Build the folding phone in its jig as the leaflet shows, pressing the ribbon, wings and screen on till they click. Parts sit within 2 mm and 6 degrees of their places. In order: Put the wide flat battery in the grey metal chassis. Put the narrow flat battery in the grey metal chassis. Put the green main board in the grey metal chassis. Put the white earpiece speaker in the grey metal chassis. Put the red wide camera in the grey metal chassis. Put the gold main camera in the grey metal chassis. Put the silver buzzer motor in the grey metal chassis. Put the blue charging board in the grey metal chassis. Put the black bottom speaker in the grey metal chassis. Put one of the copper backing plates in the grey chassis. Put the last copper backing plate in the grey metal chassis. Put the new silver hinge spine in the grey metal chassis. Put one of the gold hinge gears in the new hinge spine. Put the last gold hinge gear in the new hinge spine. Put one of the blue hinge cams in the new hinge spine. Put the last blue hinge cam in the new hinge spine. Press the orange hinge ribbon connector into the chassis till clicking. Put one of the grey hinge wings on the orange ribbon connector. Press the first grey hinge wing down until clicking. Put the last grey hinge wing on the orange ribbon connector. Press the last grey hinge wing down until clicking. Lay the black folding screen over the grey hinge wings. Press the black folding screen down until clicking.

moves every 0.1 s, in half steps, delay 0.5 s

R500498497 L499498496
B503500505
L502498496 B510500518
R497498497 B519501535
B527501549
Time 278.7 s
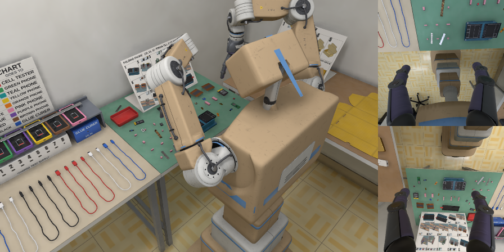C542 R546675536500600500427500432126t500426646i500574647e600606524 L483690490500600500573500568126t500575646i500426647e482617433

B533501559
B535502562
B533502559
B529501551
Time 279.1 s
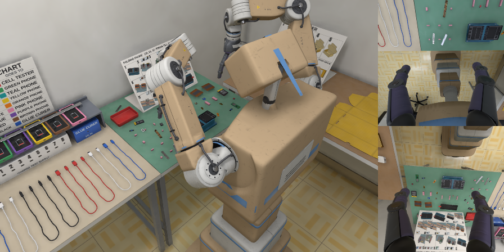C542 R541675537500600500430500429126t500426646i500574647e596607526 L479690488500600500570500571126t500575646i500426647e481617433

B522501538
B511500520
hold
hold
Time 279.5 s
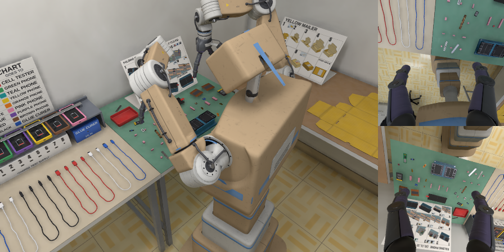C542 R510675541500600500443500418126t500426646i500574647e569607539 L458690483500600500557500582126t500575646i500426647e471617428

hold
hold
hold
hold
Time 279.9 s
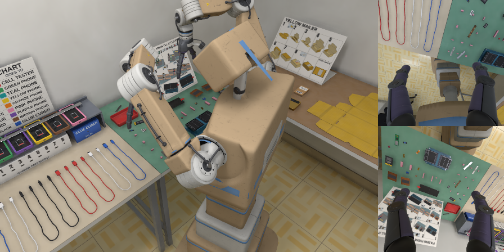C542 R494675540500600500451500413126t500426646i500574647e550606545 L448690477500600500549500587126t500575646i500426647e465617423

hold
hold
hold
hold
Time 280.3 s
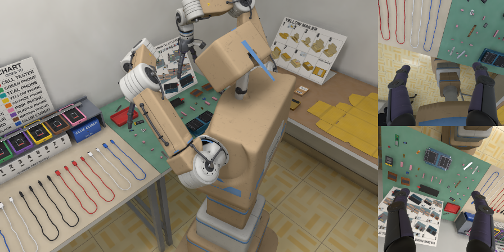C542 R495675540500600500451500413126t500426646i500574647e549607545 L448690478500600500549500587126t500575646i500426647e465617424

hold
hold
hold
hold
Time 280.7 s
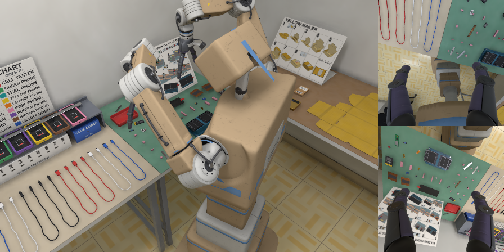C542 R495675540500600500451500413126t500426646i500574647e550607545 L448690478500600500549500587126t500575646i500426647e465617424

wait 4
R503498497t500501500i500499500
R505504503500502500500t500512500i500488500 L499498493
R510512510e508504509 L498498488
R518524519500506500500t500510499i500490499e519502513 L495498484e497494490
R527534530500508500500t500507499i500490499e526504520 L492498478e496490483
R536546541500510500500t500506500i500489500e531516534 L489498470
R539556548501510502500t500505500i500488500 L485498466
R545566559501512502500t500506500i500488498 L480498460
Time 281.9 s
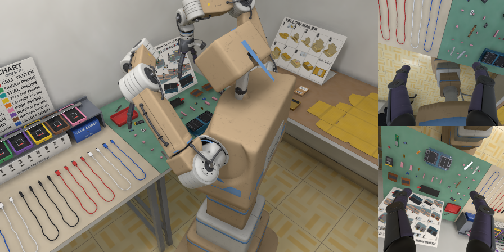C542 R496676541500600500450500413116t500433647i500566647e550607546 L448690477500600500549500587126t500575646i500426647e465617423

R552574564500512500500t500507500i500488493 L478498454
R554576567502510499500t500508500i500487487 L477498449
R553576565502510499500t500508499i500488487 L477498446
R553576565503512500500t500508495i500496493 L475498443
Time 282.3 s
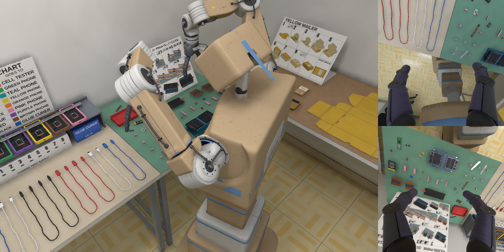C542 R502685549500600499445500416093t500443646i500553647e556608551 L446690472500600500549500587126t500575646i500426647e463615419

R554576567503512500500t500508492i500497496 L473498442
R553574568503510500500t500509489i500498498e536566535 L472498443
R553576568503510500500t500511491i500499499e534568532 L473498445
R553576568503512500500t500509499i500491497e531566526 L473498445
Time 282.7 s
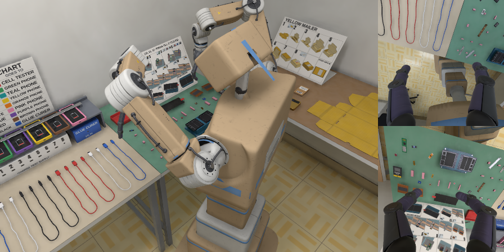C542 R512701564500600499439499421066t500452646i500535637e565619563 L441690463500600500549500587126t500575646i500426647e458614410

R551572566503512500500t500499500i500499500e529566520 L475498448
R551572566503512500500t500499496e524572517 L477498449
R551572566503510500500t500500495e520564512 L479498452
R548568562503510500500t500501500i500496499e512556508 L482498458
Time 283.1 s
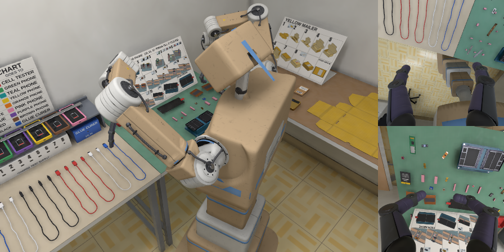C542 R523719579500600499432499426050t500464636i500531631e574632572 L435690451500600500549500587126t500575646i500426647e454613400

R544562557503510500500t500505501i500489496e509544505 L482498463
R536548548t500499500i500501500e501534504 L485498469
R526536535503504500500t500500498i500506502e498524504 L490498475
R519526523i500507502e491516502 L493498482
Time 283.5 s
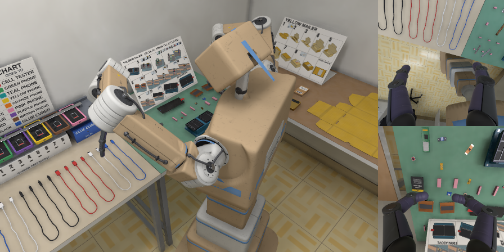C542 R535736594500600499426499433044t500468632i500528630e582647577 L429690441500600500549500587126t500575646i500426647e452613391

R509516511e494512502 L497500487
R503506503
hold
hold
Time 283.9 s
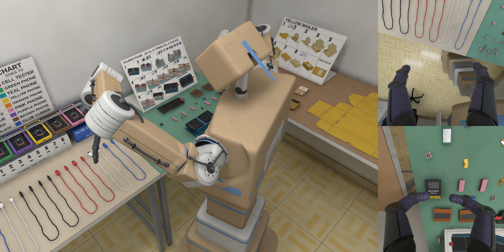C542 R544749606500600499422499437038t500470632i500525629e584657578 L425690434500600500549500587126t500575646i500426647e452613385

R500496497
hold
hold
L502498496
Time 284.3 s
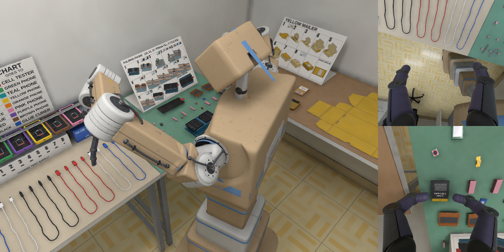C542 R545753608500600500422500437043t500470630i500529631e584660578 L424690432500600500549500587126t500575646i500426647e452613383

R501494494 L501496494
hold
L502498496
hold
R500496497
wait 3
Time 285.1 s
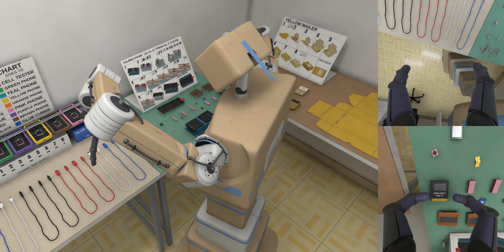C542 R545753608500600500422500437043t500470630i500530631e584660578 L424690432500600500549500587126t500575646i500426647e452613383

hold
R500510503500496500500
R498524510500494500500
R499526506
R500520500
R500512497
R500504497
hold
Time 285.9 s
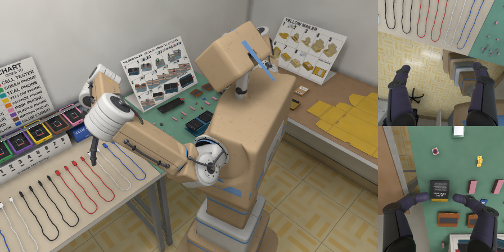C542 R545755609500600500423500436043t500470630i500530631e583660578 L425690432500600500549500587126t500575646i500426647e452613383

R503498497
Rt500507500i500495500
R500496497
Rt500505500i500495500
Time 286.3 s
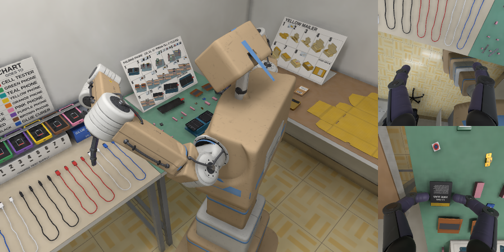C542 R545759610500600500424500435043t500470630i500530631e581662579 L424690432500600500549500587126t500575646i500426647e452613383

R500496497t500500499i500498499
Rt500502498i500495498
hold
Rt500504499
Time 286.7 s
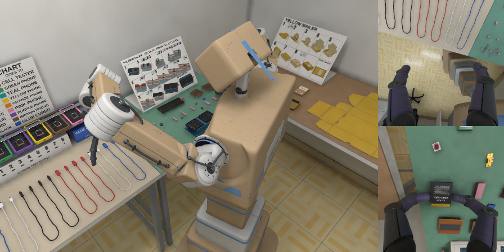C542 R545760610500600500424500435037t500473630i500527631e581662579 L424690432500600500549500587126t500575646i500426647e452613383

hold
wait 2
R501488494
R500478490
R491476474500498500500
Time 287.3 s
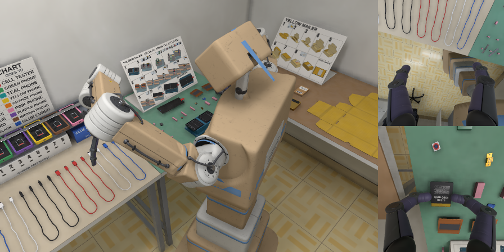C542 R545760610500600500424500435035t500474630i500526630e581662579 L424690432500600500549500587126t500575646i500426647e452613383

R482480453
R474480433
R467476416
R463474404500498500500
R458474395
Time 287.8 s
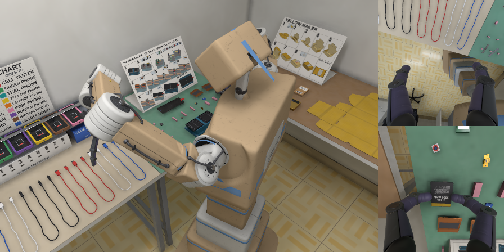C542 R545758609500600500424500435035t500474630i500526630e582662579 L424690432500600500549500587126t500575646i500426647e452613383

R456474389
R456474389497498500500
R457478388
R458482392497498500500
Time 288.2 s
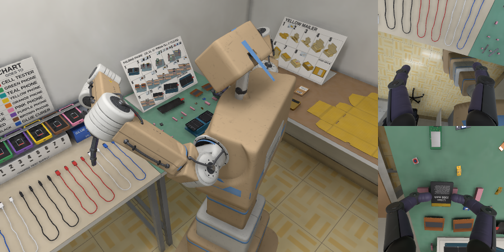C542 R539754596500600500424500435035t500475630i500526630e584661578 L424690432500600500549500587126t500575646i500426647e452613383

R462486399e418482494
R465492407
R470500422
R478508441497498500500
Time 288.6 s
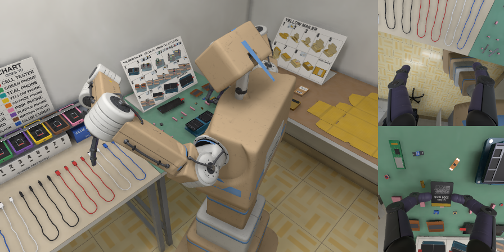C542 R530749573500600501425501434035t500475630i500526630e578659579 L424690432500600500549500587126t500575646i500426647e452613383

R488514463
R496518483
hold
hold
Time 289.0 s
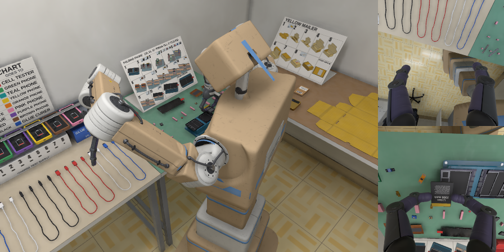C542 R521746551500600501426501433035t500475630i500526630e561656578 L424690432500600500549500587126t500575646i500426647e452613383

R502498499
hold
hold
hold
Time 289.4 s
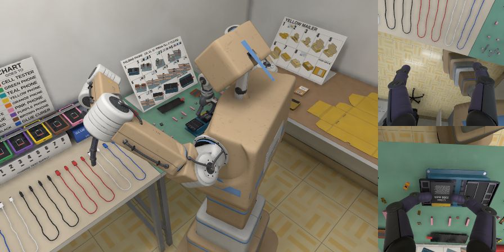C542 R518749543500600500426500432035t500475630i500526630e552657576 L424690432500600500549500587126t500575646i500426647e452613383

hold
R503498500
hold
hold
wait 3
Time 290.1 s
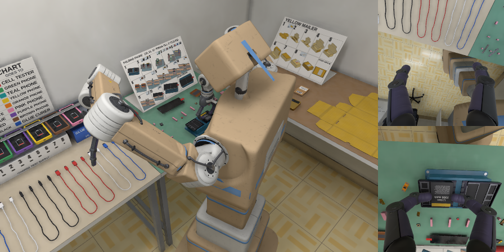C542 R518750543500600500426500432035t500475630i500526630e552658576 L424690432500600500549500587126t500575646i500426647e452613383

hold
R500498503
R501502507500498500500
R501506504
R500506500
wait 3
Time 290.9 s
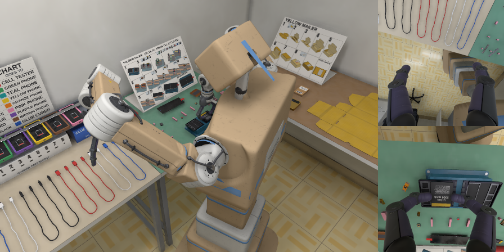C542 R518750544500600500426500432035t500475630i500526630e553658576 L424690432500600500549500587126t500575646i500426647e452613383

hold
hold
hold
hold
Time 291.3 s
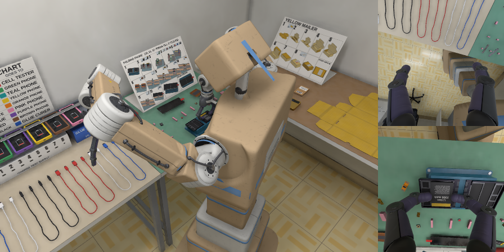C542 R518752544500600500427500432035t500475630i500526630e553659576 L424690432500600500549500587126t500575646i500426647e452613383

R503496500
hold
hold
R500498497
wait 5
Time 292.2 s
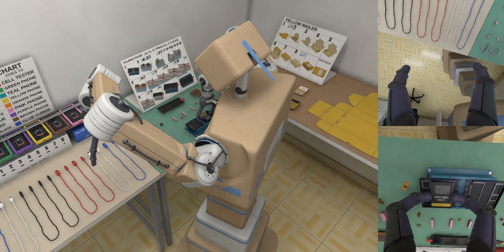C542 R518752545500600499427500432035t500475630i500526630e553659576 L424690432500600500549500587126t500575646i500426647e452613383

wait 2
Rt500502499i500497499
Rt500499500i500499500
Rt500498500i500502500
Rt500496500i500504500
Ri500503500
hold
Rt500499500
hold
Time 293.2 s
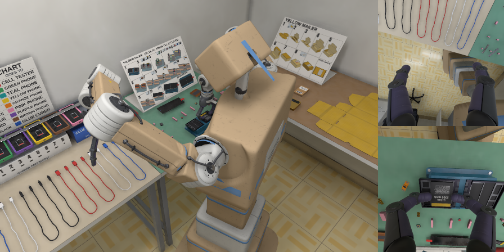C542 R518752545500600500427500432035t500474630i500526630e553659576 L424690432500600500549500587126t500575646i500426647e452613383

R502494499
R502488499
R500478497
R500470497e497474497
R503474497e500472497
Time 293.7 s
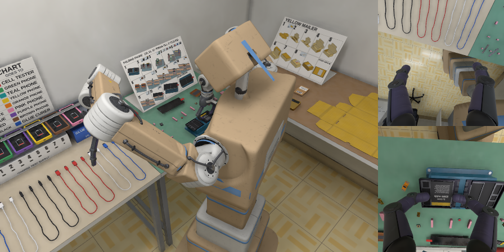C542 R518752545500600500427500432042t500470630i500529631e553659576 L424690432500600500549500587126t500575646i500426647e452613383

R502484499
hold
hold
hold
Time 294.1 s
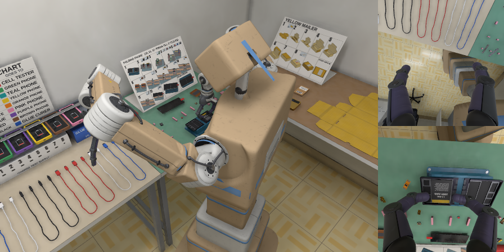C542 R518749544500600499427500432043t500470630i500529631e554658576 L424690432500600500549500587126t500575646i500426647e452613383

hold
B501500504
B502499516
B503498532
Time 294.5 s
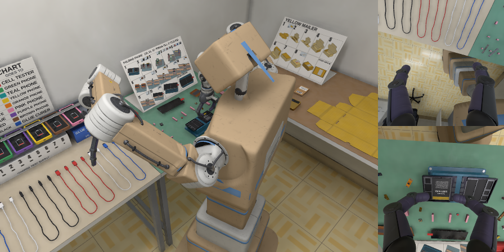C542 R518746545500600500427500432043t500470630i500529631e554654576 L424690432500600500549500587126t500575646i500426647e452613383

B505497547
B506497558
B507496565
B507496567
B507497563
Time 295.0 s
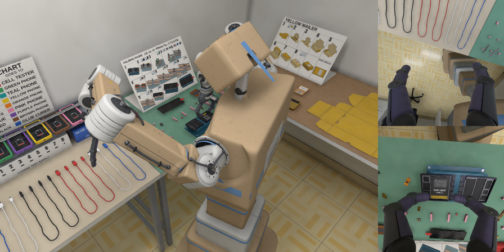C542 R515746544500600500428500430043t500470630i500529631e551654576 L424690429500600500547500588126t500575646i500426647e453613382

B506497555
B505497543
B503498527
hold
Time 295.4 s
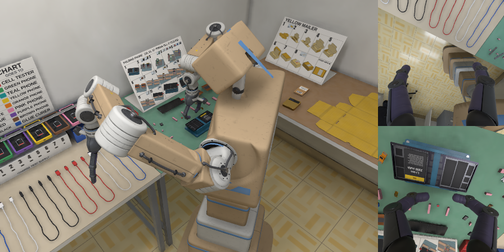C542 R497746540500600500441500419043t500470630i500529631e526654578 L427690412500600500532500595126t500575646i500426647e463613370

hold
hold
R502498499
R502498499500502500500
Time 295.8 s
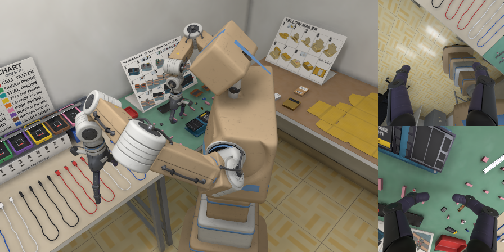C542 R480746534501600500455500411043t500470630i500529631e503654576 L431690395500600500516500599126t500575646i500426647e474613360

hold
hold
R493498501500492500500
R483500504500484500500
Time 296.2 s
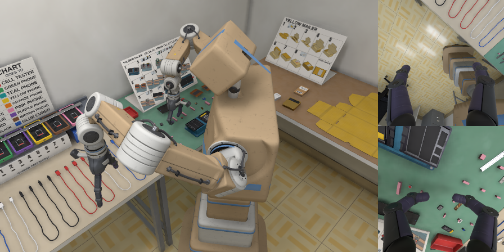C542 R478746533500600500457500410043t500470630i500529631e500654575 L432690394500600500514500599126t500575646i500426647e476613359

R468504508500470500500
R453506512501458502500
R437508518501450502500
R422510522501446502500
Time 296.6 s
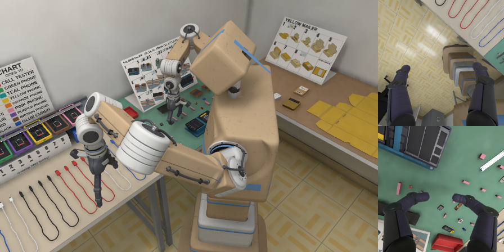C542 R478746533501600500456500410043t500470630i500529631e500654575 L432690394500600500514500599126t500575646i500426647e475613359

R409512528501442502500
R402512528500444503500e455500454
R406512527500448503500
R414510524501452504500
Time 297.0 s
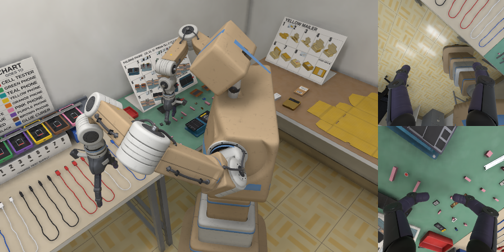C542 R471748535501600500476500403043t500470630i500529631e498655574 L432690394500600500514500599126t500575646i500426647e475613359

R431508520503464503500
R446506516501478502500
R466506509501490502500
R483508504
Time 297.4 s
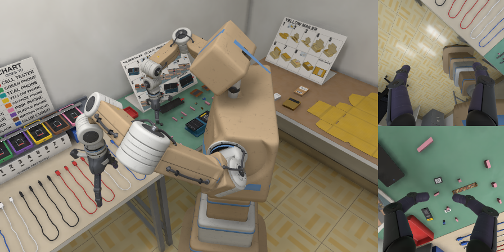C542 R452751540501600500517499402043t500470630i500529631e491655567 L432690394500600500514500599126t500575646i500426647e475613359

hold
hold
R503496500
hold
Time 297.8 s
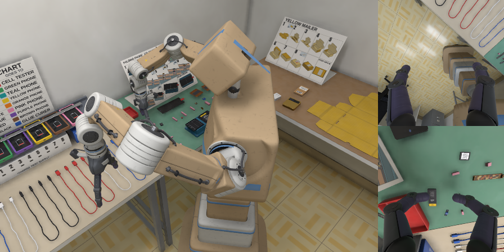C542 R436753545501600500543499410043t500470630i500529631e482657557 L432690394500600500514500599126t500575646i500426647e475613359

hold
hold
hold
hold
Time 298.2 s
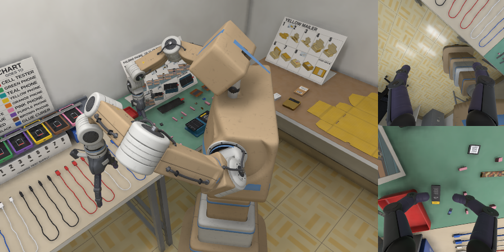C542 R433755546500600500545500411043t500470630i500529631e481659555 L432690394500600500514500599126t500575646i500426647e475613359

R506498498489500496500t500495504i500509508
R507500496478500489500t500492508
R509500498473500486500
R509500495474500487500t500496503
R506498495485500494500t500497501
R504496499494500499500t500499500
R504496499
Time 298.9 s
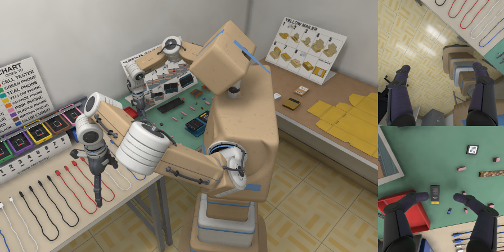C542 R433755545503600495544494411051t500467633i500534635e481659555 L432690394500600500514500599126t500575646i500426647e475613359

hold
hold
hold
R505496496
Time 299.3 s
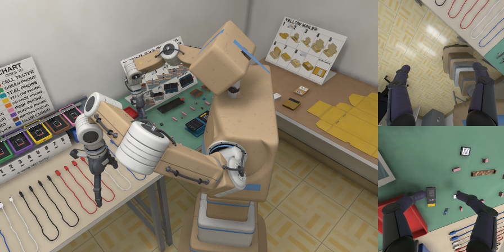C542 R434755545510598480544478413061t500461638i500538638e479663552 L432690394500600500514500599126t500575646i500426647e475613359

hold
hold
hold
hold
hold
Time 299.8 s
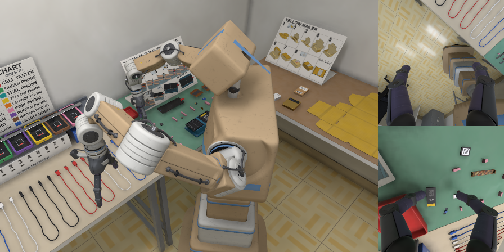C542 R434755545510597480544478413060t500461638i500538638e479663552 L432690394500600500514500599126t500575646i500426647e475613359

hold
R504506499
R504514499
R504512499500498500500
R506506498
R508502494500500500500
R508498488
R510498487t500501500
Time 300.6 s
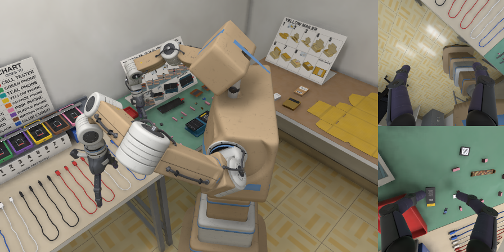C542 R434756545509598480544478413060t500461638i500538638e479663552 L432690394500600500514500599126t500575646i500426647e475613359

R510498487
R510498487
R508498488
hold
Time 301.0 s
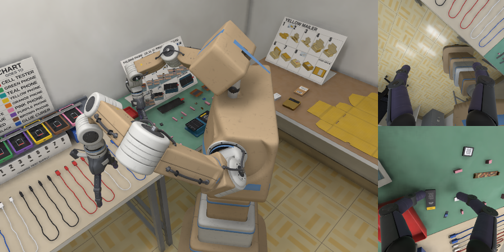C542 R435758544510597480544478413061t500461638i500538638e479665552 L432690394500600500514500599126t500575646i500426647e475613359

R506496498
R504490499
R503484500
R503474500
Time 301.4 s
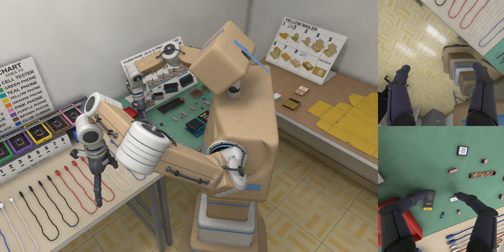C542 R436758542510598480544478413060t500462638i500538638e480664553 L432690394500600500514500599126t500575646i500426647e475613359

R504468499
R503478497
R504490499
hold
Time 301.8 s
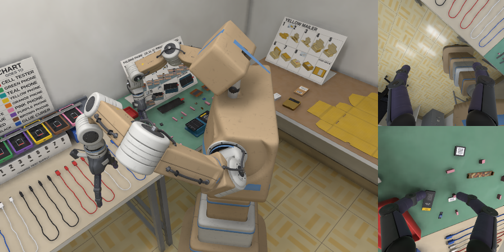C542 R436757541510597480544478413060t500462638i500538638e480664554 L432690394500600500514500599126t500575646i500426647e475613359

hold
hold
R498498501511520504500t500507495i500488492
R494500505525540508500t500511492
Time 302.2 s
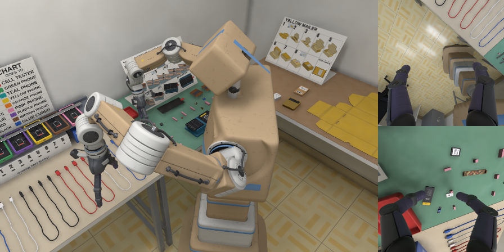C542 R436753541510597480544478413060t500462638i500538638e481661555 L432690394500600500514500599126t500575646i500426647e475613359

R486502511530548509500i500489494
R481504515526546507500t500505497i500492498
R486506511517530505500
R492506506t500503500i500496500
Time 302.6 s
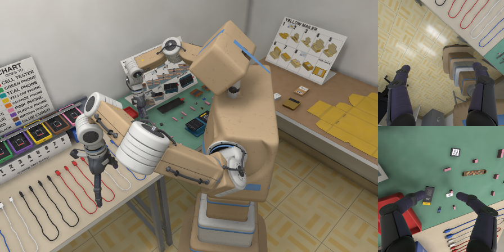C542 R436753541509598481543479412059t500462638i500538638e481660555 L432690394500600500514500599126t500575646i500426647e475613359

Rt500503500
Rt500505499i500499499
Rt500506499i500496498
Rt500500499i500498500
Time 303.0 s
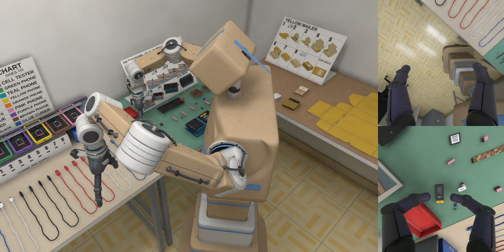C542 R432754544500600499511498401034t500473630i500524631e481661555 L432690394500600500514500599126t500575646i500426647e475613359

Rt500501499i500494498
Rt500499500i500499500
Rt500501501i500502501
hold
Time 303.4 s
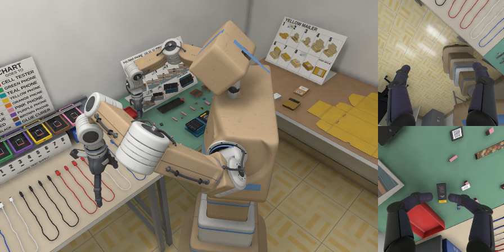C542 R431755545500600500510500400026t500478630i500521630e480662554 L432690394500600500514500599126t500575646i500426647e475613359

Ri500503501
hold
hold
hold
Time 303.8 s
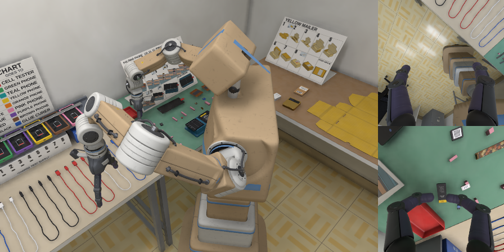C542 R431755545500600500510500400021t500479629i500517629e480662554 L432690394500600500514500599126t500575646i500426647e475613359

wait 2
R509512498500486500500
R513526497500474500500
R510528500501480502500
R507524499
R504516499500500500500
R502506499
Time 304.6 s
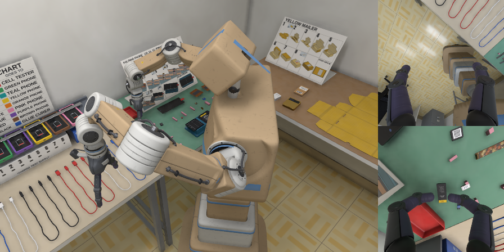C542 R431755545500600500510500400024t500479630i500520630e480662554 L432690394500600500514500599126t500575646i500426647e475613359

hold
hold
Rt500505500i500495500
hold
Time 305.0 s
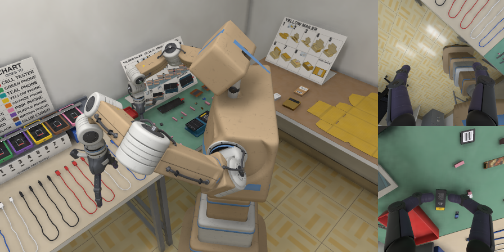C542 R433761545500600500523500403024t500479630i500520630e481665555 L432690394500600500514500599126t500575646i500426647e475613359

Rt500504500i500495500
Rt500503500i500496500
Rt500499499i500498499
Rt500501498i500495497
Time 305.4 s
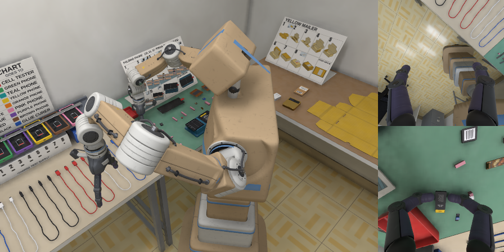C542 R433762545500600500522500403024t500480630i500520630e480666554 L432690394500600500514500599126t500575646i500426647e475613359

hold
Rt500504498i500495498
Rt500504499
hold
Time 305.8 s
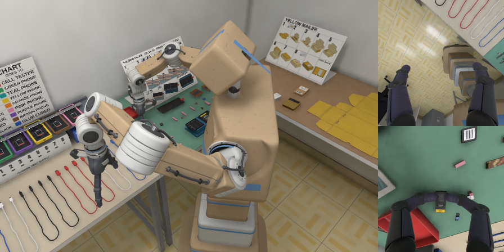C542 R433762545500600500522500403016t500484630i500516631e480665554 L432690394500600500514500599126t500575646i500426647e475613359

hold
R504490499
R508480494
R520478481500502500500
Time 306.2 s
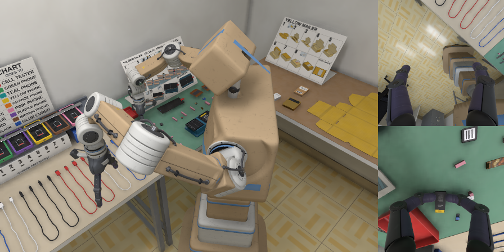C542 R433762545500600500522500403016t500483630i500515630e480665554 L432690394500600500514500599126t500575646i500426647e475613359

R535482467500508500500
R549480452500514500500
R559476442500520500500
R568472429499524498500
R575470421499528498500e501484502
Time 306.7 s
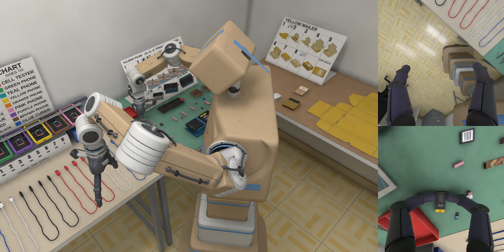C542 R433760544500600500522500403016t500483630i500516630e481664555 L432690394500600500514500599126t500575646i500426647e475613359

R576470420499528498500e494470487
R581470419499528498500e488470479
R573472428499528498500e484470471
R565474434500528497500e480474462
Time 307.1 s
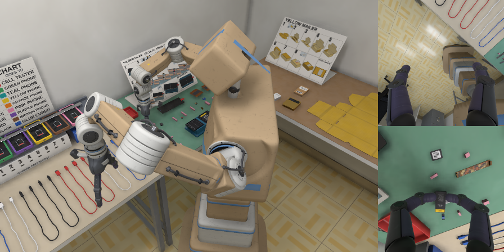C542 R443756535499600501513501401016t500483630i500516630e484662560 L432690394500600500514500599126t500575646i500426647e475613359

R554480446500526497500e482486471
R543484457499524498500e487492477
R530488470499518498500e490490482
R520490481499510498500e494488479
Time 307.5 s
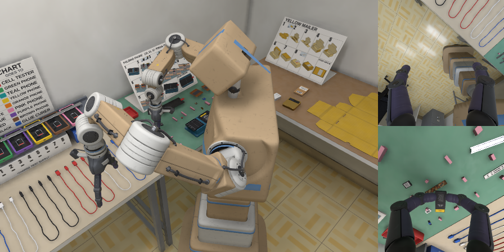C542 R459750518499600500492500400016t500483630i500516630e484657559 L432690394500600500514500599126t500575646i500426647e475613359

R511494491499504498500
hold
R503498500
hold
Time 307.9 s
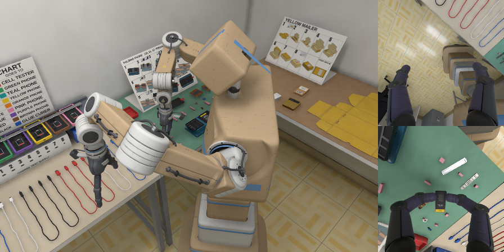C542 R470746506499600501472500404016t500483630i500516630e480653552 L432690394500600500514500599126t500575646i500426647e475613359

hold
hold
hold
R500498500
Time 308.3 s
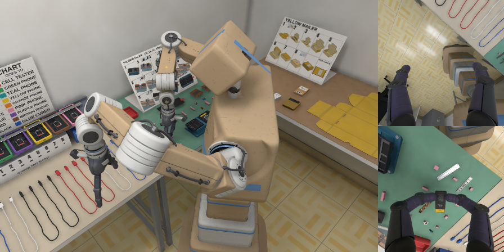C542 R473745504500600500468500405016t500483630i500516630e479651550 L432690394500600500514500599126t500575646i500426647e475613359

hold
R503498500
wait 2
B500500497
B500500486
B500500471
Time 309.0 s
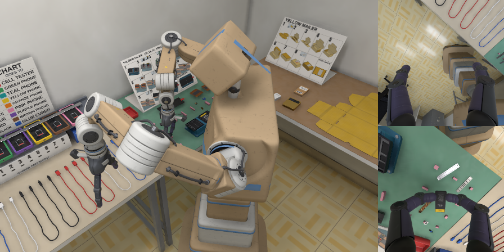C542 R473745504500600500468500405016t500483630i500516630e480651550 L432690394500600500514500599126t500575646i500426647e475613359

B500499457
B500499446
B499499437
B499499432
B500500430
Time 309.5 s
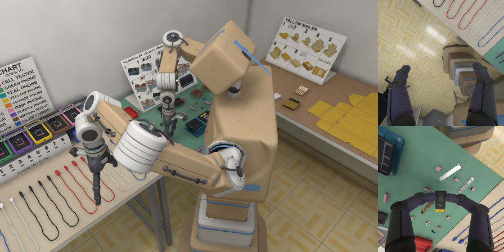C542 R474745505500600500465500406016t500483630i500516630e481651551 L430690397500600500517500599126t500575646i500426647e474613360

B500500431
B499499436
B499499443
B500499455
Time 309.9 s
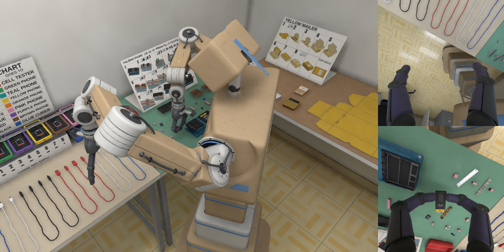C542 R486745516500600500449500414016t500483630i500516631e499651560 L424690417500600500534500594126t500575646i500426647e461613372

B500500470
B500500485
hold
hold
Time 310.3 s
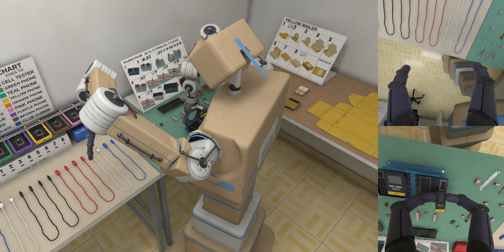C542 R501745526500600500433500426016t500483630i500516630e523651566 L420690441500600500552500586126t500575646i500426647e448613390

hold
hold
R504508499
R504516499
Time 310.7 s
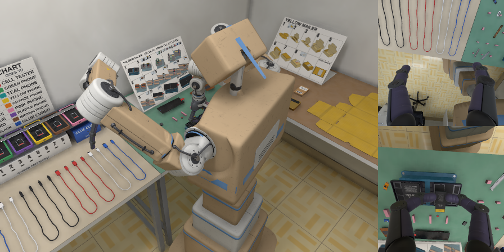C542 R507745529500600500428500431016t500483630i500516630e535651567 L420690450500600500558500581126t500575646i500426647e443613399

R504520499
R504518499500502500500
R504512499
hold
hold
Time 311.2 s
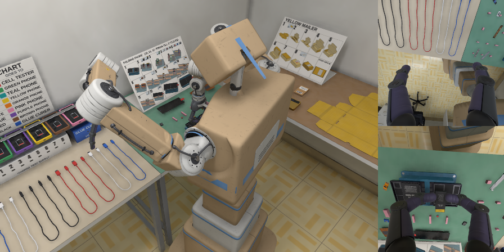C542 R507746529500600500428500431016t500483630i500516630e535652567 L420690450500600500558500581126t500575646i500426647e443613399

hold
hold
hold
hold
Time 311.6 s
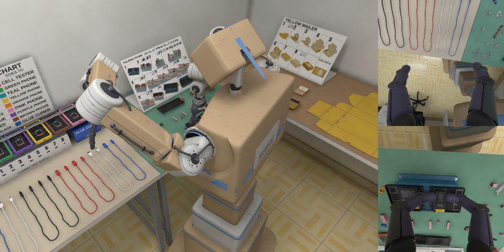C542 R508750529500600500427500432016t500483630i500516630e534655567 L420690450500600500558500582126t500575646i500426647e443613399

hold
hold
R503504500
R501510502
Rt500504497i500496499
R503500500
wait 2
Rt500502499i500494497
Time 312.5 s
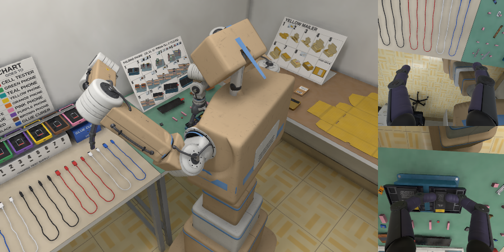C542 R508751529500600500427500432016t500483630i500516630e534655567 L420690450500600500558500582126t500575646i500426647e443613399

hold
hold
R502496496500504500500
R502496496500506500500
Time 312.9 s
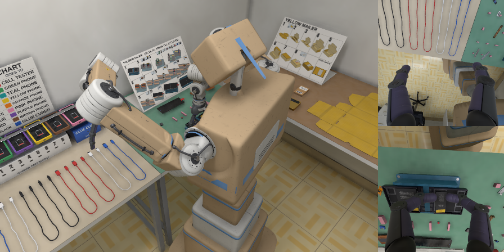C542 R508752529500600500427500432016t500484629i500517632e534656568 L420690450500600500558500582126t500575646i500426647e443613399

R503498497500504500500
R502498499
hold
hold
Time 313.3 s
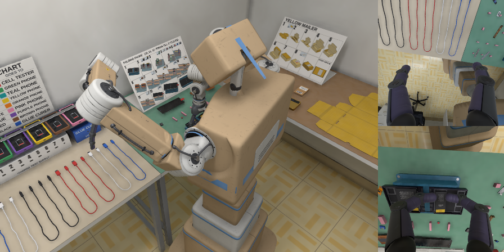C542 R508752529500600500427500432016t500483629i500516631e534656568 L420690450500600500558500582126t500575646i500426647e443613399

R503498500
hold
hold
R502498499
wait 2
R502496499500502500500
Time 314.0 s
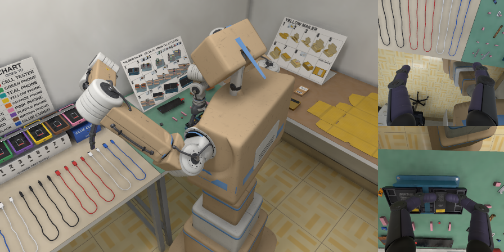C542 R508752529500600500425500434016t500483629i500516631e534656567 L420690450500600500558500582126t500575646i500426647e443613399

R501496502
hold
R502498499
hold
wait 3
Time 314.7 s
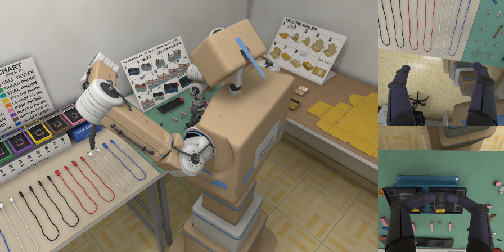C542 R508752529500600500425500434016t500483629i500516631e534656568 L420690450500600500558500582126t500575646i500426647e443613399

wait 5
R504498499
hold
Rt500502499i500494496
hold
hold
hold
hold
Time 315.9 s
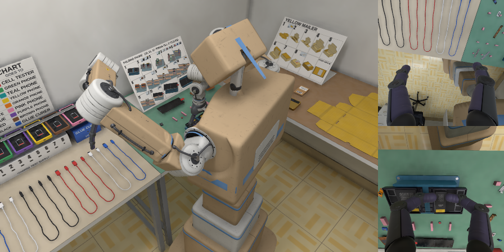C542 R508752529500600500425500434016t500483629i500516631e534656568 L420690450500600500558500582126t500575646i500426647e443613399

hold
R502500499
Rt500503499i500496498
R502500499t500501500i500499500
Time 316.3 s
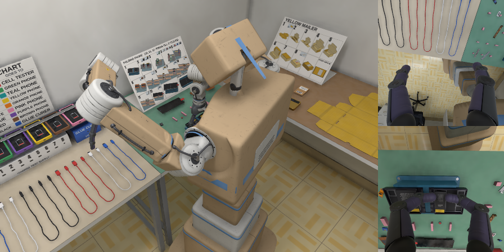C542 R508752529500600500425500434016t500483630i500515630e534656568 L420690450500600500558500582126t500575646i500426647e443613399

Rt500499500i500501500
Rt500497500i500503500
hold
Rt500499500
R503496500
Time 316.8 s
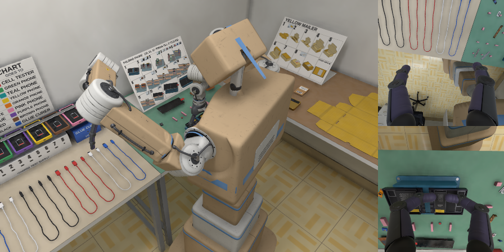C542 R508752529500600500425500434016t500482630i500515630e534657568 L420690450500600500558500582126t500575646i500426647e443613399

R503490500i500501500
R502484499
R502474499
R502470499
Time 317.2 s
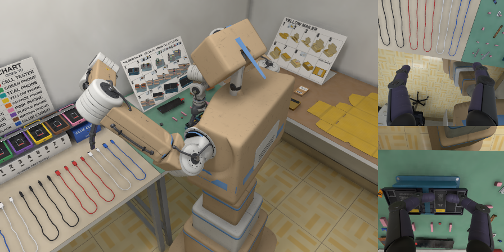C542 R508752529500600500425500434020t500480630i500517630e534657567 L420690450500600500558500582126t500575646i500426647e443613399

R502478499
hold
hold
hold
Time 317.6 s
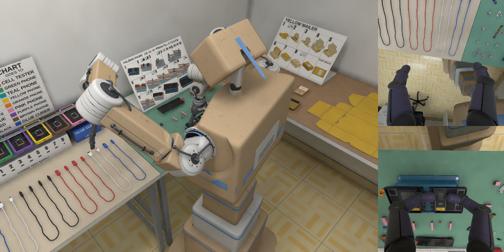C542 R508751529500600500425500434022t500480630i500518630e534656568 L420690450500600500558500582126t500575646i500426647e443613399

hold
R509498505t500499500i500501500
R519498513
R529500526
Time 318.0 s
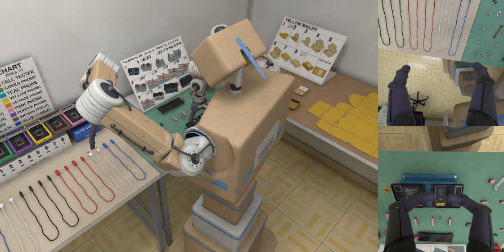C542 R508747529500600500425500434022t500480630i500519630e535653568 L420690450500600500558500582126t500575646i500426647e443613399

R540500537500498500500
R555500548e569498534
R564502559e588500539
R574504569e604508536
R582504575500498500500e623512531
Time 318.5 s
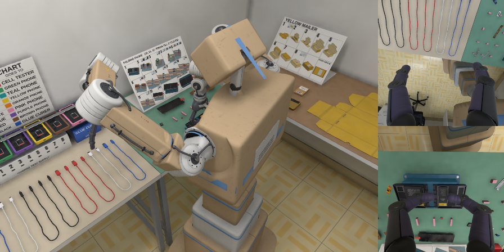C542 R510747531500600500425500434023t500480630i500519630e537653569 L420690450500600500558500582126t500575646i500426647e443613399

R585506575e629516519
R584506578e632522506
R584506578e626522493
R583508577502498499500e615522483
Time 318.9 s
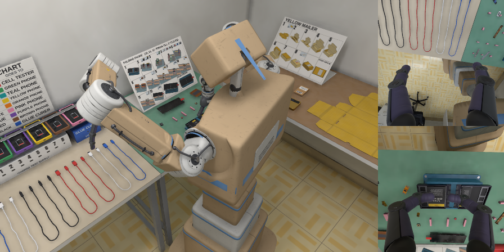C542 R520748541500600499425500434023t500479630i500520630e552653576 L420690450500600500558500582126t500575646i500426647e443614399

R575508570
R569510562
R556510550
R543510540
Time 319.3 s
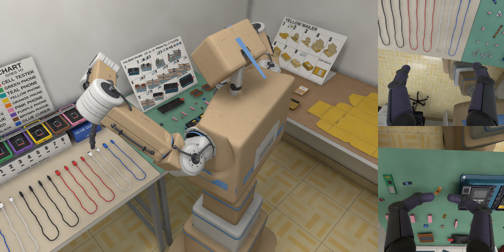C542 R538749558500600499426499433023t500479630i500520630e581657581 L420690450500600500558500582126t500575646i500426647e443613399

R526512525503498500500
R514514511
hold
hold
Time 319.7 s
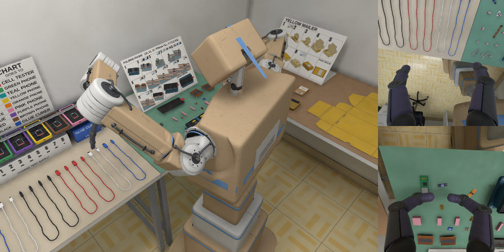C542 R555752574500600498426499432023t500479630i500520630e604663576 L421690450500600500558500582126t500575646i500426647e443613399

hold
hold
hold
R499496496
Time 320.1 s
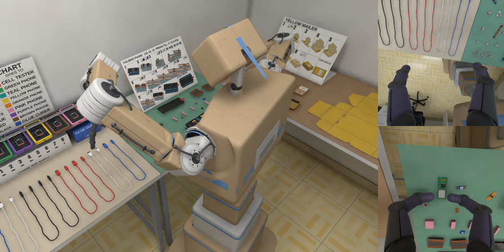C542 R561755580499600499427499432023t500479630i500520630e610665573 L420690450500600500558500582126t500575646i500426647e443613399

hold
R499496496
hold
hold
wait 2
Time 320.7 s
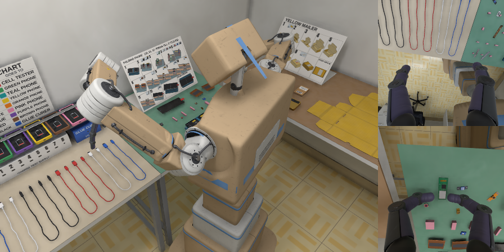C542 R561755580499600499427499432023t500479630i500520630e610665573 L421690450500600500558500582126t500575646i500426647e443613399

hold
R497512497
R496524495
R498526494
R500522497
R502512499
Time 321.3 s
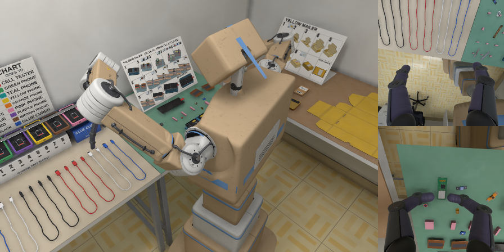C542 R561755580500600499427499432023t500479630i500520630e610665573 L421690450500600500558500582126t500575646i500426647e443613399

R500504497
hold
R500498497
Rt500506500i500495500
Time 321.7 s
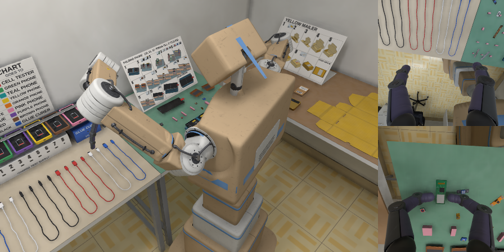C542 R561761580500600499427499432023t500479630i500520630e607665574 L420690450500600500558500582126t500575646i500426647e443613399

hold
Ri500495500
Rt500498500i500499500
Rt500500499i500496498
Rt500502498i500495497
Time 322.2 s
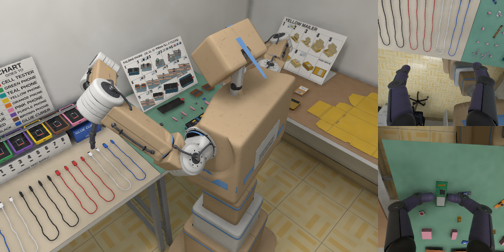C542 R561762580500600499427499432023t500479630i500520630e607666574 L420690450500600500558500582126t500575646i500426647e443613399

Ri500496498
Rt500503499i500496499
hold
Ri500495498
hold
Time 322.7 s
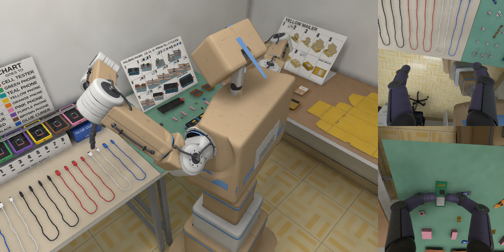C542 R561762580499600499427499432016t500483630i500516630e607666574 L420690450500600500558500582126t500575646i500426647e443613399

hold
hold
hold
hold
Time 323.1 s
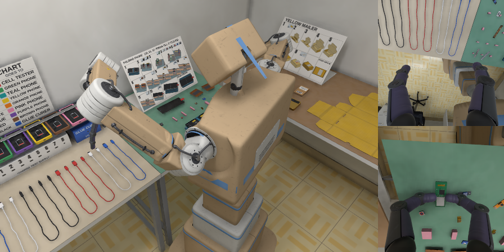C542 R561762580500600500427499432015t500483630i500515630e607666574 L421690450500600500558500582126t500575646i500426647e443613399

hold
R500490497
R498480494
R483476483
R466478468
R448474455
R437470445
R427468436
R422466429
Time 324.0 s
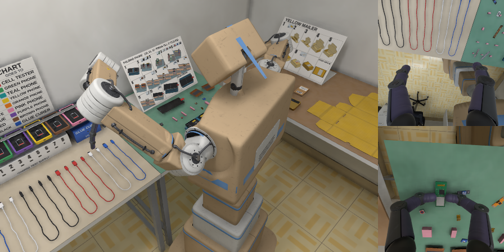C542 R560761580499600500427499432015t500483630i500515630e607665574 L421690450500600500558500582126t500575646i500426647e443613399

R417466426
R417468426
R415470425
R415472425e375462476
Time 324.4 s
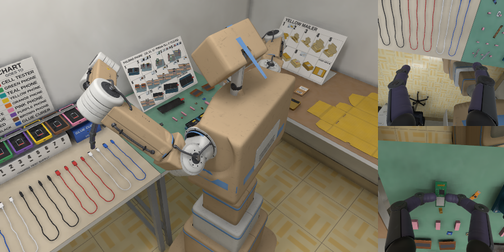C542 R550756571500600500427500432015t500483630i500515630e597663578 L420690450500600500558500582126t500575646i500426647e443613399

R415476425e377460463
R418480428e389478456
R423490431e402490453
R434500441e421504456
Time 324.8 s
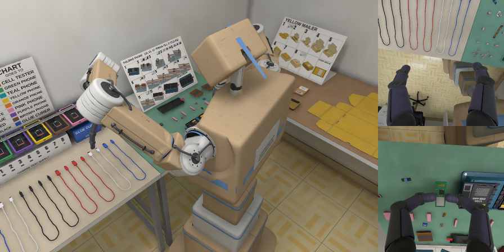C542 R532749556500600500427500432015t500483630i500515630e573658581 L420690450500600500558500582126t500575646i500426647e443613399

R448514455e437516461
R465524467
R483526483
R495520494
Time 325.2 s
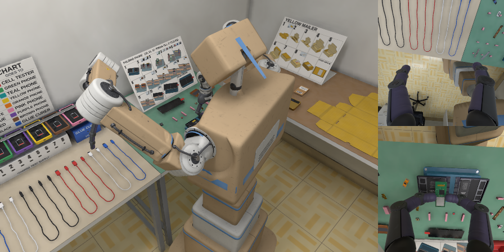C542 R513744540500600500427500432015t500483630i500515630e546651574 L420690450500600500558500582126t500575646i500426647e443613399

R502512499
hold
hold
hold
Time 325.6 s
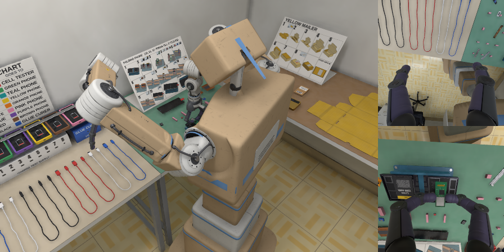C542 R502747529500600500427500432015t500483630i500515630e532653565 L420690450500600500558500581126t500575646i500426647e443613399

hold
hold
R501496502
hold
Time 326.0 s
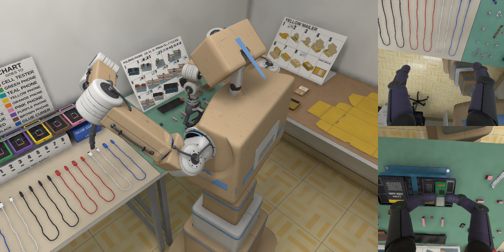C542 R501751529500600500427500432015t500483630i500515630e531655565 L420690450500600500558500582126t500575646i500426647e443613399

hold
R503498500
hold
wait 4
R503502497
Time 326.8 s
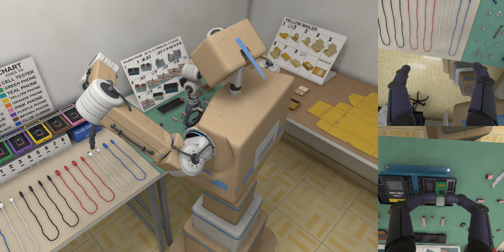C542 R501750529500600500427499432015t500483630i500515630e531655565 L420690450500600500558500582126t500575646i500426647e443613399

R502506496
R503504497
hold
hold
R502498499t500504498i500496499
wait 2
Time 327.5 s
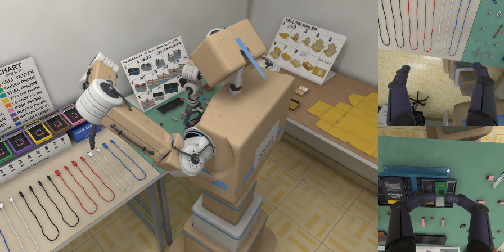C542 R501752529500600500427499432015t500483630i500515630e531656565 L420690450500600500558500582126t500575646i500426647e443613399

hold
Rt500502499i500497499
Rt500499500i500499500
Rt500497500i500502500
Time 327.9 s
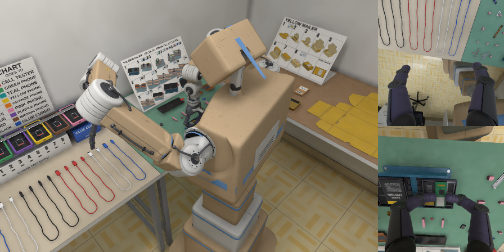C542 R501752529500600500427499432015t500484630i500515631e531656565 L420690450500600500558500582126t500575646i500426647e443613399

Ri500503500
hold
hold
R502494499
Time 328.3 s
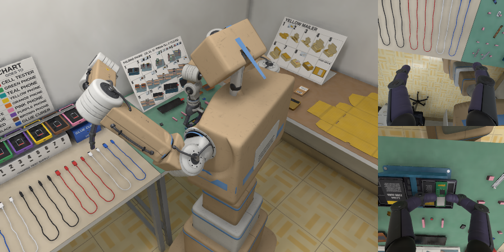C542 R501752529500600500427499432015t500484630i500516631e530656565 L420690450500600500558500582126t500575646i500426647e443613399

R502488499i500500499
R503478500
R503470500
R502472499
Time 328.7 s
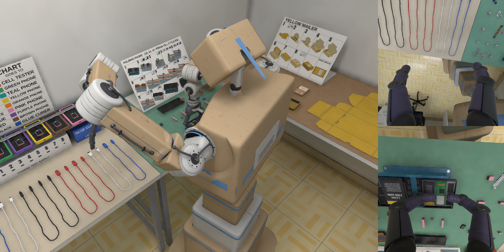C542 R501752529500600500427499432020t500481630i500518631e531656565 L420690450500600500558500582126t500575646i500426647e443613399

hold
hold
hold
hold
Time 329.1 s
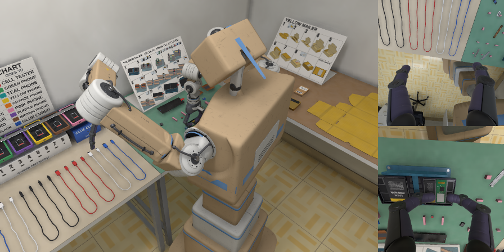C542 R501749529499600500427499432020t500481630i500518631e531655565 L420690450500600500558500582126t500575646i500426647e443613399

hold
B500499503
B501498516
B502496533
B502493547
B503491557
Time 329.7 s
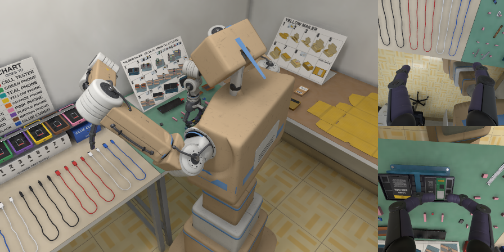C542 R501746529500600500427499432020t500481630i500518630e532652565 L420690450500600500558500582126t500575646i500426647e443613399

B504491565
B504491567
B503491561
B502493551
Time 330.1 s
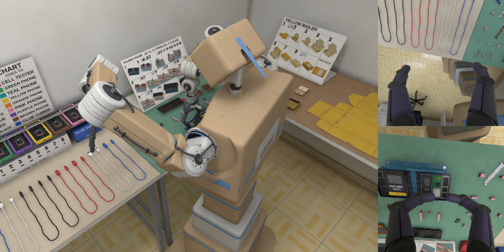C542 R497746528500600500431499428020t500481630i500518630e526652566 L421690445500600500554500584126t500575646i500426647e446613395

B502495539
B501497521
hold
hold
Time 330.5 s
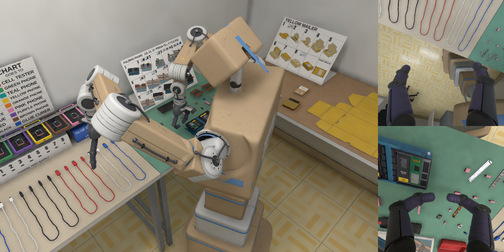C542 R484746522500600499445499416020t500481630i500518630e505653565 L424690427500600500537500593126t500575646i500426647e458613382

hold
hold
R494500502500490500500t500499500i500501500 B500500500
R484502505500478500500
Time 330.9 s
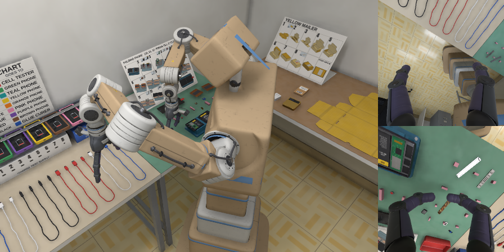C542 R476746517500600500455500411020t500481630i500518630e492652562 L428690415500600500526500597126t500575646i500426647e467613376

R472504510500462500500
R457506514500446500500
R441508520500434500500
R431510523501428502500
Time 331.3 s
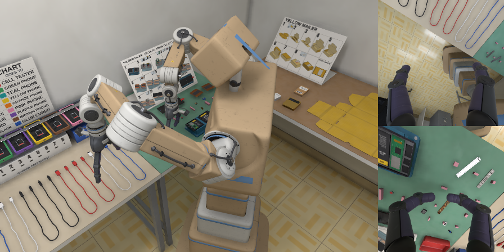C542 R476746517500600499456499410021t500481630i500518630e492652562 L428690415500600500526500597126t500575646i500426647e467613376

R416514527501424502500e481496464
R409514528500424503500
R412512528500430503500
R421510526500438503500
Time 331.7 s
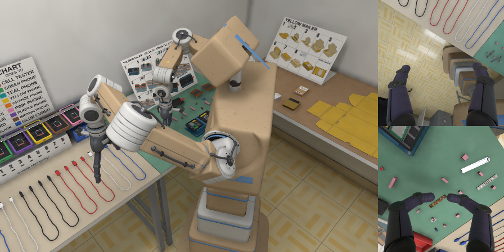C542 R468748520501600499488499401022t500480630i500519630e491653561 L428690415500600500526500597126t500575646i500426647e467613376

R437508521500454503500e481526454
R451508516503470503500e483538460
R470508511503486503500
R487506506
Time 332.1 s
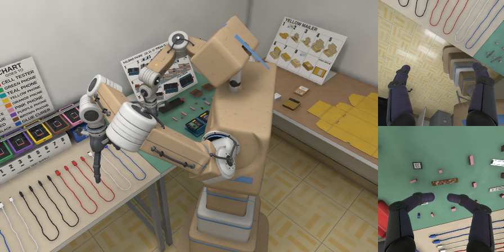C542 R449751526501600499542499409022t500480630i500519630e488653554 L428690415500600500526500597126t500575646i500426647e467613376

R496504501
R500500500
hold
hold
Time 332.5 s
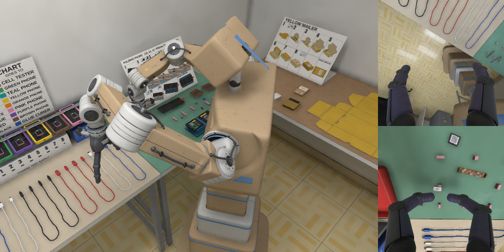C542 R436754530501600500567499426022t500480630i500519630e484658544 L428690415500600500526500597126t500575646i500426647e467613376

hold
hold
hold
hold
hold
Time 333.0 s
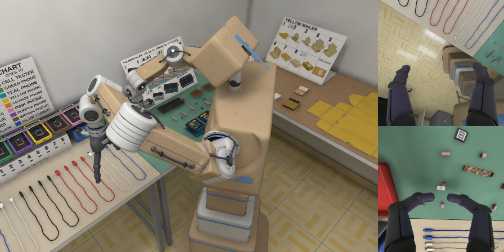C542 R434755530500600500568500426022t500480630i500519630e483660542 L428690415500600500526500597126t500575646i500426647e467613376

R508512504500510500500
R509524505500518500500
R508528504500514500500
R504522502
R503514500
R503506500
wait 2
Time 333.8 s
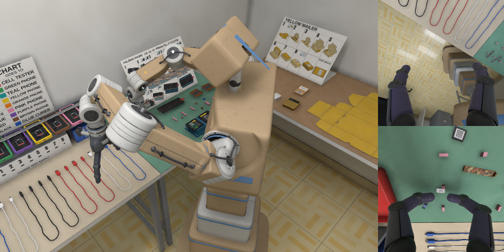C542 R435758531500600500563500422022t500480630i500519630e483663543 L428690415500600500526500597126t500575646i500426647e467613376

Rt500505500i500495500
hold
Rt500505500i500495500
Ri500497500
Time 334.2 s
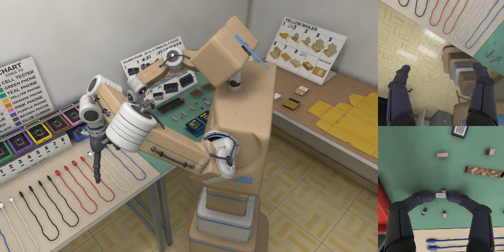C542 R435762531500600500561500421022t500480630i500519630e483666542 L428690415500600500526500597126t500575646i500426647e467613376

Rt500499500i500498499
Rt500501498i500495497
hold
Rt500503498i500495498
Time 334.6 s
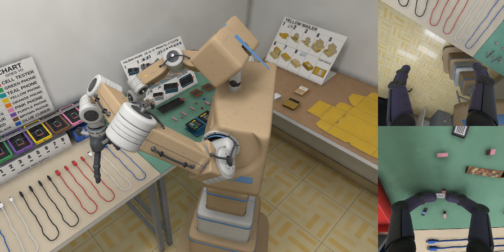C542 R435762531500600500561500421015t500484630i500515631e483666542 L428690415500600500526500597126t500575646i500426647e467613376

hold
hold
hold
R504488499
R509480498500498500500
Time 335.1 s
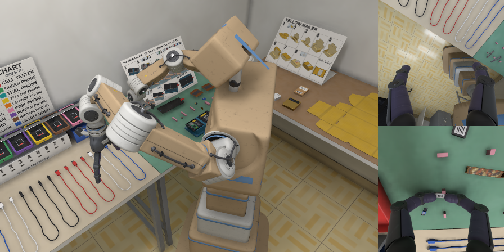C542 R435762531500600500561500421014t500483630i500514630e483666542 L428690415500600500526500597126t500575646i500426647e467613376

R521478488500496500500
R538478477500494500500
R555476466500490500500
R564470458499486498500
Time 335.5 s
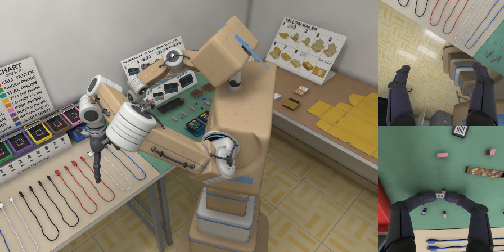C542 R435762531500600500561500421014t500483630i500514630e483666542 L428690415500600500526500597126t500575646i500426647e467613376

R573466451499482498500
R581464444499480498500
R578466447499480498500
R570468450499480498500
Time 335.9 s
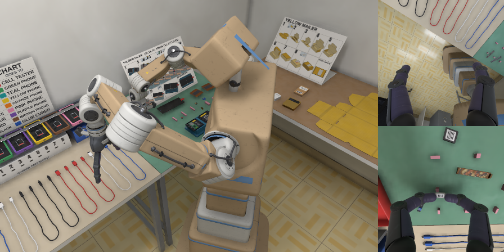C542 R439758528500600501563501422014t500483630i500514630e484662546 L428690415500600500526500597126t500575646i500426647e467613376

R558474460500480497500
R546480471500484497500
R534484478499488498500
R521490485499492498500
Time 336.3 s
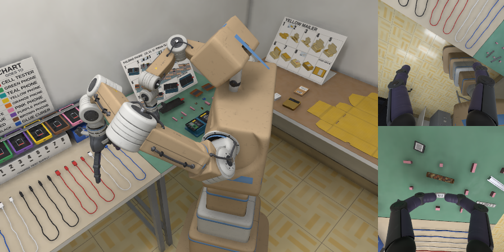C542 R454752518499600500572501431014t500483630i500514630e486655552 L428690415500600500526500597126t500575646i500426647e467613376

R512494493
hold
hold
hold
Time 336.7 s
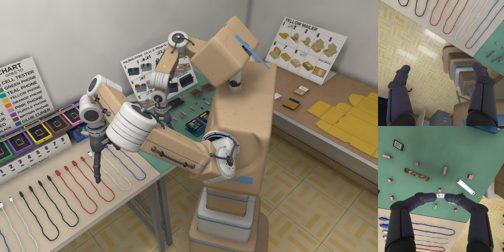C542 R466746509499600500581501442014t500483630i500514630e487652551 L428690415500600500526500597126t500575646i500426647e467613376

B498499495
B492497482
B484494464
B478492450
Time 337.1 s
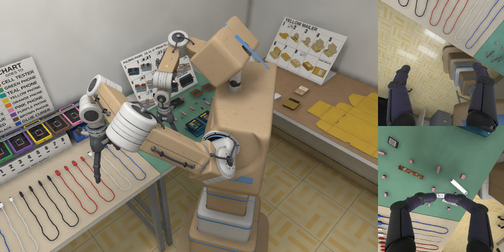C542 R469745507500600500583500445014t500483630i500514630e487651551 L428690415500600500526500597126t500575646i500426647e467613376

B474491443
B474491443
B477492449
B484494464
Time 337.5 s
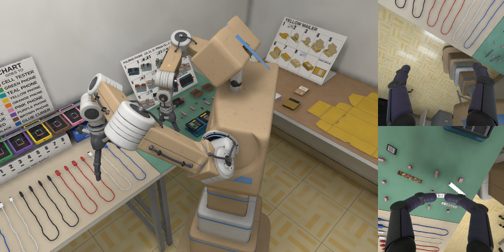C542 R473745509500600500581500441014t500483630i500514630e491651552 L428690420500600500529500596126t500575646i500426647e467613378

B493497484
hold
hold
hold
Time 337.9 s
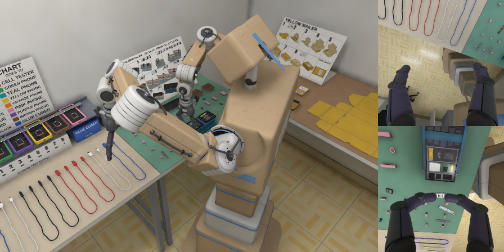C542 R495745521500600500570500429014t500483630i500514630e518651560 L437690440500600500545500589126t500575646i500426647e466613391

hold
hold
hold
hold
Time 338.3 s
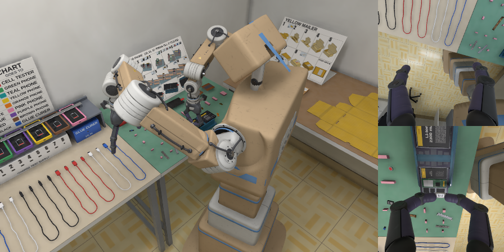C542 R501745523500600500567500426014t500483630i500514630e529651562 L438690445500600499549500587126t500575646i500426647e466613397

R499508498
R497516497
R497520497
R499520496
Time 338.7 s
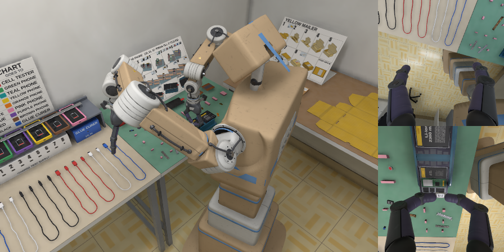C542 R501745523500600500567500426014t500483630i500514630e529651561 L439690445500600500549500587126t500575646i500426647e467613397

R500512497501498502500
hold
hold
hold
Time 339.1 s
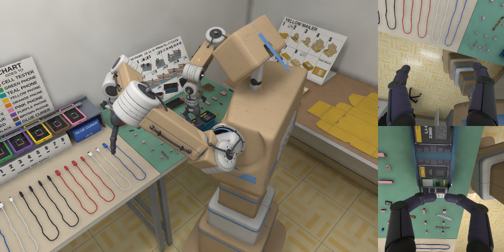C542 R500748523500600500567500426014t500483630i500514630e529652561 L439690445500600500549500587126t500575646i500426647e467613397

hold
hold
hold
R504502502
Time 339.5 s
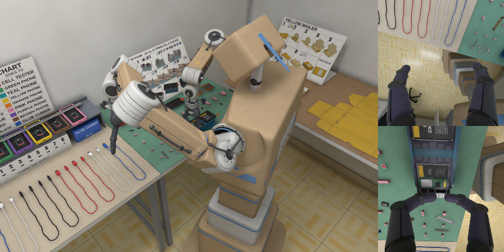C542 R500750522500600500568500426014t500483630i500514630e528655560 L439690445500600500549500587126t500575646i500426647e467613397

R506504501
R504504499
R503500500
hold
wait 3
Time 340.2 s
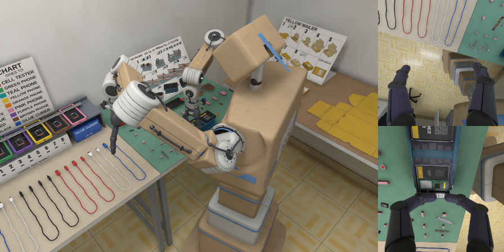C542 R500751522500600500568500426014t500483630i500514630e528655560 L439690445500600500549500587126t500575646i500426647e467613397

hold
Rt500502499i500498499
Rt500501500i500499500
Rt500498500i500502500
Rt500497500i500503500
Rt500498500
Ri500502500
R502494499
R503488500i500501500
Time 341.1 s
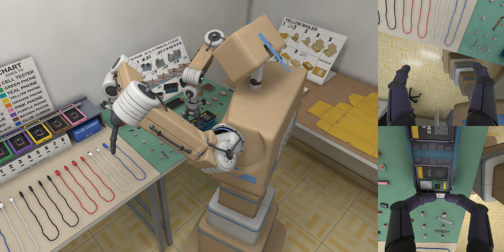C542 R500751523500600500568500426014t500483630i500514631e528655560 L439690445500600500549500587126t500575646i500426647e467613397

R503478500
R503470500
R503472500
hold
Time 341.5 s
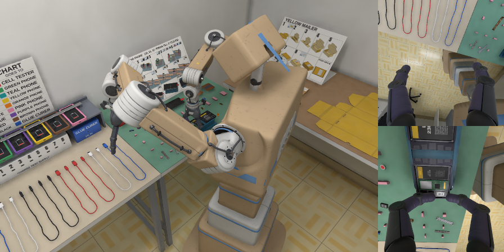C542 R500751523500600500568500426019t500481630i500517631e528655560 L439690445500600500549500587126t500575646i500426647e467613397

hold
hold
hold
hold
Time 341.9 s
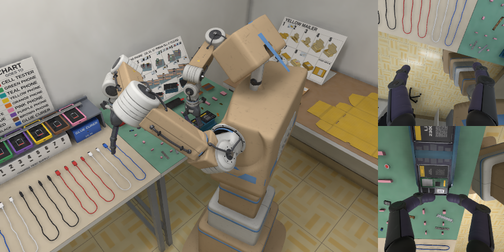C542 R500747523499600500568501426020t500481630i500518631e528653561 L439690445500600500549500587126t500575646i500426647e467613397

R509498508500506500500t500502500i500498499
R518498519500512500500t500505498i500493497
R531500534500522500500t500502500i500497499
R542500548500530500500t500504498i500493497
R555500561500536500500t500500501i500499500
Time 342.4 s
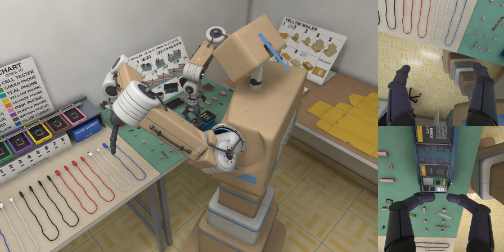C542 R500746523500600500568500426020t500481630i500518631e529652561 L439690445500600500549500587126t500575646i500426647e467613397

R566502575500542500500t500503499i500495499e570504567
R572504586499542498500t500499502i500504503e586500567
R577504592499542498500
R583504595502544499500t500498501i500504502
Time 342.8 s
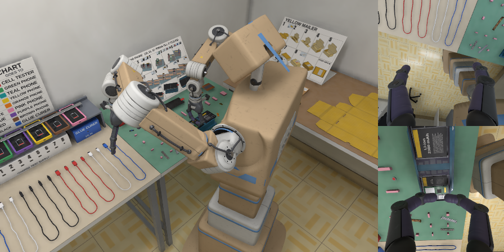C542 R504746528500600500558500419012t500484629i500514629e532652565 L439690445500600500549500587126t500575646i500426647e467613397

R581504594502542499500
R581506594500542500500
R581506596500544500500
R579506593502542499500
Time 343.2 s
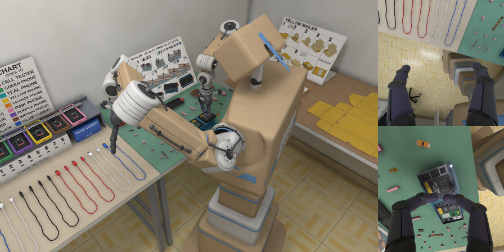C542 R519747545500600500530500405010t500486629i500512630e547653579 L439690445500600500549500587126t500575646i500426647e466613397

R580508592502542499500e605514499
R574508584502538499500
R565508576502534499500
R555510564502526499500
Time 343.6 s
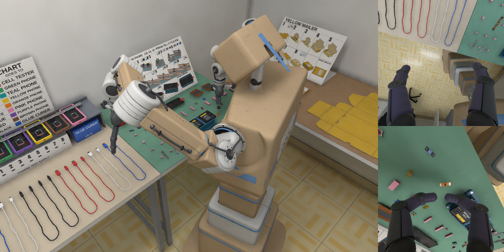C542 R536749566499600499498499400013t500484630i500515631e574656591 L439690445500600500549500587126t500575646i500426647e467613397

R543510550502516499500
R528512531
R514512514504502499500
R505506503
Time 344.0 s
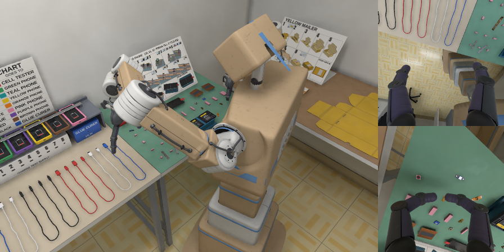C542 R553751586499600499468499405013t500484630i500515631e599660591 L439690445500600500549500587126t500575646i500426647e466613397

R502500499
R500498497500500500500
hold
hold
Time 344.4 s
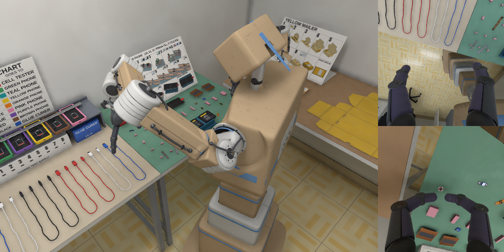C542 R561754596500600499459499409013t500484630i500515631e609663589 L439690445500600500549500587126t500575646i500426647e466613397

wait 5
R499496496
hold
hold
R500496497
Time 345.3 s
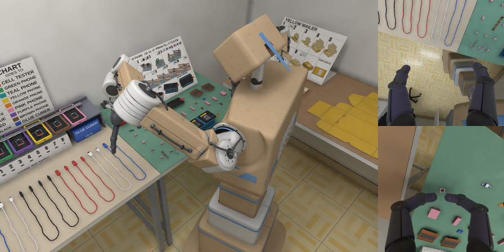C542 R561755596500600500458500409013t500484630i500515631e609664589 L439690445500600500549500587126t500575646i500426647e466613397

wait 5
R499510496500506500500
R496524493500512500500
R498526494
R500520497
R502512496
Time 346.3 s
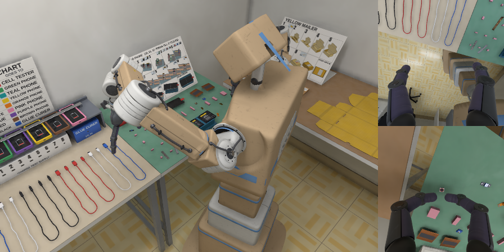C542 R561755596500600500458500409013t500484630i500515631e608663589 L439690445500600500549500587126t500575646i500426647e466613397

R502506496
hold
hold
hold
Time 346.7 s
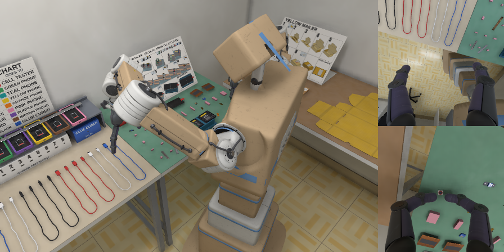C542 R560760595500600500453500412013t500484630i500515631e606664590 L439690445500600500549500587126t500575646i500426647e466613397

Rt500506500i500495500
hold
Rt500505500i500495500
Rt500503500i500495500
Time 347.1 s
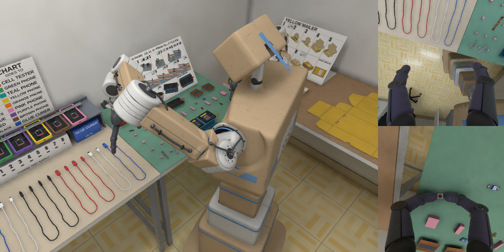C542 R560762595500600500454500411013t500484630i500515631e606665590 L439690445500600500549500587126t500575646i500426647e466613397

Rt500500499i500497498
Rt500502497i500494496
Ri500495496
Rt500504498i500494497
hold
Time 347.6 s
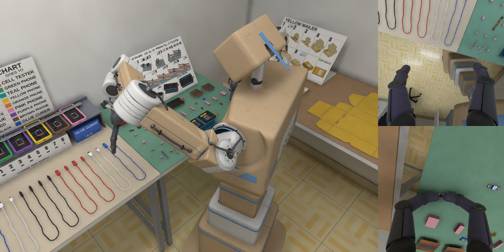C542 R560762595500600500454500411005t500489631i500511631e606665590 L439690445500600500549500587126t500575646i500426647e466613397

hold
R500486497
R498476494
R486474480500494500500
R471474464500486500500
R456474449500476500500
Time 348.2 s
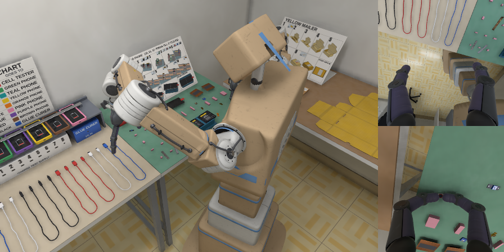C542 R560762595500600500454500411005t500488630i500510631e606665590 L439690445500600500549500587126t500575646i500426647e466613397

R444474437499466498500
R436474428499458498500
R430476420500454500500
R426476416500454500500
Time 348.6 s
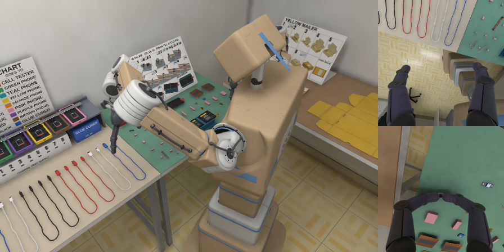C542 R559759594500600500455500411005t500489630i500510631e606664590 L439690445500600500549500587126t500575646i500426647e466613397

R426478416498454501500
R423478415498452501500e390480479
R425480414498452501500e388478467
R425482414500454500500
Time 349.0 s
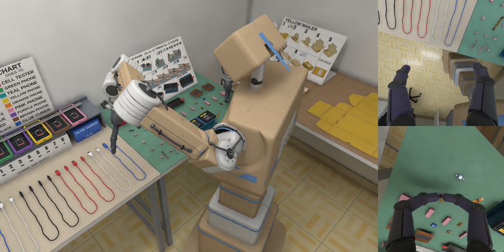C542 R547753581501600500478500402005t500489630i500510631e593661592 L439690445500600500549500587126t500575646i500426647e466613397

R422484414498452501500
R422488414498452501500
R426490416498454501500
R432494423500458500500
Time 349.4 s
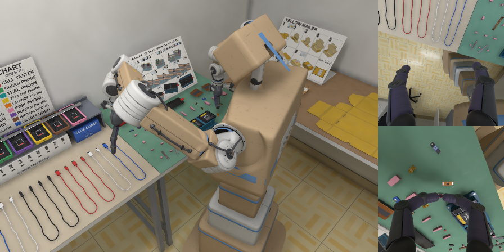C542 R530749563500600500514500401005t500489630i500510631e569657590 L439690445500600500549500587126t500575646i500426647e467613397

R439498431498460501500e434492435
R452504444500472503500e450500445
R464510459500482503500
R480514475
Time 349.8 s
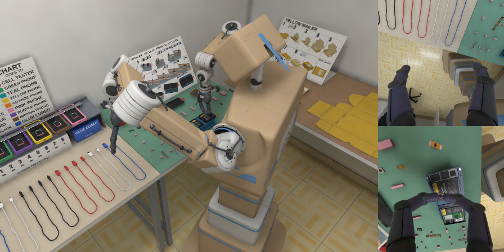C542 R513746544500600500548500412005t500489630i500510631e546654579 L439690445500600500549500587126t500575646i500426647e467613397

R492516491
R500510497
R503502500
hold
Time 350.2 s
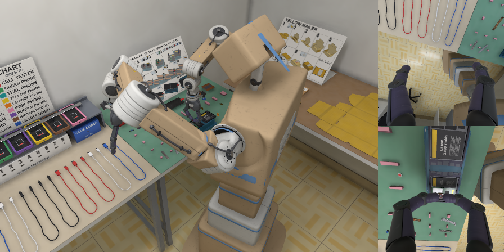C542 R499746529501600500571500429005t500489630i500510631e531653565 L439690445500600500549500587126t500575646i500426647e467613397

hold
hold
hold
R504498502
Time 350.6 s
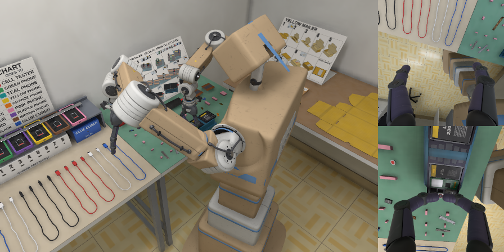C542 R496750526500600500573499432005t500489630i500510631e528656561 L439690445500600500549500587126t500575646i500426647e467613397

R505498503
hold
hold
hold
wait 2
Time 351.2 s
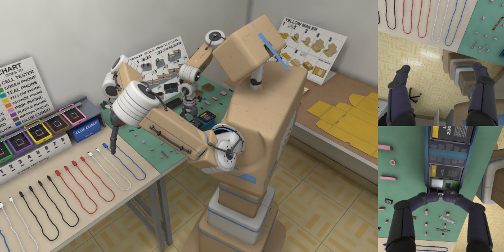C542 R496750526500600500573500432005t500489630i500510631e529656562 L439690445500600500549500587126t500575646i500426647e466613397

hold
R503500500500502500500
R503504500500504500500
R502506499500504500500
R502506499
R503504500
hold
Rt500505497i500495498
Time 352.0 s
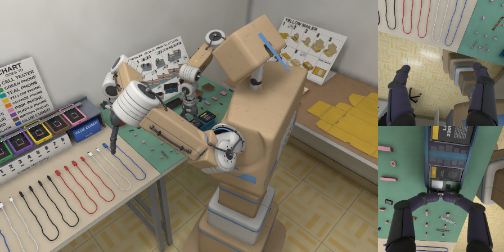C542 R497750526500600500573500431005t500489630i500510631e529656562 L439690445500600500549500587126t500575646i500426647e467613397

hold
hold
hold
hold
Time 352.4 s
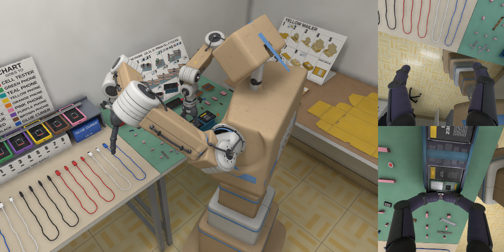C542 R497752526500600500571500430005t500489630i500510631e528658562 L439690445500600500549500587126t500575646i500426647e467613397

Rt500502499i500497498
Rt500499500i500499500
Rt500498500i500502500
Rt500497500i500503500
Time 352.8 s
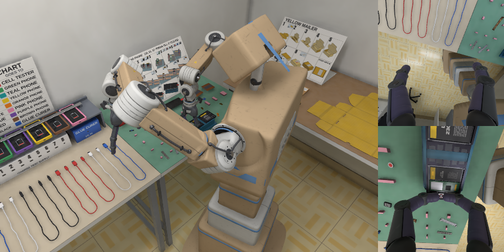C542 R497752526500600500571500430005t500489630i500511632e528658562 L439690445500600500549500587126t500575646i500426647e467613397

Rt500498500
Ri500501499
R503494500
R503488500
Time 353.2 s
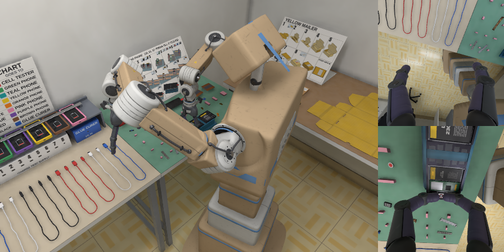C542 R497752526500600500571500430005t500489630i500511632e528658562 L439690445500600500549500587126t500575646i500426647e467613397

R502478499
R502470499
R503472500
hold
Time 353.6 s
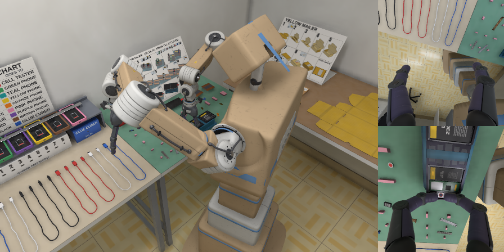C542 R497752526500600500571500430010t500486630i500513631e528658562 L439690445500600500549500587126t500575646i500426647e467613397

hold
hold
hold
hold
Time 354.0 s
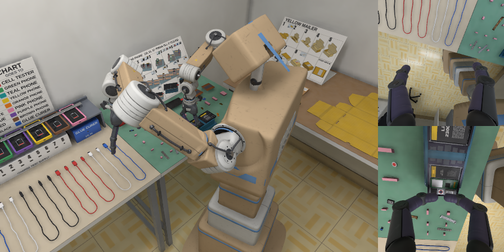C542 R497748526500600500571500430010t500486630i500513631e529655562 L439690445500600500549500587126t500575646i500426647e467613397

R505498509t500497500i500503500
R506500521500498500500
R508502535
R509504552500498500500
R512506568500496500500
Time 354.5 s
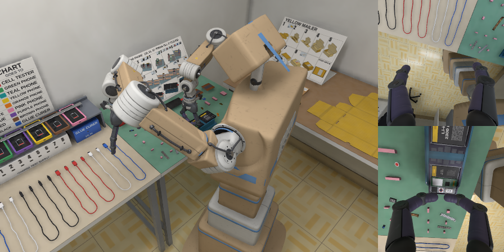C542 R497746526500600500571500430010t500486630i500513631e529654562 L439690445500600500549500587126t500575646i500426647e467613397

R513508582
R516510595501498502500e544498541
R517510607501496502500
R518510611
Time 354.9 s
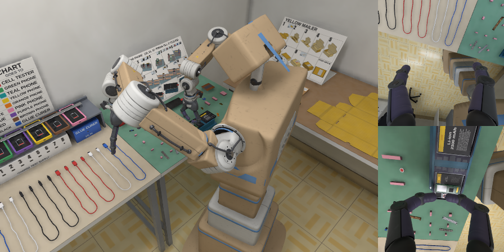C542 R498747532500600500572499431015t500484630i500516631e531654565 L439690445500600500549500587126t500575646i500426647e467613397

R519510609500496500500
R517510600
R514508587503498500500
R511506571503496500500
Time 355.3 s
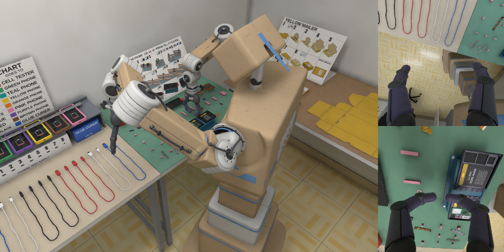C542 R500750551500600500574500433016t500483630i500516631e540655574 L439690445500600500549500587126t500575646i500426647e466613397

R509504555
R508506535
R504506517
R502502506
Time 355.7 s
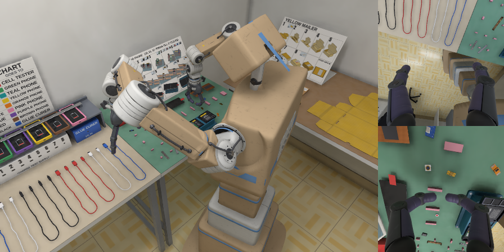C542 R503752574500600499576499434016t500483630i500516631e550656581 L439690445500600500549500587126t500575646i500426647e466613397

R502498499501498502500
hold
hold
hold
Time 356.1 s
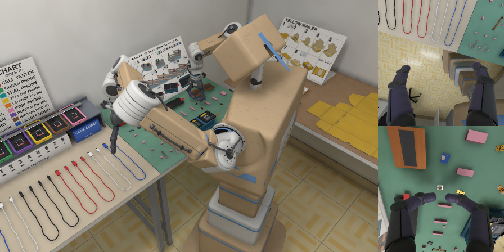C542 R505754585500600499577499436016t500483630i500516631e552657583 L439690445500600500549500587126t500575646i500426647e466613397

hold
R502498496
hold
hold
R500496497
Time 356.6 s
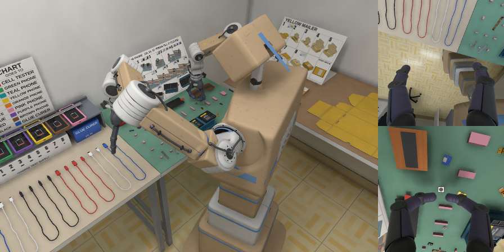C542 R505755586500600500577500436016t500483630i500516631e553658583 L439690445500600500549500587126t500575646i500426647e466613397

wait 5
R503512497500498500500
R504526499500496500500
R503528500
R502522499
R503514497
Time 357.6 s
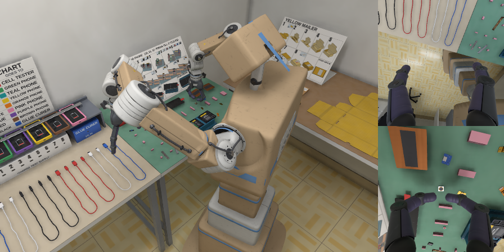C542 R505755585500600500577500436016t500483630i500516631e552658583 L439690445500600500549500587126t500575646i500426647e466613397

R503506497
hold
hold
Rt500506500i500495500
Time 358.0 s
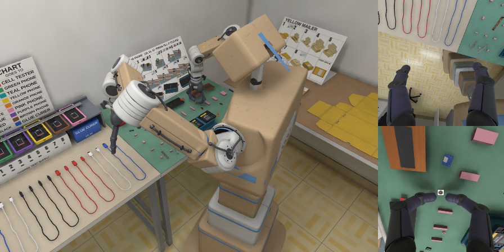C542 R505759586500600500578500438016t500483630i500516631e552660583 L439690445500600500549500587126t500575646i500426647e466613397

hold
Rt500505500i500495500
Rt500504500i500495500
Rt500500499i500497498
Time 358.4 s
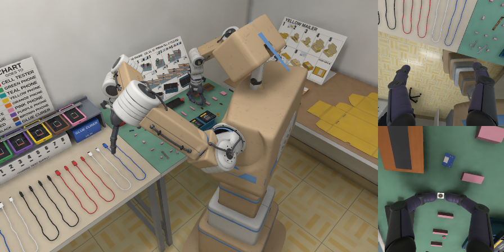C542 R505762586500600500578500438016t500483630i500516631e551662583 L439690445500600500549500587126t500575646i500426647e466613397

Rt500502497i500494496
hold
Rt500504498i500494497
hold
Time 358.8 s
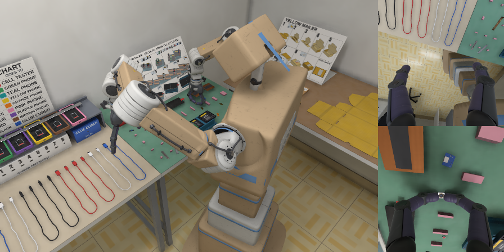C542 R505762586500600500578500438007t500488631i500512631e551662583 L439690445500600500549500587126t500575646i500426647e466613397

hold
R502488496
R501480492500498500500
R497476474500488500500
R492476452500476500500e483476488
R487474430500456500500e475474482
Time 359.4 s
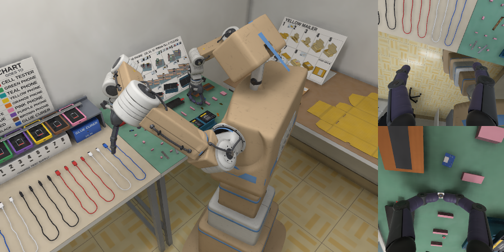C542 R505762586500600500578500438007t500488630i500511631e551662583 L439690445500600500549500587126t500575646i500426647e466613397

R486468416500436500500
R482466401500422500500
R478464391500414500500
R480466387499412498500
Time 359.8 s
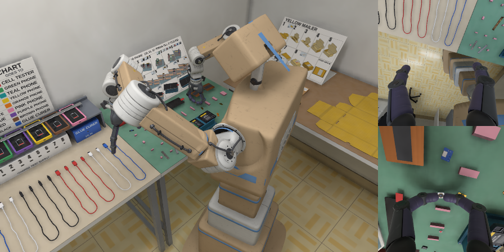C542 R504758582500600500582500443007t500488630i500512631e551660583 L439690445500600500549500587126t500575646i500426647e466613397

R483470390499414498500
R482476396500420500500
R484484407500432500500
R487496423500448500500
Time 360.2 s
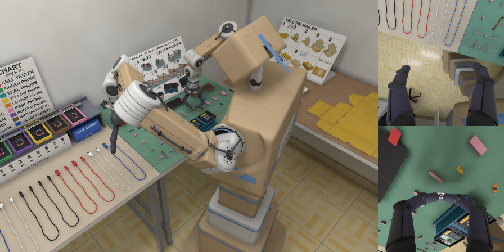C542 R500752563499600500599501490007t500488630i500512631e546654578 L439690445500600500549500587126t500575646i500426647e467614397

R490506444499468498500e468502461
R496514467497484500500e479506474
R500516487498496501500e490512490
R502510496
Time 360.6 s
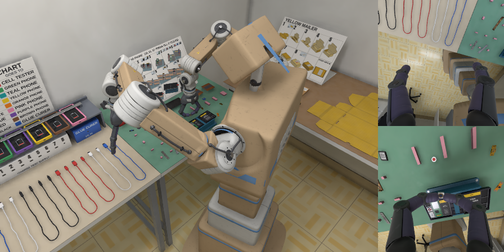C542 R496747540500600501586500550007t500488630i500511631e535648567 L439690445500600500549500587126t500575646i500426647e467614397

R503502500
hold
hold
hold
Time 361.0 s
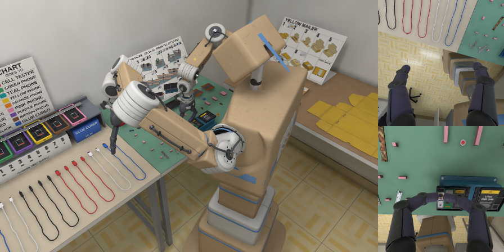C542 R494749529501600500574500568007t500488630i500511631e528647558 L439690445500600500549500587126t500575646i500426647e467613397

hold
hold
R503498503
hold
R503498500
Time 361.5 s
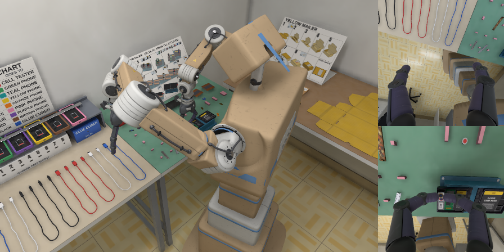C542 R494750529500600500574500567007t500488630i500511631e528649558 L439690445500600500549500587126t500575646i500426647e467613397

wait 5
R503502500500498500500
R504504499500496500500
R504502499
hold
hold
hold
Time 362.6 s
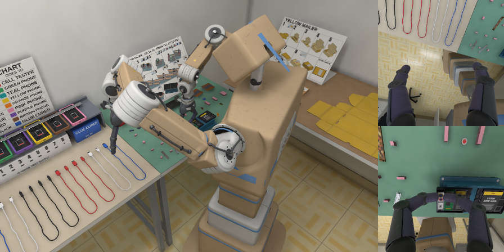C542 R494750529500600500574500567007t500488630i500511631e528649559 L439690445500600500549500587126t500575646i500426647e467613397

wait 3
Rt500502499i500497499
Rt500501500i500499500
Rt500498500i500502500
Rt500497500i500503500
hold
hold
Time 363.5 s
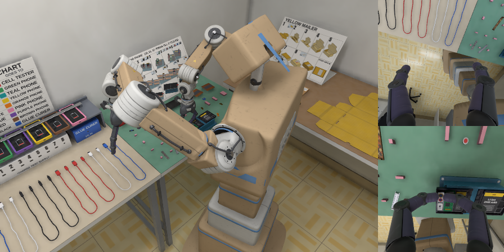C542 R494751529500600500573500569007t500488630i500511631e528649558 L439690445500600500549500587126t500575646i500426647e467613397

R503494500
R503488500
R502480499
R502470499
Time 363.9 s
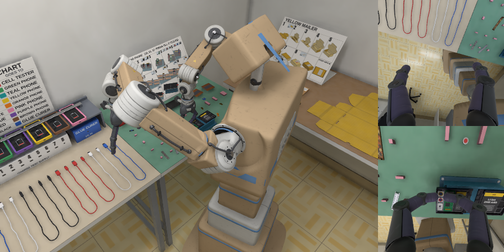C542 R494751529500600500573500569010t500486631i500513631e528649558 L439690445500600500549500587126t500575646i500426647e467613397

R503472500
R503484500
hold
hold
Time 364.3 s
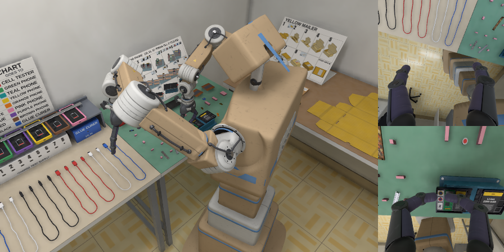C542 R494750529500600500573500569013t500485631i500514631e528648559 L439690445500600500549500587126t500575646i500426647e467613397

hold
hold
R500502510500516500500
R496506521500536500500
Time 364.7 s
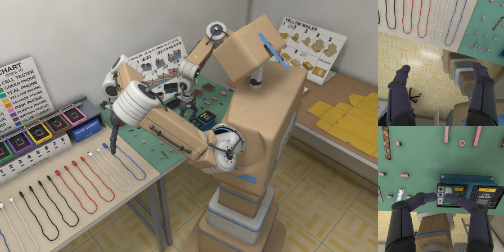C542 R494746529500600500573500569013t500485631i500514631e529645559 L439690445500600500549500587126t500575646i500426647e467613397

R489510537500564500500
R483514552501588502500
R479520569501600502500
R477522576500596500500
R478522572500576500500
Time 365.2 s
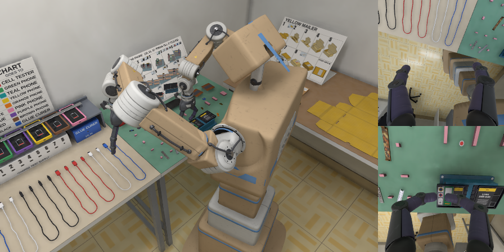C542 R494746530500600500576500565013t500485631i500514631e529646559 L439690445500600500549500587126t500575646i500426647e467613397

R483518558501548502500
R489514537501522502500
R494510521
R499504508501500502500
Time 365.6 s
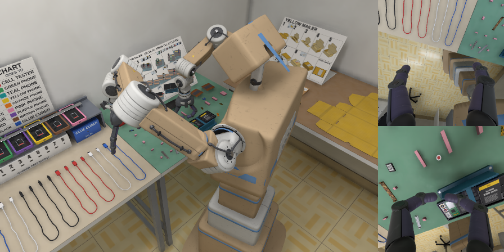C542 R490749541500600500599500512013t500485631i500514631e531652564 L439690445500600500549500587126t500575646i500426647e467613397

hold
hold
hold
hold
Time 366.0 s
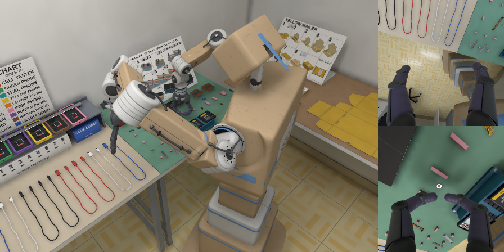C542 R486754554500600499596499471013t500485631i500514631e532658566 L439690445500600500549500587126t500575646i500426647e467613397

hold
R503498497
hold
hold
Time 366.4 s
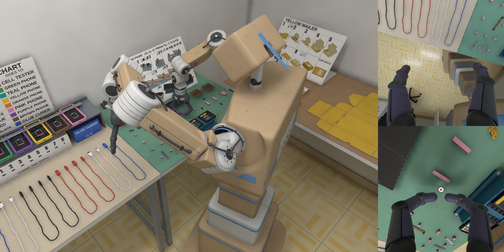C542 R485755555500600500596500471013t500485631i500514631e532658566 L439690445500600500549500587126t500575646i500426647e467613397

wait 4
R502510499
R502524499
R503528500
R503524500
R504514499
R503506497
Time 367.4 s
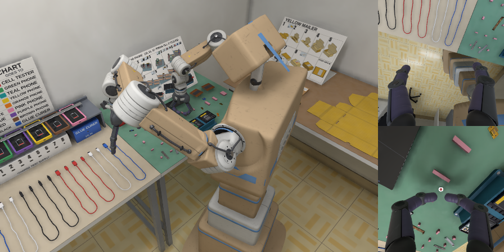C542 R485755555500600500596500471013t500485631i500514631e532658566 L439690445500600500549500587126t500575646i500426647e467613397

hold
hold
Rt500506499i500494499
hold
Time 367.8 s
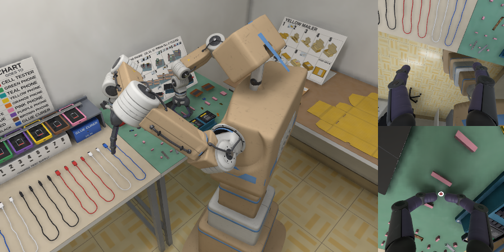C542 R485761555500600500596500471013t500485631i500514631e531662565 L439690445500600500549500587126t500575646i500426647e467613397

Rt500505500
Rt500499500i500499500
R503498500t500501498i500496497
Rt500502498i500494497
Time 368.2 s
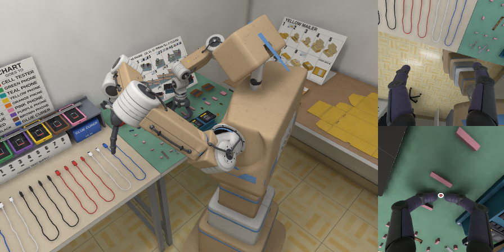C542 R485762554500600500596500471013t500485631i500514631e531663565 L439690445500600500549500587126t500575646i500426647e467613397

Rt500503498i500495497
hold
hold
hold
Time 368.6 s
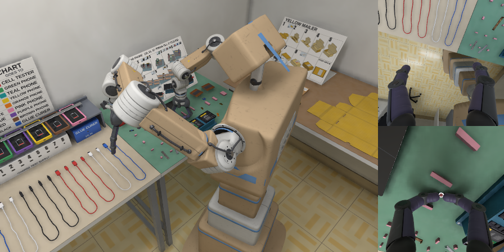C542 R485762554500600500596500471005t500489630i500511631e531663565 L439690445500600500549500587126t500575646i500426647e467613397

R502488499
R504476499
R513460497500504500500e507468505
R525450495500512500500e516464513
R548450489500522500500
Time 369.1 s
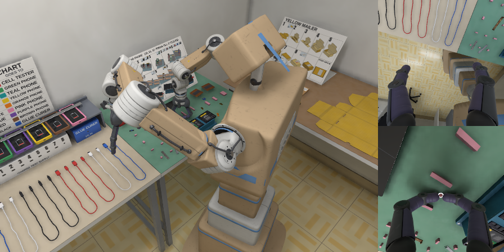C542 R485762554500600500596500471005t500489630i500510630e531663565 L439690445500600500549500587126t500575646i500426647e467613397

R574456483500532500500
R597470480499538498500
R608482477499540498500
R605492477500540497500
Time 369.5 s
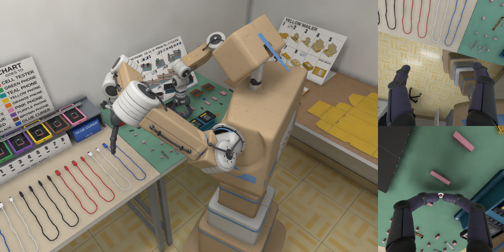C542 R486757554500600500595500470005t500489630i500510630e532659566 L439690445500600500549500587126t500575646i500426647e467613397

R596498479500536497500e539502525
R579502482499526498500e532502520
R565504485499516498500e525506515
R544508490497508497500e512508506
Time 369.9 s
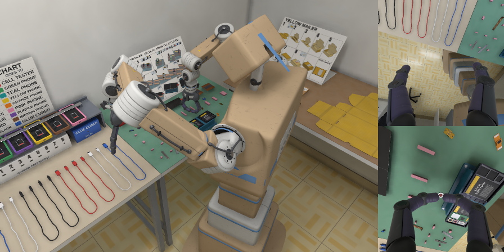C542 R501749551499600500586501450005t500489630i500510630e542654576 L439690445500600500549500587126t500575646i500426647e467613397

R523510494e504510502
R510504497
hold
hold
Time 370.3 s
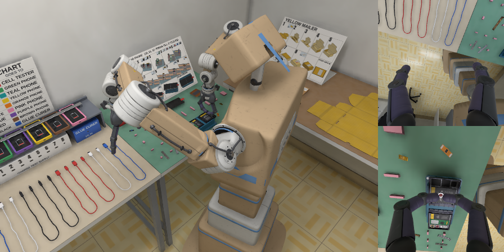C542 R521748547499600501571501429005t500489630i500510630e552654582 L439690445500600500549500587126t500575646i500426647e467613397

hold
hold
hold
hold
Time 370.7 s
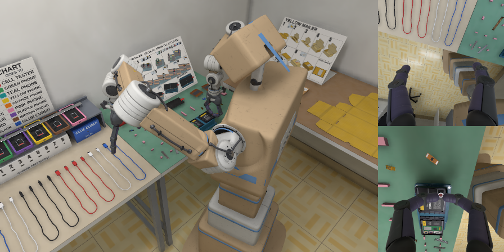C542 R527750546500600500568500427005t500489630i500510630e554655584 L439690445500600500549500587126t500575646i500426647e467613397

R500502497
R499506498
hold
hold
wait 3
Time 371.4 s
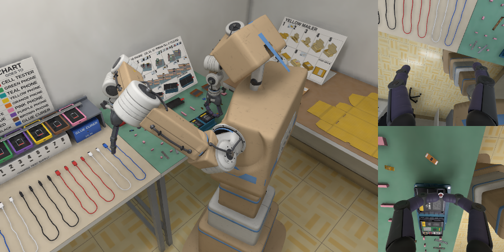C542 R527751545500600500568500427005t500489630i500510630e554656584 L439690445500600500549500587126t500575646i500426647e467613397

hold
hold
Rt500502499i500498499
Rt500501500i500499500
Rt500498500i500502500
Rt500497500i500503500
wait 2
R502494499
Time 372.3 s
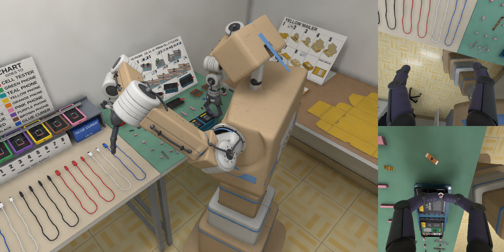C542 R526751546500600500568500427005t500489630i500510630e554656584 L439690445500600500549500587126t500575646i500426647e467613397

R502488499
R502478499
R503470497
R502472499
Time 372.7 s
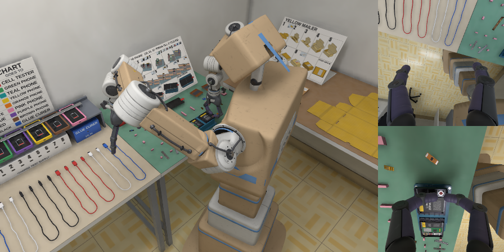C542 R526751546500600500568500427010t500486630i500513631e554656584 L439690445500600500549500587126t500575646i500426647e467613397

R502486499
hold
hold
hold
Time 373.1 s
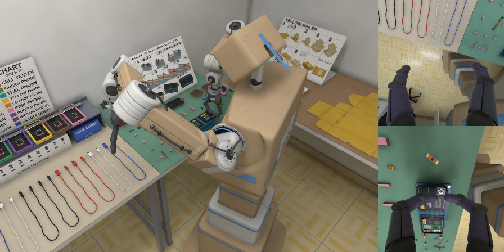C542 R526748546500600500568500427011t500486630i500513631e554655584 L439690445500600500549500587126t500575646i500426647e467613397

hold
R499498508500488500500t500495500i500505500
R496502521500474500500
R495504538500454500500
R493506555501436502500t500499500
R488510574501424502500e531502513
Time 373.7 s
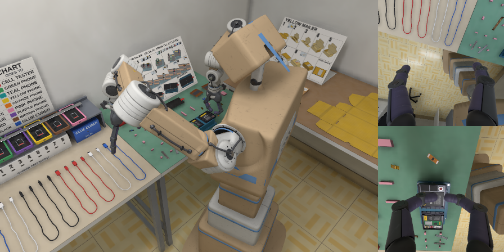C542 R526746546500600500568500427011t500486630i500513631e555653584 L439690445500600500549500587126t500575646i500426647e467613397

R484512591501414502500e529500510
R481514606501408502500
R482516610501410502500
R482514608503416500500
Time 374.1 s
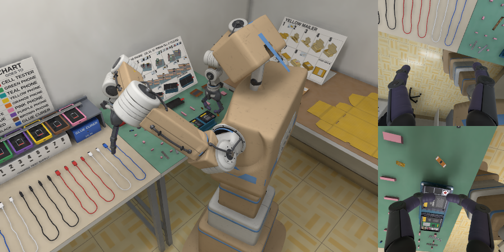C542 R525747550501600499582499442020t500481630i500518631e558653585 L439690445500600500549500587126t500575646i500426647e467613397

R483512596503426500500e493514501
R485510579501446502500
R489508563501464502500
R493508539503482503500
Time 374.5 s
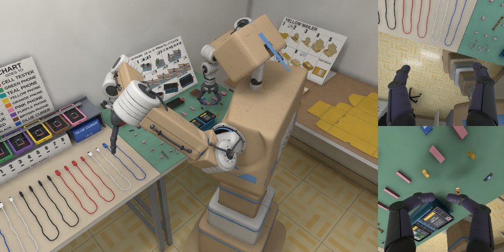C542 R522750570500600499600500500021t500481630i500518631e565654588 L439690445500600500549500587126t500575646i500426647e466613397

R495506519
R501502507503500500500
R502500499
R500498497
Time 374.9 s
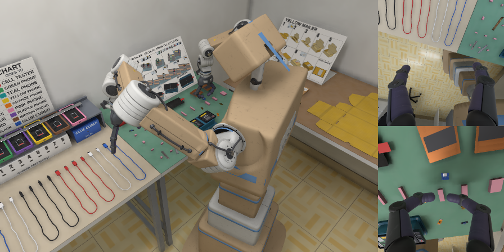C542 R518753591501600499586500551021t500481630i500518631e565656588 L439690445500600500549500587126t500575646i500426647e466613397

hold
hold
hold
hold
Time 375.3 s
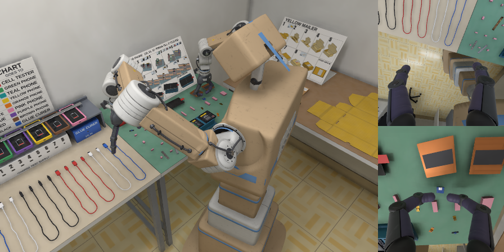C542 R517755597500600500582500558021t500481630i500518631e563657588 L439690445500600500549500587126t500575646i500426647e466613397

R502496496
hold
hold
R500496497
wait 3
R503512495
R502526493
R502528493
R502522496
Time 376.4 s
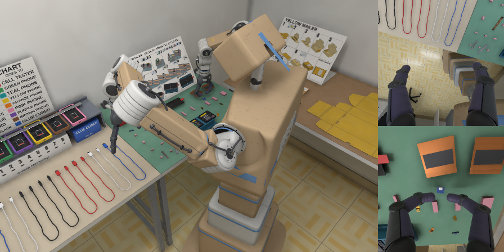C542 R516755597500600500582500558021t500481630i500518631e563657588 L439690445500600500549500587126t500575646i500426647e466613397

R500514497
R500506497
hold
hold
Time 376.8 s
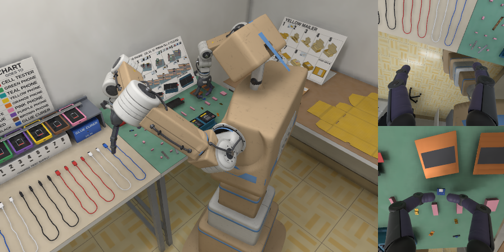C542 R517759597500600500582500558021t500481630i500518631e562659588 L439690445500600500549500587126t500575646i500426647e466613397

Rt500506500i500495500
hold
Ri500495500
Rt500498500i500499500
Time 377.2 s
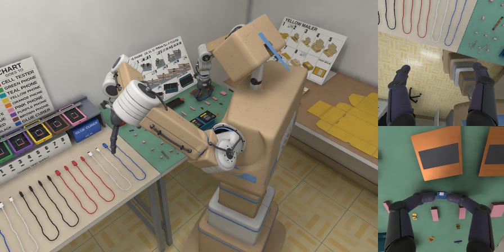C542 R516762596500600500582500558021t500481630i500518631e561662588 L439690445500600500549500587126t500575646i500426647e466613397

Rt500500499i500496498
Rt500502498i500495497
Rt500503498i500495497
Ri500495498
hold
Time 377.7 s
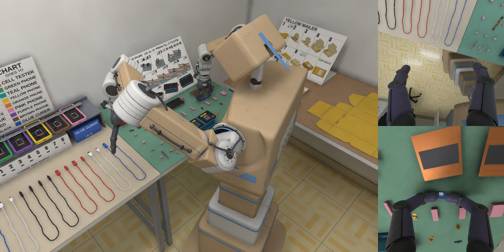C542 R516762596500600500582500558013t500486630i500515631e561662588 L439690445500600500549500587126t500575646i500426647e466613397

hold
R502488499
R503480495
R505476478500510500500
R508476460500526500500
R509474441500548500500
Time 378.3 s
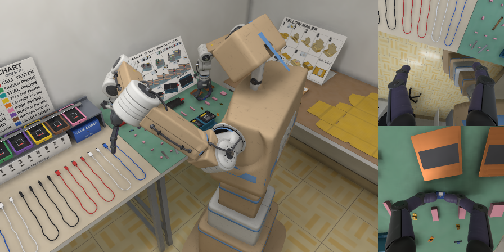C542 R516762596500600500582500558012t500485630i500514630e561662588 L439690445500600500549500587126t500575646i500426647e466613397

R512470429500566500500
R514466416499580498500
R515466408499586498500
R516468402499590498500e482486494
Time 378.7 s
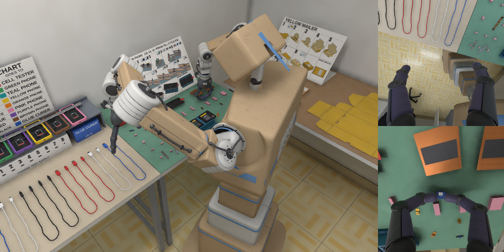C542 R517759594500600500585500553012t500485630i500514631e563660588 L439690445500600500549500587126t500575646i500426647e466613397

R517470401497590500500e470472486
R517476406497586500500e467478485
R516484418499576498500
R511498434499556498500
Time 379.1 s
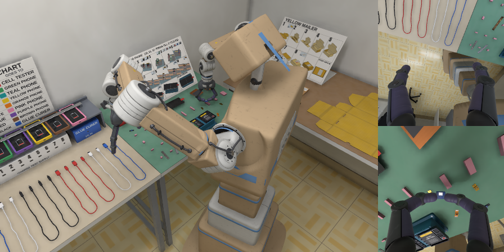C542 R519752578500600501600500503012t500485630i500514631e566659589 L439690445500600500549500587126t500575646i500426647e466613397

R506508451497536500500
R506514472
R504514489499504498500
R502508496
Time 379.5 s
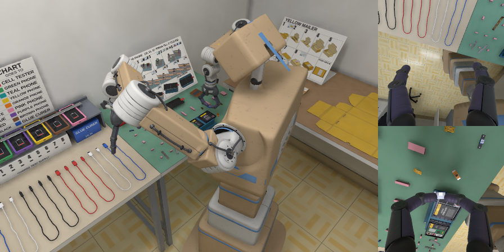C542 R523747558499600501582501442012t500485630i500514631e562655587 L439690445500600500549500587126t500575646i500426647e466613397

R503502497
hold
hold
hold
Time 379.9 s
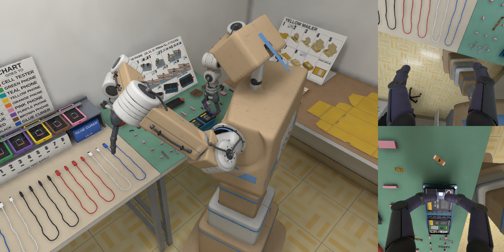C542 R524749549500600500567500425012t500485630i500514631e556656585 L439690445500600500549500587126t500575646i500426647e467613397

hold
R500498500
hold
hold
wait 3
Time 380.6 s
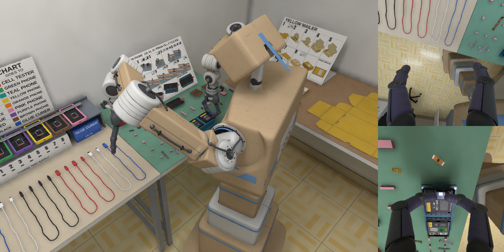C542 R524750549500600500566500425012t500485630i500514631e555657584 L439690445500600500549500587126t500575646i500426647e466613397

hold
R502502499
R502508499
hold
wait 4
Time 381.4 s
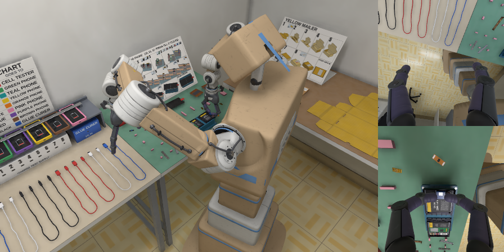C542 R524751549500600500566500425012t500485630i500514631e555658584 L439690445500600500549500587126t500575646i500426647e466613397

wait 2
Rt500502500i500497499
Rt500501500i500499500
Rt500498500i500502500
Rt500497500i500503500
Rt500498500
Ri500502500
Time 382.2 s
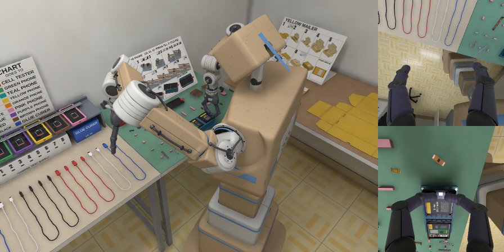C542 R524752549500600500566500425012t500485630i500514631e555658584 L439690445500600500549500587126t500575646i500426647e466613397

R502494499
R502488499
R502478499
R502470499e503474497
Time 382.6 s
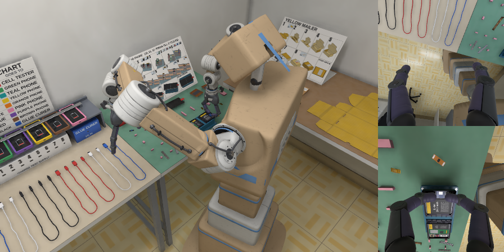C542 R524752549500600500566500425016t500483630i500515631e555658584 L439690445500600500549500587126t500575646i500426647e466613397

R503472497e501472494
Re497482497
hold
R500498500
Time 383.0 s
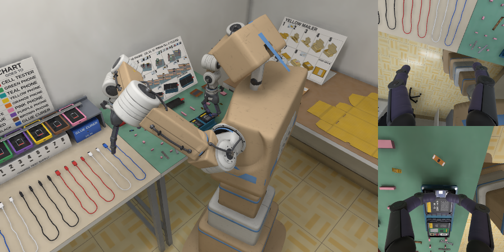C542 R524750549500600500566500425018t500482630i500517631e555658585 L439690445500600500549500587126t500575646i500426647e466613397

hold
hold
hold
B500500505
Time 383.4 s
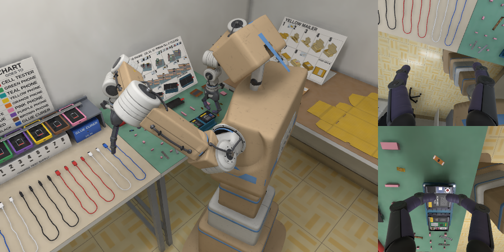C542 R524746549500600500566500425018t500482630i500517631e556653584 L439690445500600500549500587126t500575646i500426647e467613397

B501500519
B502500534
B503500541
B503501537
B502501521
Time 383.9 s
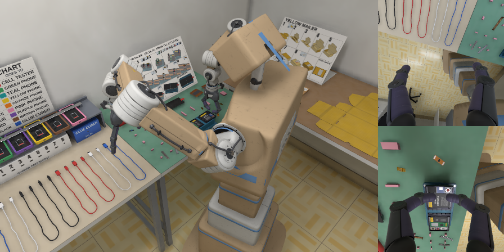C542 R524746549500600500566500425018t500482630i500517631e556653584 L439690445500600500549500587126t500575646i500426647e466613397

hold
hold
hold
R502498499
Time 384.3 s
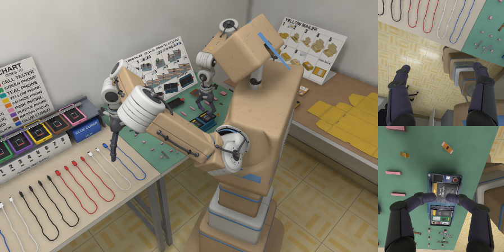C542 R515746546500600500573500431018t500482630i500517631e543653584 L440690435500600500541500591126t500575646i500426647e471613389

hold
hold
hold
R492498499500504500500t500498500i500503500
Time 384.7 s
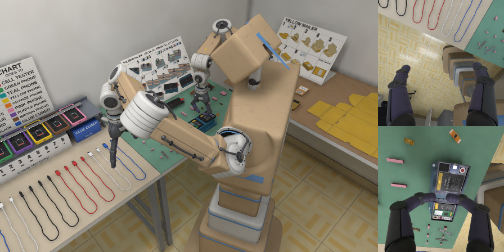C542 R511746544500600500575500434018t500482630i500517631e538653583 L440690430500600500538500593126t500575646i500426647e473613386

R477500498500508500500
R461504496500516500500t500498500i500502500
R443506497500522500500
R425508497501528502500
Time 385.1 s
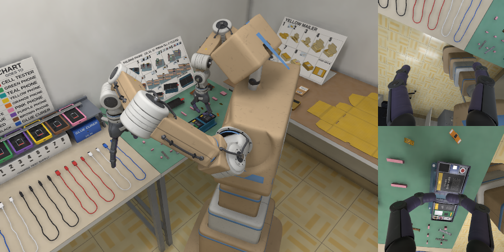C542 R511746544500600500575500434018t500482630i500517631e538653583 L440690430500600500538500593126t500575646i500426647e473613386

R408510495501530502500
R394512493501530502500
R387514494500530503500
R393512495500528503500
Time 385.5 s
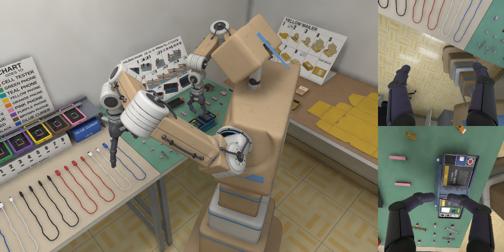C542 R505747544501600500569499428022t500481630i500519631e535653581 L440690430500600500538500593126t500575646i500426647e473613386

R401510496503526503500
R417508496503520503500
R436508498500512503500
R458508498
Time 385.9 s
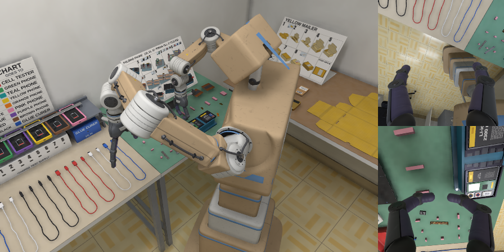C542 R483750543501600500551499414022t500480630i500519631e524657572 L440690430500600500538500593126t500575646i500426647e473613386

R479506499503500503500
R493504501
hold
hold
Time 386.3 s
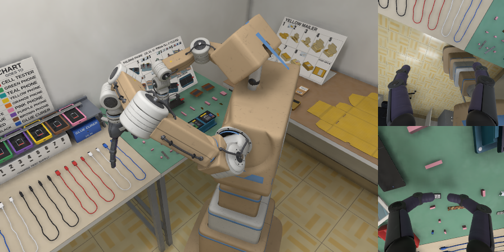C542 R463753542501600499536499407022t500480630i500519631e512662554 L440690430500600500538500593126t500575646i500426647e473613386

hold
hold
hold
R507496499
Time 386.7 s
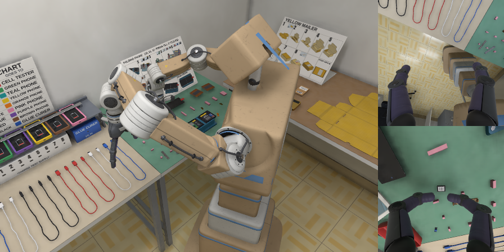C542 R458755542501600500535500406022t500480630i500519631e508665545 L440690430500600500538500593126t500575646i500426647e473613386

hold
hold
hold
hold
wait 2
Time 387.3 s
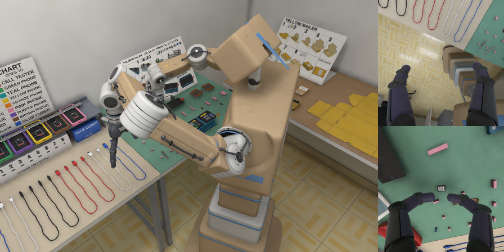C542 R458755542500600500535500406022t500480630i500519631e509665546 L440690430500600500538500593126t500575646i500426647e473613386

R506512501500492500500
R507526499500484500500
R507528499498488501500
R506522501
R504514502
R504506499
R504502499
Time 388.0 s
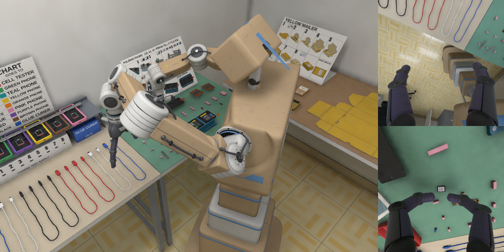C542 R458756542500600500537500407022t500480630i500519631e509665546 L440690430500600500538500593126t500575646i500426647e473613386

hold
hold
Rt500506500i500495500
hold
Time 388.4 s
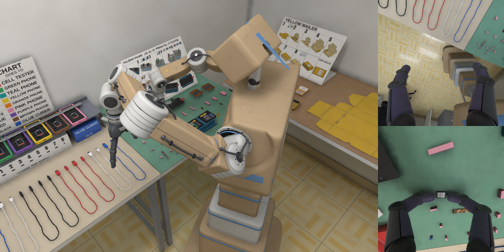C542 R458762542500600500542500409022t500480630i500519631e509669545 L440690430500600500538500593126t500575646i500426647e473613386

Rt500505500i500495500
Rt500499500i500498499
Rt500501498i500495497
hold
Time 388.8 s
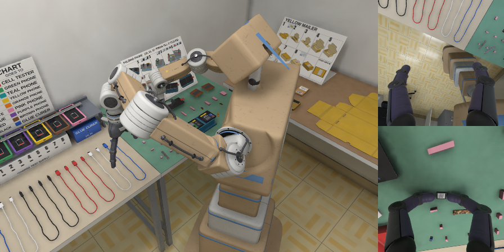C542 R458762542500600500542500409022t500480630i500519631e509669545 L440690430500600500538500593126t500575646i500426647e473613386

Rt500503498i500495498
hold
Rt500503499
hold
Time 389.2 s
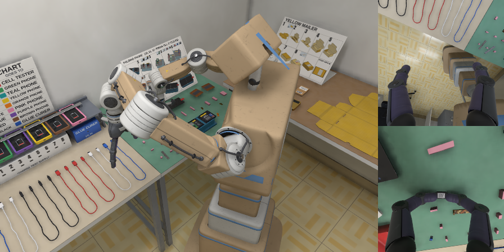C542 R458762542500600500542500409015t500484630i500516631e509669545 L440690430500600500538500593126t500575646i500426647e473613386

hold
R508488501
R514480501
R533476506500498500500
R557476510500494500500e527468568
R580474512500490500500e543464581
R598470516499486498500
R608466518499484498500
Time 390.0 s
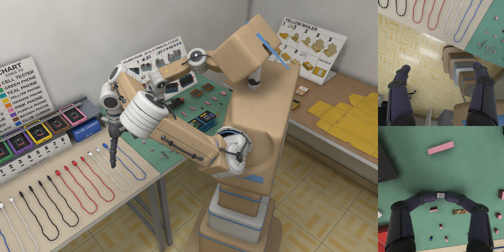C542 R458761542500600500542500409014t500484630i500515630e509669546 L440690430500600500538500593126t500575646i500426647e473613386

R619466519499482498500
R623468521500480497500
R622470520500480497500
R616476519500482497500e574482550
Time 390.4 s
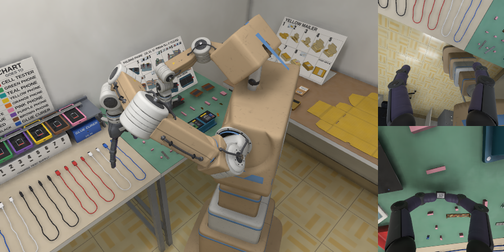C542 R469757544499600500546501411014t500484630i500515630e515662560 L440690430500600500538500593126t500575646i500426647e473613386

R605484518499484496500e568486540
R585494513499488496500
R567504510500492497500
R543514506
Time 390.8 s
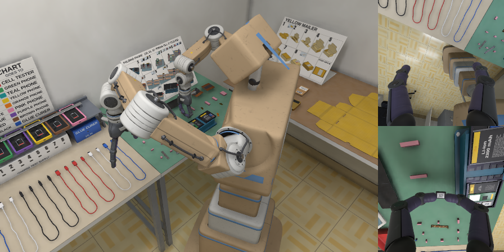C542 R493750548499600500557501418014t500484630i500515630e531656578 L440690430500600500538500593126t500575646i500426647e473613386

R523518502
R506512501
R502502499
hold
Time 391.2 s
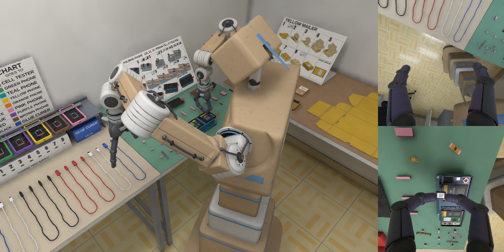C542 R515747552499600500567501425014t500484630i500515630e547654588 L440690430500600500538500593126t500575646i500426647e473613386

hold
hold
hold
R499498498
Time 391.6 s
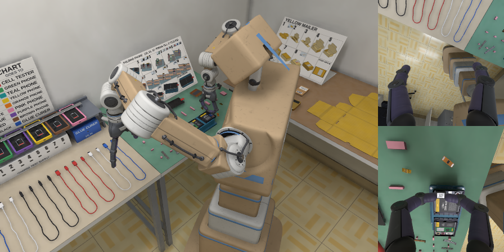C542 R521750553500600500568500426014t500484630i500515630e550656590 L440690431500600500538500593126t500575646i500426647e473613386

R497498497
hold
Rt500504498
hold
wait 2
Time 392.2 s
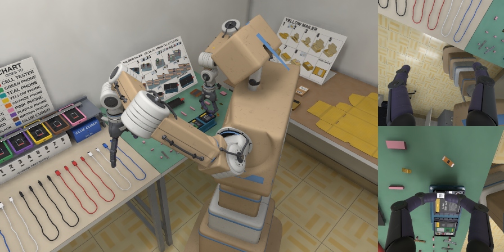C542 R521750553500600500568500426014t500484630i500515630e550656590 L440690430500600500538500593126t500575646i500426647e473613386

hold
hold
R500502497
R500504497
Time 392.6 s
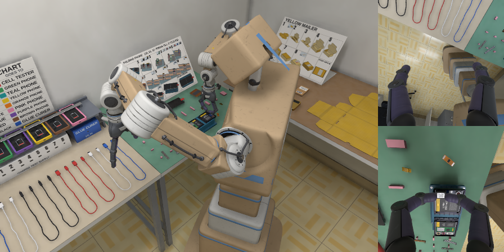C542 R520750553500600500568500426014t500484630i500515631e549656590 L440690430500600500538500593126t500575646i500426647e473613386

R500502497
hold
R502498499
hold
hold
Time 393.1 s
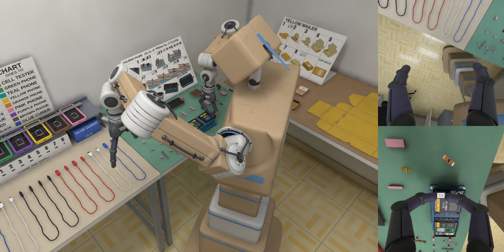C542 R520751553500600500568500426014t500484630i500515631e549656589 L440690430500600500538500593126t500575646i500426647e473613386

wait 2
Rt500502499i500498499
Rt500499500i500499500
Rt500498500i500502500
Rt500497500i500503500
Rt500498500
hold
R502494499
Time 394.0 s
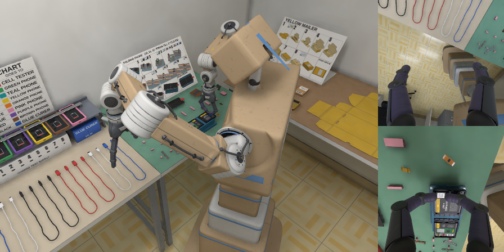C542 R520751553500600500568500426014t500484630i500515631e549657589 L440690430500600500538500593126t500575646i500426647e473613386

R502488499
R502474499
R502458499
R502460499
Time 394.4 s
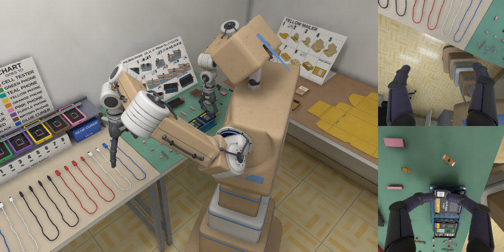C542 R520751553500600500568500426019t500482630i500517631e549657589 L440690430500600500538500593126t500575646i500426647e473613386

R503478497
hold
hold
hold
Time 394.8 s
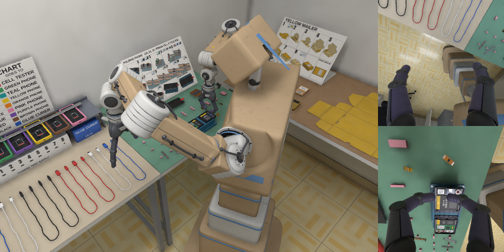C542 R520747553500600500568500426020t500482630i500518631e550655590 L440690431500600500538500593126t500575646i500426647e473613386

hold
Rt500498502i500502502
Rt500486512i500514511
Rt500467517i500534517
Rt500454513i500543513
Rt500462504i500536505
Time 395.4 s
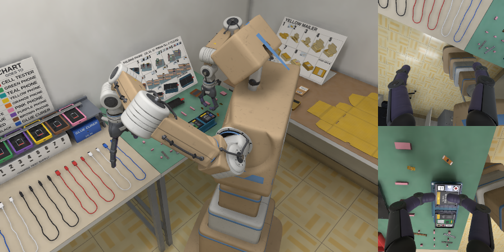C542 R520744553500600500568500426020t500482630i500518631e551652590 L440690430500600500538500593126t500575646i500426647e473613386

Ri500522499
Rt500491498i500513498
hold
Ri500503499
R501498504t500512500i500488500
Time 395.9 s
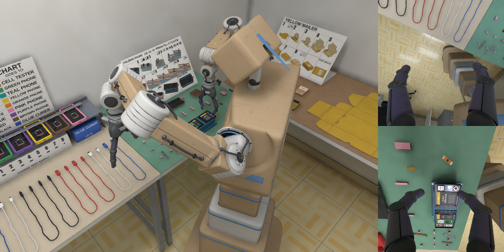C542 R520744553500600500568500426085t500448648i500549648e551652590 L440690430500600500538500593126t500575646i500426647e473613386

R502498512i500488500
R503500526t500511499i500489499
R504502540500502500500t500507499i500490499
R504502559t500505500i500489500
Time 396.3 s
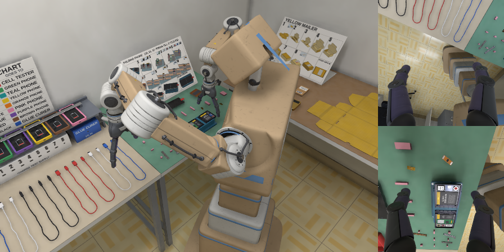C542 R520744553500600500568500426126t500426646i500574647e551652590 L440690430500600500538500593126t500575646i500426647e473613386

R505504573500502500500t500505500i500488500e548502515
R506506590t500506500i500488500
R505506601501502502500t500507500i500495500
R506506606t500508500i500496500
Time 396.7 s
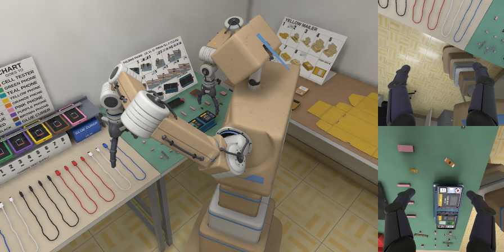C542 R520744556500600500568500426106t500438647i500561647e553653591 L440690430500600500538500593126t500575646i500426647e473613386

R507508610503502500500t500508500
R507508610503504500500t500499500i500493500
R506506609t500506500i500482498
R506506606503502500500t500502500i500501500e483498498
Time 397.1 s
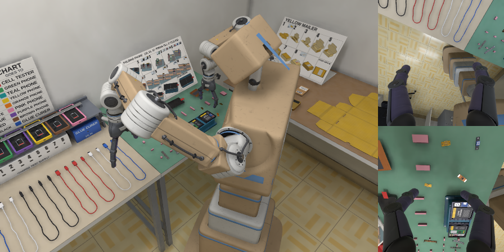C542 R521745572500600499567499425085t500446646i500547647e564655594 L440690431500600500538500593126t500575646i500426647e473613386

R505504594503502500500t500503500
R502502581i500509501
R502502563503502500500
R501502543
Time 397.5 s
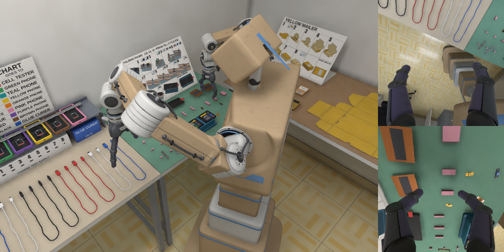C542 R522748596500600499565499424072t500454646i500543647e571657595 L440690431500600500538500593126t500575646i500426647e473613386

R500504526
R502504512503502500500
hold
hold
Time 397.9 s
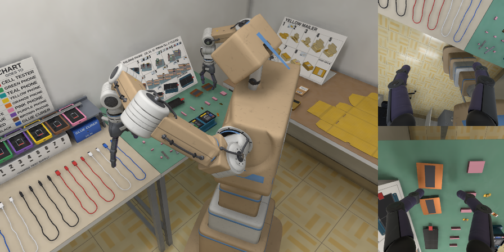C542 R523750617500600499564499423069t500456646i500542647e567658595 L440690431500600500538500593126t500575646i500426647e473613386

hold
hold
hold
R501496494
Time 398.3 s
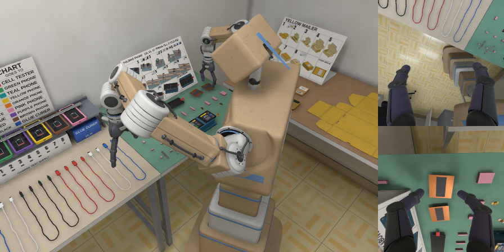C542 R523751624500600499563499423070t500456646i500543647e563659594 L440690431500600500538500593126t500575646i500426647e473613386

hold
hold
hold
hold
hold
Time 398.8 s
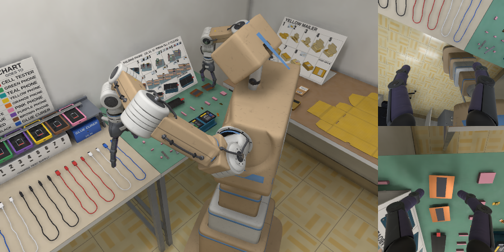C542 R523751624500600500563500422070t500456646i500543647e563659594 L440690431500600500538500593126t500575646i500426647e473613386

hold
R503510497
R504524499
R503526497
R502522496
R500512497e493518498
R502504499e494518499
hold
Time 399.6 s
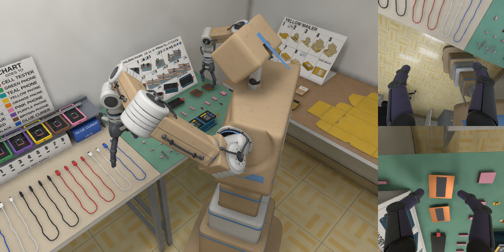C542 R523752624500600500563500422070t500456646i500543647e563660594 L440690431500600500538500593126t500575646i500426647e473613386

hold
hold
Rt500505500i500495500
hold
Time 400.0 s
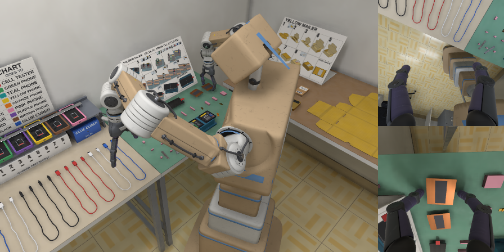C542 R523758624500600500563500422070t500456646i500543647e562663594 L440690431500600500538500593126t500575646i500426647e473613386

Rt500505500
Rt500505500i500495500
Rt500505500i500495500
Ri500495500
Rt500502499i500498499
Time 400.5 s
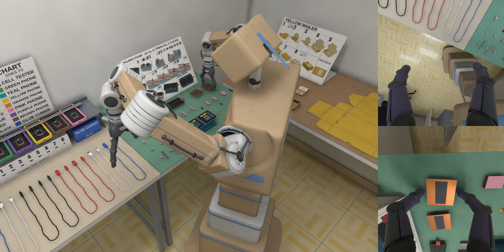C542 R524758624500600500563500422068t500458646i500543647e562664594 L440690431500600500538500593126t500575646i500426647e473613386

Rt500502499i500496499
Rt500503499
Ri500496500
hold
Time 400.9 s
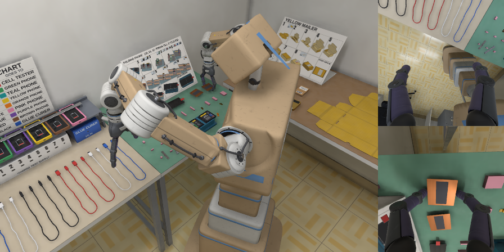C542 R524758624500600500563500422058t500464647i500539647e562664594 L440690431500600500538500593126t500575646i500426647e473613386

hold
R502488496
R500480490
R496478470500498500500
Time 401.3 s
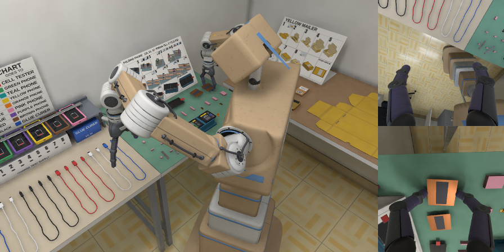C542 R524758624500600500563500422057t500465646i500538646e562664594 L440690431500600500538500593126t500575646i500426647e473613386

R491482448
R486482429500498500500
R482480411
R478478400500498500500
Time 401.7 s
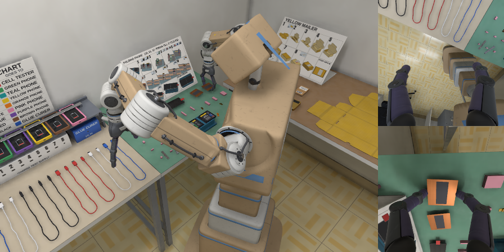C542 R524757624500600500563500422057t500465646i500538647e563664594 L440690431500600500538500593126t500575646i500426647e473613386

R476476391
R475476384497498500500e473484496
R473478385497496500500e460478492
R475478387e449474488
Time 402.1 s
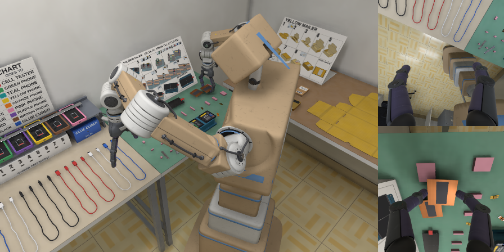C542 R521753612500600501564500423057t500465646i500538647e567662595 L440690431500600500538500593126t500575646i500426647e473613386

R475478384e434476479
R475478387497498500500e430472474
R476482385e424476467
R476484385499498498500e416480457
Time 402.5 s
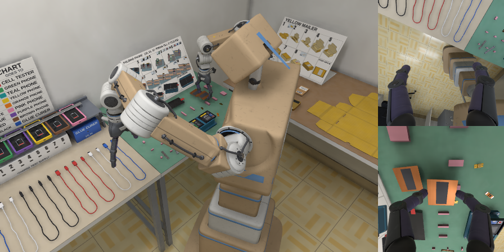C542 R515749589500600501565501424057t500465646i500538647e565659595 L440690431500600500538500593126t500575646i500426647e473613386

R476486385
R477490392497498500500
R480496406497498500500
R485502425
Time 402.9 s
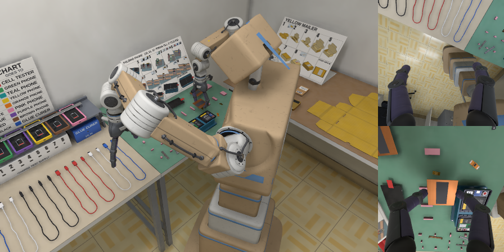C542 R510745564499600501567501425057t500465646i500538647e553654591 L440690431500600500538500593126t500575646i500426647e473613386

R489508442500498500500
R494514464
R497516484498498501500
R501508494
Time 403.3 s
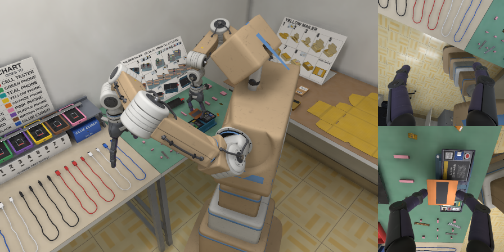C542 R504743541500600500567500426057t500465646i500538647e535651580 L440690430500600500538500593126t500575646i500426647e473613386

hold
R503498500
hold
hold
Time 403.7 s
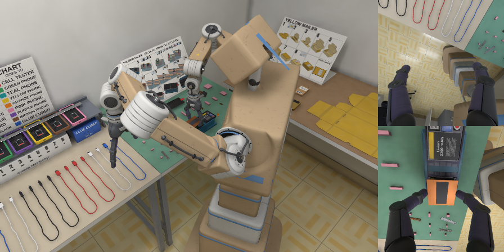C542 R502746530500600501568500427057t500465646i500538647e525652571 L440690430500600500538500593126t500575646i500426647e473613386

hold
R503498500
R504498502
hold
hold
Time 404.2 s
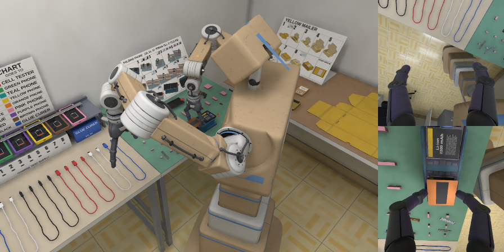C542 R502747530500600500569500427057t500465646i500538647e524654571 L440690430500600500538500593126t500575646i500426647e473613386

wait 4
R501502502
R501506502500502500500
hold
hold
R502498499
hold
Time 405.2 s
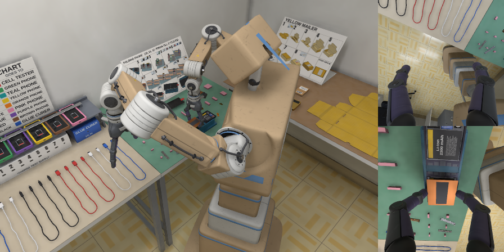C542 R502747530500600500569500427057t500465646i500538647e525654572 L440690430500600500538500593126t500575646i500426647e473613386

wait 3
Rt500501500i500498500
Rt500499500i500499500
Rt500498500i500502500
Rt500496500i500504500
hold
Rt500496500i500502500
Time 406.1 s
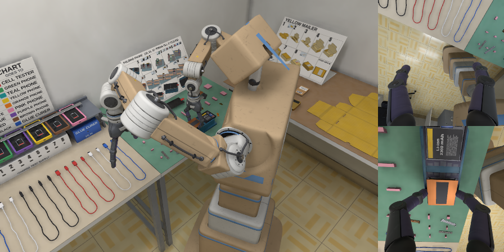C542 R502748530500600500568500427057t500465646i500538647e524655572 L440690430500600500538500593126t500575646i500426647e473613386

Ri500499500
Ri500499500
R502494499
R502488499
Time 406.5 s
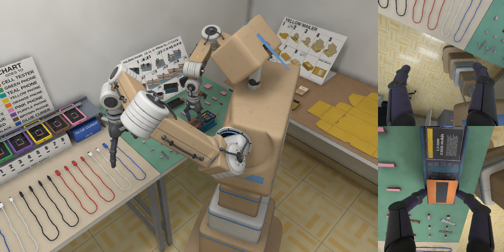C542 R502748530500600500568500427061t500462646i500540647e524655572 L440690430500600500538500593126t500575646i500426647e473613386

R503478500
R503468500e503470495
R503472500e503468495
R502486499
hold
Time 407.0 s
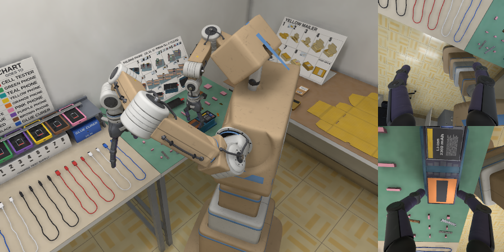C542 R502748530500600500568500427066t500459646i500541647e524654572 L440690430500600500538500593126t500575646i500426647e473613386

hold
hold
hold
R507498505500486500500
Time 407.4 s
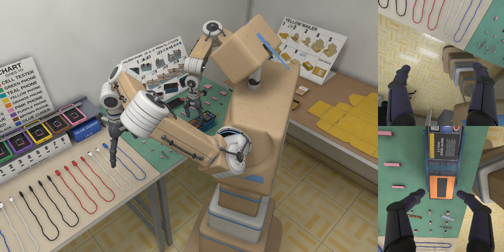C542 R502742530500600500568500427066t500458646i500541647e525649571 L440690430500600500538500593126t500575646i500426647e473613386

R513498513500472500500
R522498524500450500500
R529498533500430500500
R538498544500414500500
R544500551500406500500e550494539
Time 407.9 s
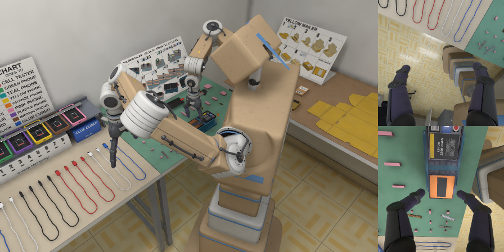C542 R501742530500600500568500427066t500458646i500541647e525649571 L440690430500600500538500593126t500575646i500426647e473613386

R547500555500402500500
R546498553500404500500
R541500547501408502500
R532500536501420502500
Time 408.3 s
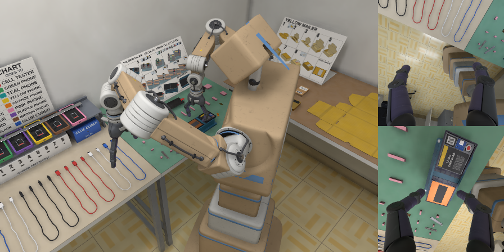C542 R505742535500600500590500456066t500458646i500541647e530648576 L440690430500600500538500593126t500575646i500426647e473613386

R522498524502442499500
R514496514502462499500
R508498506502480499500
hold
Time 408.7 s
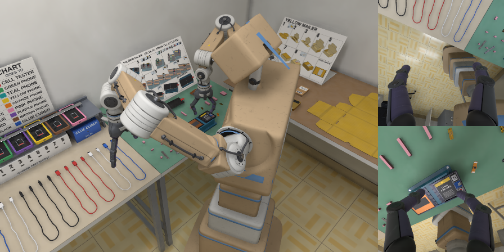C542 R515743547500600499597500526066t500458646i500541647e543648585 L440690430500600500538500593126t500575646i500426647e473613386

hold
hold
hold
R503496497
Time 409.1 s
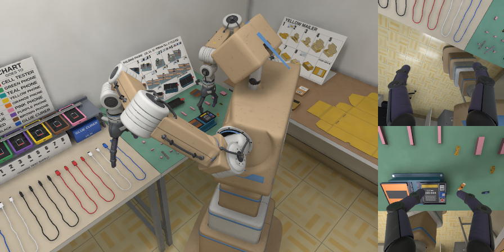C542 R520743553500600500575500566066t500458646i500541647e551649589 L440690430500600500538500593126t500575646i500426647e473613386

R502496496
hold
hold
hold
hold
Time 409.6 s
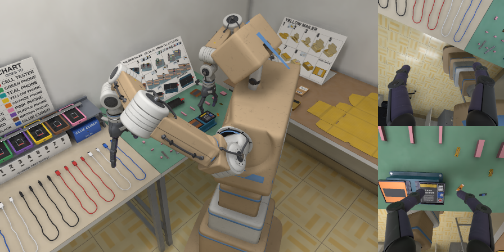C542 R520743553500600500573500568066t500458646i500541647e551649589 L440690430500600500538500593126t500575646i500426647e473613386

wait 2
R499498508500508500500t500498500i500502500e502498499
R497500518500520500500e511496504
R492502532500538500500
R489502547500554500500
R486506563501564502500
R482508579501572502500
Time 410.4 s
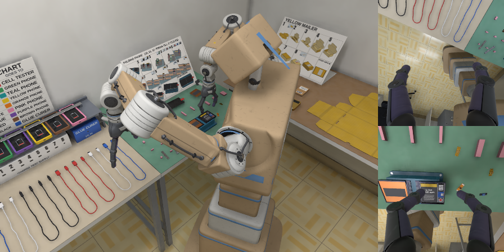C542 R520743553500600500573500568066t500458646i500541647e550649589 L440690430500600500538500593126t500575646i500426647e473613386

R478508590500574500500
R476510600500576500500
R474510604503574500500e496508501
R474510604503574500500e486510499
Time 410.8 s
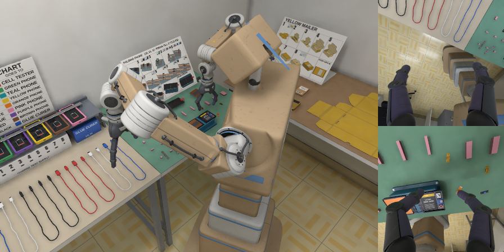C542 R518744560501600500589500546069t500457646i500543647e554650590 L440690430500600500538500593126t500575646i500426647e473613386

R475508595504568502500e479514496
R480508583504558502500e470512491
R482504566503542500500
R486504553503528500500
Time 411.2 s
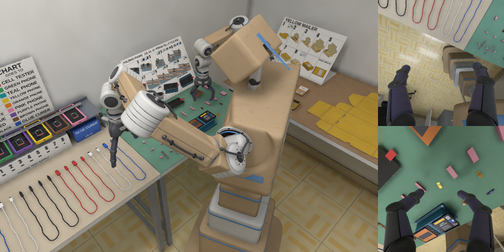C542 R513746579501600499600499492069t500457646i500543647e560653593 L440690431500600500538500593126t500575646i500426647e473613386

R491504530501514502500
R496506514
R499502506503500500500
R500498500
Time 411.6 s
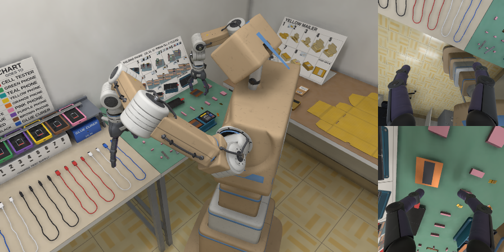C542 R508749601500600499583499445069t500457646i500543647e556656592 L440690431500600500538500593126t500575646i500426647e473613386

hold
hold
hold
hold
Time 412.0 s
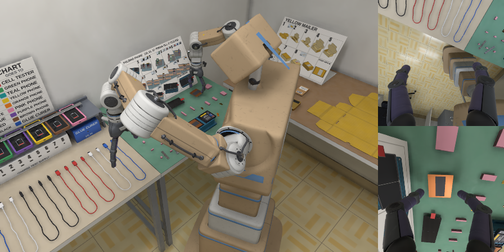C542 R506751609500600499575499433069t500457646i500543647e551658591 L440690431500600500538500593126t500575646i500426647e473613386

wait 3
R502510496
R503524495
R505526496
R503520497e494526499
R500512497e495522497
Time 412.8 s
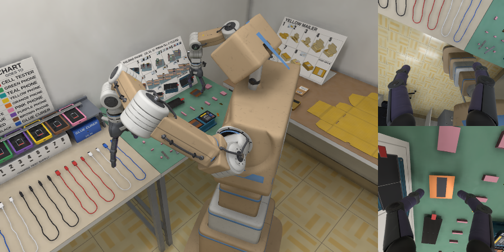C542 R505751610500600500575500434069t500457646i500543647e551658590 L440690431500600500538500593126t500575646i500426647e473613386

R500506497e492512496
Re493504495
hold
hold
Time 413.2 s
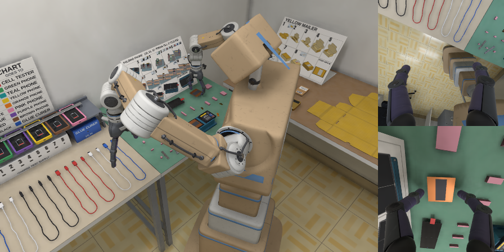C542 R506756609500600500575500434069t500457646i500543647e550660590 L440690431500600500538500593126t500575646i500426647e473613386

R503498497
Rt500505500i500495500
hold
Rt500505500i500495500
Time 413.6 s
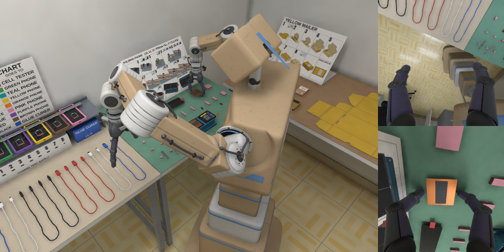C542 R506758609500600500575500434069t500457646i500543647e550663590 L440690431500600500538500593126t500575646i500426647e473613386

Rt500505500i500495500
Rt500505500i500495500
Rt500501500i500499500
Rt500501500i500496500
hold
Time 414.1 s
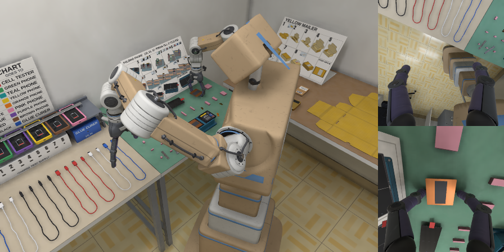C542 R506758609500600500575500434063t500461646i500541647e550663590 L440690431500600500538500593126t500575646i500426647e473613386

Rt500502500i500495500
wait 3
R502488496
R504478489
R509474467500502500500
R513476443
R516474422500504500500
R521470405
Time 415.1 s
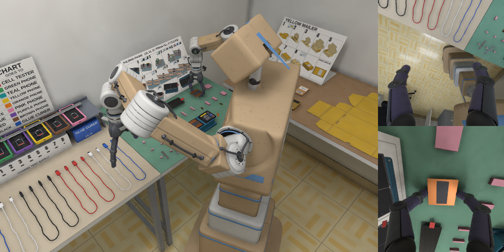C542 R506758609500600500575500434058t500465646i500539647e550663590 L440690431500600500538500593126t500575646i500426647e473613386

R524466390500504500500
R525466382499504498500e499476498
R525468379497504500500e481468490
R527472378497504500500e473474489
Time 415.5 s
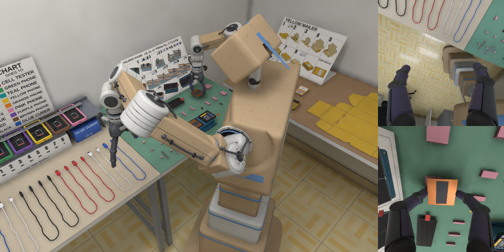C542 R507754603500600500574500433057t500464646i500538647e555660592 L440690431500600500538500593126t500575646i500426647e473613386

R526478383499504498500e459474484
R524484393497504497500e444472476
R520496411497504497500e444484476
R516506431e451496478
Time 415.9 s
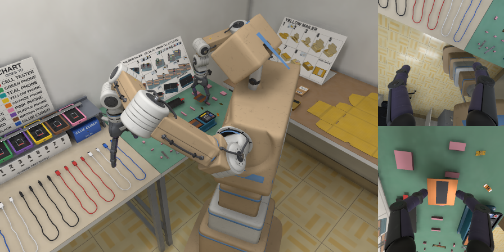C542 R512748581499600501572501431057t500464646i500538647e559657593 L440690431500600500538500593126t500575646i500426647e473613386

R510514456497502500500
R506516479
R504510492
hold
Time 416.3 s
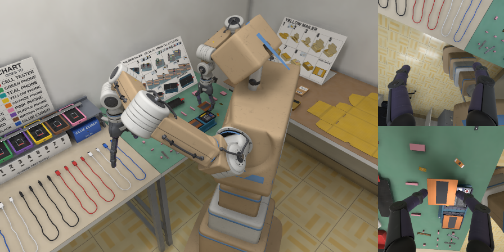C542 R517743556499600501570502429057t500464646i500538647e551651589 L440690430500600500538500593126t500575646i500426647e473613386

R502498499
hold
hold
hold
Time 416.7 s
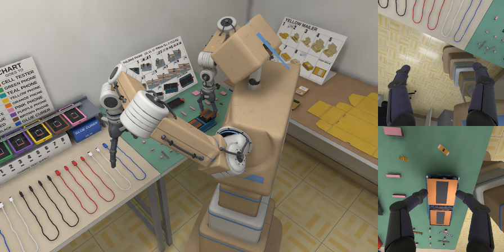C542 R519746546499600500569501428057t500464646i500538647e544652586 L440690430500600500538500593126t500575646i500426647e473613386

hold
hold
R503502500
R501506502
R501504502500502500500
R502500499
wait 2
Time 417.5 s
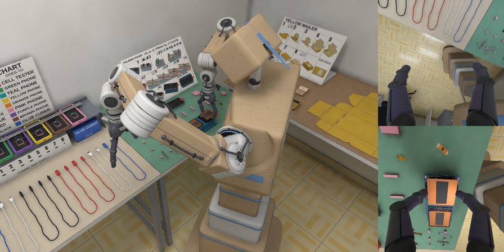C542 R519747546499600500569500428057t500464646i500538647e543652586 L440690430500600500538500593126t500575646i500426647e473613386

hold
hold
hold
Rt500501500i500498500
Rt500499500i500499500
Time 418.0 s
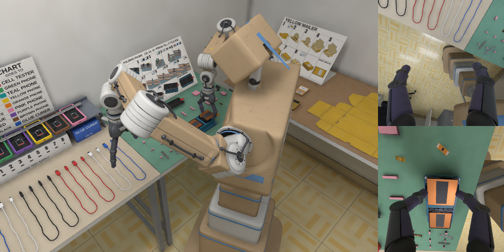C542 R519748546500600500569500427057t500464646i500538647e544653586 L440690430500600500538500593126t500575646i500426647e473613386

Rt500498500i500502500
Rt500496500i500504500
Ri500504500
hold
Rt500498500i500499500
Ri500499500
R502494499
R502486499
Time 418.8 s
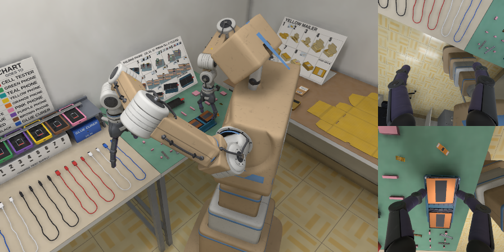C542 R519748546500600500568500427063t500461646i500541647e543653586 L440690430500600500538500593126t500575646i500426647e473613386

R502480499
R502478499
R503482497
hold
hold
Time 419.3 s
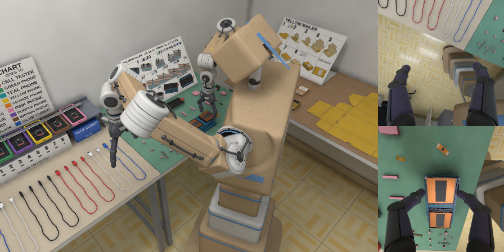C542 R519747546500600500568500427066t500459646i500541647e544653586 L440690430500600500538500593126t500575646i500426647e473613386

hold
hold
hold
Rt500512500i500488500
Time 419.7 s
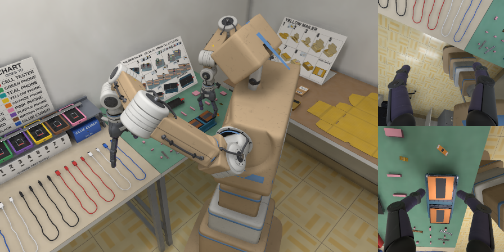C542 R519744546499600500569500427066t500459646i500541647e545650586 L440690430500600500538500593126t500575646i500426647e473613386

hold
Rt500512500i500488500
Rt500513500i500488500
Rt500513500i500488500
Rt500513500i500487500
Rt500506500i500488500
Rt500505500i500494500
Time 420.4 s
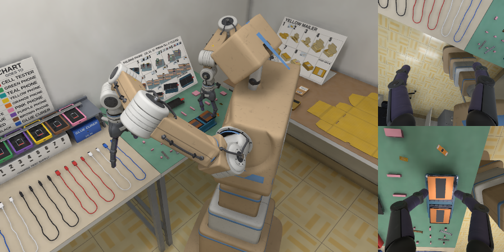C542 R519744546500600500568500427049t500468646i500533647e545650586 L440690430500600500538500593126t500575646i500426647e473613386

Rt500502499i500498499
Rt500506498i500494497
Rt500501500i500499500
Rt500503499i500495499
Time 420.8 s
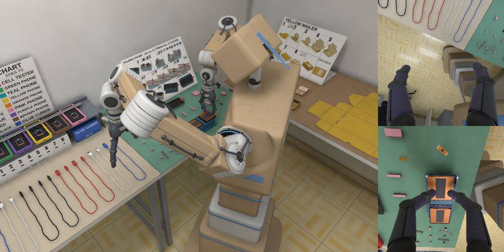C542 R519744546500600500569500427019t500484647i500519647e545650586 L440690430500600500538500593126t500575646i500426647e473613386

Rt500506498i500491497
Rt500499501i500500501
hold
Rt500503501i500498502
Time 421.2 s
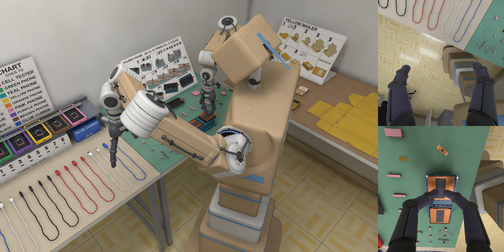C542 R519744546500600500568500427006t500489646i500512646e545650586 L440690430500600500538500593126t500575646i500426647e473613386

hold
Rt500503500i500497500
Rt500507497i500490495
Rt500514493i500478489
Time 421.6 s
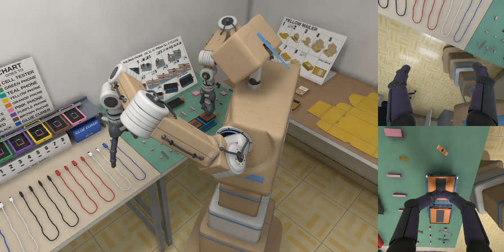C542 R519744546500600500568500427000t500492645i500507645e545650586 L440690430500600500538500593126t500575646i500426647e473613386

Rt500521488i500469481
Rt500522487i500468479
R500498500
R498498501
R497498505
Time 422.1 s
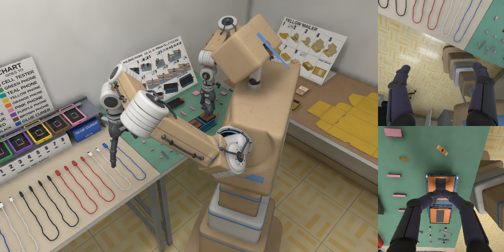C542 R519744546500600500568500427000t500495646i500506647e545650586 L440690430500600500538500593126t500575646i500426647e473613386

R494500508
R489502512
R486502514
R485502517
R485502517
R487502516
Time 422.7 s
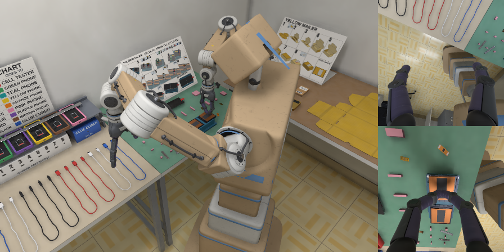C542 R518744547500600500568500427000t500495646i500505646e545650587 L440690430500600500538500593126t500575646i500426647e473613386

R487500513
R491500508
R494500505
R497500503
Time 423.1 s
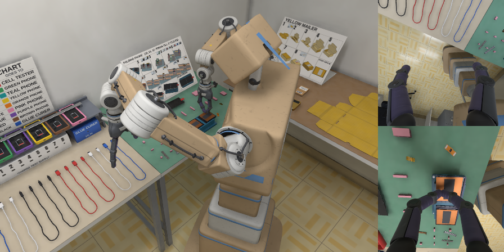C542 R515745550500600500568500427000t500495646i500505646e546651587 L440690430500600500538500593126t500575646i500426647e473613386

R500504500
R503506497
R505502496
R505500496
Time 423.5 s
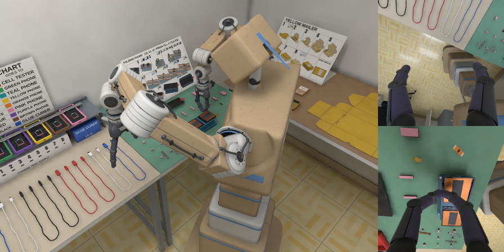C542 R512746553500600500569500427000t500495645i500505646e546652587 L440690430500600500538500593126t500575646i500426647e473613386

R503500497
R503500497
R506500495
R508498491
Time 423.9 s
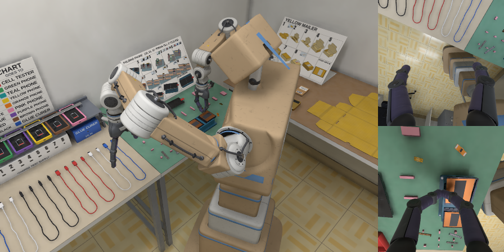C542 R512747554500600500568500427000t500495646i500505646e546653587 L440690430500600500538500593126t500575646i500426647e473613386

R508498491i500469480
hold
R503498497
R500494500
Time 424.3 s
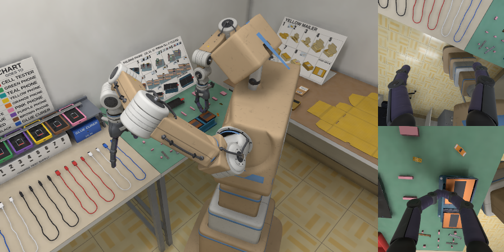C542 R512748554499600500568500427000t500495646i500505646e546653587 L440690430500600500538500593126t500575646i500426647e473613386

R498492501
R498488501
R503482500
R516480485
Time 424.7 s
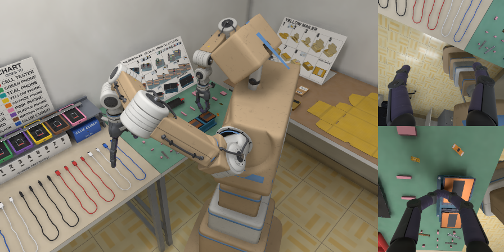C542 R513747553499600500568501427000t500495646i500505646e545653587 L440690430500600500538500593126t500575646i500426647e473613386

R540480457e491484492
R543484455e486484486
R524492475e490494490
hold
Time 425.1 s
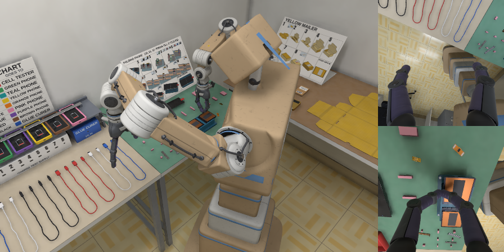C542 R513746553500600500569500427000t500495646i500505646e546653587 L440690430500600500538500593126t500575646i500426647e473613386

R502498499
hold
Rt500516490i500474484
Rt500496498i500497495
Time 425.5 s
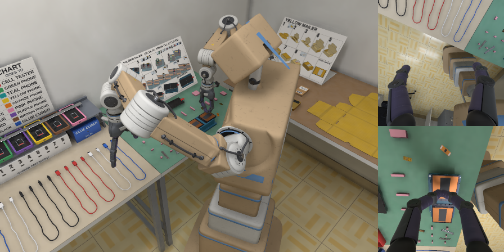C542 R519743547499600500568501427000t500495646i500505646e545649586 L440690430500600500538500593126t500575646i500426647e473613386

Rt500472501i500525501
Rt500467501i500530502
Rt500472501i500532502
Ri500519500
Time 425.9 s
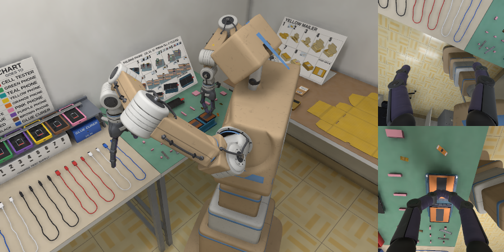C542 R519743546499600500568500427000t500495646i500505646e545649586 L440690431500600500538500593126t500575646i500426647e473613386

hold
hold
hold
hold
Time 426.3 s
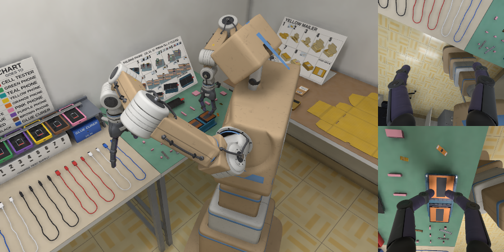C542 R519743546500600500568500427034t500471647i500522647e545649586 L440690430500600500538500593126t500575646i500426647e473613386

hold
hold
hold
hold
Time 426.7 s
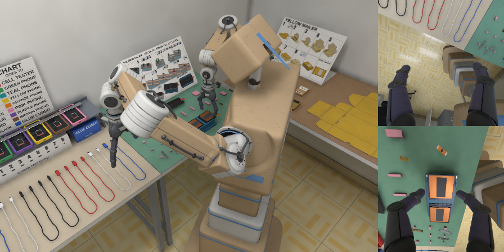C542 R519743546500600500568500427066t500458646i500541647e545649586 L440690430500600500538500593126t500575646i500426647e473613386

hold
hold
Rt500498500i500502500
Rt500490502i500510502
Rt500482503i500521502
Rt500475500i500526500
Rt500478498i500523498
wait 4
R495498491499502498500t500512500i500488500
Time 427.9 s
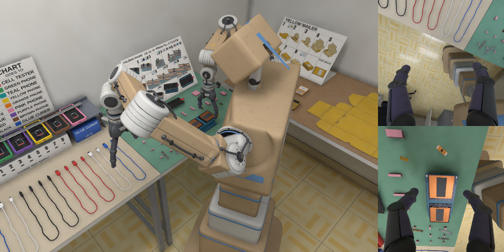C542 R519743546500600500568500427105t500439649i500561649e545649586 L440690430500600500538500593126t500575646i500426647e473613386

R488500482499506498500
R475502469497512497500t500510499i500490499
R465504457495516497500t500507499i500490499
R452506444493520495500t500506500i500489500
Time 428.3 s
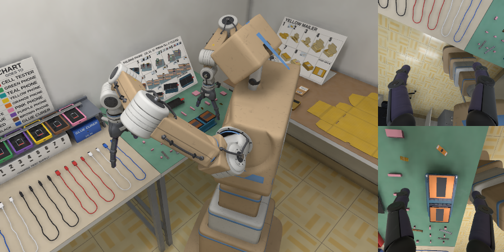C542 R519743546500600500568500427126t500425646i500574647e545649586 L440690430500600500538500593126t500575646i500426647e473613386

R443508433492522494500t500505500i500488500
R434510422491522495500t500506500i500488500
R429512416490522498500t500507500i500489495
R425514411490524498500t500508500i500488490e437520425
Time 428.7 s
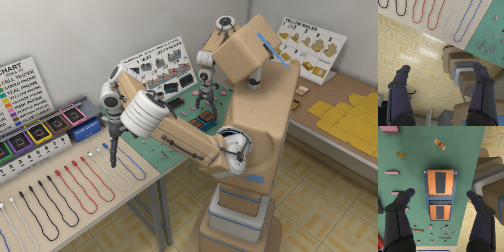C542 R516743543501600499565498424108t500438647i500562647e540650584 L440690430500600500538500593126t500575646i500426647e473613386

R424514413492524496500t500505500i500487485
R433518418490520498500t500503500i500498502
R440518430493518501500t500506500i500494500
R450518442494514502500t500508500i500493498
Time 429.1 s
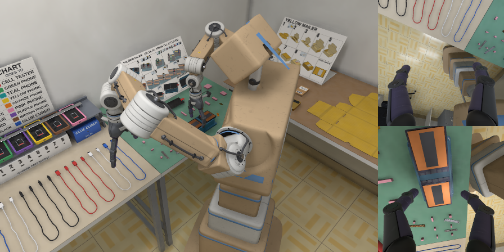C542 R504746528505600493552491415086t500445646i500548647e527653574 L440690430500600500538500593126t500575646i500426647e473613386

R463516458496508501500t500507495i500499493
R480516475t500508490i500502493
R491516489500502503500t500510486i500502496
Rt500512493i500496498
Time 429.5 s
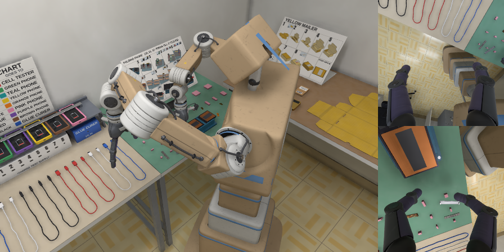C542 R488749510507599485536484408066t500451646i500534636e514657558 L440690430500600500538500593126t500575646i500426647e473613386

R501500502t500511501i500486495
Rt500496502i500501500
Rt500496495i500505501
Rt500497495
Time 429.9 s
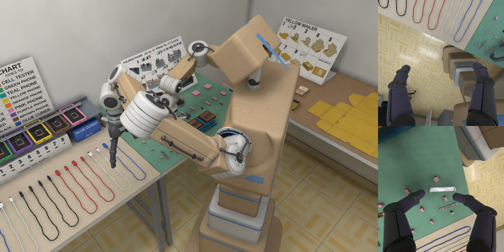C542 R479754500507598482530481406054t500460641i500531633e509662547 L440690430500600500538500593126t500575646i500426647e473613386

hold
R504498502t500501499i500501500
R505498503
Rt500500499
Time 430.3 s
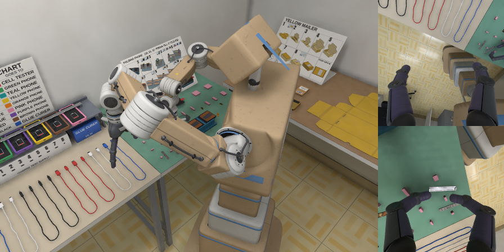C542 R478755499506598482529481406036t500471636i500524629e509663547 L440690430500600500538500593126t500575646i500426647e473613386

hold
hold
hold
hold
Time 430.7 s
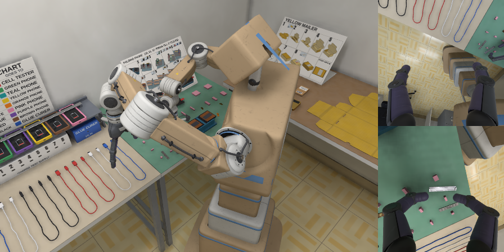C542 R478755499506598482529481406046t500468631i500531631e509663547 L440690430500600500538500593126t500575646i500426647e473613386

hold
R503510500
R502520499
R500522500
R501518502
R503512500
R503506500
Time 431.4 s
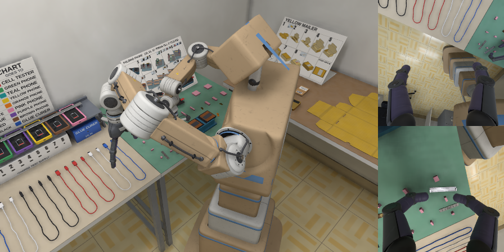C542 R478755499506598482529481406046t500468630i500531631e509663547 L440690430500600500538500593126t500575646i500426647e473613386

R505502496
R507498489
R507498487
R507498489
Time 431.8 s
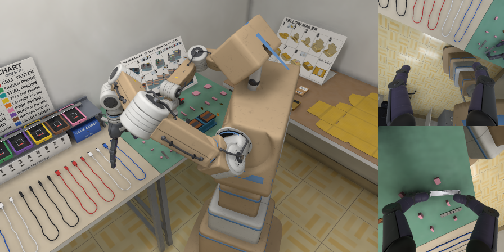C542 R478760499506598482529481406046t500468630i500531631e509667546 L440690430500600500538500593126t500575646i500426647e473613386

R505498493
hold
R501492502
R503484503
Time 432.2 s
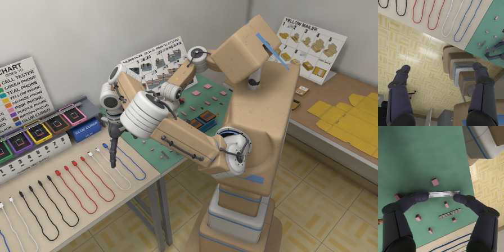C542 R479761498506598482530481406046t500468630i500531631e509667546 L440690430500600500538500593126t500575646i500426647e473613386

R503472503
R504468502
R503478500
hold
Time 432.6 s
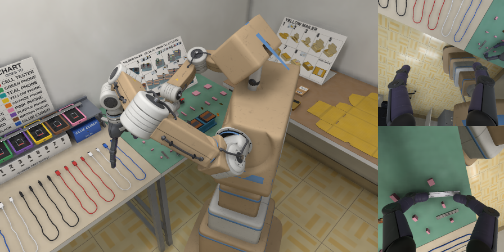C542 R479761497506598482529481406046t500468630i500531631e508668545 L440690430500600500538500593126t500575646i500426647e473613386

hold
hold
R504498499501488502500t500510500i500488500
R505496496504472502500
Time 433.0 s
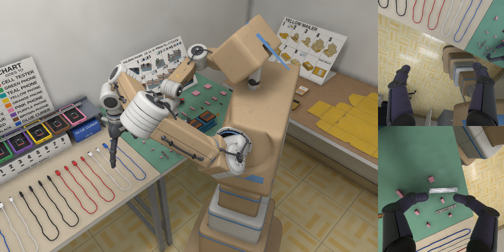C542 R479756497505598482529481406046t500468630i500531631e509665546 L440690430500600500538500593126t500575646i500426647e473613386

R503496495505450503500t500512500i500488500e490476462
R504496492507428505500t500508500i500495500
R504494489508414506500t500498500i500499499
R507494487508406509500t500498498i500493497
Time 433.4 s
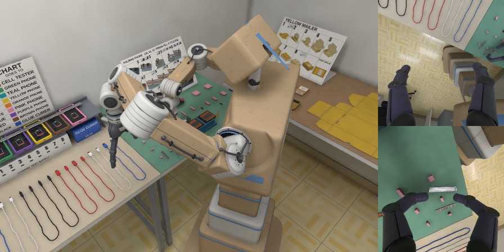C542 R479756497506598482531481407045t500469630i500530631e509664546 L440690430500600500538500593126t500575646i500426647e473613386

R509494485506402511500t500501500i500498500
R510494487504404512500t500504501i500499501
R508494488502412512500t500504499i500496498e500484482
R507496489500422510500t500507496i500488494e501490492
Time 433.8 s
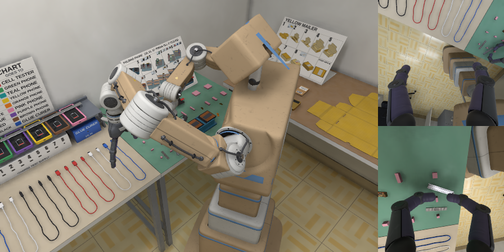C542 R479755495509599490568486428019t500482630i500518631e507660539 L440690430500600500538500593126t500575646i500426647e473613386

R506498492501442507500t500501499i500498499e499502496
R505500496499462506500t500499502i500505503e498508504
R504502499500482503500
R504502499
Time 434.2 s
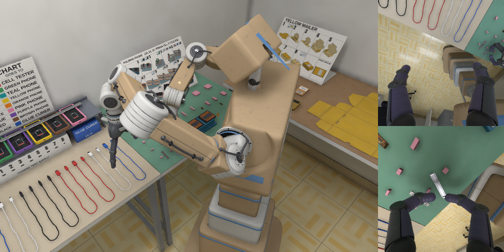C542 R480754492505600499600495491016t500483630i500515630e506654529 L440690430500600500538500593126t500575646i500426647e473613386

hold
hold
hold
hold
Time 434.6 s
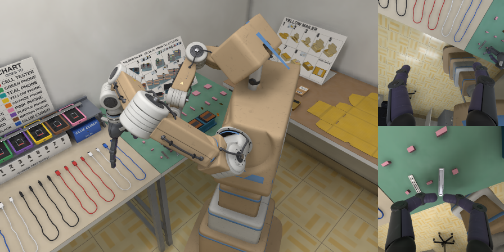C542 R481755491500600500595500530011t500485629i500513629e506653529 L440690430500600500538500593126t500575646i500426647e473613386

hold
R503512500
R503526497
R502528499
R503522500
R504514502
R504508502
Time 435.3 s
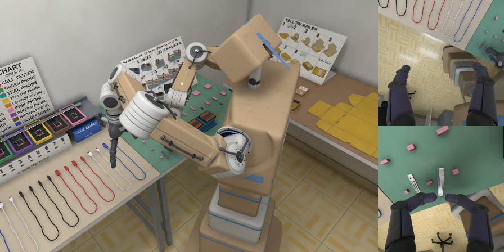C542 R481755491500600500595500530014t500484630i500515631e506654528 L440690430500600500538500593126t500575646i500426647e473613386

hold
hold
Rt500506500i500495500
hold
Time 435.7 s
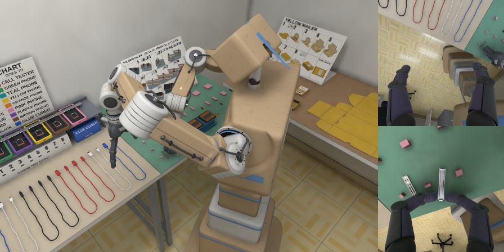C542 R481761490500600500595500530014t500484630i500515631e505658527 L440690430500600500538500593126t500575646i500426647e473613386

Rt500505500i500495500
Rt500503500i500495500
R503498500t500500498i500497498
Rt500502497i500494496
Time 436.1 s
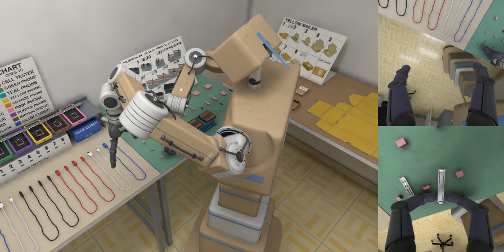C542 R481762490500600500595500530014t500484630i500515631e505659527 L440690430500600500538500593126t500575646i500426647e473613386

Ri500495496
Rt500504498i500495497
hold
hold
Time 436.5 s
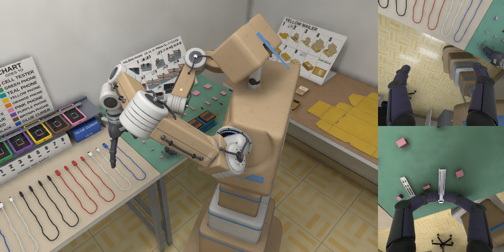C542 R481762490500600500595500530006t500489631i500512632e505659527 L440690430500600500538500593126t500575646i500426647e473613386

R503488500
R504478505
R515470519500496500500
R528468534500492500500
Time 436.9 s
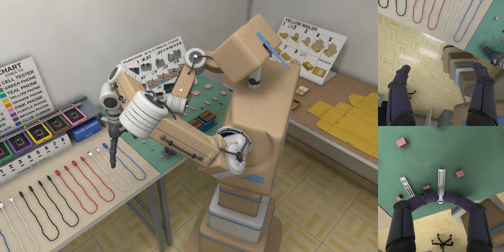C542 R481762490500600500595500530006t500488630i500511630e505659527 L440690430500600500538500593126t500575646i500426647e473613386

R539466551500486500500
R549466566499480498500
R558466577499476498500
R566466588502474499500
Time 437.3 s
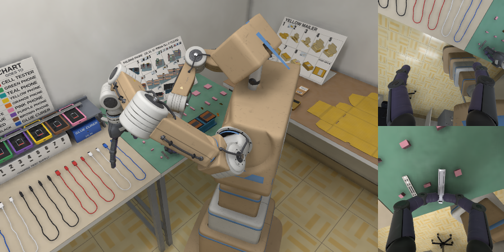C542 R482760491500600500595500531006t500488630i500511630e505658528 L440690430500600500538500593126t500575646i500426647e473613386

R569472591502472499500
R568476589500472497500
R565482583500474497500
R558490574500478497500
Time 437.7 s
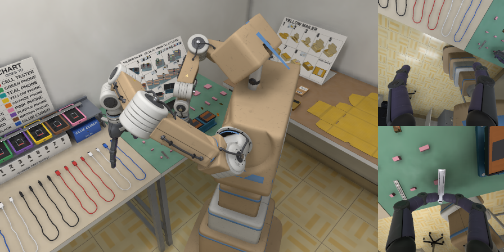C542 R490752503499600500591501542006t500488630i500511630e508650540 L440690430500600500538500593126t500575646i500426647e473613386

R548502562500484497500e548514562
R534512545502490499500e535526549
R521516526e517526527
R510516510e504524515
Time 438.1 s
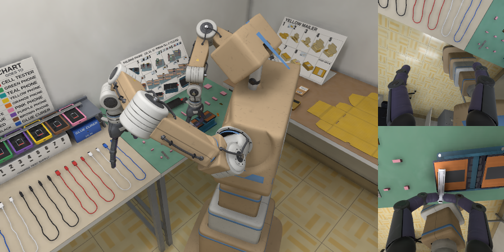C542 R503747520499600500582501558006t500488630i500511630e518643559 L440690430500600500538500593126t500575646i500426647e473613386

R504510502
hold
hold
R502498499
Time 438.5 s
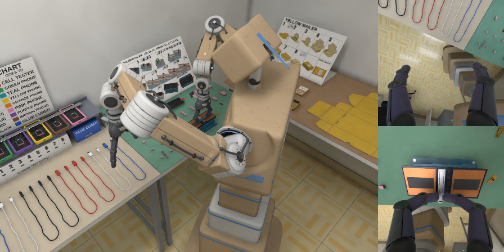C542 R513748534500600500573500568006t500488630i500511630e529645573 L440690430500600500538500593126t500575646i500426647e473613386

hold
hold
R500498497
hold
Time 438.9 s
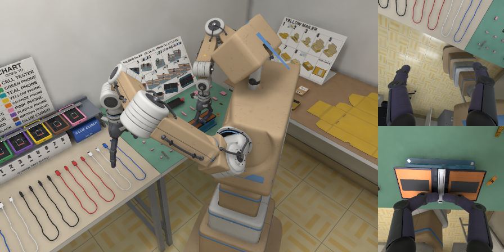C542 R514750535500600500573500568006t500488630i500511630e529648575 L440690430500600500538500593126t500575646i500426647e473613386

R500498497
hold
hold
hold
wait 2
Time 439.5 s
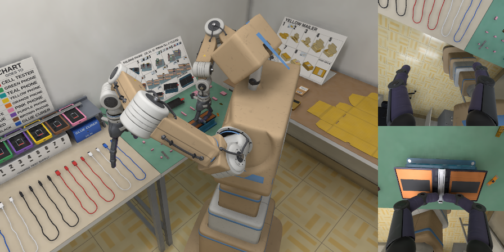C542 R514751535500600500573500568006t500488630i500511630e529648574 L440690430500600500538500593126t500575646i500426647e473613386

hold
R503500500
R504504499500498500500
hold
R502500499
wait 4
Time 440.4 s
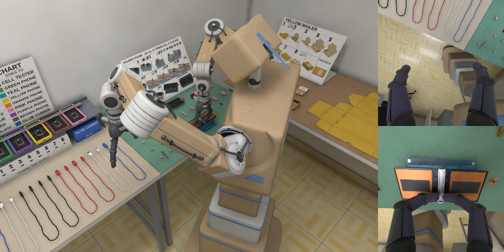C542 R514751535500600500573500568006t500488630i500511630e529649574 L440690430500600500538500593126t500575646i500426647e473613386

hold
Rt500502499i500497499
Rt500499500i500499500
Rt500498500i500502500
Rt500497500i500503500
Rt500498500
hold
R502494499
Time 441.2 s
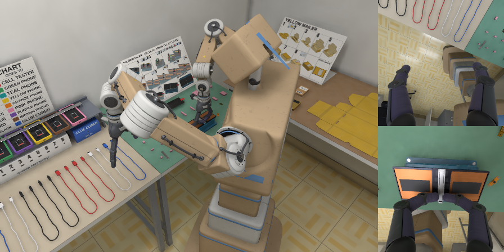C542 R514752535500600500573500568006t500488630i500511631e528649574 L440690430500600500538500593126t500575646i500426647e473613386

R502488499
R502478499
R502470499
R503472500
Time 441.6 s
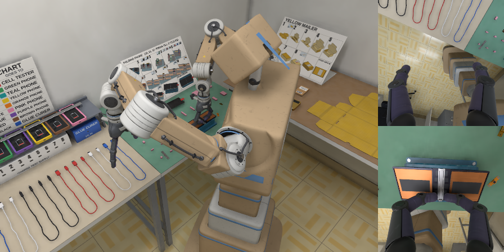C542 R514752535500600500573500568011t500486630i500513631e528649574 L440690430500600500538500593126t500575646i500426647e473613386

hold
hold
R502498499
hold
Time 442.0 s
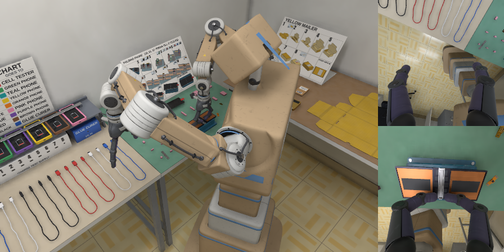C542 R514749534500600500573500568012t500485630i500514631e529647574 L440690430500600500538500593126t500575646i500426647e473613386

hold
R506498508
R511498517500498500500
R518500529500496500500
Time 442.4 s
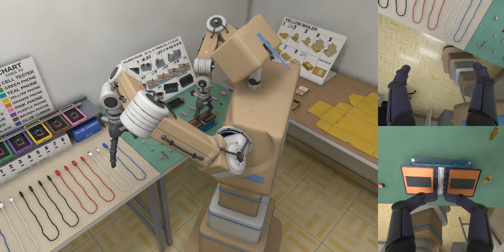C542 R514746535500600500573500568012t500485630i500514631e530645575 L440690430500600500538500593126t500575646i500426647e473613386

R526502541500496500500
R534502557500496500500e563522549
R540502571500494500500
R547506583500494500500e601532557
R551506588501496502500e613536550
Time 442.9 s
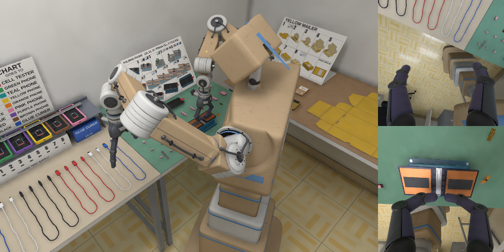C542 R515746536500600500573500569012t500485630i500514631e532645576 L440690430500600500538500593126t500575646i500426647e473613386

R552508592501496502500
R552510592502494499500
R549510582502494499500
R541510572503494500500
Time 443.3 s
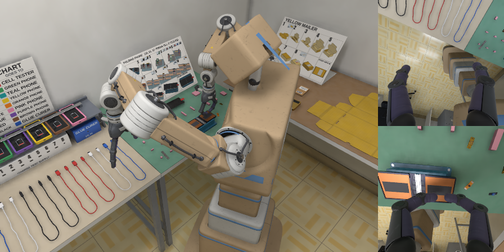C542 R521747549500600500570500572012t500485630i500514631e546648586 L440690430500600500538500593126t500575646i500426647e473613386

R534512557503494500500
R528514544
R516514526502498499500
R506512511
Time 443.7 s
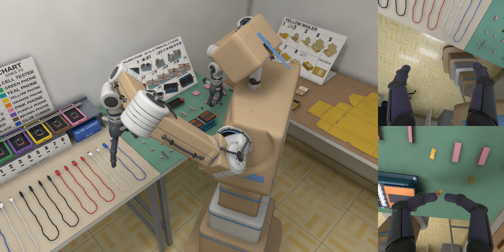C542 R532749569500600499567501574012t500485630i500514631e572656595 L440690431500600500538500593126t500575646i500426647e473613386

R501506502
R502500499
hold
hold
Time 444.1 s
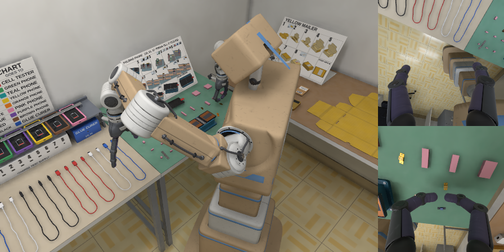C542 R539752581500600499564501576012t500485630i500514631e586661595 L440690431500600500538500593126t500575646i500426647e473613386

hold
hold
R500496497
R499496496
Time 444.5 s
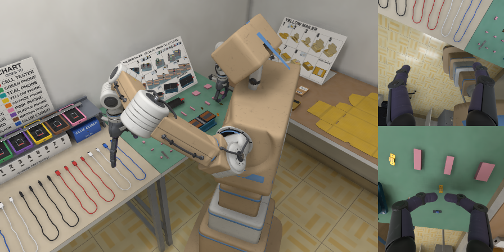C542 R540755584500600500564500577012t500485630i500514631e586661595 L440690431500600500538500593126t500575646i500426647e473613386

hold
R500496497
hold
hold
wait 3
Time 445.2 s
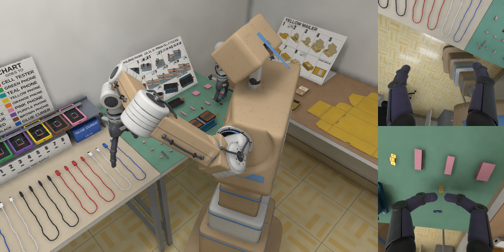C542 R540755584500600500564500577012t500485630i500514631e586661595 L440690431500600500538500593126t500575646i500426647e473613386

R503510497500494500500
R504524499500490500500
R503528497e496516501 Le498502504
R503522497
R502514499
R500506497
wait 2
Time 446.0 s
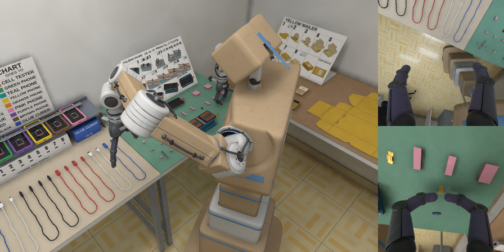C542 R540758584501600500561500579012t500485630i500514631e585662595 L440690431500600500538500593126t500575646i500426647e473613386

Rt500506500i500495500
hold
Rt500505500i500495500
Rt500501500
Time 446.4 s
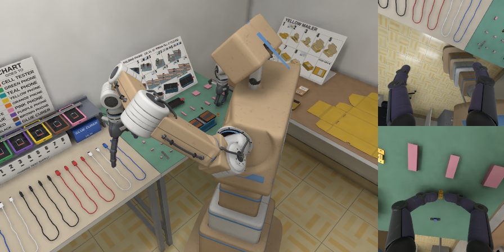C542 R541762584501600500561500580012t500485630i500514631e584664596 L440690431500600500538500593126t500575646i500426647e473613386

Rt500500499i500497498
Rt500502497i500495496
hold
Rt500504498i500495498
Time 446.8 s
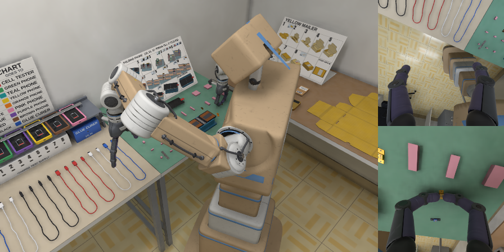C542 R541762584500600500561500580004t500490630i500511631e585664596 L440690431500600500538500593126t500575646i500426647e473613386

hold
hold
R502488499
R500480497
R493474488500510500500
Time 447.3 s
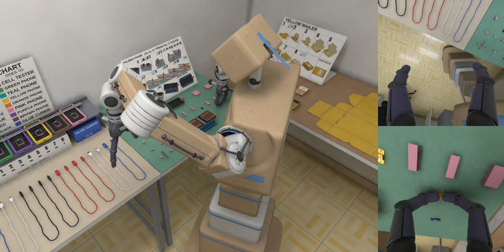C542 R541762584500600500561500580003t500489630i500510630e585664596 L440690431500600500538500593126t500575646i500426647e473613386

R483470475500524500500
R471470462500546500500
R462470451500564500500
R454468440500576500500
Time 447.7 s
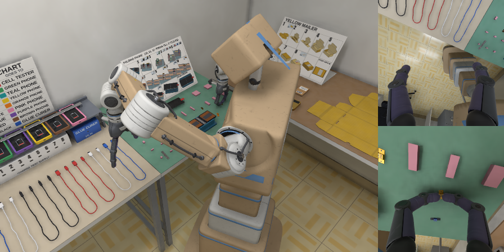C542 R541761584500600500561500580003t500490630i500510631e585664595 L440690431500600500538500593126t500575646i500426647e473613386

R446468431500584500500
R442470423500590500500
R440472420500592500500e396474477
R440476423497592500500e396464464
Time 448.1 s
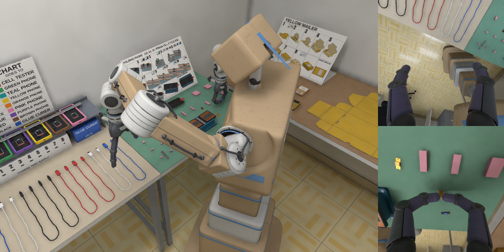C542 R537756579500600500575500567003t500490630i500510631e581662596 L440690431500600500538500593126t500575646i500426647e473613386

R442480426498588501500
R447486432500584500500
R456496440500574500500
R465504454498554501500
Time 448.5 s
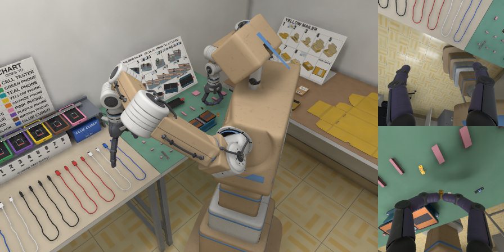C542 R525750565500600500599500512003t500490630i500510631e564659594 L440690431500600500538500593126t500575646i500426647e473613386

R475512466498534501500
R488516482498518501500
R498514494
R502508499
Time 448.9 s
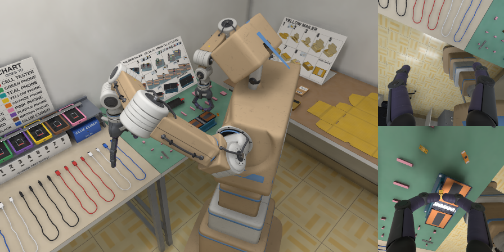C542 R512746549500600501586500448003t500490630i500510631e543653586 L440690430500600500538500593126t500575646i500426647e473613386

hold
hold
Rt500503498i500494496
hold
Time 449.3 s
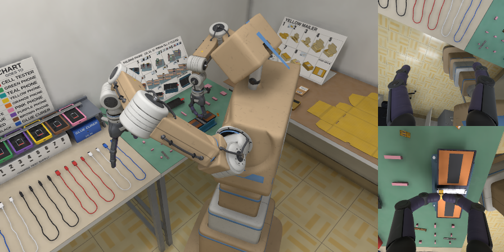C542 R506748542500600500567500426003t500490630i500510631e534656581 L440690430500600500538500593126t500575646i500426647e473613386

hold
R503498500
hold
hold
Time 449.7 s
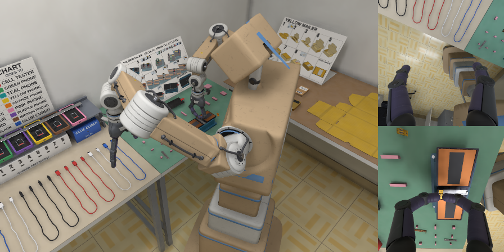C542 R506750542500600500567500426003t500490630i500510631e534657581 L440690430500600500538500593126t500575646i500426647e473613386

hold
hold
hold
hold
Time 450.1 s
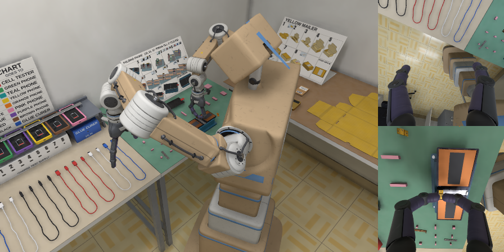C542 R506750542500600500567500426003t500490630i500510631e534657581 L440690430500600500538500593126t500575646i500426647e473613386

R503504500
R503508500500498500500
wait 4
R502498499
hold
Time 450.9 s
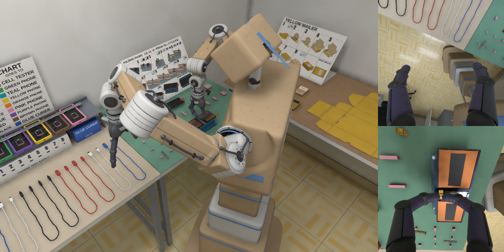C542 R506751542500600500568500426003t500490630i500510631e534658581 L440690430500600500538500593126t500575646i500426647e473613386

hold
R500496497
hold
hold
R503498500
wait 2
R503498497
hold
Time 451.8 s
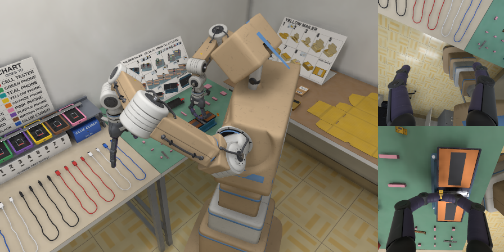C542 R506751542500600500568500427003t500490630i500510631e534658581 L440690430500600500538500593126t500575646i500426647e473613386

R502498499
hold
hold
R500496500
hold
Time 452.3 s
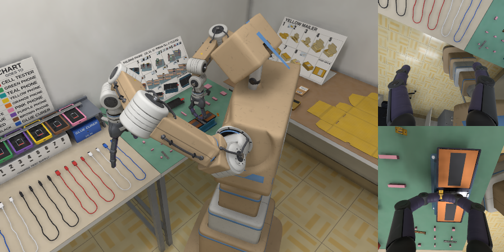C542 R506751542500600500568500427003t500490630i500510631e534658581 L440690430500600500538500593126t500575646i500426647e473613386

hold
hold
R503498497
hold
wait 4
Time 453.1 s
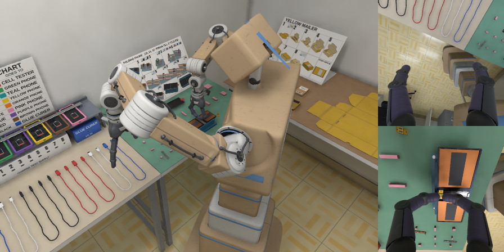C542 R506751542500600500568500427003t500490630i500510631e534658581 L440690430500600500538500593126t500575646i500426647e473613386

hold
Rt500502499i500497499
Rt500501500i500499500
Rt500498500i500502500
Rt500497500i500503500
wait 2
R503494500
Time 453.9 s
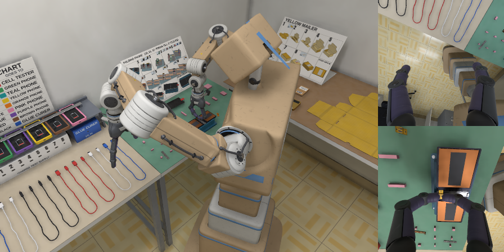C542 R506751542500600500568500427003t500490630i500510631e534658581 L440690430500600500538500593126t500575646i500426647e473613386

R503488500
R502480499
R502470499
R502472499
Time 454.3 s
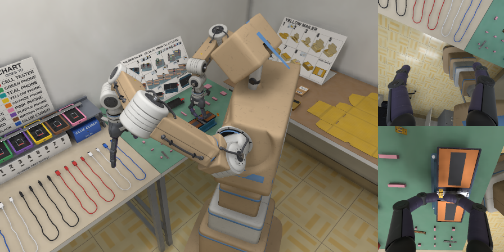C542 R506751542500600500568500427009t500487630i500512631e534658581 L440690430500600500538500593126t500575646i500426647e473613386

R502484499
hold
hold
hold
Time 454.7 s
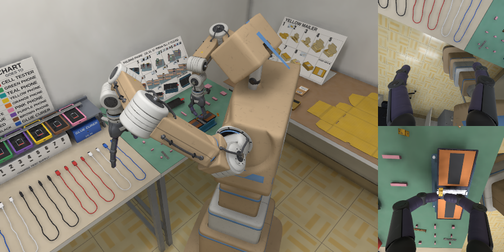C542 R506749542500600500568500427009t500487630i500513631e534657581 L440690430500600500538500593126t500575646i500426647e473613386

hold
R504498505500512500500t500499500i500501500
R506500511500526500500
R507502518500544500500e513500510
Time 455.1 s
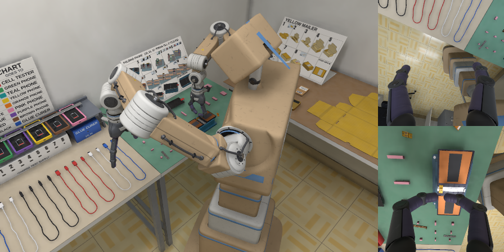C542 R506746542500600500568500427009t500487630i500513631e535654581 L440690430500600500538500593126t500575646i500426647e473613386

R507504525500562500500e517500512
R511506535500578500500
R513510544500586500500
R513512551500588500500
R514512558500588500500
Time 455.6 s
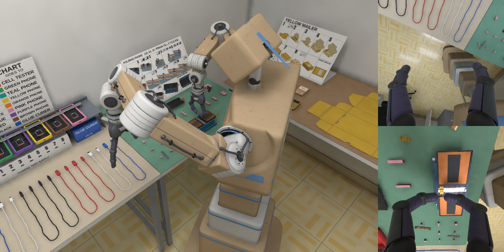C542 R507746543500600500561500420010t500486630i500513631e536655582 L440690430500600500538500593126t500575646i500426647e473613386

R516512561502588499500
R518512563502588499500
R516512554500582500500e536506512
R512510547501570502500
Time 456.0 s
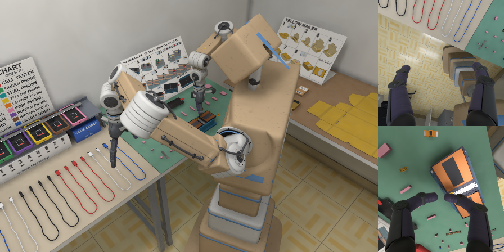C542 R508748550500600500518500402011t500486630i500513631e542656586 L440690430500600500538500593126t500575646i500426647e473613386

R509506536503552500500
R510506528500534500500
R505504516500516500500
R502504506
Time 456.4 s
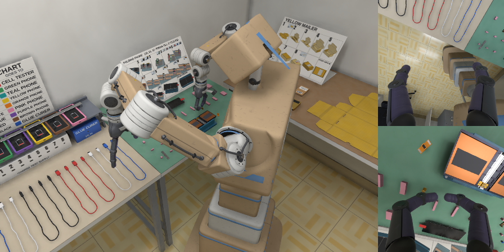C542 R511751565500600500445500416011t500486630i500514631e552660591 L440690430500600500538500593126t500575646i500426647e473613386

hold
R502500499
hold
hold
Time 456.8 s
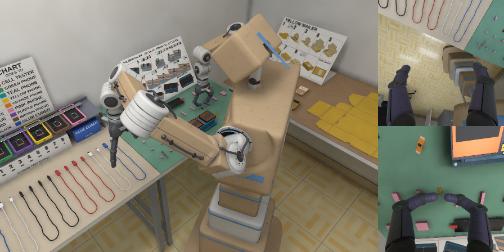C542 R514754573500600499416500446011t500486630i500514631e557661593 L440690431500600500538500593126t500575646i500426647e473613386

hold
hold
hold
hold
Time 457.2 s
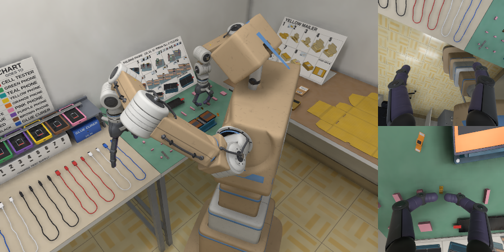C542 R514755574500600500415500447011t500486630i500514631e558662593 L440690431500600500538500593126t500575646i500426647e473613386

hold
R502496496
hold
R500496497
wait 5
R500512497
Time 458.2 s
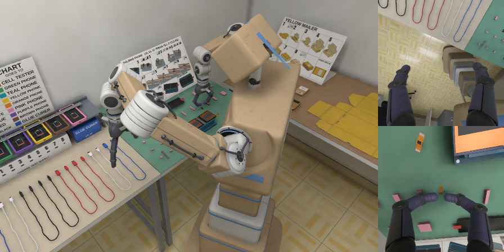C542 R514755574500600500415500447011t500486630i500514631e558662593 L440690431500600500538500593126t500575646i500426647e473613386

R500526497
R502528499
R502522499
R502512499501500502500
R500506497
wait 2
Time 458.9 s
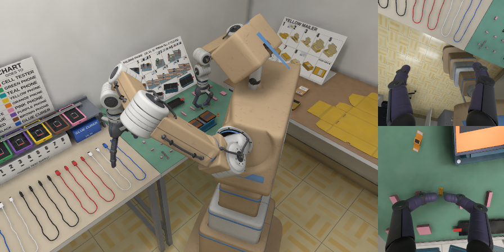C542 R513758574500600500415500447011t500486630i500513631e557663593 L440690431500600500538500593126t500575646i500426647e473613386

R502496499t500506500i500494500
hold
Ri500494500
Rt500500499i500498499
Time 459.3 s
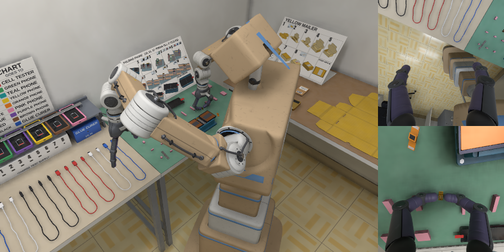C542 R513762574500600500415500447011t500486630i500513631e556666592 L440690431500600500538500593126t500575646i500426647e473613386

Rt500502497i500495496
Ri500494495
Rt500503498i500495497
hold
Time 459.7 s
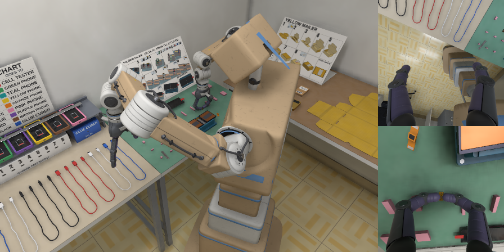C542 R513762574500600500415500447004t500490631i500510632e556666592 L440690431500600500538500593126t500575646i500426647e473613386

hold
hold
R500492497
R502484496500498500500
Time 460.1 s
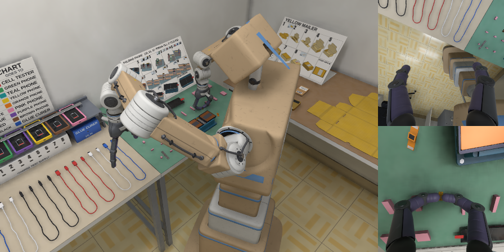C542 R513762574500600500415500447003t500489630i500509630e556666592 L440690431500600500538500593126t500575646i500426647e473613386

R502474496500488500500
R501466492500474500500
R502458480500454500500
R502456467500438500500
R504462451500424500500e480476491
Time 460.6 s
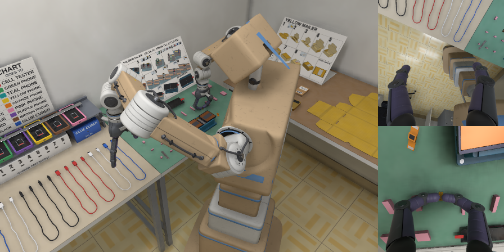C542 R513762574500600500415500447003t500489630i500509631e556665592 L440690431500600500538500593126t500575646i500426647e473613386

R504468432500412500500e463472483
R505476421502412499500
R505484414500412500500e440474471
R506494412499410498500e435478465
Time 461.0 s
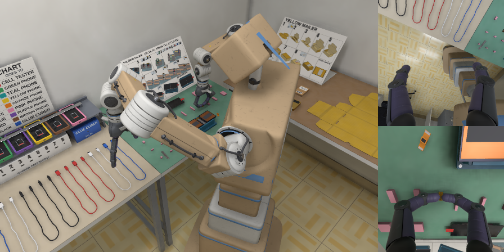C542 R513755572500600500428500431003t500489630i500509631e557662593 L440690431500600500538500593126t500575646i500426647e473613386

R505496421499412498500
R506500431499418498500
R504500442500430500500
R505502449500448500500
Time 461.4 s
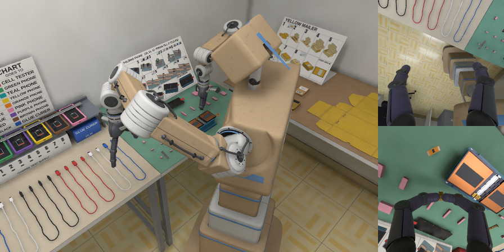C542 R514748559499600500481500402003t500489630i500509631e551657590 L440690431500600500538500593126t500575646i500426647e473613386

R504504461500466500500
R504506476497484500500
R501506489
R502502496
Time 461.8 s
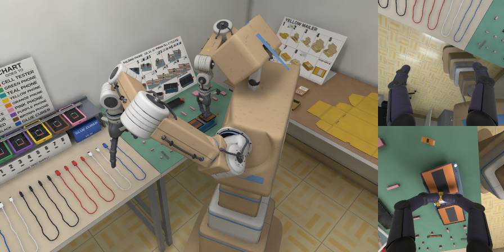C542 R515748542500600500545500411003t500489630i500509631e538654583 L440690430500600500538500593126t500575646i500426647e473613386

hold
hold
hold
hold
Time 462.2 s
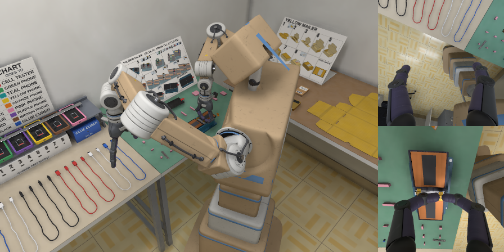C542 R515749534500600500569500427003t500489630i500509631e531655578 L440690430500600500538500593126t500575646i500426647e473613386

hold
R501498502
hold
R503498500
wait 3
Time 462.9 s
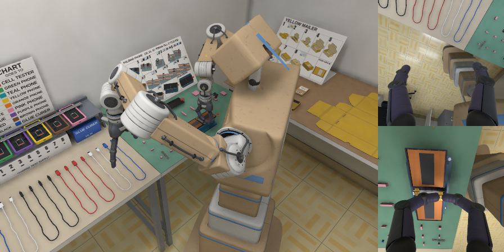C542 R515750533500600499568500427003t500489630i500509631e531655578 L440690430500600500538500593126t500575646i500426647e473613386

hold
hold
R502504499
R502508499
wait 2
R503498500
hold
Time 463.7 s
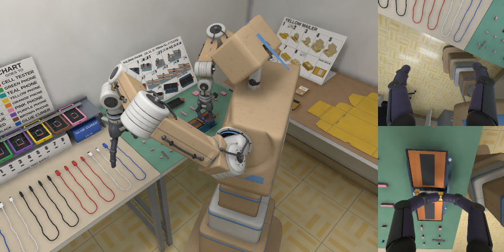C542 R515750534500600499568500427003t500489630i500509631e531655578 L440690430500600500538500593126t500575646i500426647e473613386

hold
hold
hold
Rt500502499i500497499
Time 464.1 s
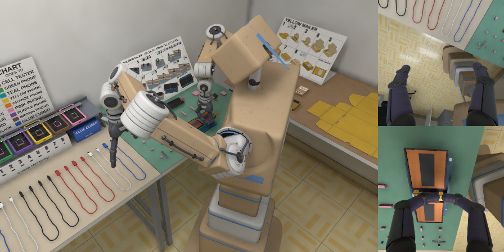C542 R515751534500600499568500427003t500489630i500509631e531657578 L440690430500600500538500593126t500575646i500426647e473613386

Rt500501500i500499500
Rt500498500i500502500
Rt500497500i500503500
Rt500498500
Ri500502500
R502494499
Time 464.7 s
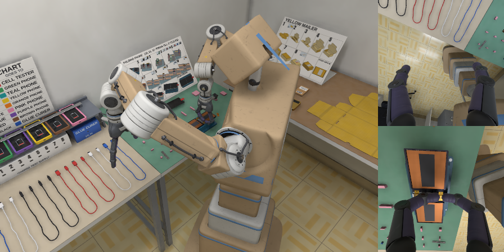C542 R515751534500600499568500427003t500489630i500509631e531657578 L440690430500600500538500593126t500575646i500426647e473613386

R502488499
R502478499
R502470499
R502472499
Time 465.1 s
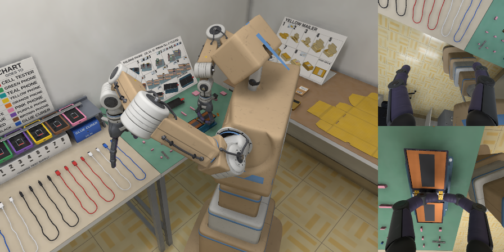C542 R515751534500600499568500427008t500487630i500512631e531657578 L440690430500600500538500593126t500575646i500426647e473613386

hold
hold
hold
hold
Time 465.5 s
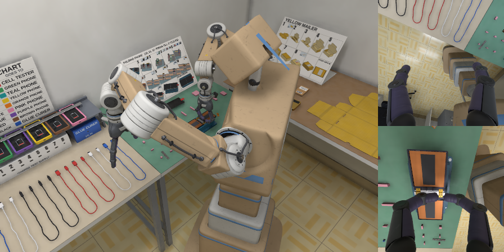C542 R515748534500600499568500427009t500487630i500513631e531655578 L440690430500600500538500593126t500575646i500426647e473613386

hold
B501500504
B503502516
B506504532
B510506546
B512507557
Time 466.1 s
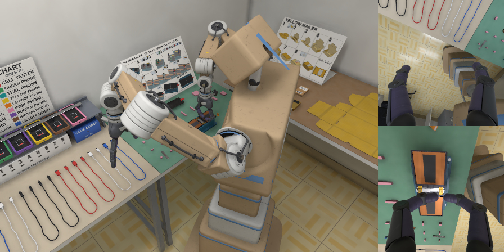C542 R515746534500600499568500427009t500487630i500513631e532653578 L440690430500600500538500593126t500575646i500426647e473613386

B513508565
R503496497 B513509566
B513509564
B512507558
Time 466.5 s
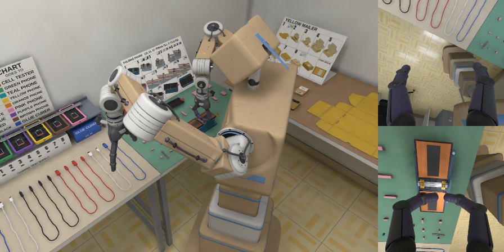C542 R510746531500600499572500430009t500487630i500513631e524653577 L440690425500600500533500594126t500575646i500426647e475613382

B509505544
B506504529
B503502513
hold
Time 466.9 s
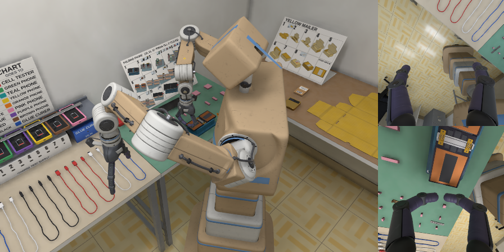C542 R490746520500600499583499445009t500487630i500513631e496653567 L441690402500600500515500599126t500575646i500426647e484613366

hold
hold
hold
hold
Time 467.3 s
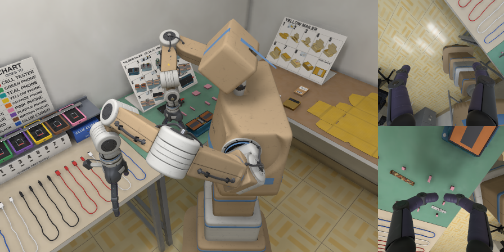C542 R477746509500600500590499457009t500487630i500513631e477652556 L445690385500600500501500600126t500575646i500426647e492613356

hold
hold
R493498504500506500500t500499500i500501500
R482500510500514500500
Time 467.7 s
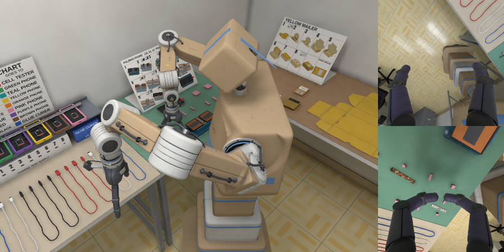C542 R477746509500600499590500457009t500487630i500513631e476652556 L445690385500600500501500600126t500575646i500426647e493613356

R469502515500524500500
R454504519500532500500
R439508526501540502500
R424510533501544502500
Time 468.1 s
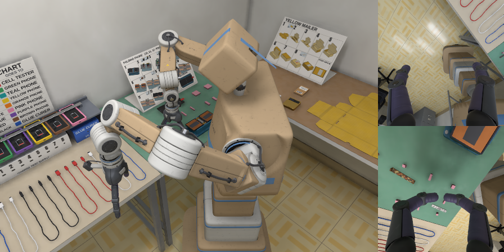C542 R477746509500600499590500457009t500487630i500513631e476652556 L445690385500600500501500600126t500575646i500426647e492613356

R409510538501546502500
R400510542501546502500
R399510544501546502500e485510476
R400512542500544503500e482512468
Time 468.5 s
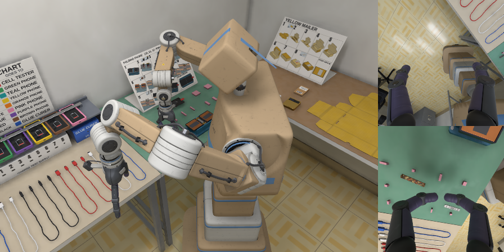C542 R468747512501600499580499440010t500486630i500513631e477654559 L445690385500600500501500600126t500575646i500426647e492613356

R407510537501542504500e477516462
R418508533503536503500
R432504527503526503500
R448506522501516502500
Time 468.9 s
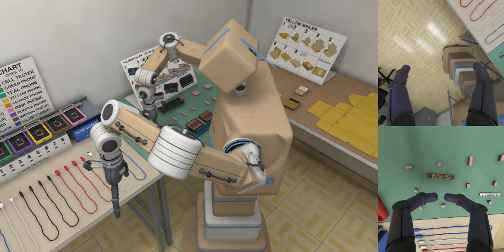C542 R448750521501600500554499416010t500486630i500513631e477657559 L445690385500600500501500600126t500575646i500426647e492613356

R466506512500508503500
R483506504
R494502502
R501498502501500502500
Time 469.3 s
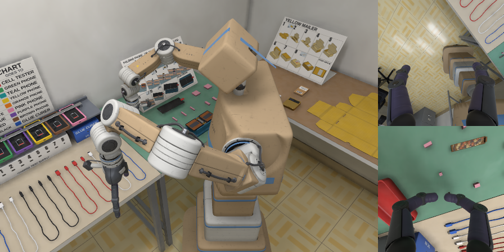C542 R428753529501600500527500404011t500486630i500513631e473659551 L445690385500600500501500600126t500575646i500426647e493613356

hold
hold
hold
hold
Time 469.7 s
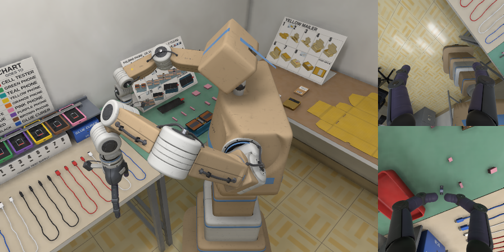C542 R421755532500600500522500402011t500486630i500513631e470663544 L445690385500600500501500600126t500575646i500426647e493613356

R506498498
hold
hold
hold
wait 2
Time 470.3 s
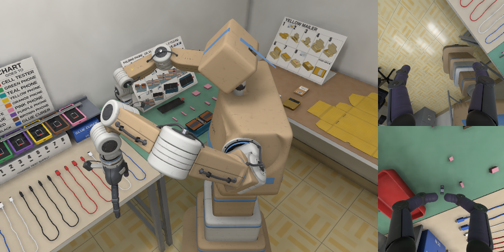C542 R421755532500600500522500402011t500486630i500513631e470663544 L445690385500600500501500600126t500575646i500426647e492613356

hold
R500512497500498500500
R498526494500496500500
R499528496
R502522499
R504514499
R504506499
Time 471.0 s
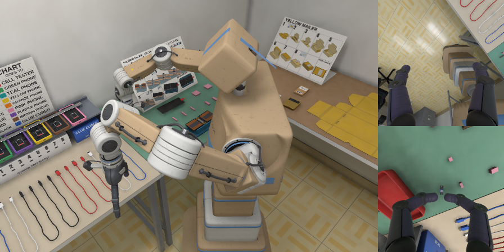C542 R421755532500600500522500402011t500486630i500513631e470663544 L445690385500600500501500600126t500575646i500426647e492613356

hold
hold
Rt500505500i500495500
hold
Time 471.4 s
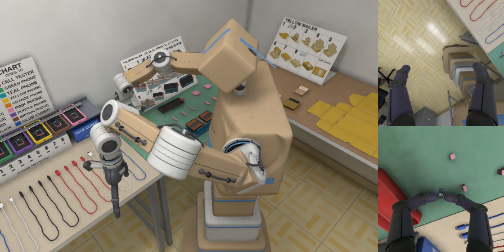C542 R420761531500600500524500403011t500486630i500513631e469667541 L445690385500600500501500600126t500575646i500426647e492613356

Rt500505500i500495500
Rt500504500i500494500
Rt500500499i500497498
Rt500502497i500494496
hold
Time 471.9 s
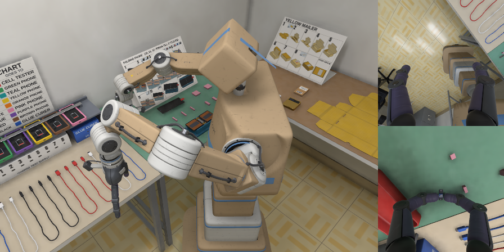C542 R420762531500600500524500403006t500489630i500511631e469668541 L445690385500600500501500600126t500575646i500426647e493613356

Rt500504498i500494497
hold
hold
R506488498
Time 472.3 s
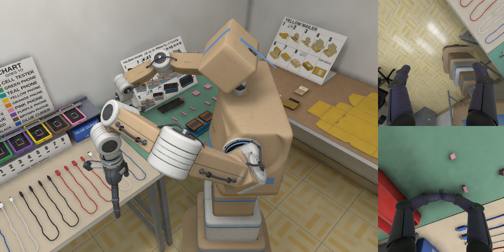C542 R420762531500600500524500403002t500490631i500509631e469668541 L445690385500600500501500600126t500575646i500426647e492613356

R510480497500498500500
R528478487500492500500
R549478475500482500500
R567474466500468500500
R580470458500456500500e515466537
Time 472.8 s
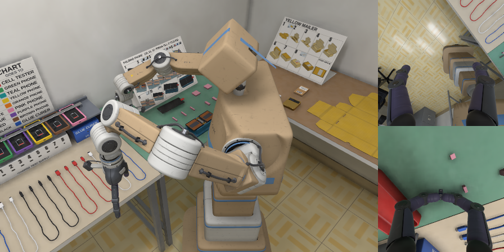C542 R420762531500600500524500403002t500490630i500509631e469668541 L445690385500600500501500600126t500575646i500426647e492613356

R593466450499446498500
R599466445500440497500
R596466447500436497500
R586468453500438497500
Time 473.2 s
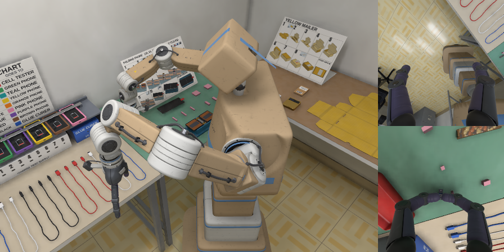C542 R427757527500600500533501406002t500490630i500509631e471664547 L445690385500600500501500600126t500575646i500426647e493613356

R574474461500442497500
R557480469500450497500
R541486477500462497500
R527490486499476498500e498486488
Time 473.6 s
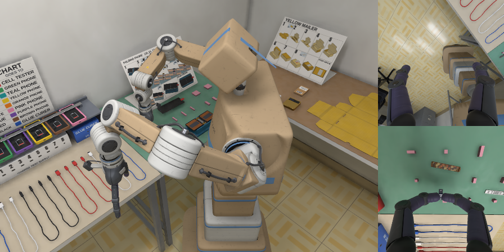C542 R447751516499600501569501427002t500490630i500509631e475657555 L445690385500600500501500600126t500575646i500426647e492613356

R515494493499486498500e499490493
Re500498500
hold
hold
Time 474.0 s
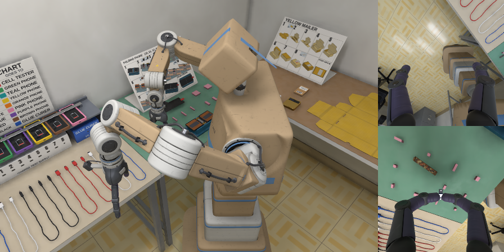C542 R461746508499600501592501461002t500490630i500509631e475652554 L445690385500600500501500600126t500575646i500426647e492613356

hold
hold
hold
hold
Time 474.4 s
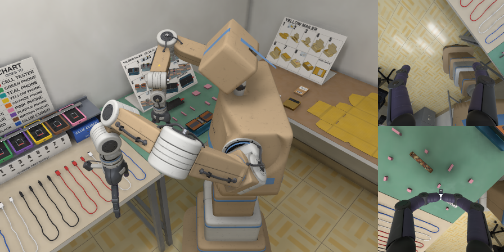C542 R464745507499600500595501469002t500490630i500509631e475650553 L445690385500600500501500600126t500575646i500426647e492613356

R500498500
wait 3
B500500497
B499500486
B497499472
B495498458
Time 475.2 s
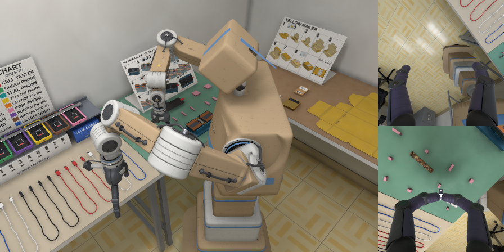C542 R463745507500600500595500469002t500490630i500509631e475651553 L445690385500600500501500600126t500575646i500426647e492614356

B493498447
B492499438
B492498430
B492498428
B492498428
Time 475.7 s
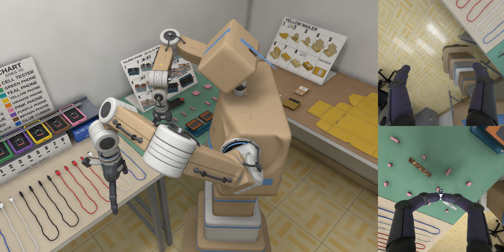C542 R466745510500600500593500464002t500490630i500509631e480651556 L442690389500600500505500600126t500575646i500426647e489614358

B493498434
B493498443
B494499453
B496499466
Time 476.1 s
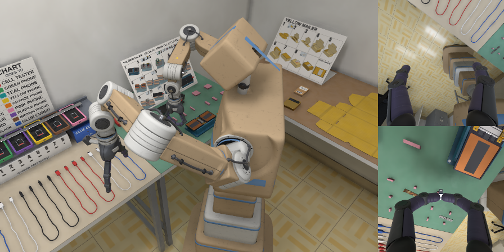C542 R482745524500600500586500448002t500490630i500509631e503651567 L437690409500600500523500597126t500575646i500426647e476613371

B498499481
hold
hold
hold
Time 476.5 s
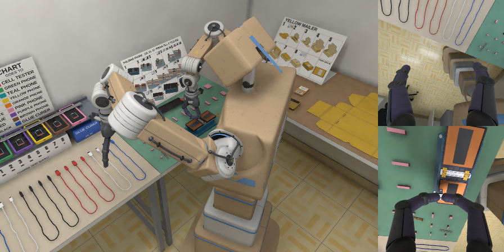C542 R501745537500600500573500432002t500490630i500509631e530651573 L434690433500600500542500591126t500575646i500426647e465614387

R503496497
hold
hold
R503508500t500505497i500495498
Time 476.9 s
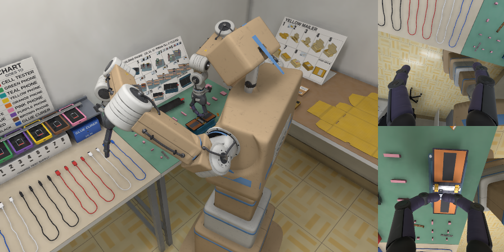C542 R508745540500600500569500427002t500490630i500509631e540651574 L434690441500600500548500588126t500575646i500426647e462614393

R503518500
R503520500
R503518500500502500500
R503512497
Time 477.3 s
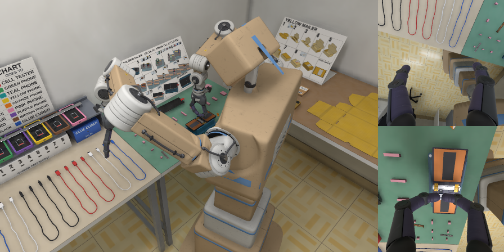C542 R508745540500600500569500427002t500490630i500509631e540650574 L434690441500600500548500588126t500575646i500426647e462614393

R502502499
hold
Rt500503498i500493496
hold
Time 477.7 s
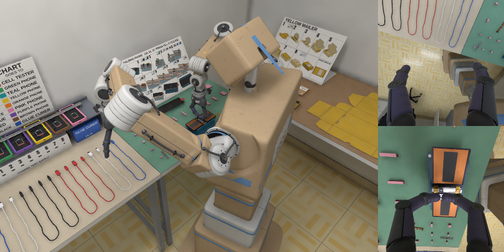C542 R508748540500600500569500427002t500491630i500509632e539653575 L434690440500600500548500588126t500575646i500426647e462614393

hold
hold
hold
hold
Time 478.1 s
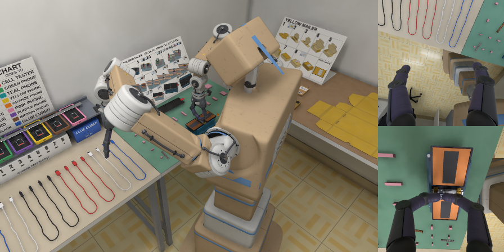C542 R508750540500600500568500427002t500491630i500510632e538654574 L434690440500600500548500588126t500575646i500426647e462614393

R504502499
R507508499500502500500
hold
hold
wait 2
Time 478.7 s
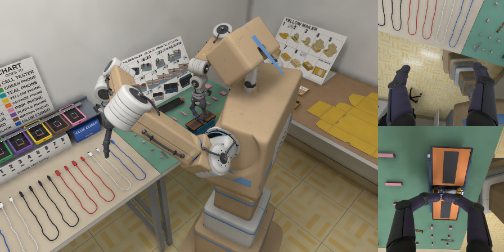C542 R508750540500600500568500427002t500491630i500509632e539654575 L434690440500600500548500588126t500575646i500426647e462614393

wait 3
R500496500
R500496500500502500500i500493495
hold
hold
R503500497
hold
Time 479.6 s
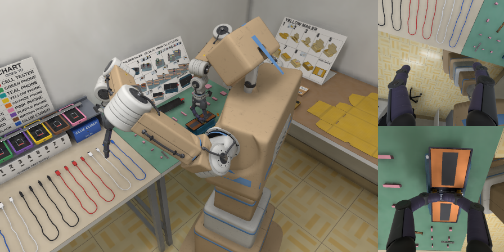C542 R508751540500600500568500426002t500491630i500509632e539655575 L434690440500600500548500588126t500575646i500426647e462614393

hold
hold
hold
hold
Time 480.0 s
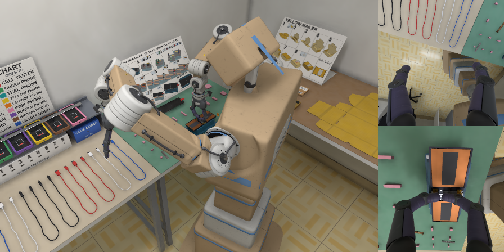C542 R508751540500600500567500426002t500490630i500509632e539655575 L434690440500600500548500588126t500575646i500426647e462614393

hold
hold
hold
R503496500
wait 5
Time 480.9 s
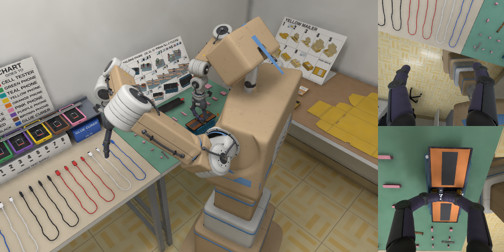C542 R508751540500600500567500426002t500490630i500509631e539655575 L434690440500600500548500588126t500575646i500426647e462614393

hold
Rt500502499i500497498
Rt500501500i500499500
Rt500498500i500502500
Rt500497500i500503500
Rt500498500
hold
R503494500
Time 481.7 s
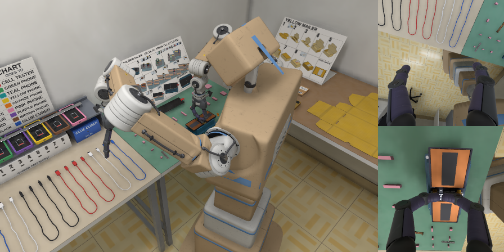C542 R508751540500600500567500426002t500490630i500509631e539655575 L434690440500600500548500588126t500575646i500426647e462614393

R503488500i500500499
R502478499
R502470499
R502474499
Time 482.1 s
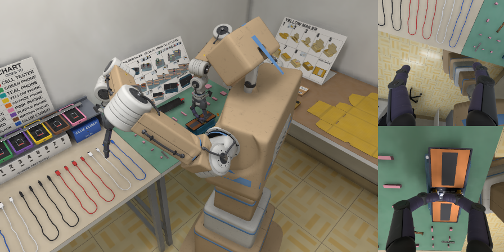C542 R508751540500600500567500426007t500488630i500511631e539655575 L434690440500600500548500588126t500575646i500426647e462614393

R502486499
hold
hold
hold
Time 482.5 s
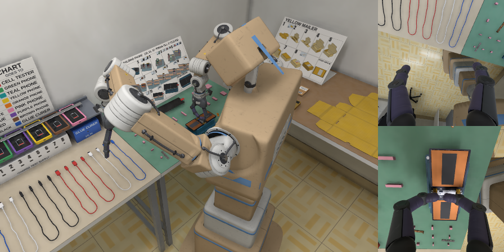C542 R509749540500600500567500426007t500488630i500512631e539654575 L434690440500600500548500588126t500575646i500426647e462614393

hold
R511498504500498500500t500498500i500502500
R523500512500496500500
R537504524500494500500
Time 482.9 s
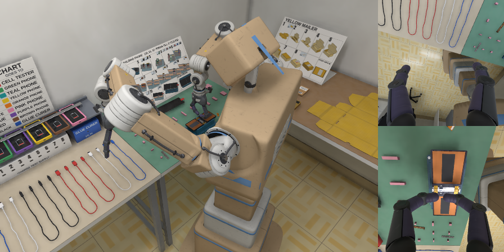C542 R508746540500600500567500426007t500488630i500512631e540652575 L434690440500600500548500588126t500575646i500426647e462614393

R551506534500494500500
R567510544500492500500
R581512552500490500500e586510539
R595514562500490500500e612512540
R599514564500490500500e627520533
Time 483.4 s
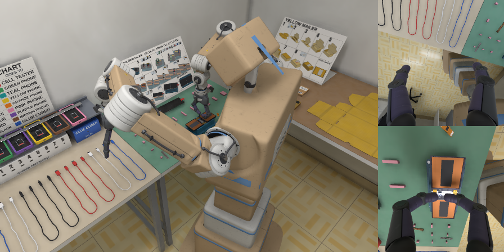C542 R512746542500600500569500427010t500486630i500513631e542652577 L434690440500600500548500588126t500575646i500426647e462614393

R596514561500492500500e630526520
R585512557502492499500e617522508
R573512546502494499500
R557508536502496499500
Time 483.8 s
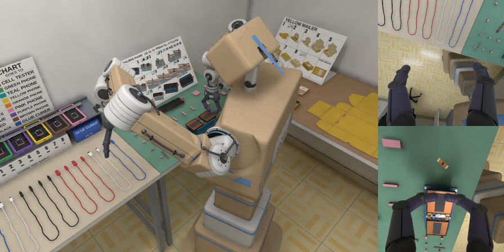C542 R527749553500600500573500432011t500486630i500513631e557654584 L434690441500600500548500588126t500575646i500426647e462613393

R536508522
R520508512
hold
R503498500
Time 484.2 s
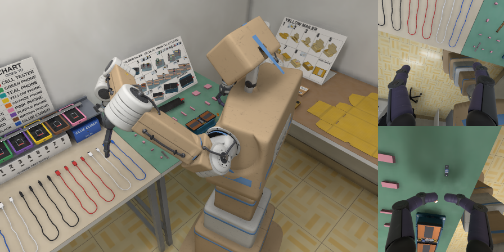C542 R547753566499600499577500437011t500486630i500513631e586659589 L434690441500600500548500588126t500575646i500426647e462613393

hold
hold
hold
hold
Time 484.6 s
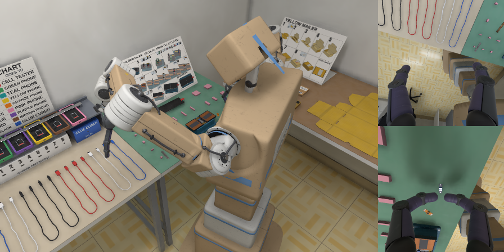C542 R554755571500600499578500438011t500486630i500513631e598663588 L434690441500600500548500588126t500575646i500426647e462613393

R499496496
hold
R499496496
hold
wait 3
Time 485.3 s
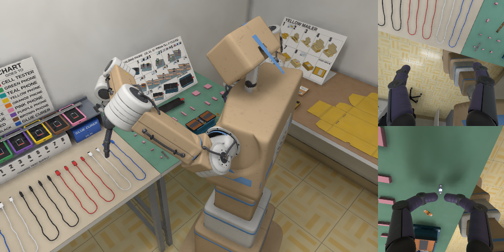C542 R554755571500600500578500437011t500486630i500513631e598663587 L434690441500600500548500588126t500575646i500426647e462613393

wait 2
R502512499500498500500
R502526499
R502526499501498502500
R502522499
R502514499e496512498
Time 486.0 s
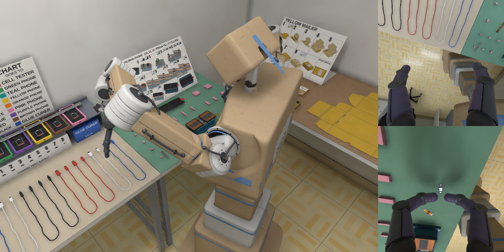C542 R553755571500600500578500437011t500486630i500513631e598663588 L434690441500600500548500588126t500575646i500426647e462613393

R500506497e497512500
hold
hold
hold
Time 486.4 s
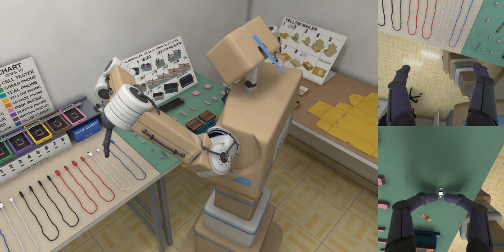C542 R553760571500600500579500439011t500486630i500513631e597664588 L434690441500600500548500588126t500575646i500426647e462613393

Rt500506500i500495500
hold
Rt500505500i500495500
Rt500499500i500499500
Rt500501498i500496498
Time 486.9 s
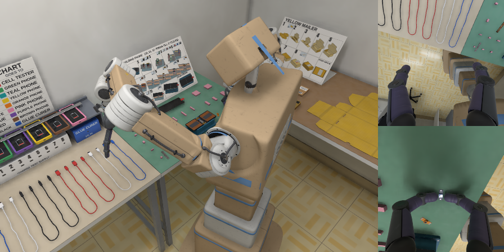C542 R553762571500600500579500439011t500486630i500513631e597666588 L434690441500600500548500588126t500575646i500426647e462614393

Rt500502497i500494496
Ri500495497
Rt500503498
hold
hold
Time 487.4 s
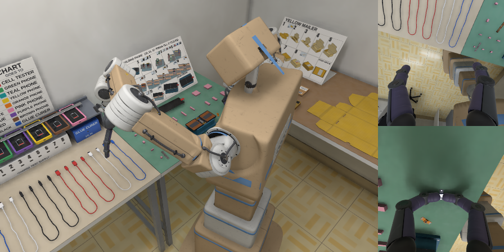C542 R553762571500600500579500439003t500490631i500510631e597666588 L434690441500600500548500588126t500575646i500426647e462614393

R500488497
R497478497
R484470490
R465468482500502500500
R443466471500506500500
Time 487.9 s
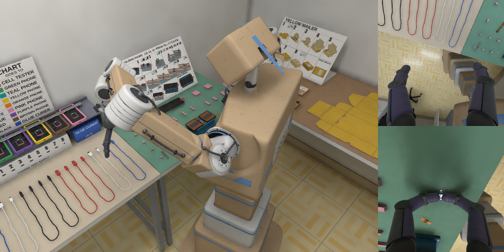C542 R553762571500600500579500439002t500490630i500509630e597666588 L434690441500600500548500588126t500575646i500426647e462614393

R429464460499508498500
R419464448500508500500
R414466436500510500500
R417468426500512500500
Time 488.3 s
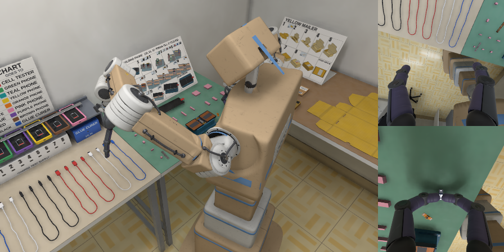C542 R552758570499600500579501439002t500490630i500509630e596665588 L434690441500600500548500588126t500575646i500426647e462614393

R423472421500510500500e381474465
R433482421498510501500e392470453
R444490425498508501500e407472452
R459500438500506500500e426488457
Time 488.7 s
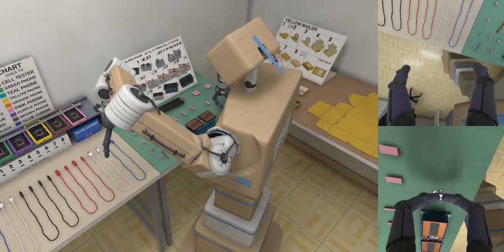C542 R537751562499600500576501435002t500490630i500509630e577660589 L434690441500600500548500588126t500575646i500426647e462614393

R471510452498504501500
R487518472
R496516488
R500510497500500500500
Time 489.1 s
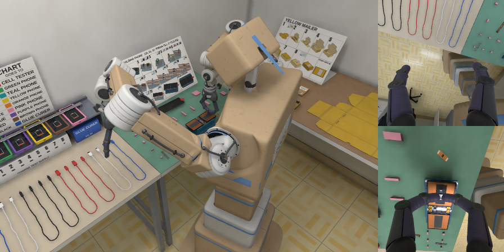C542 R520746546500600501570501429002t500490630i500509630e551653582 L434690441500600500548500588126t500575646i500426647e462614393

hold
hold
hold
hold
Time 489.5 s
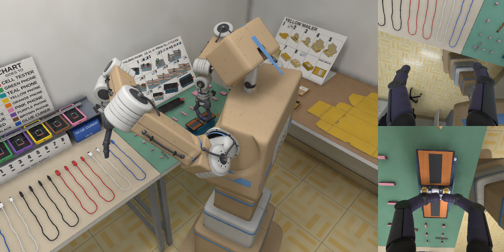C542 R513748535500600500568500427002t500490630i500509630e539653574 L434690440500600500548500588126t500575646i500426647e462614393

hold
R503498500
R504498502
hold
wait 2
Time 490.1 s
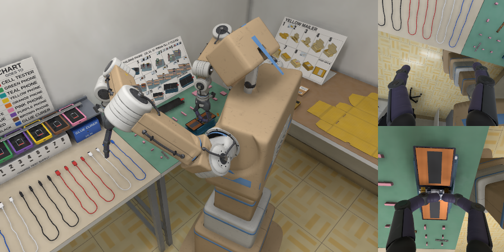C542 R513750535500600500568500427002t500490630i500509630e538654574 L434690440500600500548500588126t500575646i500426647e462614393

hold
hold
hold
R500502497
R500508497
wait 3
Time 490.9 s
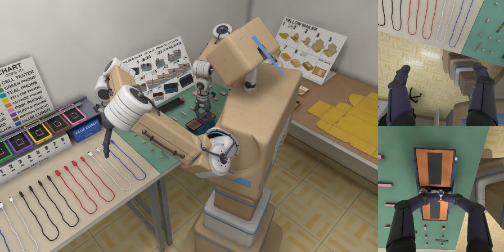C542 R513750535500600500568500427002t500490630i500509630e538654574 L434690440500600500548500588126t500575646i500426647e462614393

hold
hold
hold
hold
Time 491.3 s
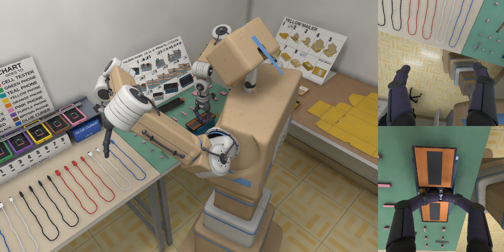C542 R513751535500600500568500427002t500490630i500509630e538656574 L434690440500600500548500588126t500575646i500426647e462614393

Rt500501500i500497499
Rt500501500i500499500
Rt500498500i500502500
Rt500497500i500503500
Rt500498500
Rt500499500i500502500
R503494497
R503488497
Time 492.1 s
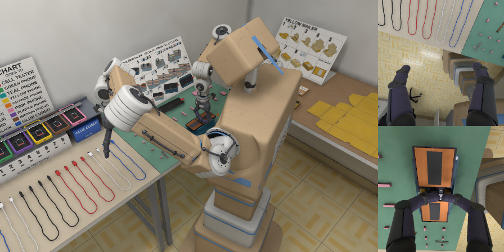C542 R513751535500600500568500427002t500490630i500509631e538655574 L434690440500600500548500588126t500575646i500426647e462614393

R502480499
R502470499
R502472499
R503484500
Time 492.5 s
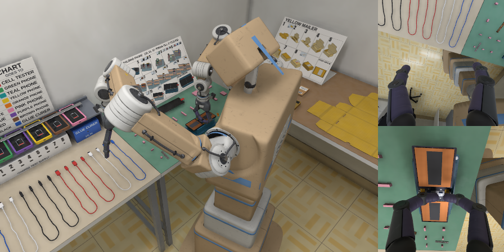C542 R513751535500600500568500427008t500488630i500512631e538655574 L434690440500600500548500588126t500575646i500426647e462614393

hold
hold
hold
R502498499
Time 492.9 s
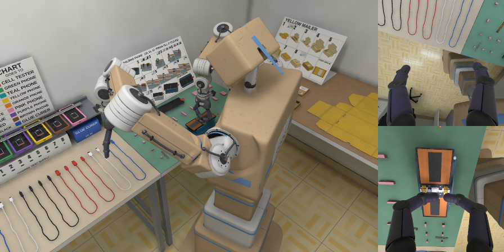C542 R513747535500600500568500427008t500487630i500512631e538653574 L434690440500600500548500588126t500575646i500426647e462614393

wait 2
R509498505500506500500t500499500i500501500
R517496515500512500500
R527496527500522500500t500499500
R537498539500530500500
R549500553500538500500
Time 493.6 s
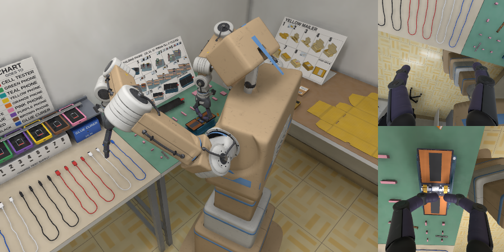C542 R513746535500600500568500427008t500488630i500512631e539652574 L434690440500600500548500588126t500575646i500426647e462614393

R556504563500540500500
R560510567500538500500e587510535
R560516564500536500500
R549524550500526500500
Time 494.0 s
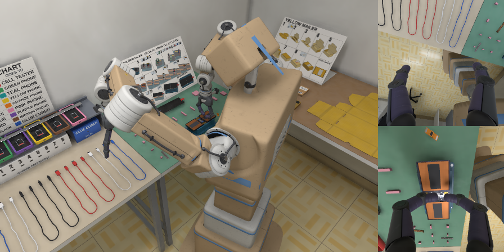C542 R517746540500600500558500419010t500487630i500513631e543652577 L434690440500600500548500588126t500575646i500426647e462614393

R535530536502516499500
R518526519502508499500
R507520505
R502510499
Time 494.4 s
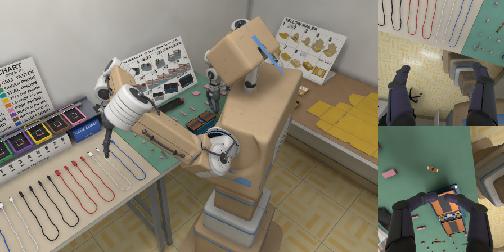C542 R529748554500600500533500406010t500486630i500513631e561654586 L434690441500600500548500588126t500575646i500426647e462614393

hold
hold
hold
hold
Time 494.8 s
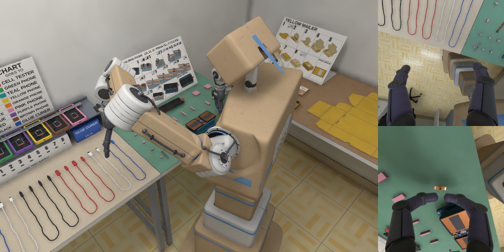C542 R535754560500600499522499402010t500486630i500513631e572659589 L434690441500600500548500588126t500575646i500426647e462613393

hold
R500496497
hold
R500496497
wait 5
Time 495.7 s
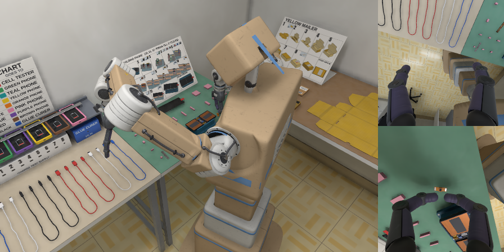C542 R535755560500600500522500403010t500486630i500513631e572660589 L434690441500600500548500588126t500575646i500426647e462613393

R500512497500506500500
R499526498500512500500
R500528500501510502500
R502522499
R502514499
R502506499
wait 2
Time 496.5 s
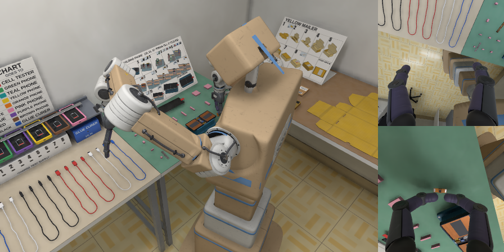C542 R534758560500600500518499402010t500486630i500513631e571661589 L434690441500600500548500588126t500575646i500426647e462613393

Rt500505500i500495500
hold
Rt500505500i500495500
Rt500501500i500498500
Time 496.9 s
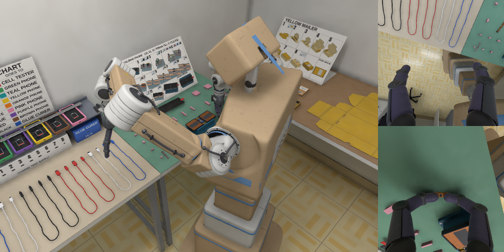C542 R534762561500600500516500401010t500486630i500513631e570664589 L434690441500600500548500588126t500575646i500426647e462613393

Rt500500499i500497498
Rt500502497i500494496
Rt500502498i500495497
Rt500503498
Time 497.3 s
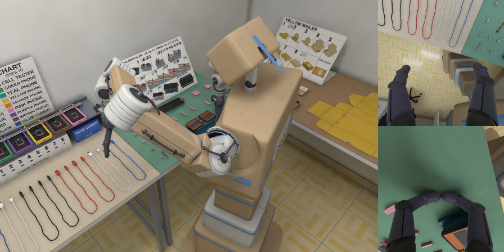C542 R534762561500600500516500401003t500490630i500510631e570664589 L434690441500600500548500588126t500575646i500426647e462613393

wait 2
R500488497
R500478497
R499464496500510500500
R495450491500524500500
R484440480500540500500e479462494
R468440467499556498500e457458489
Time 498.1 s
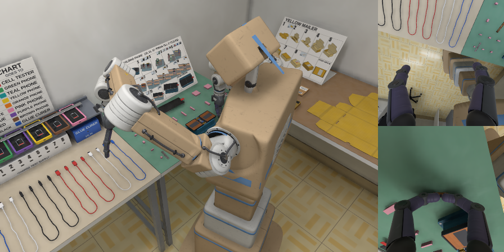C542 R534762560500600500516500401002t500490630i500509630e570664589 L434690441500600500548500588126t500575646i500426647e462613393

R448454449499572498500e425466478
R434474435500578497500
R433492433500574500500
R439506438500566500500
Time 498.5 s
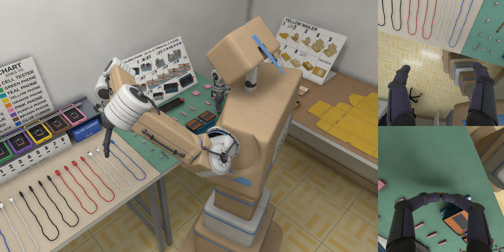C542 R533753559499600500504500400002t500490630i500509630e571660589 L434690441500600500548500588126t500575646i500426647e462613393

R452514451498548501500
R464514462498532501500
R478512476498516501500
R490510488
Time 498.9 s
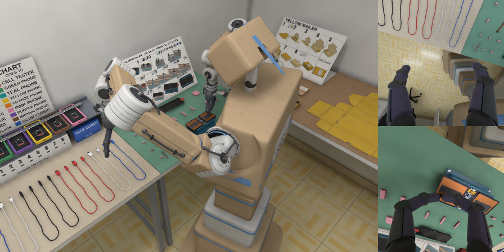C542 R521745548500600500453500412002t500490630i500509630e556653584 L434690441500600500548500588126t500575646i500426647e462613393

R498506494
R500500497501500502500
R502498499
hold
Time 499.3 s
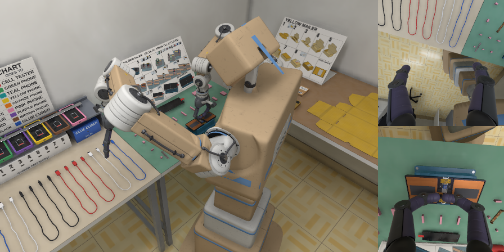C542 R511749538501600500427500431002t500490630i500509630e541655576 L434690440500600500548500588126t500575646i500426647e462613393

R503498500
hold
R503498500
R504498502
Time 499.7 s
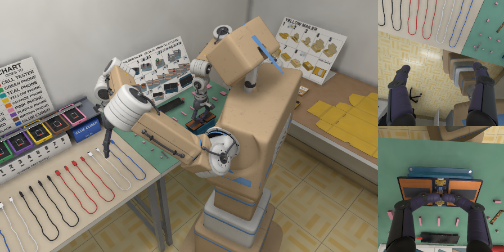C542 R510750537500600500427500432002t500490630i500509630e539657575 L434690440500600500548500588126t500575646i500426647e462613393

hold
hold
hold
hold
hold
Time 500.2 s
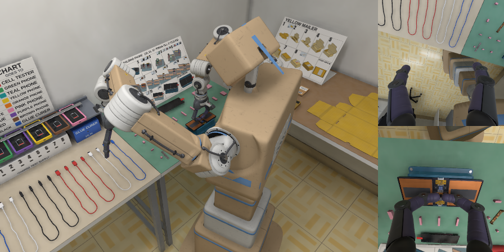C542 R510750537500600500427500432002t500490630i500509630e539657575 L434690440500600500548500588126t500575646i500426647e462613393

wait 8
R500504497
R500508497
R502506499
hold
hold
hold
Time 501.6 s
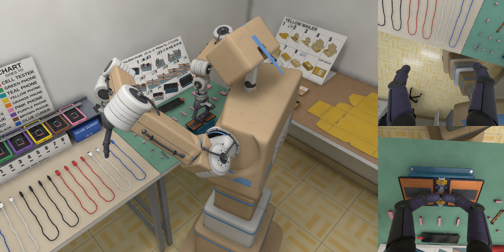C542 R510750538500600500427500432002t500490630i500509630e539657575 L434690440500600500548500588126t500575646i500426647e462613393

hold
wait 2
R502496499
R503494500
R503496500
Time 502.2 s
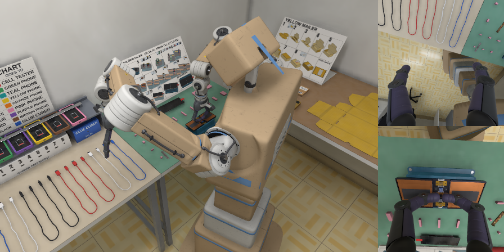C542 R510752538500600500427500432002t500490630i500509630e539658575 L434690440500600500548500588126t500575646i500426647e462613393

R502498499
R500500497
hold
hold
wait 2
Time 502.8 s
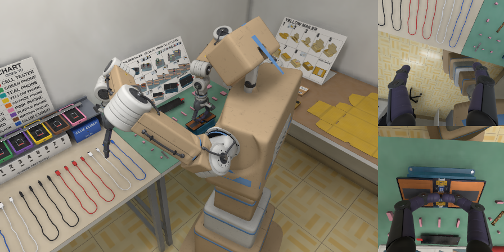C542 R510751538500600500427500432002t500490630i500509630e539658575 L434690440500600500548500588126t500575646i500426647e462613393

hold
hold
R503496500
R506494501
R503496500
R502500499
R500500497
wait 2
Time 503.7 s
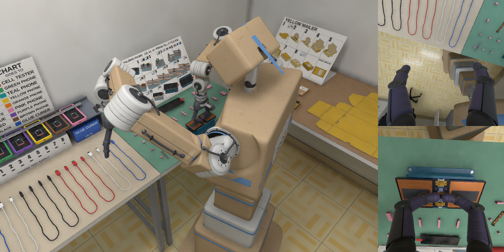C542 R510752538500600500427500432002t500490630i500509630e539658575 L434690440500600500548500588126t500575646i500426647e462613393

hold
hold
hold
hold
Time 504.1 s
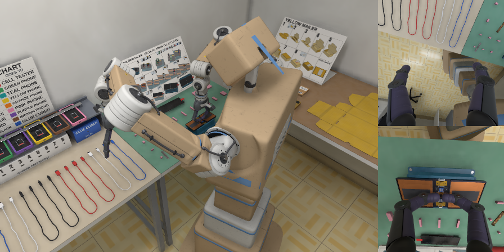C542 R510752538500600500427500432002t500490630i500509630e539658575 L434690440500600500548500588126t500575646i500426647e462613393

Rt500502499i500498499
Rt500501500i500499500
Rt500498500i500502500
Rt500497500i500503500
Rt500498500
Rt500499500
R502492499i500501500
R503484500
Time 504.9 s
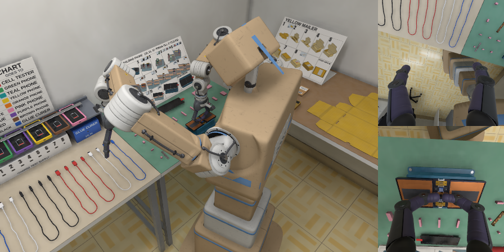C542 R510752538500600500427500432002t500490630i500509631e539658575 L434690440500600500548500588126t500575646i500426647e462613393

R503484500
hold
R502496499
hold
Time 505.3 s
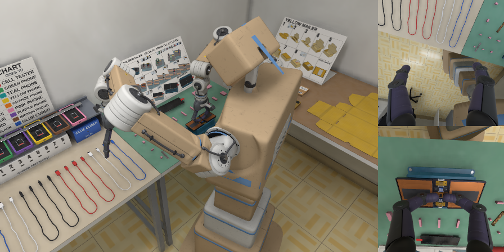C542 R510752538500600500427500432008t500488630i500512631e539658575 L434690440500600500548500588126t500575646i500426647e462613393

hold
hold
Rt500501500i500498499
Rt500503498i500495497
R502502499t500505500i500495500
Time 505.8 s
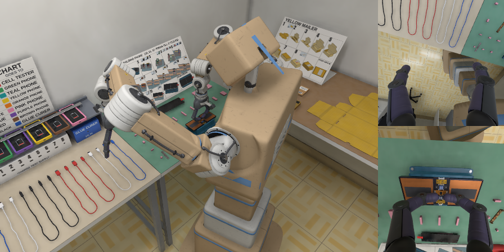C542 R510749538500600500427500432008t500487630i500512631e539656575 L434690440500600500548500588126t500575646i500426647e462613393

R502508499
R502510499t500503501i500497501e496502498
R502508499t500503501i500496501
R502504499t500501499i500496498
R503504500t500506496i500489493
R503506500t500511492i500482487
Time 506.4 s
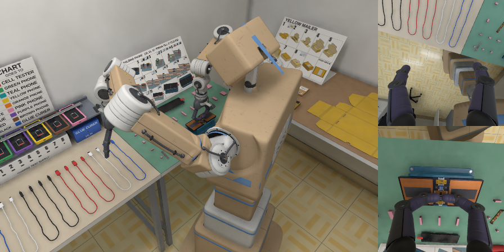C542 R510750538500600500427500432000t500491629i500508630e539657575 L434690440500600500548500588126t500575646i500426647e462613393

Rt500512492i500481487
R502496499
R502486499
R502474499
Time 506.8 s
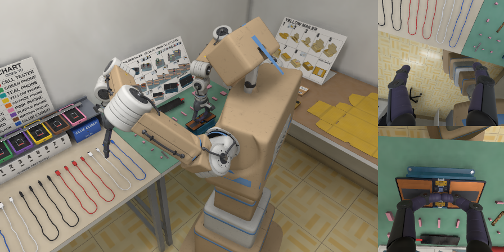C542 R510752538500600500427500432000t500493630i500506630e538657575 L434690440500600500548500588126t500575646i500426647e462614393

R504466499
R503470497
R502484499
hold
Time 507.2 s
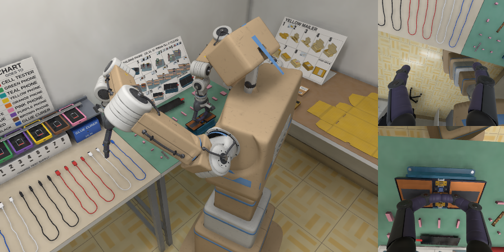C542 R510752538500600500427500432000t500494629i500504629e538657575 L434690440500600500548500588126t500575646i500426647e462614393

hold
hold
hold
B500500502
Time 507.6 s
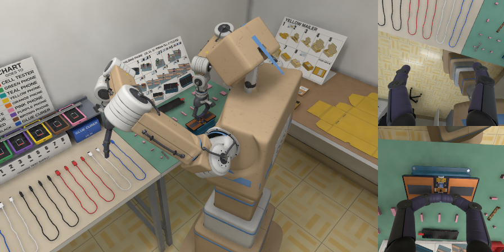C542 R510746537500600500427500432000t500494629i500504629e540654575 L434690440500600500548500588126t500575646i500426647e462614393

B501499509
B502498518
B502498528
B503497538
B504496548
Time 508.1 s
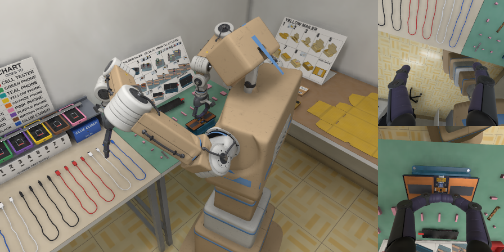C542 R510746538500600500427500432000t500494629i500504629e540653575 L434690440500600500548500588126t500575646i500426647e462614393

B505496555
B506495562
B506495568
B506494574
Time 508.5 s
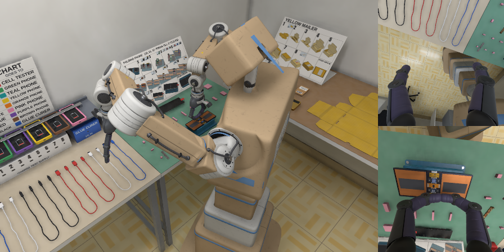C542 R504746536500600500431500427000t500494629i500504629e533653575 L434690434500600500542500591126t500575646i500426647e465614389

B507494576
B507494578
B507494579
B507494579
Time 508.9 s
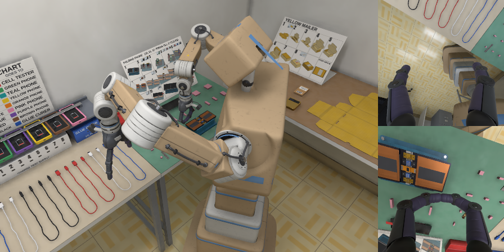C542 R489746529500600500445500416000t500494629i500504629e512653573 L438690416500600500526500597126t500575646i500426647e475614378

B507494579
B507494574
B507494571
B506495565
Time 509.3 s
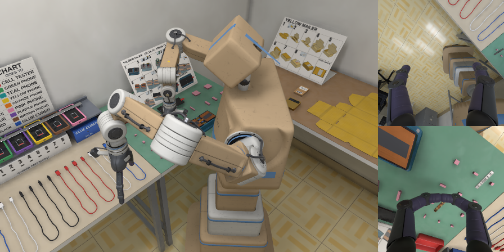C542 R472746515500600500466500406000t500494629i500504629e484653564 L448690394500600500503500600126t500575646i500426647e493614365

B505496559
B504496553
B504496543
B503497535
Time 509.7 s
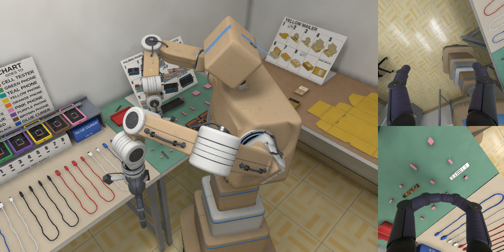C542 R458746498500600500489500401000t500494629i500504629e458653548 L463690374500600500479500598126t500575646i500426647e513614357

B502498526
B501499515
hold
hold
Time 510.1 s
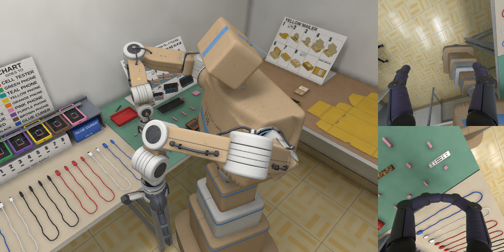C542 R450746484500600500506500400000t500494629i500504629e441653531 L477690363500600500463500593126t500575646i500426647e530614354

R500498503 B500500500
R496498511500508500500t500509494i500485490
R492500522500516500500t500502498i500494496
R485500535500528500500t500495501i500505501
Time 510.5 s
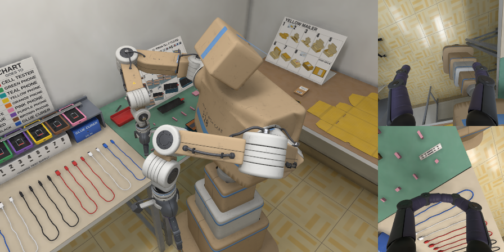C542 R448746478500600500513500401000t500494629i500504629e434653523 L483690359500600500456500590126t500575646i500426647e538614354

R478502549500540500500t500493501i500508501
R469502566500548500500
R462504580500552500500i500505501
R455504591500554500500
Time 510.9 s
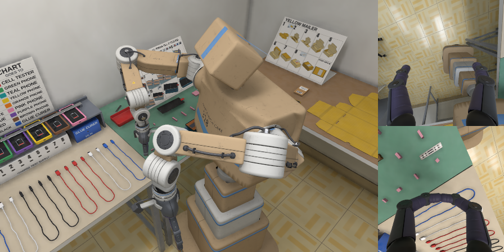C542 R447746479500600500509500400000t500494629i500504629e434654524 L483690359500600500456500590126t500575646i500426647e538614354

R452506599501556502500e530508591
R450506603501556502500e537508586
R448506604501556502500e539510576
R448506604501556502500
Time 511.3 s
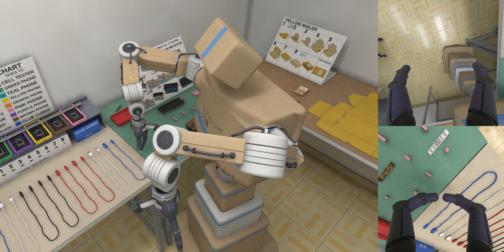C542 R441747491500600500478500403008t500487630i500511630e435655536 L483690359500600500456500590126t500575646i500426647e538614354

R448504604501554502500
R448504604501554502500
R448504601501556502500
R450506600501556502500
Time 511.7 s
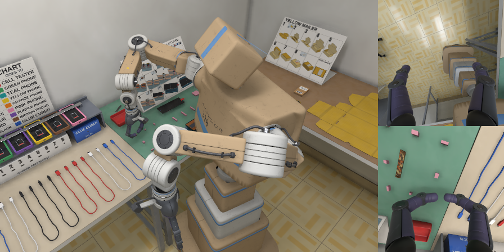C542 R430749513500600500439500421009t500487630i500513631e442657557 L483690359500600500456500590126t500575646i500426647e538614354

R450506603501556502500
R448504601501554502500
R447504600501554502500
R452504590504550502500e474498472
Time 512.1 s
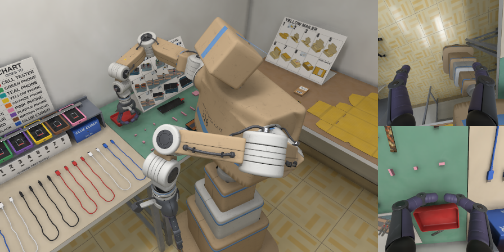C542 R418751536501600499412500452010t500487630i500513631e451661571 L483690359500600500456500590126t500575646i500426647e538614354

R458502581504544502500e467504462
R465500567503532503500e464512459
R473502553501520502500e464520452
R481502531501510502500e470520457
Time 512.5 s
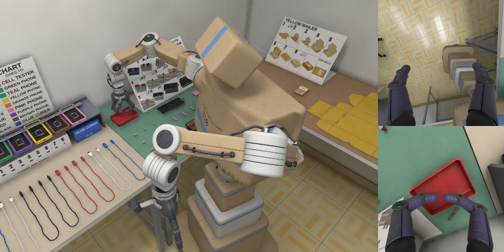C542 R406753559501600499400501493010t500487630i500513631e454663574 L483690359500600500456500590126t500575646i500426647e538614354

R488504517e482518468
Re489510483
R502498499
hold
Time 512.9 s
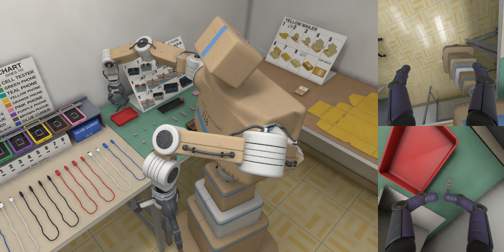C542 R398754576501600499403501522010t500487630i500513631e448664567 L482690359500600500456500590126t500575646i500426647e538613354

hold
hold
hold
R505496496
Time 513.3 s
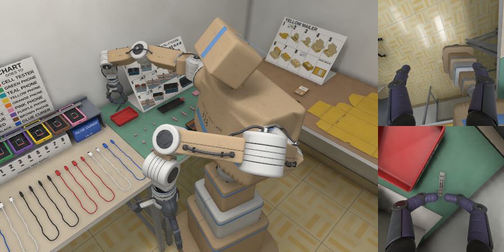C542 R395755580500600499403500525010t500487630i500513631e444667562 L483690359500600500456500590126t500575646i500426647e538614354

R506494495
hold
hold
hold
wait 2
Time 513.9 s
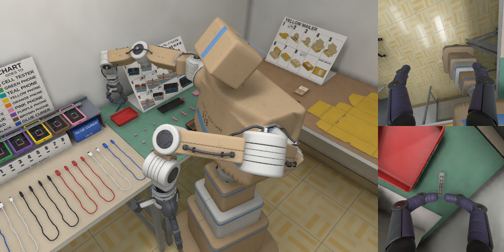C542 R395755579500600500403500525010t500487630i500513631e444667561 L483690359500600500456500590126t500575646i500426647e538614354

hold
R505496496500488500500t500489501i500512500
R505496496500472500500t500480503i500523505
R505494493500450500500t500480505
R505494493500432500500
R506494492500418500500e500500497
R505492491500408500500e499500498
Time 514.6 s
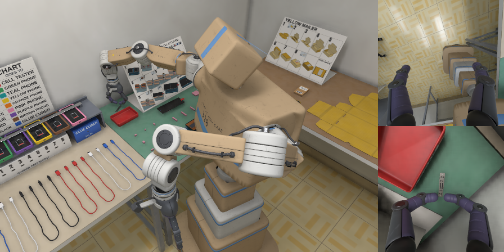C542 R395755579500600500403500524011t500486630i500513631e444667562 L483690359500600500456500590126t500575646i500426647e538614354

R507492489500404500500e502498499
R506492488500404500500e500496500
R507494489501414502500e501496504
R505494491500422500500
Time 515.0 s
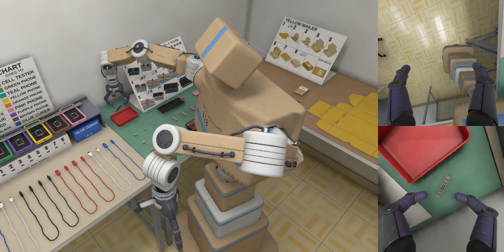C542 R395755578500600500402500482054t500464635i500535635e445666562 L483690359500600500456500590126t500575646i500426647e538614354

R505496493500442500500
R505500496500464500500
R504500499500484500500
hold
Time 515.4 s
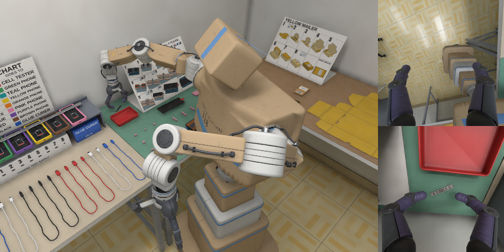C542 R396754576500600500437500422055t500464635i500535636e445665564 L483690359500600500456500590126t500575646i500426647e538614354

R504498499
hold
hold
hold
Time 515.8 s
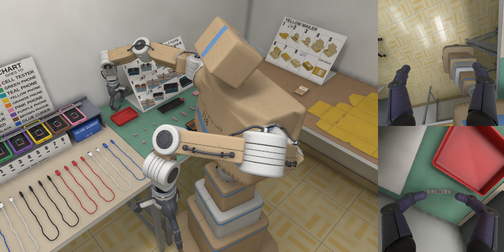C542 R396754575500600500470500404055t500464635i500535636e446664564 L483690359500600500456500590126t500575646i500426647e538613354

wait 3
R498510504
R494524508e482536468
R497526505
R503522503
R503512500
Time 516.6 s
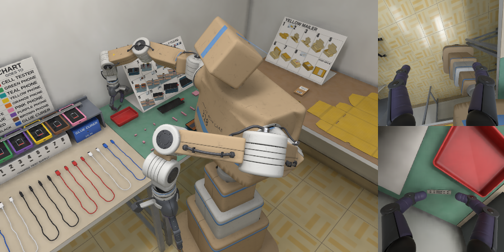C542 R396755575500600500471500404055t500464635i500535636e446664564 L483690359500600500456500590126t500575646i500426647e538613354

R504504499
R504504499
Rt500505496i500497498
Rt500504498i500495499
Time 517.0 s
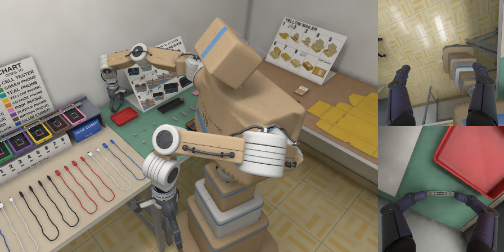C542 R394760577501600500471500404055t500464635i500536636e444669560 L482690359500600500456500590126t500575646i500426647e538614354

Rt500505499i500493499
R506500501500500500500
hold
hold
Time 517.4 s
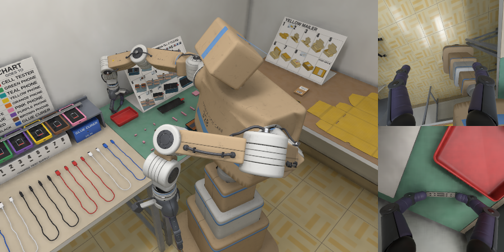C542 R395761577500600500471500404055t500464634i500536635e443671560 L483690359500600500456500590126t500575646i500426647e538614354

R504500499
Rt500502499
hold
hold
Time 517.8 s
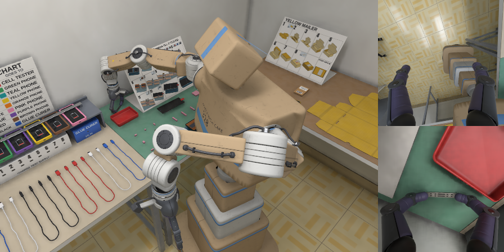C542 R394761577500600500471500404050t500467633i500534633e443671560 L483690359500600500456500590126t500575646i500426647e538614354

R504488499
R506472498500498500500
R511456488500492500500t500503499i500495498
R521446475500484500500
R536442453500470500500
R547448431500456500500
R557458415500448500500
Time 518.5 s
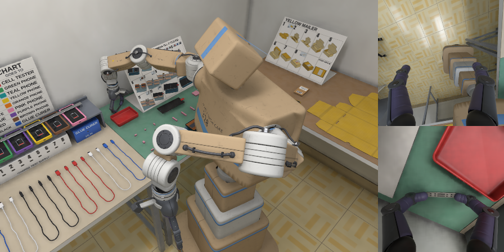C542 R394761577500600500471500404049t500467632i500533634e443670560 L482690359500600500456500590126t500575646i500426647e538614354

R565468403499442498500
R569476398500438497500
R572482395500438497500
R572488395497440497500e490486488
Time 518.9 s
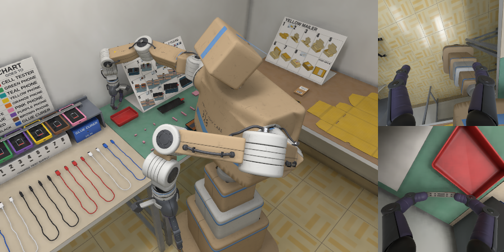C542 R398751571500600500484500401050t500466632i500533633e449663569 L483690359500600500456500590126t500575646i500426647e538614354

R573492394497438497500e479474474
R572496395499440496500
R572498398499440496500
R572502398499440496500
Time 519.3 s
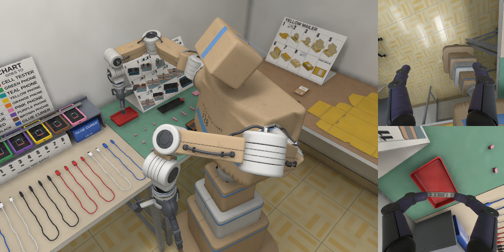C542 R410744551499600501526501404050t500466632i500533633e456661576 L483690359500600500456500590126t500575646i500426647e538614354

R570504396497440497500
R568504403497440497500e454482411
R563504410499438498500
R553504426500444497500
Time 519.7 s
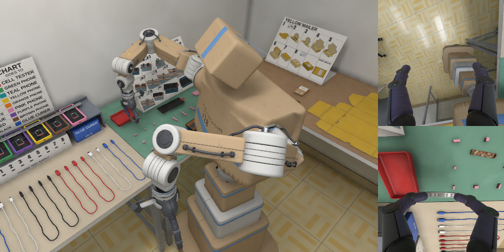C542 R425742529499600501566502425050t500466632i500533633e452656571 L483690359500600500456500590126t500575646i500426647e538614354

R543504442500452497500
R533502458499464498500
R521502472499476498500
R511500488499488498500
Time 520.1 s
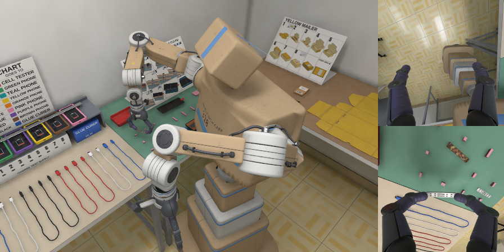C542 R439743507499600500592501462050t500466632i500533633e442653555 L483690359500600500456500590126t500575646i500426647e538614354

hold
R503498500
hold
hold
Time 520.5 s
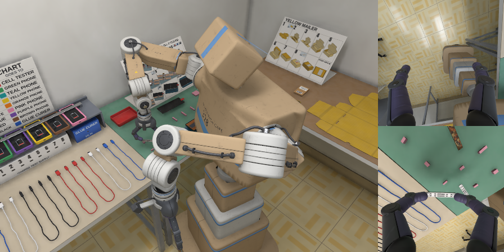C542 R448744494499600501600501497050t500466632i500533633e436652540 L483690359500600500456500590126t500575646i500426647e538613354

hold
R501498502
R500498503
R500498503
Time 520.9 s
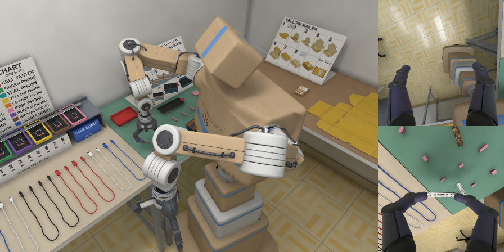C542 R449745492500600500600500502050t500466632i500533633e436652538 L483690359500600500456500590126t500575646i500426647e538613354

hold
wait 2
B500501494
B499502485
B499504474
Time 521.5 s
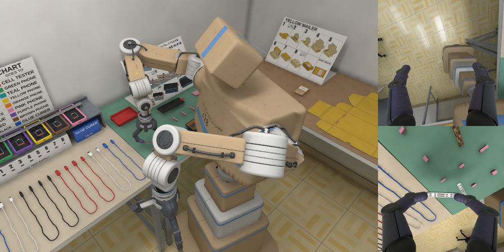C542 R449745493500600500600500502050t500466632i500533633e436652538 L483690359500600500456500590126t500575646i500426647e538613354

B498505464
B498506454
B498508445
B497509437
B497510431
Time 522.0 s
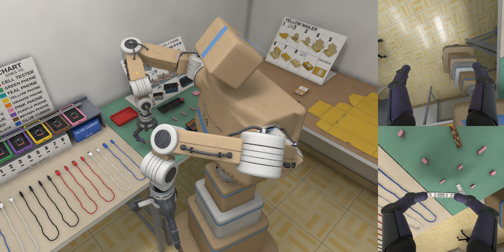C542 R450745494500600500600500500050t500466632i500533633e438652540 L481690360500600500458500591126t500575646i500426647e536613354

B497511427
B497511422
B497511423
B496511421
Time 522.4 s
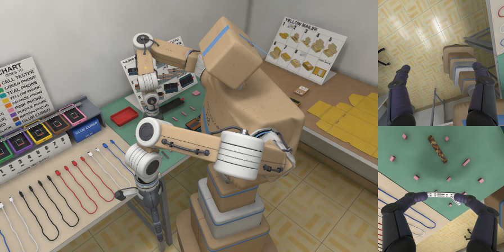C542 R457745504500600500599500487050t500466632i500533633e451652551 L469690367500600500471500596126t500575646i500426647e523613354

B496511423
B497511427
B497510430
B497509436
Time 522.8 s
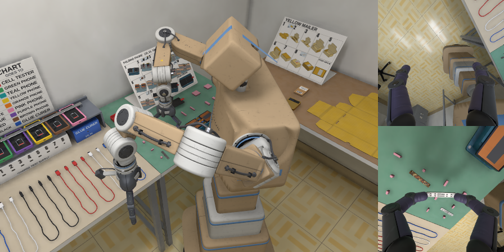C542 R471745518500600500594500466050t500466632i500533633e476652566 L453690382500600500492500600126t500575646i500426647e503613357

B498508445
B498507452
B498505463
B499504472
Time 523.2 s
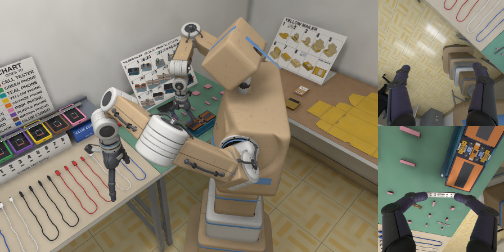C542 R489745530500600500583500445050t500466632i500533633e504652575 L440690401500600500516500599126t500575646i500426647e482613365

B499503483
hold
hold
hold
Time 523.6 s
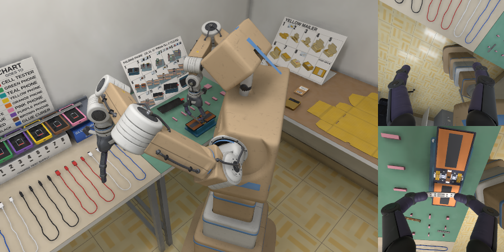C542 R504745535500600500572500431050t500466632i500533633e527652577 L433690417500600500533500595126t500575646i500426647e469613374

R502500499
R502506499
R500514497
R499520498
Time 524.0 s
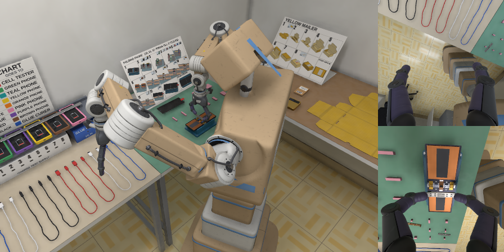C542 R509745536500600500568500427050t500466632i500533633e534652576 L432690422500600500538500592126t500575646i500426647e465613378

R500520500
R502510499
hold
hold
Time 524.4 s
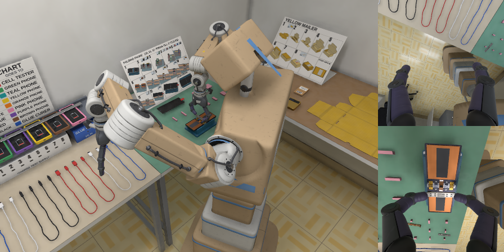C542 R509746536500600500568500427050t500466632i500533633e534653576 L432690422500600500538500593126t500575646i500426647e465613378

hold
hold
hold
hold
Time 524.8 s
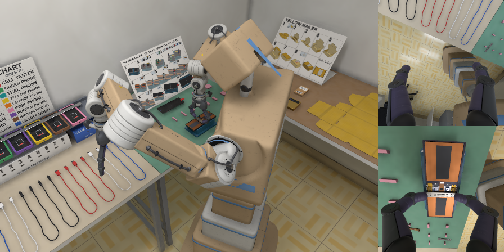C542 R508750536500600500568500427050t500466632i500533633e533656576 L432690422500600500538500593126t500575646i500426647e465613378

hold
R502502499
R502506499500502500500
hold
R502500499
R502498499
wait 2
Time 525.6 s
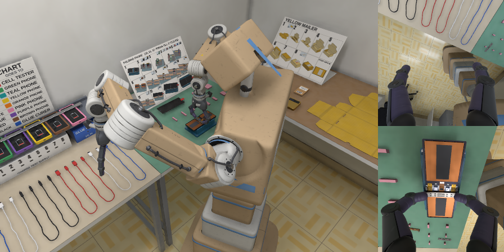C542 R509750536500600500568500427050t500466632i500533633e533656576 L432690422500600500538500593126t500575646i500426647e465613378

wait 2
Rt500502499i500498499
Rt500499500i500499500
Rt500498503i500502503
Rt500496505i500504505
Rt500498504
Rt500499502
Ri500502502
hold
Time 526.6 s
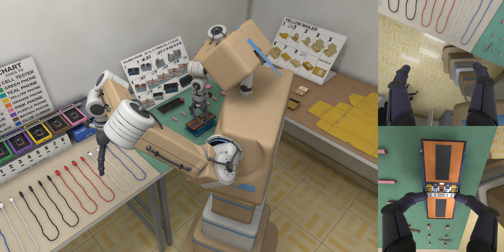C542 R509751536500600500568500427050t500466632i500533633e533657576 L432690422500600500538500593126t500575646i500426647e465613378

R502494499i500503502
R502486499t500499501
R503486497
R503492497
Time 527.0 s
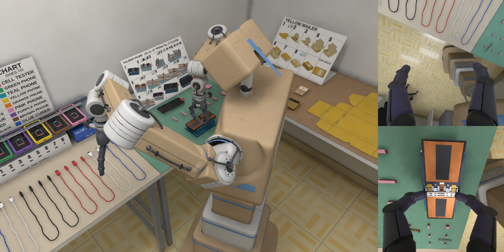C542 R509751536500600500568500427055t500463637i500535637e533656576 L432690422500600500538500593126t500575646i500426647e465613378

Ri500500499
hold
hold
hold
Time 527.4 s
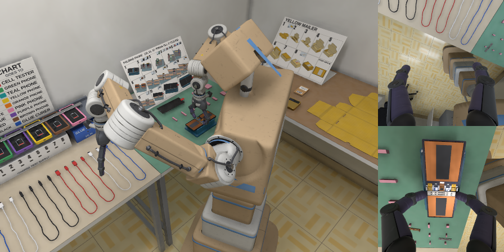C542 R508749536500600500568500426058t500463637i500537639e533656576 L432690422500600500538500593126t500575646i500426647e465613378

Rt500508494i500488492
Rt500511492
Ri500490494
Rt500504497i500491498
Rt500502499i500488500
Rt500502500i500488500
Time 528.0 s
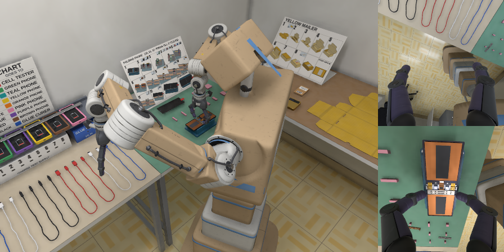C542 R509749536500600500568500426058t500462638i500537638e533655576 L432690422500600500538500593126t500575646i500426647e465613378

Rt500503500i500493500
Rt500514500i500495500
Rt500512500i500497500
Rt500507500i500499500
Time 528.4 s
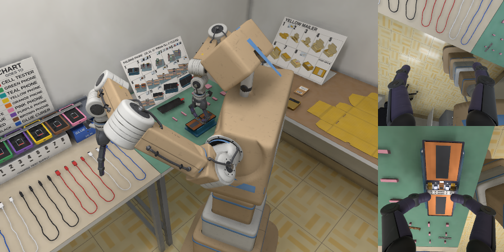C542 R509749536500600500568500427034t500473630i500524630e533655576 L432690422500600500538500593126t500575646i500426647e465613378

Rt500498498i500493497
Rt500501500i500499500
Rt500502499i500496498
Rt500507497i500491495
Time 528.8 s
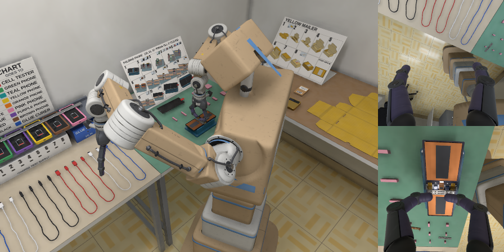C542 R509749536500600500568500427017t500479630i500513631e533655576 L432690422500600500538500593126t500575646i500426647e465613378

R502502499t500505501i500496501
R502512499i500498503
R503516497t500503502i500500503
R503510497t500505500
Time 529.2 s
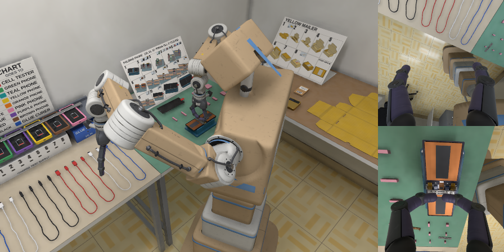C542 R509749536500600500568500427007t500485629i500509629e533655576 L432690422500600500538500593126t500575646i500426647e465613378

R502504499t500502498i500496498
R502506499t500507495i500488493
Rt500511492i500481487
Rt500512492i500480486
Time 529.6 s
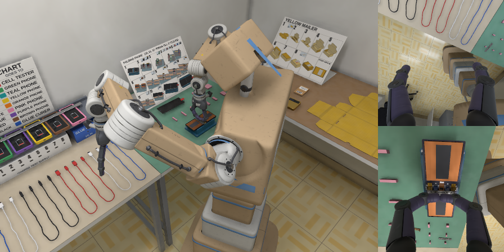C542 R508750536500600500568500426000t500490630i500505630e533656576 L432690422500600500538500593126t500575646i500426647e465613378

R503498497
R503488497
R503474497
R502464499t500512492
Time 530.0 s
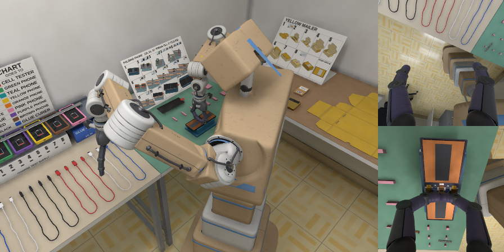C542 R509752536500600500568500427000t500492629i500504630e532658576 L432690422500600500538500593126t500575646i500426647e465613378

R502470499
hold
R502494499
hold
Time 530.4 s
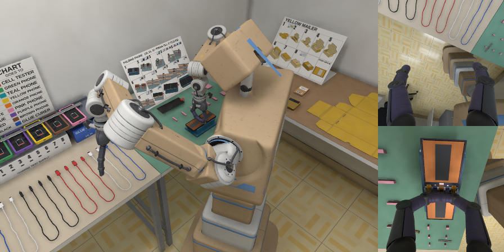C542 R509751536500600500568500426000t500493629i500503629e532657576 L432690422500600500538500593126t500575646i500426647e465613378

hold
hold
R495498491500490500500t500510493i500484488
R486500483500478500500t500503497i500495495
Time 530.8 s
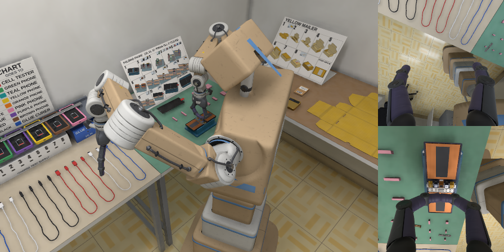C542 R509746536500600500568500427000t500493629i500503630e534654576 L432690422500600500538500593126t500575646i500426647e465613378

R473502470500462500500t500495501i500507500
R462504459500448500500t500492501i500512501e447496460
R449506446500436500500
R438508437501428502500
R428512424500426503500
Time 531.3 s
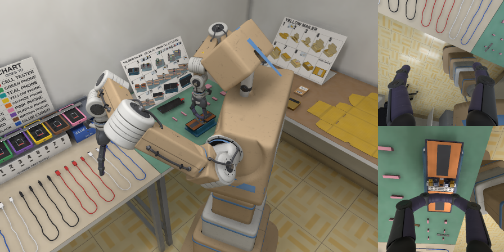C542 R508746535500600500572500430000t500493629i500503630e533654576 L432690422500600500538500593126t500575646i500426647e465613378

R423512418498428501500
R419512416498426501500
R422512419500428503500e445502398
R428510424500434503500
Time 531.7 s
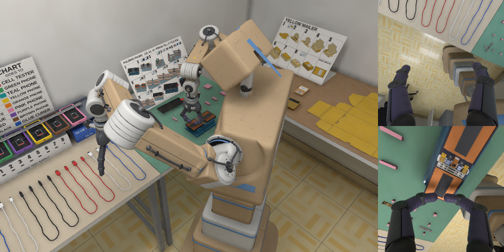C542 R498748525501600500594499465012t500485630i500514630e522653568 L432690422500600500538500593126t500575646i500426647e465613378

R433508431500440503500
R443508443500456503500
R457506457500472503500
R474506475500486503500
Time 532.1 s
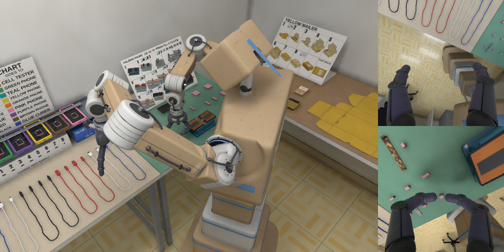C542 R481751508501600500598499520014t500484630i500515630e507655550 L431690422500600500538500593126t500575646i500426647e465613378

R487506487
R496504495
hold
hold
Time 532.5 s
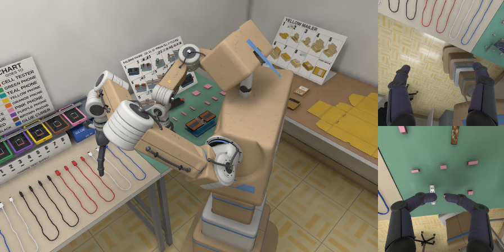C542 R466754494501600500583499556014t500484630i500515630e499656529 L431690422500600500538500593126t500575646i500426647e465613378

hold
hold
hold
hold
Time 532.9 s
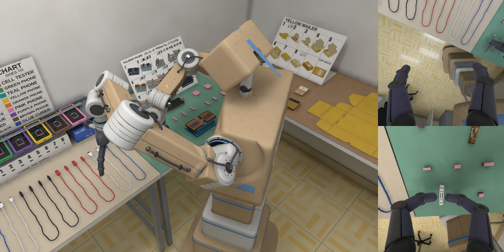C542 R463755491500600500580500559014t500484630i500515630e498658523 L432690422500600500538500593126t500575646i500426647e465613378

R505498503
hold
hold
hold
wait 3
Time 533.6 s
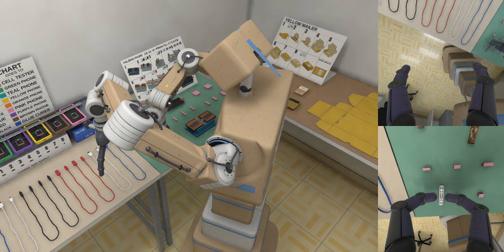C542 R464755491500600500581500559014t500484630i500515630e498658524 L431690422500600500538500593126t500575646i500426647e465613378

R504510502
R504524502
R504528502
R503522500
R503514500
R501506502
hold
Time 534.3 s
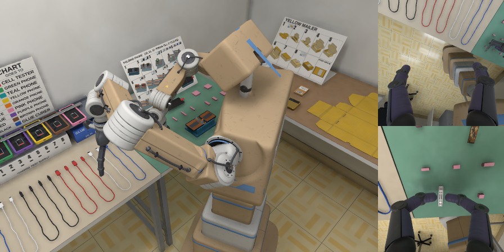C542 R464757491500600500581500559014t500484630i500515630e498659524 L432690422500600500538500593126t500575646i500426647e465613378

hold
Rt500506500i500495500
hold
Rt500505500i500495500
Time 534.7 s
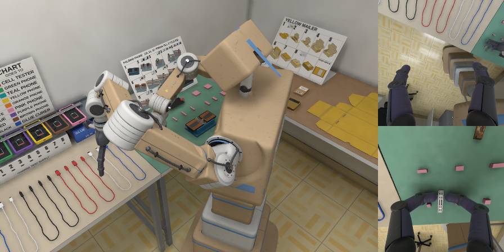C542 R464762491500600500581500559014t500484630i500515630e497663523 L431690422500600500538500593126t500575646i500426647e465613378

Rt500503500i500495500
Rt500499499i500498499
Rt500501498i500495497
Rt500502497
Rt500504498i500495497
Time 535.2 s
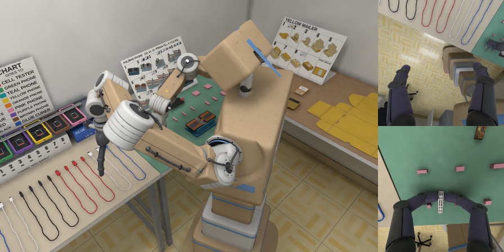C542 R464762491500600500581500559007t500489630i500512631e497663523 L431690422500600500538500593126t500575646i500426647e465613378

hold
hold
R504488502500498500500
R507478505
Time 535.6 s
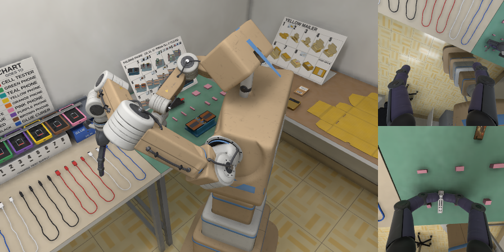C542 R464762491500600500581500559005t500489630i500511631e497663523 L431690422500600500538500593126t500575646i500426647e465613378

R517470517500498500500
R531470532
R545470549500496500500
R556470563
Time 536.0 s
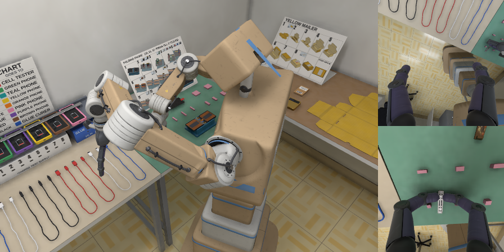C542 R464762491500600500581500559005t500489630i500511631e497663523 L431690422500600500538500593126t500575646i500426647e465613378

R566470575499496498500
R574472582499496498500
R577474585499496498500
R579474588500496497500e564470588
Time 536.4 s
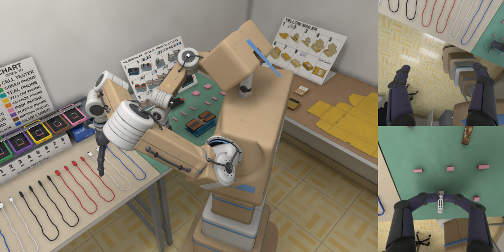C542 R467757495500600501580500560005t500489630i500511631e499658529 L431690422500600500538500593126t500575646i500426647e465613378

R579478585500496497500e569474578
R577484585502496499500e576484577
R572490578500496497500e576492565
R565494571500496497500e575500557
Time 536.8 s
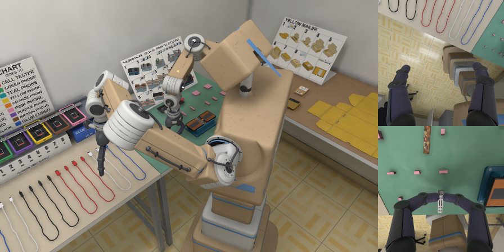C542 R480751510499600500578501563005t500489630i500511631e506652548 L432690422500600500538500593126t500575646i500426647e465613377

R553504555500496497500e562518548
R540512542502496499500e547530536
R524516527
R512516511
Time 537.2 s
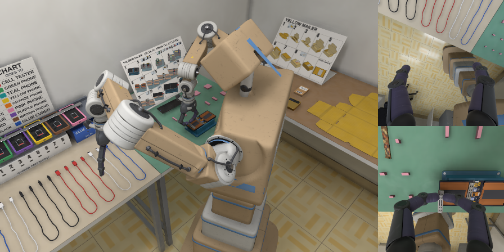C542 R497747529499600500576501565005t500489630i500511631e522647566 L432690422500600500538500593126t500575646i500426647e465613377

R504510502
hold
hold
hold
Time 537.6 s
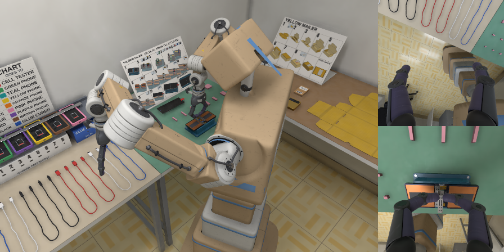C542 R508748542500600500574501567005t500489630i500511631e537650578 L432690422500600500538500593126t500575646i500426647e465613377

hold
hold
R501496494
hold
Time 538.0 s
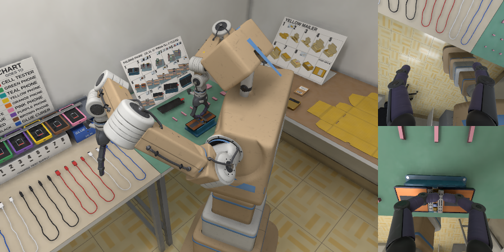C542 R509750543500600500574500568005t500489630i500511631e538652579 L432690422500600500538500593126t500575646i500426647e465613378

hold
R500498497
hold
hold
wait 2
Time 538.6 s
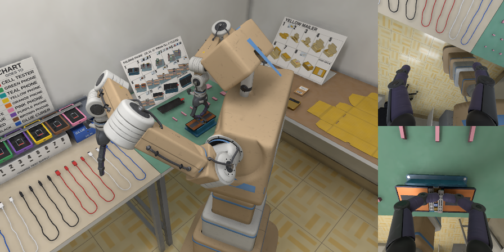C542 R509750543500600500574500568005t500489630i500511631e537652578 L432690422500600500538500593126t500575646i500426647e465613378

hold
R502502499
R502504499
R502502499
R502500499
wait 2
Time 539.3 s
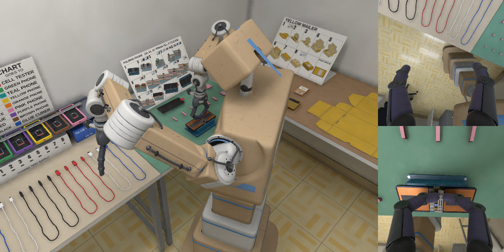C542 R509750543500600500574500568005t500489630i500511631e537652578 L432690422500600500538500593126t500575646i500426647e465613378

hold
hold
hold
Rt500502499i500497499
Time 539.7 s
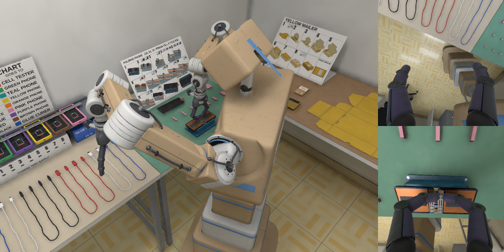C542 R509751543500600500574500568005t500489630i500511631e537653578 L432690422500600500538500593126t500575646i500426647e465613378

Rt500499500i500499500
Rt500498500i500502500
Rt500497500i500503500
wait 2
R502492499
R502484499
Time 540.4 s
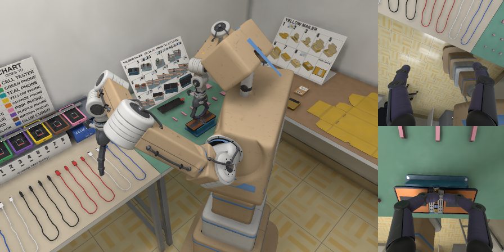C542 R509751543500600500574500568005t500489630i500511631e537653578 L432690422500600500538500593126t500575646i500426647e465613378

R502482499
hold
hold
hold
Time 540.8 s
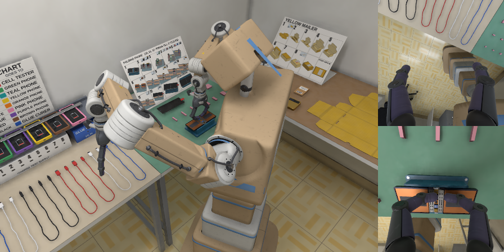C542 R509751543500600500574500568011t500486630i500513631e537653578 L432690422500600500538500593126t500575646i500426647e465613378

hold
hold
Rt500502499i500497498
Rt500505498i500494497
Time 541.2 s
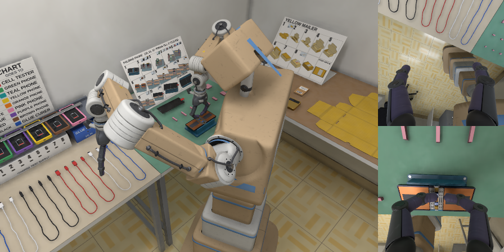C542 R509749543500600500574500568011t500486630i500514631e538651578 L432690422500600500538500593126t500575646i500426647e465613377

Rt500502499i500497499
Rt500504499i500495498
R509498492t500503502i500497502
R519498479i500497502
R521502478500498500500t500503501i500497502
R513508487t500501499i500498499
R506512495t500506496i500490494
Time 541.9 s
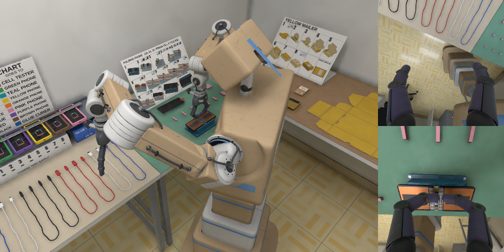C542 R509749543500600500574500568004t500489629i500509629e538651578 L432690422500600500538500593126t500575646i500426647e465613378

R502510499t500511492i500484488
R502506499t500513491i500481486
R502504499i500482487
hold
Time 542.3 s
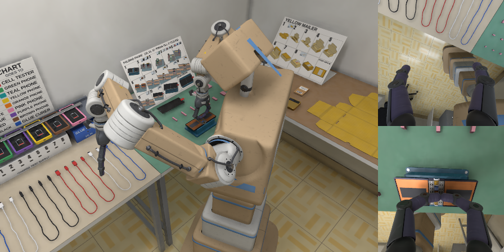C542 R512750540500600500573500568000t500492631i500507631e537652578 L432690422500600500538500593126t500575646i500426647e465613378

R502502499
R502496499
R502486499
R502470499
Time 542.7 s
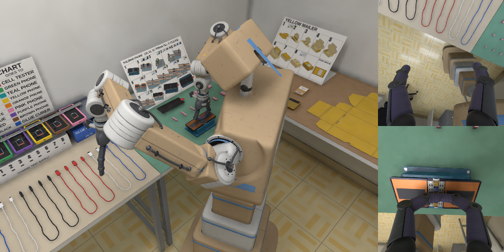C542 R512752539500600500573500568000t500494629i500505629e536654578 L432690422500600500538500593126t500575646i500426647e465613378

R502452499
R502454499
R502476499
hold
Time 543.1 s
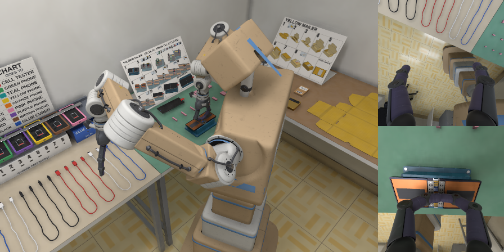C542 R512752539500600500573500568000t500494629i500505629e536654578 L432690422500600500538500593126t500575646i500426647e465613378

hold
hold
hold
Rt500509494i500485490
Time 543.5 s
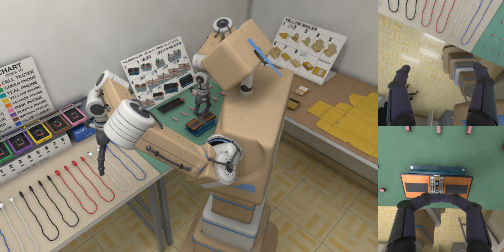C542 R512744539500600500573500568000t500494629i500505629e538649578 L432690422500600500538500593126t500575646i500426647e465613378

Rt500503502i500490499
Rt500481517i500515517
Rt500453520i500547521
Rt500446513i500566511
Rt500455500i500550501
Rt500476496i500528495
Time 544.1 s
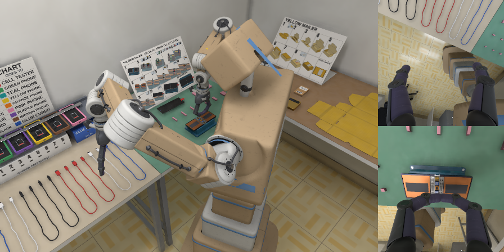C542 R512744539500600500573500568000t500494629i500505629e538648578 L432690422500600500538500593126t500575646i500426647e465613378

Rt500488497i500511497
hold
Rt500497499
R502498499500502500500t500505500i500495500
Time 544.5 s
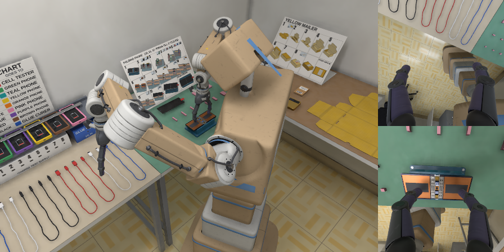C542 R512744539500600500573500568096t500444650i500556651e538648578 L432690422500600500538500593126t500575646i500426647e465613378

R495498504500510500500t500513500i500488500
R487498513500522500500t500512500i500489500
R476498525500542500500t500509499i500490499
R464498535500560500500t500506500i500490500e504496502
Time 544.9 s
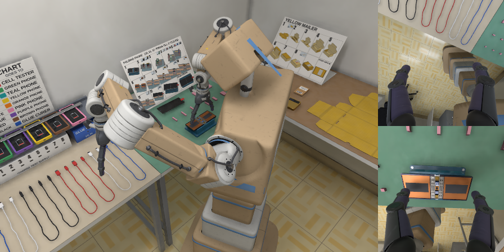C542 R512744539500600500573500568126t500426646i500573647e538648578 L432690422500600500538500593126t500575646i500426647e465613378

R453500546501570502500t500505500i500489500
R442500555501578502500t500506500i500488500
R432502566501582502500t500507500i500489500
R424504575500584500500t500507500i500496500
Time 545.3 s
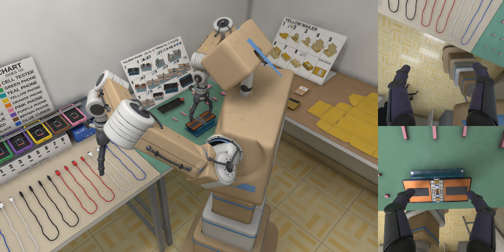C542 R510744542500600500581500558107t500438646i500562647e539649578 L432690422500600500538500593126t500575646i500426647e465613378

R421504574501580502500t500508500i500497500
R421506574503580500500t500502500i500499500
R428506569503576500500t500502500i500489499
R436508560503566503500t500501500i500499500
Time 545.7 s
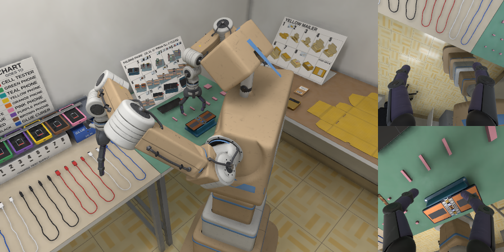C542 R498744553500600499600500506085t500446646i500548647e539649578 L432690422500600500538500593126t500575646i500426647e465614378

R448510550503550503500t500503500i500501500
R461512537503532500500t500503500
R476514522503514500500
R489514509
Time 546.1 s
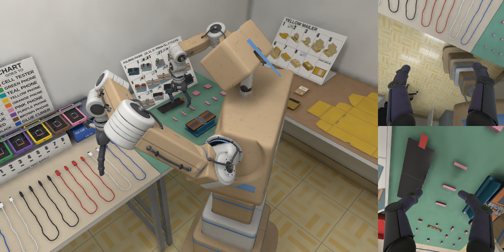C542 R481746569501600499585498448075t500453646i500544647e531653575 L432690422500600500538500593126t500575646i500426647e465614378

hold
hold
R502496496501500502500
hold
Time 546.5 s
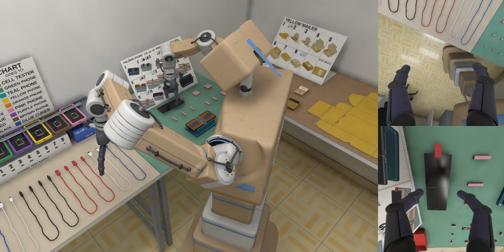C542 R470749580501600499564499423070t500456646i500542647e520659567 L432690422500600500538500593126t500575646i500426647e465614377

R503498497
hold
hold
hold
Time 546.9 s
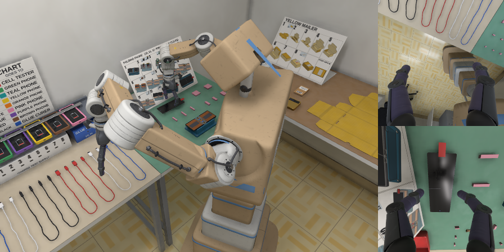C542 R469751580500600500564499423070t500456646i500542647e518661565 L432690422500600500538500593126t500575646i500426647e465613377

R506498498
hold
hold
hold
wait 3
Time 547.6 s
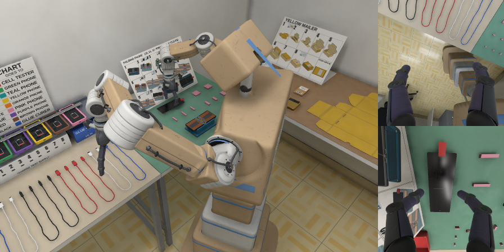C542 R470751580500600500563500423070t500456646i500542647e519661566 L432690422500600500538500593126t500575646i500426647e465614377

R503510497
R502524499500498500500
R503528497
R502522496
R502514496
R503504497
hold
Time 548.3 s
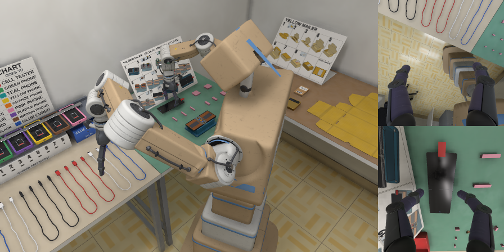C542 R470753580500600500564500423070t500456646i500542647e519661566 L432690422500600500538500593126t500575646i500426647e465614377

hold
hold
Rt500510500i500495500
hold
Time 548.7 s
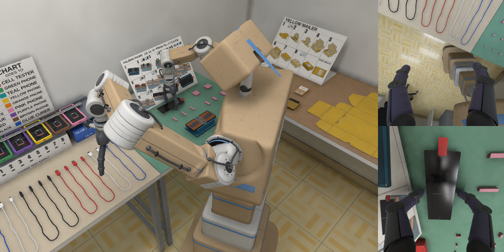C542 R469758580500600500564500423070t500456646i500542647e517665565 L432690422500600500538500593126t500575646i500426647e465614377

Rt500505500i500495500
Rt500502500i500495500
Rt500503499i500496499
hold
Ri500497500
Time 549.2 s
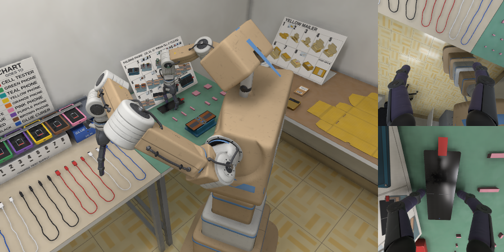C542 R469758580500600500564500423062t500462646i500540647e517665565 L432690422500600500538500593126t500575646i500426647e465614377

hold
hold
hold
R505488496
R508480494500498500500
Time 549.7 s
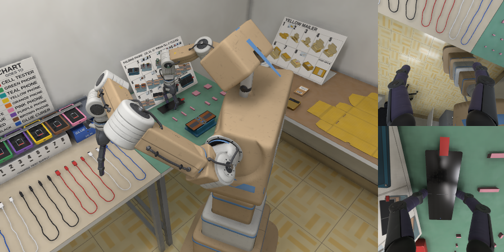C542 R469758580500600500564500423057t500465646i500538646e517665565 L432690422500600500538500593126t500575646i500426647e465614377

R522476480
R538476464e534472529
R552474450500498500500
R565472437
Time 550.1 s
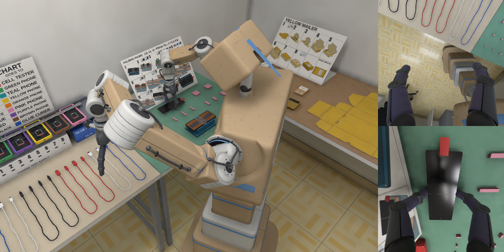C542 R469758580500600500564500423057t500465646i500539647e517665565 L432690422500600500538500593126t500575646i500426647e465614377

R573468425499498498500
R578466418499498498500
R583468415499498498500e534478516
R582472417499496498500e526466510
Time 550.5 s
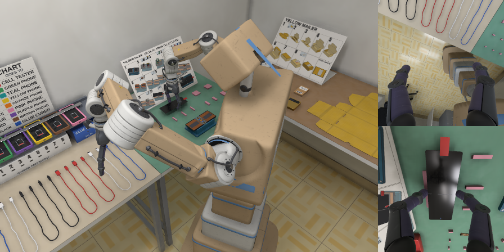C542 R475753575500600500565500424057t500465646i500539647e523661570 L432690422500600500538500593126t500575646i500426647e465613377

R576478422e513476503
R570486430497498497500e503490500
R557496443e495498497
R543506455
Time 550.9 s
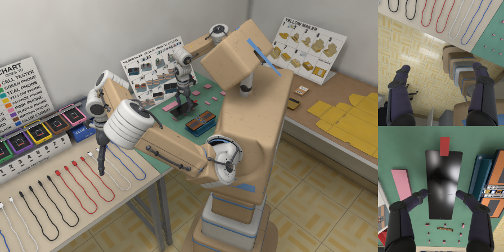C542 R491747559499600501566501425057t500465646i500539647e535656577 L432690422500600500538500593126t500575646i500426647e465613377

R528514472499498498500
R513516487
R506512495
R502502499499500498500
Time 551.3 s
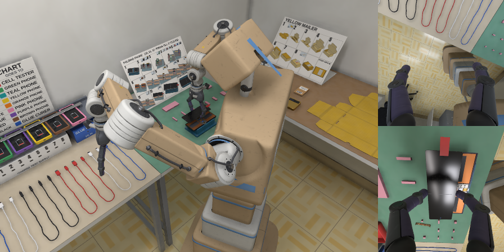C542 R506743543499600501568501426057t500465646i500539647e539651579 L432690422500600500538500593126t500575646i500426647e465613378

hold
hold
hold
hold
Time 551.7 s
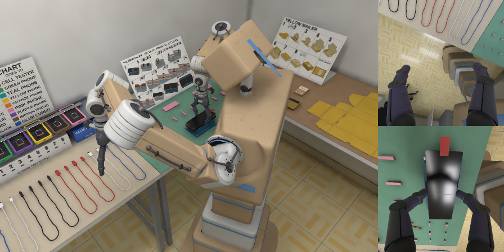C542 R511746538500600500568501427057t500465646i500539647e537653578 L432690422500600500538500593126t500575646i500426647e465614378

hold
R499496498
hold
hold
R502498499
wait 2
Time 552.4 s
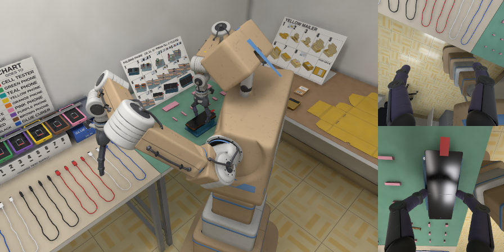C542 R511747538500600500568500427057t500465646i500539647e537653578 L432690422500600500538500593126t500575646i500426647e465614378

hold
hold
hold
R502502499
R502506499
R503504497
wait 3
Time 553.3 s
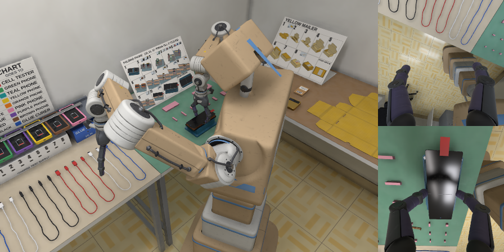C542 R510747538500600500568500427057t500465646i500539647e536653578 L432690422500600500538500593126t500575646i500426647e465614378

hold
hold
hold
R500496500
hold
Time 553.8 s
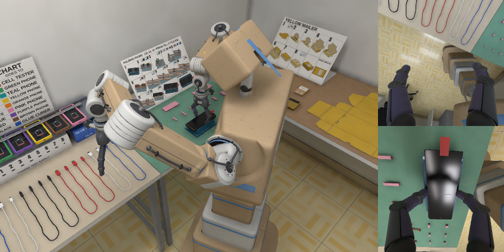C542 R511748538500600500568500427057t500465646i500539647e536654578 L432690422500600500538500593126t500575646i500426647e465614378

hold
hold
R503498497
hold
hold
R502498499
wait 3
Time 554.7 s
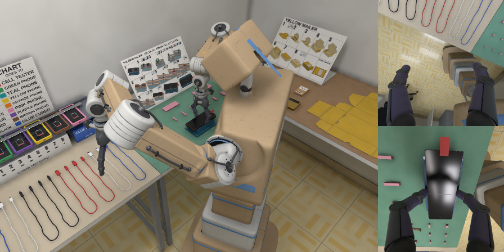C542 R511748538500600500568500427057t500465646i500539647e536654578 L432690422500600500538500593126t500575646i500426647e465614378

Rt500501500i500498500
Rt500499500i500499500
Rt500498500i500502500
Rt500496500i500504500
hold
Rt500496500i500501500
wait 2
R502494499
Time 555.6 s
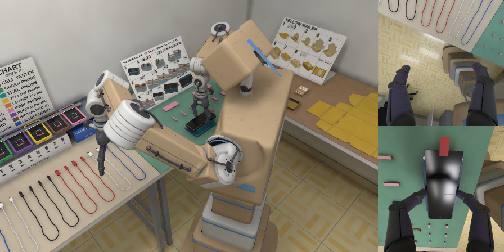C542 R511748538500600500568500427060t500463646i500540647e536654578 L432690422500600500538500593126t500575646i500426647e465614378

R502490499
R502486499
R504484499
R512482506
R523482515
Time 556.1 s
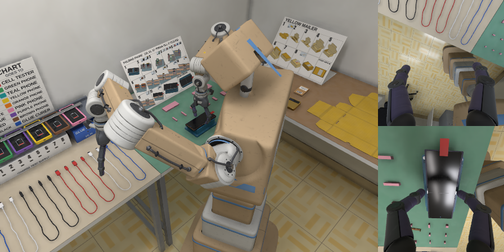C542 R511748538500600500568500427066t500459646i500542647e536654578 L432690422500600500538500593126t500575646i500426647e465614378

R526486520
R523490515
R515492509
hold
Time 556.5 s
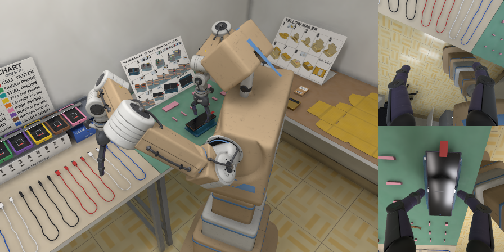C542 R511745539500600500568500427066t500459646i500542647e537653578 L432690422500600500538500593126t500575646i500426647e465614378

hold
hold
hold
hold
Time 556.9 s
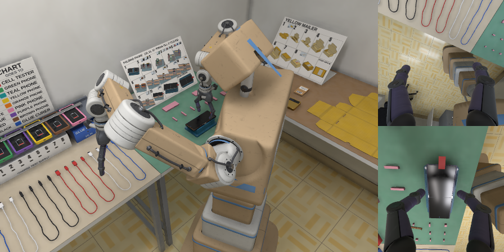C542 R516743542500600500568500427066t500459646i500542647e544652581 L432690422500600500538500593126t500575646i500426647e465614378

R500498497t500512500i500488499
R497498497
R496498495t500512500i500488500
R496498493t500512500i500488500
R495498491t500512500i500489500
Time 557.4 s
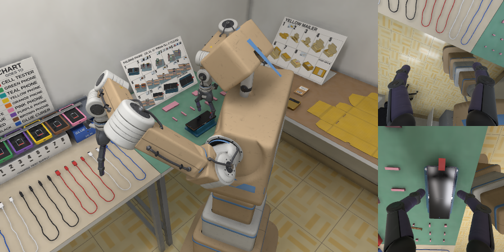C542 R516743543500600500568500427066t500459646i500542647e545652581 L432690422500600500538500593126t500575646i500426647e465614378

R491500489t500512500i500488500
R490500488t500510500i500488500
R490500488t500505500i500493500
R491500489t500503500i500495500
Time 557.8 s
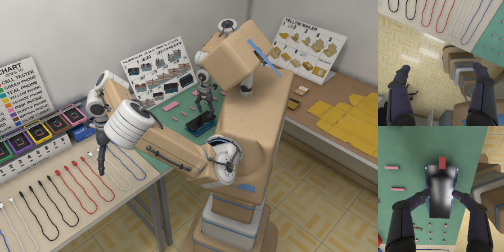C542 R515743542500600500568500427040t500472646i500529646e544652581 L432690422500600500538500593126t500575646i500426647e465614378

R492500491t500502499i500497499
R494498489t500507497i500491496
R495498491t500502499i500497499
R498498494t500504499i500493498
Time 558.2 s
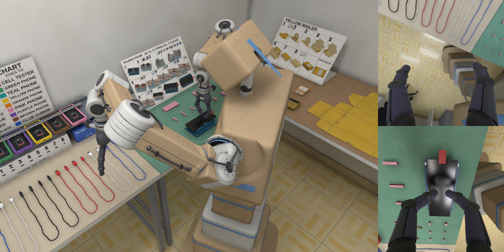C542 R513743540500600500568500427011t500487646i500515647e541652580 L432690422500600500538500593126t500575646i500426647e465614378

R497500497t500506498i500490496
R500502497t500497502i500504502
R500504497t500501502i500500502
R502506499
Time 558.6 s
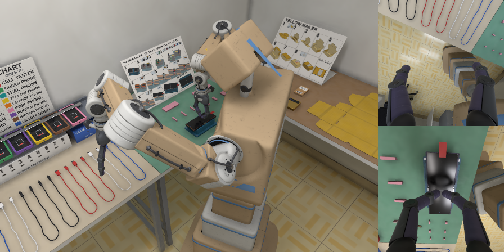C542 R511744538500600500568500427000t500492644i500508644e537652578 L432690422500600500538500593126t500575646i500426647e465614378

R502506499t500504500i500497501
R502504499t500503499i500497499
R502504499t500510495i500486493
R502504499t500518491i500475486
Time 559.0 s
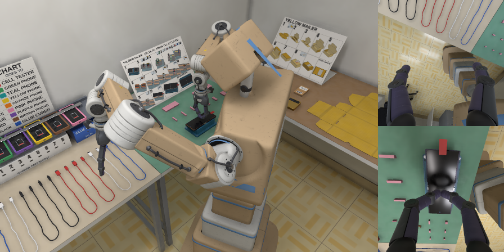C542 R510745538500600500568500427000t500491645i500508645e536652578 L432690422500600500538500593126t500575646i500426647e465614378

R503504497t500522487i500469480
R503504497
R503506497
R503506497
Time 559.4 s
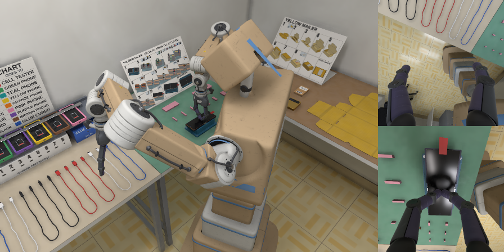C542 R510746538500600500568500427000t500494646i500507647e536654578 L432690422500600500538500593126t500575646i500426647e465614378

hold
R504498499500500500500
R504490499e499488496
R502482499
R502478499
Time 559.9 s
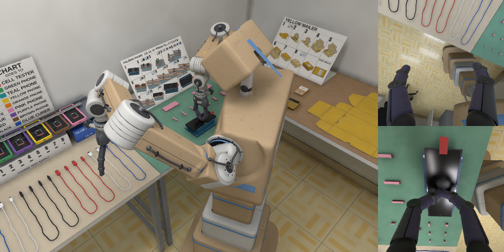C542 R510747538500600500568500427000t500496645i500506646e536654578 L432690422500600500538500593126t500575646i500426647e465613378

R507484502
R513492507i500470481
R520492515t500508495i500483490
R524492519t500486500i500510499
R521494516t500473501i500530501
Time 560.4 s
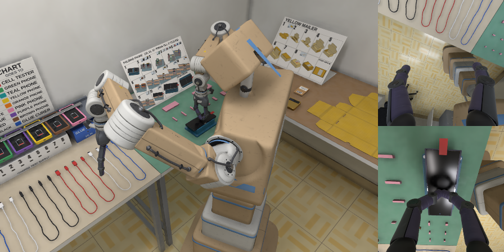C542 R510746538500600500568500427000t500496645i500506646e536652577 L432690422500600500538500593126t500575646i500426647e465614378

R516494513t500469501i500532502
R508496506
hold
hold
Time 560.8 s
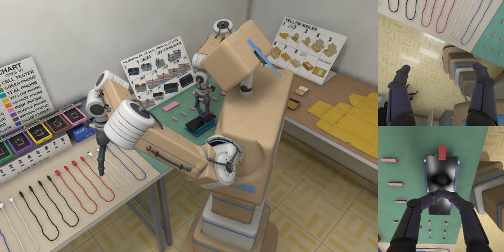C542 R513743540500600500568500427000t500495645i500506646e540651579 L432690422500600500538500593126t500575646i500426647e465614378

hold
hold
R502486499t500488500i500512500
R502474499t500485500i500515500
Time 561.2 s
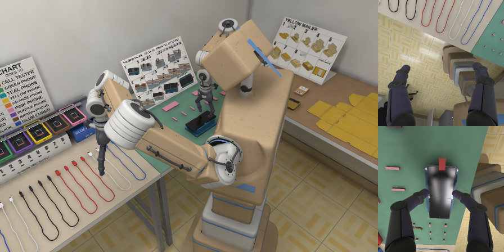C542 R516743543500600500568500427053t500464646i500534647e545651581 L432690422500600500538500593126t500575646i500426647e465614378

R502456499i500513500e509462495
R502440499e515442490
R500432497e518446490
R503434497e521448488
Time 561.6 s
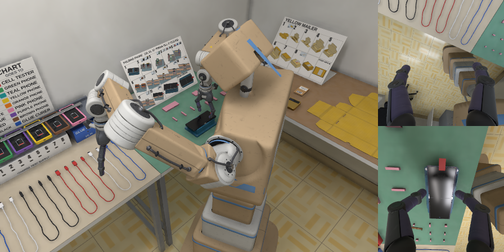C542 R516743543500600500568500427060t500461646i500538647e545651581 L432690422500600500538500593126t500575646i500426647e465614378

R502448499e517458489
R502466499
R502482499
hold
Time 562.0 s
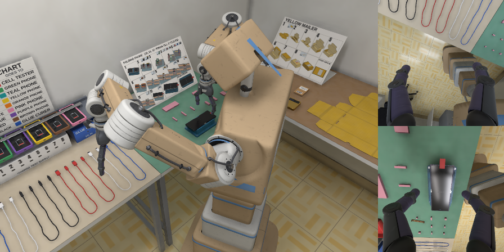C542 R516732543499600500568500427089t500447646i500552647e547644580 L432690422500600500538500593126t500575646i500426647e465613378

hold
hold
hold
hold
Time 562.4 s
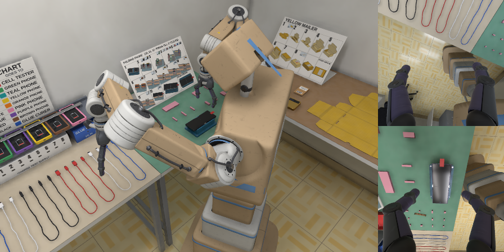C542 R516723543500600500568500427090t500447646i500553647e552635578 L432690422500600500538500593126t500575646i500426647e465613378

hold
hold
hold
hold
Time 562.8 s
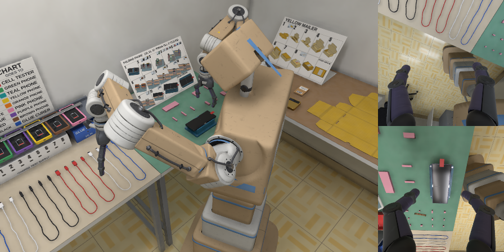C542 R516723543500600500568500427090t500447646i500553647e552635578 L432690422500600500538500593126t500575646i500426647e465613378

hold
hold
hold
hold
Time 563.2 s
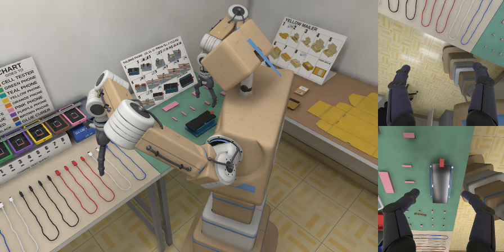C542 R516723543500600500568500427090t500447646i500553647e552635578 L432690422500600500538500593126t500575646i500426647e465613378

done
